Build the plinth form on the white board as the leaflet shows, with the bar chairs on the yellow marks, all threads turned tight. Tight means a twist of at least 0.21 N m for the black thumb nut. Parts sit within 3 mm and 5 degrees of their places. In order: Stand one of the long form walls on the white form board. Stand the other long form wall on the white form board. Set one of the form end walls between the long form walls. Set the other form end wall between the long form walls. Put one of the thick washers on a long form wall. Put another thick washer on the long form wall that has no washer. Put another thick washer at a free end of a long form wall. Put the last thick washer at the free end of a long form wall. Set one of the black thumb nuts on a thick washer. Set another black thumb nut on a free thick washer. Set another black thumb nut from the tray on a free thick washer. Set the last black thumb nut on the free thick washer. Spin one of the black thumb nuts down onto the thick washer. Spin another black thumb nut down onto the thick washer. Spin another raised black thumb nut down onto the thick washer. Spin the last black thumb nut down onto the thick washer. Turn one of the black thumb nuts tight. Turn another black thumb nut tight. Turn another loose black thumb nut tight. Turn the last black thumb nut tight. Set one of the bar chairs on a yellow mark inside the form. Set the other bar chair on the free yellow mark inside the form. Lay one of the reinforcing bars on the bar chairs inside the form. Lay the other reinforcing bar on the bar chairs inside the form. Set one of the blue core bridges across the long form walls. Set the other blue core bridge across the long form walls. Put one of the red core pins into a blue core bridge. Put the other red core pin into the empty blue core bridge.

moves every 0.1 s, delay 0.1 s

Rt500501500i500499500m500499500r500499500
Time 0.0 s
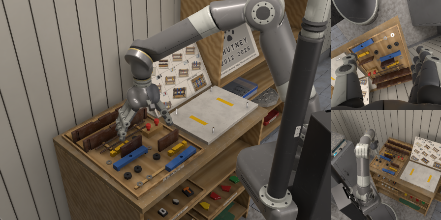C535 R479705518500600500405500468152t500408676i530590678m500590678r470590678e566592499

Rt500509500i500491500m500491500r500491500
Rt500512500i500488500m500488500r500488500
Rt500511499i500489499m500489499r500489499
Rt500508499i500490499m500490499r500490499
Rt500507500i500489500m500489500r500489500
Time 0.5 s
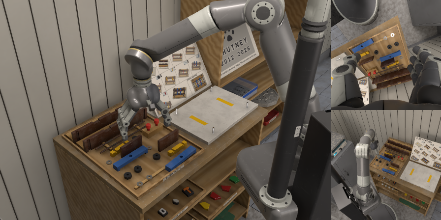C535 R479705518500600500405500468134t500420676i530577678m500577678r470577678e566592499

Rt500507500i500488500m500488500r500488500
Rt500507500i500488500m500488500r500488500
Rt500507500i500488500m500488500r500488500
Rt500508499i500488500m500488500r500488500
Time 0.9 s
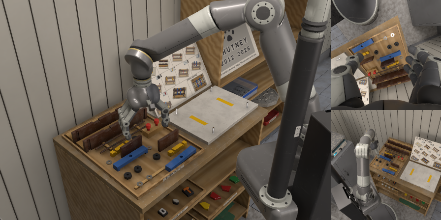C535 R479705518500600500405500468113t500427676i530564678m500564678r470564678e566592499

Rt500508499i500488500m500488500r500488500
Rt500509499i500488500m500488500r500488500
Rt500510500i500488500m500488500r500488500
Rt500511500i500488500m500488500r500488500
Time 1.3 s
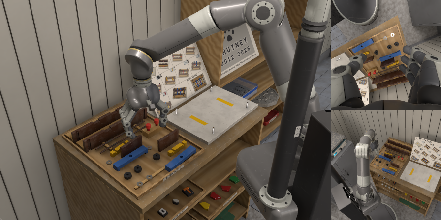C535 R479705518500600500405500468090t500436676i530550678m500550678r470550678e566592499

Rt500511500i500488500m500488500r500488500
Rt500511500i500488500m500488500r500488500
Rt500512500i500488500m500488500r500488500
Rt500512500i500488500m500488500r500488500
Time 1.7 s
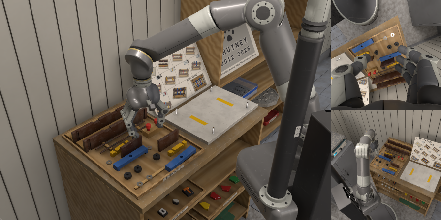C535 R479705518500600500405500468065t500448676i530536678m500536678r470536678e566592499

Rt500512500i500495500m500495500r500495500
Rt500512500i500495500m500495500r500495500
Rt500512500
Rt500512500
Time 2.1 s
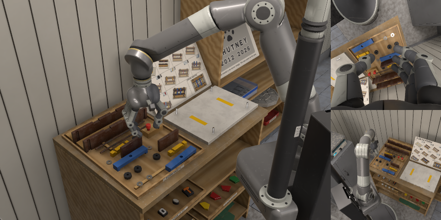C535 R479705518500600500405500468043t500461676i530527678m500527678r470527678e566592499

Rt500502500i500498500m500498500r500498500
Rt500509498i500494499m500494499r500494499
Rt500502500i500499500m500499500r500499500
Rt500510498i500496499m500496499r500496499
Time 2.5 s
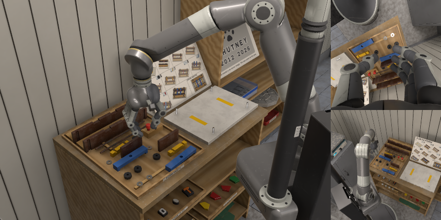C535 R479705518500600500405500468031t500469675i530523678m500523678r470523678e566592499

Rt500502500i500503500m500503500r500503500
hold
Rt500499501
Rt500499501
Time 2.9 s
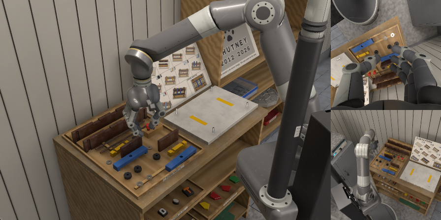C535 R479705518500600500405500468028t500473675i530525678m500525678r470525678e566592499

hold
hold
B500500506
B500500521
R500500499 B500500537
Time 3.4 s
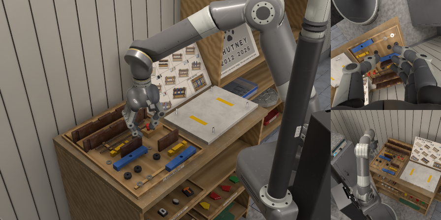C535 R478705515500600500406500466030t500472676i530526678m500526678r470526678e565592498

B500500542
B500500534
B501500517
B508500503
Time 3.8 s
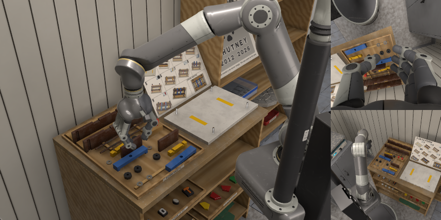C535 R473705501500600500410500457030t500472676i530526678m500526678r470526678e562592494

B521500500
B532500500
R505500506 B532500500
B520500500
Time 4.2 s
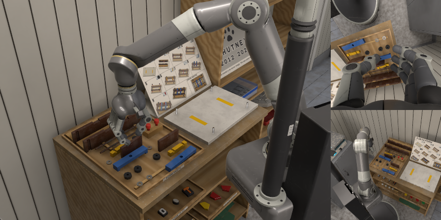C535 R466706512501600500410501457030t500472676i530526678m500526678r470526678e559590504

B509500504
B509500518
B517501536
R498503496 B524501548
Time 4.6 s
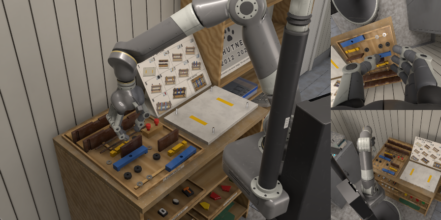C535 R463705509500600500412500452030t500472676i530526678m500526678r470526678e555590506

B525501548
B521501539
B512500523
R500501500
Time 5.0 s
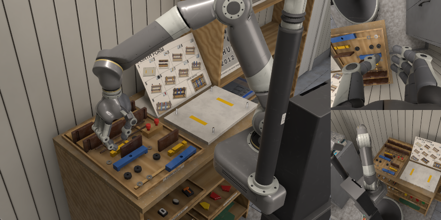C535 R456705502500600500419500442030t500472676i530526678m500526678r470526678e548590508

R501500497
hold
hold
hold
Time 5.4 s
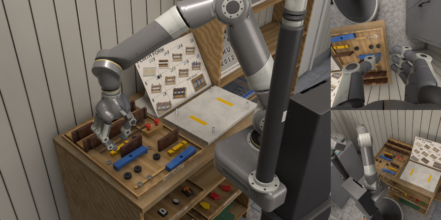C535 R456705500500600500419500442030t500472676i530526678m500526678r470526678e547590508

hold
hold
hold
R503500502
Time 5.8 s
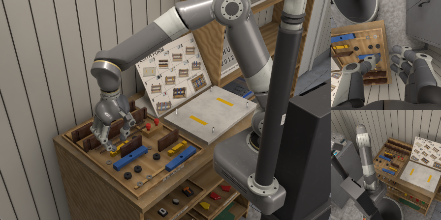C535 R456705501500600500419500442030t500472676i530526678m500526678r470526678e548590508

hold
R502498503501503500500
R504492513501507501500
R507490528501514502500
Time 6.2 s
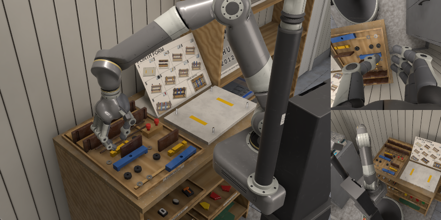C535 R456703503500600501416500446030t500472676i530526678m500526678r470526678e549589508

R510495545501523503500
R509499555502528504500
R506501558502530505500
R502501559502530505500
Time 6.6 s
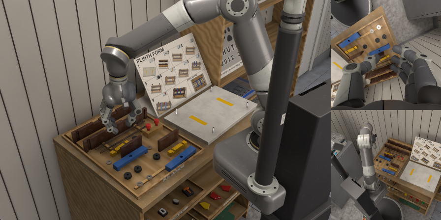C535 R459702525495600505401496484030t500472676i530526678m500526678r470526678e554588510

R498500559501528505500
R494504559501527505500
R492511557501526505500
R490522551501523505500
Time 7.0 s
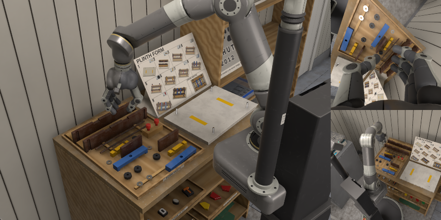C535 R456704551491599509404488526030t500472676i530526678m500526678r470526678e550591517

R489534544501519505500
R488543538501516504500
R487547535500515504500
R487547533500514505500
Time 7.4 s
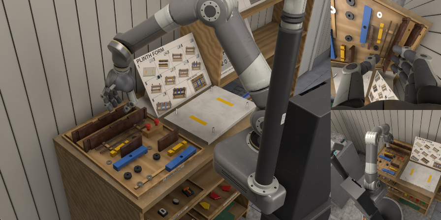C535 R450721570488599512416484551030t500472676i530526678m500526678r470526678e537600527

R488545532501513505500
R489540528501512504500
R491534522500510503500
R493525515500507503500
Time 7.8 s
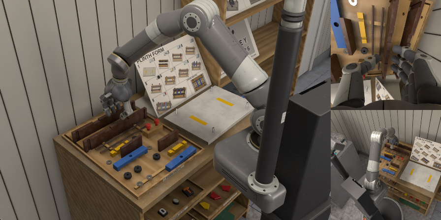C535 R445739584486598514428480567030t500472676i530526678m500526678r470526678e527612535

R495517509501505503500
R497509503501503502500
R498503498
hold
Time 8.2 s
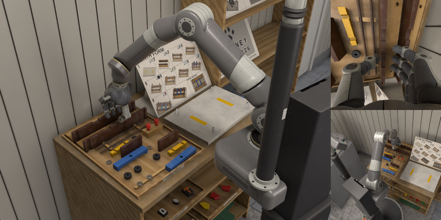C535 R443744588484598514433479571030t500472676i530526678m500526678r470526678e524616535

hold
hold
hold
hold
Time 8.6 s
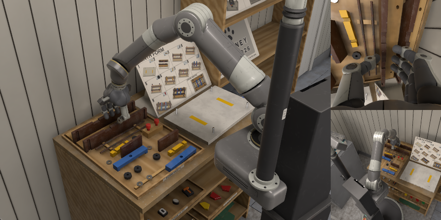C535 R443744586484598515432478570030t500472676i530526678m500526678r470526678e523615535

R505501503
hold
R504501503
hold
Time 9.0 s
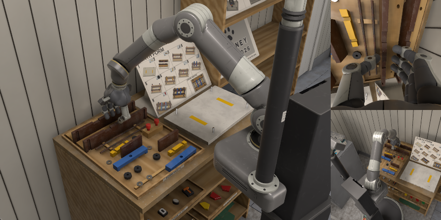C535 R443744587484598515432478570030t500472676i530526678m500526678r470526678e524616536

hold
R502501500
R500508499
R498516499501500499500
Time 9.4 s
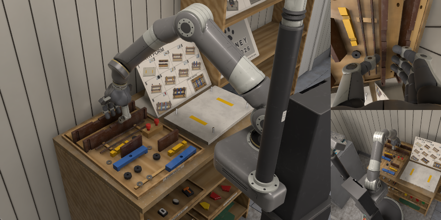C535 R443745587484598515432478570030t500472676i530526678m500526678r470526678e524616536

R498521499
R500522497t500504500i500497500m500497500r500497500
R501517497t500505500i500496500m500496500r500496500
R501511497
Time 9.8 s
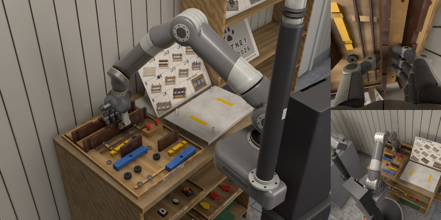C535 R443754588485598515432479570026t500475676i530524678m500524678r470524678e519621536

R500505498t500505500i500496500m500496500r500496500
Rt500505500i500496500m500496500r500496500
Rt500505500i500496500m500496500r500496500
R502500500t500499500i500496500m500496500r500496500
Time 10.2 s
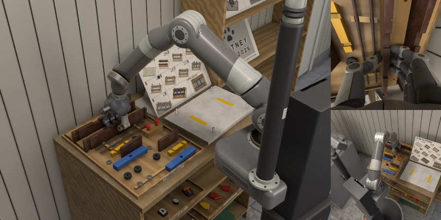C535 R442756587485598516432478570017t500479676i530519678m500519678r470519678e518622536

Ri500496500m500496500r500496500
Ri500496500m500496500r500499500
Ri500496500m500496500r500501500
Rt500504499i500499500m500499500r500498500
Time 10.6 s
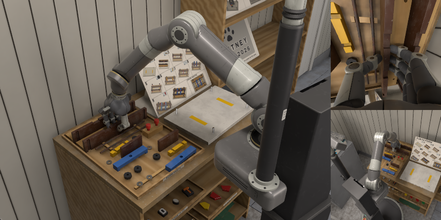C535 R442756587485598516432478570015t500477676i530516678m500516678r470518678e519622537

Rt500514495i500495498m500495498r500493498
Rt500522491i500491496m500491496r500489496
Rt500523490i500489495m500489495r500488495
Ri500488495m500488495
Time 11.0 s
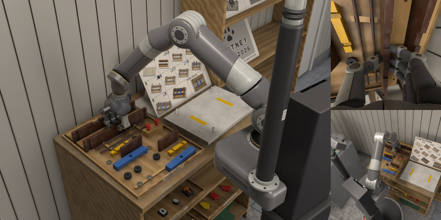C535 R443756587485598516432478570011t500481675i530515677m500515678r470516677e519622537

R501499499
Rr500488496
hold
hold
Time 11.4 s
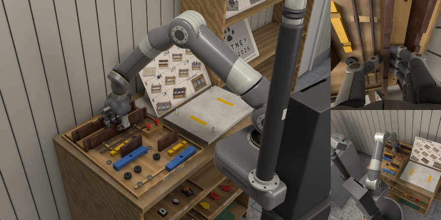C535 R443756587485598516432479570010t500481675i530514677m500515677r470515678e519622537

R501486498
R501473498
R501460498
R502455497
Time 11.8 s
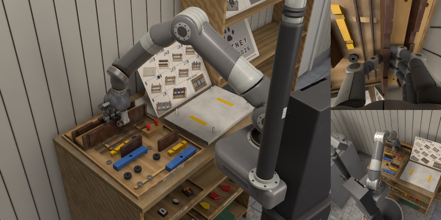C535 R443746587485598516432478570010t500481675i530514677m500515677r470515678e522617534

R501452497
R502453498
R502454500
R502454500
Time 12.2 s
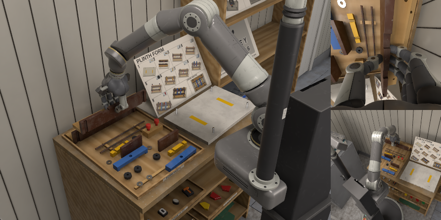C535 R443726586485598516432478570010t500481675i530514677m500515677r470515678e529608530

R503454500
R506456502
R519463508
R532472515500499500500
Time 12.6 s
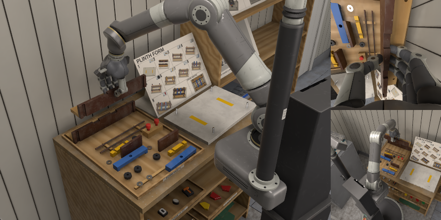C535 R446707588485598516432478570010t500481675i530514677m500515677r470515678e537601527

R546484522
R554495527
R558500529
R557500529
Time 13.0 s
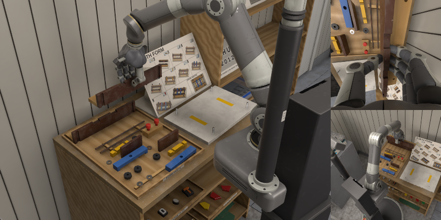C535 R467703598485598516431478569010t500481675i530514677m500515677r470515678e549595529

R557499528500499500500
R556499526
R555499524
R554499522
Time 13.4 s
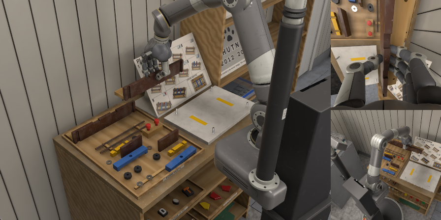C535 R492704612484598515431478569010t500481675i530514677m500515677r470515678e560591530

R552503519
R551510520501499500500
R549524523
R545535523
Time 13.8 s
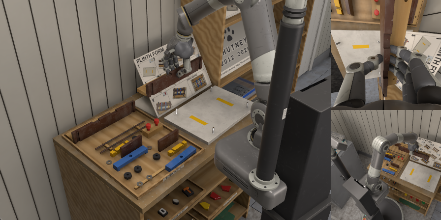C535 R514709621484597516430478568010t500481675i530514677m500515677r470515678e567591534

R542541520
R539541517
R538539516
R537538516
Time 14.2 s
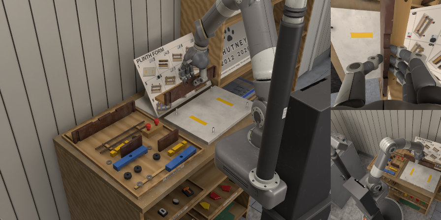C535 R531728630485598515430478568010t500481675i530514677m500515677r470515678e570596546

R532534515500499500500
R525527511
R516519506i500489496r500487495
R508513502
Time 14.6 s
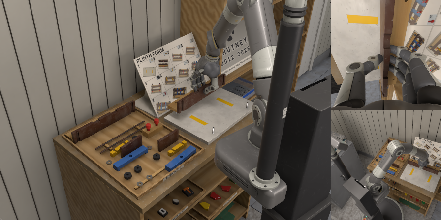C535 R542741636485598515429479567010t500481675i530514677m500515677r470515678e574603556

R504506500
hold
hold
hold
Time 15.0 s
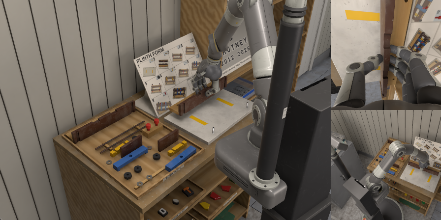C535 R543743636485598515429479567010t500481675i530515678m500515677r470515678e574603557

hold
R500500498
hold
hold
hold
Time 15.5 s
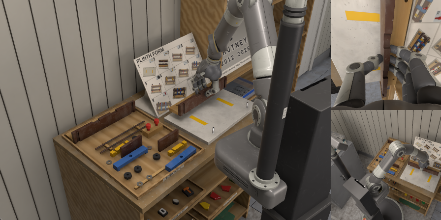C535 R543743636485598515429479567010t500481675i530515678m500515677r470515678e574603557

R503502499
R504505500
R503507500501499501500
R501507499
R501512498
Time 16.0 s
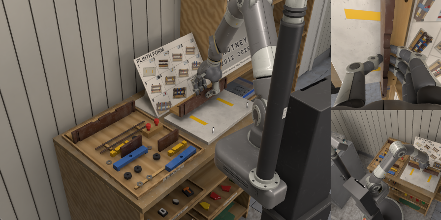C535 R543746636484597516429478567010t500481675i530515677m500515677r470515678e575605559

R501517499
R501517500m500490497r500489495
R500513500
R501508499
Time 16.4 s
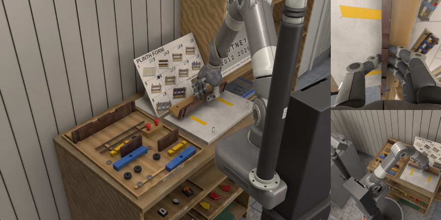C535 R543751636484597516429477566010t500480676i530513677m500513676r470513676e575607562

hold
hold
Rt500523490i500491497m500491497r500491497
hold
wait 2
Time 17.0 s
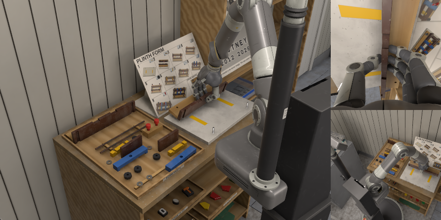C535 R544751636484597516429477566010t500480676i530513677m500514677r470514676e575608562

hold
hold
hold
hold
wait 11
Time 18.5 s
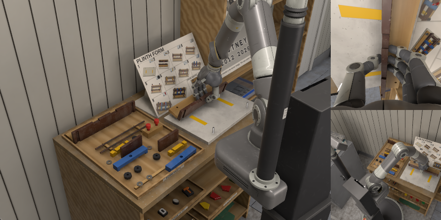C535 R544751636484597516429477566010t500480676i530513677m500514677r470514676e575608562

hold
Rt500524489
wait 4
R500498499
R500490499
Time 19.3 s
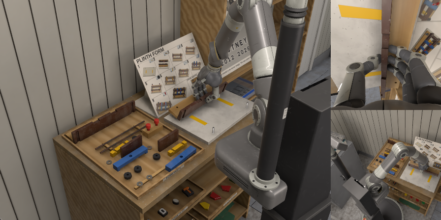C535 R543751636484597516429477566010t500480676i530514677m500514677r470514676e575607562

R501485498
R502481498
R502482498t500521490i500487495m500488495r500488496
R502485498
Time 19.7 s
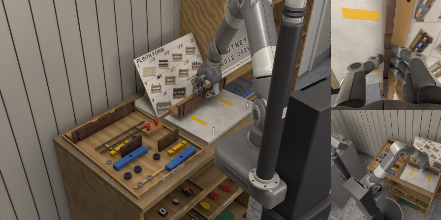C535 R543744636484597516429478566010t500483675i530516678m500516678r470516678e575604558

R501491499
hold
hold
hold
hold
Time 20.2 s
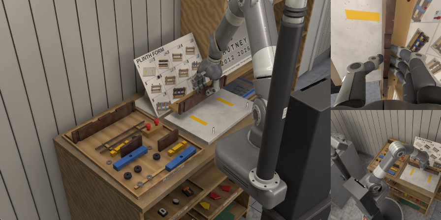C535 R543742636484598516429478567010t500483675i530516678m500516678r470516678e575603557

R500496501499500498500
R498494503498500496500
R497500503498500497500
R499508501
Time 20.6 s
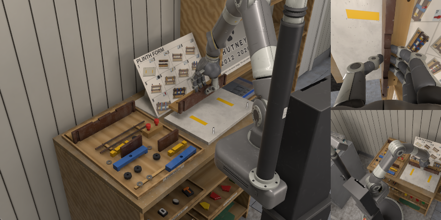C535 R542742637488598513428483567010t500483675i530516678m500516678r470516678e571604557

R501507500
hold
hold
hold
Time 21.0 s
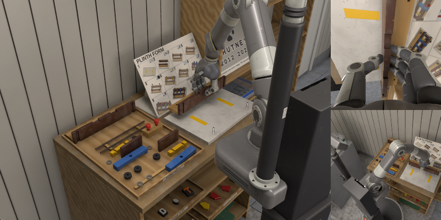C535 R542744638489599513428483567010t500483675i530516678m500516678r470516678e571605559

R502502499t500519491i500486494m500487495r500486495
R502505498
R501506498
R501506499
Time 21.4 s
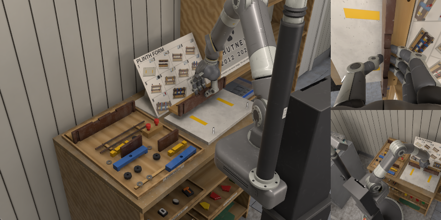C535 R542746637489599513428483567010t500482675i530516678m500516678r470516678e571606560

R501511499
R501516499
R501515499
R501509499
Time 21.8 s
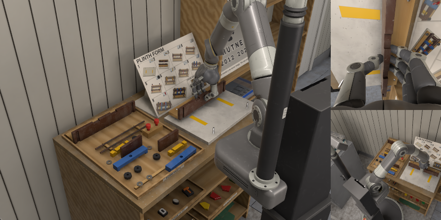C535 R542752638489599513428483567010t500482675i530516678m500516678r470516678e570609563

R501504499
hold
R501499499
hold
R501500499500500500500t500515494i500489496m500490496r500490496
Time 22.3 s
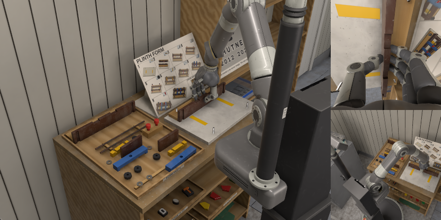C535 R542753637489599513428483567010t500482675i530516678m500516678r470516678e570610564

Rt500505498i500496499m500497499r500497499
Rt500499500i500501500m500501500r500501500
Rt500498500i500502500m500502500r500502500
Rt500497500i500503500m500503500r500503500
Rt500496500i500504500m500504500r500504500
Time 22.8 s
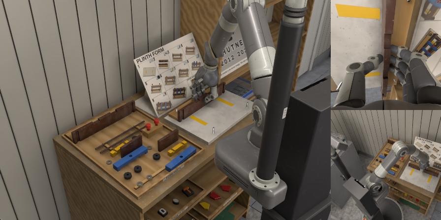C535 R542753638489599513428483567014t500480675i530518679m500518679r470518679e570610564

Rt500492500i500507499m500507499r500507499
Rt500495500
Rm500504500r500504500
Rr500501500
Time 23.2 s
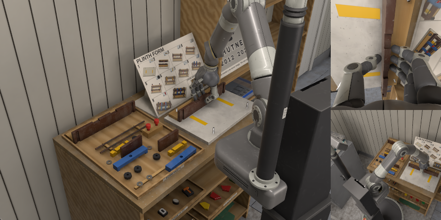C535 R542753638489599513428483567026t500474675i530524678m500524678r470524678e570610564

hold
Rt500499501
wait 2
R501489499
R501476499
R499466497
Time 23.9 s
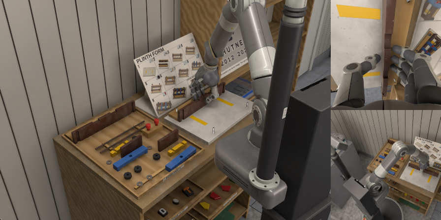C535 R542749638489599513428483567028t500473676i530525678m500525678r470525678e570607561

R495463494t500499499i500501500r500501500
R482469488
R468479481t500499500m500501500
R458490475500501501500
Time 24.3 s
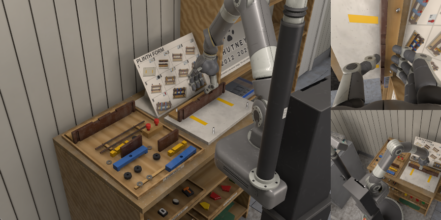C535 R537735634488598513428483567029t500472675i530526678m500525678r470525678e568600551

R453498472
R452500472
R451501473500501501500
R449501475
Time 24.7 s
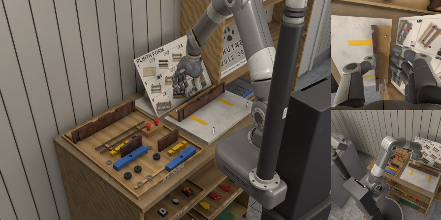C535 R515733622488598513429482568030t500472676i530526678m500526678r470526678e559599545

R448500478
R447500481501500501500
R447500482
R447500483500501501500
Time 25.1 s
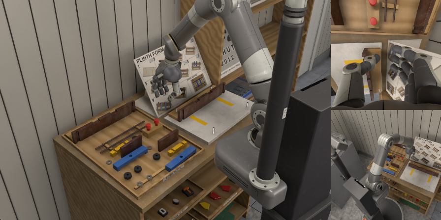C535 R491733613487598514430481569031t500472676i530526678m500526679r470526678e547601540

R447502484500501501500
R446505486501500501500
R446507488501500502500
R446509491
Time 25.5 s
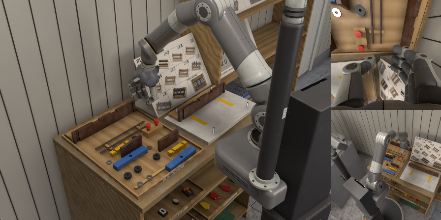C535 R467735606486598515431480569031t500472676i530526678m500526679r470526678e534609538

R447511493
R448512493501501501500
R451512493
R459510494501500502500
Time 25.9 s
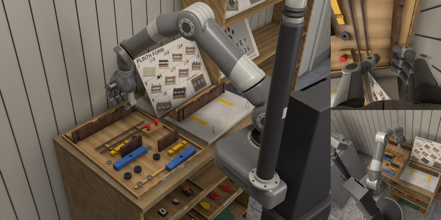C535 R443740603486598515431480570031t500472676i530526678m500526679r470526678e520622538

R468508496
R479504498
R487503498
R495502499
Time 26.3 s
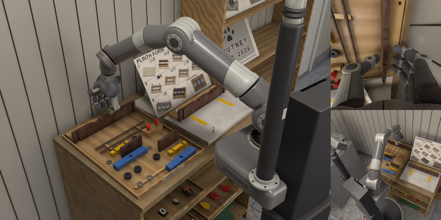C535 R429743601485598516432479570031t500472676i530526678m500526679r470526678e513630538

hold
hold
hold
R502500500
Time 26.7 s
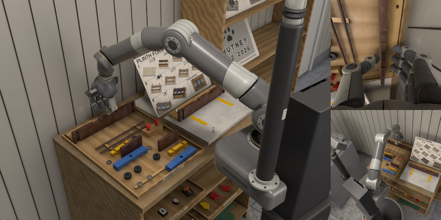C535 R428743601485598516432478570031t500472676i530526678m500526679r470526678e513631538

hold
R502499500
hold
hold
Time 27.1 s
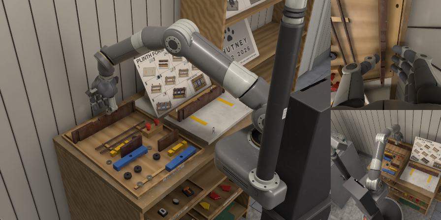C535 R428743602485598516432478570031t500472676i530526678m500526679r470526678e513631538

hold
R501509497
R500518497499499500500
R500524498
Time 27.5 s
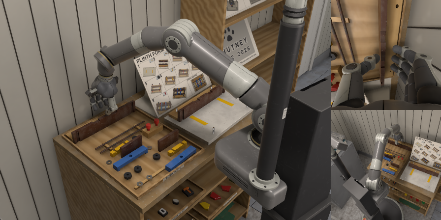C535 R428745601485598515431478570031t500472676i530526678m500526679r470526678e512633539

R502524500500500500500t500505500i500497500m500495500r500496500
R503520500i500496500m500494500r500495500
R502513500t500505500i500496500m500494500
R502506499t500505500i500496500m500494499r500495500
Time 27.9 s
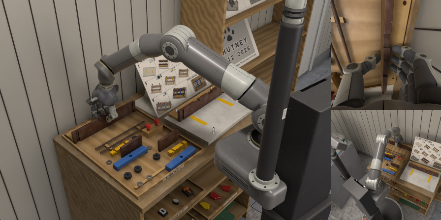C535 R428755601485598515431479569023t500475676i530523678m500522679r470522678e510638540

R501501499t500505500i500496500m500494499r500495500
Rt500505500i500496500m500494500r500495500
Rt500505500i500496500m500495500r500495500
Rt500500499i500496500m500501500r500495500
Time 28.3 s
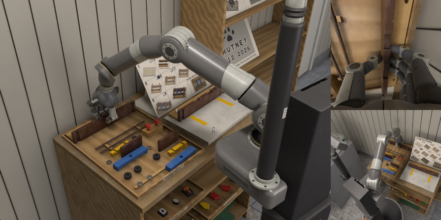C535 R427756601485598515431479569014t500480676i530519678m500517678r470517678e510638540

R502500499t500500499i500496500r500500499
Ri500495500m500501499r500501499
Rt500510497i500497499m500493498r500495498
Rt500519493i500494497m500489497r500490497
Rt500526489i500490495m500486495r500486495
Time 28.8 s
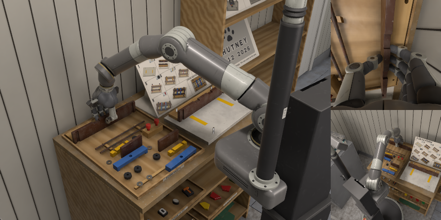C535 R427756601485598515431479569012t500480676i530516678m500516678r470516678e510638540

R502498499t500524489i500489495
R502487499m500487495
R501474500
R501461500
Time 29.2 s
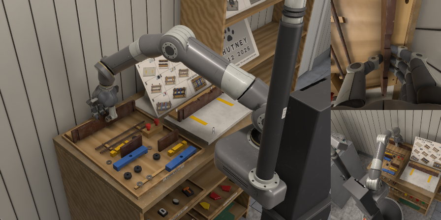C535 R427751601485598515431479569010t500482675i530516678m500516678r470516678e511635539

R503455499
R502453499
R502454499
R502454499
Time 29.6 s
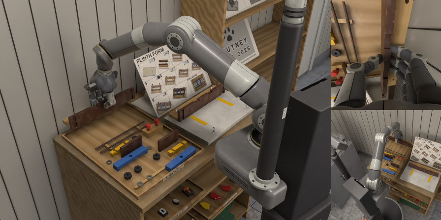C535 R428731601485598515431479569010t500482675i530516678m500516678r470516678e516626536

R502454499
R502454498
R502455498
R502455499
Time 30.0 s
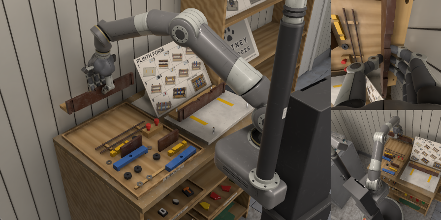C535 R428711601485598515431479569010t500482675i530516678m500516678r470516678e520619534

R504456499500501500500
R512459496499506501500
R522464493497514501500
R539476488495525502500e513480487
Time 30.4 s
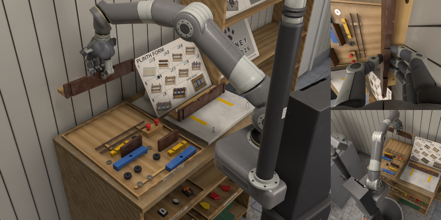C535 R432693599486598514439480577010t500482675i530516678m500516678r470516678e525612531

R552490484493534502500
R558497483493538502500
R559499483493540502500
R560500483493540501500
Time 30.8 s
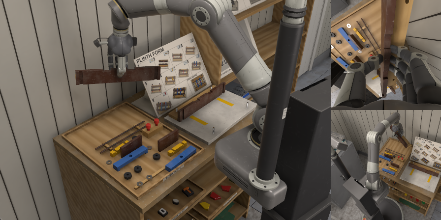C535 R456691592489599511491488599010t500482675i530516678m500516678r470516678e539597520

R560500484493540501500
R559499484494540500500t500522490m500486495r500487495
R560499484494540499500
R560500488495540499500
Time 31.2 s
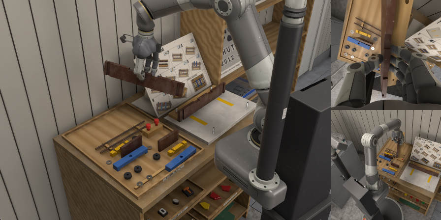C535 R482691585493599507550498587010t500482675i530516678m500516678r470516678e554588511

R561500492495541498500
R561499498495541497500
R561499503495541497500
R561499506496541496500
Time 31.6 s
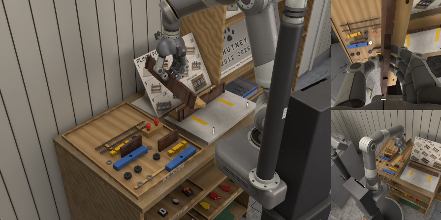C535 R508691584497600502592502540010t500482675i530516678m500515678r470515678e568584508

R561500507496541495500
R559504509497540495500
R557510512497537494500
R548522517498529494500
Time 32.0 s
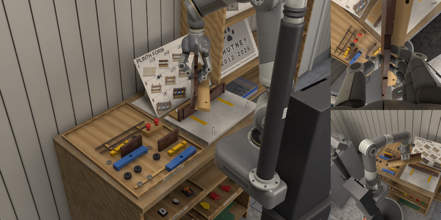C535 R534694588503600496598496481010t500482675i530516678m500515678r470515678e574583508

R538536523498521494500
R530544526498516495500
R527546527499513495500
R527546527500512496500
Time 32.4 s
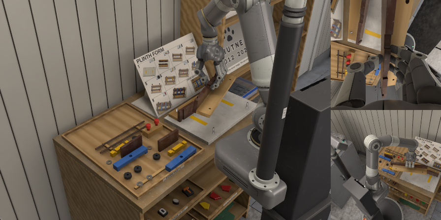C535 R548712599509599491588488455010t500482675i530516678m500515678r470515678e557589521

R527546527500512496500
R525545526500512496500
R523543525500511496500
R521538521500509496500
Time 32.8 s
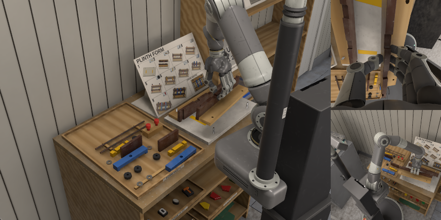C535 R559732611513598487577482439010t500482675i530516678m500515678r470515678e544603540

R517531516500507497500
R510522510501504498500
R505514505501502499500
R502507501
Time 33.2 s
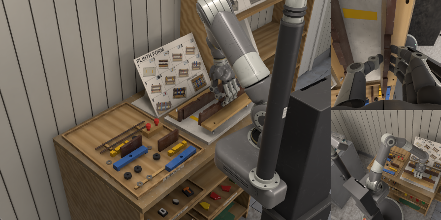C535 R564743616515598486572479433010t500482675i530516678m500515678r470515678e540611549

hold
hold
hold
hold
hold
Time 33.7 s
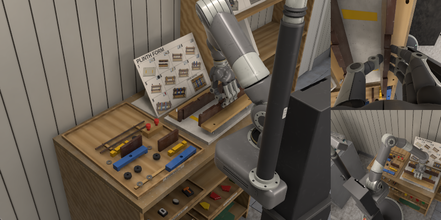C535 R564744617515598486572480433010t500482675i530516678m500515678r470515678e540612550

R500499498
hold
Rt500521491m500485494r500486495
hold
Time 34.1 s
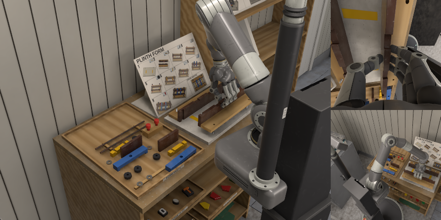C535 R564744616515598486572480433010t500482676i530516678m500515678r470515678e540612549

hold
R501502501499500500500
R500504503499499499500
R500505502
R500506499
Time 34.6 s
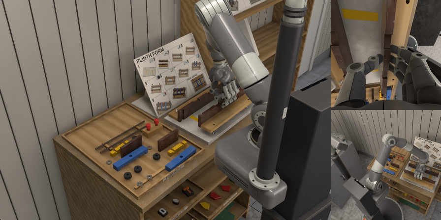C535 R563745617516598485572478434010t500482676i530516677m500515678r470515678e539613551

R501512498
R501516499
R501515500
R501510499
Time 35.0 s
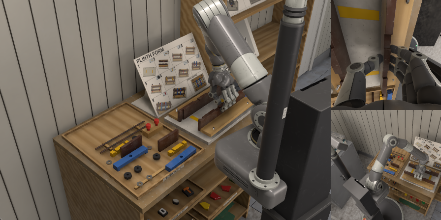C535 R563752617516598485572478434010t500482676i530516677m500515678r470515678e538617554

R502504498
hold
R501500499
hold
R501501499500500500500t500516494i500492497m500489496r500490496
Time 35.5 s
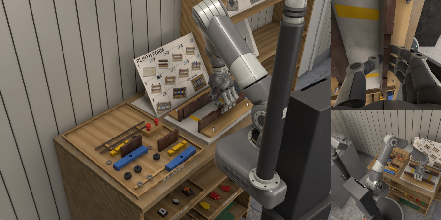C535 R564753617515598485572479434011t500481676i530516678m500515678r470515678e538617554

Rt500506498i500497499m500496499r500496499
Rt500499500i500501500m500501500r500501500
Rt500498500i500502500m500502500r500502500
Rt500497500i500503500m500503500r500503500
Rt500496500i500504500m500504500r500504500
Rt500493500i500507500m500507500r500508500
Rt500495500i500505500r500506500
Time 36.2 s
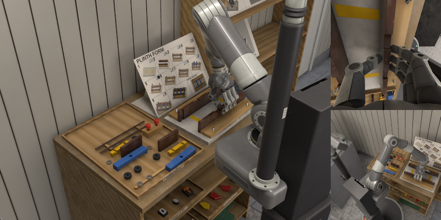C535 R564753617516598485572479434020t500476676i530521678m500520678r470520678e538618554

hold
hold
hold
hold
R501489499
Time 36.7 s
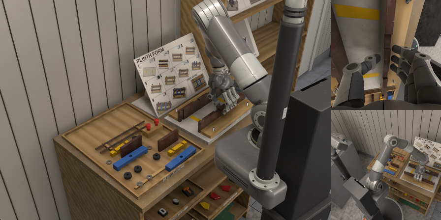C535 R564753617516598485572479434028t500473676i530524678m500524678r470524678e538618554

R500477499500499501500
R496468495499493502500
R490465490498485503500t500501500m500499500r500499500
R482470484498474505500
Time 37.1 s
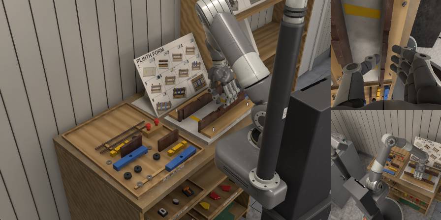C535 R561740615514598486580480443028t500473676i530524678m500524678r470524678e542609547

R475479478497464507500
R471486476497460507500
R471489476498459507500
R471492475498458507500
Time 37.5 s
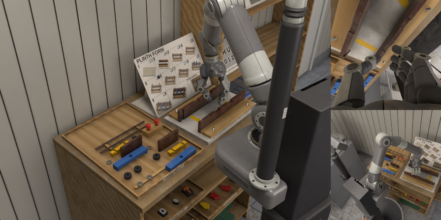C535 R549732605511599491599489499026t500474676i530524678m500524678r470523678e549598536

R471494475498458507500
R471496476498459506500
R471498476499459506500
R472499475499458506500
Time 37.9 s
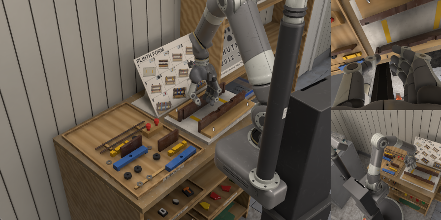C535 R535730595507600494580498560026t500474676i530524678m500524678r470523678e555592529

R472500475500458505500
R471503476501459505500
R471507475501459504500
R471511475501458504500
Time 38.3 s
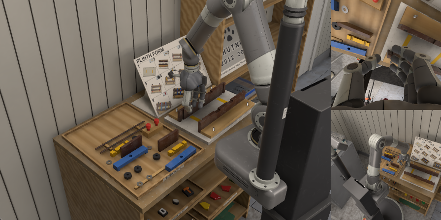C535 R522731584503600498527501596026t500474676i530524678m500524678r470523678e558590525

R471515476502458504500
R472519475502458503500
R472520475503459502500
R474519478503463502500
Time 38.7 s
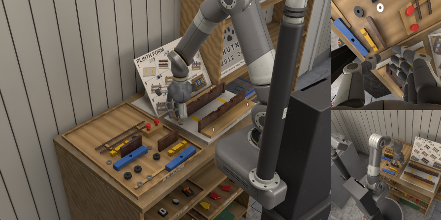C535 R508739573499600502462497593026t500474676i530524678m500524678r470523678e554592526

R478517481503468502500
R485512486502476502500
R491508490501485501500
R496504495501493501500
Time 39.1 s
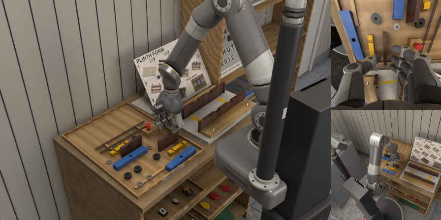C535 R500745567496600504430494571026t500474676i530524678m500524678r470523678e550594527

hold
hold
hold
hold
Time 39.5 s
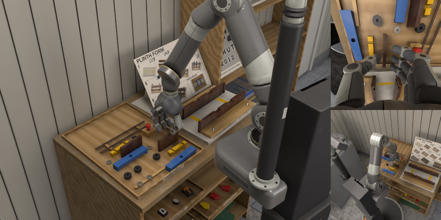C535 R500745567495600505429493570026t500474676i530524678m500524678r470523678e550594527

R501508500
R501516500
R501519500
R502517499t500505500i500496500m500495500r500495500
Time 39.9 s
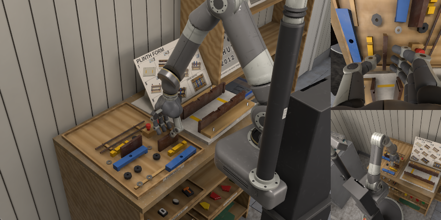C535 R500750567495600505429493570026t500474676i530524678m500524678r470523678e546597530

R502513499m500494500r500494500
R501509499t500506500i500496500
R501505499t500506500i500496500m500494500r500494500
Rt500505500i500496500m500494500r500494500
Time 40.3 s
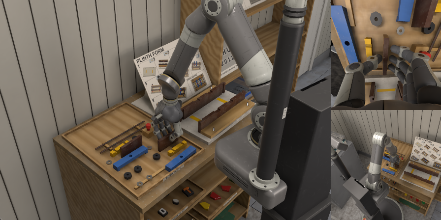C535 R500755566495600505429493570014t500480676i530520678m500518678r470517678e544599532

Rt500505500i500496500m500494500r500494500
R501500500t500506500i500495501m500494500r500494500
Rt500500499i500496500m500499499r500499499
Rt500500499i500495500
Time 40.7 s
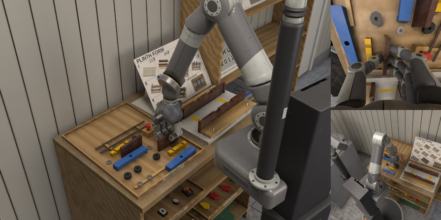C535 R500754567495600505429493570008t500482677i530515679m500514679r470513679e544599532

Rt500507497i500498499m500495498r500495498
Rt500517494i500495498m500490497r500491497
Rt500525489i500491496m500486495r500486495
Rt500526488i500488495m500485495r500486495
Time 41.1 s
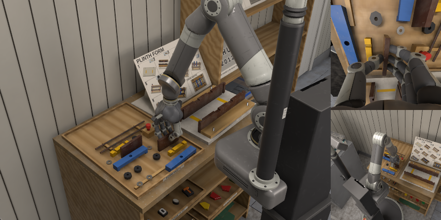C535 R500755567495600505429493570006t500484676i530515678m500513679r470512678e544599532

R501499500m500485494
R503490501500503500500
R506480505500508500500r500486494
R512471511499517500500
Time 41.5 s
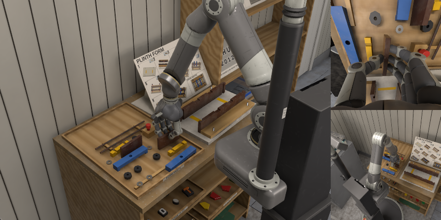C535 R501750568495600505434493574006t500484676i530514678m500513679r470512678e547596530

R517465518499526500500
R520464524499533499500
R522469526499536499500
R524481527499539499500
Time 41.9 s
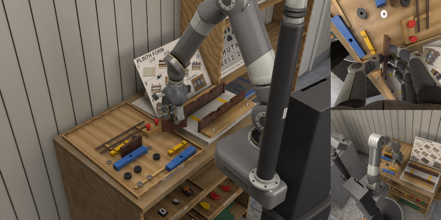C535 R509735578498600505475495597006t500484676i530514678m500513679r470512678e555591524

R525492528500540499500
R525498529501540499500
R525500528501540499500
R524501526501538499500
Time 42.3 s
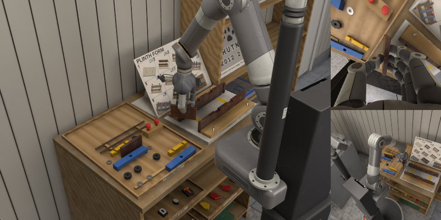C535 R520733591502600505537495593006t500484676i530514678m500513679r470512678e554592526

R520501523502532500500
R514504515502522500500
R508507507501512499500
R503505502
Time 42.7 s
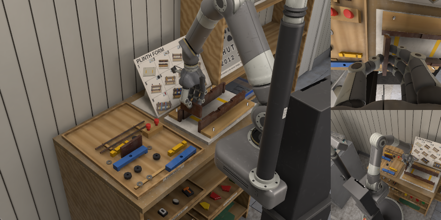C535 R526734598505600505567493573006t500484676i530514678m500513679r470512678e551594528

R502502500
hold
hold
R501503499501498500500
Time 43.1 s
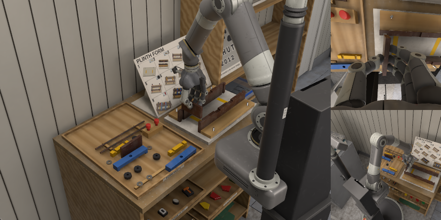C535 R526735598505600505568493573006t500484676i530514678m500513679r470512678e550594529

R501506499502496499500
R502507499502497499500i500487494
R502506499
R501505500
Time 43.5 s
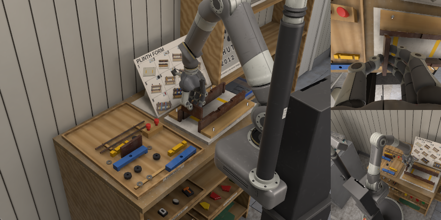C535 R526737598506600507565491576006t500484676i530514678m500513679r470512678e549595529

R501504500
R501503499
hold
hold
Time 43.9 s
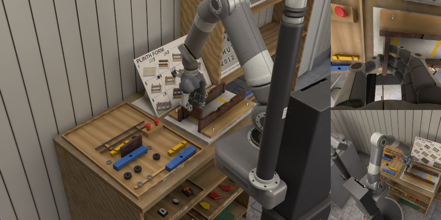C535 R526739598506600507565491576006t500484676i530514678m500513679r470512678e549595530

hold
R502510500
R502520500499500500500
R501525499
R501524499
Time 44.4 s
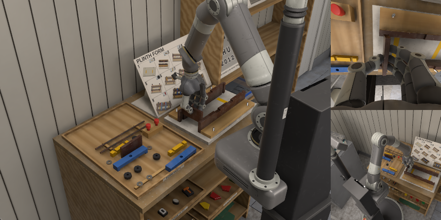C535 R527744598506600506565491576006t500484676i530514678m500513679r470512678e545599534

R501519499500500500500
R501513499
hold
hold
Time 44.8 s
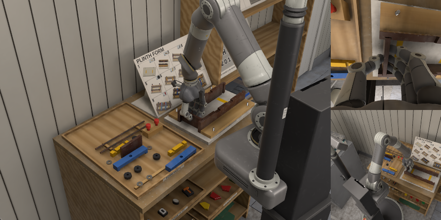C535 R527752598507600506565491576005t500484676i530514678m500513679r470512678e543602537

hold
R501501500
Rt500518492i500491496m500489496r500490496
Rt500506498i500497499m500496499r500496499
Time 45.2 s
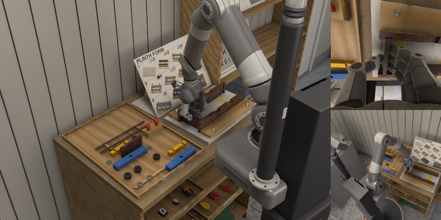C535 R527752598506600506565491576006t500484676i530514678m500513679r470512678e543602537

Rt500499500i500501500m500501500r500501500
Rt500498500i500502500m500502500r500502500
Rt500497500i500503500m500503500r500503500
Rt500496500i500504500m500504500r500504500
Rt500492499i500507500m500509499r500509499
Rt500495499i500505500m500507499
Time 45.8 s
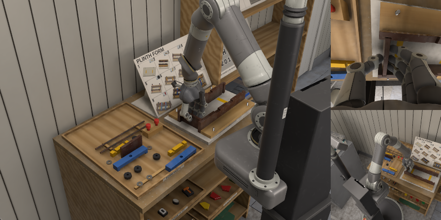C535 R527752598506600506565491576014t500479676i530518678m500517679r470516679e543602537

hold
Rt500499500r500502500
hold
hold
R501488499
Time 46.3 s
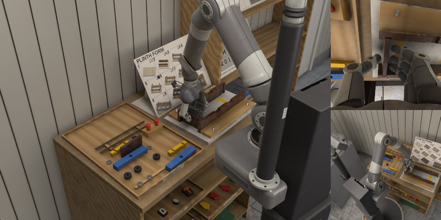C535 R527752598506600506565491576024t500475676i530522678m500523678r470523678e543602537

R500475499
R495467495500496500500
R487466490499491500500t500499500i500501500r500501500
R473476482499481500500
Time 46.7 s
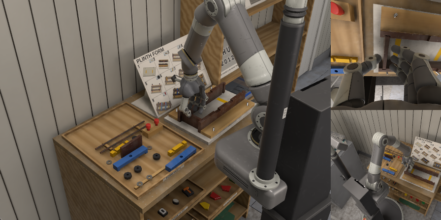C535 R525740597506600506561491579024t500475676i530522678m500523678r470522678e548595529

R460488474498472500500
R452496469498468500500
R451500468498467501500
R452501468499466501500
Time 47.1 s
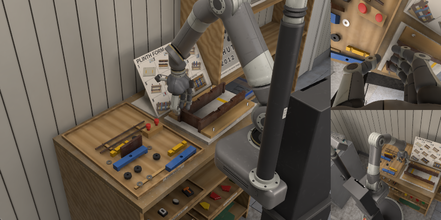C535 R506735585503600506523494597025t500474676i530523678m500523678r470523678e547594524

R452501468499466501500
R451504467499467501500
R452508468500468501500
R455513470500469501500
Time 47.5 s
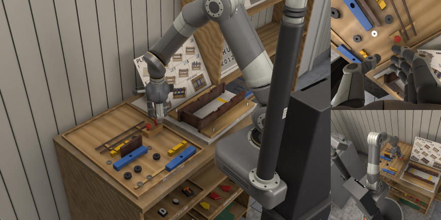C535 R484736571500600505472495596025t500474676i530523678m500523678r470523678e541597523

R458517472500471502500
R465517477500475502500
R472514482500480501500
R481509489500486501500
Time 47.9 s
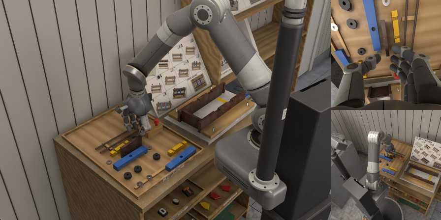C535 R466743559497600505435494575025t500474676i530523678m500523678r470523678e532603525

R490506494500491502500
R497503499
hold
hold
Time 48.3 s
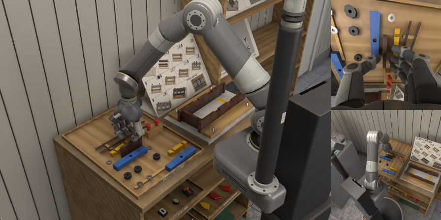C535 R460745555495600505426493567025t500474676i530523678m500523678r470523678e531605527

hold
hold
hold
R502508498500499500500
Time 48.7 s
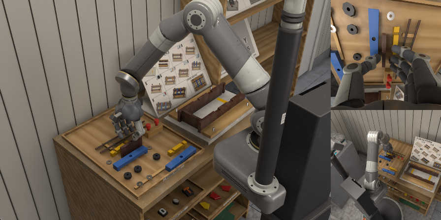C535 R461745557495600504427493568025t500474676i530523678m500523678r470523678e531605527

R503515497
R502517496501499500500
R501516497t500504500i500496500m500496500r500496500
R502514498500500500500t500505500i500495500m500495500r500495500
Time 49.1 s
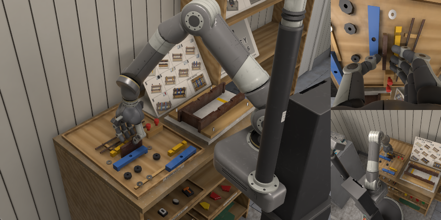C535 R461751557495600505426493567025t500474676i530523678m500523678r470523678e527608528

R501510499i500495500
Rt500505500i500495500m500495500r500495500
Rt500505500i500495500m500495500r500495500
Rt500505500i500495500m500495500r500495500
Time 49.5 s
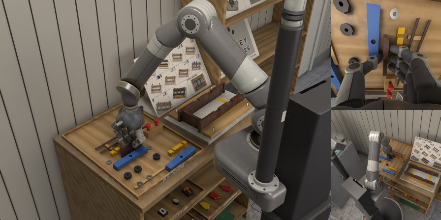C535 R461755556495600505426493567014t500480676i530517678m500517678r470518678e526609528

Rt500505500i500495500m500495500r500495500
Rt500499500i500495500m500495500r500495500
Rt500504498i500498499m500498499r500498499
Rt500513494i500494497m500494497r500494497
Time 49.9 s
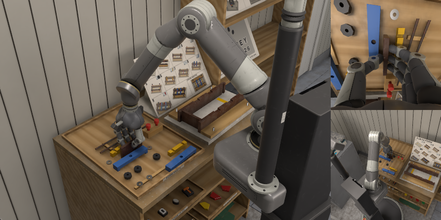C535 R461754556495600505426493567009t500481676i530513679m500513679r470513679e527609529

Rt500523490i500491496m500491496r500491496
Rt500524488i500489495m500489495r500489495
Rt500523489
Ri500488495
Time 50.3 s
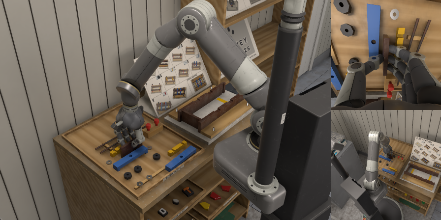C535 R461755556495600505426493567006t500484675i530513678m500513678r470513678e527610529

Rt500522490
R502501501m500488495
R502500502
hold
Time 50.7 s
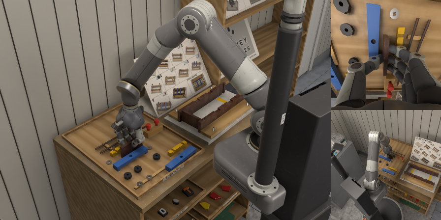C535 R461755556495600505426493567006t500484675i530513678m500513678r470513678e527610530

hold
hold
R502489500
R503476500
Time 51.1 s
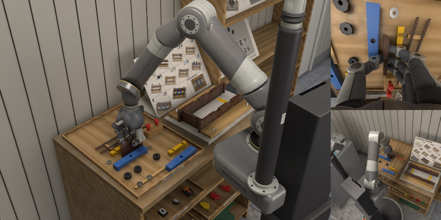C535 R461754557495600504426493567006t500484675i530513678m500513678r470513678e528609529

R507467504500499500500
R514465510500497500500
R527473522499496500500
R539484532499494499500
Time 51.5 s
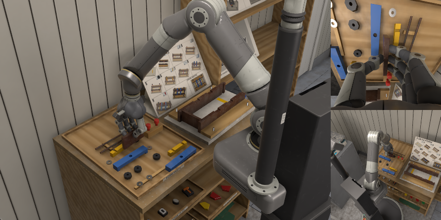C535 R465740560494600505424493564006t500484675i530513678m500513678r470513678e538601528

R545491537499493499500
R546493539499493500500
R546493538499492500500
R545493537499492499500
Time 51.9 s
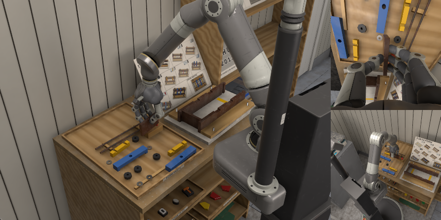C535 R485735576494600503417494556006t500484675i530513678m500513678r470513678e551597535

R544495536499491499500
R544495534500489499500
R544496532500487499500
R544497530501485499500
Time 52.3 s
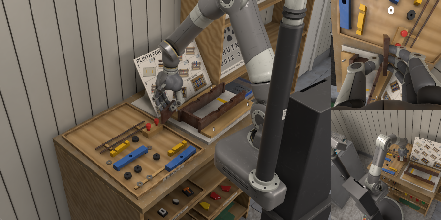C535 R505733595495600500409495542006t500484675i530513678m500513678r470513678e561595540

R542498530501483500500
R545499534500482500500
R548501539500483500500
R547502539500483500500
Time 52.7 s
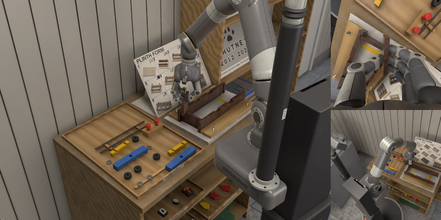C535 R524732609495600499402495517006t500484675i530513678m500513678r470513678e571597548

R546501538500481500500
R545500535500480500500
R545499534501478500500
R546500537501476500500
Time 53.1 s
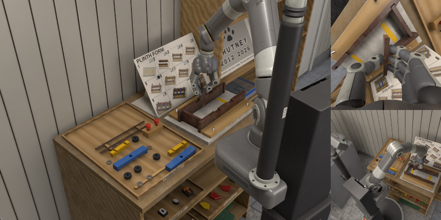C535 R544733626495600497401495487006t500484675i530513678m500513678r470513678e581602556

R546501538500475500500
R545501536500475501500
R544500534501476501500
R542500533501477501500
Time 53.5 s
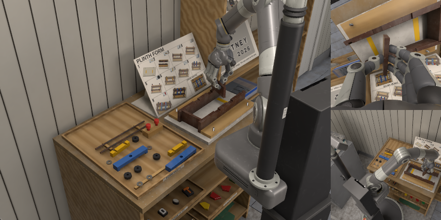C535 R564733643495600496413494451006t500484675i530513678m500513678r470513678e593610565

R535501528501480501500
R528502522501484501500
R518504514501490500500
R510507507500495500500
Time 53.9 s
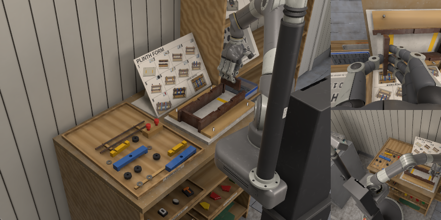C535 R579733655495600495430493429006t500484675i530513678m500513678r470513678e599617571

R504505502
R502502500501499500500
hold
R500500498
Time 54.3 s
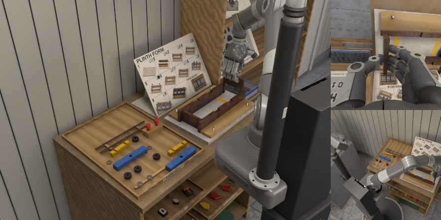C535 R580735657495600495433493426006t500484675i530513678m500513678r470513678e600618572

hold
R499503498499501501500
R498505497498501501500
R499506498499501501500
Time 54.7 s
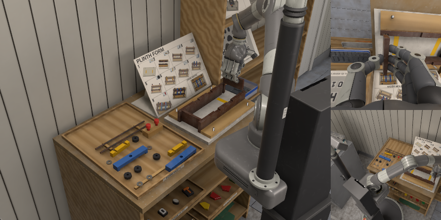C535 R579735656494600494432492427006t500484675i530513678m500513678r470513678e600619573

R500506499
R500506498
R500505498
R501504499
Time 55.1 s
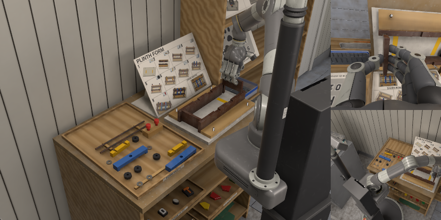C535 R579738656494600493432491428006t500484675i530513678m500513678r470513678e600620573

hold
R501500499
hold
hold
hold
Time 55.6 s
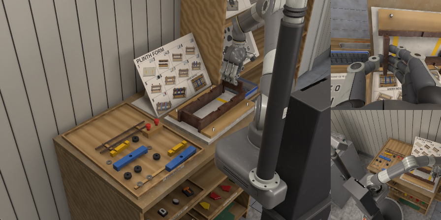C535 R579738656494600493432491428006t500484675i530513678m500513678r470513678e600620574

R501501498
R500501497
R500500497
hold
R501500498499500500500
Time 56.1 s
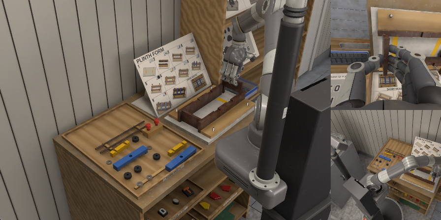C535 R579738656494600494432491427006t500484675i530513678m500513678r470513678e600620573

hold
R501505499499500501500
R501515500
R502523501498500502500
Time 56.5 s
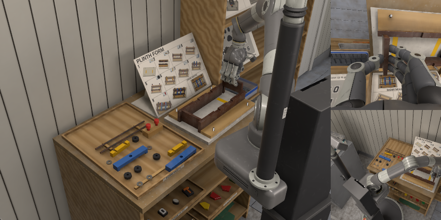C535 R579741656493599492432490428006t500484675i530513678m500513678r470513678e600622575

R501526500
R501523499499501501500
R501516498
R500510498
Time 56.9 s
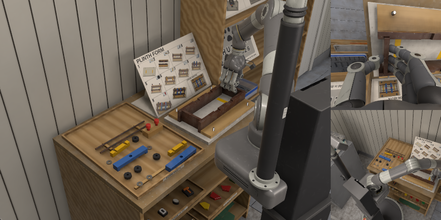C535 R579751656492599490432487428006t500484675i530513678m500513678r470514678e601628579

hold
R501501499
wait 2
Rt500512495i500493497m500493497r500493497
Rt500501500i500499500m500499500r500499500
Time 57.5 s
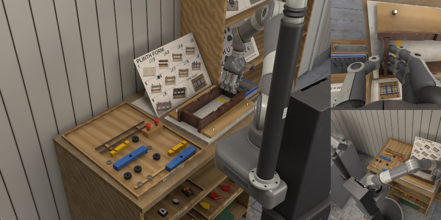C535 R579752656492599490432487428008t500482675i530514678m500514678r470515678e602629579

Rt500499500i500501500m500501500r500501500
Rt500497500i500503500m500502500r500503500
Rt500497500i500504500m500504500r500504500
Rt500494500i500508500m500507500r500507500
Rt500493500m500507500
Rt500496500
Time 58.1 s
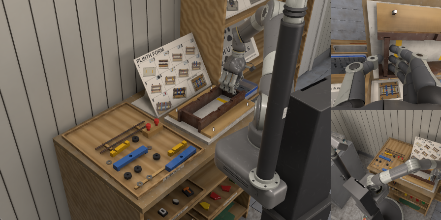C535 R579752656492599490432487428019t500478676i530520678m500520678r470521678e601629579

hold
hold
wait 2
R500488499
R499475498500501500500
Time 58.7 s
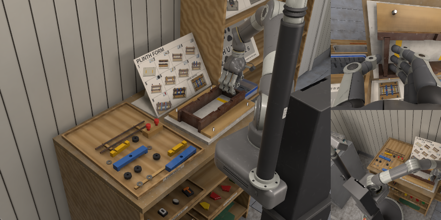C535 R579751656492599490432487428023t500476676i530523678m500523678r470522678e601628578

R494466494500506499500
R485465488499513498500
R472473480499524497500e468478487
R462483474499534496500e459478486
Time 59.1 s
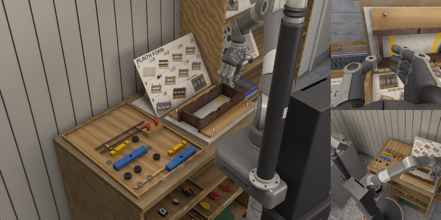C535 R574737653492599491421488440023t500476676i530523678m500523678r470522678e595616571

R457488471499538495500e461482486
R457490471499539495500e463486486
R458492471499539496500
R457494471500538497500
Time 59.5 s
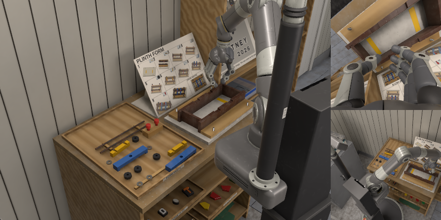C535 R555731640495600494400495494023t500476676i530523678m500523678r470522678e579606561

R457496471500538497500
R459498471500538497500
R460499472501538497500
R459500472501537497500
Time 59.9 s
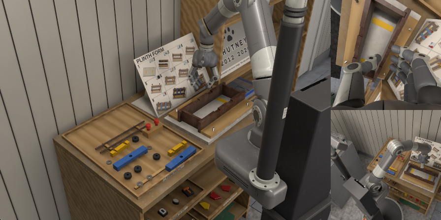C535 R536730628497600497414499550023t500476676i530523678m500523678r470522678e566601552

R459500472501537498500
R459502472501538498500
R460504472502537499500
R460508472502537499500
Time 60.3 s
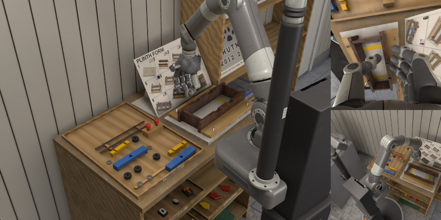C535 R517730616500600500455500589023t500476676i530523678m500523678r470522678e553600543

R460512472502537499500
R459516473502537499500
R458519472503538500500
R458519471504539500500
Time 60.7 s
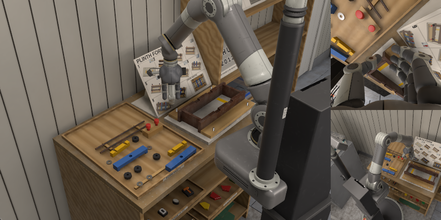C535 R499736604503600502511497599023t500476676i530523678m500523678r470522678e538603535

R462518473503535500500
R468515477503530500500
R477511484502522501500
R485508489502515501500
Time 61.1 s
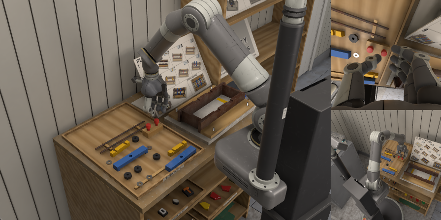C535 R482743593505600505557493582023t500476676i530523678m500523678r470522678e525610527

R494504495501508501500
R499502498
hold
R503501502500500500500
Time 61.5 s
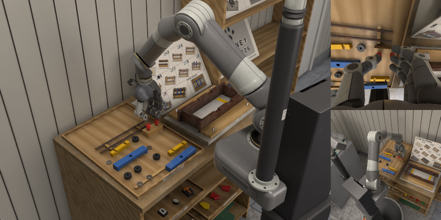C535 R479744590505600506566492575023t500476676i530523678m500523678r470522678e524611526

hold
hold
Rt500494503i500509502m500505502r500509503
Rt500479506i500536505m500524506r500537506
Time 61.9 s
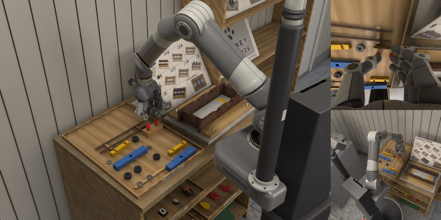C535 R479745591505600506566492575024t500476676i530523678m500523678r470522678e524611526

Rt500455507i500572497m500548505r500572497
Rt500441500i500580486m500554500r500580485
Rt500449495i500562479m500547494r500560480
Ri500531484
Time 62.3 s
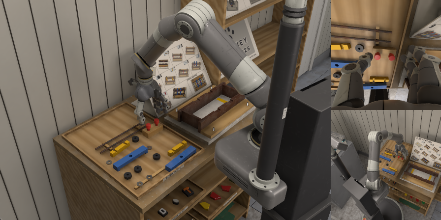C535 R479745591505600506566492575117t500431683i530596676m500571683r470596676e523611525

Rt500484494i500516489r500516489
Ri500512491r500513490
Ri500509493
R502502501
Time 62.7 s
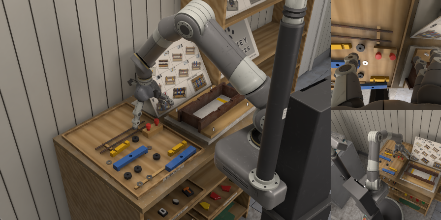C535 R479745590505600506566492575152t500409676i530621660m500590678r470621660e523611525

R502504501i500502498
R502509500t500499500
R502516500
R502516500
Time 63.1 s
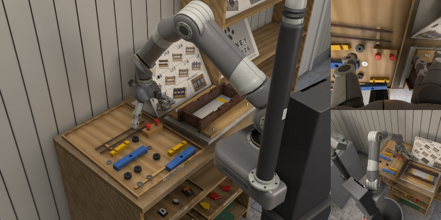C535 R479748591505600506566492575152t500407676i530624657m500590678r470624657e522613527

R501512499
R501506498
R501502498
hold
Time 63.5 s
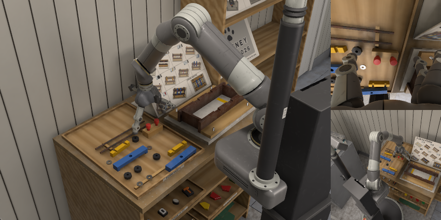C535 R479752591505600506566492575152t500407676i530624657m500590678r470624657e521614527

hold
hold
hold
hold
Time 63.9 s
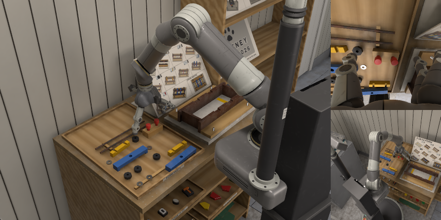C535 R479752591505600506566492575152t500407676i530624657m500590678r470624657e521614527

R502500502
hold
R502500500
hold
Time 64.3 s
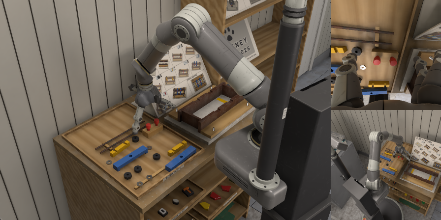C535 R479752591505600506566492575152t500407676i530624657m500590678r470624657e521614528

hold
R505495493500508500500
R508490487500517500500
R511494481500526501500
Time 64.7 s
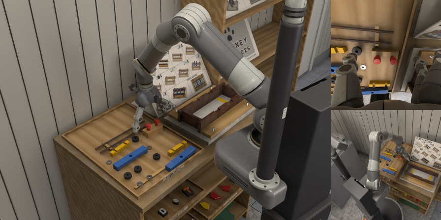C535 R480751589506600505572492569152t500407676i530624657m500590678r470624657e521612524

R513503477500531500500
R511508481500525500500
R508508488500516500500
R505505495500508500500
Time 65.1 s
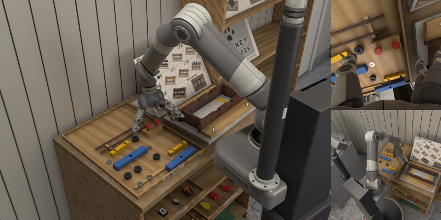C535 R485751581507600503593493536152t500407676i530624657m500590678r470624657e520612519

hold
hold
hold
hold
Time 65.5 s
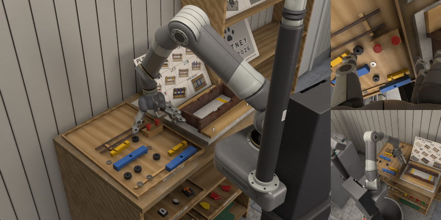C535 R485752580507600503595492532152t500407676i530624657m500590678r470624657e520612519

hold
R503501503
hold
hold
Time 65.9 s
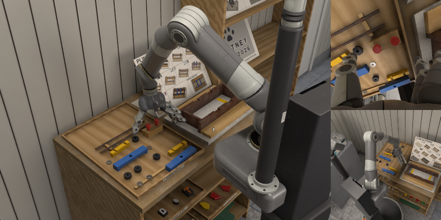C535 R485752581507600503594492532152t500407676i530624657m500590678r470624657e520612521

hold
hold
R500506500
R498511499
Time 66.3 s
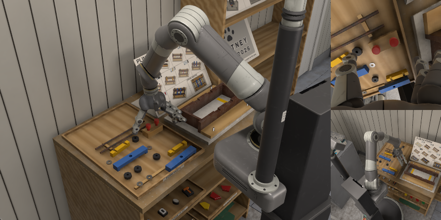C535 R486753581507600503594493532152t500407676i530624657m500590678r470624657e519613521

R498512499
R499509499500500500500
R500507498
R501506497
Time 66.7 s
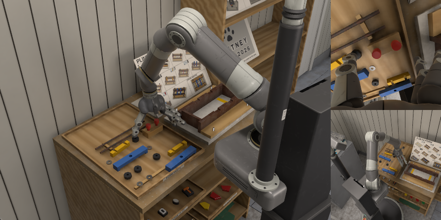C535 R485757582507600502594492532152t500407676i530624657m500590678r470624657e517616521

R507504495
R513502492
R516501491
R516501491t500502501
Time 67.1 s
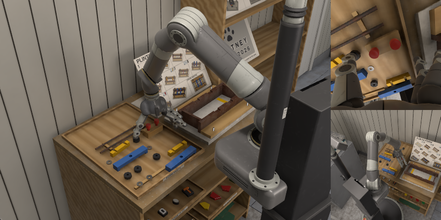C535 R488758580506600502595493532152t500405675i530624657m500590678r470624657e519613520

R514501493t500503501
R511501495
R507496498t500503501
R504491500t500503501
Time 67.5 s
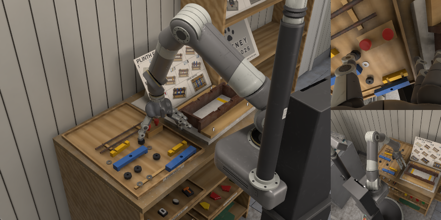C535 R492758577506600502595493532152t500407675i530624657m500590678r470624657e521611520

R502493501t500501501
hold
Rt500499500
hold
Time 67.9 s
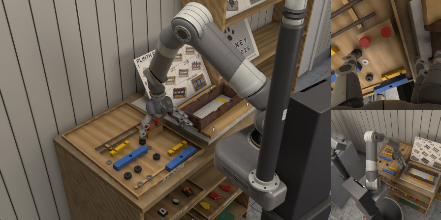C535 R493756577507600502595492532152t500408676i530624657m500590678r470624657e521610519

hold
hold
R501500500
R501500499
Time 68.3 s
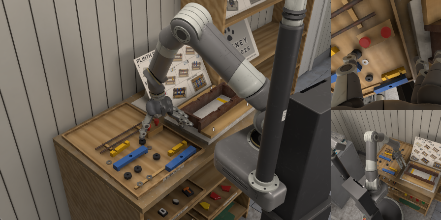C535 R493756577507600502594492532152t500408676i530624657m500590678r470624657e521611520

hold
hold
hold
R500494496500495500500t500508500m500492500
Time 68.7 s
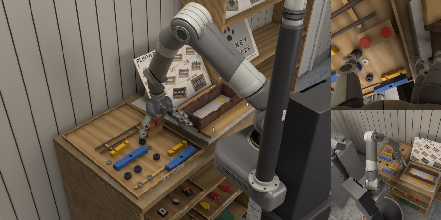C535 R493756577507600502594492532152t500408676i530624657m500590678r470624657e521611520

R499489492500489500500t500511500m500488500
R498491488499485500500t500510499m500489500
R497495486499483499500t500509499m500490500
R497498486499482499500t500508499m500489500
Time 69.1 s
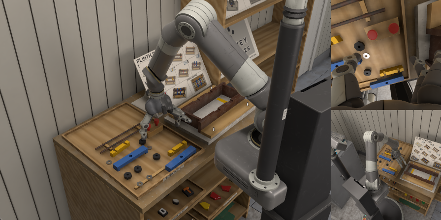C535 R491752573507600503585492551134t500419676i530624657m500577679r470624657e524607517

R497499486499482500500t500507500m500489500
R498499486499482500500t500507500m500489500
R498499487499482500500t500507500m500489500
R497499487499482499500t500507500m500489500
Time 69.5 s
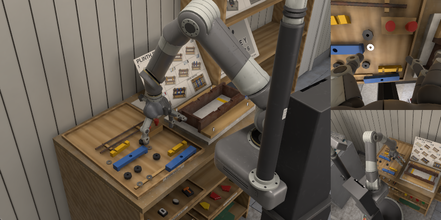C535 R490751567507600503567493574113t500428677i530624657m500564678r470624657e527605516

R498498487498483499500t500507499m500489499
R498499488498483500500t500508499m500489499
R499499489499482500500t500508500m500488500
R499499489499482500500t500509500m500488500
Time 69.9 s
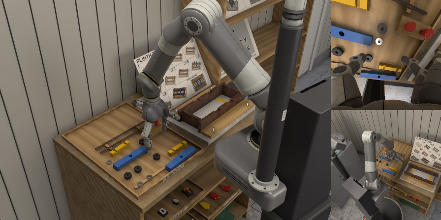C535 R488751561507600504544493589091t500436676i530624657m500551678r470624657e528603516

R498499490498482500500t500509500m500488500
R499500490498483499500t500510500m500488500
R499500490499483499500t500510500m500488500
R499500490499482500500t500509500m500488500
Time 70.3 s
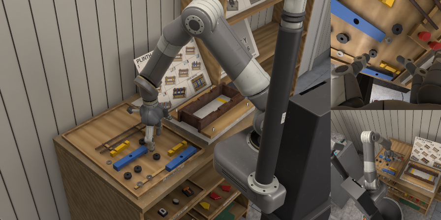C535 R486750555508600504518495598067t500446676i530624657m500537678r470624657e530602516

R499499490498482500500t500511500m500488500
R499499490498482500500t500512500m500488500
R498500489499482500500t500512500m500488500
R498500487499483499500t500512500m500495500
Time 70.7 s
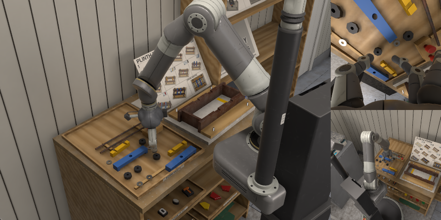C535 R485750550506600504489496599041t500458676i530624657m500523678r470624657e532601516

R498500487499482499500t500512500m500495500
R497501487498482499500t500513500
R498501487498483499500t500513500
R498500487499482500500m500499500
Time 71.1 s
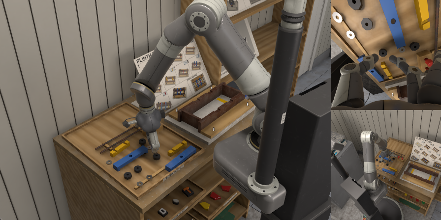C535 R483750545507600504462499593023t500471676i530624657m500518678r470624657e532600516

R498500488499482500500t500505498i500498502m500491497r500498501
R498500488499482500500t500504500i500501500m500500501r500501499
R497501489499482499500t500506498i500499501m500493498r500499500
R497501489499483499500t500511496i500495504m500487494r500495504
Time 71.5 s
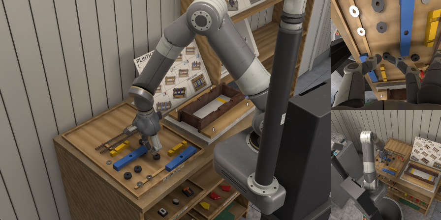C535 R482750539507600505438500578013t500478675i530625657m500515678r470624657e533600515

R497501488498483499500t500501500i500499500m500501500r500501500
R498501488498482500500t500499501i500504496m500507502
R498501488499482500500i500509492
R498501488499482499500
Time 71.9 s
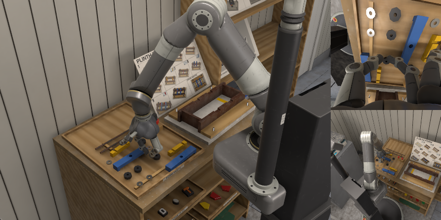C535 R480750533506600505419502558012t500480675i530620661m500516677r470624657e533599515

R497502487499482499500i500505496
R497502489499482499500
R498502488499482499500
R498503488499483499500
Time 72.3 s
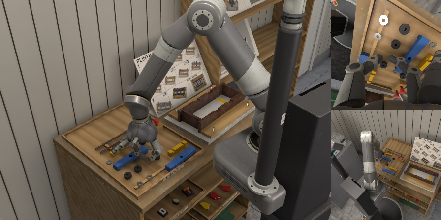C535 R478750528507600506406504533014t500480675i530625657m500517678r470625657e533600515

R497503488499483500500
R497503489498482500500
R498503488498482499500
R498503488499482499500
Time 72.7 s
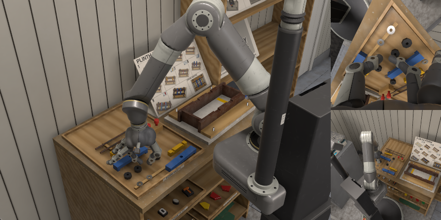C535 R477751522506600505400506505014t500480675i530625657m500517678r470625657e532600515

R497503488499482499500
R498504488499482499500
R498504489499483499500
R497504488499483499500
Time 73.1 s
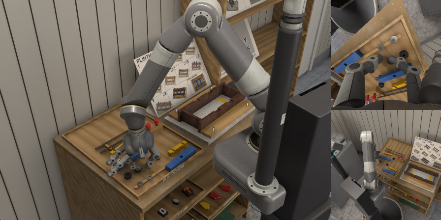C535 R475753516506600506403508478014t500480675i530625657m500517678r470625657e530602515

R497503488499482499500
R498504488499482499500
R498504488499482500500
R497504488499482500500
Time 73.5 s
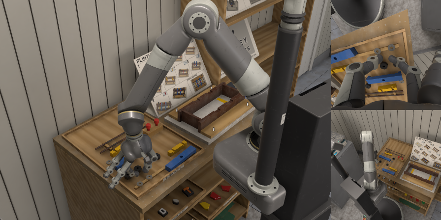C535 R473754511506600506413508451014t500480675i530625657m500517678r470625657e528603515

R498503488499483499500
R498503490499484499500
R498503491499486499500
R499502495499491500500
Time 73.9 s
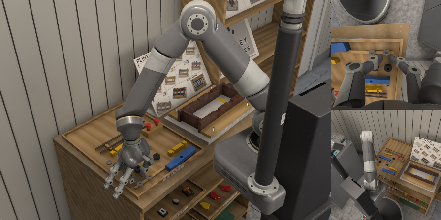C535 R472756506506600507428509431014t500480675i530625657m500517678r470625657e526604515

hold
R502501500500500500500
R502501501
R501502501
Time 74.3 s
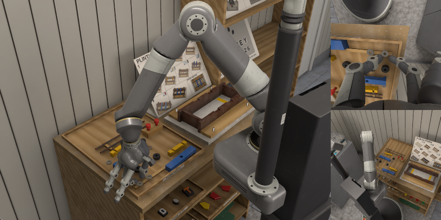C535 R472756505506600507430509429014t500480675i530625657m500517678r470625657e526605515

R501507502
R501512503499501499500t500503500m500497500
R501513502t500504500m500496500
R501511501
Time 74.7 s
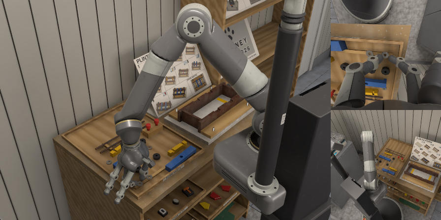C535 R472760506507600506430509430011t500482675i530625657m500516678r470625657e523608516

Rt500504500m500496500
Rt500504500m500496500
R502501501m500496500
Rt500504500m500496500
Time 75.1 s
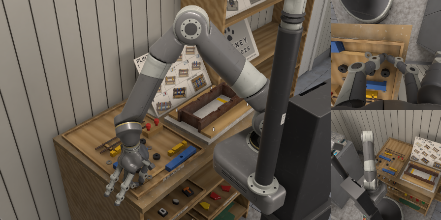C535 R472761506507600506430509430003t500485676i530625657m500512678r470625657e522608516

Rt500503499i500499501m500494498r500499501
Rt500504498i500497503m500492497r500496503
R501498501t500505497i500495504m500492496r500495504
R501495501t500506497i500495504m500492496r500494505
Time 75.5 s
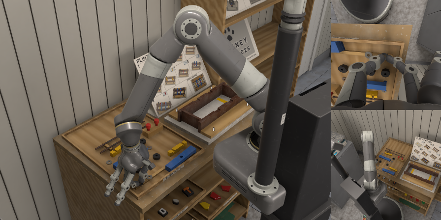C535 R472761506507600506430509430001t500485676i530623659m500510677r470621660e523608516

R501493500t500507497i500496503m500491496r500493505
R501494500i500494505m500489495r500493505
Rt500508497i500493505m500488495r500494504
Rt500509496m500487494r500496503
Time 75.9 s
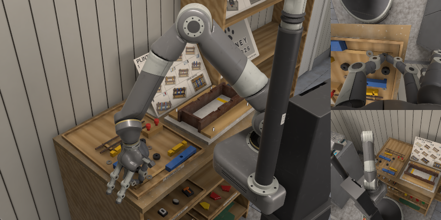C535 R472758506507600506429509430001t500485676i530616664m500510677r470614665e524606516

Rt500510496m500486494r500496503
Ri500496502m500485493
Rt500511495i500496503m500484492r500497502
Rt500512495i500496503m500483492r500497502
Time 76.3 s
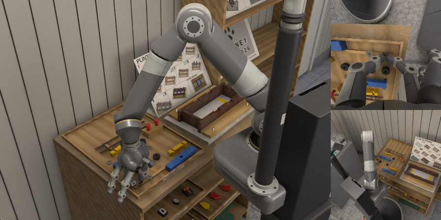C535 R472758506507600506429509430001t500485676i530610668m500510677r470610668e524607516

R501500501t500513494i500497502m500482491r500497502
Ri500497502m500481490r500497502
Rt500514494i500497502m500479490r500497502
R501500500t500515493i500497502m500478489r500497502
hold
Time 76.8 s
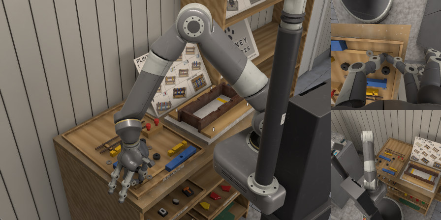C535 R471758506507600506430509430001t500485676i530605671m500510677r470606671e524606516

Rt500516492i500497501m500476487r500497502
R505498505
R513494512t500518492i500497501m500474486r500497501
R524490523
R534487533t500519490i500497502m500472484r500497501
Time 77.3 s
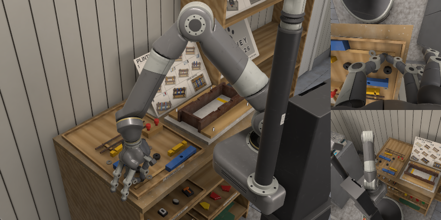C535 R475756509507600506430509430001t500485676i530602672m500510677r470602673e529603518

R540486539500499500500t500520490i500497502r500497502
R542486541i500496502m500470483r500497502
R543488542t500521489m500469482r500496502
R544492543t500522489i500497501m500468481
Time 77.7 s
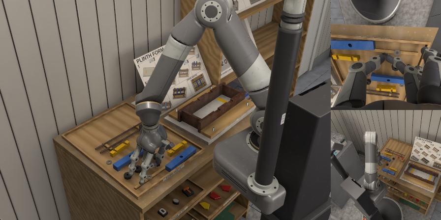C535 R492750526506600506430509429001t500485676i530599674m500510677r470599674e544595524

R544495543
R544498543500499499500i500498501r500498501
R544500543
R544501543
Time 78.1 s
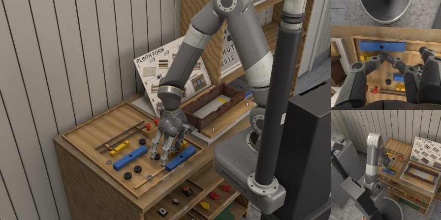C535 R512748545507600506431509428001t500485676i530596675m500510677r470596676e557592529

R544500543501500500500
R544499542501499500500
R544499540
R542500538
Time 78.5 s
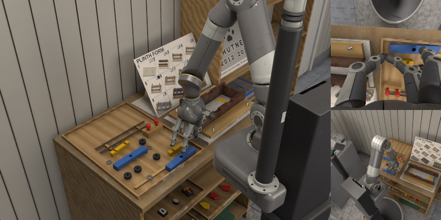C535 R531748565506600506432508427001t500485676i530595676m500510677r470595676e567591535

R538499533
R532499526
R522500516
R513505509
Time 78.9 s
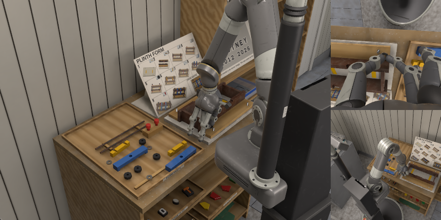C535 R547748580506600505432508427001t500485676i530595676m500510677r470595676e574592539

R508507507
hold
hold
hold
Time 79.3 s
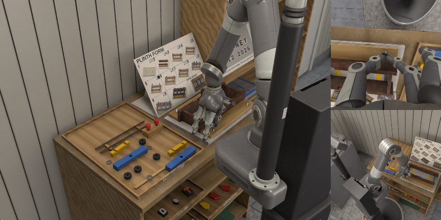C535 R550750583507600506432509428001t500485676i530595676m500510677r470595676e574592541

hold
R501501499500499500500
hold
R500503499
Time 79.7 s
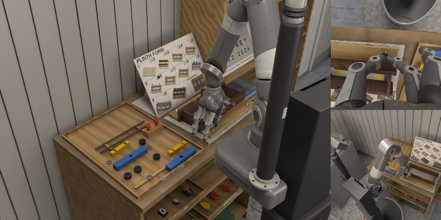C535 R549750583507600506432509427001t500485676i530595676m500510677r470595676e574592540

R500505499500500501500
R500506500
R501506499
R501506499501499500500
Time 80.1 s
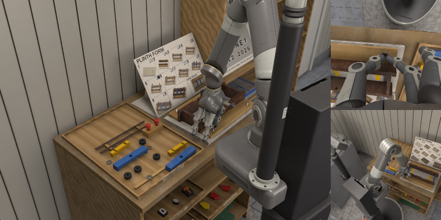C535 R549752583506600506432508427001t500485676i530595676m500510677r470595676e573594542

R501505499
hold
hold
R501501499
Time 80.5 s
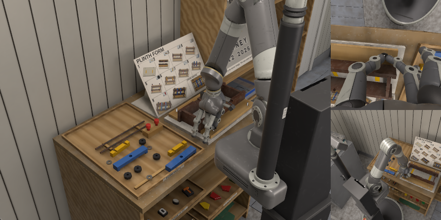C535 R549753583506600507433509426001t500485676i530595676m500510677r470595676e572594543

hold
Rm500469481
Rt500516492i500507497m500477487r500507496
Rt500504497i500520489m500494496r500519489
Rt500496500m500506500r500522486
Rt500495500i500519488m500508501r500517489
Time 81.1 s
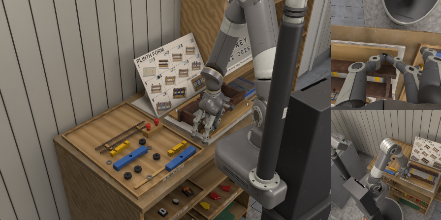C535 R549753583506600507433509426001t500485675i530607670m500510677r470606670e571594543

Rt500495501i500513490m500509502r500513491
Rt500497501i500510492m500505501r500508494
Ri500506495m500501500r500506495
hold
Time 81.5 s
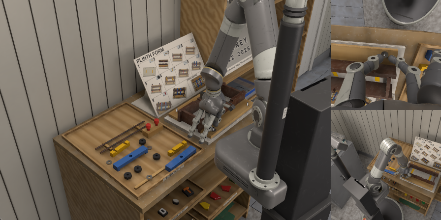C535 R549753583506600507433509426013t500481676i530623658m500518678r470622659e571594543

Rr500504496
hold
hold
Rr500503497
hold
R501501498
Rr500503497
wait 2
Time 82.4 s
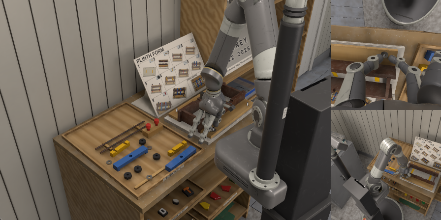C535 R549754582506600507433509426013t500480676i530624657m500517678r470620661e571594543

R495493496499501500500r500503497
R488485491499503501500t500499500m500501500
R476484483499505501500r500503497
R465486476498506501500r500503497
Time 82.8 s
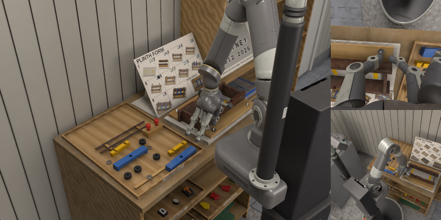C535 R543748578505600505430508429014t500480676i530624657m500518678r470618663e572592538

R457487473498507501500r500506494
R456487472498508501500
R454487472497509501500
R452490473497508501500
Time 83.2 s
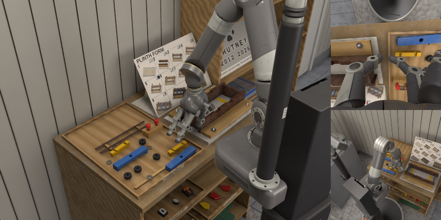C535 R523742566505600502421505438015t500480676i530624657m500518678r470619662e566590532

R451495476497508500500
R450498478497508500500
R449500479497508501500
R449501480498507501500
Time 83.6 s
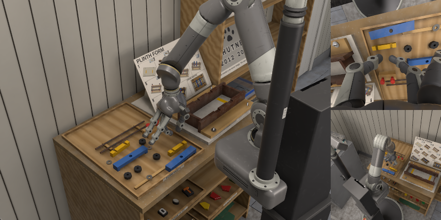C535 R500740556505600497414503449015t500480676i530624657m500518678r470619662e555593532

R449503481498507501500
R448505483498507501500
R449511485498507501500
R450516488498507501500
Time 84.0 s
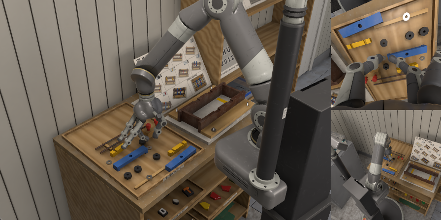C535 R476743548505600494409502458015t500480676i530624657m500518678r470619662e541602535

R450519490498506501500
R451520491498506501500
R453520492498506501500
R457519493498506502500
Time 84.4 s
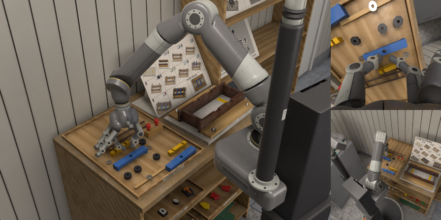C535 R453751543505599491405502467015t500480676i530624657m500518678r470619662e525616537

R464516495499505502500
R472512497499504501500
R481508500
R488505501499501502500
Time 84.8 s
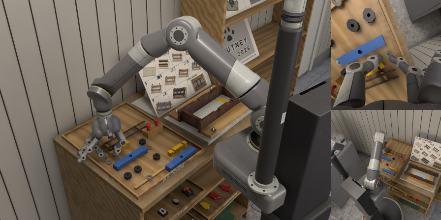C535 R439757540504599489404501473015t500480676i530624657m500518678r470619662e516626538

R496502503
R502501503500501501500
hold
R501500499
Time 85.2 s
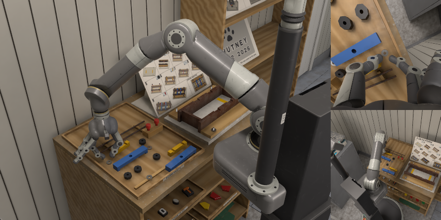C535 R438758540503599488403500474015t500480676i530624657m500518678r470619662e516627538

R501501499
R501507497500499500500
R502512496t500505500m500496500
R502513498
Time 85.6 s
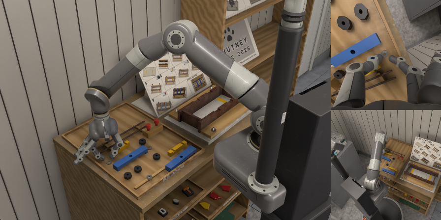C535 R437761540503599488404500474014t500480676i530624657m500518678r470619662e514629538

R502509500t500505500m500495500
R502505500t500506500m500495500
R502502501t500505500m500495500
Rt500505500m500495500
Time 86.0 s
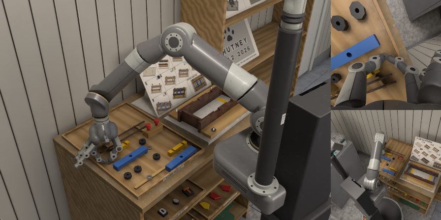C535 R437763539503599489404500474002t500487676i530624657m500512678r470619662e514630538

Rt500504500m500495500
Rt500504498m500494497
Rt500512494i500497503m500481490r500502498
R502499501t500520489i500493506m500469482r500499501
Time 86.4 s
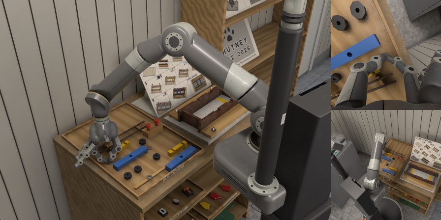C535 R437763539503599489404500474000t500488676i530624658m500511678r470619662e514630539

R502495501t500523488i500491508m500465480r500495504
R502493500i500492507m500466480r500494504
R501494500i500492506r500494505
Ri500492505r500494504
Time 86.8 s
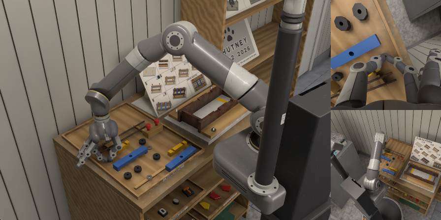C535 R438761539503599489404500474000t500488676i530614666m500511678r470612668e515629538

Ri500494504r500492505
Ri500493504
R502500500i500492505
R502498501r500496502
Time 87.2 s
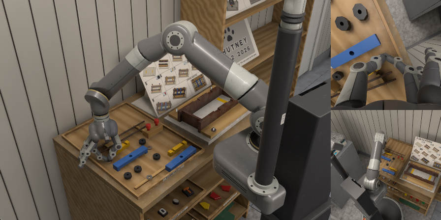C535 R438760539503599489404500474000t500488676i530606671m500511678r470604672e515628538

R504491504i500494503r500496502
R509483509499499500500
R519480519499498500500r500496502
R528480530500498500500i500497501
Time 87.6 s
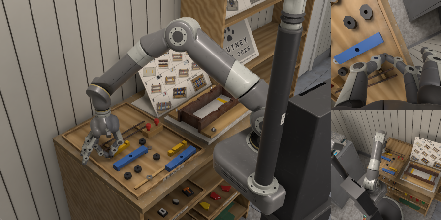C535 R441754544503599488404500472000t500488676i530599674m500511678r470601674e520624540

R533481538500498500500
R535481540500497500500i500496502r500497501
R537482541500497499500
R537484541500497499500
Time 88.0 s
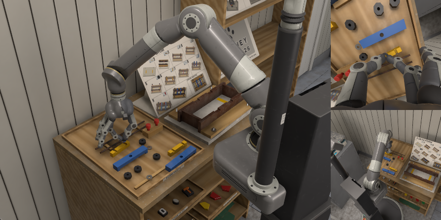C535 R456745561503599489405500468000t500488676i530596676m500511678r470597676e532616546

R537489541499497500500r500498501
R538495541500497500500
R538498541500497499500
R538500539500497499500
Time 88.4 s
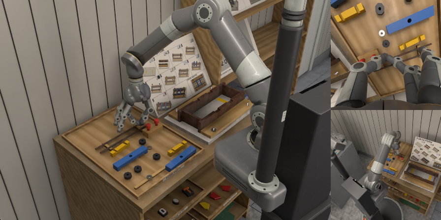C535 R473742581504599488407499464000t500488676i530595676m500511678r470595676e542612552

R538501538501497499500
R537502537501497499500
R536504536501497500500
R538508540500497500500
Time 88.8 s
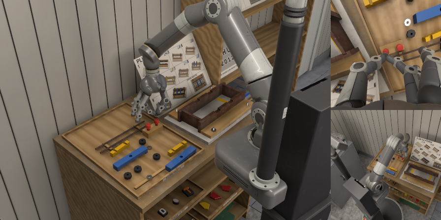C535 R489743599505599488409500459000t500488676i530595676m500511678r470595677e550613558

R539510542500497500500
R536510540
R531508533501498500500
R524507523501498500500
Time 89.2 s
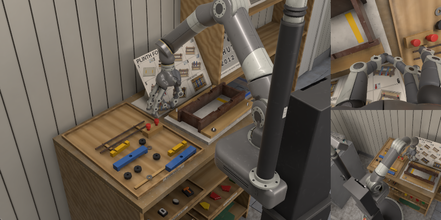C535 R505747617505599488410499456000t500488676i530595677m500511678r470595677e557617566

R516508515
R509510508
R504506503
R501501499501499500500
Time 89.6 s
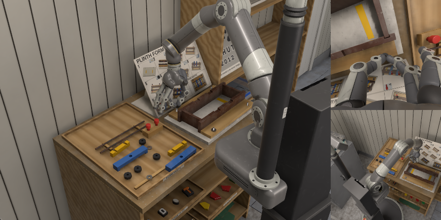C535 R509751622505599488411500455000t500488676i530595677m500511678r470595677e559620569

hold
hold
R500504499500500499500
R500506498
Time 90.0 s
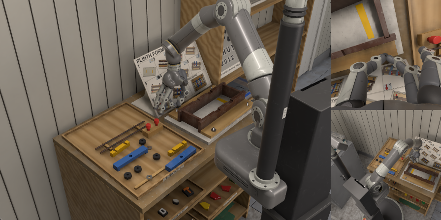C535 R509751621506599489411500454000t500488676i530595677m500511678r470595677e558620569

R500507498
R501506499
R501504499
hold
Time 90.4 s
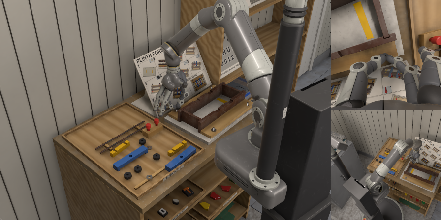C535 R509753621506599489411501454000t500488676i530595677m500511678r470595677e557621569

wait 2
Rt500520489i500502498m500469482r500503498
Rt500509495i500514492m500483491r500514492
Rt500497499i500520488m500500498r500522487
Rt500493500i500523486m500506500r500521487
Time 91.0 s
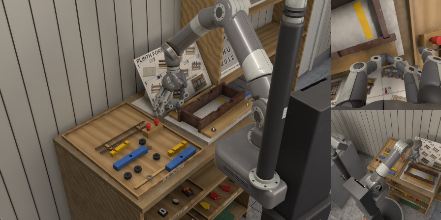C535 R509753621506599489411501454000t500488676i530601673m500510678r470602673e557621569

Rt500492500i500519487m500508500r500516489
Ri500512491m500508502r500511491
Rt500497501m500503501
hold
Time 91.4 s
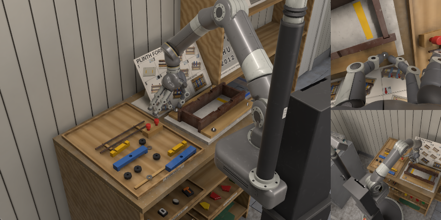C535 R509753621506599489411501454013t500480676i530623658m500517678r470622659e557621569

hold
Rt500501500
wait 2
R500490496
R496481491t500499500m500501500
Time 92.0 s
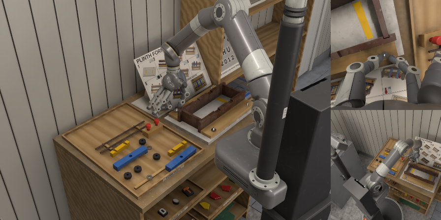C535 R509753621506599489411501454013t500481676i530625657m500517678r470624657e557620569

R488481478500498501500
R481488465501496502500
R475493456501495502500
R473495451501495502500
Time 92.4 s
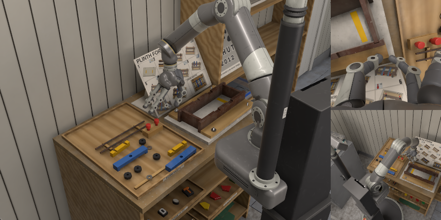C535 R502746610505599490413499451015t500480676i530625657m500518678r470624657e556612561

R474497448501495502500
R477497447501495502500
R480498445500495502500
R484500444500495502500
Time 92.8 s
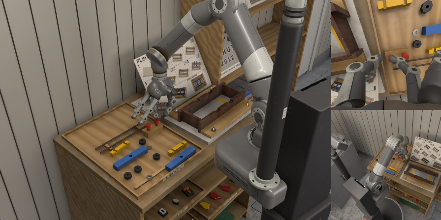C535 R490744587503600492417498444015t500480676i530625657m500518678r470624657e552606551

R486501443501496502500
R487501443501496502500
R489504443500495502500
R492507443500495502500
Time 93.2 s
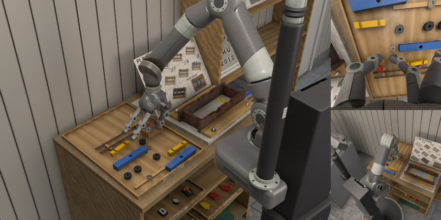C535 R484745561500600494421497438015t500480676i530625657m500518678r470624657e548601541

R496511444501496502500
R498514444501496502500
R499516445500496502500
R499515448500496501500
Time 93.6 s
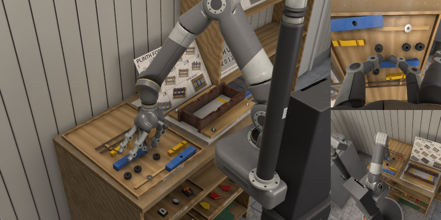C535 R481750536498600495426496433015t500480676i530625657m500518678r470624657e541600532

R500512456501497501500
R501510466500498502500
R502507477500498502500
R503505488
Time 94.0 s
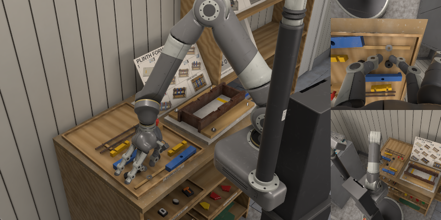C535 R480755517497600497428495430015t500480676i530625657m500518678r470624657e536601525

R503502498
hold
hold
hold
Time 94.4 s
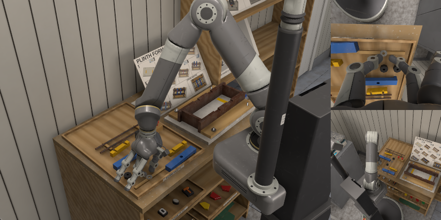C535 R481756516496600497429495430015t500480676i530625657m500518678r470624657e536601525

R501500497500499500500
hold
R500504496
R500511496501499500500
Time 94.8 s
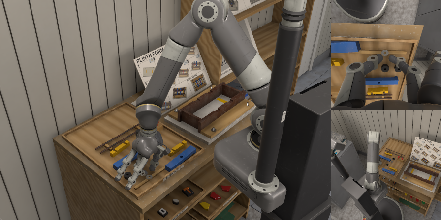C535 R481756515496600496429495429015t500480676i530625657m500518678r470624657e535601525

R501514497t500506500m500494500
R502512499
R503507502t500506500
R503503503t500501500m500494500
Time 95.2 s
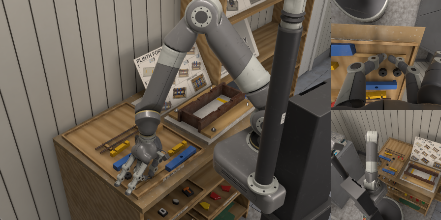C535 R480761514497600498430496429006t500484676i530625657m500514678r470624657e532603524

Rt500499500m500494500
Rt500499500m500497499
Rt500508497i500498501m500487494r500497503
Rt500517493i500495505m500475486r500493506
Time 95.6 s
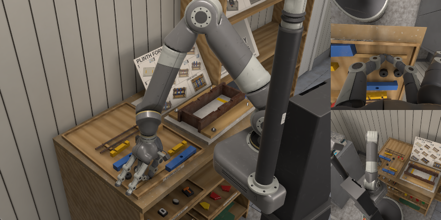C535 R481761514497600497430496429001t500486675i530625657m500510679r470624657e532603525

R501500501t500523489i500493506m500466479r500493506
R501497501i500492506r500492506
R501495501i500492506r500492506
R502494501i500492506r500492506
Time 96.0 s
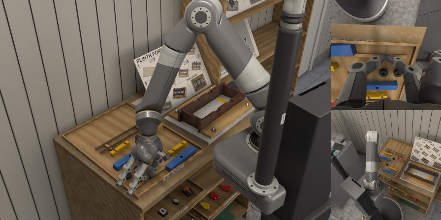C535 R481760514496600497430496429001t500486675i530616664m500510678r470616664e533603525

R502495501i500492505r500492505
Ri500492505r500492505
Ri500492505r500492505
Ri500492505r500492505
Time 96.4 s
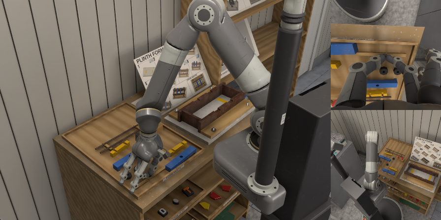C535 R481758514496600497430495429001t500486675i530607670m500510678r470607670e534602525

Ri500492505r500492505
hold
hold
R501500502
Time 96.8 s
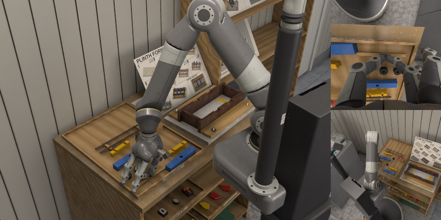C535 R481758514496600497430495429001t500486675i530599675m500510678r470599675e534602525

hold
hold
hold
R505495509
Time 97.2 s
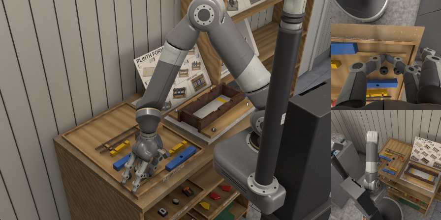C535 R481758515496600497430495429001t500486675i530598675m500510678r470598676e534602525

R510489520
R516483532
R520481541
R522479546
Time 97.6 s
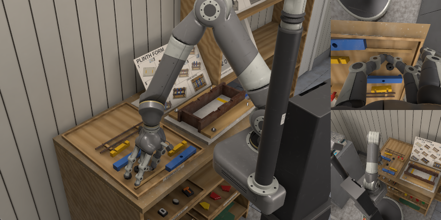C535 R485752525496600497430495429001t500486675i530598675m500510678r470598676e545598530

R524478548
R524478548
R523478548500499499500
R523479548
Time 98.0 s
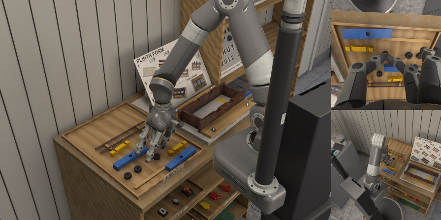C535 R495743546496600497430495428001t500486675i530598675m500510678r470598676e560593535

R523479547
R524482546500500500500
R524487546
R524493547
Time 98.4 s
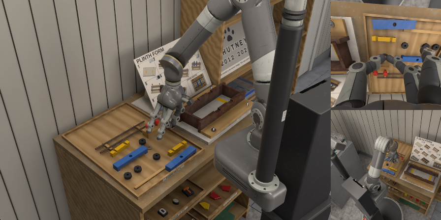C535 R506734569496600496431494428001t500486675i530598675m500510678r470598676e569592537

R523497547
R523499545501499499500
R525499547
R527501551
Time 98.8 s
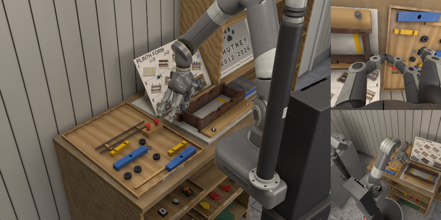C535 R516733590497600496432495427001t500486675i530598675m500510678r470598676e574595545

R527501553
R526502552
R525503550
R525507549
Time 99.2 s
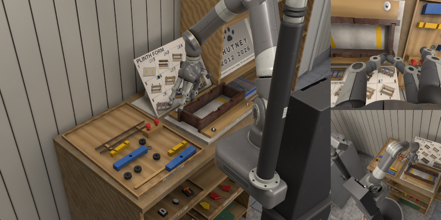C535 R527733614497600496432495427001t500486675i530598675m500510678r470598676e579602556

R525511549
R526513550501499500500
R525514549
R525515548
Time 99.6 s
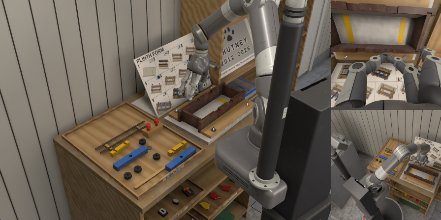C535 R538738637497600496432495427001t500486675i530598675m500510678r470598676e582613568

R524515548
R523514547
R522514544
R519512537501500500500
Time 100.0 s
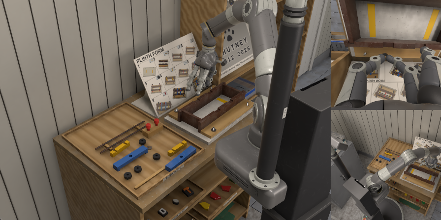C535 R548744659497600496432495427001t500486675i530598675m500510678r470598676e585628580

R515510529
R509509518
R505509508
R503506502
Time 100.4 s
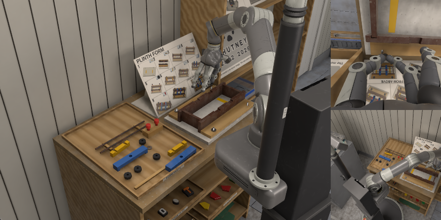C535 R554749670497600495432495427001t500486675i530598675m500510678r470598676e585638585

hold
hold
hold
hold
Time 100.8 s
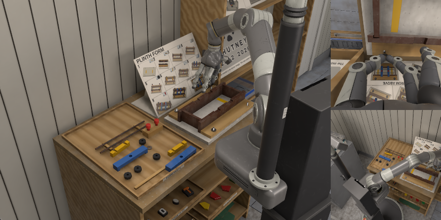C535 R554750671497600496432495427001t500486675i530598675m500510678r470598676e585638585

hold
R500500497
hold
hold
hold
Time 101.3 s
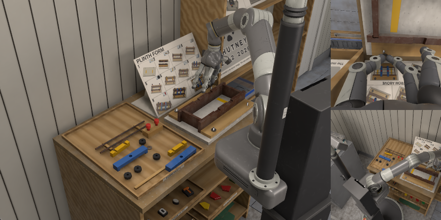C535 R554750670497600496432495427001t500486675i530598675m500510678r470598676e585638585

R503503498
R505505497499500501500
R505506497
R504506498
R502506498
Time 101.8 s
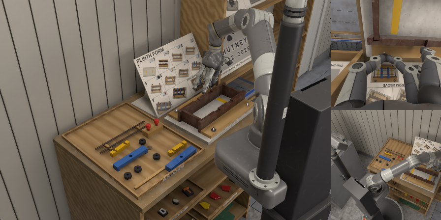C535 R555751670496600495432494427001t500486675i530598675m500510678r470598676e586639586

R502506498
hold
hold
hold
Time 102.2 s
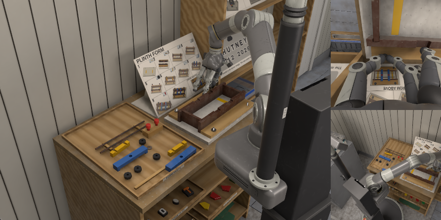C535 R555753670496600495432494427001t500486675i530598675m500510678r470598676e586640586

hold
R501501498i500501499r500501499
Rt500516492i500507496m500475486r500508495
Rt500504498i500510494m500492495r500519488
Rt500495500i500517489m500505499r500519488
Rt500494501i500517489m500507500r500516489
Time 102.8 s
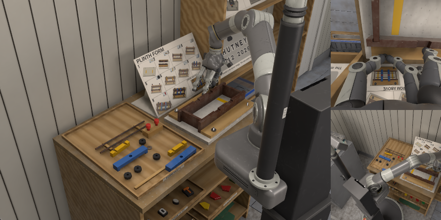C535 R555753670496600495432494427001t500486675i530607670m500510677r470613667e586640586

Rt500494501i500515489m500508501r500512490
Ri500511491m500505501
R501500499500499500500t500499500i500511491
Ri500512489
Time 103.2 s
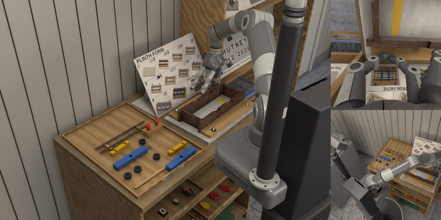C535 R556753670497600495432494427013t500480676i530623658m500517678r470624657e586640586

Ri500504496
Ri500499501
Ri500496504
hold
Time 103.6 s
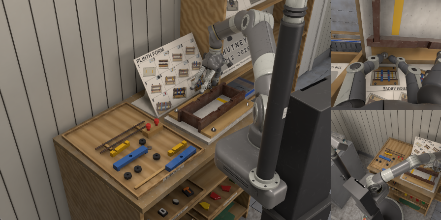C535 R556753670497600495433494426013t500481676i530626655m500517678r470625657e586640586

R500499498
R499490496
R496481491501498500500t500499500
R488481479501495500500
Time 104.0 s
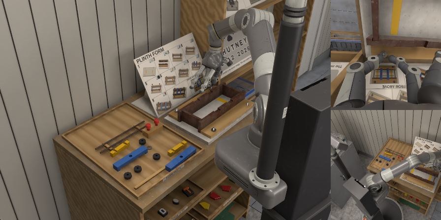C535 R555749668497600496434495425013t500481676i530625657m500517678r470625657e586636584

R479485467501492500500
R472489460501489500500
R470491455502488500500
R468492452502488501500
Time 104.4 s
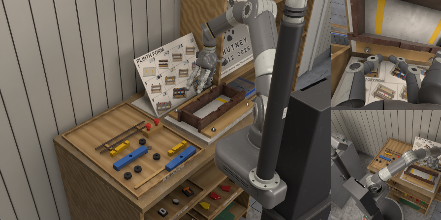C535 R543744652497600498446497416014t500480676i530625657m500517678r470625657e584621575

R468492452501488501500
R468494452501488500500
R468496453501488500500
R468497452501487500500
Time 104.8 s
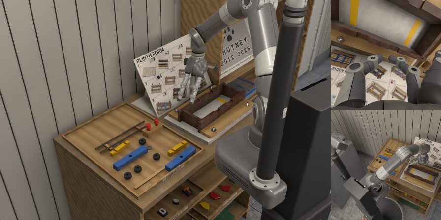C535 R528741631497600501462499407014t500480676i530625657m500517678r470625657e579610566

R468499452501487500500
R468500453502488500500
R468500453502488500500
R469501452501488499500
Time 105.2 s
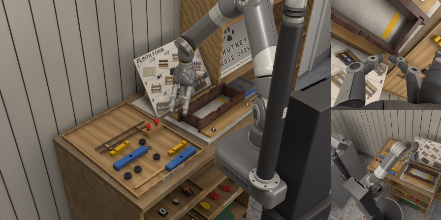C535 R514740610497600503481503402014t500480676i530625657m500517678r470625657e573604557

R468504452501488499500
R468510454501488500500
R470515454501488500500
R471519455502488500500
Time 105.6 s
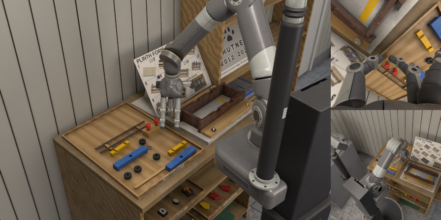C535 R499744589498600505500505400014t500480676i530625657m500517678r470625657e563602552

R471521456502488500500
R471520457501489499500
R473519459501490499500
R478517465501491500500
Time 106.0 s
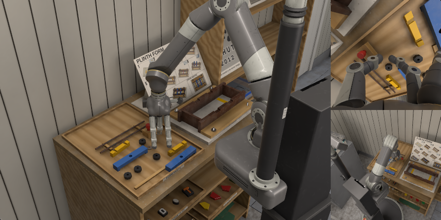C535 R486753570498600507517507402014t500480676i530625657m500517678r470625657e549606549

R482513472501493500500
R488509480501495500500
R493506488501497500500
R498503494500498500500
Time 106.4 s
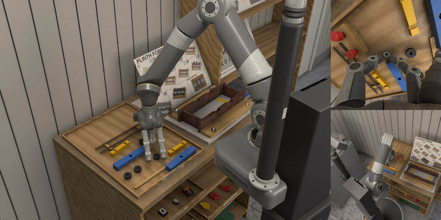C535 R480758561498600509525509404014t500480676i530625657m500517678r470625657e541608546

R500501498
hold
hold
hold
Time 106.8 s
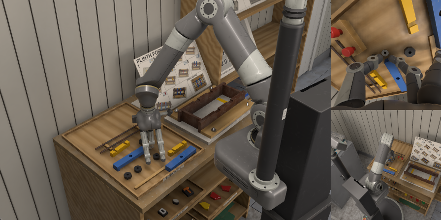C535 R479758560498600508526509404014t500480676i530625657m500517678r470625657e541609546

hold
R502500501
hold
hold
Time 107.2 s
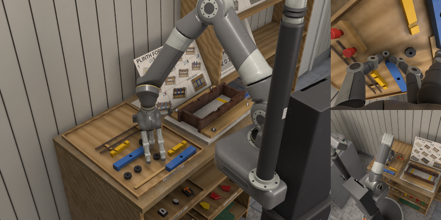C535 R480758561498600508526508404014t500480676i530625657m500517678r470625657e541609546

hold
R503507499494500506500
R504513501489499510500t500505500m500496500
R504514503492499508500m500495500
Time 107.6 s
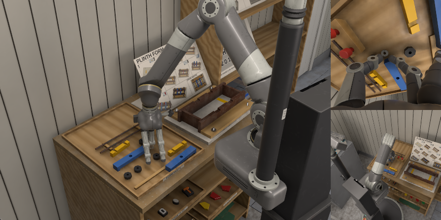C535 R479760560491600501526503404013t500480676i530625657m500517678r470625657e546611553

R504512504t500505500m500495500
R503508502t500505500m500495500
Rt500505500m500495500
Rt500504501m500494500
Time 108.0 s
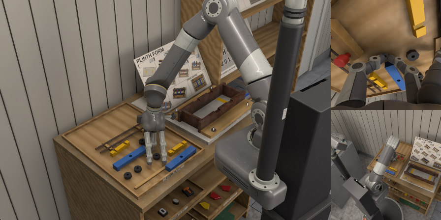C535 R480763562488599497527501404001t500487676i530625657m500512679r470625657e547613556

Rt500499500m500498499
Rt500508496i500496503m500487493r500497503
R501502498t500516491i500493506m500475486r500493506
R502499499t500523488i500493506m500466480r500493506
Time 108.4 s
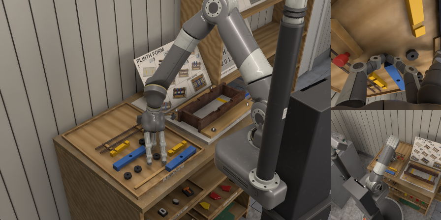C535 R480763561488599498527501404000t500487676i530622659m500510678r470623659e546613556

R502496499i500492506r500492506
R501493499i500492506r500492506
R501494499i500492506r500492506
R501497499t500518491i500492505m500473485r500492505
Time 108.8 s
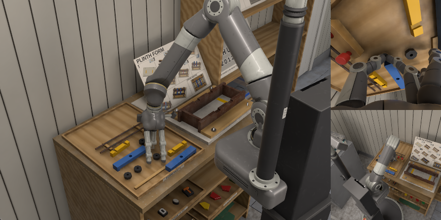C535 R480761561488599498527501404000t500487676i530613666m500510678r470613666e548611555

R501499500499500500500t500512495i500492505m500481491r500492505
Rt500510496i500492505m500484493r500492505
Ri500492505r500492505
R501501499i500492505r500492505
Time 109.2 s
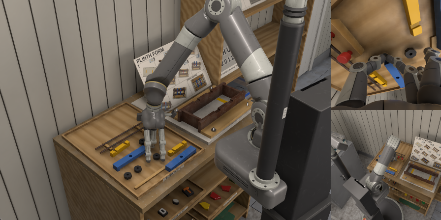C535 R480760561488599497527500404000t500487676i530604672m500510678r470604672e549612556

hold
R501501499
R501501498
Ri500501499
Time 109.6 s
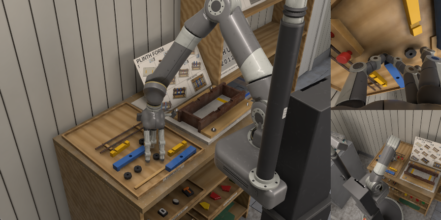C535 R480761561488599497527500404000t500487676i530598676m500510678r470598675e548612556

hold
hold
R505491502500504500500i500498500
R510482505500509499500
R523479513498518498500i500497501
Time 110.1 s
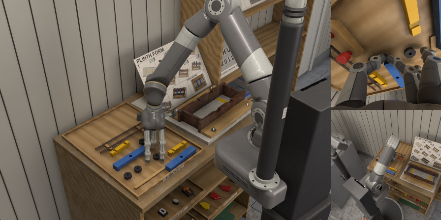C535 R481758562488599497522500402000t500487676i530597675m500510678r470598675e551609554

R534481520497528498500
R542481525497534497500t500513494i500498501m500481490
R546480527496537496500t500515493m500478488
R546479528497539496500t500517492m500474486
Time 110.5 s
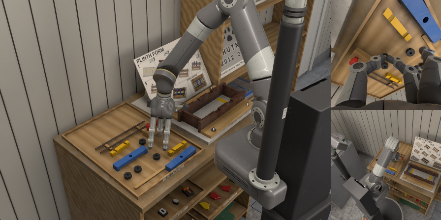C535 R496749571491600498478496403000t500487676i530595676m500510678r470598675e563600550

R546480528498539496500t500519490m500471483
R547482528498539496500t500522489m500468481
R548486529498540496500t500523488m500467480
R548492530498540496500
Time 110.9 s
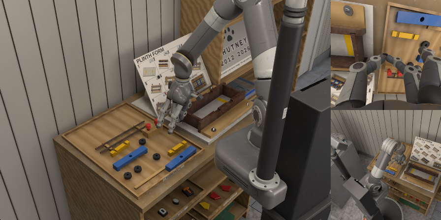C535 R517740584495600498425495434000t500487676i530595676m500510678r470598675e572594543

R549496530499541496500
R549499530500541496500
R549500530501541496500
R549501530501541496500
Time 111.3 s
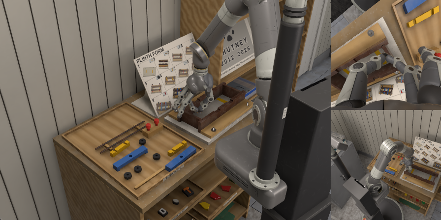C535 R538738598500600498400499492000t500487676i530595676m500510678r470598675e576593543

R549501530501541496500
R549501530502541496500
R549501529502541496500
R549500529503541496500
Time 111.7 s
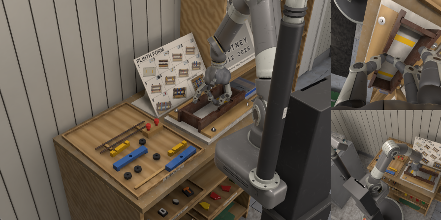C535 R560738611504600499416504554000t500487676i530595676m500510678r470598675e578596547

R549500530504541496500
R548501530504541497500
R547502529504540497500
R542506525504535497500
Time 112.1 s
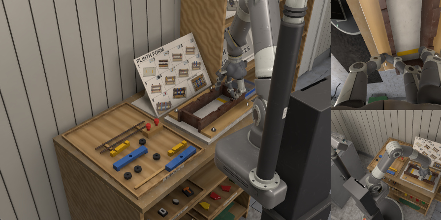C535 R582738625509600499465504594000t500487676i530595676m500510678r470598675e578600554

R534511520504528497500
R523519513503518498500
R513525507502510499500
R505523502
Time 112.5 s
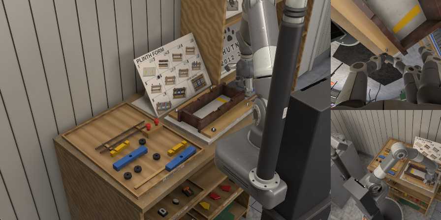C535 R595744633511599499503501600000t500487676i530595676m500510678r470598675e578607562

R502516500
R500508499501500500500t500521489m500470482
Rt500515493i500497501m500477488r500499500
Rt500510495m500485492
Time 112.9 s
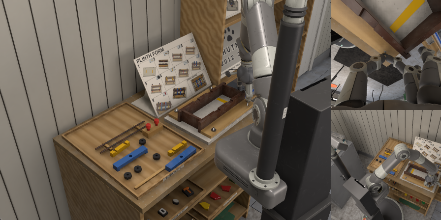C535 R595750634512599500505500600000t500487676i530595676m500510678r470598675e578609565

Ri500498501r500499500
Ri500501500r500498501
hold
R501502499
R502505500499500499500
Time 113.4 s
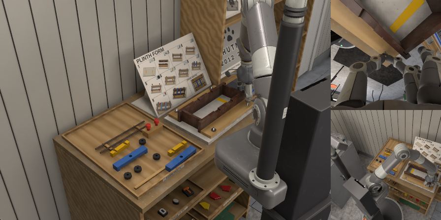C535 R595750634512599500505499600000t500487676i530594677m500510678r470595676e578609565

R502507500
R501508500
R501506500
hold
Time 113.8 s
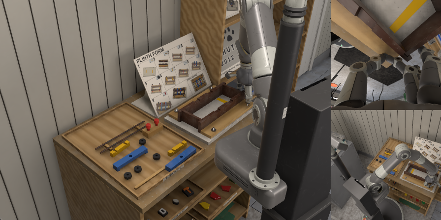C535 R595753634513599499505501600000t500487676i530594677m500510678r470595677e577611567

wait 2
Rt500509496i500504498m500486494r500503498
Rt500503498i500515492m500495497r500514492
Rt500496500i500521488m500504500r500522486
Rt500494500i500518489m500507500r500520487
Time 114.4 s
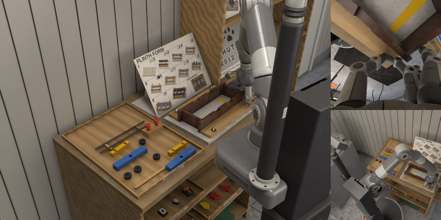C535 R595753634513599499505500600000t500487675i530602673m500510677r470602673e577611567

Rt500493501i500516489m500508501r500518487
Rt500495501i500513490m500505501
Rt500498500r500507494
hold
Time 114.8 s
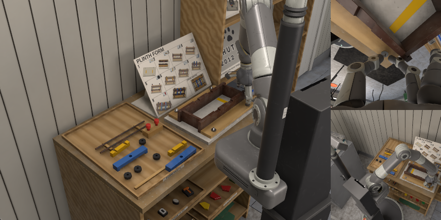C535 R595753634513599499505500600012t500481676i530622659m500517678r470623658e577611567

Rr500501499
hold
hold
R500489498
R498477497
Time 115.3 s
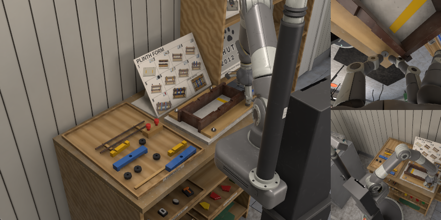C535 R595753634513599499505501600012t500481676i530625657m500517678r470625657e577610565

R491472491500501501500
R481474484500503501500t500496500m500504500
R470483475500505501500t500487500m500513500
R460494467500506501500
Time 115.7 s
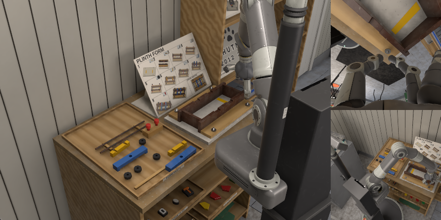C535 R589741629512599499508500600015t500480676i530625657m500519678r470625657e574602555

R457500464501506501500
R456500464501506501500
R456500464500507501500
R455501465500508502500
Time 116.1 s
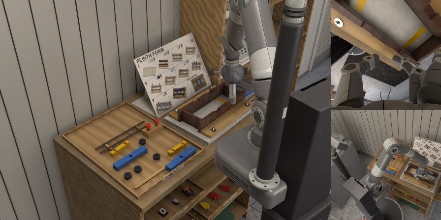C535 R569740614510599500518498598037t500469676i530625657m500530678r470625657e566596545

R454501468500510502500
R453500469501512502500
R451500471501513501500
R451501472501515501500
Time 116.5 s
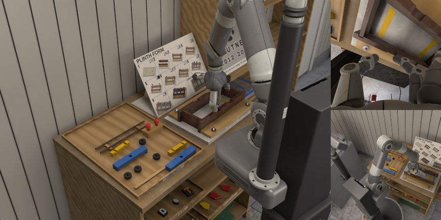C535 R548740599508600500534497594038t500468676i530625657m500530678r470625657e558594535

R450501473501516502500
R451501473501516502500
R450502474501516502500
R450505476501517502500
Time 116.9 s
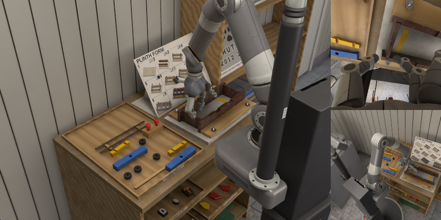C535 R525740587507600500556496583038t500468676i530625657m500530678r470625657e549595528

R449511478500519502500
R449516481500520502500
R450518483501520502500
R450518483501520502500
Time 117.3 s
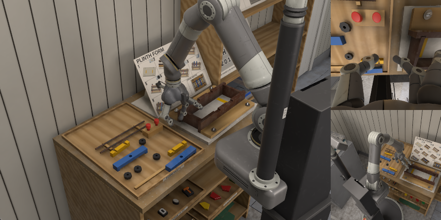C535 R502746578505600499578497562038t500468676i530625657m500530678r470625657e535601524

R452518484501520502500
R454517485501519502500
R461514487501516502500
R470512490501512502500
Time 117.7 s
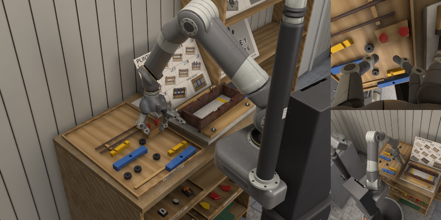C535 R480753571503600499593497536038t500468676i530625657m500530678r470625657e521610519

R480509494501509502500
R488505497500506501500
R495502500
hold
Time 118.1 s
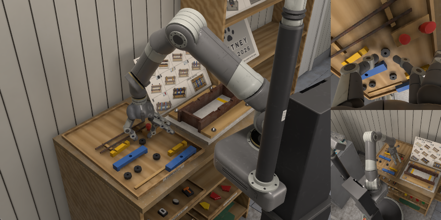C535 R471756568502600500597498524038t500468676i530625657m500530678r470625657e517614518

R504501504
hold
hold
hold
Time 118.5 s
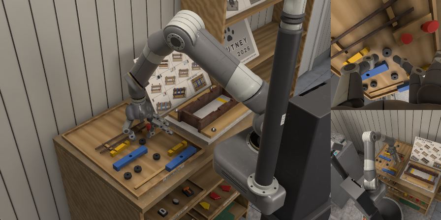C535 R471756568502600500597498525038t500468676i530625657m500530678r470625657e517615520

R501500500
R502500501
hold
hold
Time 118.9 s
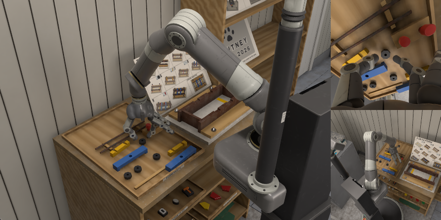C535 R472756570502600500597498525038t500468676i530625657m500530678r470625657e517614520

hold
R500507496501501501500
R499514495t500504500m500496500
R500515497t500505500m500495500
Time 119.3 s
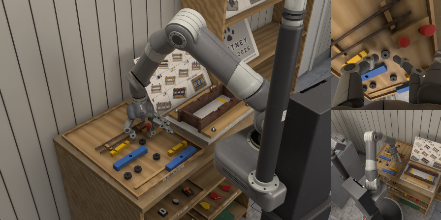C535 R471759569501600500597499524038t500468676i530625657m500530678r470625657e516616519

R501511499m500495500
R501506500t500505500m500495500
R502502500t500501500m500499500
Rt500506498i500498501m500489496r500498502
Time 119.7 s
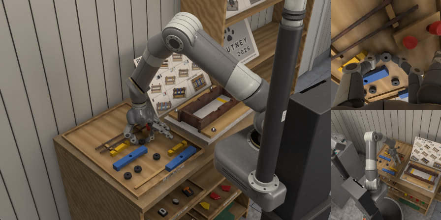C535 R471763568501600501597499524028t500473676i530625657m500524678r470625657e515618520

Rt500514495i500495504m500477491r500493506
Rt500521492i500493506m500468486
Ri500492506m500471487r500492506
Ri500492506m500472488r500492506
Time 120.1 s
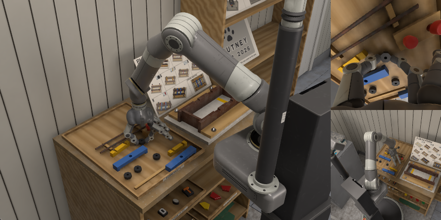C535 R471762568501600501597499524023t500475675i530620661m500521677r470619662e515618520

Rt500518493i500492506m500473489r500492506
R502499501t500517494i500492505m500474490r500492505
R503489502i500492505m500475490r500492505
R505477504500499501500t500516494i500492505m500476490r500492505
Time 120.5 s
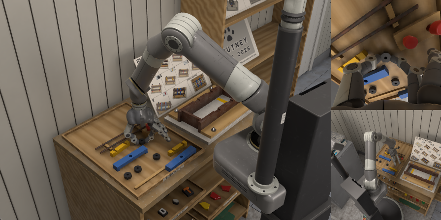C535 R471762568501600500597499524023t500475675i530610668m500522677r470609669e516616521

R509468510500495501500t500515495i500492505r500492505
R515465518500492500500i500492505m500477491r500492505
R523466529500488499500i500492504
R530469538500484500500m500478491
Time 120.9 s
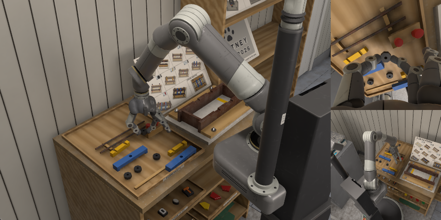C535 R476747574500600501595499533023t500475675i530600674m500522677r470600674e525608522

R534477544500481500500
R536486546500480499500t500514495i500497501m500478492
R535496547500479499500
R535504546500479500500
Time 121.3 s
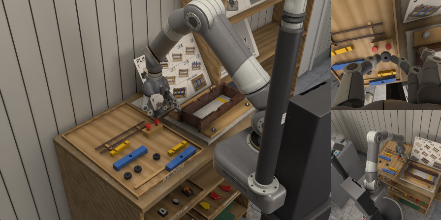C535 R490738594500600502581499559023t500475675i530595676m500522677r470598675e535605533

R534511543500480500500
R531516539501482500500
R526517530501485500500m500479492r500500499
R519514520501488500500
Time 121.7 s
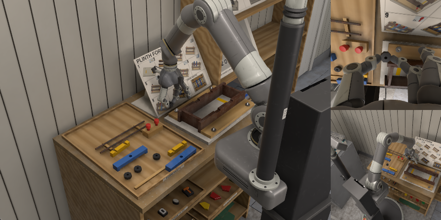C535 R505745615500600501560500580023t500475675i530594676m500522678r470598675e540609546

R512512511501492500500
R509512508501496500500t500513496m500480492r500497501
R505508505
hold
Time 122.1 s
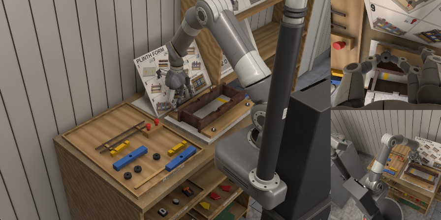C535 R510750621500600501551499586023t500475675i530594676m500522678r470597675e541612551

hold
hold
hold
hold
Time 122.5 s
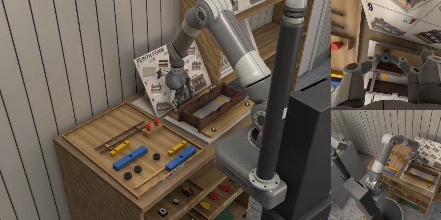C535 R510750621500600502551499586023t500475675i530594676m500522678r470595676e541612551

R501500498
R500500497
hold
hold
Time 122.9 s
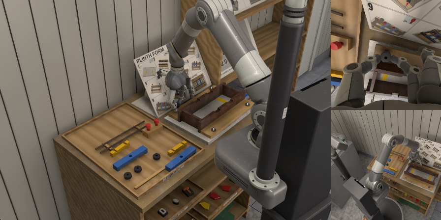C535 R510750620500600502551499586023t500475675i530594676m500522678r470595676e540612550

hold
R503503500500499500500
R504505501501499500500
R503506501
R502506500
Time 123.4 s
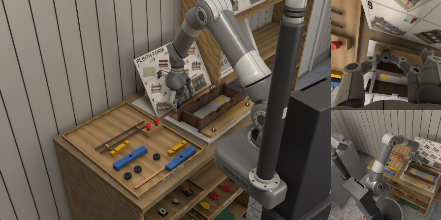C535 R510751621500600502550498586023t500475675i530594676m500522678r470595676e540613551

R502507499
R501506499
R501504499
hold
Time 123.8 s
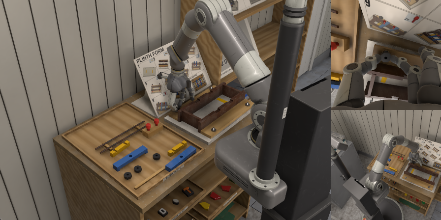C535 R510754621500600502550498586023t500475675i530594676m500522677r470595676e540614552

hold
Rt500507498m500490497
Rt500499500m500499500
Rt500498500m500501500
Rt500497500m500502500
Rt500496500m500503500
Rm500503500
Rt500498500
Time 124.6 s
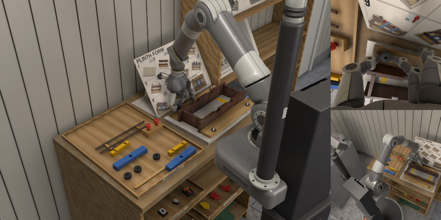C535 R510754621500600502550498586030t500471675i530594676m500525678r470595676e540614552

Rt500499500i500515492m500503500r500514493
Rt500499500i500520489r500520489
Ri500522487r500522486
Ri500517488r500516489
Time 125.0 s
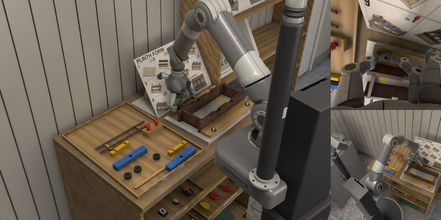C535 R510754621500600502550498586035t500470675i530612667m500528678r470612667e540614552

Ri500512491r500511491
Rr500507494
R500494498i500504496r500503497
R498485496500499501500r500503497
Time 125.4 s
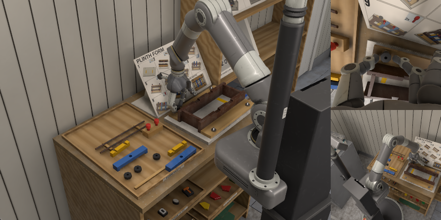C535 R510753621500600502550498586036t500469675i530624658m500529678r470620661e540613552

R492479487t500498500i500501499m500501500r500503497
R483480475500498500500r500503497
R475483465500497499500m500501500r500503497
R471486457499497499500r500503497
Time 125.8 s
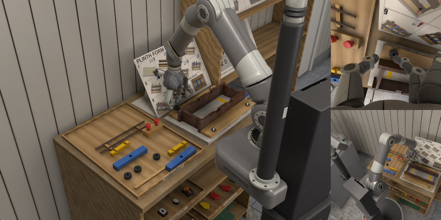C535 R503744611500600503548498588038t500468675i530625657m500529678r470618663e540607543

R473489452499497500500r500503497
R477494448500497500500r500503497
R482499446500497500500
R485503445499497500500r500505496
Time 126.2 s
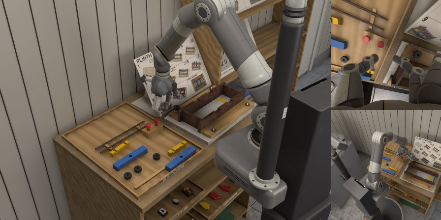C535 R492741588500600503543498590038t500468676i530625657m500530678r470616665e538601529

R489508445499497500500
R494516445
R497521447499498500500r500505496
R499524450499497500500r500504496
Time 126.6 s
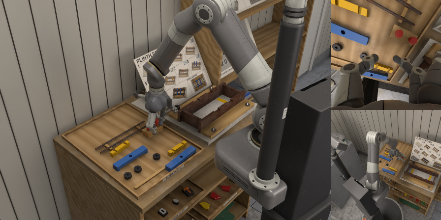C535 R488747564500600502540498592038t500468676i530625657m500530678r470621660e535599520

R501523456
R502518464500499500500r500504496
R501513473r500503497
R502510482499499500500
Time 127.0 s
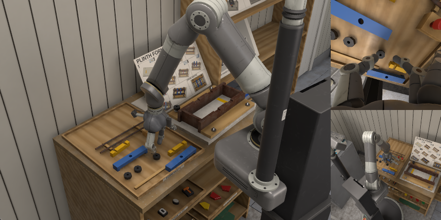C535 R488755547500600502538498592038t500468676i530625657m500530678r470621661e531601515

R503507492
R504503501r500503497
hold
Rr500503497
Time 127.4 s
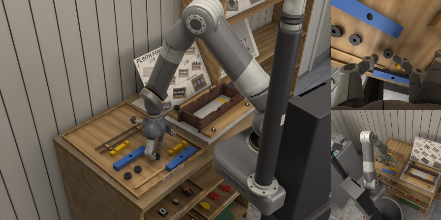C535 R488757544500600502538498593038t500468676i530625657m500530678r470619662e531601516

Rr500503497
Rr500503497
R500500497r500503497
R499500496
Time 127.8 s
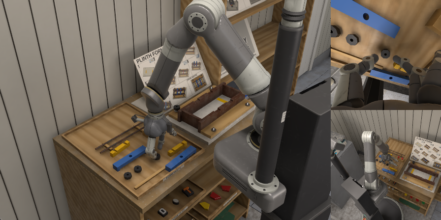C535 R488757545500600501538499593038t500468676i530625657m500530678r470617664e531601516

hold
hold
Rr500506495
hold
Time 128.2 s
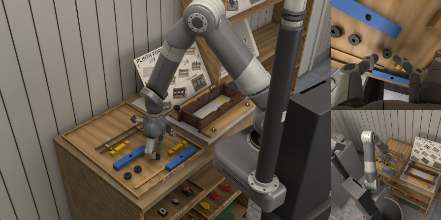C535 R487757544500600501538499593038t500468676i530625657m500530678r470616665e531601515

R502502501
R503508503r500505496
R504514505t500503500m500496500r500507494
R503515505t500504500m500495500
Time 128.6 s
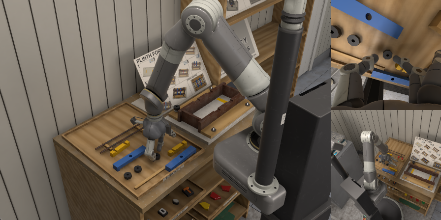C535 R488760544501600501537498593038t500468676i530625657m500529678r470621661e529603518

R503512504r500504496
R502506501t500504500m500495500
Rt500504500m500496500
Rt500504500
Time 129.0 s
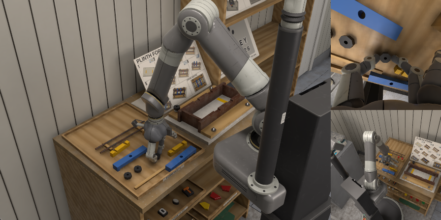C535 R488763545500600501538499593028t500472675i530625657m500524678r470624657e527605519

Rt500499500m500499500
Rt500507498i500497503m500487495r500497503
Rt500515495i500493506m500475490r500493506
Rt500520493i500493506m500470487r500493506
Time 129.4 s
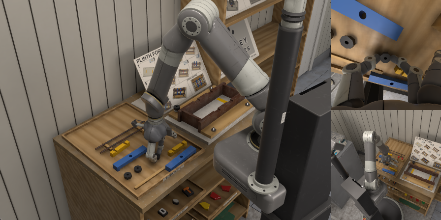C535 R488763545500600501538499593024t500473675i530622659m500521677r470622659e527605519

Rt500519493i500492506m500473488r500492506
Ri500492506m500474489r500492506
Rt500516494i500492506m500476490r500492506
R502501502i500492505m500477491r500492505
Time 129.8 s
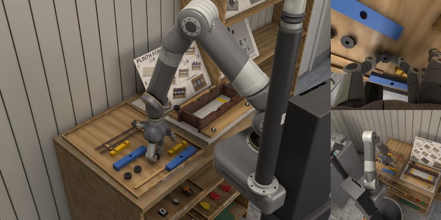C535 R488763545500600501538499593023t500474675i530613667m500521677r470613666e527605519

R503501504t500515495i500492505r500492505
R503501504i500492505m500478491r500492505
Rt500514495i500492505r500492505
Ri500493504r500492505
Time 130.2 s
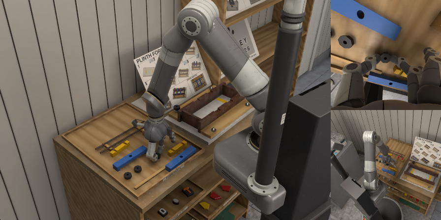C535 R488763546500600501538499593023t500474675i530604672m500521677r470604672e528605520

Ri500496502m500479492r500494503
hold
R503495500500501501500i500498500
R505486501500502501500i500498501r500498501
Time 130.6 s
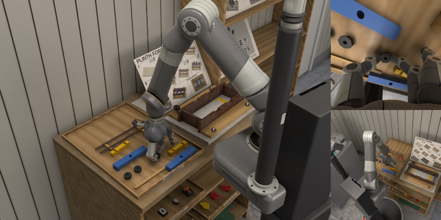C535 R488762546500600501538499592023t500474675i530599675m500521677r470598675e528604520

R514480504500506500500
R525478506500511500500i500497501r500497501
R536479510500517500500
R546480513499522500500
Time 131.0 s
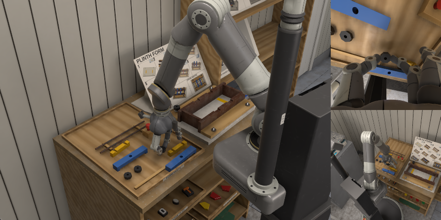C535 R498752548500600502553499585023t500474675i530595676m500521677r470595676e538597517

R550483515499522500500m500480492
R551487517500518500500
R550492522500513499500
R549497526499507499500
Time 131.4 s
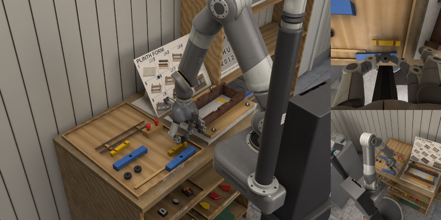C535 R520745556499600502574499567023t500474675i530595676m500521677r470594676e551590517

R547501530499503499500
R545504533500502499500
R541505535
R535506536
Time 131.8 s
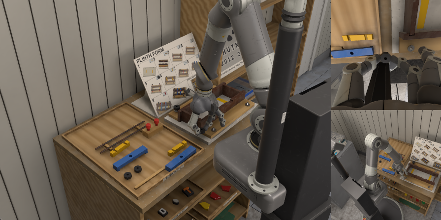C535 R540746571500600500577500564023t500474675i530595676m500521677r470594676e557590526

R529506533
R523505526
R515505516
R507506505
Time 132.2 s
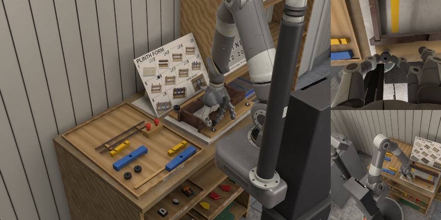C535 R550749584500600500577500564023t500474675i530595676m500521677r470594676e559593534

R504506501
hold
hold
hold
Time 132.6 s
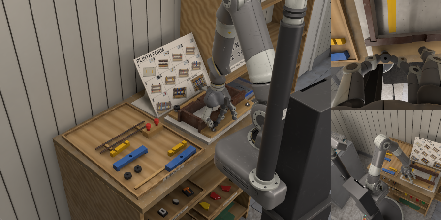C535 R551750585500600501577499564023t500474675i530595676m500521677r470594676e559594536

R501501499
hold
R501501498
R501501498
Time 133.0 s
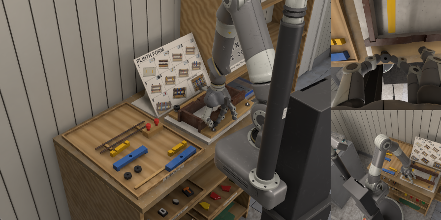C535 R551751585500600501577499564023t500474675i530595676m500521677r470594676e559594536

R500501497
hold
hold
hold
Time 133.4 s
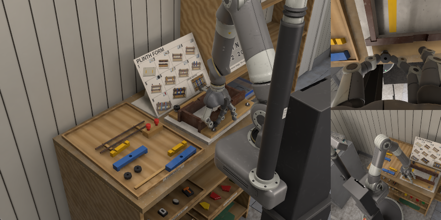C535 R551751584500600501577499564023t500474675i530595676m500521677r470594676e558594535

R501503499
R500507498
R500508498
R501507499
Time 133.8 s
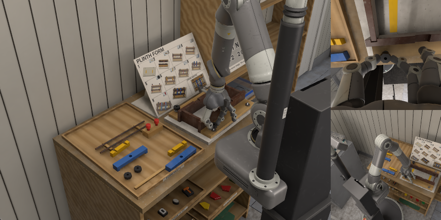C535 R550753584501600501577499564023t500474675i530595676m500521677r470594676e558595537

R502505499
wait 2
Rt500507498m500489497
Rt500499500m500499500
Rt500498500m500501500
Rt500497500m500503500
Rt500497500m500504500
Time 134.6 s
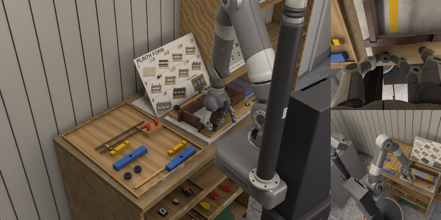C535 R551754584500600501577499564028t500472675i530595676m500523678r470594676e557595538

Rt500497500
Ri500504498m500504500r500504498
Rt500499500i500515492r500516492
Ri500520489r500517491
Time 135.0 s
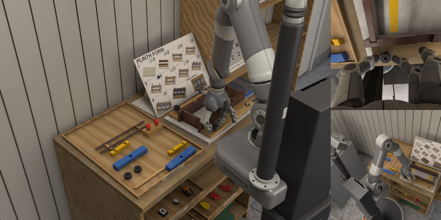C535 R551754584500600501577499564034t500469675i530599674m500527678r470599674e557595538

Ri500520488m500502500r500516490
Ri500516489m500501500r500514490
Ri500510492r500513490
Ri500506494r500510492
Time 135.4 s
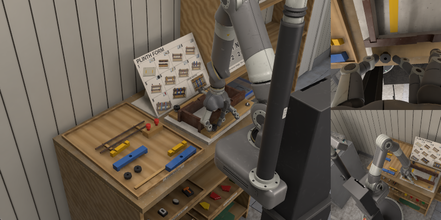C535 R551754584500600501577499564036t500469675i530621660m500529678r470619662e557595538

Ri500504497r500506495
hold
R501501500
hold
hold
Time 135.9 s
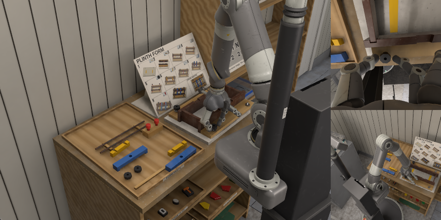C535 R551754584500600501577499564036t500469675i530625657m500529678r470625657e557595538

hold
R500488498
R496477496500497500500t500498500m500501500
R485475488501490500500
R473479479502482499500
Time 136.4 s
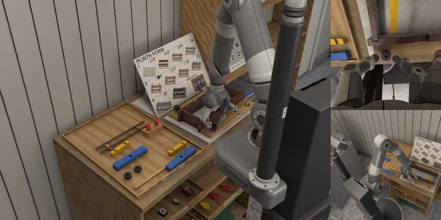C535 R549747583500600501574499567037t500469675i530625657m500529678r470625657e560591530

R462486471502475499500m500501500
R455493466502470499500
R453497464502468498500
R452498463502468498500
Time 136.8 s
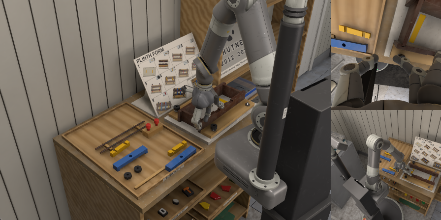C535 R531742570501600505541495591039t500468675i530625657m500530678r470625657e558588518

R452498463502469498500
R453499464502469498500
R452500464502469498500
R453501464501469498500
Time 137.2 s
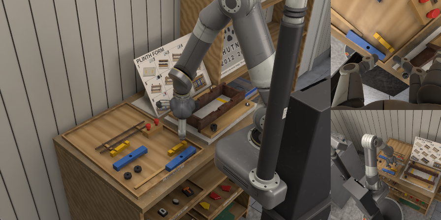C535 R509741553501600510493491599039t500467675i530625657m500530678r470625657e551589510

R453503465501469497500
R454507466502469497500
R455514467502470497500
R457519469501471497500
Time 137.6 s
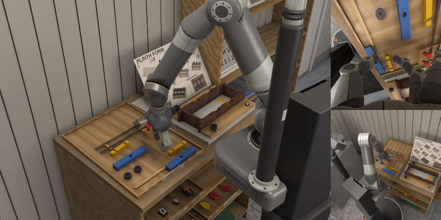C535 R487743537502599514447489584039t500467675i530625657m500530678r470625657e539594506

R459521472501472497500
R462521475501473497500
R469518480501477497500
R474514481501482498500e472524492
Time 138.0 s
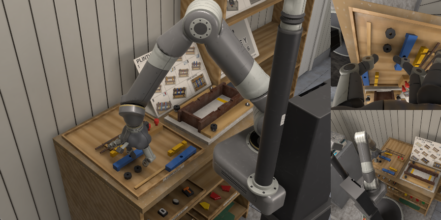C535 R468752523502599517416493554039t500467675i530625657m500530678r470625657e525604504

R480510484501487499500
R488507491500491499500
R495503496
R500501500500499501500
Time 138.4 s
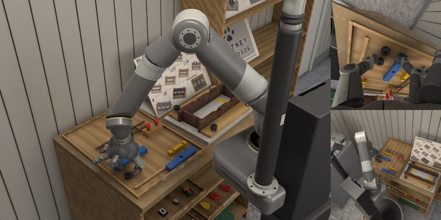C535 R460756517502598518407495537039t500467675i530625657m500530678r470625657e521608503

hold
hold
R502501501
R502502501
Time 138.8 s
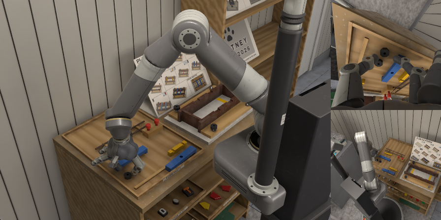C535 R460756517501598518407494537039t500467675i530625657m500530678r470625657e521607503

R503508501
R504515501t500503500m500496500
R503516501t500504500m500495500
R501512500m500495500
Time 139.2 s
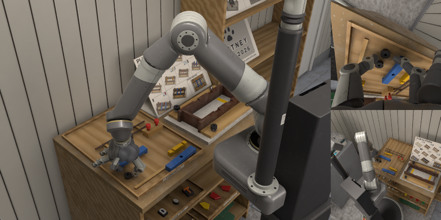C535 R460760517501598518407494537037t500468675i530625657m500529678r470625657e518610503

R501506500t500504500m500495500
Rt500504500m500495500
Rt500504500
Rt500501500m500499500
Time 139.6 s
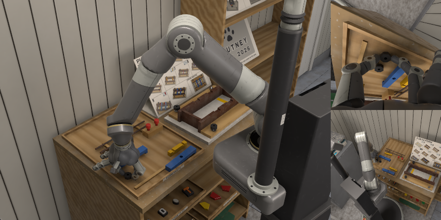C535 R460763517501598518407494537027t500473676i530625657m500523678r470625657e517611503

Rt500507498i500497502m500488496r500498501
Rt500515495i500493506m500476490r500495505
Rt500518493i500493506m500471487r500493506
Rt500517494i500492506m500474489r500492506
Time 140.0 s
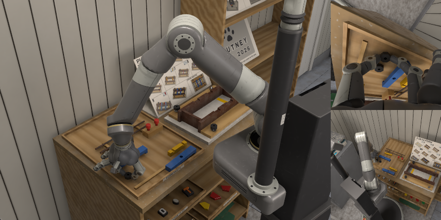C535 R460763517501598518407494537023t500474675i530619661m500521677r470621660e517611503

Ri500492506m500475490r500492506
Rt500516495i500492506m500476491r500492506
R501500501t500515495i500492505m500477491r500492505
R501500502i500492505r500492505
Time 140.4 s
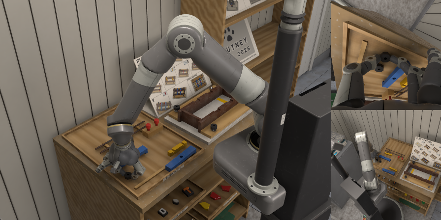C535 R460763517501598518407494537023t500474675i530610668m500521678r470611668e517611503

Rt500514495i500492505m500478491r500492505
Rt500513496i500492505m500479492r500492505
Ri500492505r500492505
Ri500494503m500480492r500494503
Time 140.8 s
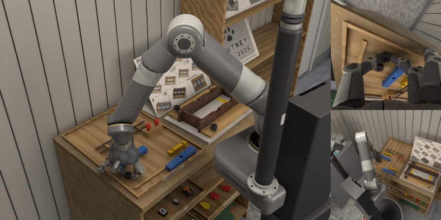C535 R460762517501598518407494537023t500474675i530601674m500521678r470601674e517611503

R502495502
R504484505t500513496m500481493
R508478516500498500500i500498500r500498501
R514479530500495500500
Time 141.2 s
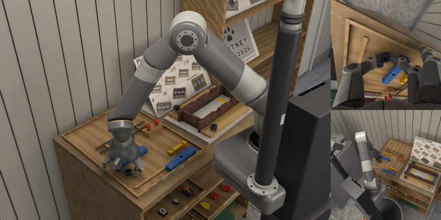C535 R462756520501598518407494536023t500474675i530597676m500521678r470598675e522607505

R520482543499494500500t500512496i500498501r500497501
R523483551499493500500
R525484554499493499500
R525484554499492499500
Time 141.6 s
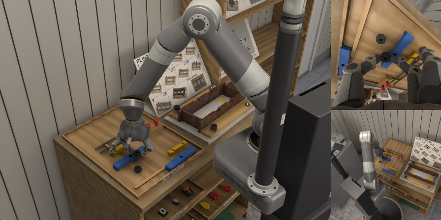C535 R471748542499599517404495526023t500474675i530595676m500521678r470595676e533600517

R524485554500492500500
R524484554500492500500
R526485554500493500500
R526486554500493500500m500482493
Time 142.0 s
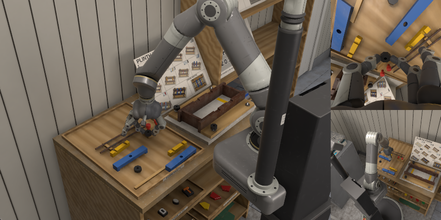C535 R482741565497599517401494514023t500474675i530595676m500521678r470595676e544597528

R528490554500492499500
R530494553500491500500
R532497551500491500500
R532499549500491500500
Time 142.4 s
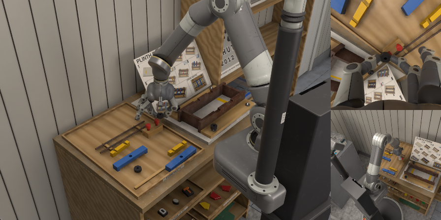C535 R494738590495599515400495501024t500474675i530595676m500521678r470595676e554597538

R533500548500492500500
R532499546501492500500
R532498545501491500500
R531498544501491500500
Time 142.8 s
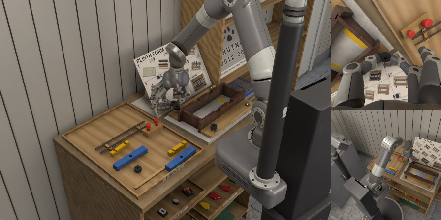C535 R509738613493599514401495487024t500474675i530595676m500521678r470595676e563600549

R534501547501491500500
R538505550501491501500
R541508549501492501500
R541509545501492501500
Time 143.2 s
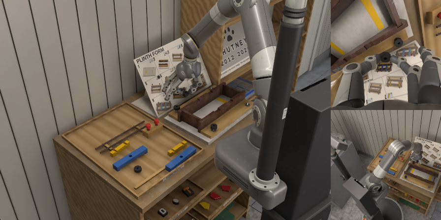C535 R525740635491599513404494474024t500474675i530595676m500521678r470595676e574606560

R540509542501491500500
R541510543501491500500
R541511544501491501500
R540511542501492501500
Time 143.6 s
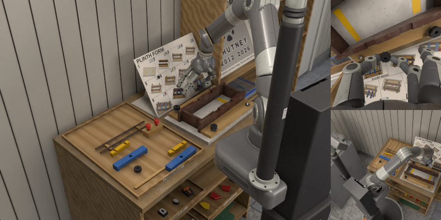C535 R542744654488599512409494460024t500474675i530595676m500521678r470595676e586616572

R536510537501493500500
R530508531501493500500
R522508523501495500500
R513509513501498501500
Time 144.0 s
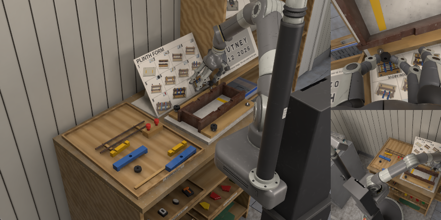C535 R555748669487598511413494451024t500474675i530595676m500521678r470595676e594627579

R506508505501499500500
hold
R500500499501500500500
R500500499
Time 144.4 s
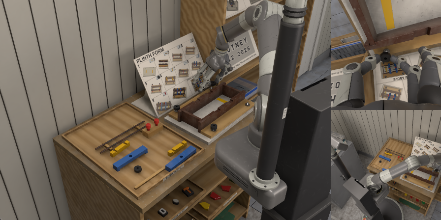C535 R557750671487598512414494450024t500474675i530595676m500521678r470595676e595629580

hold
hold
hold
R500500497
hold
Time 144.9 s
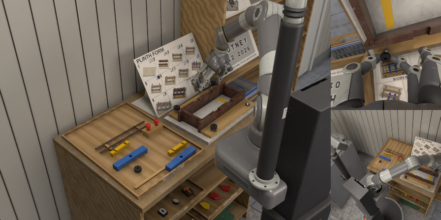C535 R557750670487598512414494450024t500474675i530595676m500521678r470595676e595629580

hold
hold
R499502499500499500500
R497505499
R498506499
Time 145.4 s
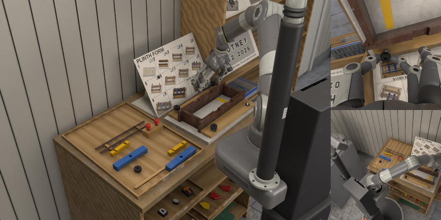C535 R556751670486598512414494449024t500474675i530595676m500521678r470595676e594630580

R500506500
R501506499
R501506499
R501504499
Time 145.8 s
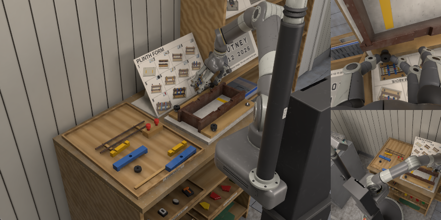C535 R555753670487598512414494449024t500474675i530595676m500521678r470595676e594631581

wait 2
Rt500510497m500486495
Rt500503499m500495499
Rt500499500m500501500
Rt500498500m500502500
Rt500497500m500503500
Rt500496500m500503500
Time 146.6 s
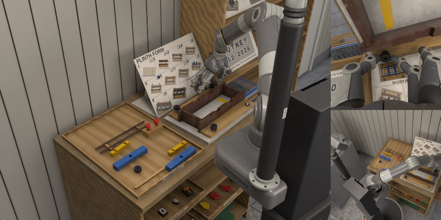C535 R555754670487598512414494449027t500472675i530595676m500523678r470595676e594631581

Rt500496500m500503500
Rt500498500i500507497m500504500r500507497
Ri500517491r500517491
Ri500517490r500520488
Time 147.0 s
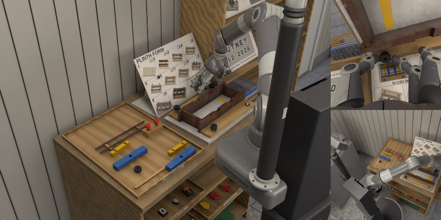C535 R555754670487598512414494449035t500469675i530598675m500527678r470598675e594631581

Ri500515490r500519487
Ri500512491r500515489
Ri500512490r500510492
R500498499i500509493r500506495
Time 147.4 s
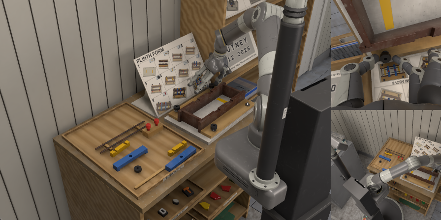C535 R555754670486598512414494449036t500469675i530617663m500529678r470621660e594631581

R499488497i500506495
R497478493t500499500m500501500r500504496
R491475481499500499500
R483479469498501499500i500502498
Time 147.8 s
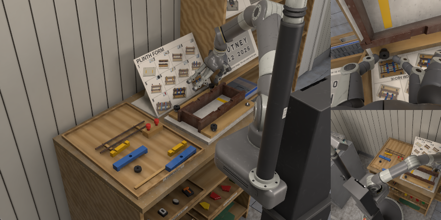C535 R554747668487598512414495449037t500469675i530623659m500529678r470621660e593625578

R475487458m500501500r500503497
R472494451498501499500
R470497448498501499500
R469498448498501500500
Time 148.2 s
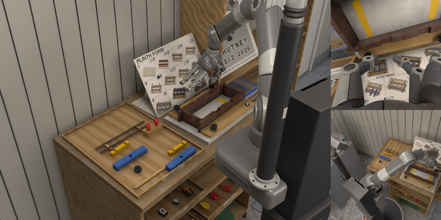C535 R543742649488599510413495451038t500468675i530623659m500530678r470621661e587612568

R470498447497501500500r500503497
R470498447497501499500
R469498448498501499500
R469499448498501500500r500503497
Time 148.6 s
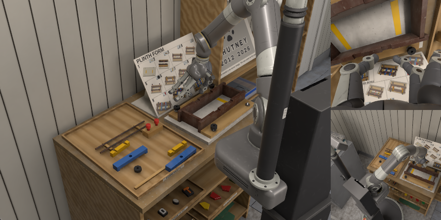C535 R529741626490599508412494453038t500468675i530623659m500530678r470619662e579603558

R470499447498501500500
R470500448497501499500r500503497
R470500448497501499500r500503497
R470500448498501499500r500503497
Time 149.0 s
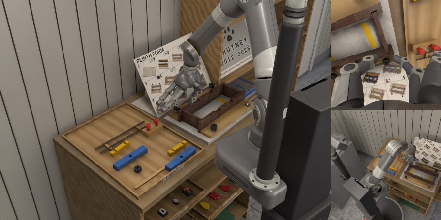C535 R515740603491599505411494455038t500468675i530623659m500530678r470618663e570598549

R470500448498501500500
R470501448498501500500
R470504448498501499500
R470507448498501499500r500506495
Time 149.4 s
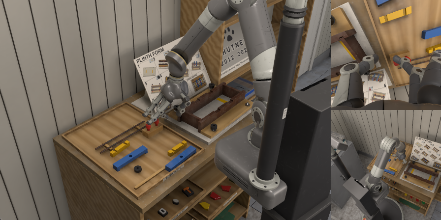C535 R501741580492600503410494457038t500468675i530623659m500530678r470616665e561596541

R471512449498501500500
R472515450498501500500
R471516450498501500500r500505496
R471516450498501500500r500505496
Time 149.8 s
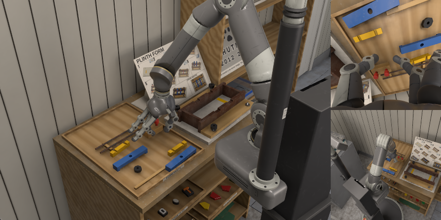C535 R488746557493600501409494459038t500468675i530623659m500530678r470618663e549598535

R472516451498501500500r500505496
R473516453498501500500r500504496
R477513459498501500500
R483510468499501500500
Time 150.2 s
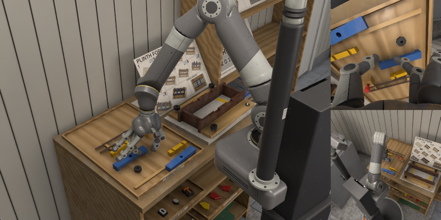C535 R474753535494600498408494460038t500468675i530623659m500530678r470623659e536603530

R489507479
R494505488
R500503497
hold
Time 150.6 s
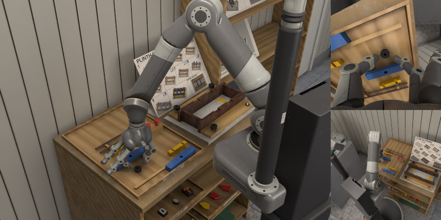C535 R469756525495600499408495461038t500468675i530623659m500530678r470624657e532605528

hold
R502500502499500500500
hold
R500500497
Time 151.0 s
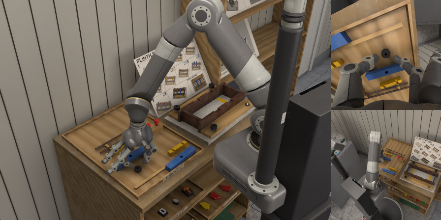C535 R470756527495600497408494461038t500468675i530623659m500530678r470624657e532605529

hold
hold
hold
R501500499
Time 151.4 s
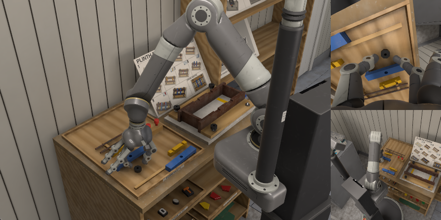C535 R469756526495600497408494461038t500468675i530623659m500530678r470624657e532605528

hold
hold
R503500502
hold
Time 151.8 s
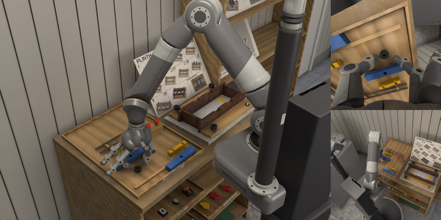C535 R469756525495600498408495461038t500468675i530623659m500530678r470624657e532605529

R503504504
R503511504
R503515504499500501500t500504500i500502498m500495500
R502514502
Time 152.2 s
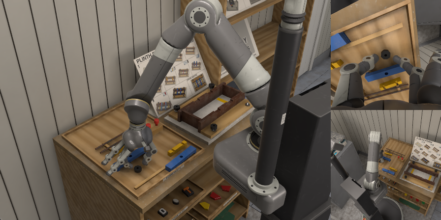C535 R470759527495600497408494461038t500468675i530623659m500530678r470624657e531607531

R502510500m500495500
R501504500t500504500m500495500
Rt500504500m500496500
Rt500504500
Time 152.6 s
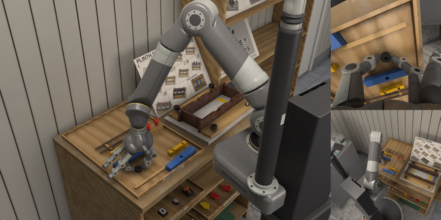C535 R470762527494600497408493461028t500473675i530622659m500524678r470624657e529609532

Rt500503499i500502498m500493498r500499501
Rt500511496i500499501m500480492r500494505
Rt500518493i500495504m500470486r500493506
Rt500516494i500492507m500474489r500492506
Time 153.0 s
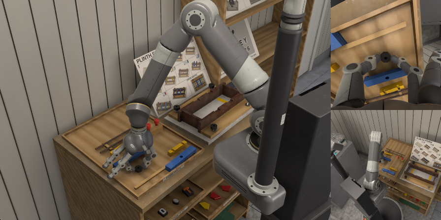C535 R470762527494600497408493461024t500474675i530621660m500522677r470622659e529608532

Rt500516494i500491507m500475490r500492506
Ri500492506r500492506
Ri500492505m500476491r500492505
R502501503r500492505
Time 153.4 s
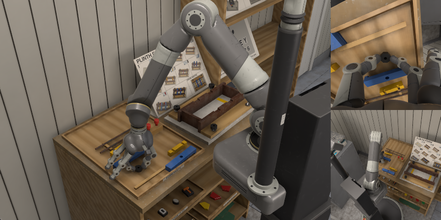C535 R470762527494600497408493461023t500475675i530611668m500521677r470612666e529608532

R502501504i500495503r500492505
Rt500515495i500494503m500477491r500492505
Ri500493504r500492505
Rt500514495m500478491r500492504
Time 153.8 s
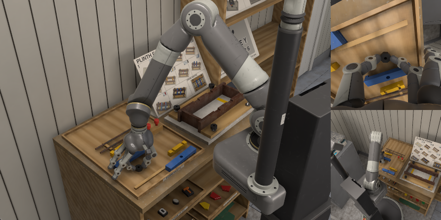C535 R470762528494600497408493461023t500475675i530604672m500521677r470603672e530609532

Ri500495503r500494503
R502497501m500478492
R505487503500501500500i500498501r500497501
R512480507500503500500
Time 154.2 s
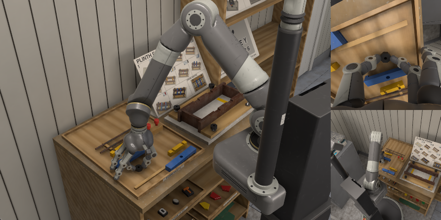C535 R470761528494600497408493462023t500475675i530598675m500521678r470596676e532607532

R524479514500505499500
R535482522500507499500
R543485527500509499500t500513496i500499500m500479492
R547486528500510499500m500480492
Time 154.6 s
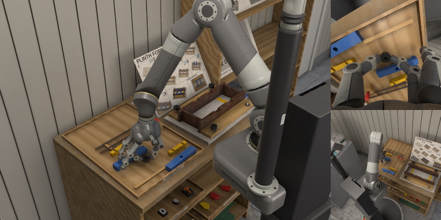C535 R482752535495600498405494470023t500475675i530598675m500521678r470594676e544599532

R548486528500510499500
R549487529500510498500i500498501
R549487529500510498500
R548487528500511499500
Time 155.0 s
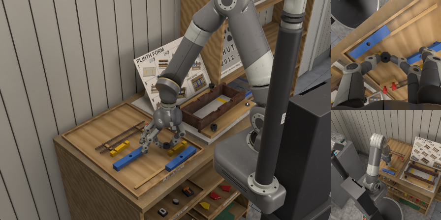C535 R503746548496600499401495485023t500475675i530596676m500522678r470594676e560592531

R547489529501514499500
R546493530501517498500
R545497531500520498500
R544499532500523498500t500512496m500481493
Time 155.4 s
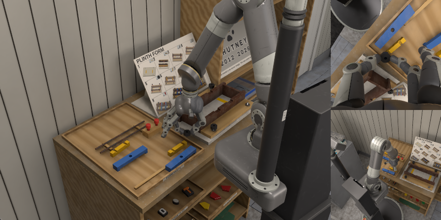C535 R524742563496600500400496509023t500475675i530595677m500522678r470594676e570588529

R544500532501524498500
R543499532502524499500
R544500534501524499500
R546501537501525499500
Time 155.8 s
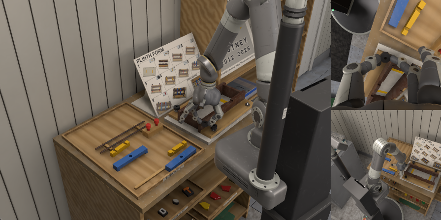C535 R543742579498600501410497544023t500474675i530595677m500522678r470594676e575589532

R545502538501525499500
R543501539501527500500
R541500540501530500500
R540500540501532499500
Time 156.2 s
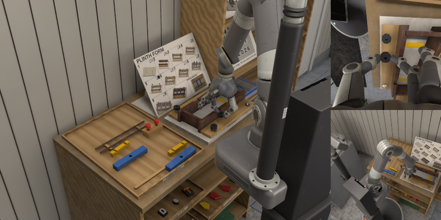C535 R563742596499600502436498577023t500474675i530595677m500522678r470594676e579591539

R539501542501533499500
R538502542501533500500
R539501542502533500500
R538501541502532500500
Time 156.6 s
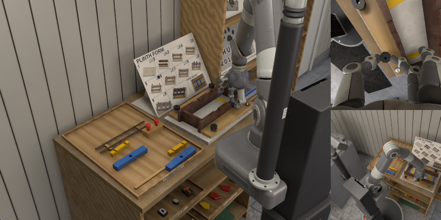C535 R580742615501600503483497598023t500474675i530595677m500522678r470594676e581597549

R536502539502531501500
R531506534502527500500
R523513525502519500500
R514518515502512500500
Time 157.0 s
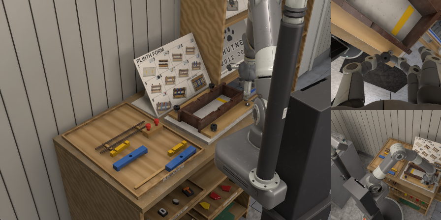C535 R594744632502600504527496596023t500475675i530595677m500522678r470594676e582605560

R508518506501506500500
R503513501
R501506499
R500502499
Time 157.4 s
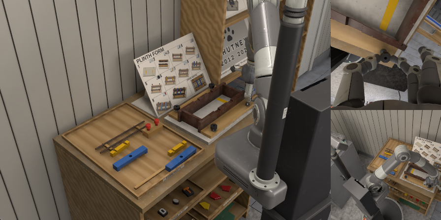C535 R597751635502600504535495594023t500474675i530595677m500522678r470594676e583608564

hold
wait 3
R501500498
hold
R501501498
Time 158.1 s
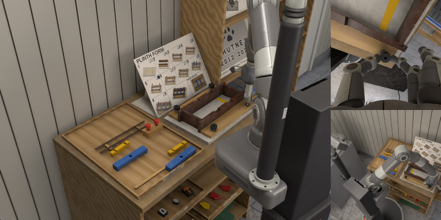C535 R597751635502600505535495594023t500474675i530595677m500522678r470594676e582608564

hold
hold
R500501497501500500500
R499502495502500501500
R499504495
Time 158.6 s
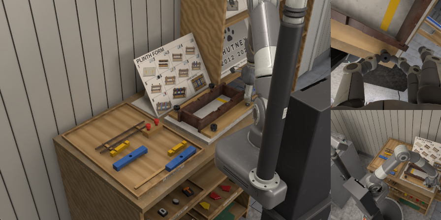C535 R596751634501600506535494594023t500474675i530595677m500522678r470594676e583608563

R500505498
R500506499
R501506499
hold
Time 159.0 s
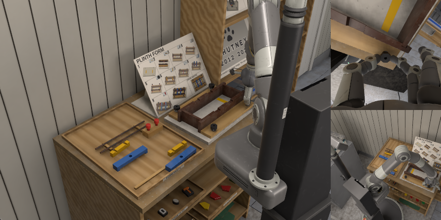C535 R596753633501600506535494594023t500475675i530595677m500522678r470594676e583608564

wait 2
Rt500509497m500486495
Rt500503499m500495499
Rt500499500m500501500
Rt500498500m500502500
Rt500497500m500503500
Rt500496500m500503500
Rm500503500
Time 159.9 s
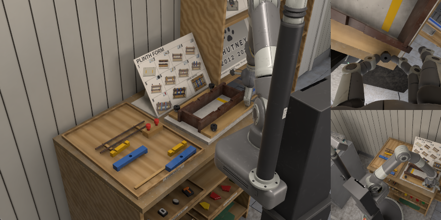C535 R596753633501600506535494594030t500471675i530595677m500525678r470594676e583608564

Rt500498500i500510495m500503500r500510495
Ri500517491m500503500r500517491
Ri500517490r500517491
Ri500515490r500516490
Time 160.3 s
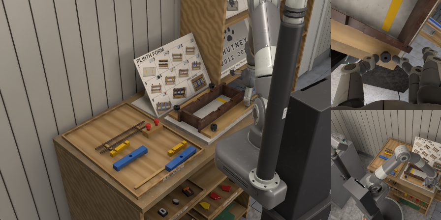C535 R596753633501600506535494594035t500470675i530609669m500528678r470608669e583608564

Ri500511492r500514489
Rt500499501i500512491r500512491
R501499500i500508493
R501491501500501500500
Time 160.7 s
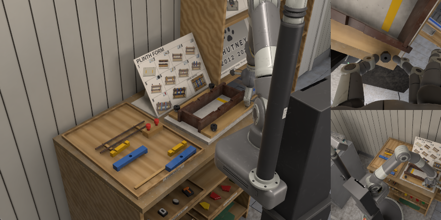C535 R596753633501600506535494594037t500469676i530622660m500529678r470623658e583608564

R503483503500502500500i500504496r500501499
R508480511499505500500
R515481520499510501500
R520489530499514501500
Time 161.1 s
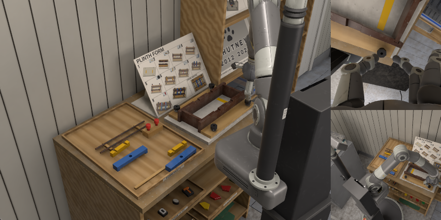C535 R599745638501600505543495590037t500469676i530621660m500529678r470624657e583607563

R522495534498517500500
R520499531498515500500
R516500525499512500500
R512501517500509500500
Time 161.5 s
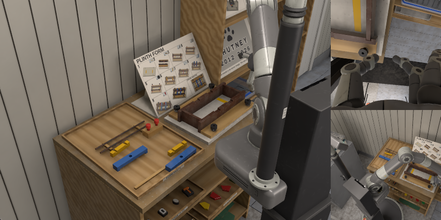C535 R608743652502600502562497578037t500469676i530621660m500529678r470624657e584616571

R508501510501506500500
R504501504
hold
hold
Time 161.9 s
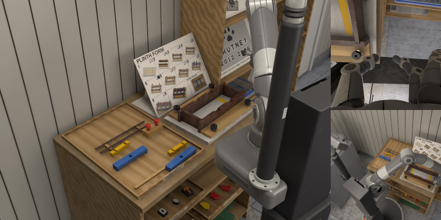C535 R610743655502600502566497575037t500469676i530621660m500529678r470624657e584619573

hold
Rt500492500m500508500
Rt500483500m500517500
Rt500476500m500524500
Rt500472500m500527500
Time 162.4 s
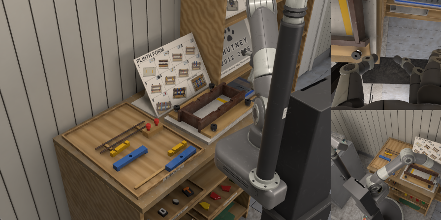C535 R610743655502600502566497575055t500460676i530621660m500539678r470624657e584619573

Rt500470500m500528500
Rt500473499m500528499
Rt500469499m500528499
Rt500475499m500519500
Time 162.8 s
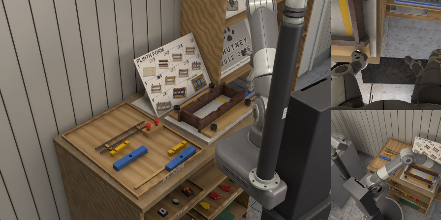C535 R610743655502600502566497575121t500428677i530621660m500572679r470624657e584618573

Rt500485500m500514500
hold
Rt500497499
R501498499t500498499
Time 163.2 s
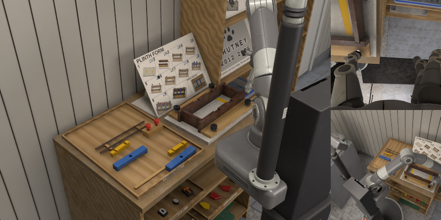C535 R610743655502600502566497575152t500409677i530621660m500591678r470624657e584618573

R502493498
R502497497
R501509497
R501517498499500500500
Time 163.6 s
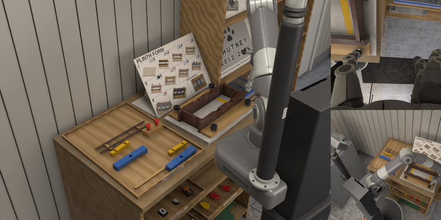C535 R610742655502600503566497575152t500408676i530621660m500591678r470624657e584618573

R501516498
R501510498
R501504498
hold
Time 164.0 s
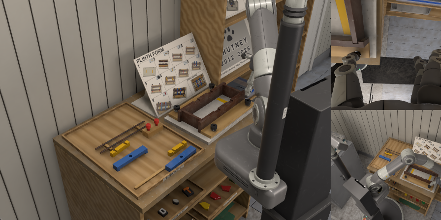C535 R610748654502600502566497575152t500407676i530621660m500591678r470624657e585620575

hold
hold
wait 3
R500506499
R500511499501500500500
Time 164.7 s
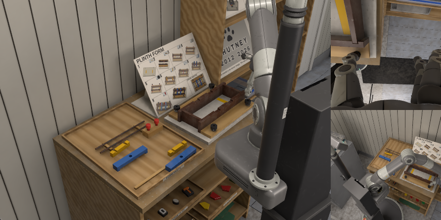C535 R610749654502600502566497575152t500407676i530621660m500591678r470624657e585621575

R500511500
R502507500
R511507498
R520506495t500502501
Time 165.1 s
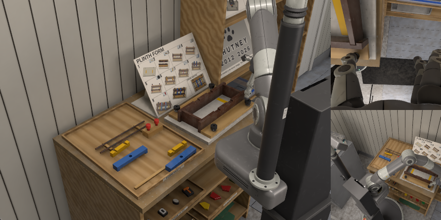C535 R611751655501600501566498575152t500404674i530621660m500591678r470624657e586622576

R518505483t500504502
R508504474
R492504477t500505503
R480505486t500505503
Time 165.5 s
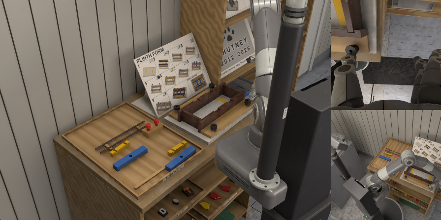C535 R613751647500600502567499574152t500407676i530621660m500591678r470624657e587618573

R478506501
R482506515t500502501
R495506522
R509506522t500503501
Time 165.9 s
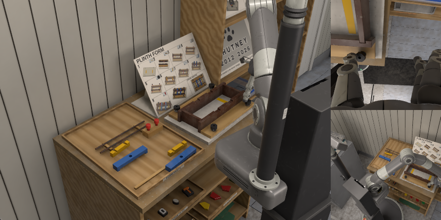C535 R607751652501600501566499575152t500405675i530621660m500591678r470624657e584621575

R522505510
R527504496t500507503
R520504482t500509503
R507504474
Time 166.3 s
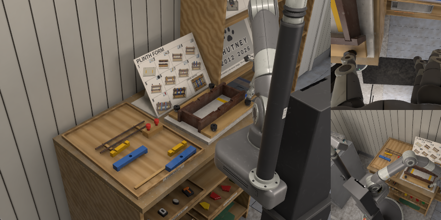C535 R615751652500600501567499574152t500405675i530621660m500591678r470624657e588621575

R492504477t500508503
R481505486
R481506501t500502501
R484507513
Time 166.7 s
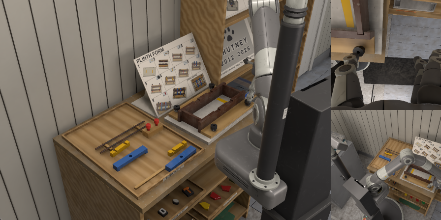C535 R609751647500600501566499575152t500412677i530621660m500591678r470624657e585618573

R490507513t500499500
hold
R498505501t500501501
Rt500501501
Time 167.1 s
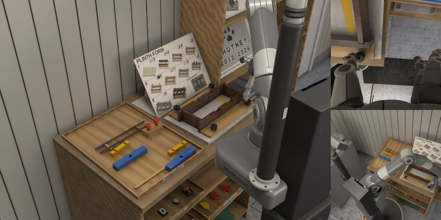C535 R608751650501600500565499576152t500408676i530621660m500591678r470624657e584620574

R499505502
R503506510
R509506516t500501501
R518506510t500504502
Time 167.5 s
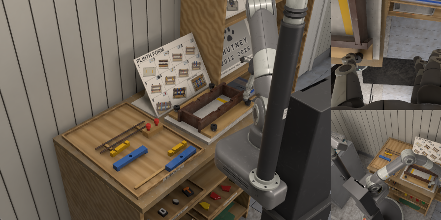C535 R609751654501600500565499576152t500403674i530621660m500591678r470624657e585623576

R524505498
R519503483t500510505
R509504474t500511505
R493504477t500510504
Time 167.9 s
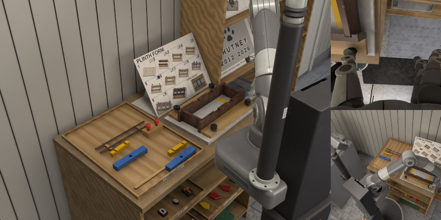C535 R615751649500600501567499574152t500405675i530621660m500591678r470624657e588620574

R482505486t500509503
R479507500
R481508514t500501500
R494507523t500501500
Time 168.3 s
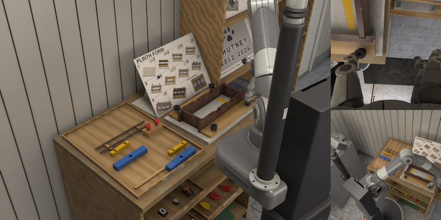C535 R608751649500600501566499575152t500411677i530621660m500591678r470624657e584619574

R509507523t500501501
R521506511
R525505497t500505503
R519504483t500508504
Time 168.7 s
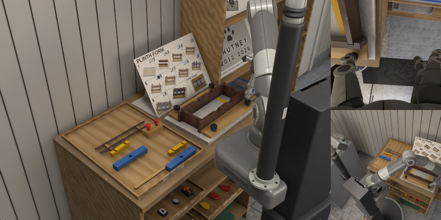C535 R613752654500600500566500575152t500404674i530621660m500591678r470624657e588623577

R508504474
R492505477t500508503
R480506486i500505496
R478507501
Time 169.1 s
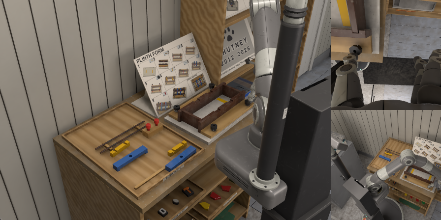C535 R611751646500600501567499574152t500411677i530622660m500591678r470624657e586618573

R482507515t500501501i500503497
R495507522t500501501
R509506522t500501501
R520506511
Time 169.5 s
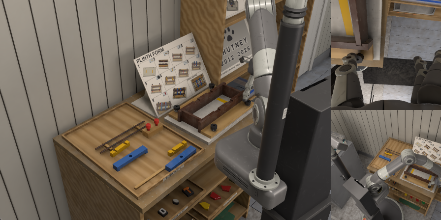C535 R609752654500600500566500576152t500405675i530625657m500591678r470624657e585623576

R526505497
R520504483t500508503
R508504474t500509504
R492505477
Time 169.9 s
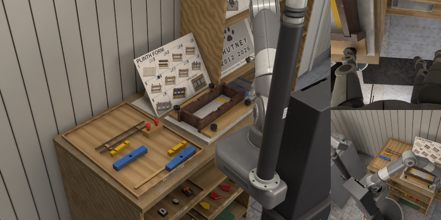C535 R615752649500600501567499574152t500407676i530625657m500591678r470624657e588620574

R481505486
R478507501
R481508515t500501500
R495507522t500501500
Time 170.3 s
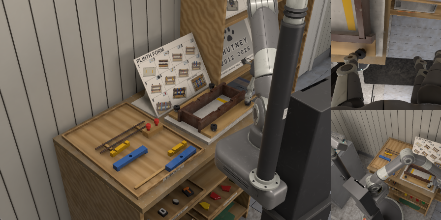C535 R607751649500600500566499575152t500410677i530625657m500591678r470624657e584620574

R510507522t500502500
R521505510t500503501
R526504497
R519504483t500507504
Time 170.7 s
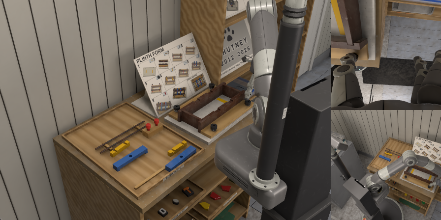C535 R613752654500600501566499575152t500404674i530625657m500591678r470624657e587623577

R508504474t500508504
R492504477
R480505486t500506503
R478507501
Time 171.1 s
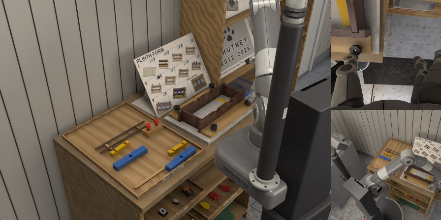C535 R611751646500600501567499574152t500411678i530625657m500591678r470624657e586618573

R482507515t500501500
R495507523t500501500
R508506523
R521505511t500505502
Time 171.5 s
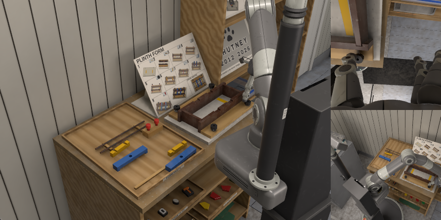C535 R608752654500600500566500575152t500404674i530625657m500591678r470624657e585623577

R527504497t500508503
R521503483t500510504
R509504474t500510504
R493505477t500508504
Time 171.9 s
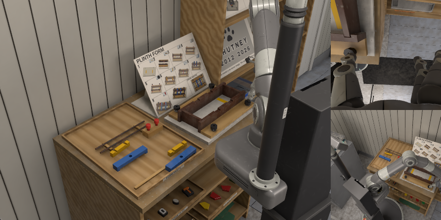C535 R615752649500600501567499574152t500409676i530625657m500591678r470624657e588620575

R482506485
R477508499
R479509514t500496499
R492509522t500496498
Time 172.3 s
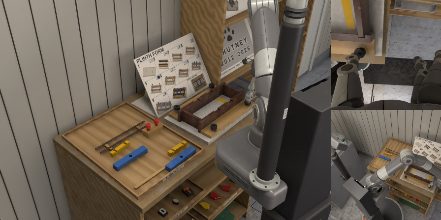C535 R608751649500600500566500575152t500412678i530625657m500591678r470624657e585620574

R508508522t500497499
R520506512
R525504498
R520503483t500509504
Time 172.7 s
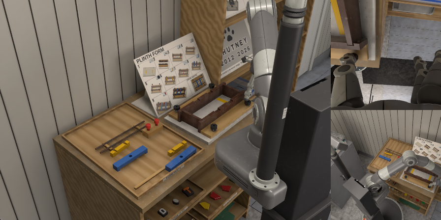C535 R613753654500600500566500575152t500401673i530625657m500591678r470624657e587624577

R509503474t500511505
R494504479t500510504
R484504487t500508503
R487498492t500503501
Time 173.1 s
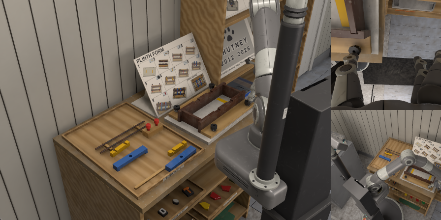C535 R612751647500600501567499574152t500414678i530625657m500591678r470624657e586618573

R492492496t500498500
R498492499t500496499
R501496499t500495498
Rt500495498
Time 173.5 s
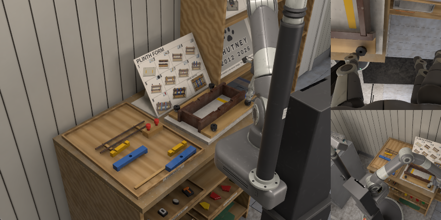C535 R610748646502600502566497575152t500411678i530625657m500591678r470624657e584616571

hold
R499500499500498500500
R494493500500491500500
R487487501499481500500
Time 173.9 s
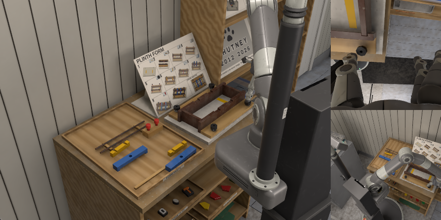C535 R609747647502600503561497579152t500407676i530625657m500591678r470624657e584615570

R478486501499469500500
R472489502499461500500
R470492502498458500500
R469493503498457500500
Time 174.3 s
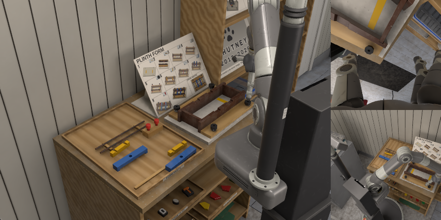C535 R597742647501600501510499600152t500407676i530625657m500591678r470624657e584612567

R470494503499457500500
R470496503499457501500
R469498502499457501500
R469499502499457501500
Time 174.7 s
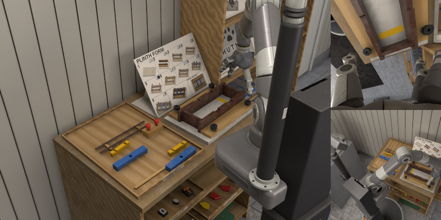C535 R582740649500600500445500584152t500407676i530625657m500591678r470624657e585611567

R469500503499457501500
R470500503500457501500
R469501502500457501500
R469500502500457502500
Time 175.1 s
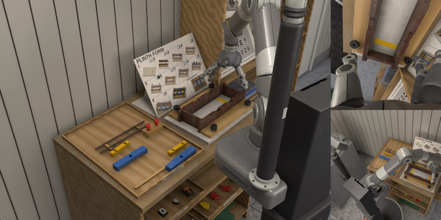C535 R568739651500600499405500530152t500407676i530625657m500591678r470624657e585613569

R469501502500457502500
R470501502500457502500
R470501503500457501500
R470503503500458501500
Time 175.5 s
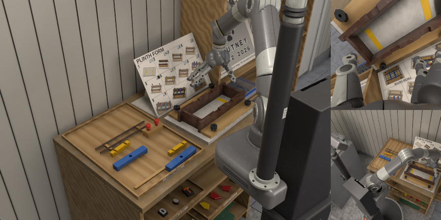C535 R554739652499600498407498464152t500407676i530625657m500591678r470624657e585617572

R472510502500463502500
R478517501500470502500
R488518500501481501500
R496515499501492501500
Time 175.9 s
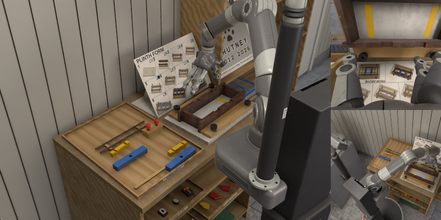C535 R544745653498600497433497426152t500407676i530625657m500591678r470624657e583623576

R500508498
R501503499
hold
hold
R502507499
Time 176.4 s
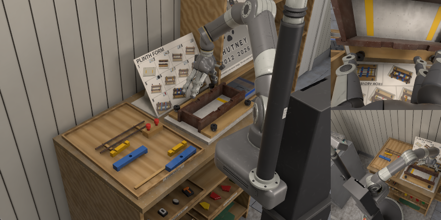C535 R544747653497600497434496425152t500407676i530625657m500591678r470624657e583624577

R503513500499501499500
R503512500
R501507498500500500500
R497507489t500501500
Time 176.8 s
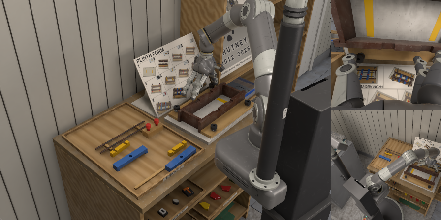C535 R544750653499600498433498425152t500406676i530625657m500591678r470624657e582626578

R490506483
R481504490t500504502
R476503503t500508504
R485504516t500509504
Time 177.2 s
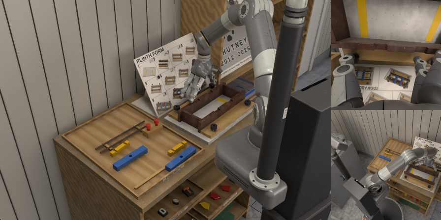C535 R539751650499600498433498425152t500402673i530625657m500591678r470624657e579626578

R498504523t500509504
R513504518t500509504
R522505508t500507503
R523506493
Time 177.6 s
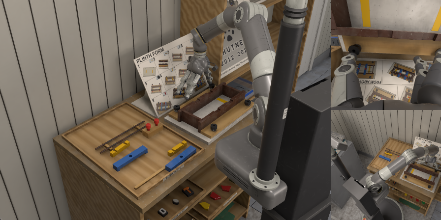C535 R539750658500600499433499426152t500410677i530625657m500591678r470624657e579629580

R519506480
R504506475t500501501
R490506477t500502501
R479505489t500503501
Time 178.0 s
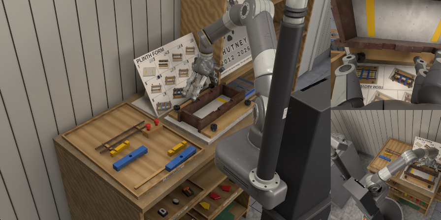C535 R543751651499600500434499425152t500406676i530625657m500591678r470624657e581624577

R476504502
R485504516t500507503
R498505522t500507503
R512505516
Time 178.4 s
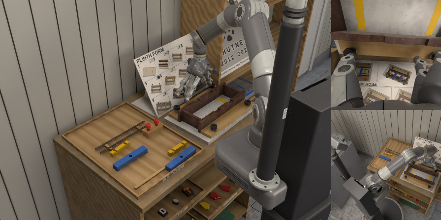C535 R536751654500600499433499426152t500407675i530625657m500591678r470624657e577629580

R520505507
R516506501
Rt500500501
Rt500499500
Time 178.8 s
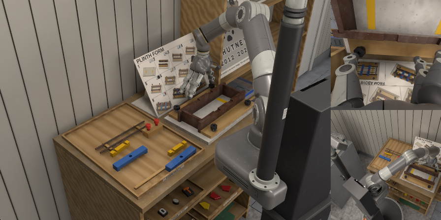C535 R541751658500600499434499425152t500412677i530625657m500591678r470624657e580629580

Rt500498500
R506506498t500498499
R512506491t500497499
R515505483
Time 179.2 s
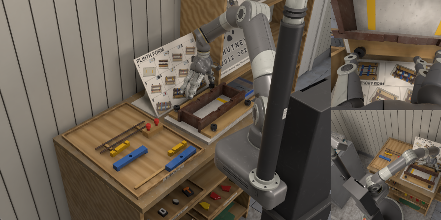C535 R542751657500600499434499425152t500410677i530625657m500591678r470624657e581628579

R504504477t500498499
R490504478
R478503490
R475502503t500505502
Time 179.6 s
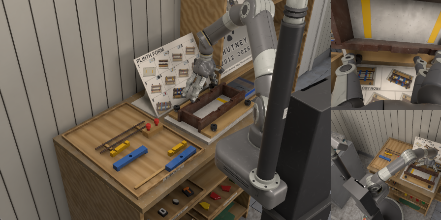C535 R542751649499600499434498425152t500402674i530625657m500591678r470624657e580624577

R485503517t500506503
R499503523t500506503
R514503518t500506502
R523504508t500505502
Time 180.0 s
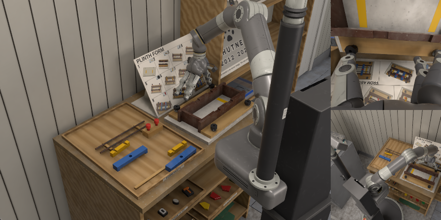C535 R537751657499600498433498426152t500407676i530625657m500591678r470624657e578630580

R524505493
R519505480t500501500e514497500
R504504474
R489504476t500503501
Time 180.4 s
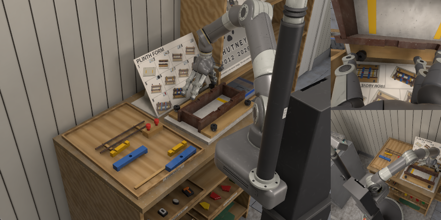C535 R545751653499600499434499425152t500407675i530625657m500591678r470624657e583625578

R478503489
R475503504
R485503517t500506503
R498503523
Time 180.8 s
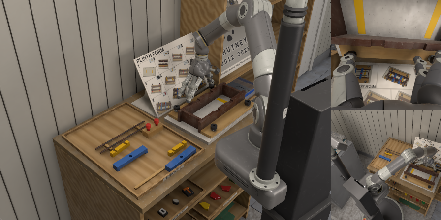C535 R537751652499600498433498426152t500406675i530625657m500591678r470624657e578628579

R513504518
R523504508
R525505492
R519505479
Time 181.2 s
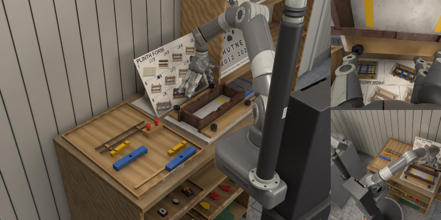C535 R542751658499600499434499425152t500410677i530625657m500591678r470624657e581629580

R504504474t500501501
R488504477t500502501
R478504490
R476503504
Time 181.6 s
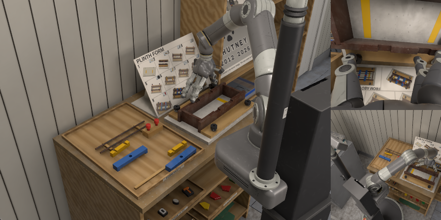C535 R541751649499600499434498425152t500404675i530625657m500591678r470624657e581624578

R485503516t500506503
R498504522
R513504518
R523504508t500504502
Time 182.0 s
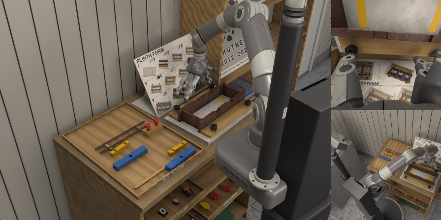C535 R537751657500600498433498426152t500408677i530625657m500591678r470624657e578630581

R525505493
R519505480t500501500
R504505475t500501500
R489505477
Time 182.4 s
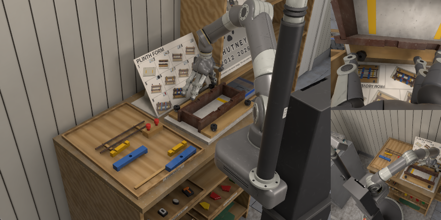C535 R545751653499600499434499425152t500408676i530625657m500591678r470624657e583625578

R478503489
R475503503
R485503517t500506502
R499503523t500506502
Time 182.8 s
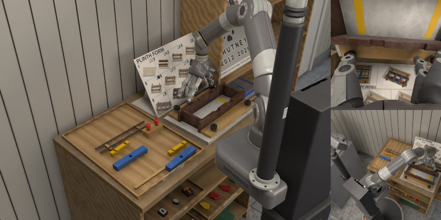C535 R536752652499600498433498426152t500405675i530625657m500591678r470624657e578628579

R514504518
R523504508
R525504493
R519505479t500500501
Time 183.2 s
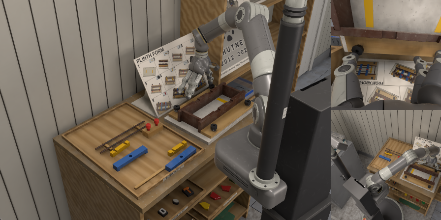C535 R542751658499600498434498425152t500411677i530625657m500591678r470624657e581629580

R504504474t500500501
R488504477t500501501
R479504490
R476503504
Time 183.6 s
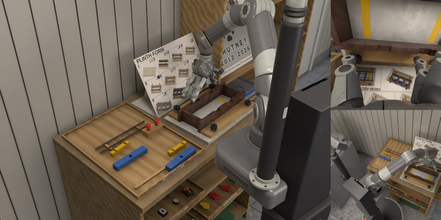C535 R541752649499600499434498425152t500404675i530625657m500591678r470624657e581625578

R485503516t500506503
R498503523
R514504518t500505502
R524505509t500503501
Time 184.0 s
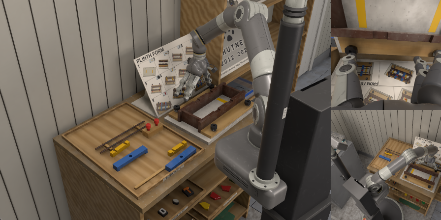C535 R537751657499600498433498426152t500409677i530625657m500591678r470624657e578630581

R526505493
R521506480t500497499
R506505475t500497499
R490504477
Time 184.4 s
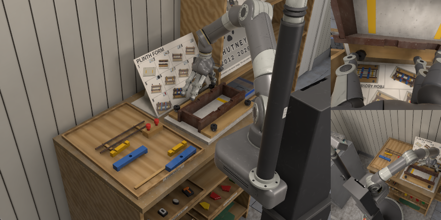C535 R544752653499600499435499424152t500408676i530625657m500591678r470624657e583625578

R479504489t500501501
R476503503t500504502
R486503515
R499502520t500507502
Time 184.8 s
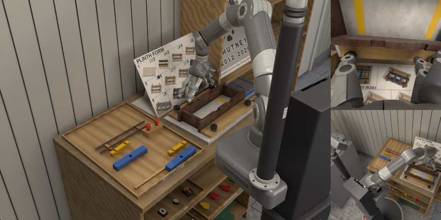C535 R537752652499600498433498426152t500404675i530625657m500591678r470624657e578628579

R504496514t500506502
R502490506
R501491500t500499500
Rt500498499
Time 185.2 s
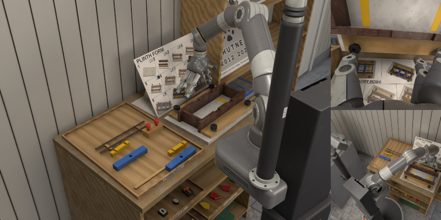C535 R537749657499600497434497425152t500410677i530625657m500591678r470624657e578629580

Rt500497499
hold
R500499498
R497494492
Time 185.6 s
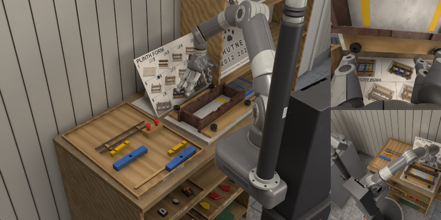C535 R537748656498600497434496425152t500407676i530625657m500591678r470624657e579629580

R493490484
R485493471
R478498459
R475500452
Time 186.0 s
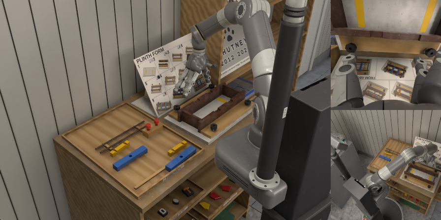C535 R532745647498600497434496425152t500407676i530625657m500591678r470624657e577621574

R474500451499499500500
R474500451499496500500
R474501451500491500500
R475502452500484500500
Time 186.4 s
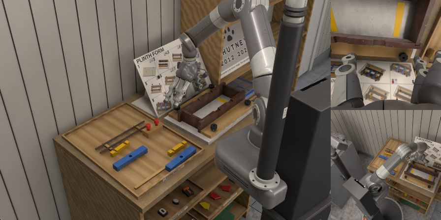C535 R520745626498600497437497422152t500407676i530625657m500591678r470624657e572612566

R476503454499477500500
R480503462499475501500
R485503470499478501500
R490502479500484501500
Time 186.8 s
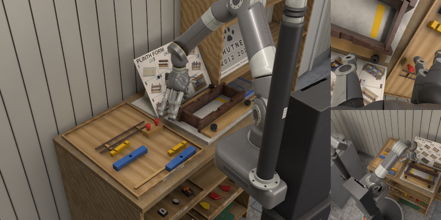C535 R510746607499600496466496406152t500407676i530625657m500591678r470624657e569609562

R493502486500489501500
R497501492
R500501498500499500500
hold
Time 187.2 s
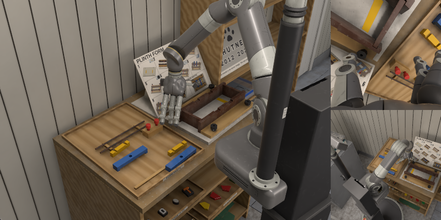C535 R507747602499600496480496402152t500407676i530625657m500591678r470624657e568609562

hold
R502507498
R502512498
R502511500
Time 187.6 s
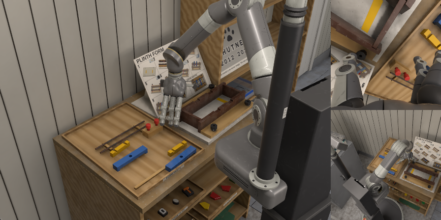C535 R507750602499600496480496402152t500407676i530625657m500591678r470624657e567610563

R503507499
R508505490499499500500
R512505482
R503504478
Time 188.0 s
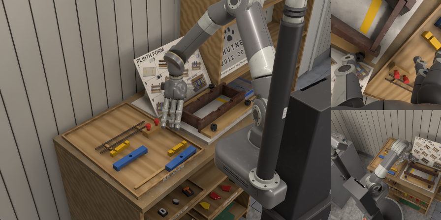C535 R509751599500600498481498402152t500403674i530625657m500591678r470624657e567608561

R488503479t500505502
R478503491t500507503
R476503506t500508504
R487503518t500507504
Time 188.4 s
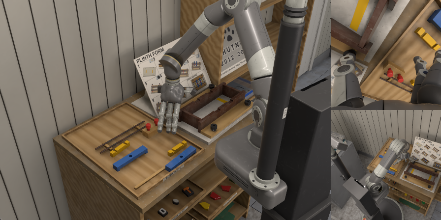C535 R502751596500600498480498402152t500404674i530625657m500591678r470624657e563609561

R501503523t500507504
R515504517t500506503
R525505507
R525506492t500502500
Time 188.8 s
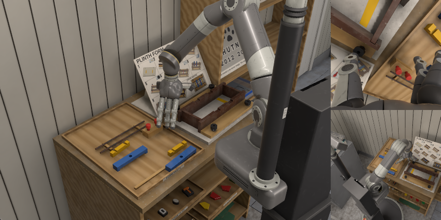C535 R506750603500600499481499402152t500410677i530625657m500591678r470624657e566610563

R518505479t500501500
R502505474t500502500
R487504478
R478503491
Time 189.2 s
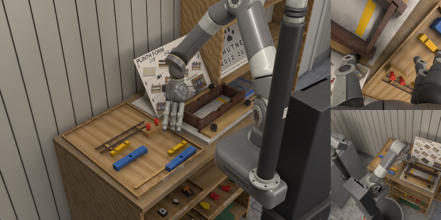C535 R507751595500600498480498402152t500405675i530625657m500591678r470624657e565607560

R477503506t500506503
R489504516t500506503
R502504520
R505504514
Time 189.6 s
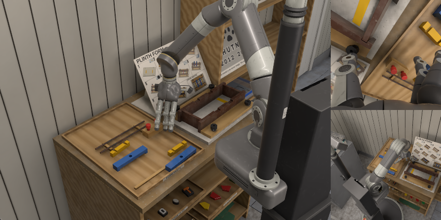C535 R502751600500600498480498402152t500410677i530625657m500591678r470624657e563611562

hold
Rt500499500
Rt500498499
R504505501t500497499
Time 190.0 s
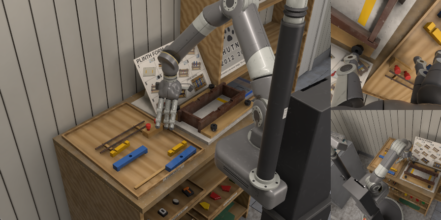C535 R502750601500600499480499402152t500411678i530625657m500591678r470624657e563611563

R513505504t500497498
R522505504497500501500t500496498
R523505492
R517504480t500497499
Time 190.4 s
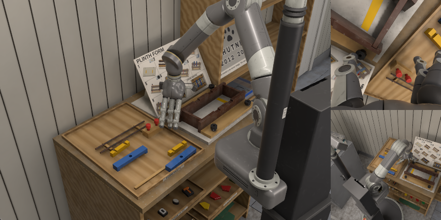C535 R508751601499600499481498402152t500407675i530625657m500591678r470624657e567609562

R501503475
R486503479
R478502492t500504502
R477502506t500506503
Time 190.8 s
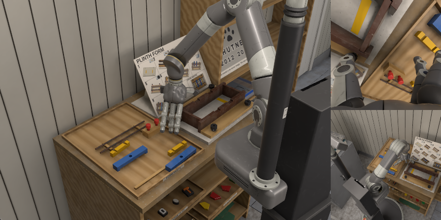C535 R504751595499600498480498402152t500402674i530625657m500591678r470624657e564608560

R487503518t500507503
R501503524t500507503
R515503518t500506503
R525504507
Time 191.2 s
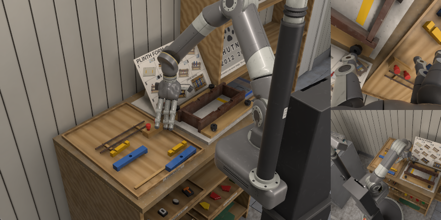C535 R503751602499600498480498402152t500409676i530625657m500591678r470624657e564611563

R525505491
R517505479t500501501
R501504475
R487503478
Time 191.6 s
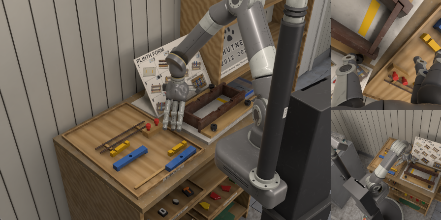C535 R509751597499600499481498402152t500404675i530625657m500591678r470624657e567608560

R479503491t500507503
R477503506
R487504518t500507503
R500504523t500506502
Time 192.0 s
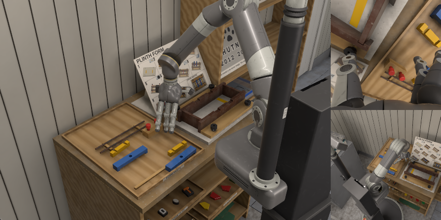C535 R501751598500600498479498402152t500407676i530625657m500591678r470624657e562610562

R515504517
R525505507
R525505492
R518505479t500501500
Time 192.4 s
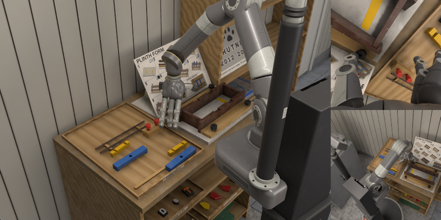C535 R508751602499600499481499402152t500410677i530625657m500591678r470624657e567609562

R502504475t500501500
R487504478t500502501
R478503492
R477503506
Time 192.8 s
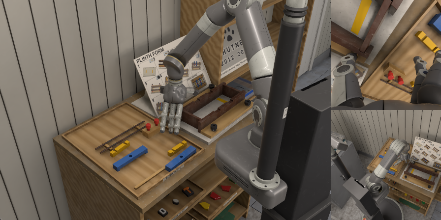C535 R504751595499600498480498402152t500406675i530625657m500591678r470624657e564608560

R488503518t500504502
R501503523t500504502
R516504518
R525505507
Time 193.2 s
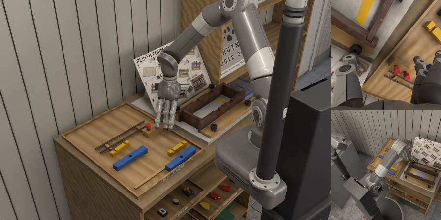C535 R503751602499600498480498402152t500410677i530625657m500591678r470624657e564611564

R525505491
R517504479t500500501
R502504475t500501501
R487503478
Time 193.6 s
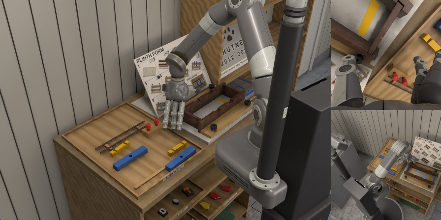C535 R509752597499600498481498402152t500403674i530625657m500591678r470624657e567608561

R478503492t500507503
R477503506
R487503518t500507502
R501504523
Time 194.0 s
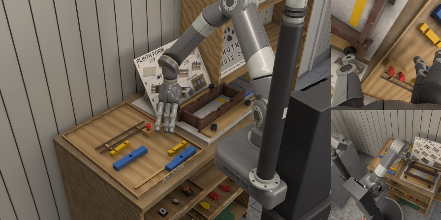C535 R501751598500600498479498402152t500408676i530625657m500591678r470624657e562611562

R515504517
R525505507
R525505492t500499500
R518504479t500499500
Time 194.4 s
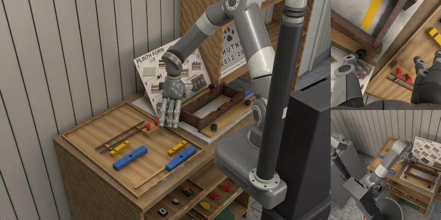C535 R508752601499600499481499402152t500409676i530625657m500591678r470624657e567610563

R502504475
R487503478
R478503491t500504502
R477503506t500505503
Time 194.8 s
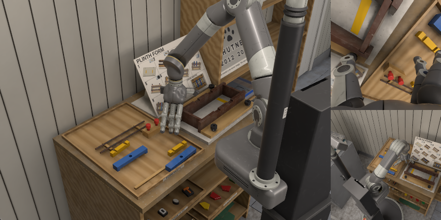C535 R505752594499600498480498402152t500405675i530625657m500591678r470624657e564609561

R487503518t500505503
R500504524t500505502
R515504519
R525506509t500498499
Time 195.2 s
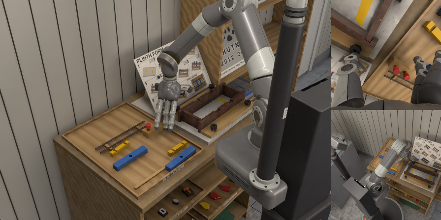C535 R503751602500600499480499402152t500414679i530625657m500591678r470624657e564611563

R526506494t500495498
R520505481t500495498
R504504476t500497499
R488503477
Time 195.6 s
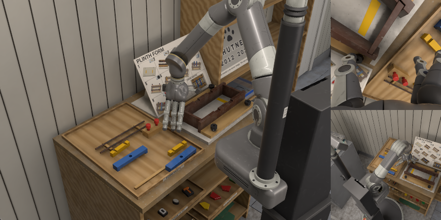C535 R509752597499600498481498402152t500404674i530625657m500591678r470624657e567608561

R480503492t500503502
R480501506t500506503
R488495507t500506503
R495489503t500506502
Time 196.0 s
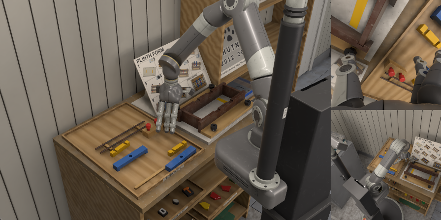C535 R502751597500600497480497402152t500406676i530625657m500591678r470624657e563610561

R500491500
Rt500500499
R501500499t500498499
hold
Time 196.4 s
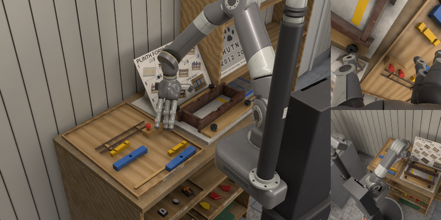C535 R501749597499600496480496402152t500409676i530625657m500591678r470624657e564609561

hold
Rt500499500
R502496499500501500500
R504487497500503500500
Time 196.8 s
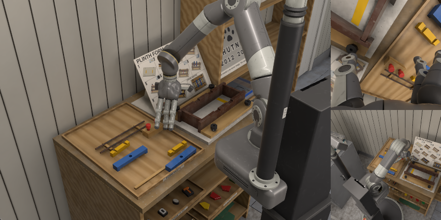C535 R501748596499600496480496402152t500407676i530625657m500591678r470624657e565608561

R510482490500508500500
R519484481500517500500
R526488474500526500500
R533492467500533499500
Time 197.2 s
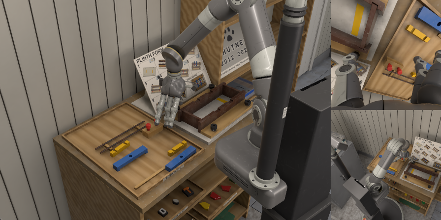C535 R509741589498600497456496411152t500407676i530625657m500591678r470624657e569600551

R536496465499534499500
R535500468499531500500
R531508476500524500500
R523516484500513500500
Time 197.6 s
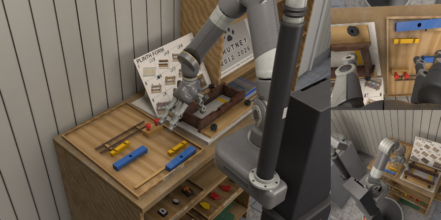C535 R523741576497600498420497441152t500407676i530625657m500591678r470624657e573591538

R515518491500505500500
R509515496500502500500
R506510498
hold
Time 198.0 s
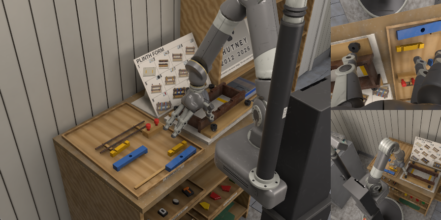C535 R528747574497600498417496445152t500407676i530625657m500591678r470624657e572593541

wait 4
R501501500
hold
hold
hold
R502506499
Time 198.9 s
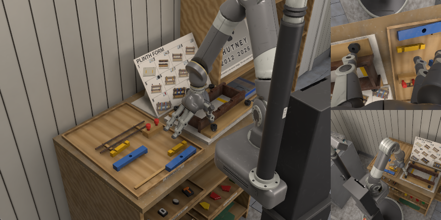C535 R528747574497600498417497445152t500407676i530625657m500591678r470624657e572593541

R502512499
R500511500
R501506501
R510505504
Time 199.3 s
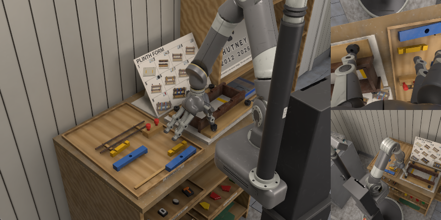C535 R528750574498600499417498445152t500406675i530625657m500591678r470624657e569594543

R520504506t500502501
R523504495
R518504483
R504504476t500502501
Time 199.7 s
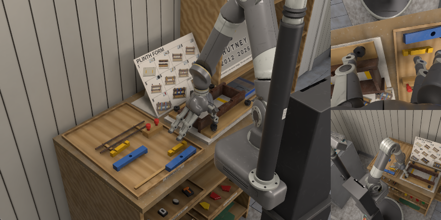C535 R535751573498600500417498444152t500406675i530625657m500591678r470624657e572593542

R488503476
R478502487
R476502504t500508504
R486503518t500509504
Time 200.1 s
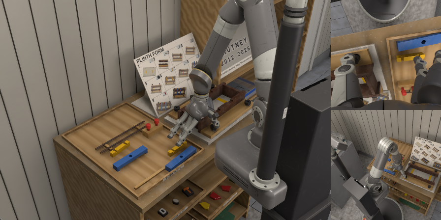C535 R529751567499600500417498445152t500403674i530625657m500591678r470624657e568593540

R499503526
R514503522t500508503
R524504513
R525504496t500504501
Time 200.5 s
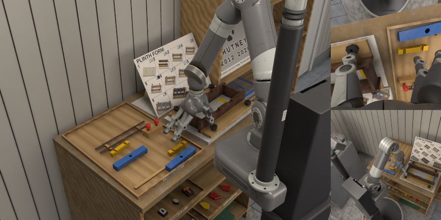C535 R530750575499600500416499445152t500410677i530625657m500591678r470624657e571595544

R519505482
R503505475498500502500t500500501
R489505475t500499500
R481504486
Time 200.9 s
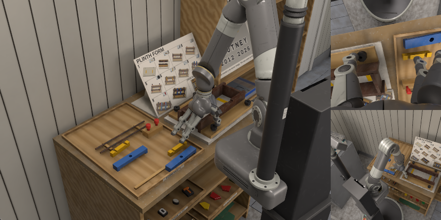C535 R534751570499600500417499444152t500406675i530625657m500591678r470624657e570593540

R479503499
R487503505t500507503
R496503504
hold
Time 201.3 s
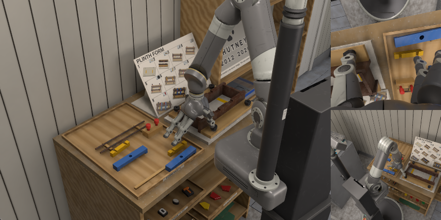C535 R527751568499600499417499445152t500405674i530625657m500591678r470624657e567594541

Rt500508504
hold
R500504502
R499505512t500507503
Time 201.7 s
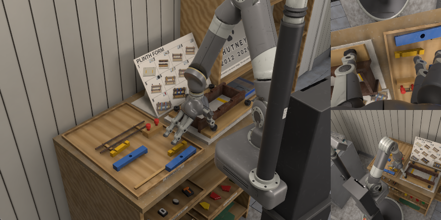C535 R528751569499600499416499446152t500407676i530625657m500591678r470624657e567594541

R502506519
R513506517
R523506509
R525507494t500503501
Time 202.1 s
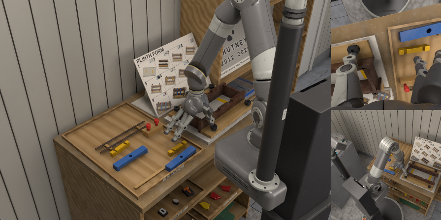C535 R530751575500600500416500445152t500411678i530625657m500591678r470624657e570595544

R518507482t500501500
R502507477t500501500
R488507479t500501500
R480505489
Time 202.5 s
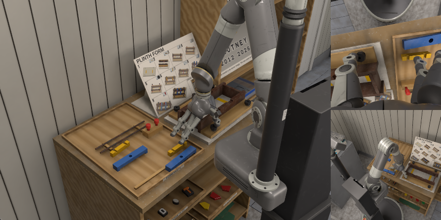C535 R534751569499600500417500444152t500406675i530625657m500591678r470624657e569593540

R478504502
R485504515t500509505
R499504522t500510505
R515504519t500510505
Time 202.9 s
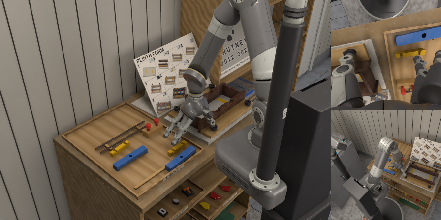C535 R527752572500600500416500446152t500404674i530625657m500591678r470624657e567595544

R524505510t500509504
R524506496t500506503
R518507483t500503501
R503507477t500502501
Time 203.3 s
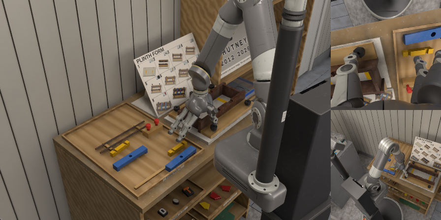C535 R534751573500600501417500444152t500410678i530625657m500591678r470624657e571594543

R489507479
R480506490t500504502
R478505502
R484504514t500511505
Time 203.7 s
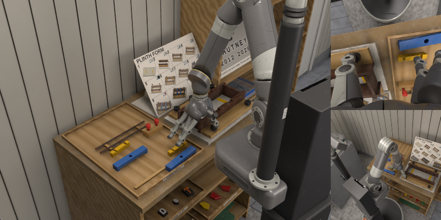C535 R530752569500600500416500445152t500402674i530625657m500591678r470624657e566594541

R497504520t500512505
R514504518t500512505
R524505510t500511504
R524506496
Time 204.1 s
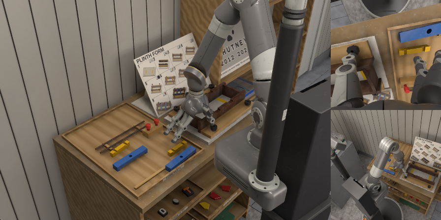C535 R530751574500600500416500446152t500411677i530625657m500591678r470624657e570595544

R518508483t500502501
R504508477t500501500
R490507479t500501500
R480506490t500502501
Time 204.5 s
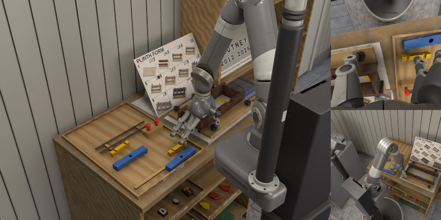C535 R533752569500600501418500443152t500408676i530625657m500591678r470624657e569593541

R478505502
R485504514t500509504
R497504520t500511505
R514504517t500511505
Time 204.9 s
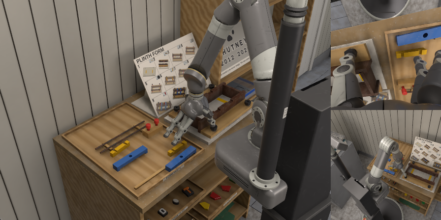C535 R527752572500600500416500446152t500404674i530625657m500591678r470624657e567595544

R523505509t500510505
R524506496
R518508483t500503501
R504508477t500501501
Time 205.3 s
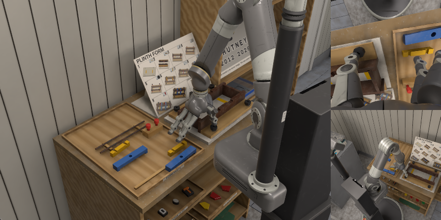C535 R534751573500600501417500444152t500411678i530625657m500591678r470624657e571594543

R490507480t500502501
R480507491t500503501
R478505502
R485504514t500511505
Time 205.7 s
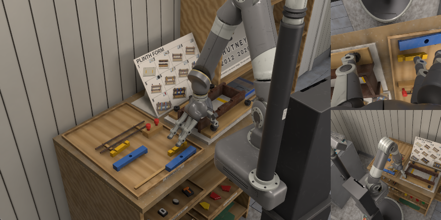C535 R530752569500600500416500445152t500401673i530625657m500591678r470624657e566594541

R497504519t500512505
R513504517t500512505
R523505509t500511504
R523506495
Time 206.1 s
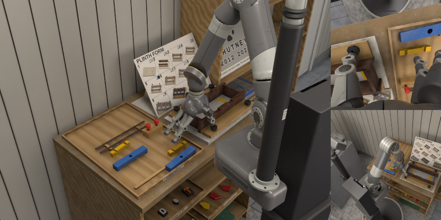C535 R530752574500600500416500446152t500411677i530625657m500591678r470624657e570595544

R518508483t500502501
R504508477t500501501
R490507480t500501501
R481507490t500502501
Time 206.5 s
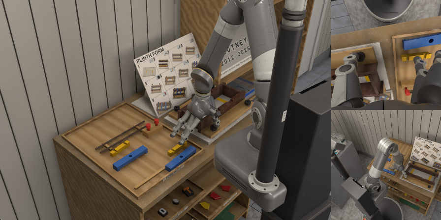C535 R533752569500600501418500443152t500408676i530625657m500591678r470624657e569594541

R478506502
R484504514t500510505
R497504519t500512505
R514504517t500512505
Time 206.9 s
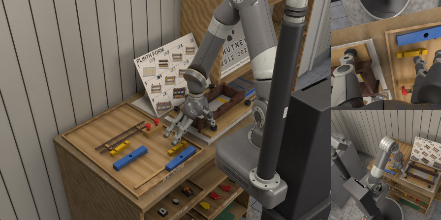C535 R527752572501600500416500446152t500403674i530625657m500591678r470624657e567596544

R523505509t500511505
R523506496t500507503
R518508485t500502501
R504508480t500501500
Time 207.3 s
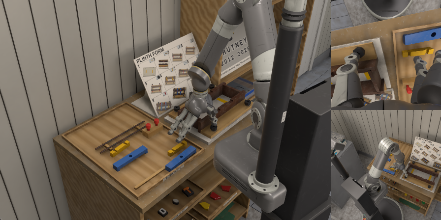C535 R534752573500600501417500444152t500412678i530625657m500591678r470624657e571594543

R493505482t500501500
R494496487t500502501
R498488491
R500490493
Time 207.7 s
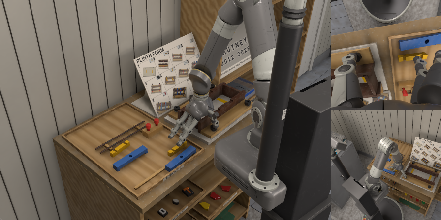C535 R532750568499600499417499444152t500410677i530625657m500591678r470624657e571592539

Rt500498499
Rt500497499
R501501501t500496498
hold
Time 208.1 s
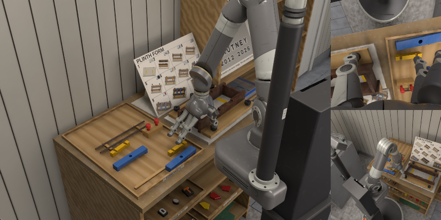C535 R532748566498600498417497444152t500409677i530625657m500591678r470624657e573592539

hold
R502501501
R502501500
hold
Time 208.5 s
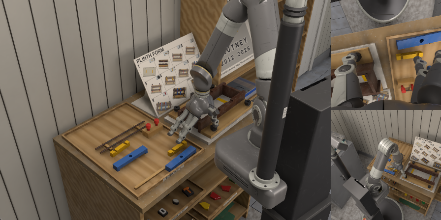C535 R532749568497600498417496445152t500407676i530625657m500591678r470624657e573592539

hold
hold
R505494504500504500500t500502500m500498500
R509487507500508500500t500511500m500490499
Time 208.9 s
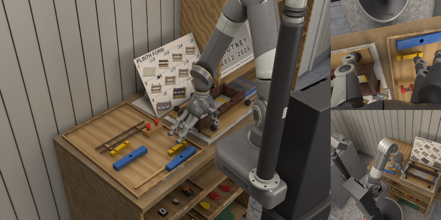C535 R532748568497600498416497445152t500407676i530625657m500591678r470624657e573591538

R513489511500512500500t500512500m500488499
R516494515500515500500t500511500m500490499
R517496518499516499500t500509500m500489500
R518495517499517499500t500508500m500488500
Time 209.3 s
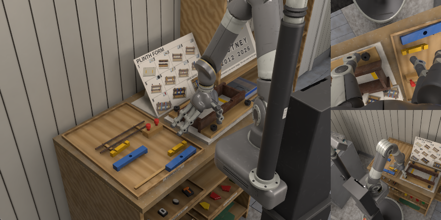C535 R538744573497600498407497463135t500420676i530625657m500578678r470624657e577590536

R518495516500517500500m500488500
R517496515500517500500t500506499m500488500
R518496516500516499500t500506499m500488500
R517496517500516499500t500507499m500488500
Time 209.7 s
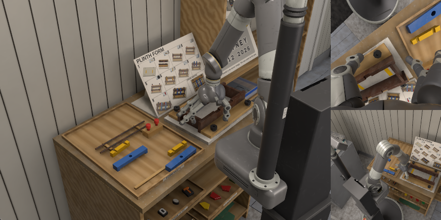C535 R545742581497600498401497489113t500427676i530625657m500564678r470624657e580589536

R518496516500517499500t500508500m500488500
R518497516500517499500t500509500m500488500
R518498517500516500500t500509500m500488500
R518498517500516500500t500510500m500488500
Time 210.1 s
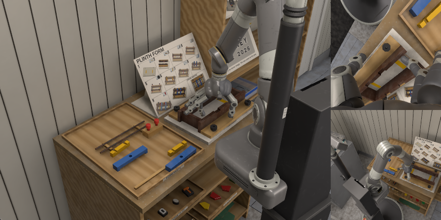C535 R553740589498600498401499515090t500436676i530625657m500549678r470624657e581590537

R517499516500517499500t500510500m500488500
R517500516500517499500t500510500m500488500
R517500516501517500500t500510500m500489500
R518500516501517500500t500512500m500495500
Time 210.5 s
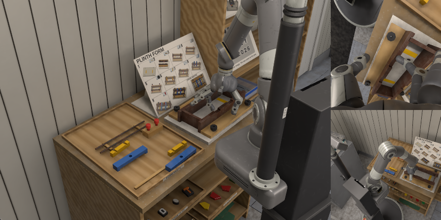C535 R560739597499600498408499540066t500446676i530625657m500536678r470624657e583591539

R519500517500516499500t500512500m500496500
R518501517500516499500t500512500
R517501517500517500500t500512500
R518501516500517500500t500502499i500499501m500496499
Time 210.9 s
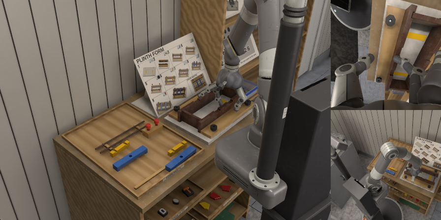C535 R568739604499600499422500563048t500459676i530625657m500531678r470624657e583593543

R518501516500517500500t500508498i500495504m500485496r500496503
R517501516501517499500t500505500i500500501m500501500r500501500
R517502516501517499500t500504501m500504501
R517502516500516500500t500500501m500507502
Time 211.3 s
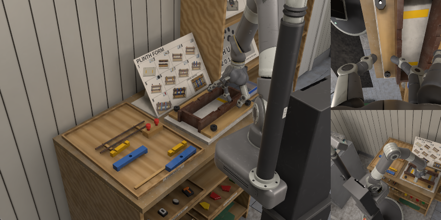C535 R575739612499600499442500581035t500466675i530622659m500524677r470623658e584595547

R518502517500516500500t500502501m500504501
R518503516501517500500t500502500m500501500
R518503516501517500500
R517502516500517499500
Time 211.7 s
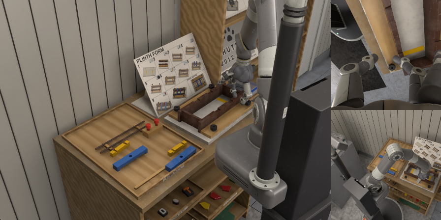C535 R583740620499600500465500594039t500467676i530624657m500530678r470624657e585598552

R517503517500517499500
R517504517501516500500
R518504516501516500500
R518505515501516500500
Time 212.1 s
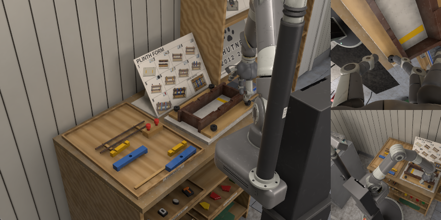C535 R590741628500600500490500600039t500468676i530624657m500530678r470624657e585602557

R514511513501514500500
R512516510500511500500
R507517506500506500500
R504515502501502500500
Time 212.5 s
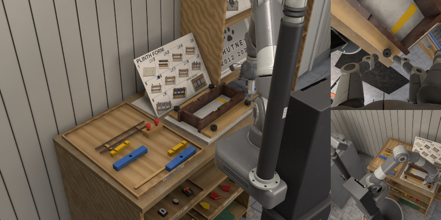C535 R596746633500600500510500599039t500468676i530624657m500530678r470624657e586607563

R502509500501501500500
hold
hold
hold
hold
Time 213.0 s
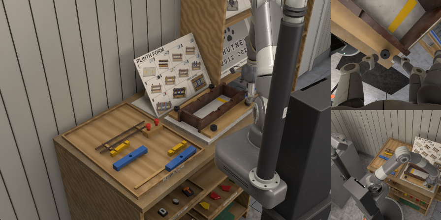C535 R596749634500600500512500599039t500468676i530624657m500530678r470624657e586608564

hold
R500501498
R500500497
R500500497
hold
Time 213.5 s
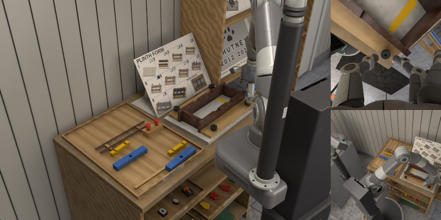C535 R596749633500600500512500599039t500468676i530624657m500530678r470624657e586608564

hold
R501501499500502500500
R501506499500511500500
R501511499499519500500t500504500m500496500
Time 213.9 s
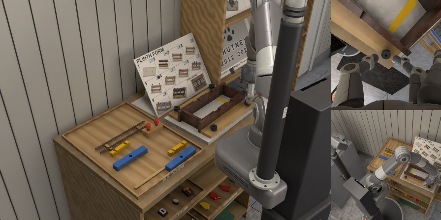C535 R596750633500600500519500598039t500468676i530624657m500530678r470624657e585608564

R501514500499514500500t500511500m500489500
R501514500500505500500t500506498i500499501m500492498r500498502
R502508499t500503500i500501500m500498500r500501500
R501503498t500504499m500494498r500499501
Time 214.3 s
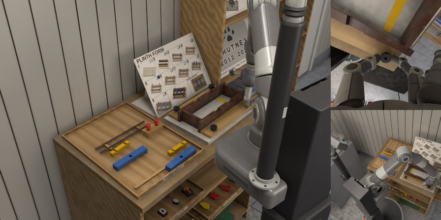C535 R596755633500600499532501595027t500473675i530624657m500524677r470624657e584611567

Rt500513496i500494505m500480493r500495504
R501502499t500522492i500492507m500467486r500492507
Rt500523491i500491507m500465484r500492506
R501501499500502500500i500494505r500494504
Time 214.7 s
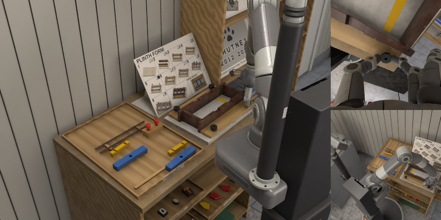C535 R596755633500600500532500595023t500476675i530616665m500522677r470615665e584611567

R501501499500511500500i500494504r500494504
R501501499500521500500i500497502
R501501499500527500500i500498501r500501499
R501501499500529500500i500495503
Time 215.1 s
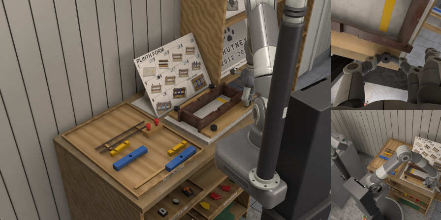C535 R596755633500600500557500582023t500476675i530609669m500522677r470605672e580612567

R501501499500529500500
R501501499500529500500i500495503
R501501499500529500500i500496502r500505497
R501501499500528500500
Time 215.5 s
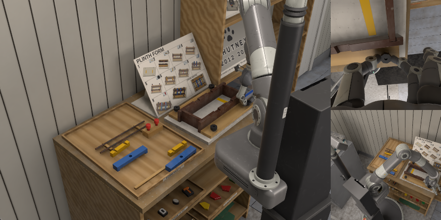C535 R596755633500600500587500550023t500476675i530604672m500522677r470603673e575613568

R501501500500524500500i500497502
R501501500500518500500i500496502
R501501499500510500500
R501501499500504500500i500499500
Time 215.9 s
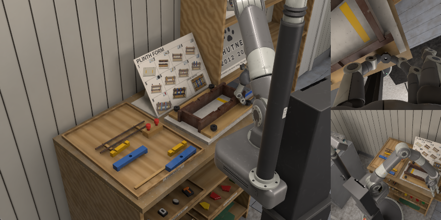C535 R596755633500600500597500526023t500476675i530599675m500522677r470608670e572614568

Ri500499500
Ri500498501
Rt500517494i500498501m500474490
Rt500506498i500500501m500491497
Rt500499500i500502499m500501500
Rt500498500i500501499m500502500
Rt500497500m500503500
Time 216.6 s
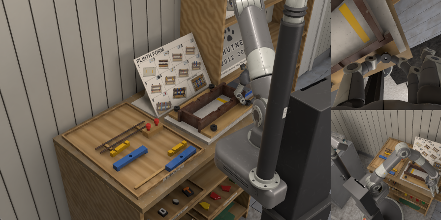C535 R596755633500600500597500525026t500474675i530599675m500524677r470608670e572614568

Rt500497500m500503500
Rt500497500
Rm500501500
Rt500498500i500513493m500501500r500508494
Ri500518489m500502500r500507495
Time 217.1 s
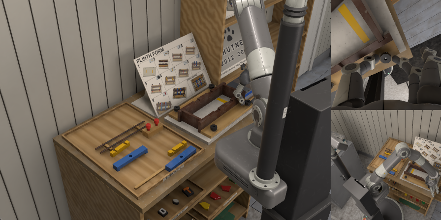C535 R596755633500600499597500524033t500470676i530601674m500527677r470609670e571614568

Ri500518489r500513490
Rt500499500i500513490r500510492
Ri500510492r500509492
R501499499r500506495
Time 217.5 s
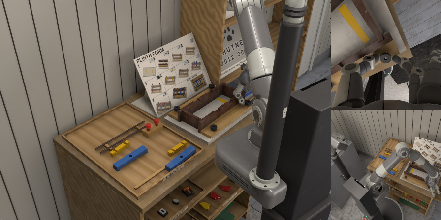C535 R596755633500600499597500524036t500469676i530620661m500529677r470620661e571614568

R500489500500498500500i500504496
R499478500500493500500t500499500m500501500
R495467501500482500500i500501499r500501499
R491461502500472500500t500499500i500505496
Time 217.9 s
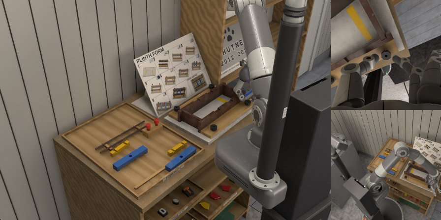C535 R595746634500600500593500538037t500469676i530620661m500529678r470624657e572609563

R488457503500463500500i500505496
R486455504500458500500i500503497
R486455505499457500500
R486458504499457500500
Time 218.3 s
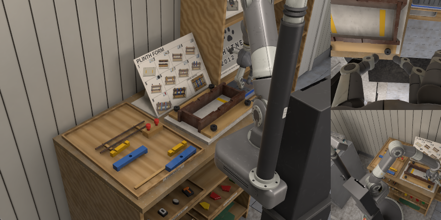C535 R588726636501600500554499584038t500468676i530623659m500529678r470625657e576600553

R485466506499456501500i500503497
R485474508499456501500
R485483512500456500500
R484491513500456500500
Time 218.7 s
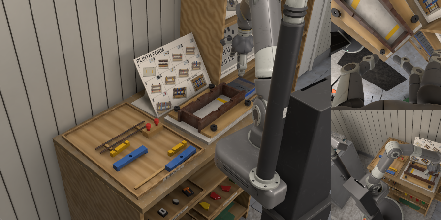C535 R581713640500600500488500599038t500468676i530622659m500530678r470625657e579597550

R485497514499456500500
R485500515500456501500
R484504516500456501500
R484508516500456500500
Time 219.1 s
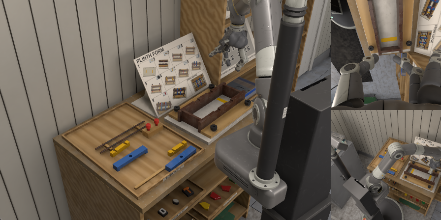C535 R574713646500600499427500569038t500468676i530622659m500530678r470625657e581601555

R484516518501456500500
R484524520501457500500
R484535523500457501500
R484543525500456501500
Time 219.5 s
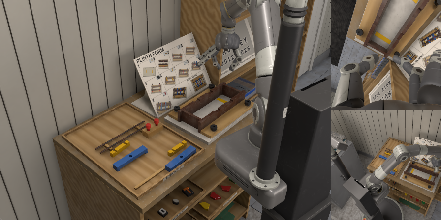C535 R566723656500600499400500508038t500468676i530622659m500530678r470625657e583610566

R483547525501456500500
R484545524501458500500
R486539520501464501500
R489533517501471501500
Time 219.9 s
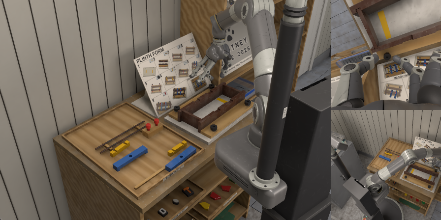C535 R559742667500600499415499447038t500468676i530622659m500530678r470625657e583628580

R492524512502479501500
R495515507502486500500
R498506502501493500500
hold
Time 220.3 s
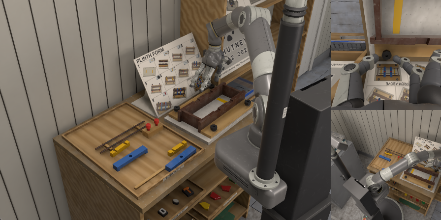C535 R556749671500600500430500428038t500468676i530622659m500530678r470625657e582636584

R501501498
hold
R501502498
R501507498500499500500
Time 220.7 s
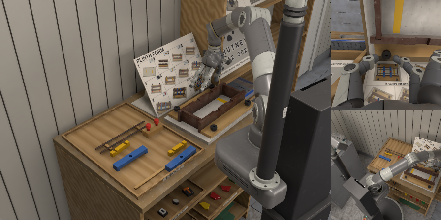C535 R556750671500600500430500428038t500468676i530622659m500530678r470625657e582635584

R500513498t500504500i500502498m500497500
R500514499t500511500m500490500
R501511499t500505499i500501499m500492498r500498502
R501506498501500501500t500502500i500503497m500501500r500500499
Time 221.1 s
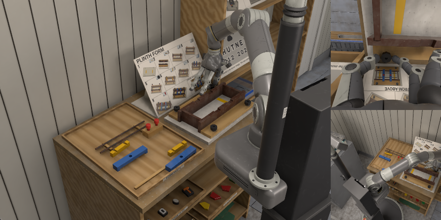C535 R555755671500600500431500428028t500474676i530621660m500525678r470625657e582638585

Rt500504499i500503498m500492498r500499501
Rt500514495i500499500m500479493r500496503
R501502499t500522491i500495504m500467486r500492506
Rt500523491i500492506m500466485
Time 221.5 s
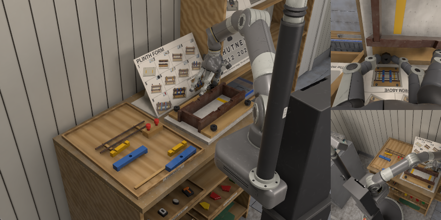C535 R555755671499600500431500428026t500475675i530620661m500524677r470620660e582638585

R501501499500502500500i500492506r500492506
R501501499500513500500i500492506r500492505
R501501499500523500500i500492505r500492505
R501501498500525500500i500492505r500492505
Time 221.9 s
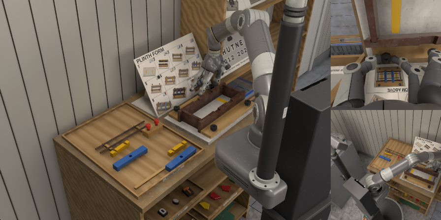C535 R556755671499600500419500442025t500476675i530611668m500524677r470611667e581638585

R501501498500521500500i500492505r500493504
R501501499500512500500i500492505r500493504
Ri500492505r500493504
hold
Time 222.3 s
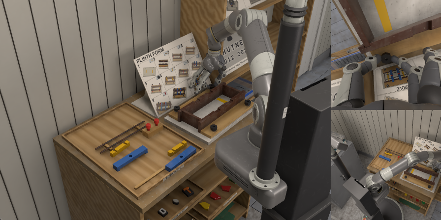C535 R556755671499600500409500459024t500476675i530601674m500523677r470603672e580638585

Ri500496502r500495503
Rt500516494i500499500m500474490
Rt500506498i500501499m500491497r500501500
Rt500499500m500501500r500503498
Rt500498500i500502499m500502500
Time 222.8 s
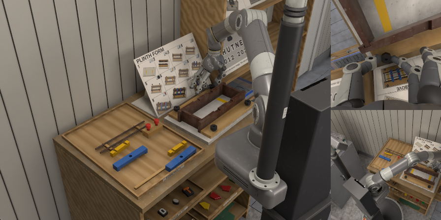C535 R556755671499600500409500459026t500475675i530599675m500525677r470600674e580638585

Rt500497500m500502500
hold
R501501498500498500500
R501500498500487500500
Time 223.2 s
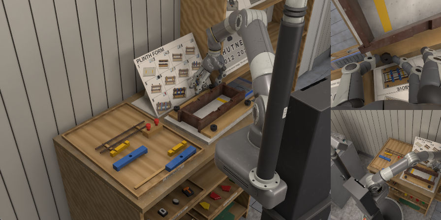C535 R556756671500600500409500458031t500472675i530600674m500527677r470601672e580638585

R501500499500476500500t500502501i500525483m500498501r500523485
R501500499500475499500t500503501m500497501
R501500499500480500500
R501501499500489500500t500501500m500501500
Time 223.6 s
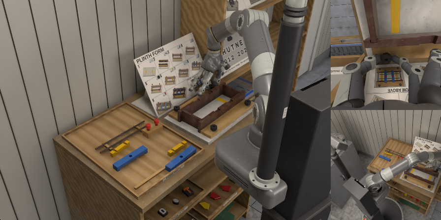C535 R555755671500600500429500430029t500473676i530623659m500526678r470623659e582638585

Rt500508497i500500499m500488496r500499501
Rt500516494i500496503m500474490r500494505
Rt500522491i500492506m500465484r500493506
Ri500493506r500492506
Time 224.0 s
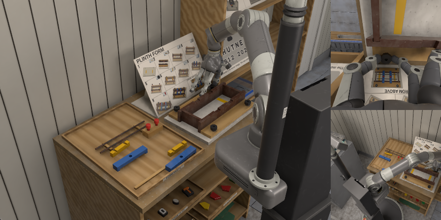C535 R555756671500600500431500428024t500476675i530616665m500523677r470619662e582639585

R501499499500502500500t500523491i500495504m500466485r500492506
R501499499500513500500t500522491i500497502r500492506
R501500499501524500500i500497502r500492505
R501499498501526500500i500497502r500492505
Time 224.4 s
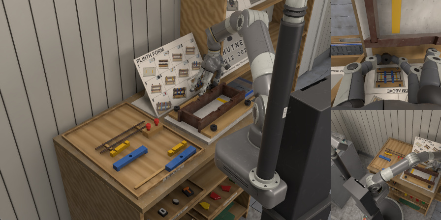C535 R556756671500600500419500442023t500476675i530610669m500523677r470610668e581638585

R501499498500521500500i500497502r500493505
R501500499500512500500m500466484r500492505
Rr500495503
Rr500501499
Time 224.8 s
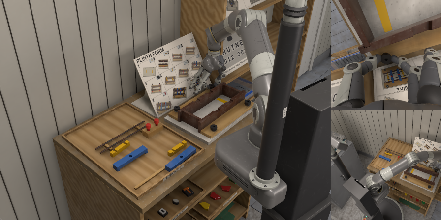C535 R556756671500600500409500459024t500476675i530607671m500523677r470601674e579638585

Rr500501499
Rt500517494m500474490r500499500
Rt500506498m500491497
Rt500499500m500501500
Rt500498500m500502500
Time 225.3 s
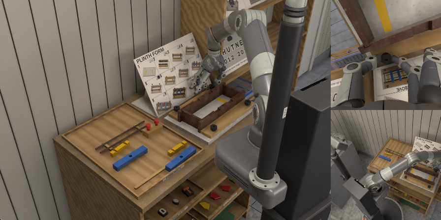C535 R556756671500600500409500459026t500475675i530607671m500525678r470600674e579638585

Rt500497500m500503500
R501500498500501500500t500497500
Rt500497500
Ri500502498r500504499
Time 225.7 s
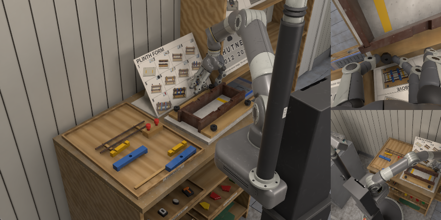C535 R556755671500600500408500460032t500472675i530607671m500527678r470600674e579638585

R501501499500498500500t500498500i500510493m500501500r500513492
R501500499500487500500t500498500r500515490
R501500499500476501500t500503500i500516487m500496500r500518485
R501500499500475501500
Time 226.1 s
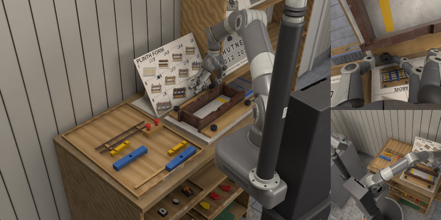C535 R556755671500600500418500443034t500470675i530617664m500528678r470611668e581638585

R501500498500480500500
R501500498500489500500t500504500m500501500
Rt500504500m500501500
R501500499t500503499i500504496m500493498r500506495
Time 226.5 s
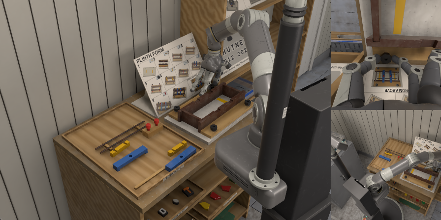C535 R556755671500600499431499428028t500474676i530620661m500526678r470619662e582638585

Rt500511496i500501499m500478493r500502498
Rt500519492i500497502m500466486r500498502
R501500499501502500500t500522491i500495504m500465484r500492506
R501500499501513500500t500523491i500494504m500466484r500492506
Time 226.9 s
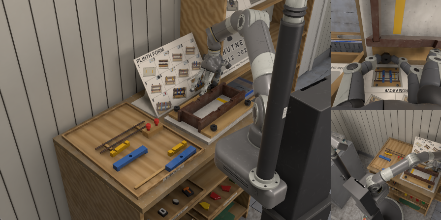C535 R555755671500600500429500429023t500476675i530614666m500523677r470618663e582638585

R501500499500523500500i500496503r500492506
R501500499500525500500i500498502r500492505
R501499499500521500500r500492505
R501499499500513500500i500500499r500492505
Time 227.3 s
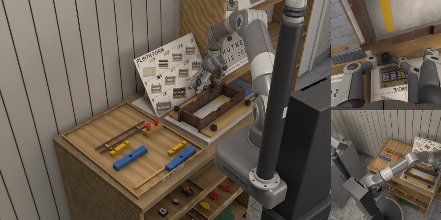C535 R556755671500600500410500456023t500476675i530608670m500523677r470608670e580638585

Ri500498501r500492505
Ri500496503r500493504
Ri500493504r500496502
Ri500495503m500466484
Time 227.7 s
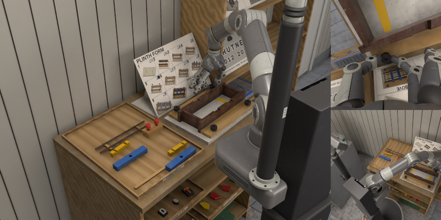C535 R555755671500600499409500459023t500476675i530605672m500523677r470600675e579638585

Ri500500499r500498500
R501499498i500499500r500498501
Ri500498501r500497501
Ri500495503r500496501
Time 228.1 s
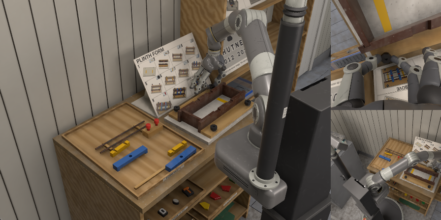C535 R555755671500600500409500459023t500476675i530602673m500523677r470598675e580638585

R501498498
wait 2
Rt500511496m500482494
Rt500501500i500501500m500499500
Rt500498500m500501500
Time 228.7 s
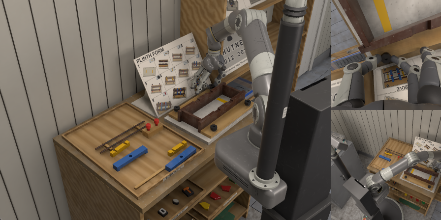C535 R555755671500600499409500459023t500476675i530598675m500523678r470594676e580638585

Rt500497500m500502500
Rt500497499m500503499
Rt500497499i500501499r500502499
Rt500498500
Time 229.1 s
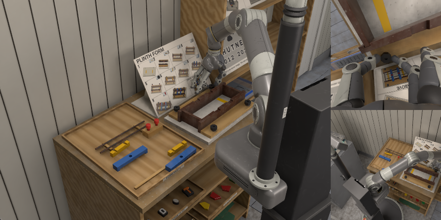C535 R556755671500600500408500460030t500472675i530599675m500526677r470594676e579637585

Rt500498500i500509494m500502500r500515493
R501501499500495500500t500498501i500513492r500520489
R501501499500486500500t500498501i500515490r500517490
R502501499501482500500t500503501i500519486m500493501r500519486
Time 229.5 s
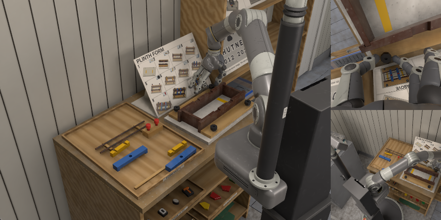C535 R555755671500600500413500451034t500470675i530611668m500528677r470611667e580638585

R502501498501484500500m500491501
R501500498500489500500t500505500m500496500
Rt500505500m500502500
R502501499t500504498i500501499m500492497r500501500
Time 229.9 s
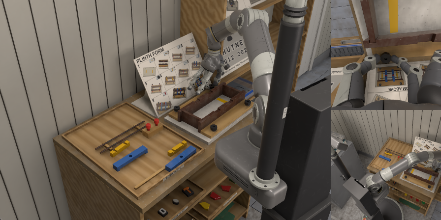C535 R555755671500600500422500437028t500474676i530624658m500525679r470624657e581638585

Rt500512495i500498502m500476491r500494505
Rt500519492i500494505m500463484r500493506
Rt500522491i500491508m500462482r500490508
R502500499500505500500i500490508r500493505
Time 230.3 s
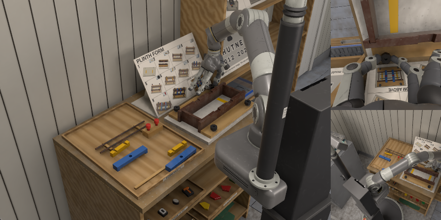C535 R555755671500600500422500438024t500475675i530618663m500522678r470615666e581638585

R502500499500514500500i500492506r500495503
R502500499500518500500r500498501
R502500499501516500500i500496503r500501499
R502499499501511500500
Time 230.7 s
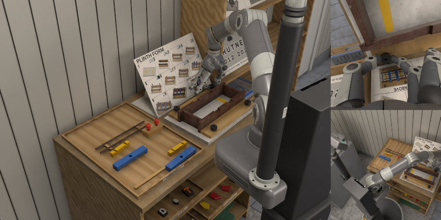C535 R555755671500600500410500456023t500476675i530610669m500522678r470604673e580637585

R502499499500506500500
hold
hold
Rt500511496m500481493r500503499
Rt500500499m500499500r500501500
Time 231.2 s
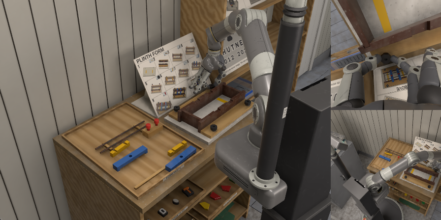C535 R556755671500600500409500459023t500476675i530609670m500522678r470603673e580637585

Rt500498500m500501500
Rt500497500m500502500
Rt500496500m500502499
Rt500496500i500501499m500503499r500502499
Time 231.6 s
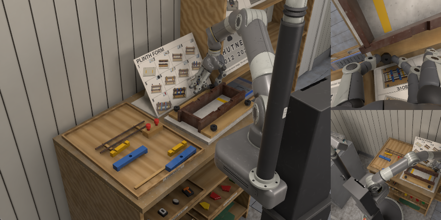C535 R556755671500600500408500460029t500474675i530609670m500526679r470603674e580637585

R500501499t500498500i500502499m500503499r500504498
Rm500503500
R501501499500495500500t500499500i500507495m500501500r500508495
R501501499500487500500i500508494r500512492
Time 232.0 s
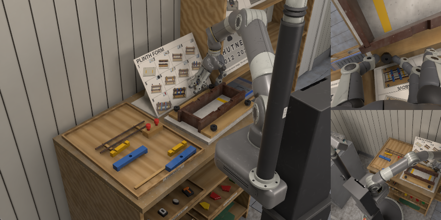C535 R556755671500600500409500460034t500471675i530609669m500529678r470605672e580638585

R501501499500484500500t500503501i500514488m500492501r500519485
R501501499500485500500t500508501m500490501r500516487
R501501499500490500500t500504499i500507494m500493498r500509493
Rt500511496i500497503m500482492r500498502
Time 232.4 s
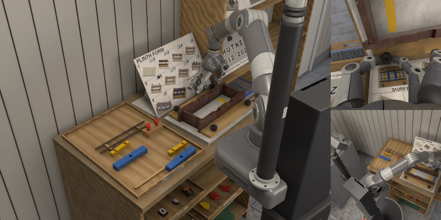C535 R555755671500600500420500440027t500474676i530622659m500525679r470622659e581638585

R502501499500499500500t500518492i500492506m500471485r500493506
Rt500520492m500468485r500490508
Rt500521492i500492506m500466485r500491507
Ri500492505r500493505
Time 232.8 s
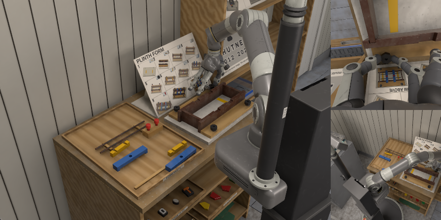C535 R555755671500600500421500439024t500476674i530615664m500523677r470616665e581638585

R502499499500505500500i500492505r500493505
R502499499500513500500i500492505
R501499499501516500500i500492505r500495503
R501499499501515500500i500492505r500497502
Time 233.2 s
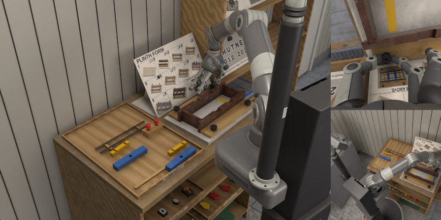C535 R556755671500600499414500449023t500477674i530607670m500523677r470608670e580638585

R502499499500511500500i500492504
Ri500493503r500498501
hold
Ri500496502r500499500
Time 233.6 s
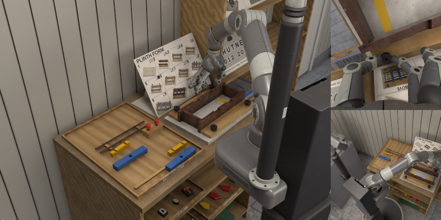C535 R556755671500600499409500460023t500477674i530597675m500523677r470604672e579638585

Rr500498501
Rt500510497i500499500m500482494r500499500
Rt500501500i500502499m500499500r500501500
Rt500498500i500502499m500501500r500501500
Rt500497500m500502500
Rt500497499m500502499
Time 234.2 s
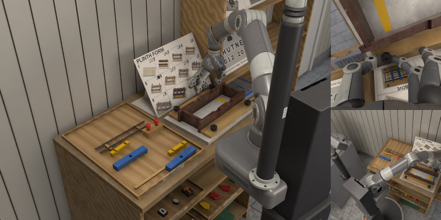C535 R556755671500600500408500460027t500476675i530596675m500526678r470605672e579638585

Rt500497500
hold
R500501498
hold
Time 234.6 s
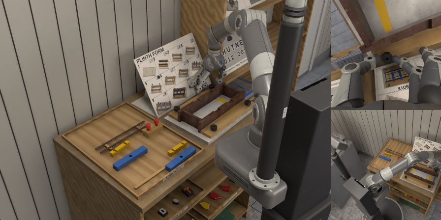C535 R556755671500600500408500461032t500473675i530596675m500528677r470604673e579638585

Ri500504498r500502498
Rt500498501i500515492m500501501r500508494
Rt500497501i500517490r500510493
Rt500497501i500516490r500514490
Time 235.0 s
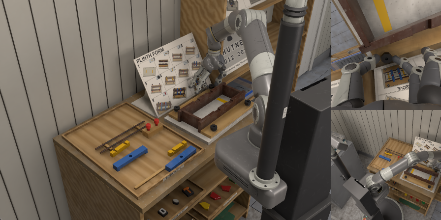C535 R556755671500600500408500461033t500472675i530608669m500529678r470610668e579638585

Ri500514490r500513490
Ri500511492r500510492
R501501499t500499500i500508493r500507494
Rt500499500i500505496
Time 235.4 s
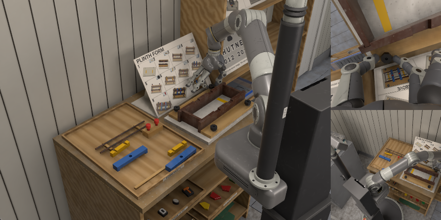C535 R556755671500600500408500461035t500470676i530622659m500529678r470623659e579638585

R501501498
hold
hold
R500489498500502500500
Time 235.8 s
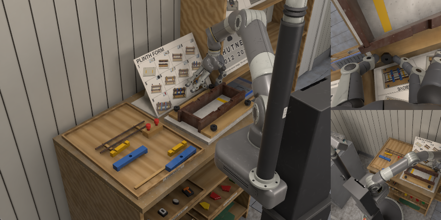C535 R556755671500600500408500461036t500469676i530625657m500529678r470625657e579638585

R498477495500505500500t500499500m500501500
R492468489500513500500
R486463482500522500500
R479459477500529500500t500499500
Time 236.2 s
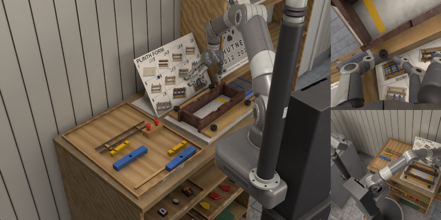C535 R552742667500600500402500480037t500469676i530625657m500529678r470625657e577628579

R476456473500535500500
R474458471500538500500
R473464469499540500500
R471477468499542500500
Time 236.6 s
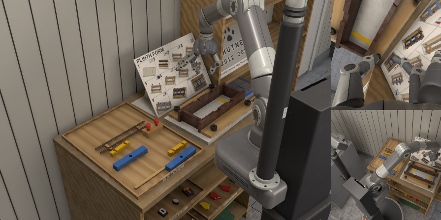C535 R540724654500600501407500537038t500468676i530625657m500530678r470625657e569612566

R471490468499543500500
R471500468499543500500
R472507469500542500500
R472519469500542500500
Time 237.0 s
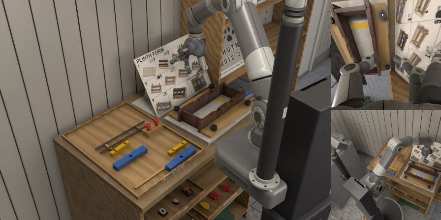C535 R527723641500600501450500587038t500468676i530625657m500530678r470625657e559606556

R472532469500541501500
R474541472500538501500
R477543474500535500500
R481537478500529500500
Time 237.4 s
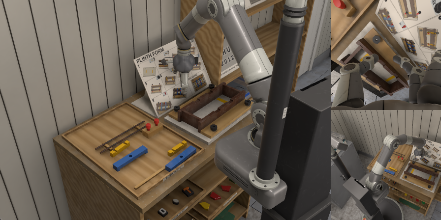C535 R515739628500600500508500600038t500468676i530625657m500530678r470625657e547610552

R485530481500524501500
R490522487500517501500
R493515491500511500500
R498508495500506500500
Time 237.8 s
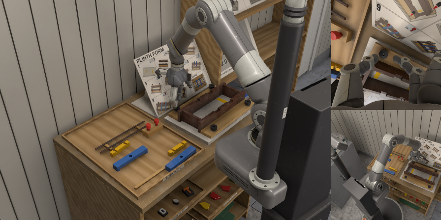C535 R509749622500600500535500594038t500468676i530625657m500530678r470625657e539614552

hold
hold
hold
hold
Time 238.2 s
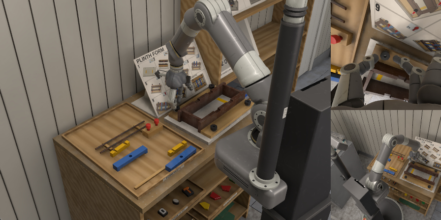C535 R509750622500600500537500593038t500468676i530625657m500530678r470625657e539614552

hold
hold
R501500500
hold
hold
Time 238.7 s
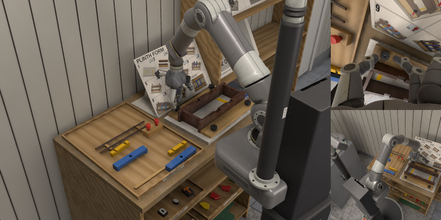C535 R509750622500600500537500593038t500468676i530625657m500530678r470625657e539614552

R502506497500499500500
R503512495t500504500m500496500
R503514496500499501500t500508500m500493500
R502512498t500506499i500499501m500491498r500498502
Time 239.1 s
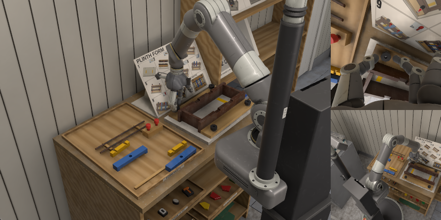C535 R510754621500600500535500594033t500470676i530625657m500527678r470625657e539615553

R502507499t500502500i500500499m500497500r500500499
Rt500504499i500499500m500493498r500499501
Rt500513496i500497502m500481493r500497503
Rt500521492i500495504m500468486r500495504
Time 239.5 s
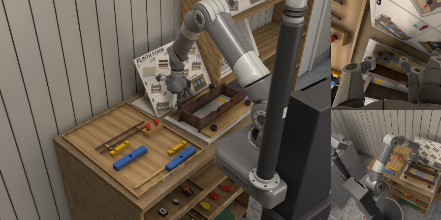C535 R510755621499600500535500594027t500474675i530619662m500524677r470622660e539616554

Rt500523491i500494505m500465484r500492506
R501501499500502500500i500495504r500492506
R501500499500512500500i500496503r500492506
R500500499500522500500i500496502r500492505
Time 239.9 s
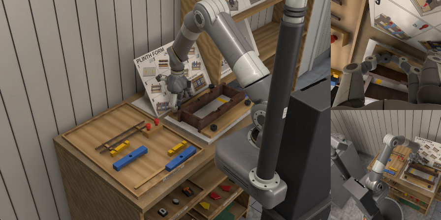C535 R510755621500600500542500591025t500475675i530612667m500523677r470613666e538616553

R500501499500524500500i500496502r500492505
R501500499500520500500t500520493i500498501m500469487r500492505
R501500499500511500500t500522491i500494504m500466485r500492505
R501501500500504500500i500492504r500493504
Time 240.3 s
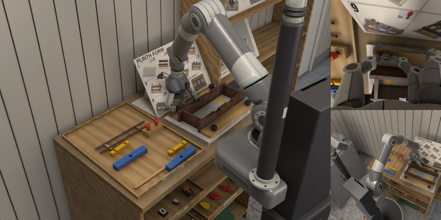C535 R510755621500600500566500576025t500475675i530608670m500523677r470604672e535617551

Ri500494503
hold
Rt500517494i500499501m500474490
Rt500506498i500500501m500491497r500501500
Rt500499500i500501500m500501500
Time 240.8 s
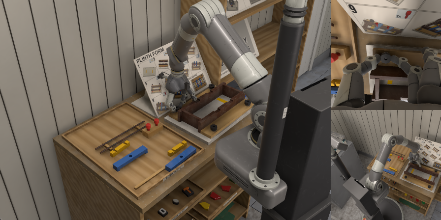C535 R510755621500600500566500575025t500475675i530601674m500523677r470599675e535617551

Rt500498500m500502500
Rt500497500m500503500
hold
R501500499m500501500
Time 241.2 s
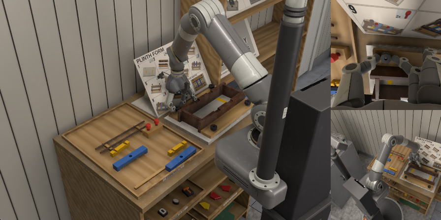C535 R510755621500600500566500575032t500471675i530602673m500527677r470600675e535617551

hold
R501500499500498500500i500505497m500501500r500506496
R501501499500487500500t500499500i500512492r500514490
R501501499500477500500t500503501i500522484m500497501r500524483
R501500500500477500500
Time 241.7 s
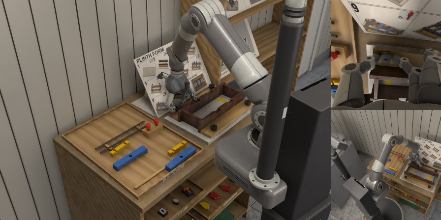C535 R510755621500600500555500583033t500471675i530609669m500527677r470608669e537617552

R501500500500482500500t500504500
R501500499500490501500t500505500m500495500
R501500499t500505500m500494500
R501500499500500500500t500508497i500499500m500487495r500500499
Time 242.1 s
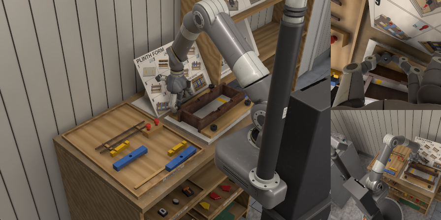C535 R510755621500600500535500594027t500474676i530624658m500524679r470623659e539616554

Rt500516494i500496503m500474489r500497503
Rt500522490i500492506m500466483r500493506
R501500499500502500500t500520492i500493506m500468485r500492506
R501500499500512500500t500522491i500495504m500466484r500491506
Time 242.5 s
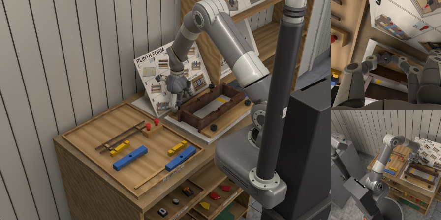C535 R510756621500600500536500593023t500476675i530614666m500522678r470618663e538616553

R501499499500522500500t500523491i500497502m500465483r500493505
R501499499500524500500i500497502m500464483r500492505
R501499499500520500500i500497502r500492505
R501499499500512501500i500497502
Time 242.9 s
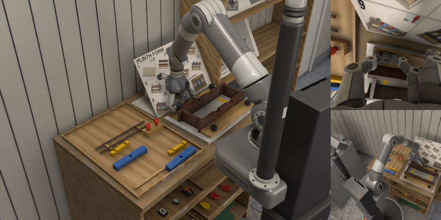C535 R510756621500600500561500579023t500476675i530609669m500523678r470608670e535617551

Rr500494503
Rr500495503
hold
Rr500496502
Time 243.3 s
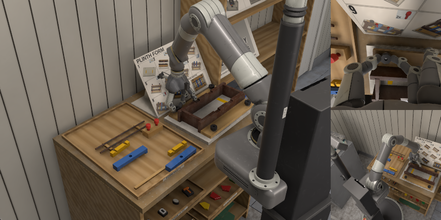C535 R510756621499600500566500575023t500476675i530607671m500522678r470601674e535617551

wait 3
Rr500498500
hold
hold
Rt500512496m500481493
Rt500499500m500499500r500501500
Rt500498500m500501500
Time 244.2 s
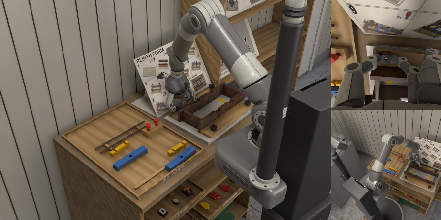C535 R510755621499600500566500575025t500475676i530607671m500523678r470596676e535617551

R501499499t500497500m500502500r500501500
Rt500497500m500503500
Rt500496500i500505497m500504500r500508496
Ri500510493m500504499r500516491
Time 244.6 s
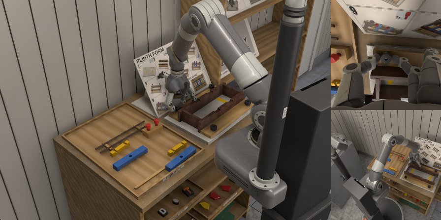C535 R510755621499600500567501575032t500472676i530607671m500527679r470598675e535617551

Rt500497500i500513490r500517490
Ri500512490m500501500r500516489
Ri500509493r500514490
R501500499500493500500i500509492r500511492
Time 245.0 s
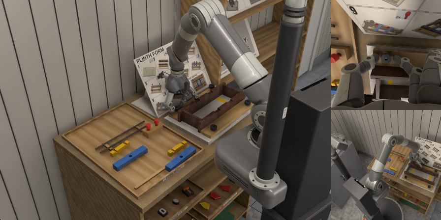C535 R510755621499600500567501575037t500469676i530618663m500530678r470617663e535617551

R501500499500482499500i500505496
R502500499500477500500t500505500i500503497m500494500r500503497
R502500500500479500500r500501499
R502500500501486500500t500505500m500494500
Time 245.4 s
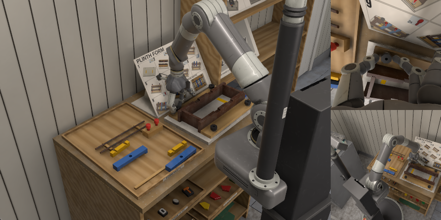C535 R510755621500600500541500591031t500472676i530624658m500526678r470622659e538616553

R501500499500494500500t500505500m500494500
Rt500501500m500498500
R501500499500500500500t500509497i500497503m500485495r500500499
Rt500517493i500493506m500472488r500497503
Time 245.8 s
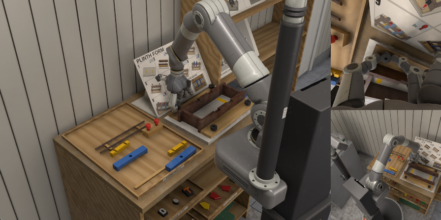C535 R510755621500600500536500593027t500474676i530624657m500524679r470622659e538616553

Rt500523490m500464482r500493506
R501500499500507500500i500492506r500492506
R501500499500518500500t500523491i500492506m500464483r500492506
R501499499500523501500i500492506r500493505
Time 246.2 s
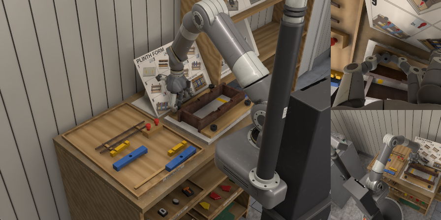C535 R510755621501600500548500588023t500476675i530615665m500522678r470613667e537616552

R501499499500522501500i500492505r500493504
R501499498500516500500i500492505r500494504
R501499499500508500500i500492505r500495503
Ri500492505r500494503
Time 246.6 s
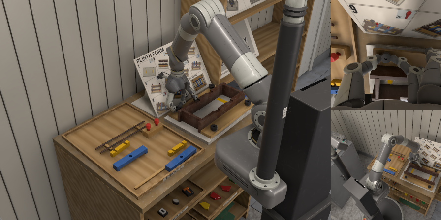C535 R510755621500600500567500574023t500476675i530606671m500522678r470606671e535617551

Ri500492504r500496502
Ri500495502r500496502
Rt500512496i500499500m500481493r500501500
Rt500500499i500505498m500499500r500502499
Rt500498500m500501500
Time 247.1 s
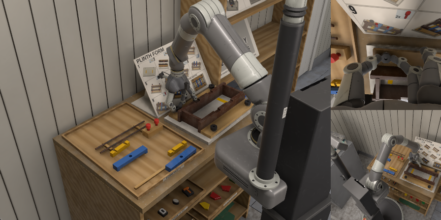C535 R510755621500600500567500575023t500476675i530599674m500522678r470602673e535617551

R501500499t500497500m500502500
Rt500497500m500503500
Rt500496500i500506496m500504499r500506496
Ri500512492m500504499r500513491
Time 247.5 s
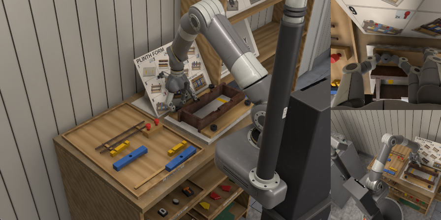C535 R510755621500600500567500574030t500472675i530604673m500526678r470604672e535617551

Ri500513491m500503500r500515490
Rt500498500i500513490r500514489
Ri500510491r500509492
R501500499500495500500i500508493r500505496
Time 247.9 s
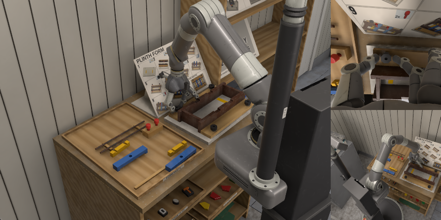C535 R510755621500600500567500574036t500469675i530618663m500529678r470620661e535617551

R501501499500487500500
R501501499500484500500t500508500i500503498m500491500r500506495
R502500500500485500500t500502500m500496499
R501500500500490500500t500509497i500496504m500485495r500500499
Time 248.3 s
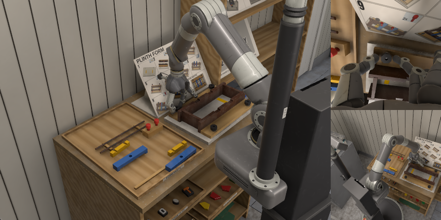C535 R510755621500600500552500585031t500471676i530625657m500526678r470622659e537616552

Rt500504500i500499500m500499500r500502498
Rt500501500m500499500
Rt500508498i500499501m500486496r500498502
Rt500517494i500494505m500471488r500493506
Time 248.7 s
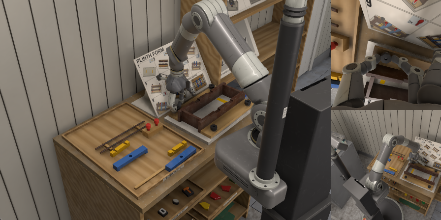C535 R510755621500600500547500588028t500474675i530623658m500525678r470625657e537616553

Rt500522491m500465483
R501500499500504500500i500492506m500467484r500492506
R501500498500512500500t500522491i500492506m500466484r500492506
R501500499501516501500i500492505r500492506
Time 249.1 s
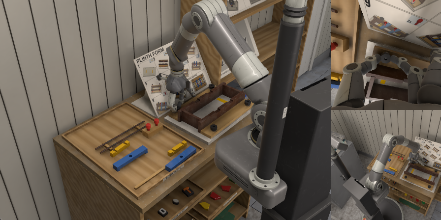C535 R510755621500600500552500585023t500475675i530616664m500522677r470616664e536617552

R501500499501515501500i500492505r500492505
R501500499500510500500t500521492i500492505r500492505
R501500499499505500500i500492505r500492505
Ri500492505r500492505
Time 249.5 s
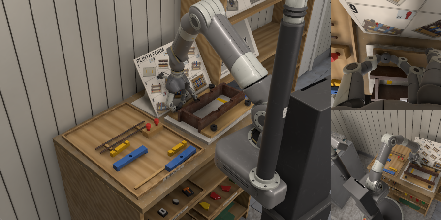C535 R510755621500600500566500575023t500476675i530606670m500522677r470606671e535617551

R501500498500501500500i500491504
hold
Ri500495502
Rt500511497i500501500m500482494r500500499
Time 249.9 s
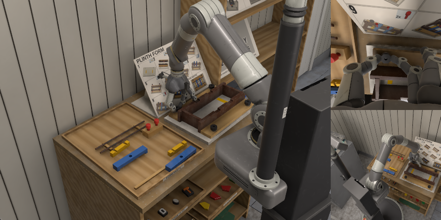C535 R510755621500600500566500575023t500476675i530596675m500522677r470600675e535617551

R501500499t500499500i500504499m500499500r500501499
Rt500498500m500501500
Rt500497500m500502500
Rt500497500m500502500
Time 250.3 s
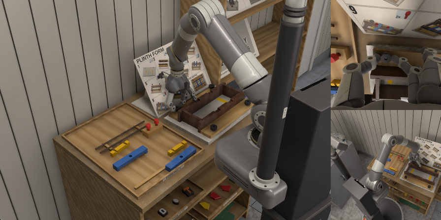C535 R510755621500600500567500575028t500473675i530600674m500525678r470600674e535617551

hold
Rm500501499
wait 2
Ri500501499m500501500r500502499
R501500499t500499500i500512492m500502501r500513492
Rt500498500i500516490r500516490
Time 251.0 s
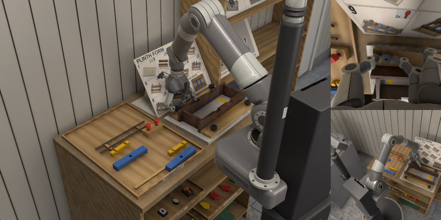C535 R510755621500600500567500574032t500471675i530602673m500527677r470603672e535617551

Ri500516489m500502501r500516489
Ri500513491r500513490
Ri500510492r500509493
Rm500501500r500506495
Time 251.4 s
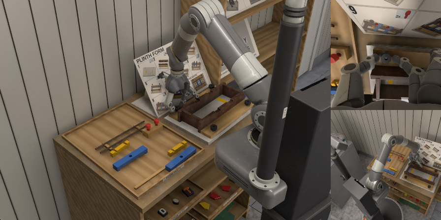C535 R510755621500600500567500574035t500469675i530622660m500528678r470621660e535617551

Rr500503497
R501501500i500503497
hold
R501501499
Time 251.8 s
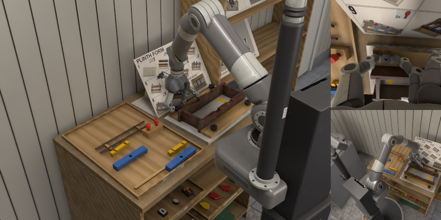C535 R510755621500600500567500574036t500469675i530621660m500529678r470624657e535617551

hold
hold
R502489498500498500500i500504496
R504478496500495500500t500498500m500501500
R509470491500487500500
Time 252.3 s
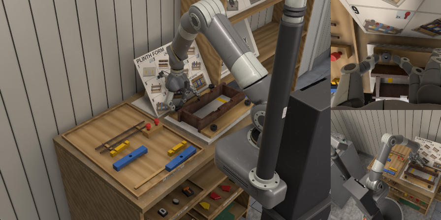C535 R510750620500600500564500577036t500469675i530622660m500529678r470624657e536614549

R514469485500477500500i500505496
R518472481500467500500
R521476477500461500500i500503497
R522479475500459500500
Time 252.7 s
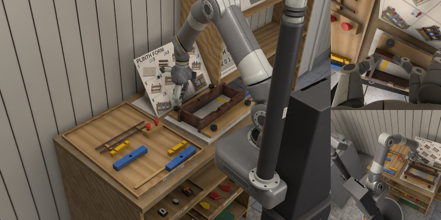C535 R517738612500600501522499598039t500468675i530625656m500530678r470624657e548601542

R522481474499458499500
R521484476499458499500
R520487478499458500500
R520491480499458500500
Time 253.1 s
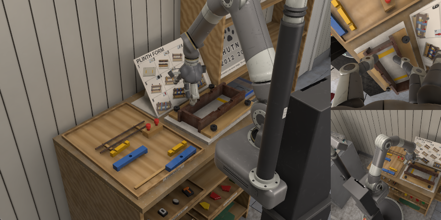C535 R526730602499600501457499590039t500468675i530625657m500530678r470624657e561593535

R519495481499459499500
R518498482500459499500
R518499483500458500500
R517501484499458500500
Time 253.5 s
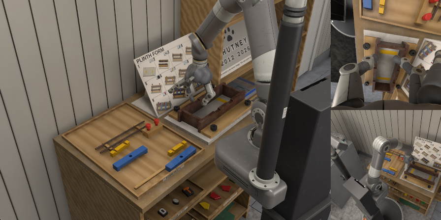C535 R534729594500600501411499546039t500468675i530625657m500530678r470624657e570588530

R516504486499458499500
R515508487500458499500
R515511488500458500500
R515515489500458500500
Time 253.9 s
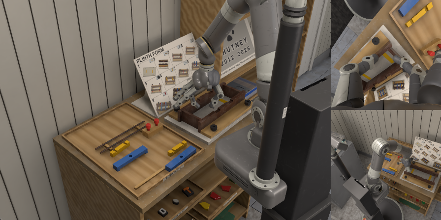C535 R541731588500600500402500482039t500468675i530625657m500530678r470624657e575587529

R514520491500458500500
R512523492500458500500
R512525493500459500500
R512525494500460500500
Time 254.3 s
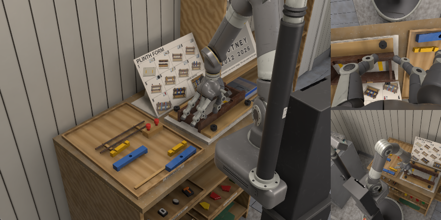C535 R546741585500600500433500426039t500468675i530625657m500530678r470624657e577590536

R511523494500462500500
R509518495500470500500
R506513496500480500500
R503507498500491500500
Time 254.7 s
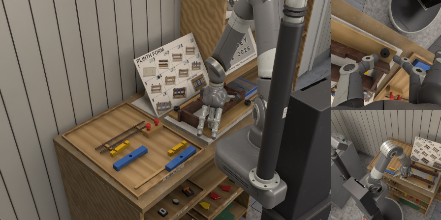C535 R549749583500600500474500403039t500468675i530625657m500530678r470624657e579593543

R502502499500498500500
hold
hold
R501505502501492501500
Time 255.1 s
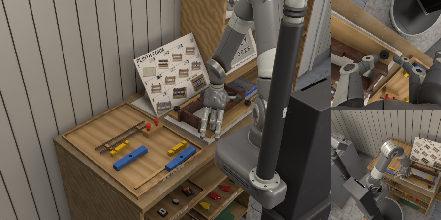C535 R550750583500600500476500403039t500468675i530625657m500530678r470624657e579593543

R501511504501485501500t500503500m500496500
R501513503500490500500t500511500m500489500
R501512501500497500500
R501508499t500504499i500498502m500493498r500499501
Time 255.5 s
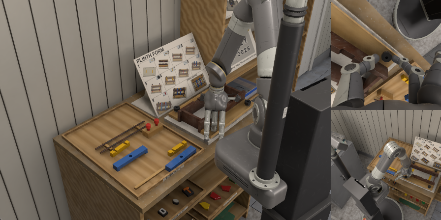C535 R550755584500600500490500400027t500474675i530625657m500525679r470624657e579596548

Rt500508496i500493506m500482492r500495504
Rt500515493m500470486r500493506
Rt500518493i500492506m500468485r500492506
Rt500520493i500492506m500466485r500492506
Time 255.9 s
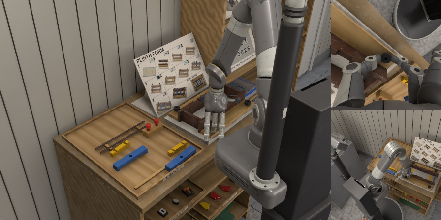C535 R550755584500600500490500400023t500476674i530618662m500523677r470618662e579596549

R501500500500502500500i500492506r500492506
R501500501500511500500i500492505r500492505
R501500501500522500500i500492505r500492505
R501500500500527500500i500492505r500492505
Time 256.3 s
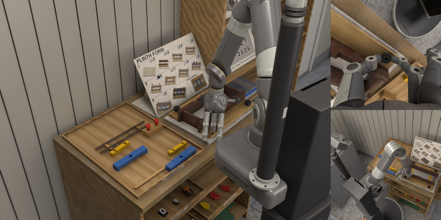C535 R550755584500600500474500404023t500476674i530608669m500523677r470609668e578596548

R501501500500529500500t500519492i500492505r500492505
R501501500501529500500i500492505r500492504
R500500500501529500500i500493504r500492504
R500500500500529500500r500493504
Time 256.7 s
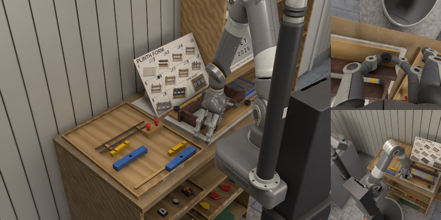C535 R550755584500600501434500425023t500476674i530600674m500523677r470599674e574596547

R501501500500528500500
R500500500500523500500
R500500500500517501500
R501501500500510501500
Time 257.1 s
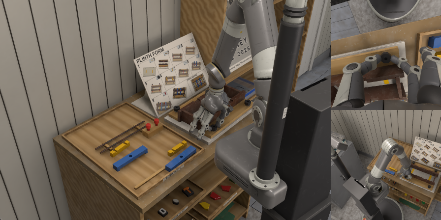C535 R550755584500600500412500453023t500476674i530598675m500522677r470595676e571596546

R500500500500503500500
hold
hold
R500501500500508500500
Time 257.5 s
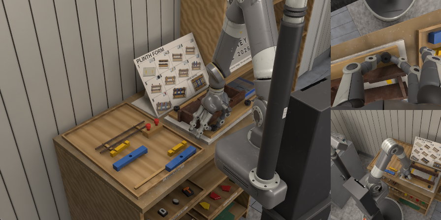C535 R550755584500600500410500455023t500476674i530598676m500522677r470595676e571596546

R500501500500517499500
R500501500500517499500
R500501500500514500500
R500501500500508501500
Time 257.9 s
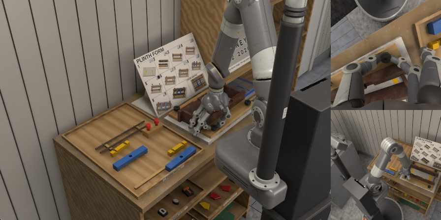C535 R550755584501600500402501478023t500475675i530598676m500522677r470595676e568596545

hold
R500501500
hold
Rt500516494i500499500m500475490
Rt500505498m500491497
Rt500499500i500501500m500501500
Rt500498500i500501500m500502500
Rt500497500m500503500
hold
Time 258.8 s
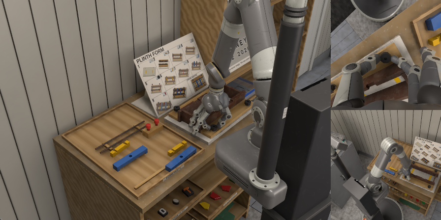C535 R550755584500600500402500481028t500472675i530598676m500524677r470595676e569596545

Rm500503500
hold
R500501500500497499500t500501500
R500501500500486499500t500501500m500504500e495505504
R500501499500473500500
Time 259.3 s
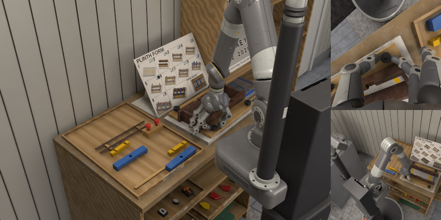C535 R550755584501600500404501472031t500472675i530598676m500526677r470595676e568596545

R501501498500462500500t500499500i500506497r500507497
R502500499500457500500
R501501500500457500500r500506497
R501501500500461500500t500502501i500523483m500498501r500525482
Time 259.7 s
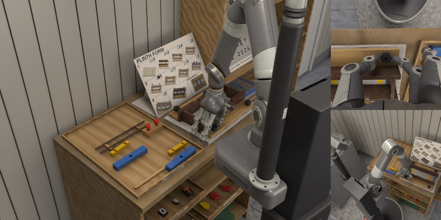C535 R550755584500600500439501421033t500471675i530603673m500528677r470601674e574596547

R501501499500471500500t500508501m500491501
R501501499500481500500t500504500i500516488m500493499r500518487
R501500499500491500500t500501500i500507494m500500501r500508494
Rt500504498i500501499m500491497r500501499
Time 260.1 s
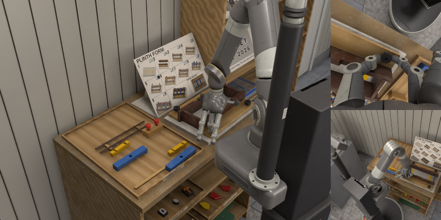C535 R550755584501600500468501405027t500474676i530623659m500525678r470624658e576597548

Rt500514496i500495504m500478492r500497503
Rt500522491i500492506m500465484r500493506
R501501500500500500500t500522491i500492506m500464483r500492506
R501500500500501500500t500522491i500492506r500491507
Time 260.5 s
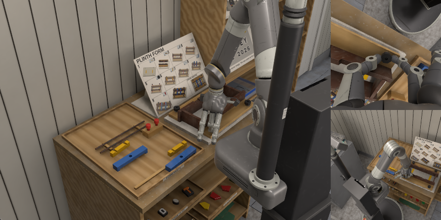C535 R550756584501600500467500406023t500477675i530617663m500523678r470618663e576597548

R501500500500510500500i500492505r500492506
R501500500500520500500i500492505r500492505
R501500499501524500500i500492505r500494504
R501500499501526500500i500492505r500495503
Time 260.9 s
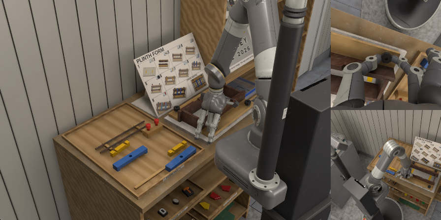C535 R550756584501600500445501417023t500477675i530608669m500523678r470608670e574596547

R501500499500527500500i500492504r500494503e486503502
R501500499500527500500i500492504r500495503
R501500499501526500500i500493504r500496502
R501500499501525500500i500495503r500496502
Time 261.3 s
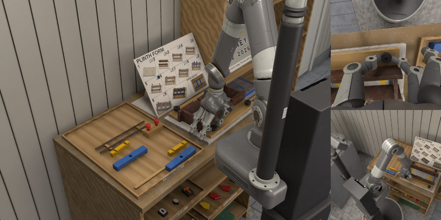C535 R550756584501600500416501446023t500476675i530599674m500523678r470602673e570596546

R500500499500521500500
R500500499500515500500
R500500499500508500500i500498501r500497501
hold
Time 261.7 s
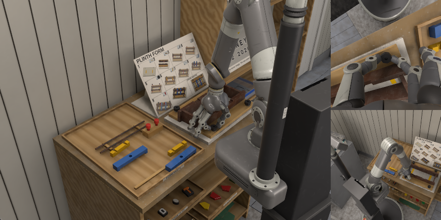C535 R550756584501600500405501469023t500476675i530596676m500522678r470599675e568596545

Rr500497501
Rr500497501
R500500499500500501500
R500500499500506501500
R500500498500511501500
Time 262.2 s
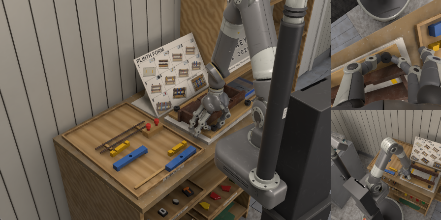C535 R550756584500600500404500471023t500476675i530595676m500522678r470595676e569596545

R500500498500508500500
hold
hold
Rt500517494m500473489
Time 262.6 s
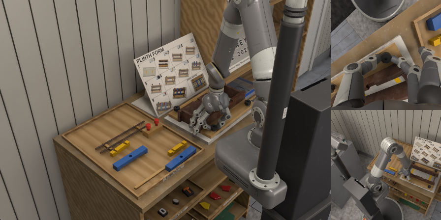C535 R550755584500600500402500480024t500475676i530595676m500523678r470595676e568596545

Rt500506498m500491497
Rt500499500m500501500
Rt500498500m500502500
Rt500497500m500503500
Rt500497500m500504500
Rm500504500
Rm500504500
Rm500504500
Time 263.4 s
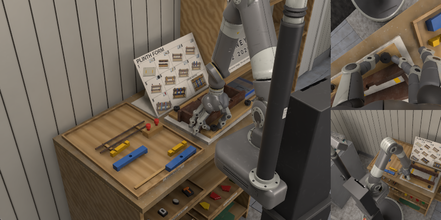C535 R550755584500600500402500480032t500471676i530595676m500526678r470595676e568596544

Rm500504500
R500500500500498500500
R500500500500488500500m500504500
R500501500500476500500
R501501499500466500500i500510495m500501501r500510495
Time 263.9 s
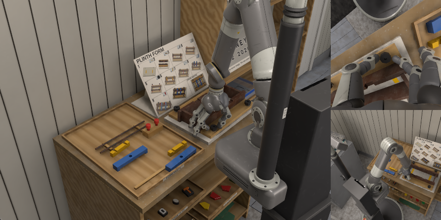C535 R549755584500600500406500467036t500470676i530595676m500530678r470595676e570596545

R501501499500460501500i500511494m500499501r500511494
R501500499500457501500t500499500i500512493m500498500r500512494
R501500499500457500500i500515491r500514492
R501500499500461500500i500516489m500499500r500516490
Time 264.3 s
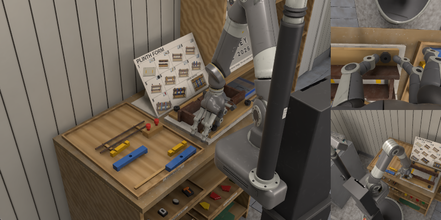C535 R549755584500600500443500418036t500470676i530606670m500529678r470606670e576596547

R501501499500466500500t500504500i500517488m500496500r500517488
R501501499501475500500t500505500m500490500
R501500499500484500500m500495500e499504506
R501500499500492500500t500505500m500499500
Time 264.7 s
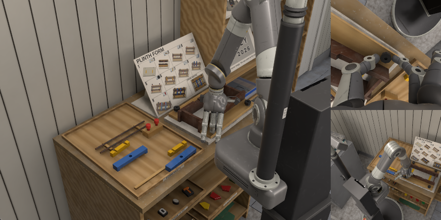C535 R549755584500600500486500401029t500473676i530624658m500525678r470623659e578596549

Rt500504499m500493498
Rt500512496i500496503m500479492r500498502
Rt500520492i500493506m500466485r500494505
Rt500522490i500493506m500464482r500491508
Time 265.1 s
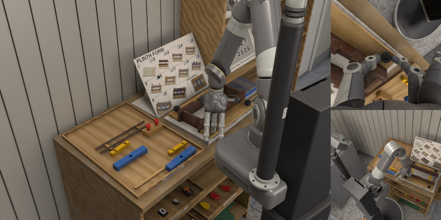C535 R549755584500600500491500400025t500475676i530622659m500523678r470622659e578597548

R501500500500502500500t500523491i500492506m500464483r500490508
R501500500500510500500t500523491i500492506r500492506
R501500500500519500500i500492506
R501500500500524501500i500492505r500496503
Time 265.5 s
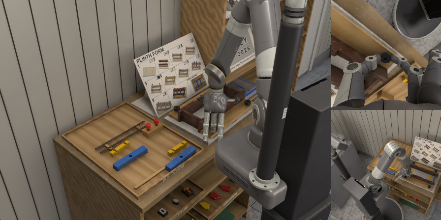C535 R549755584500600500480500402023t500476675i530613666m500523678r470612668e577597548

R501500500500526501500i500492505
R501500499500527500500i500493504r500498501
R501500499500527500500i500493504
R501500499500526500500
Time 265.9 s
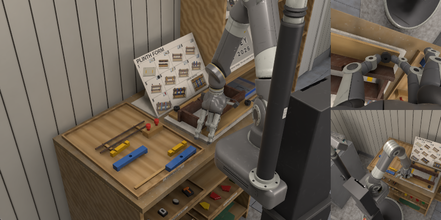C535 R549755584500600500443500418024t500475675i530605672m500522678r470608670e574596547

R501500499500525500500i500495503r500497501
R501500498500521500500i500496502r500496502
R501500498500516500500r500495503
R501500498500509500500r500494503
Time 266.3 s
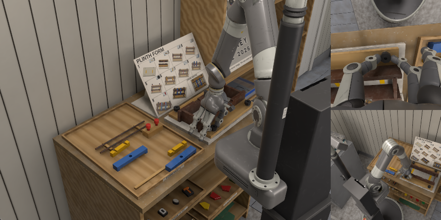C535 R549755584500600500418500442024t500475675i530599675m500522678r470604672e572596546

hold
Ri500498500
Rr500496501
R501500498500502500500
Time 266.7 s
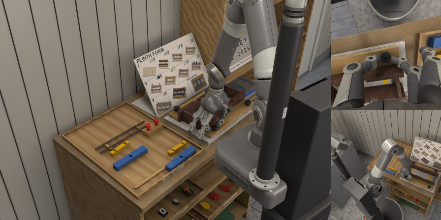C535 R549755584500600500416500446024t500475675i530596676m500522678r470599675e572596546

R502500497500513499500i500499501r500496501
R502500497500523499500
R502500497500524500500
R502500497500520500500
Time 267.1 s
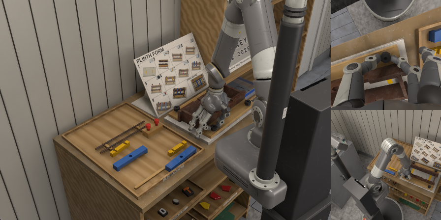C535 R550755584500600500406501466024t500475676i530595676m500522678r470594676e569596545

R502501496499512500500
hold
hold
Rt500518493m500474489
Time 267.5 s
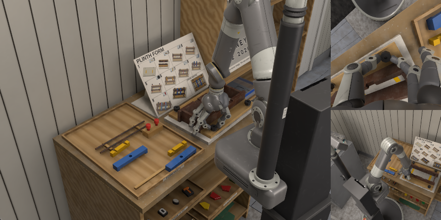C535 R550755585500600501402500479022t500475676i530595677m500521678r470594676e569596545

Rt500506498m500491497
Rt500499500m500501500
Rt500498500m500502500
Rt500497500m500503500
R501501496t500497500m500503500
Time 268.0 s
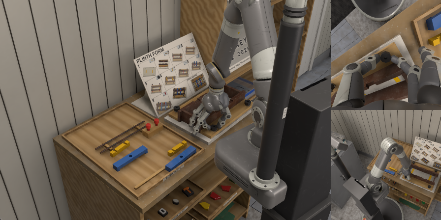C535 R550755584500600500402500480028t500472676i530595677m500524678r470594676e569596544

Rt500496500i500515492m500505500r500513493
Rt500496500i500517491m500505500r500517491
Rt500498500i500517490m500503500r500522488
Ri500513490r500515490
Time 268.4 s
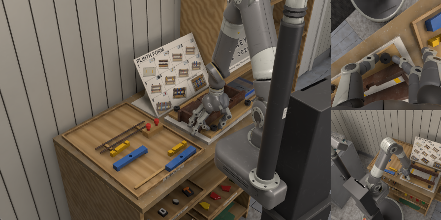C535 R550755584500600500402500481036t500468676i530608670m500528678r470607670e568596544

Rt500501500i500510492r500512491
Ri500511491m500501500r500508493
hold
Ri500505496m500502500r500504497
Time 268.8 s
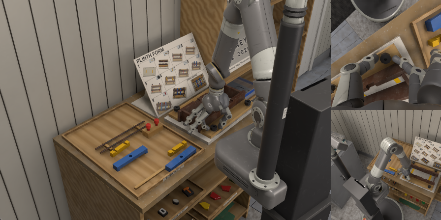C535 R550755584500600500402500481036t500469676i530621660m500528678r470622659e568596544

hold
R501499500
R501489500
R499477499501501500500
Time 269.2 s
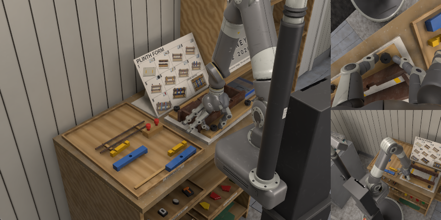C535 R550753584500600500402500481037t500469676i530624657m500529678r470625657e569595543

R491470494501504500500
R481470488500507501500m500499500
R466481482501510502500
R455493476501514502500
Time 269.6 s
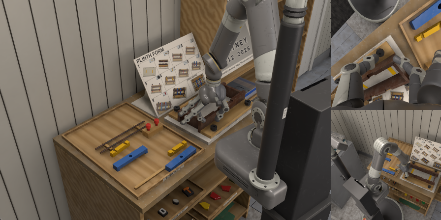C535 R541741579499600502400499491037t500469676i530624657m500529678r470625657e570588530

R449499474501516502500
R447501475501516503500
R447501478501515503500e468508496
R446501482501515503500e466510496
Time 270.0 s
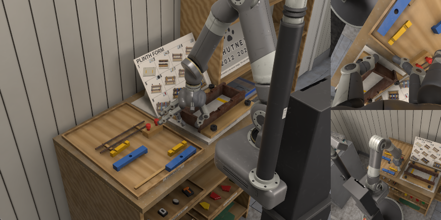C535 R517741569497600504401496515036t500469676i530624657m500529678r470625657e559589524

R444501484501514504500e467511497
R445502485500514504500
R445503487500514503500
R444506490501513503500
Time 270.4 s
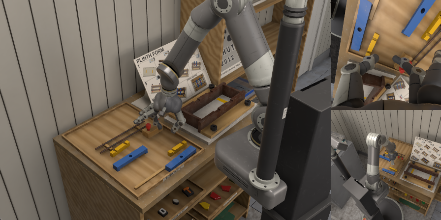C535 R492742562494600506407492537036t500469676i530624657m500529678r470625657e546594520

R444510493501512504500
R446513495501512504500
R448514497500512504500
R450514499500511504500
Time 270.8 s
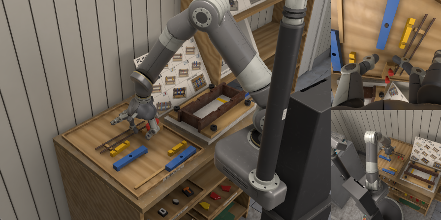C535 R466747559491599508417488554036t500469676i530624657m500529678r470625657e530603518

R458512500500509503500
R468509501500507503500
R479506504500505503500
R488504505500503502500
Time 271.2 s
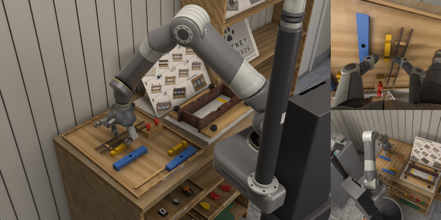C535 R449751557490599510424486563036t500469676i530624657m500529678r470625657e520611518

R496502505
hold
R502500500500500501500
hold
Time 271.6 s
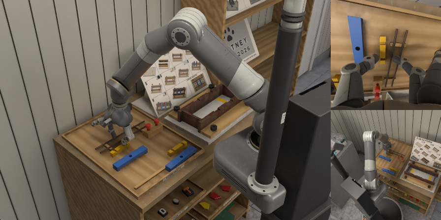C535 R448752559489599510425485564036t500469676i530624657m500529678r470625657e519612519

Rt500499500m500501500
Rt500491503i500496504m500509503r500495504
Rt500471506i500485511m500525505r500485511
Rt500452503i500477516m500548503r500474517
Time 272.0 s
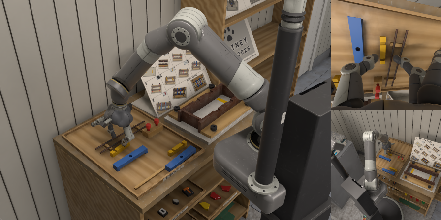C535 R448752558489599510425485564053t500461679i530620661m500537681r470620661e519612519

Rt500447498i500471517m500550498r500473517
Rt500463495i500478511m500535495r500479511
Ri500487506m500520495
Rt500489496
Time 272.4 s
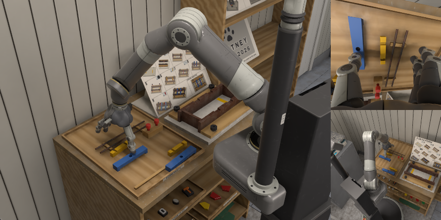C535 R448752559489599510425485564149t500413678i530592677m500586679r470592677e519612519

hold
Rt500500499i500495501m500496500r500495501
R501501500t500511499i500487500m500488500r500487500
Rm500488500
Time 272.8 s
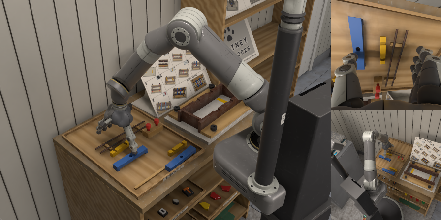C535 R448752558489599510425485564149t500412677i530586679m500585679r470585679e519612519

Rt500510499i500490499m500489499r500490499
Rt500508500i500489500m500489500r500489500
Rt500507500i500488500m500489500r500488500
Rt500506500i500488500m500488500r500488500
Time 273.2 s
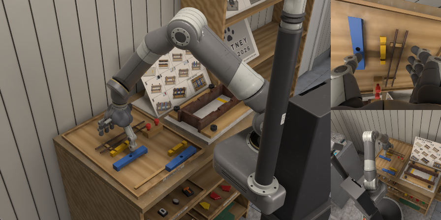C535 R448752558489599510425485564123t500423676i530571678m500570678r470570678e519612519

Rt500507500i500488500m500488500r500488500
Rt500507500i500488500m500488500r500488500
Rt500508500i500488500m500488500r500488500
Rt500509499i500488500m500488500r500488500
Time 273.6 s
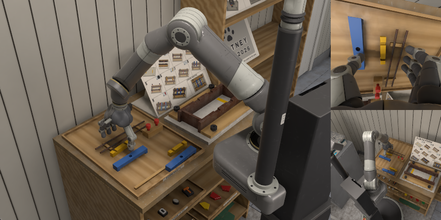C535 R448752558489599510425485564102t500431676i530556678m500556678r470556678e519612519

Rt500510499i500488500m500488500r500488500
Rt500511500i500488500m500488500r500488500
Rt500511500i500488500m500488500r500488500
Rt500511500i500488500m500488500r500488500
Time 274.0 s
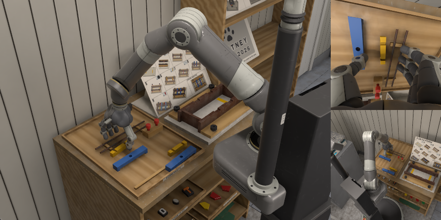C535 R448752558489599510425485564077t500442676i530543678m500542678r470542678e519612519

Rt500511500i500488500m500488500r500488500
Rt500512500i500488500m500488500r500488500
Rt500512500i500488500m500488500r500488500
Rt500512500i500490500m500495500r500494500
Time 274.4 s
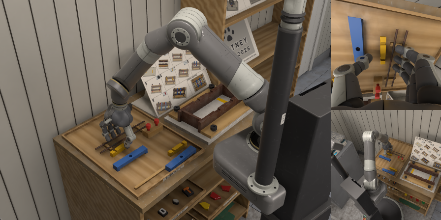C535 R448752558489599510425485564051t500454676i530529678m500528678r470529678e519612519

Rt500512500i500495500m500495500r500495500
Rt500512500i500496500m500496500r500496500
Rt500512500i500498500
Rt500512500
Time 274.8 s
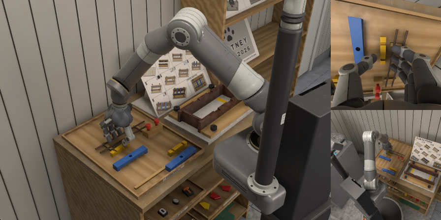C535 R448752558489599510425485564032t500467676i530523678m500523678r470523678e519612519

Rt500505498i500496499m500496499r500496499
Rt500503500i500499500m500499500r500499500
Rt500504498i500498499m500498499r500498499
R502502500t500511497i500496498m500496498r500496498
R502508500t500501500i500501500m500501500r500501500
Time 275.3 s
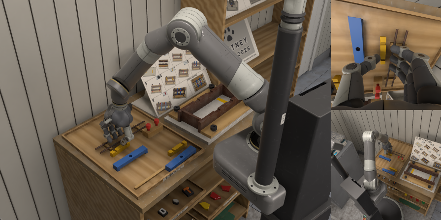C535 R448752558489599510425485564023t500474675i530520678m500520678r470520678e519612519

R501513500t500504500i500499500m500498500r500498500
R501510501t500497502i500504501m500503501r500503501
hold
hold
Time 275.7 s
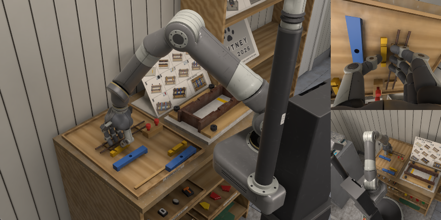C535 R448756558489599510425485564019t500478675i530520677m500520677r470520677e518614520

hold
hold
hold
hold
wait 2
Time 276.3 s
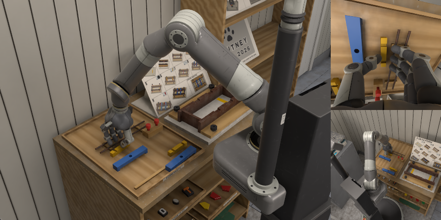C535 R448755558489599510425485564022t500476676i530522678m500522678r470522678e518614520

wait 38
R501501502
hold
hold
hold
R503507498500499501500
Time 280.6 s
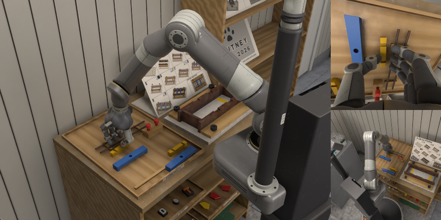C535 R448755559489599510425485564022t500476676i530522678m500522678r470522678e518614520

R504513496
R504514498501499501500
R503511499
R505506497
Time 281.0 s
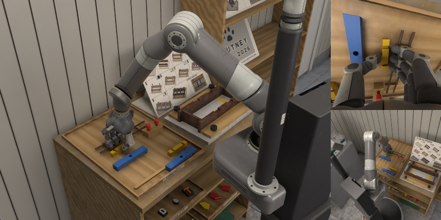C535 R449761558487599511424483563022t500476676i530522678m500522678r470522678e516616520

R508502495
R509500494
R508500494
R505501497
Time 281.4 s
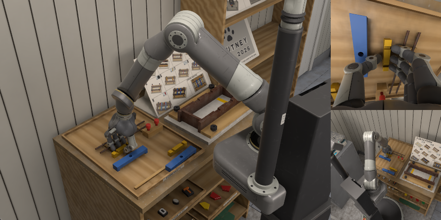C535 R452761555487599511424483563022t500476676i530522678m500522678r470522678e517614519

hold
hold
hold
R499502502494501494500t500504500i500496500m500496500r500496500
R497503503490501489500
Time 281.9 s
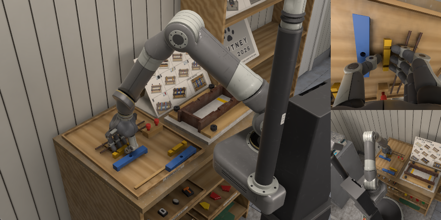C535 R452761555489599510424485563022t500476676i530522678m500522678r470522678e517616521

R498503504493501492500t500504500
Rt500504500i500496500m500496500r500496500
R502499500499500500500t500499500i500496500m500501500r500496500
Rt500501500i500499500m500501500r500500501
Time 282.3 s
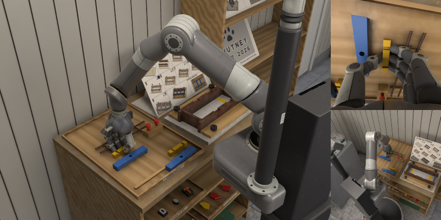C535 R451762556498600501424498565015t500480676i530518678m500518678r470518678e515619523

Rt500509497i500497499m500496499r500498499
Rt500518492i500494497m500491497r500494497
Rt500524489i500489496m500488496r500489495
Rt500521491
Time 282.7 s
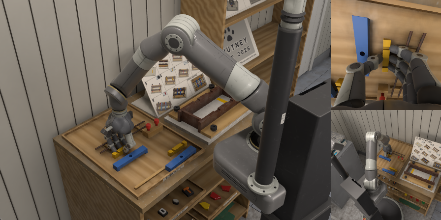C535 R451762555498600501424498565013t500482675i530518678m500518678r470517678e515619524

R502499501t500521491i500488496m500487496r500488496
R506492504500502500500m500487495
R512484507500506500500
R523479514500512500500t500520491i500488495
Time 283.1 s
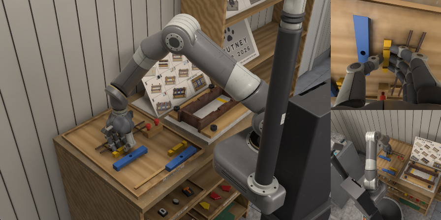C535 R453759556498600501425498567012t500482675i530518678m500518678r470516678e517616523

R534478522500517500500
R540476526499520500500
R542475527499521500500
R543477527499522499500
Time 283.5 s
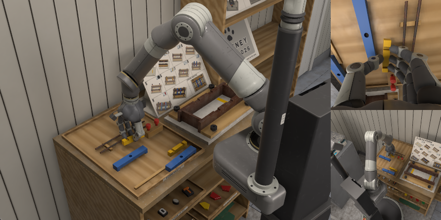C535 R467748566498600501446498584012t500482675i530517678m500518678r470516678e527607524

R544480527499522499500
R545486528500523499500t500519492i500489496m500488496r500489496
R546493529500524499500
R547498529500525499500e503499501
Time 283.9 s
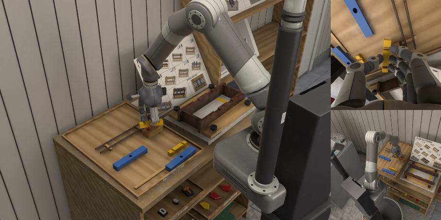C535 R487741579499600501479499598012t500482675i530517678m500518678r470516678e536601526

R547499528500525499500e501501503
R547500527500524499500
R546500526501524499500
R546500525501524499500
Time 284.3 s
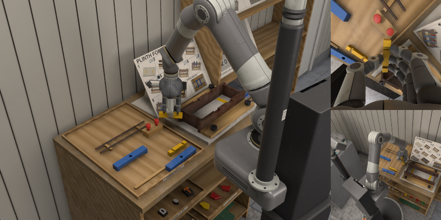C535 R508741593500600500517500599012t500482675i530517678m500518678r470516678e539600529

R546499525501524499500
R545500524501524500500
R543501526500522500500
R538501524500518499500
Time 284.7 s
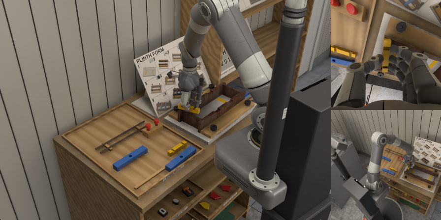C535 R528740605500600501552499586012t500482675i530517678m500518678r470516678e543601535

R529501519501514499500
R518504510501510500500
R510507504501505500500
R505505502
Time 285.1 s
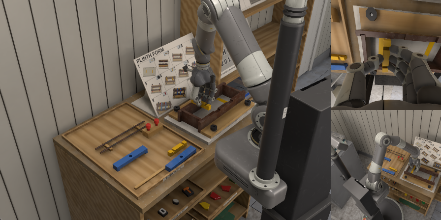C535 R538742612501600501567499574012t500482675i530517678m500518678r470516678e543603539

R502502500
R501500499500500500500
R501500499
Rt500518493
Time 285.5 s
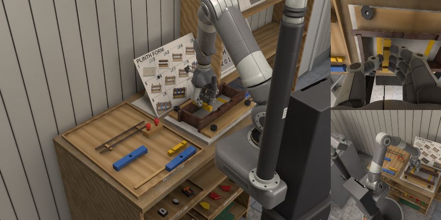C535 R539742612501600501568498573012t500482675i530517678m500518678r470516678e543603539

hold
hold
R501500498t500518492m500489496r500490496
Ri500490496
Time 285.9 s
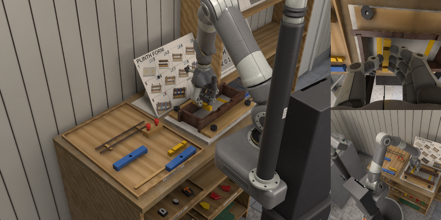C535 R539742612501600501568498573012t500482675i530517678m500517678r470516678e543603539

hold
Rt500517493
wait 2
R500501498500499496500
R499501498501498492500
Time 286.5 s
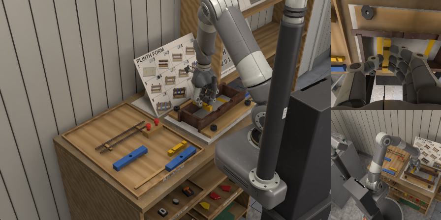C535 R539742612502600501568498573012t500482675i530517678m500517678r470516678e542603539

R498503498
R500505498500500498500
R501504501
R499502502
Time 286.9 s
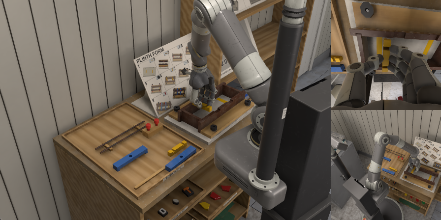C535 R539744612509600502566493574012t500482675i530517678m500517678r470516678e538605538

R500503500502500502500
R501505499503500504500
R502507499503500503500
R502510499502500502500
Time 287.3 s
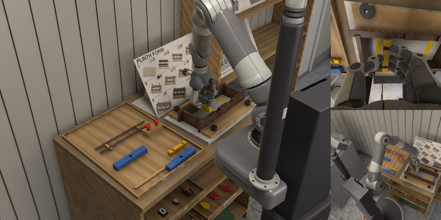C535 R538745612506600504567493574012t500482675i530517677m500517678r470516678e539605538

R501516498
R502521499
R502523499
R502520499
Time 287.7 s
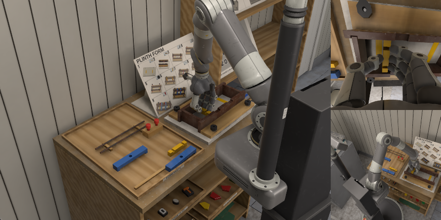C535 R539753612505600505567493574012t500482675i530517677m500517678r470516678e538608543

R501515498
R502510499
R501505499
hold
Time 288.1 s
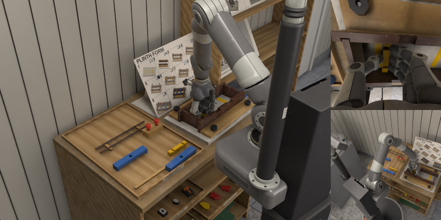C535 R539759612505600505567493574012t500482675i530517677m500517678r470516678e537611546

hold
R501501499
Rt500513495i500492497m500492497r500493497
Rt500504498i500497499m500497499r500497499
Rt500499500i500501500m500501500r500501500
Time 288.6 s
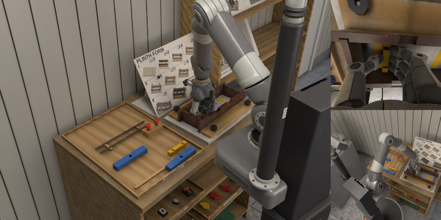C535 R539759612504600505567493574013t500481675i530517678m500518678r470517678e537611546

Rt500498500i500502500m500502500r500502500
Rt500497500i500504500m500503500r500503500
Rt500496500i500504500m500504500r500504500
hold
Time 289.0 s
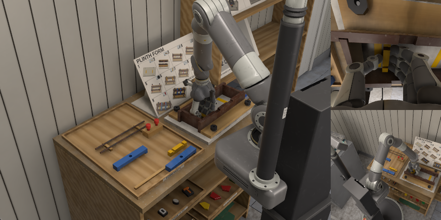C535 R539759612504600505567493574018t500479676i530521678m500521678r470519678e538611546

Ri500501500m500502500r500502500
Rt500497500
hold
Rt500497500
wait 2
R499501497496500504500
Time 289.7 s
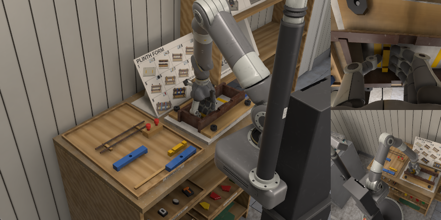C535 R539759612504600505567493574022t500477675i530522678m500523678r470521678e538611546

R498501496491500509500
R499501497489501511500
R499500497489501511500t500499500
R497499496490500510500t500501500
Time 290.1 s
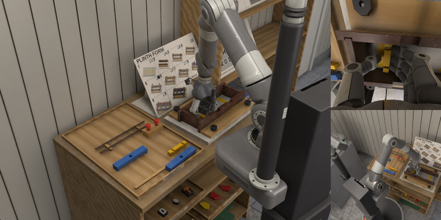C535 R538759610492599492567512573024t500475675i530522678m500523678r470521678e547611555

R497499495491500508500
R497499495492500507500
R498500495494500506500
R500500498497500504500
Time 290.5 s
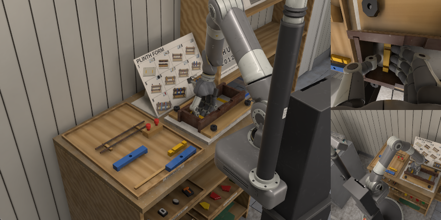C535 R535758608480596479565529571023t500476675i530522678m500523678r470521678e553613560

hold
Rr500501500
R501500499t500499500
Ri500501500
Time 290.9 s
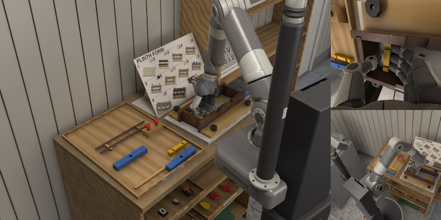C535 R536758608478595477564532570023t500476675i530522678m500523678r470522678e554613561

Rr500501500
R501498499
R501489499
R501477499
R501466500
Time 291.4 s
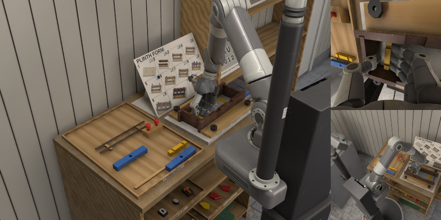C535 R535752608478595477564532570024t500475675i530523678m500523678r470523678e555610558

R500461498500499500500
R496461491502493500500
R491466481504484500500t500499500
R484479468508473501500t500502500i500499500m500498500r500498500
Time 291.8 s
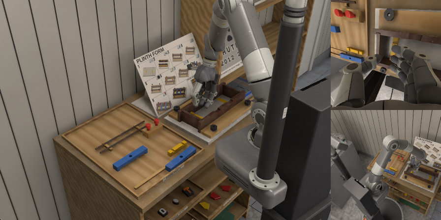C535 R533736604480596479555529578024t500475675i530523678m500523678r470523678e558600546

R478492457511463501500t500499500i500501500m500499500r500500501
R475498452511459500500t500503500i500498500m500498500r500498500
R474501451509458499500t500506498i500496499m500497499r500496499
R475509452508459498500t500500501i500499500m500501500r500500499
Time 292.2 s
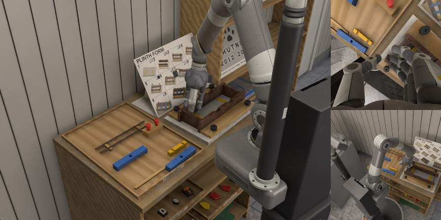C535 R523733584491599486499514599020t500477675i530522678m500521678r470521678e559592531

R477518453507460498500m500501500r500501500
R479529459505465498500
R483536465504471498500
R486534472503476498500t500499500
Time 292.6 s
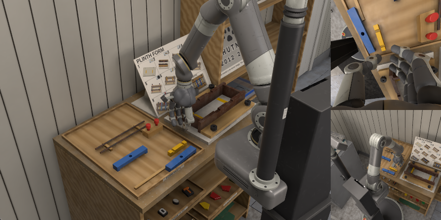C535 R513745566501600493448507585022t500476676i530522678m500521678r470522678e551594528

R490528478502481498500
R494520485501487499500
R497513490500492500500
R499506495500496500500
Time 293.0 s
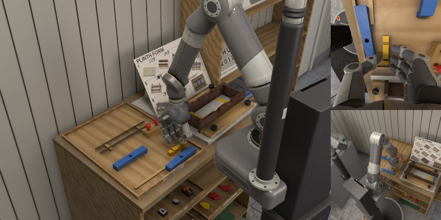C535 R510755559504600495430507571022t500476676i530522678m500522678r470522678e543598529

hold
hold
hold
hold
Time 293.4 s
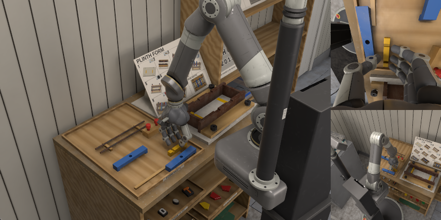C535 R509755559505600495430507571022t500476676i530522678m500522678r470522678e542598529

hold
R502500500
hold
hold
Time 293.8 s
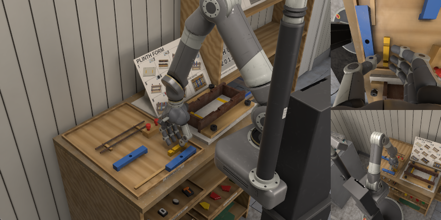C535 R510755559505600495430507571022t500476676i530522678m500522678r470522678e542598529

hold
R500510499
R501518498501499500500t500504500i500497500m500497500r500496500
R501518498t500505500i500496500m500496500r500495500
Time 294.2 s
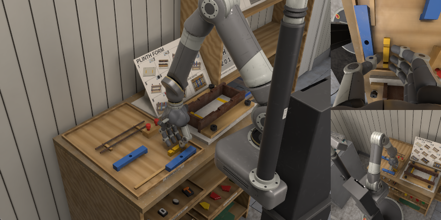C535 R509759558505600496429507570022t500476676i530522678m500521678r470522678e540600530

R501512499501500501500t500505500m500496500r500495500
R502506499t500501500i500501500m500501500r500499500
R502502500t500503499i500499500m500499500r500499500
Rt500506497i500498499m500497499r500497499
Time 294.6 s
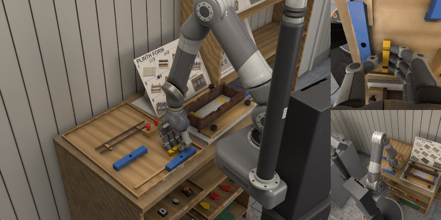C535 R509762558504600496429505570017t500479676i530519678m500519678r470518678e538602531

R500501500t500508497i500496499m500495499
R497501503m500496499r500496498
R494501507t500505498m500497499r500497499
R495501505t500501500i500499500m500499500r500499500
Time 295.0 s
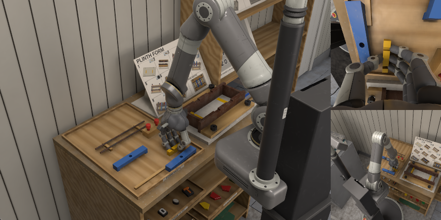C535 R508762560504600497429505570014t500481675i530518678m500518678r470517678e537603532

Rt500499500i500501500m500501500r500501500
R501501500t500497500i500503500m500503500r500503500
Rt500497500i500503500m500503500r500503500
hold
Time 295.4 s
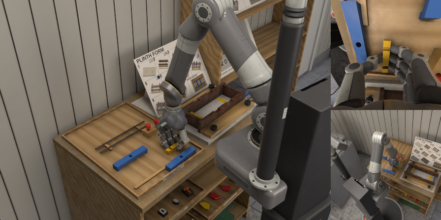C535 R507762561504600496429505570018t500479675i530520678m500521678r470520678e537603532

Ri500501500r500502500
Rt500499500r500502500
R501500499t500499500
Rt500499500
Ri500501500
Rt500503500i500497500m500496500r500496500
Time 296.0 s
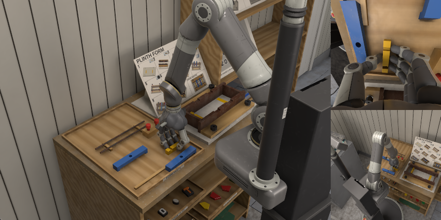C535 R507762561504600496429505570021t500477675i530522678m500522678r470522678e537603532

R502501500500501500500t500504500i500496500m500495500r500495500
R502501500500502501500m500495500
Rt500504500i500496500m500495500r500495500
Rt500503499i500499499m500498499r500498499
Rt500512495i500495498m500494497r500494497
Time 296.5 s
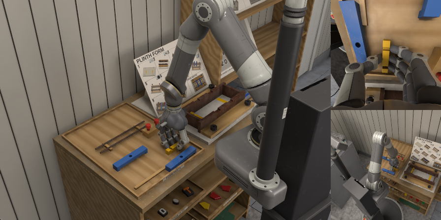C535 R507762561503600496430505572015t500479676i530518678m500518679r470517678e537603533

Rt500520491i500491496m500490495r500491496
Rt500522490i500489496m500488495r500489496
Rm500487495
Ri500488496r500489496
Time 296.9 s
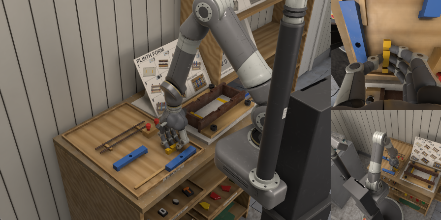C535 R507762561503600496430505572012t500482674i530517677m500518678r470517677e537603533

hold
R501498500
R502490501500499500500
R505480504500497500500
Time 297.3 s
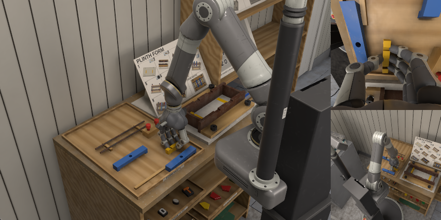C535 R507760561503600496430505571012t500482674i530517677m500517678r470517678e539602532

R512474513500492500500e515490497
R518473523500487500500
R524472531500483501500
R529470537500479501500
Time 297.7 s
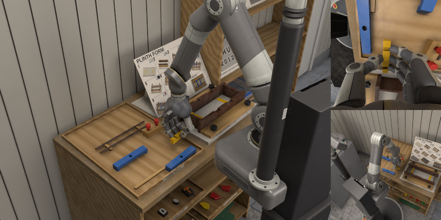C535 R514748570503600497418504557012t500482674i530517677m500517678r470517678e550595530

R531471539500478500500
R531473540500478500500
R531479541500476500500
R533486543501474500500
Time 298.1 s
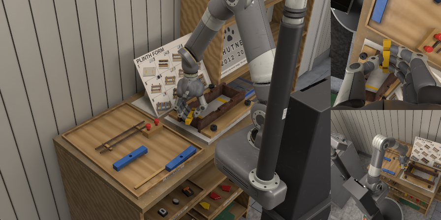C535 R528736589503600498403503525012t500482674i530517677m500517678r470517678e563591533

R534494542501474500500
R534499543501474500500
R535502546501474500500
R536503545500474499500
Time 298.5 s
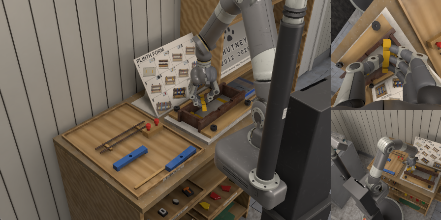C535 R543734609503600500401503485012t500482674i530517677m500517678r470517678e570594542

R535505544501473499500
R534508544501474500500
R533510542501475500500
R531510540501476500500
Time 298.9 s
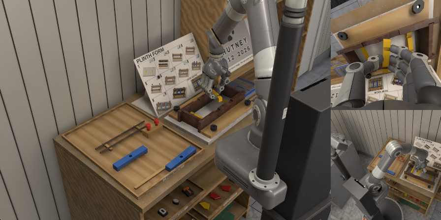C535 R558737629503600502415504447012t500482674i530517677m500517678r470517678e578601555

R526508533501480500500
R521507526501484499500
R514508516501490499500
R507509508501495500500
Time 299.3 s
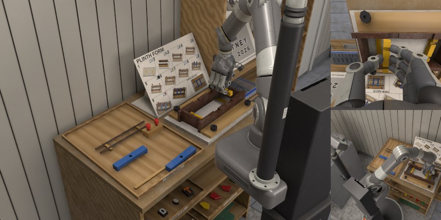C535 R567741641503600502431504428012t500482674i530517677m500517678r470517678e584607563

R503506502
R501502500
hold
hold
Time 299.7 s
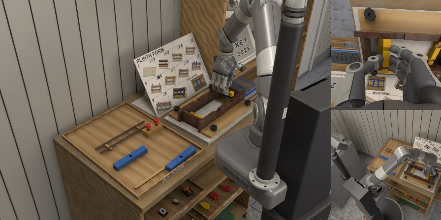C535 R567742642503600503432505427012t500482674i530517677m500517678r470517678e584608564

hold
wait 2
R500500498t500519492m500486495r500488496
hold
hold
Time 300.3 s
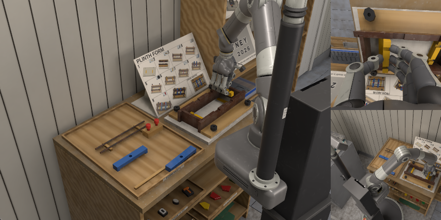C535 R567742642503600503432505427012t500482674i530517677m500517678r470517678e584608564

hold
R502502501498499506500
R502503502496498512500
R504505501497499509500
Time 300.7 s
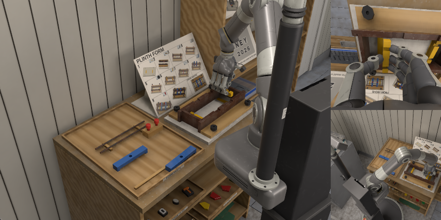C535 R567743642495600500433497426012t500482674i530517677m500517678r470517678e590610566

R503506499498500504500
R500504498
R502502498
R503503499499500499500
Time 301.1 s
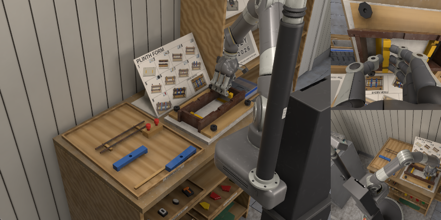C535 R567744642492600498433493426012t500482674i530517677m500517678r470516678e592611567

R501505500498500497500
R500508499497500496500
R500510499
R500516499
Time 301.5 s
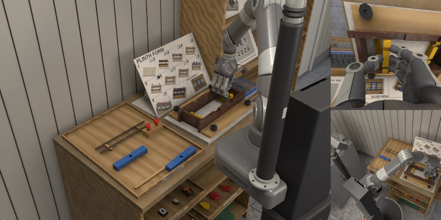C535 R567748642496600495433494426012t500482674i530517677m500517678r470516678e589614570

R501521499500500500500
R501523500
R501520500
R501515499
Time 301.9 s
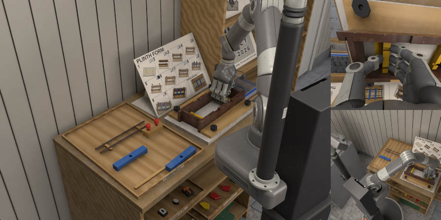C535 R567757642496600495433493426012t500482674i530517677m500517678r470516678e589619574

R500510499
R500505499
R501502499500500500500
hold
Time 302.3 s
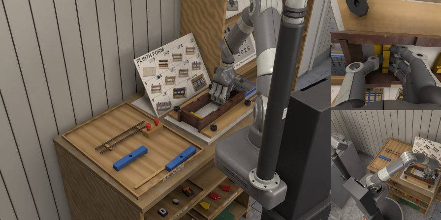C535 R567759642496600495433494426012t500482674i530517677m500517678r470516678e589620575

hold
Rt500509497i500494498m500493498r500494498
Rt500501500i500499500m500499500r500499500
Rt500499500i500502500m500501500r500502500
Rt500498500i500503500m500503500r500503500
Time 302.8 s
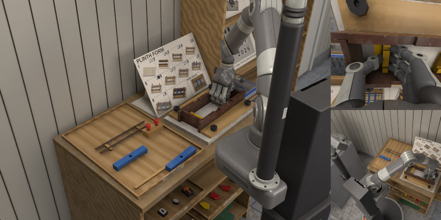C535 R567759642497600496433494426014t500480675i530518678m500518679r470518678e588620575

Rt500497499i500503499m500503499r500503499
Ri500502500
Rt500497500r500502500
Rt500497500i500501500m500501500
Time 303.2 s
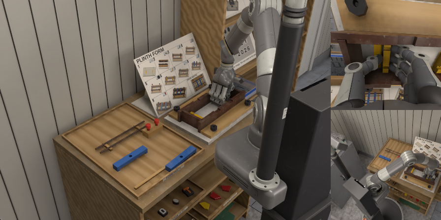C535 R567759642497600496433494426019t500479674i530521677m500521678r470521678e588620575

Rt500496500
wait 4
R503501501504500496500
R504500502509501491500t500497501
R503499502511501490500
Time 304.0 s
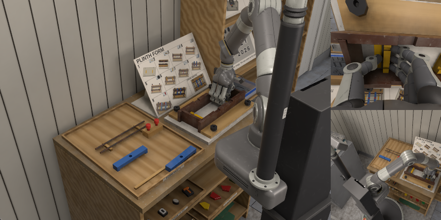C535 R567759643501600500433501426021t500477674i530521677m500522678r470521678e583618573

R503499502512500490500t500501500
R504499503511500491500t500502500
R504499503508500492500t500503500
R505499504507500493500
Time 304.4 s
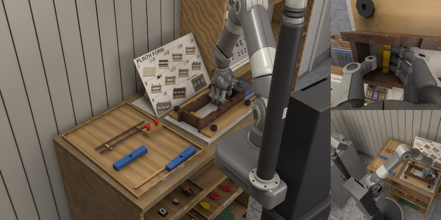C535 R569759644515597516434522429022t500476675i530522677m500522678r470521678e570615568

R505499504506500495500
R502499501503500497500
R501499499
R500500498m500501500r500501500
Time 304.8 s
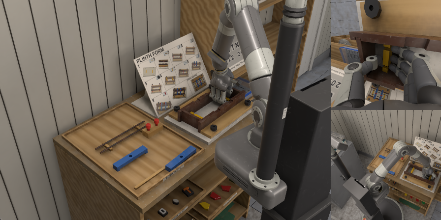C535 R570758646521595523436531430020t500478675i530522677m500522678r470521678e565614566

Rt500499500
Ri500501500
Rt500498501r500501500
R501499499t500498501
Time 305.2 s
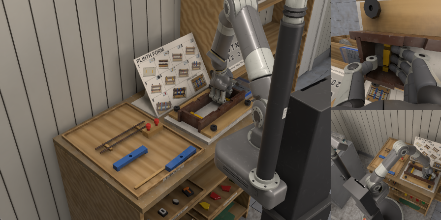C535 R570758646522595523436531430021t500477675i530522677m500522678r470522678e565614566

R501488499t500498501e496499498
R501475499e499492492
R501464499e504486488
R499459497500501500500t500499500e506484486
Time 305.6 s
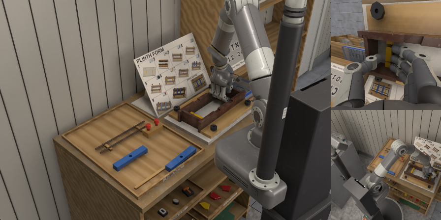C535 R570748646521595523436531430023t500476676i530522677m500522678r470523678e566609561

R489461493500504501500e501486484
R477468487500508502500t500504500i500497500m500497500r500496500
R462482479500513504500m500496500r500495500
R452494474500517505500i500496500
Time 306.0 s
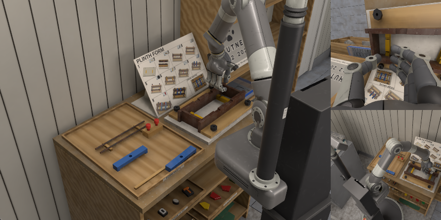C535 R560734640520596521426529439019t500478676i530521677m500521678r470520678e565601551

R449500472500518505500t500500501i500501500m500501500r500499500
R448501471499519504500t500505498i500498499m500498499r500498499
R448501471499519504500t500501500i500498500m500498500r500499500
R447501471499518504500t500505499i500498500r500498500
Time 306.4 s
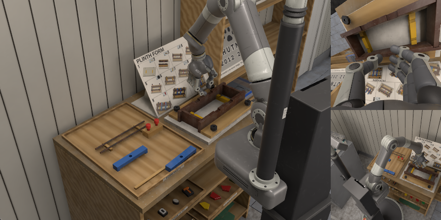C535 R536734627519597515410524463014t500481675i530519677m500519677r470518678e555601546

R448501471499518504500t500508497i500496499m500496499r500495499
R448501471500518504500t500513495i500494498m500494498r500493498
R448501472500519504500t500498501i500500501m500500501r500501501
R448501471499519504500r500503501
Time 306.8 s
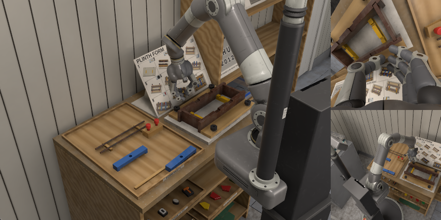C535 R512734614517598509402518490002t500489672i530514676m500514676r470513677e545603541

R448501471499518504500i500503502
R448501472499518503500t500495502e470518496
R448504472498518503500r500501500e468521497
R449508472499518503500
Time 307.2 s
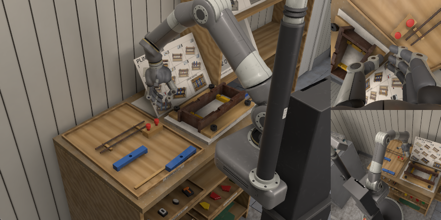C535 R488734602515599503403514518012t500481676i530517678m500517678r470517678e534608537

R451514473499518502500
R452520473499518502500
R452525474498517502500
R453526474498517502500
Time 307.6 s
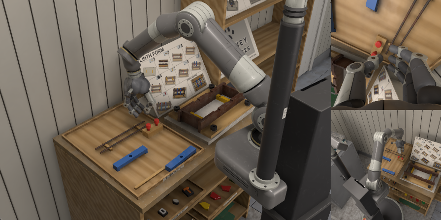C535 R466743590513599497411513544012t500481676i530517678m500517678r470517678e521619535

R455525475499517501500
R457524476499516501500
R463521479499513502500
R471517483499510501500
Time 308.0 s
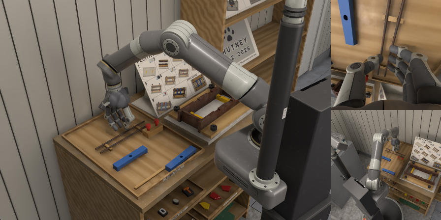C535 R446753579511599492424514564012t500481676i530517678m500517678r470517678e509633533

R480511489499508501500
R488507494500505501500
R496503499500503501500
hold
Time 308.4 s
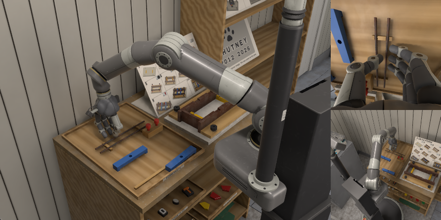C535 R438757574511599491430514570012t500481676i530517678m500517678r470517678e506640533

hold
hold
hold
R503501503
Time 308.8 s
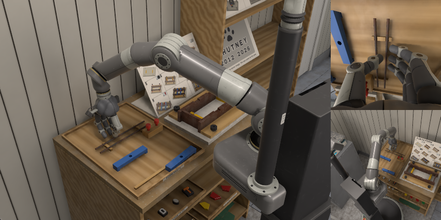C535 R439757575511599491430514570012t500481676i530517678m500517678r470517678e506640534

R504501504
R504500504
R503499502
hold
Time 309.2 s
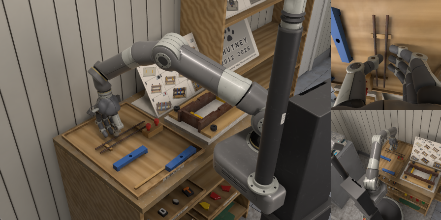C535 R440757577510599491430514570012t500481676i530517678m500517678r470517678e507640535

R501500499
hold
hold
R500503494500499501500
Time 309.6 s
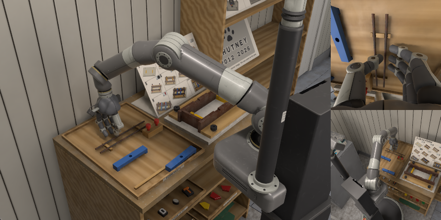C535 R440757577510599490430514570012t500481676i530517678m500517678r470517678e507640535

R500507491
R500511492
R500514495t500504500i500497500m500496500r500497500
R501512498t500505500i500495500m500494500r500495500
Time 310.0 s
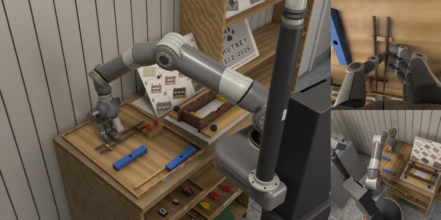C535 R439761575510599490430514570012t500481676i530517678m500517678r470517678e505641534

R502508498t500505500i500495500
R502504499t500505500i500495500m500494500r500495500
Rt500500499i500495500m500499500r500495500
Rt500502500i500499500m500499500r500499500
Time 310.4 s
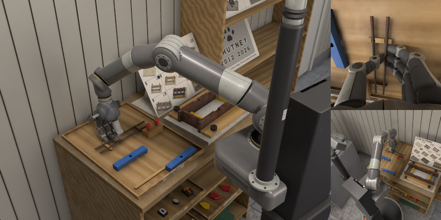C535 R439763575509599491430513570004t500484677i530512679m500512679r470512678e505642534

Rt500510496i500496498m500495498r500497498
Rt500519491i500493496m500491496r500493496
Rt500525487i500488494m500487494r500489494
Rr500489495
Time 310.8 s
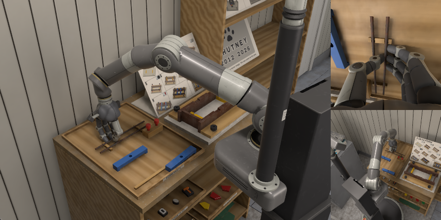C535 R439763574510599491430513570002t500486675i530511678m500511678r470511677e505642534

hold
Rt500522489
hold
R502500500
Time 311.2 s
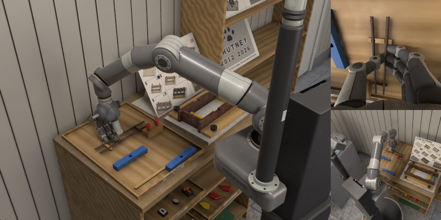C535 R439763574510599491430513570001t500486675i530511678m500511678r470511677e505642534

R504491501
R507481502
R517474506500500501500
R527472510
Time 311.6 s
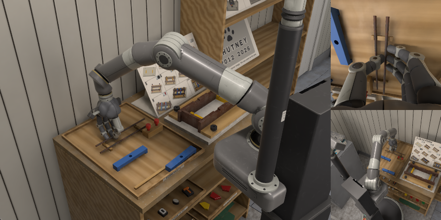C535 R442756575509599491430513570001t500486675i530511677m500511678r470511677e508636534

R538474515
R547478520501499500500
R551480522501499501500
R552480521
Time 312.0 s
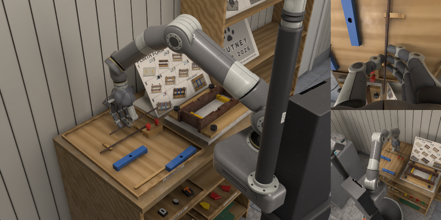C535 R460746583507599492429511569001t500486675i530511677m500511678r470511677e520621536

R552483521501500500500e519479499
R553487521e517482499
R553492520501499500500e517486503
R553497519
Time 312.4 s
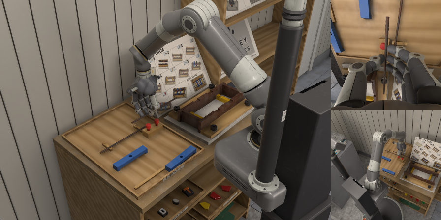C535 R484740594506600493428509569001t500486675i530511677m500511678r470511677e531610537

R553499517501500500500
R552499516
R551499516502499500500
R552501519
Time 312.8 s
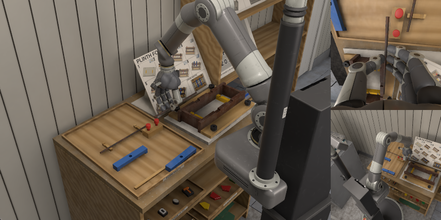C535 R507740602505600495427507568001t500486675i530511677m500511678r470511677e542604540

R555504521501500500500
R555505522501500500500
R552504521501499500500
R549504518
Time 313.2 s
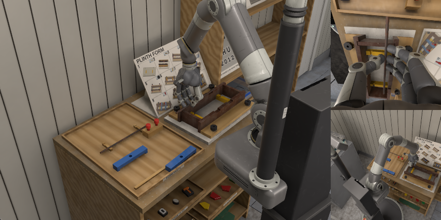C535 R530742612505600496427506568001t500486675i530511677m500511678r470511677e551602546

R542504515501500500500
R535504513501500501500
R523506509
R512508504
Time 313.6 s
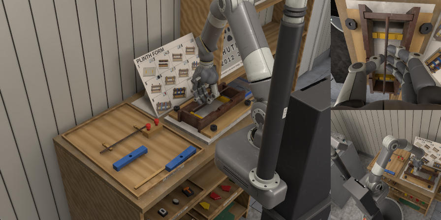C535 R545744618504600497427505568001t500486675i530511677m500511678r470511677e558603551

R505506501
hold
R501500499501500500500
hold
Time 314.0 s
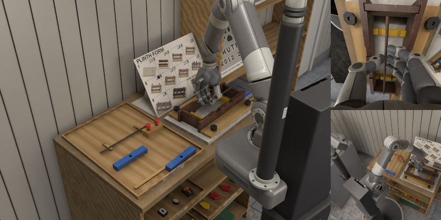C535 R547745619504600497427505568001t500486675i530511677m500511678r470511677e558604552

hold
hold
hold
R500500498
R499500497
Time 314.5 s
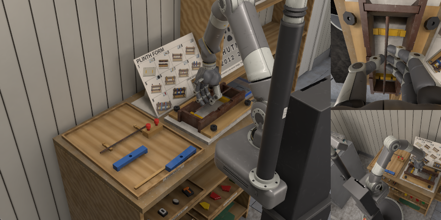C535 R546745619504600497427505568001t500486675i530511677m500511678r470511677e558603551

R499500496
hold
R501500498m500486494r500489495
hold
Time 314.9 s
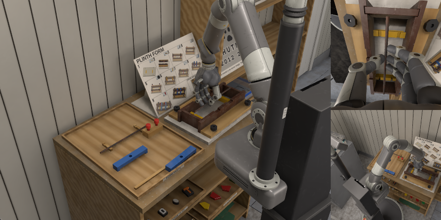C535 R546745618504600498426505568001t500486675i530511677m500511678r470511677e558603551

hold
R503508501500501499500
R505516502
R504521501
R502522500
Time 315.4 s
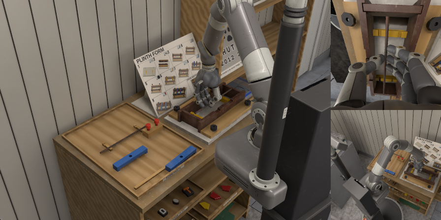C535 R547750618505600497427506568001t500486675i530511677m500511678r470511677e556606554

R501517499500500500500
R501511499
R501505499
R501502499
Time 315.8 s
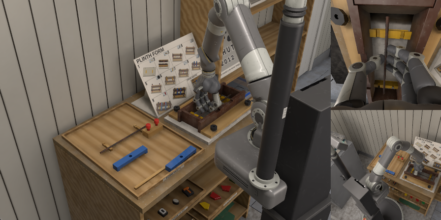C535 R547756618505600497427506568001t500486675i530511677m500511678r470511677e555609557

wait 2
Rt500517493i500492497m500489496r500491497
Rt500506498i500497499m500496499r500497499
Rt500499500i500501500m500501500r500501500
Rt500498500i500502500m500502500r500502500
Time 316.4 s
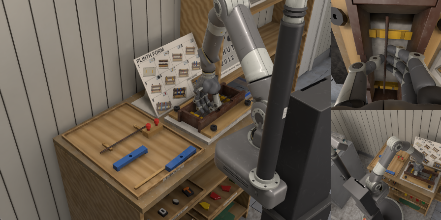C535 R547757618505600497427506568003t500485676i530511678m500512678r470512678e555609557

Rt500497500i500503500m500503500r500503500
Rt500498499
Ri500502500
Rt500498500
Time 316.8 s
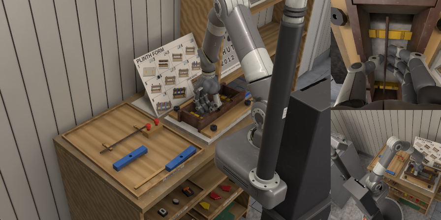C535 R547756618505600497427506568008t500483675i530514678m500514679r470515678e555609557

hold
Rt500497500
hold
hold
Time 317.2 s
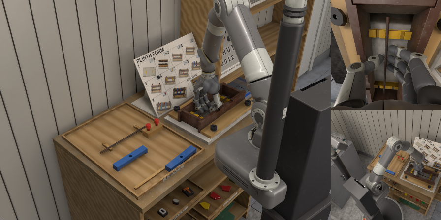C535 R547756618505600497427506568009t500483675i530515678m500515679r470515678e555609557

hold
R502489500499498501500e498501500
R502476500498493502500t500493501i500505500m500506500r500504500
R501466502496483505500t500489501i500511500m500512500r500511500
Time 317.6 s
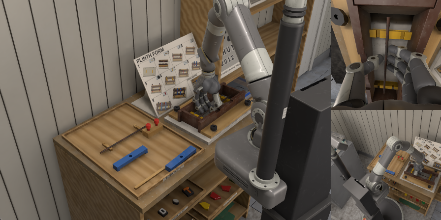C535 R547753619505600496425506566010t500481675i530515678m500515679r470515678e557607555

R502462504494473508500t500491501
R503463505493466510500
R503468505493462512500
R502480505493461514500
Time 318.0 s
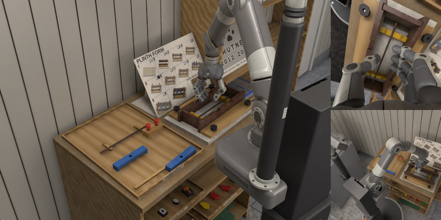C535 R547737620496599488404499528031t500472676i530526678m500526679r470526678e570602554

R502492506494462515500
R502504506495462516500
R502512506497462518500
R503522505498462520500
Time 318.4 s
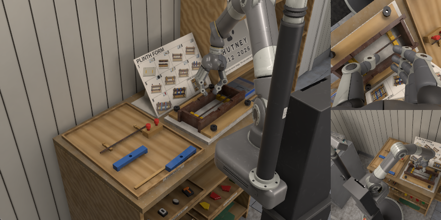C535 R547734623485595474407477470032t500471676i530526678m500527679r470526678e581609564

R503531505499464520500
R502531504501470518500
R501522502501479514500
R501512500501489508500
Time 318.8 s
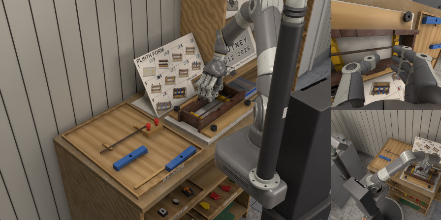C535 R548746625475589462442455432032t500471676i530526678m500527679r470526678e591622576

R501505499501496503500
hold
hold
R501501499
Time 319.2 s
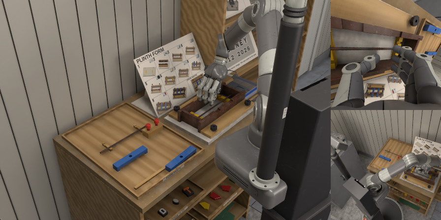C535 R548748625473588461449453428032t500471676i530526678m500527679r470526678e592623577

R500508500e491511508
R499514501
R499515501
R502513499501501500500
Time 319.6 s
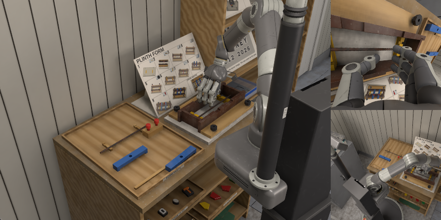C535 R547752626473588461449453428032t500471676i530526678m500527679r470526678e591626579

R505507496501507500500
R507503494500512500500
R508500494500511500500
R507500494500507500500
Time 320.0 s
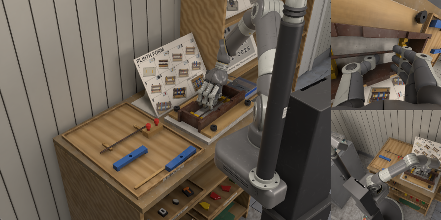C535 R549754624469588465441453434032t500471676i530526678m500527679r470526678e594624577

R506501494500505500500
R506502495500506500500
R506503496501507501500
R504502497500507501500
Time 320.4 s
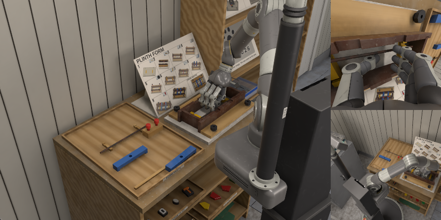C535 R551755623466588468435453440032t500471676i530526678m500527679r470526678e596622576

R501495499500500500500
R498486501500493500500
R497479501500493500500
R500475500
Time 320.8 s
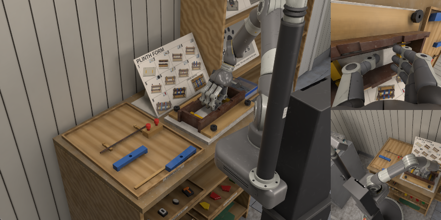C535 R551751623466588468436453439032t500471676i530526678m500527679r470526678e596620574

R501478499500499500500
R501484499
R501492499
hold
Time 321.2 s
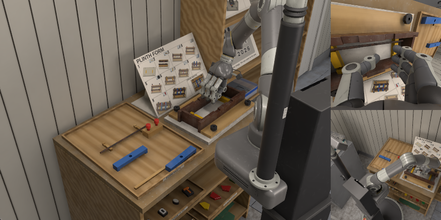C535 R551742623467588467437453438032t500471676i530526678m500527679r470526678e595616571

hold
hold
R500493500500504498500
R499486501500510495500t500496500i500504500m500504499r500504500
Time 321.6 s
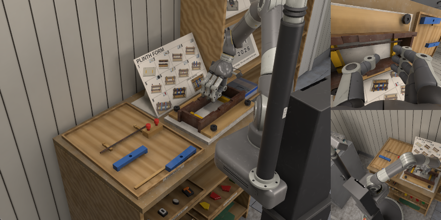C535 R551741623467589468435454439032t500471676i530526678m500527679r470526678e595615570

R498485502500513493500t500488500i500512500m500512499r500512500
R498489502500515493500t500480500i500520500m500520500r500520500
R499492503500516493500t500474500i500524500m500524500r500524500
R498493503500516493500t500471500i500528500m500528500r500528500
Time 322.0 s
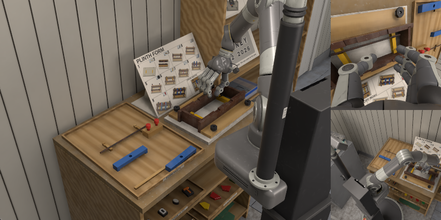C535 R550735624470592475419462456065t500455676i530543678m500544678r470543678e590609565

R498494503500516493500t500477500i500522500m500522500r500522500
R498495502501516494500
R499496502501517494500
R499498503501517495500
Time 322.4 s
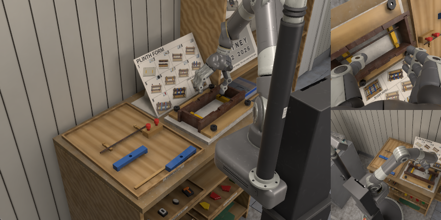C535 R549733626474595483407471479108t500434676i530564678m500565679r470564678e585605560

R498500503501517495500
R498501503502517495500
R498501503502517496500
R499502502502516496500
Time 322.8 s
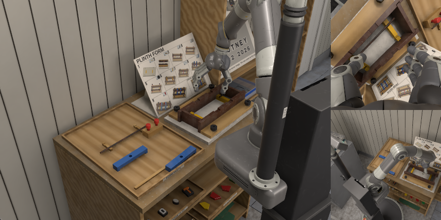C535 R548733628478597491403478504109t500433676i530565678m500565678r470565678e581602557

R499505503502517496500
R498508503502517496500
R498511502502517497500
R498513502503517497500
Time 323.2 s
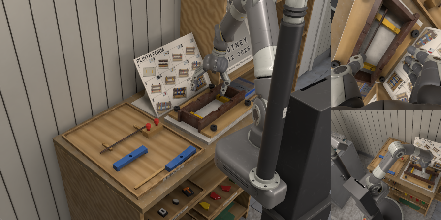C535 R547736630482598499406483530109t500433676i530565678m500565678r470565678e575602556

R499515502503517498500
R498517503503516498500
R499521502503514498500
R499523501502511499500e482515512
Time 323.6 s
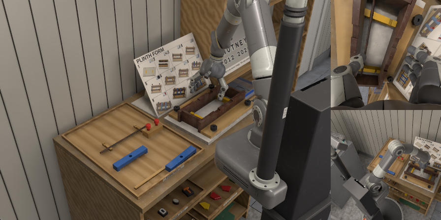C535 R546744632486599507416485551109t500433676i530565678m500565678r470565678e570604557

R500520501501507500500
R500516500
R502509499
R502504499501500500500
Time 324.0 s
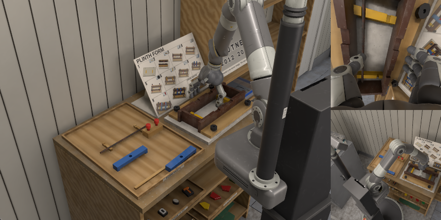C535 R545751632487599508419485556109t500433676i530565678m500565678r470565678e567607560

R501504499
R501507499
R501508499
R501507499
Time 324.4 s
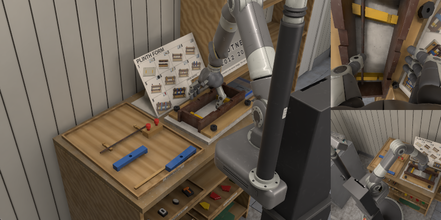C535 R546753632487599509419484557109t500433676i530565678m500565678r470565678e567608561

R499505497
R498504497
R499498497t500499500
R499491497
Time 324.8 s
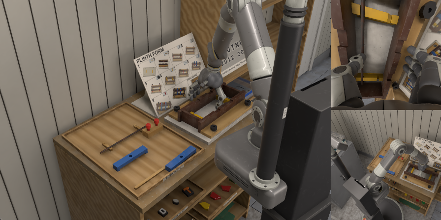C535 R545753632488599508419485556109t500433676i530565678m500565678r470565678e566608561

R500486498
R501485499
R501488499
R501491499
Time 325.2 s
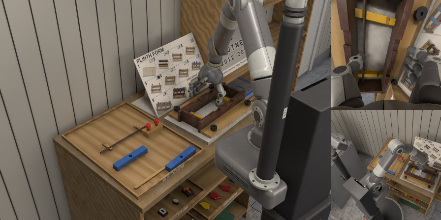C535 R545747631487599509419484556110t500432676i530565678m500565678r470565678e567605557

R501496499
hold
hold
hold
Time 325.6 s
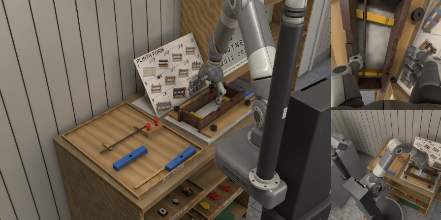C535 R545746631487599509419484556110t500432676i530565678m500565678r470565678e567604556

R495493496t500504500i500496500m500497500r500497500
R488488492499501500500t500512500i500488500m500489500r500489500
R481490488499501499500r500489500
R477496485499501499500t500510500i500488500m500489500r500489500
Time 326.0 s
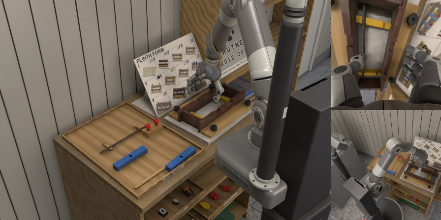C535 R540742628487599508419485557094t500440676i530556678m500558678r470557678e565602553

R476498485499502499500i500488500m500489500r500488500
R476498486499502499500t500504500i500488500m500489500r500488500
R475498485499501499500t500505500i500488500m500488500r500488500
R475498485499501499500t500508500i500488500m500488500r500488500
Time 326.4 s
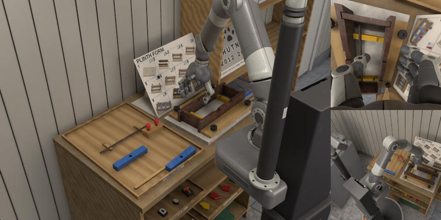C535 R528741622489599507421487559076t500445676i530543678m500545678r470544678e559601548

R476498485499502499500t500511500i500488500m500488500r500488500
R476498485t500511500i500488500m500487500r500487500
R475498485499501499500t500512500i500487500m500487500r500487500
R475499485499501499500t500512500i500487500m500487500r500487500
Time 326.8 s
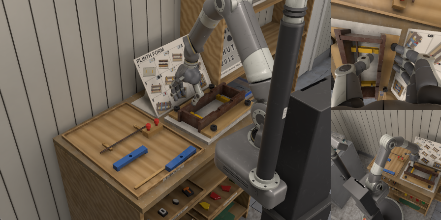C535 R517740615491599506422490561051t500457676i530529678m500531679r470530678e553601544

R476500485499501499500t500513500i500493500m500488500r500489500
R476500485499502499500t500513500i500494500m500494500r500494500
R476500485499502499500t500513500i500496500m500495500r500496500
R475500484499501499500t500506499i500499499m500498499e479509496
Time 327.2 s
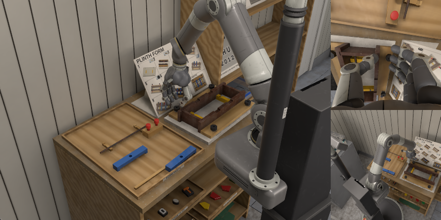C535 R506739609493600504423492564027t500471676i530520678m500521679r470520678e546602541

R475500485499501499500t500506498i500495499m500495499r500495499e479510496
R476500485t500504500i500499500m500499500r500499500
R476501485499502499500t500506499i500498500m500497500r500497499
R476500485t500512496i500495498m500495498r500495498
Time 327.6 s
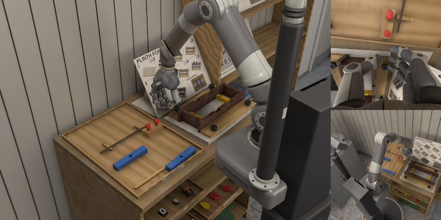C535 R494739602495600503425494565018t500477676i530518678m500518678r470517678e540603536

R476500485499501499500t500501500i500500499m500500499r500501500
R476500485t500500501i500502500m500502500
R476501485499502500500r500504501
R476501485499502499500i500502501
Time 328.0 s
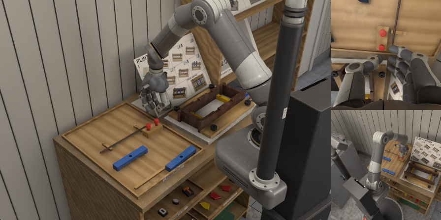C535 R483739596497600502426496567014t500480675i530518677m500518677r470517678e534605533

R475500485
R475500485500501499500
R476500485499502499500
R476501485499502500500
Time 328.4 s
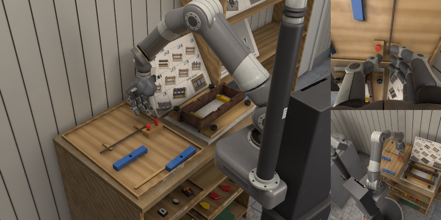C535 R471739589499600501427499569015t500479676i530519678m500518678r470518678e528609530

R477504485499502500500
R479508486499501499500
R483516489
R488523492500501500500
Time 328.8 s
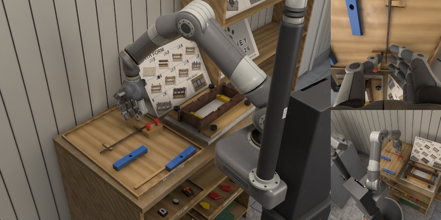C535 R462743584500600500429500570015t500479676i530519678m500518678r470518678e522614529

R494527495
R499527499
R502523500
R503517501
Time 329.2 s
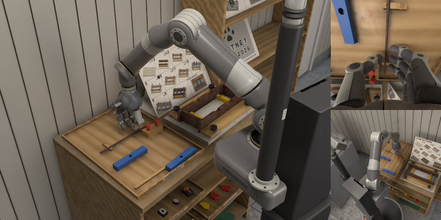C535 R459754582500600500429501571015t500479676i530519678m500518678r470518678e517620531

R503509502
hold
R502500501
R502500500
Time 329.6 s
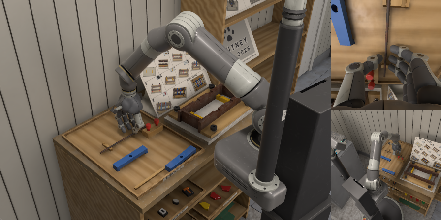C535 R460757583500600500429500571015t500479676i530519678m500518678r470518678e517621532

hold
hold
R502508499500499500500
R503516498t500504500i500497500m500497500r500496500
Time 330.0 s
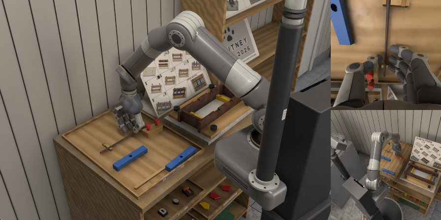C535 R460758583500600499429500570015t500479676i530519678m500518678r470518678e516622532

R502517498t500505500i500496500m500496500r500495500e489516503
R501513498t500505500i500496500m500496500
R501506498t500505500i500496500m500496500r500495500
Rt500505500i500496500m500496500r500495500
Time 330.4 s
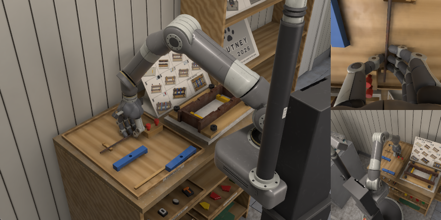C535 R460763583500600499429501570007t500484676i530515678m500514678r470514678e514625532

Rt500505500i500496500m500496500r500499500
Rt500504498i500498499m500498499r500498499
Rt500512494i500494497m500494497r500493497
Rt500520490i500490495m500490495r500488495
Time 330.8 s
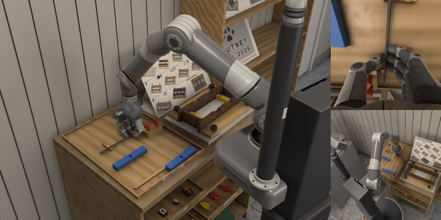C535 R460763582500600500429500570004t500486676i530513678m500513678r470513678e514625532

Rt500522489i500488495m500488495r500487494
hold
Rr500487495
hold
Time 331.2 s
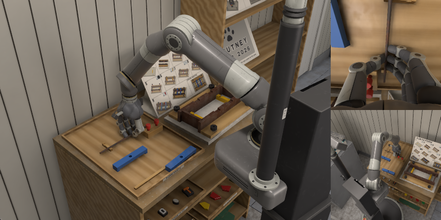C535 R460763582500600500428500570002t500487675i530513677m500512677r470512678e514625533

R502499500
R502489501
R504477501500502501500
R510467501500508501500
R519462502500515500500
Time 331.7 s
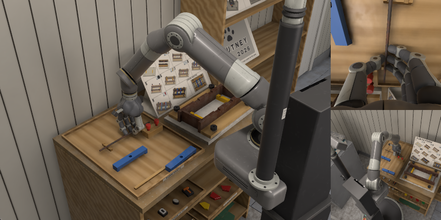C535 R461757583500600500431500572002t500487675i530513678m500512677r470512678e518619530

R531462504501525500500
R541464506501535501500
R547464507500541501500
R549466508500543501500
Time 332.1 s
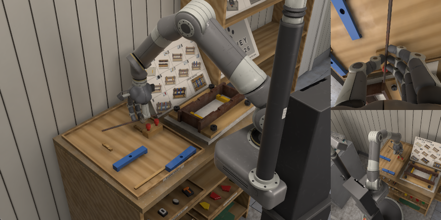C535 R476740585498600501468498595002t500487675i530513678m500512677r470512678e529605523

R549471509500543501500
R548476511500543502500
R547485514500544502500e506495495
R545493516499544501500
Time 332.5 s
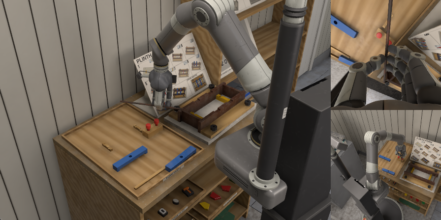C535 R497728590496600503534498594002t500487675i530513678m500512677r470512678e538597517

R543498517499543501500
R543500518500544502500
R543503520500544503500
R541507521499543503500
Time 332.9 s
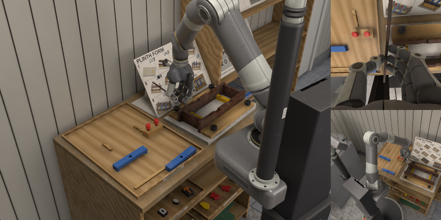C535 R515727598495600504586502551002t500487675i530513678m500512677r470512678e539597518

R538513523499543502500
R537517525499543502500
R535520527499543503500
R535521528500543504500
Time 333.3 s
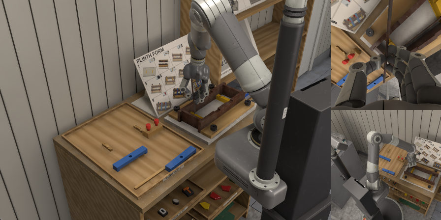C535 R532733609494600505599506486002t500487675i530513678m500512677r470512678e533604528

R531520525500538503500
R526517520499532503500
R517514512500521502500
R509512506501510501500
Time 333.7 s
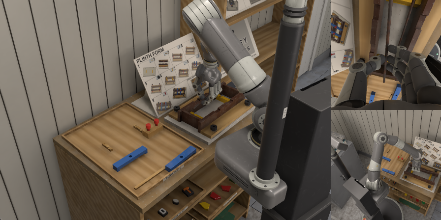C535 R544742620493600507576510436002t500487675i530513678m500512677r470512678e528613538

R504507501501503500500
hold
hold
R501499499500500500500
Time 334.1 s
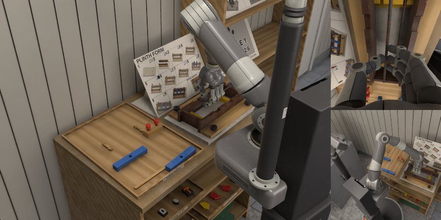C535 R545744621493599508573510432002t500487675i530513678m500512677r470512678e528614539

hold
R500503499500500499500
R499508499498499496500
R498513499498498495500
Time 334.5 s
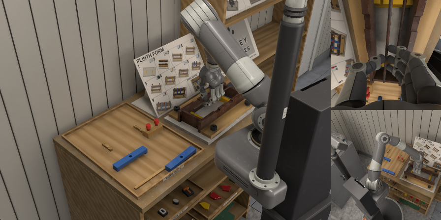C535 R545745621494600507573509432002t500487675i530513678m500512677r470512678e526616539

R499518499
R501519499
R502517499
R501514499
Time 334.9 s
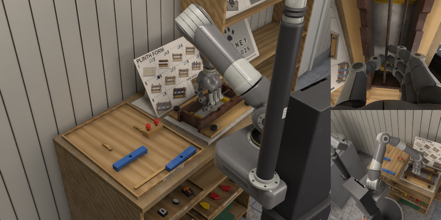C535 R545753621498600505574505433002t500487675i530513678m500512677r470512678e523621542

R501509499
R501505499
R502503499
hold
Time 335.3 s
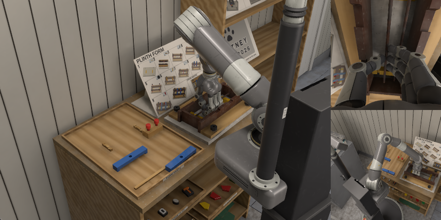C535 R545756621498600505574505433002t500487675i530513678m500512677r470512678e523622544

hold
hold
Rt500510496i500494498m500494498r500494498
Rt500499500i500499500m500499500r500499500
Rt500498500i500501500m500501500r500501500
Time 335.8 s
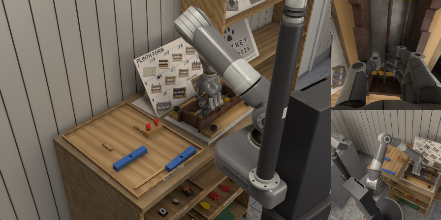C535 R545756621498600505574505433003t500486675i530514678m500513678r470512678e523622544

Rt500498500i500503500m500503500r500503500
Rt500499500
hold
Rt500498500r500502500
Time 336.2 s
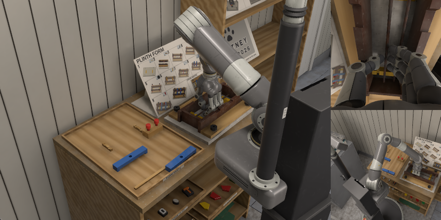C535 R545756621498600506574505433008t500484676i530516678m500515678r470515678e523622544

Rm500501500r500502500
Rt500498500
Rt500498500
Rt500498500
Rt500498500r500501500
Rt500498500
R501494500500499500500t500498500
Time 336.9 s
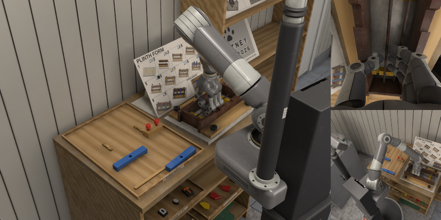C535 R545756620498600506574505433011t500482675i530516678m500516678r470516678e523622543

R502483500500497500500t500497501
R504472501502489497500t500491500i500509500m500509500r500509500
R507463503504478494500t500490500i500510500m500510500r500510500
R509461504505469491500t500492500
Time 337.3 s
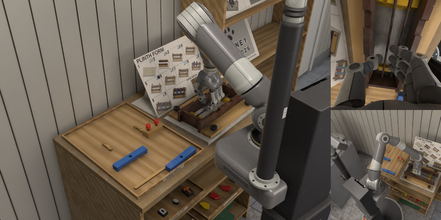C535 R546745621501600509585504448023t500476676i530522678m500522678r470522678e526615538

R512464505506464488500
R512474505505461486500
R512486506504460484500
R512500506503460483500
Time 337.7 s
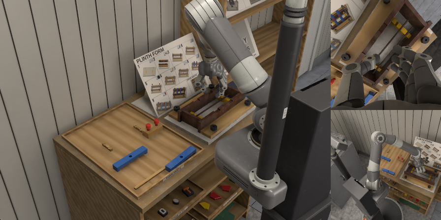C535 R551733624513597521599486504031t500472676i530526678m500526678r470527678e531606530

R513512507502460481500
R513522506501462481500
R511530505499465481500
R509530504499472483500
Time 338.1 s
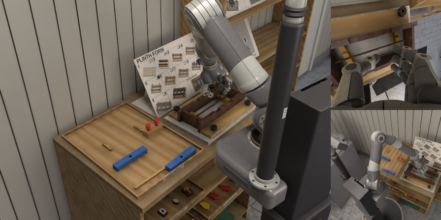C535 R556741628524591533572461557031t500472676i530526678m500526678r470527678e529609532

R507523502499480488500
R505514500500489493500
R504506499500496498500
hold
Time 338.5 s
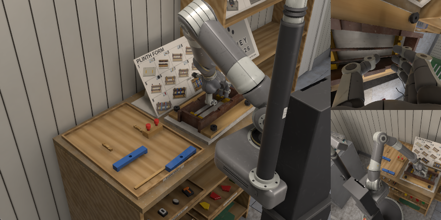C535 R558748629528588537553453571031t500472676i530526678m500526678r470527678e526613535

R501500500
hold
R501504499501500500500
R502511498
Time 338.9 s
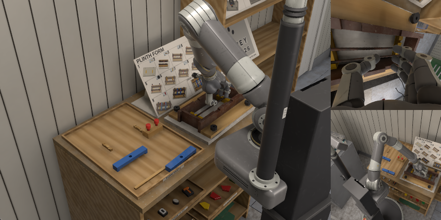C535 R558748629528588537553453570031t500472676i530526678m500526678r470527678e526614535

R502516498
R502515499
R499510501501503500500
R496505503501508500500
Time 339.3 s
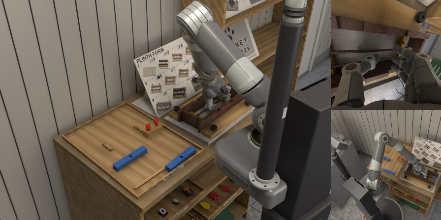C535 R559754629529588537555453569031t500472676i530526678m500526678r470527678e523618538

R493502504500509500500
R493501504500507500500
R495501504500505500500
R495501504500505500500
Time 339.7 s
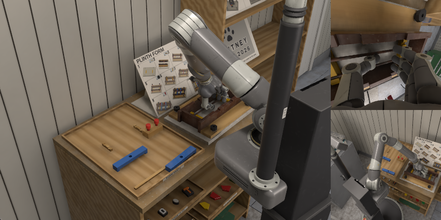C535 R555754631533588534562452562031t500472676i530526678m500526678r470527678e518623537

R496502503500506500500
R497503502500508501500
R499499500
R503491498500496500500
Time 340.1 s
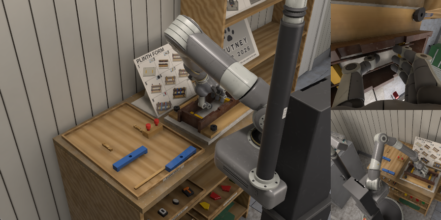C535 R554755632536588530568453556031t500472676i530526678m500526678r470527678e515627536

R504482497500492500500
R504476498500494500500
R502476500
R501481500
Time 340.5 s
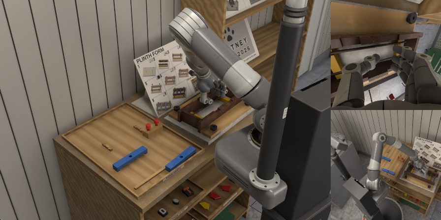C535 R555745631533588534563453562031t500472676i530526678m500526678r470527678e519619533

R501488499
R501495499
hold
hold
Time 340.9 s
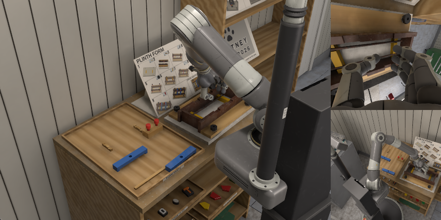C535 R554742631533588533563453562031t500472676i530526678m500526678r470527678e520617531

hold
R498495492498497500500
R494490483496492499500t500497500i500503500m500503500r500503500
R488492469492486498500
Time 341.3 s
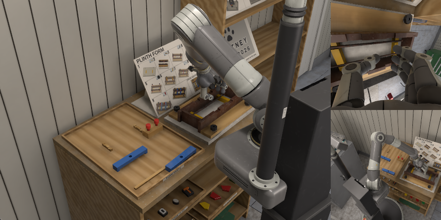C535 R553740628532589533559454567032t500471676i530527678m500527678r470527678e522614528

R482497457489480498500
R478500451487477498500
R478500449487476498500
R478501448487475499500
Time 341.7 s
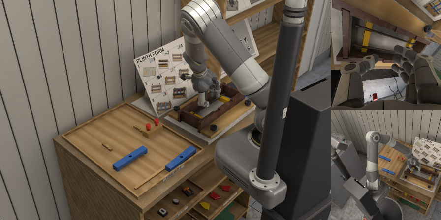C535 R543739607525593526530467589037t500469676i530529678m500529678r470529678e530603518

R478501448487475500500
R478500448488474500500
R478500448488474501500
R478503448489474501500
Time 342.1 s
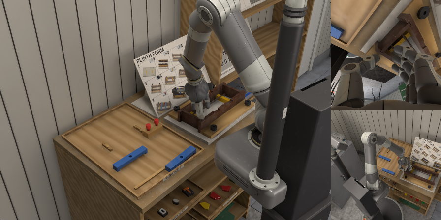C535 R533739584516597517492484598037t500469676i530529678m500529678r470530678e542594512

R478507448490474502500
R478514450490475503500
R480520452491476503500
R481523455492477503500
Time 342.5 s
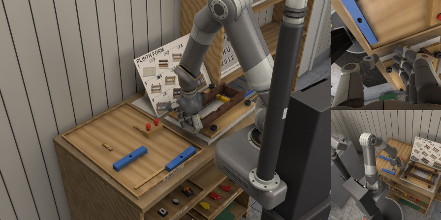C535 R523745561509599509454496589037t500469676i530529678m500529678r470530678e546591511

R483524458493478504500
R485521465494482504500
R489517472495486504500
R493513482496490503500
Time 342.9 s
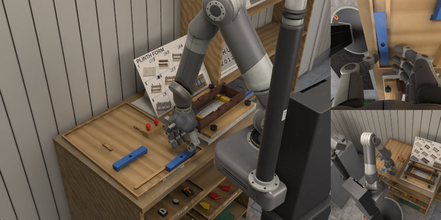C535 R515753545503600503431500572037t500469676i530529678m500529678r470530678e543593514

R497509490497493502500
R500505497498497502500
R502502502
R503501504499500501500
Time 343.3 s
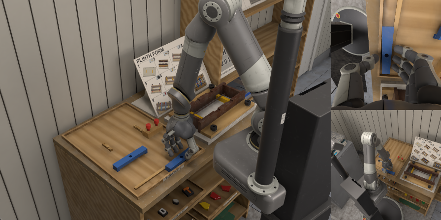C535 R513755541501600501426500567037t500469676i530529678m500529678r470530678e543594518

hold
R502502502
R501508501499500500500
R501514501499500501500t500504500i500496500m500496500r500496500
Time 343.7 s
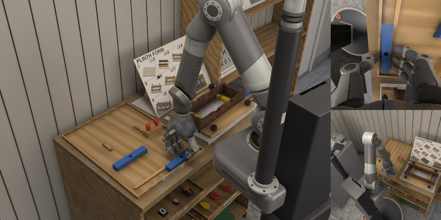C535 R514757542501600499426501567037t500469676i530529678m500529678r470530678e542595520

R501514501t500505500i500495500m500495500r500495500
R502510499i500495500r500495500
R502505498t500505500i500495500m500495500r500495500
R501502499500500500500t500505500i500495500m500495500r500495500
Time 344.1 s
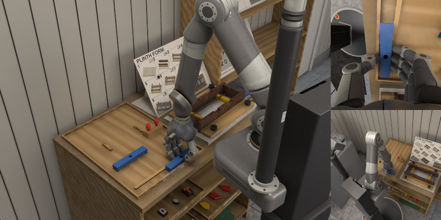C535 R514761542500600499426501567028t500473676i530524678m500525678r470525678e540598523

R501501499t500502500i500499500m500499500r500499500
Rt500508497i500497499m500497499r500497499
Rt500514495i500494498m500495498r500494498
R501501499t500515494i500493497m500493497r500493497
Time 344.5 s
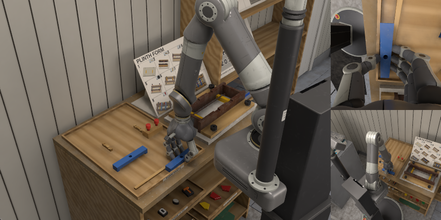C535 R514761542500600499426501567026t500474676i530523678m500523678r470524678e539598523

R501497499t500516494i500492497m500492497r500492497
R501493500t500515495
R501492500
R502493500e498499490
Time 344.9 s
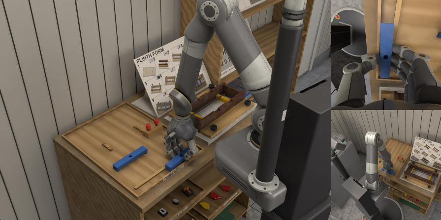C535 R514759542500600499426501567025t500475675i530523678m500523678r470523678e541596521

R501496500
R501499500
hold
hold
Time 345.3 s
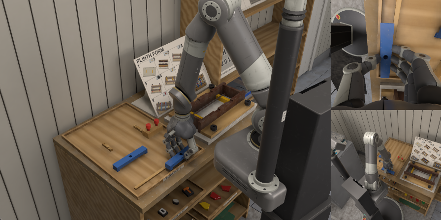C535 R514757542500600499426501567025t500475675i530523678m500523678r470523678e542595519

hold
hold
R503501502
R503502503
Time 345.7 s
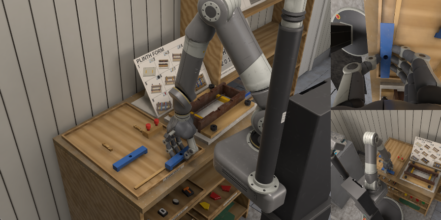C535 R514757542500600499426501567025t500475675i530523678m500523678r470523678e542596520

hold
R502501501
hold
R503499501
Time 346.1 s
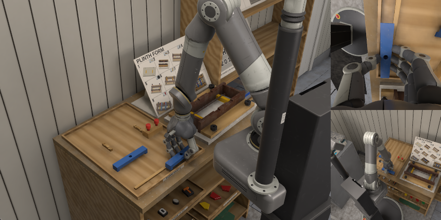C535 R514758543500600499426501567025t500475675i530523678m500523678r470523678e542596521

R504492505500498500500
R506483510500494500500
R510476522500487501500
R515472534500480501500
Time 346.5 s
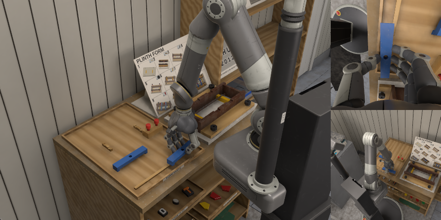C535 R516750548500600499419500559025t500475675i530523678m500523678r470523678e549592520

R517470541500476500500
R519471545500475500500
R521476548500473500500
R521483551500470500500
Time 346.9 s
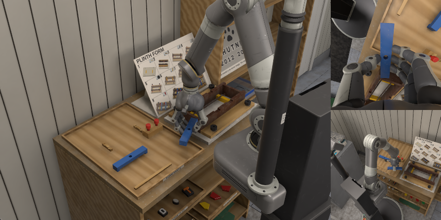C535 R524738567499600499403500524025t500475675i530523678m500523678r470523678e561588523

R521491552500469500500
R521498552500469500500
R522503551501468500500
R521506550501468500500
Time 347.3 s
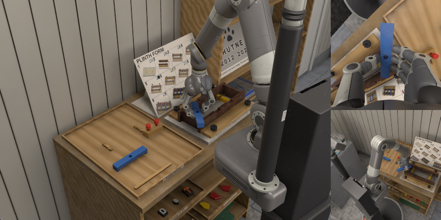C535 R533736592500600498403499475025t500475675i530523678m500523678r470523678e565592535

R520508546501470500500
R518509541502472500500
R516509536501476501500
R515509532501480501500
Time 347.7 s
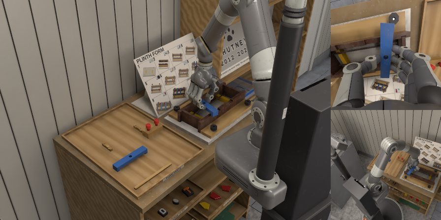C535 R541740612500600498422499437025t500475675i530523678m500523678r470523678e568598548

R511510522501487500500
R505510510501494500500
R502506503
R502502500
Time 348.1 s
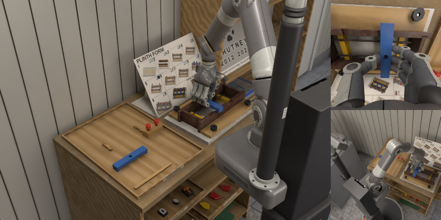C535 R544744619500600499431499427025t500475675i530523678m500523678r470523678e570602554

hold
hold
hold
hold
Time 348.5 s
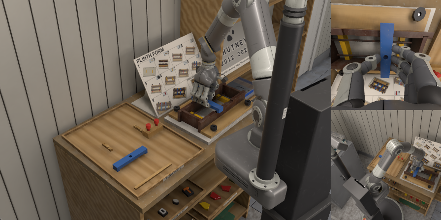C535 R544744619500600499431499428025t500475675i530523678m500523678r470524678e570602554

R500500498
R500499498500499500500
hold
R501500499
R501501499
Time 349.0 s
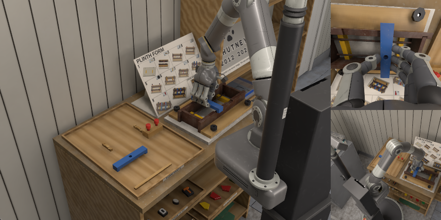C535 R544743618500600499432499427025t500475675i530523678m500523678r470523678e570601553

hold
R501503500
R500506501500501501500
R500507501
R501506500
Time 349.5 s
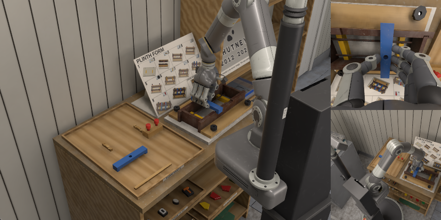C535 R543745619499600499431499428025t500475675i530523678m500523677r470523677e570602555

R501506499
R501506498e491509509
R501505499
hold
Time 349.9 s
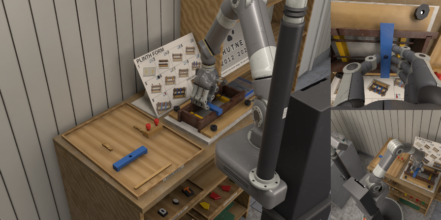C535 R543747619499600499431499428024t500475675i530523678m500523677r470523678e568603556

R501501499
hold
Rt500512496i500493498m500493498r500493498
Rt500505498i500497499m500497499r500497499
Rt500499500i500501500m500501500r500501500
Rt500498500i500502500m500502500r500502500
Rt500497500i500503500m500503500r500503500
Rt500496500i500504500m500504500r500504500
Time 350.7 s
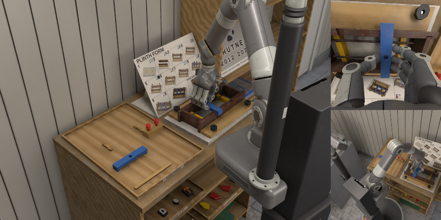C535 R543747619499600499431499428029t500473675i530525678m500525678r470526678e568603556

Ri500503500m500503500
Ri500503500
Ri500502500m500502500
Rt500499500r500501500
hold
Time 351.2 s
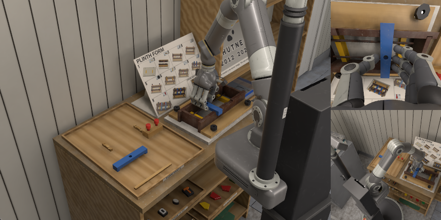C535 R543747619499600499431499428037t500469675i530529678m500529678r470529678e569603556

Ri500501500
hold
R501500499
R500492498
R498481497500501500500t500498500i500502500m500502500r500502500
R491476490500506500500
R482477482500511500500i500501500
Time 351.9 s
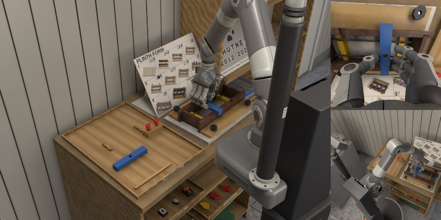C535 R542742618499600499430499429038t500468675i530530678m500530678r470530678e569600551

R471484473500516500500
R464492465500520500500
R461496462500522500500
R459497461500523500500
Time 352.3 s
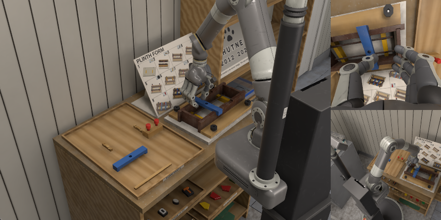C535 R528736605499600500413499450040t500467675i530531678m500531678r470531678e562595540

R460498461499523500500
R460498462499523500500
R460500462500523500500
R460500461500523500500
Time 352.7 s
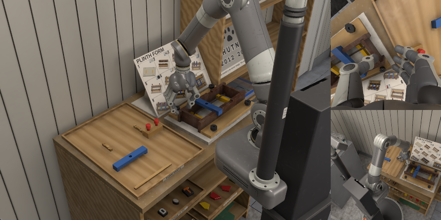C535 R510734588499600500401499484040t500467675i530531678m500531678r470531678e554593531

R460501461500523501500
R460502462500522501500e473508485
R461507463500522500500
R461514463500522500500
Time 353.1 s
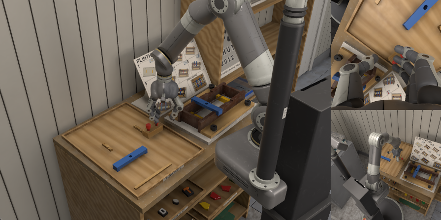C535 R492735571499600500402499519040t500467675i530531678m500531678r470531678e544595522

R463521464500521501500
R465525466500520501500
R467526468500520501500
R469525471500519501500
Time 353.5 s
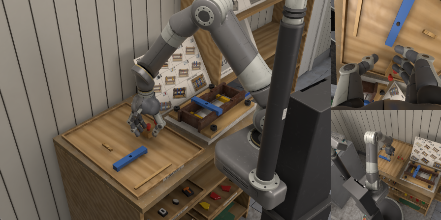C535 R474745555500600501413499549040t500467675i530531678m500531678r470531678e530602516

R474522476500516502500
R480518481500512502500
R487513488499509501500
R493508495499506501500
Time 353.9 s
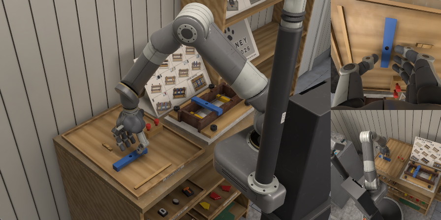C535 R462754543500600502426499567040t500467675i530531678m500531678r470531678e521609512

R499504501499503501500
R501501501
R501500499500500501500
hold
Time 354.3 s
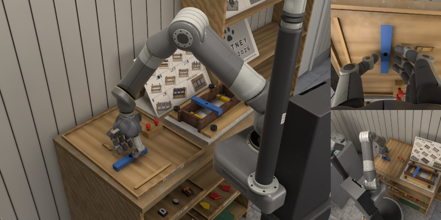C535 R461755543499600501429499571040t500467675i530531678m500531678r470531678e520610512

hold
R501507499
R502515499t500502500i500498500m500498500r500498500
R502516500500499501500t500510500i500489500m500490500r500489500
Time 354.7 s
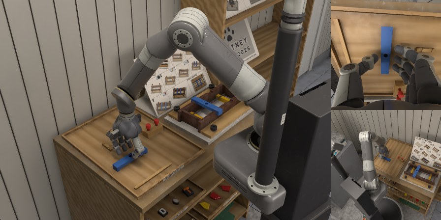C535 R460757542499600501429498571040t500467675i530531678m500531678r470531678e519611512

R502512501t500503500i500498500m500498500r500498500
R502507500t500500501i500499500m500499500r500499500
Rt500504500i500495500m500495500r500495500
Ri500495500m500495500r500495500
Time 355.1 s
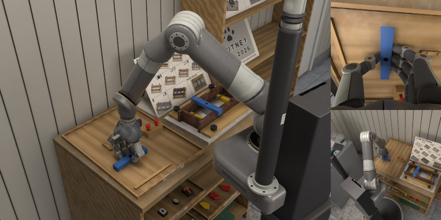C535 R461762542498600501429498570033t500471676i530527678m500527678r470527678e517613513

Rt500505500r500495500
Rt500503499i500499499m500499499r500498499
R501501501t500512496i500494498m500495498r500494498
Rt500520492i500490496m500490497r500490496
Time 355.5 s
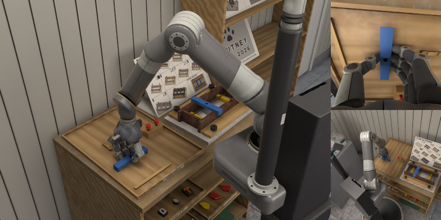C535 R461762542498600501429498570027t500473676i530524678m500524678r470524678e517613513

Rt500523490i500488496m500488496r500488496
Rt500523491i500487496r500487496
Rm500488496
hold
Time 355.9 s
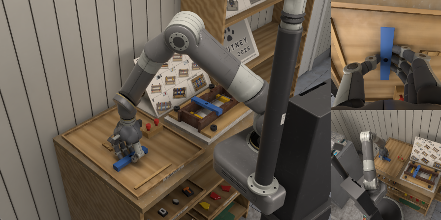C535 R461762542498600501429498570024t500476675i530523678m500523678r470523678e517613513

R501500502
hold
hold
hold
R505491506500503500500
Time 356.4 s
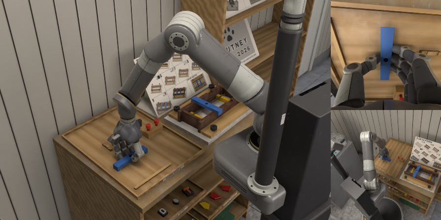C535 R461762542498600501429498570024t500476675i530523678m500523678r470523678e517613514

R511482513500508500500
R519476525500514500500
R526474535500520500500
R529472542499523500500e510490498
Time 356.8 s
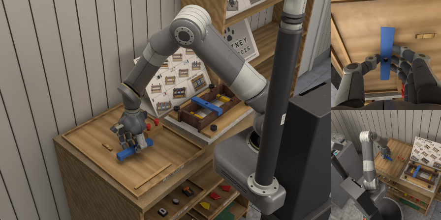C535 R468751552498600502445497583024t500476675i530523678m500523678r470523678e524607515

R531472543499524500500
R532471543500524500500
R532472544500524500500
R533475544499524500500
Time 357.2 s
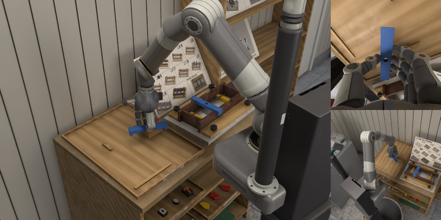C535 R482738572498600502479498598024t500476675i530523678m500523678r470523678e532601517

R535479544500523499500
R539488543500522499500
R543495541500521500500
R544499540500520500500
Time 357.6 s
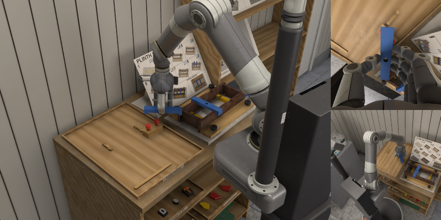C535 R498732591499600501514499599024t500476675i530523678m500523678r470523678e536600524

R545500539500520499500
R544501537501520499500
R544501536501518500500
R546502531501515500500
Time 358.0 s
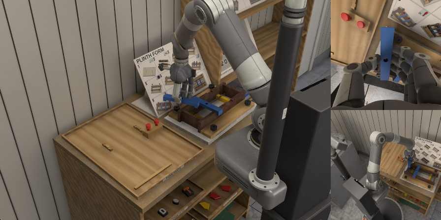C535 R519733611500600501543499590024t500476675i530523678m500523678r470523678e539602532

R547506527501513499500e499515527
R550510529501511499500e500517530
R552513531501509500500e504518534
R552513530501508500500e507519535
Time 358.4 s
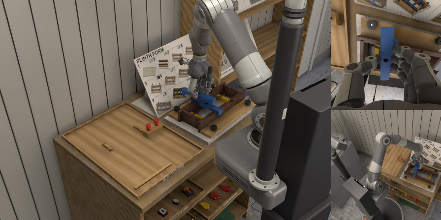C535 R540737624501600502558498581024t500476675i530523678m500523678r470523678e542606543

R549512527500508500500e508520534
R541510522501506500500e507519530
R534509518501505500500
R523509512501504500500
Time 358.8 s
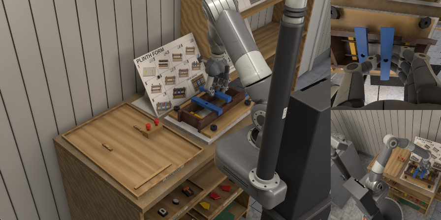C535 R559742635501600501566499575024t500476675i530523678m500523678r470523678e547612554

R512509506
R504506501
R501502499
hold
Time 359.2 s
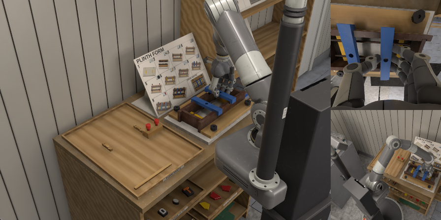C535 R561744637501600502567498574024t500476675i530523678m500523678r470523678e547613557

hold
hold
hold
R501500498
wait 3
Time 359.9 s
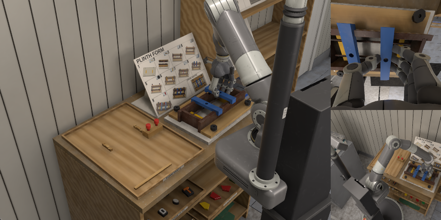C535 R561744636501600502567498574024t500476675i530523678m500523678r470523678e547613557

R499503499501501498500
R498506499503501496500
R498507499
R501506500501501499500
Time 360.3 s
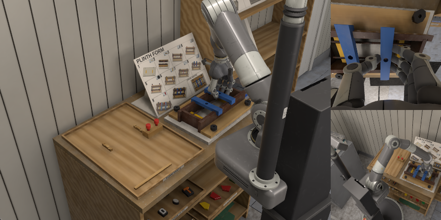C535 R560746636504600505568494573024t500476675i530523678m500523678r470523678e544614556

R502506500
R502508499
R502508499
R502508499500500499500t500520492i500486495m500487496r500486495
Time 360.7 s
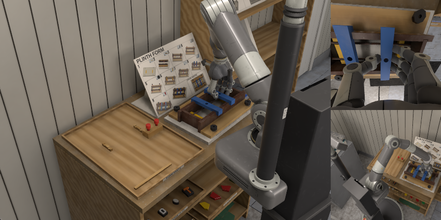C535 R560746636504600505568494573023t500476674i530523678m500523678r470524678e544614556

hold
hold
R502503499
R502499499
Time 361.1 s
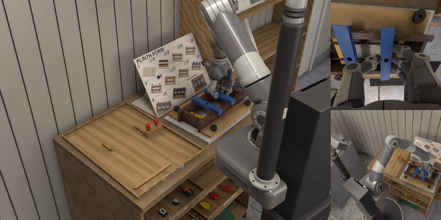C535 R561746636505600505568493573024t500476674i530523678m500523678r470523678e544614556

hold
R501500499
hold
hold
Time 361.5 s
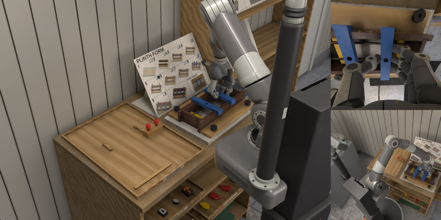C535 R561746637505600505568493573024t500476675i530523678m500523678r470523678e544614555

hold
R501502500501499500500
R501505500
R501506499
R501504499
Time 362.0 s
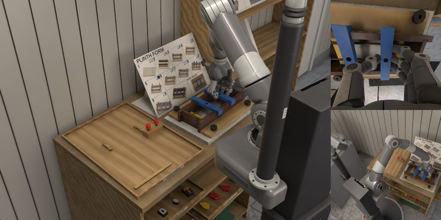C535 R561747637505600506568492573024t500476675i530523678m500523678r470523678e544615556

hold
hold
R501501499t500516495i500490497m500490497r500489497
Rt500505499i500496499m500497499r500496499
Rt500499500i500501500m500501500r500501500
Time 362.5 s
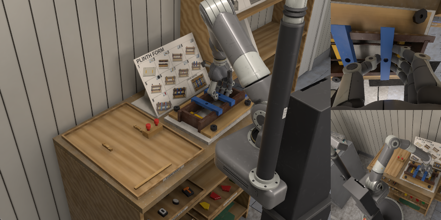C535 R561748637505600506568492573024t500475675i530523678m500523678r470523678e544615556

Rt500498500i500502500m500502500r500502500
Rt500497500i500503500m500503500r500503500
Rt500497500i500503500m500504500r500504500
Ri500503500m500503500r500503500
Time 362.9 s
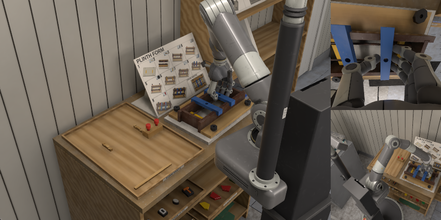C535 R561748637505600506568492573031t500472675i530526678m500526678r470526678e544615556

Rt500498500i500503500m500503500r500503500
Rt500498500
hold
Rt500498501i500501500
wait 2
R499488498
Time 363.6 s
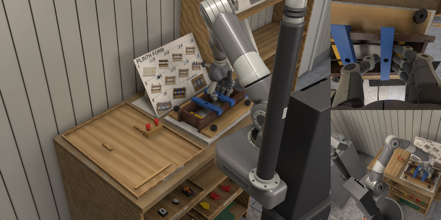C535 R561748637505600506568492573037t500469676i530529678m500529678r470529678e544615556

R496477496t500501500r500499500
R485474489500500501500t500504499i500498500m500498500r500498500
R472478482t500502500
R460485476t500505499i500497500r500497500
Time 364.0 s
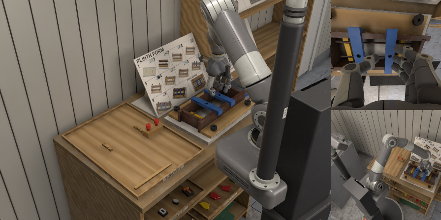C535 R554738632504600506568493573034t500470676i530528678m500528678r470528678e543608548

R452492471499499501500t500501500i500499500r500499500
R449496470499496501500
R449498469499492501500t500499500
R449499469499488501500
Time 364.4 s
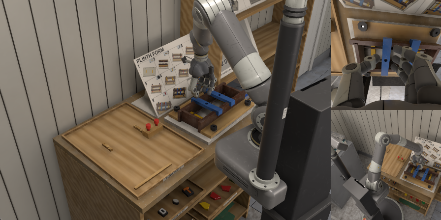C535 R531735619503600505563494577032t500472676i530527678m500527678r470527678e537605535

R449501469499485500500
R450505470499482500500
R450509470499479501500e481510491
R452514471499477501500e480513495
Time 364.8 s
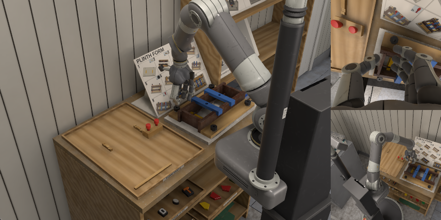C535 R508737606501600505540495592033t500471676i530527678m500527678r470527678e532604527

R455518472500476500500e482515500
R463518477500478500500e484515503
R470514481500482501500
R479510487500488501500
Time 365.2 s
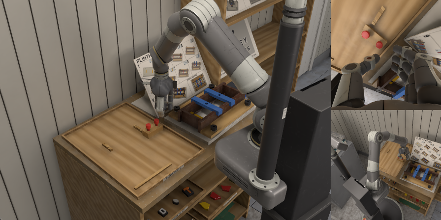C535 R490744595500600505507495600033t500471676i530527678m500527678r470527678e526608525

R487506491500492501500
R495503495
R500501499
R501500500500500500500
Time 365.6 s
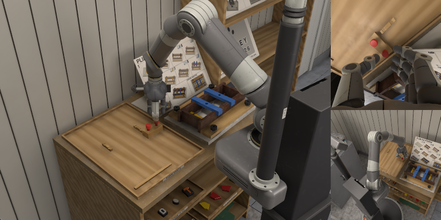C535 R486746593499600505500495600033t500471676i530527678m500527678r470527678e525609525

hold
hold
R503509498
R503517498t500504500i500496500m500496500r500495500
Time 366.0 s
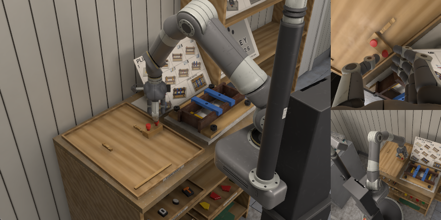C535 R486747593500600504500496600033t500471676i530527678m500527678r470527678e525610525

R502517499t500510500i500490500m500489500
R501512499i500494500r500495500
R502506499500500500500t500505500i500495500m500495500r500494500
Rt500499500i500496500r500495500
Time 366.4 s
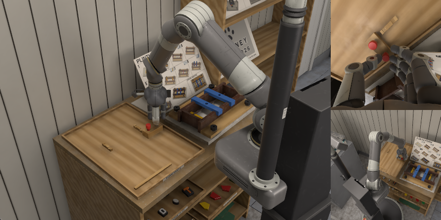C535 R487752593500600504500496600018t500478676i530520678m500520678r470521678e523612527

Rt500504499i500497499m500497499r500498499
Rt500513495i500494497m500492497r500496497
R501501499t500520491i500491496m500489496r500493496
Rt500518492i500493497m500488496
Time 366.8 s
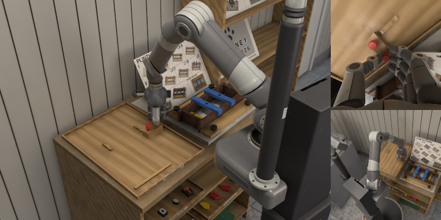C535 R487753593500600504500496600016t500482675i530514676m500521678r470516676e523612527

Rt500515494i500495499m500485495r500495499
Rt500511496m500483495
R502498500
R503489500500501500500t500510497
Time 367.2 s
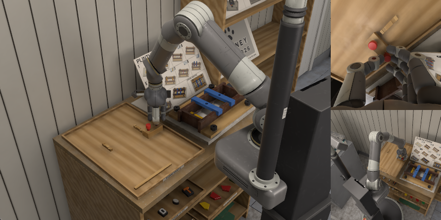C535 R487752593500600504500496600015t500484674i530509675m500523679r470511675e523612527

R506479501500502500500t500509497i500501501m500485496r500501501
R514472505500505500500t500508497m500487496
R523470509499508500500t500506498i500502501r500502501
R533469514499511500500t500504499i500503501m500488497r500503501
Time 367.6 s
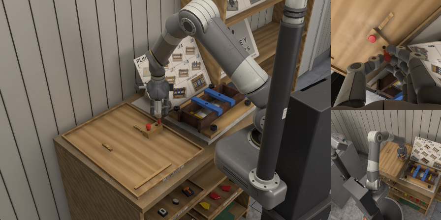C535 R492741595500600504507496600016t500484675i530510676m500523679r470512676e529606525

R542471518500515500500t500502499i500503501m500489497r500503501
R548477520500517500500t500502499i500503501m500490497r500503501
R551484520499518500500t500502499i500503501r500503501
R552492521500519499500t500502499
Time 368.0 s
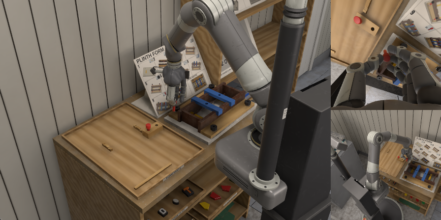C535 R512730604501600504532497595016t500481675i530513677m500521679r470515677e538599525

R553498520500519499500t500503499m500490497
R551500520500519500500t500505499i500499500r500499500
R549501519500518500500t500507498m500490497e498510519
R542501516500514499500e495510517
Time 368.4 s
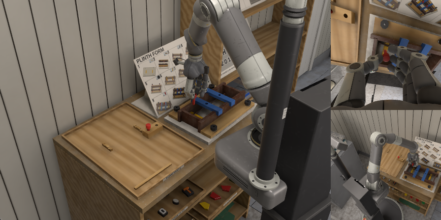C535 R535730613502600503558497581016t500480676i530514677m500520679r470516677e542599531

R532501512500511499500m500490497
R521504508501508499500t500506498m500491497
R513507504501504499500t500505498i500501500
R505506501t500504499r500501500
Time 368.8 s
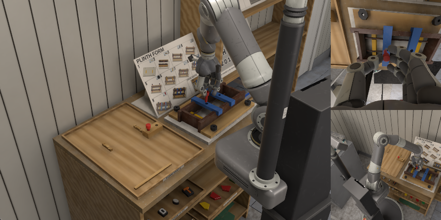C535 R545731617503600503568496573016t500481676i530513677m500520679r470515677e542601535

Rm500492497
Rt500503499
R501500499500501500500
hold
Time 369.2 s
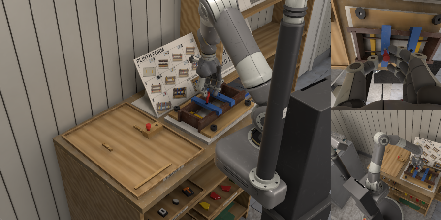C535 R545732617503600503568496573017t500480676i530514677m500520679r470516677e542601535

Rt500505498m500491497
hold
R500503500500499500500t500506498
R499506500
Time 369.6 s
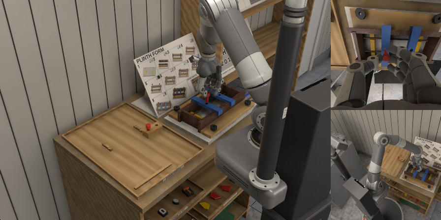C535 R544732617503600503568496573016t500480676i530514677m500520679r470516677e542602535

R500508500r500499500
R501510500i500499500
R501516499
R501521499
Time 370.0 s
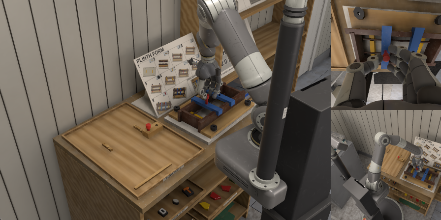C535 R544737618504600503568496573016t500480676i530514677m500520679r470515677e540604538

R500518499
R501512499
R501506498
R501502499
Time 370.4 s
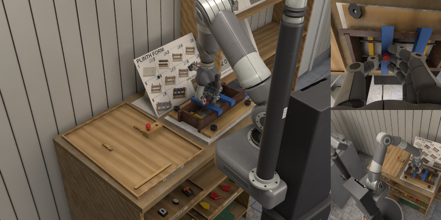C535 R544743617504600502568496573016t500480676i530513677m500520679r470515677e539606541

Rt500505498i500501500m500492497r500501500
hold
Rt500503499m500494498
Rt500501500m500498500
Rt500499500m500501500
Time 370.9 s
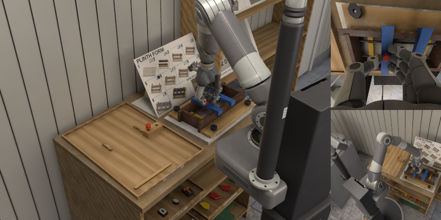C535 R544743617504600503568496573017t500480676i530514677m500520679r470516677e539606541

Rt500498500i500502500m500502500r500502500
Rt500496500i500503500m500503500r500503500
Rt500495500i500505500m500504500r500505500
Rt500493500i500509501m500505500r500507501
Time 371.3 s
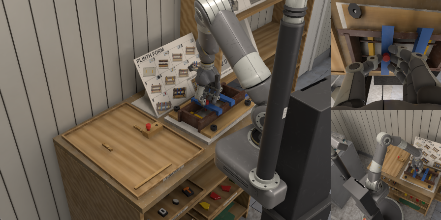C535 R544743617504600503568496573022t500477676i530516677m500523679r470518677e539606541

Rt500495500i500509501m500503499r500507501
hold
hold
Rr500502500
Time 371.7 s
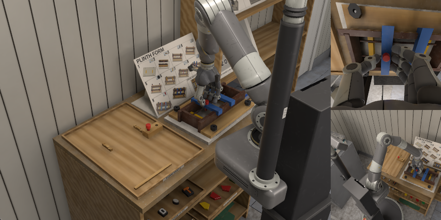C535 R544743617504600503568496573031t500472676i530525678m500526678r470525678e539606541

Ri500501500
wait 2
R500490498
R497480495t500499499i500501500m500501500r500501500
R489479486
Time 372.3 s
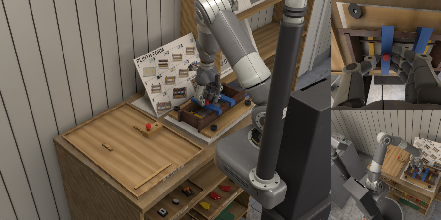C535 R543740617503600503568496574031t500472676i530526678m500526678r470526678e540604538

R480483476t500499500
R470491468
R464498463500501500500
R460501464
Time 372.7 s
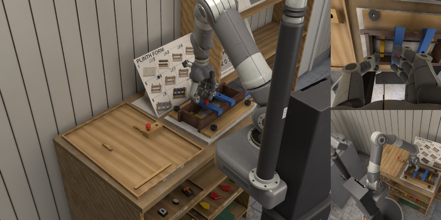C535 R533734606503600503568496573033t500471676i530527678m500527678r470527678e539599525

R457501468500501500500
R454501472
R451503475
R451508480499501500500
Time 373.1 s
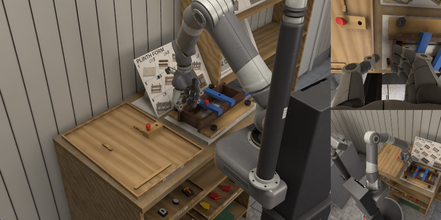C535 R512734592504600503569495572033t500471676i530527678m500527678r470527678e532600515

R451513485e467525495
R453517489500501501500
R457519492
R465517494
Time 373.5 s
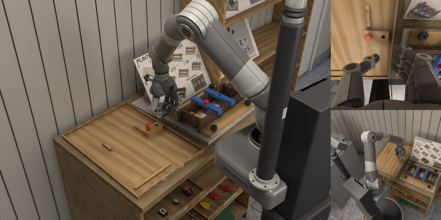C535 R490740586504600503570495571033t500471676i530527678m500527678r470527678e520610512

R473514496
R481510499
R489507500
R496503501
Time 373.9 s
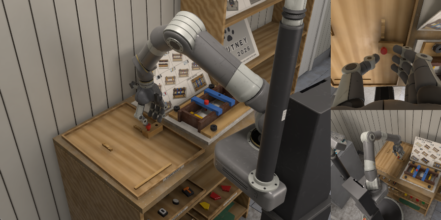C535 R478746583504600503570495571033t500471676i530527678m500527678r470527678e515616513

R501501503
hold
hold
hold
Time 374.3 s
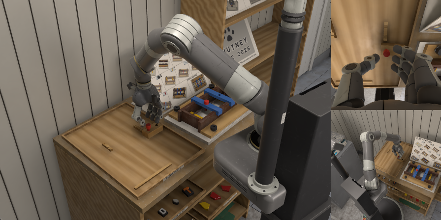C535 R477746583503600503570495571033t500471676i530527678m500527678r470527678e515616515

hold
R502501502
R503501503
hold
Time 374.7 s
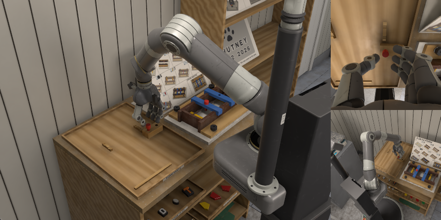C535 R478746584503600503570496571033t500471676i530527678m500527678r470527678e515616516

hold
R501500499
hold
hold
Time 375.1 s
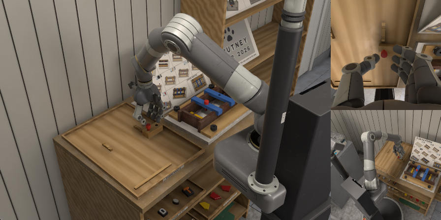C535 R478746585503600503570496571033t500471676i530527678m500527678r470527678e515616515

R500506497501501500500
R499512495t500503500i500498500m500497500r500498500
R499514494t500506500i500490500m500489500r500490500
R499511496
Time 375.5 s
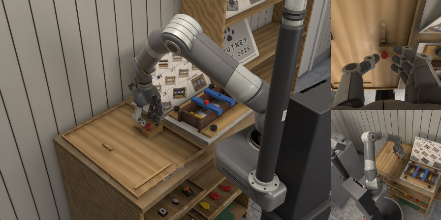C535 R478750585503600503571495571031t500472676i530526678m500526678r470526678e513618514

R500506498t500506500i500495500m500494500r500495500
R501502499t500506500i500496500m500497500r500496500
Rt500502499i500499500m500498499r500499500
Rt500510496i500495498m500492497r500495498
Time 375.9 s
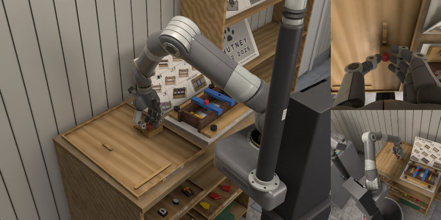C535 R477752584503600504571495571018t500477676i530518678m500519679r470518678e512619514

Rt500516493i500491497m500488496r500492497
Rt500516493i500492497m500488496r500492497
R502500500500500501500t500514494i500494498m500486495
Rt500511496
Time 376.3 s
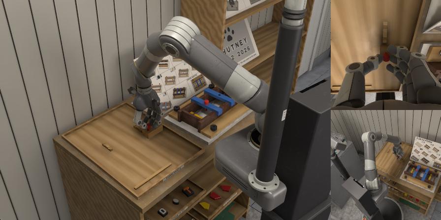C535 R477752584503600504571495571015t500482674i530510675m500521679r470511675e513618514

Rt500509497i500499500r500499500
Rt500508497i500501500m500485495
Ri500501501m500487496r500501501
R501500500t500507498i500502501m500488496
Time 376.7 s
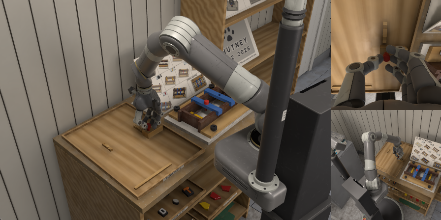C535 R477752584503600504571495571016t500481675i530509675m500521679r470509675e513618514

R500500498t500506498m500487496r500502501
Rt500505498m500488496
Ri500502501m500489497
Rt500504499r500502501
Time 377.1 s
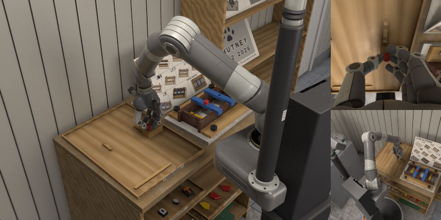C535 R477752584503600504571495571016t500481675i530510676m500520679r470511676e513618514

Rm500488497
R501498499m500488496
R503490500i500501500m500490497
R506480501t500504498m500491497r500501500
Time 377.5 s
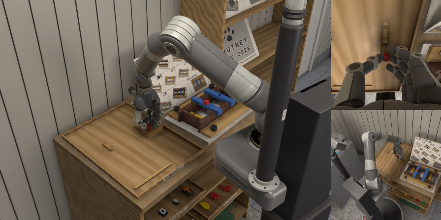C535 R477751584503600504571495571016t500479676i530512677m500519679r470512677e513617513

R514474506i500502500m500492497
R523473512t500503499r500502500
R533473520t500504499i500501500m500490497r500501500
R541474525t500507498i500499500m500489496r500499500
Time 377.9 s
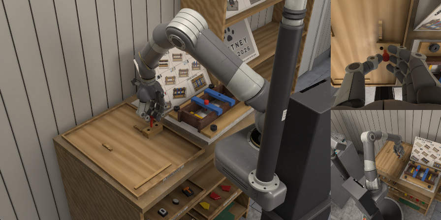C535 R484740587502600504571495571017t500479676i530513677m500519679r470513677e521609514

R545475528499499500500t500508497i500498499
R545477529
R547482529m500489496r500498499
R548488530i500499500
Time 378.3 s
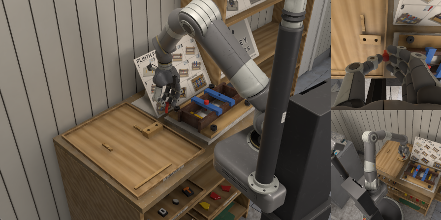C535 R503729599502600504570496571016t500479675i530512676m500519679r470512677e531603522

R548495530500499499500t500507498r500499500
R548499528e505502515
R548500526
R547500524
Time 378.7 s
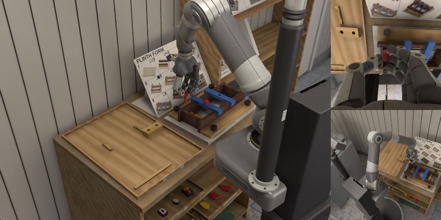C535 R525727613503600503569496572016t500479675i530511676m500519679r470511677e537602530

R546501522t500506498r500501500
R545502523501499500500i500501501m500490497
R546504527t500505499
R545505527
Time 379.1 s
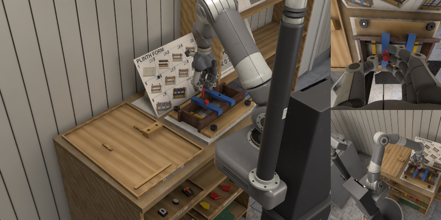C535 R545727625503600503568496573016t500479676i530512676m500519679r470512677e543603540

R538505522m500489496
R529504516t500505498m500491497r500501500
R519505509t500504498i500501500
R511508505m500492497
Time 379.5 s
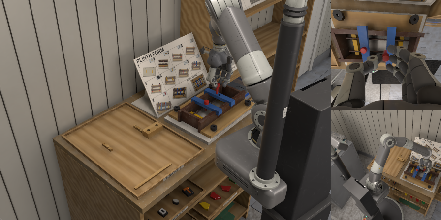C535 R560729634502600503569496573016t500479676i530512677m500519679r470513677e548606548

R505506502t500503499
Rt500505498m500490496
R501500498501499500500t500507498i500499500m500489496r500499500
Rt500508498
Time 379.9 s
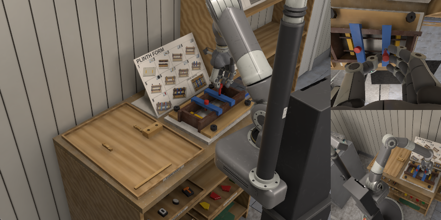C535 R561731635503600504568496573016t500478676i530513677m500518679r470513677e548606549

R501501499500500500500i500498499
R500501500
R500503502499500500500t500507498i500499500m500490497
R501505503498500500500t500506498m500491497
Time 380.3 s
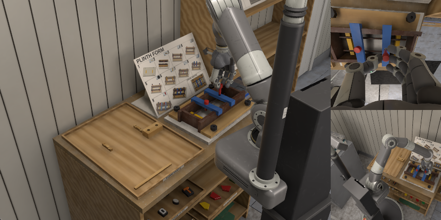C535 R561731635503600504568496573016t500479676i530512676m500519679r470512677e548607550

R501506503t500505498i500501500r500501500
R501507501t500504499
R501509499t500503499i500502500m500492497
R502512499
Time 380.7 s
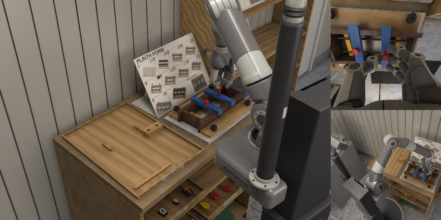C535 R561734636503600502568497573017t500479676i530512676m500519679r470513677e547609552

R502516499t500504499m500490497
R501519499t500505498
R501516499t500506498i500499500
R501511499
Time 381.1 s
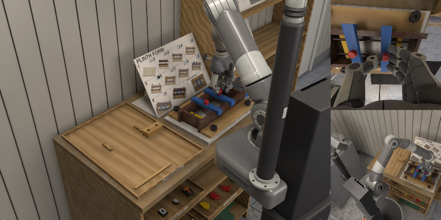C535 R561741636503600502568497573017t500478676i530513677m500518679r470513677e546613555

R501506499m500490496
R501502499
hold
hold
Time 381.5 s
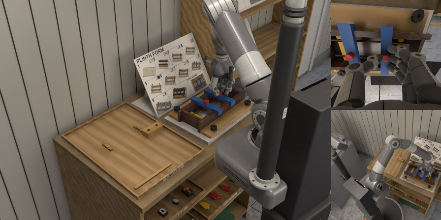C535 R561743636503600502568497573018t500478676i530512676m500520679r470513677e546613556

Rt500503499m500495498
Rt500499500m500500501
Rt500498500i500502500m500501500r500502500
Rt500497500i500503500m500503500r500503500
Rt500496500i500505500m500504499r500505500
Rt500493500i500510501m500508500r500509501
Rt500496500i500510501m500506500r500509501
Ri500508501m500503500r500508501
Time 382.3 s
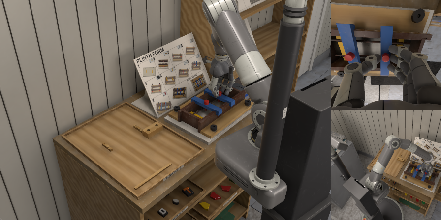C535 R561743636503600502568497573028t500473676i530519677m500525679r470520677e546613556

hold
Ri500502500
hold
hold
hold
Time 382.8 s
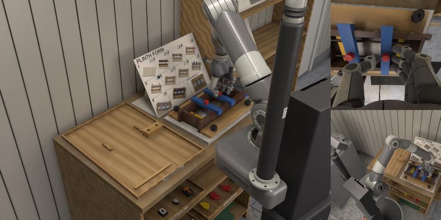C535 R561743636503600502568497573031t500472676i530525678m500526679r470526678e546613556

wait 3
R501490497
R502479495t500496499i500504500m500503499r500504500
R505474487t500488499i500513500m500512499r500513500e498491487
R508474478t500480500i500521501m500520500r500520500
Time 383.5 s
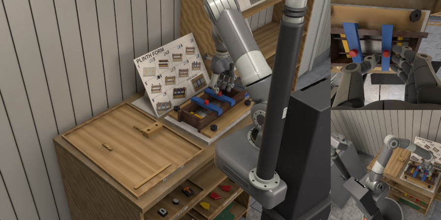C535 R562736634503600502568497573037t500469676i530529678m500529678r470529678e547608551

R510473471t500474500i500525500m500524500r500524500
R511472469t500471500i500528500m500528500r500528500
R511475470t500469500i500528500m500528500r500528500
R510479473t500472500i500527500m500529500r500524500
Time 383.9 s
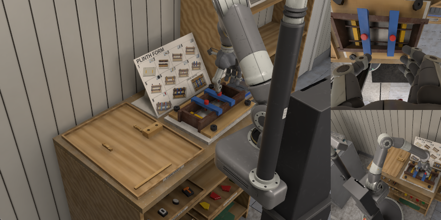C535 R566724621502600503568496573097t500439676i530560678m500560679r470560679e553597537

R508484480t500470500i500528500m500523500r500526500
R506489487t500479500i500522499m500520499r500522499
R503495493t500488500r500515499
Rt500496500m500508499
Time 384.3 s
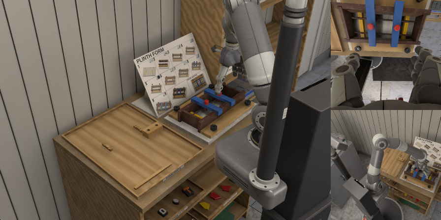C535 R568718615502600502568497573152t500411677i530590678m500588678r470589678e557592530

Rt500496499m500503500r500502500
hold
hold
hold
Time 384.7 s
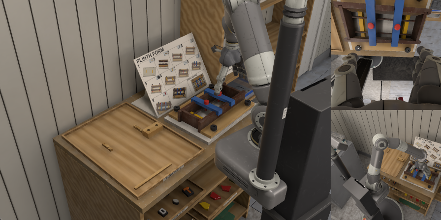C535 R568718615503600502568497573152t500408676i530591678m500591678r470591678e557593531

hold
hold
hold
hold
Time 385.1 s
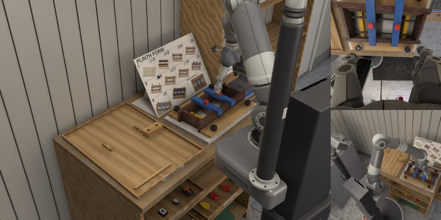C535 R568718615503600502568497573152t500407676i530591678m500591678r470591678e557593531

hold
hold
hold
hold
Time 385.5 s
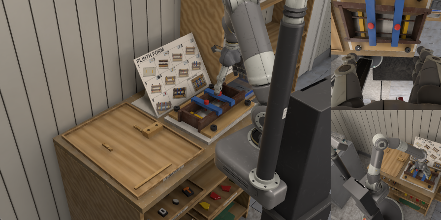C535 R568718615503600502568497573152t500407676i530591678m500591678r470591678e557593531

done
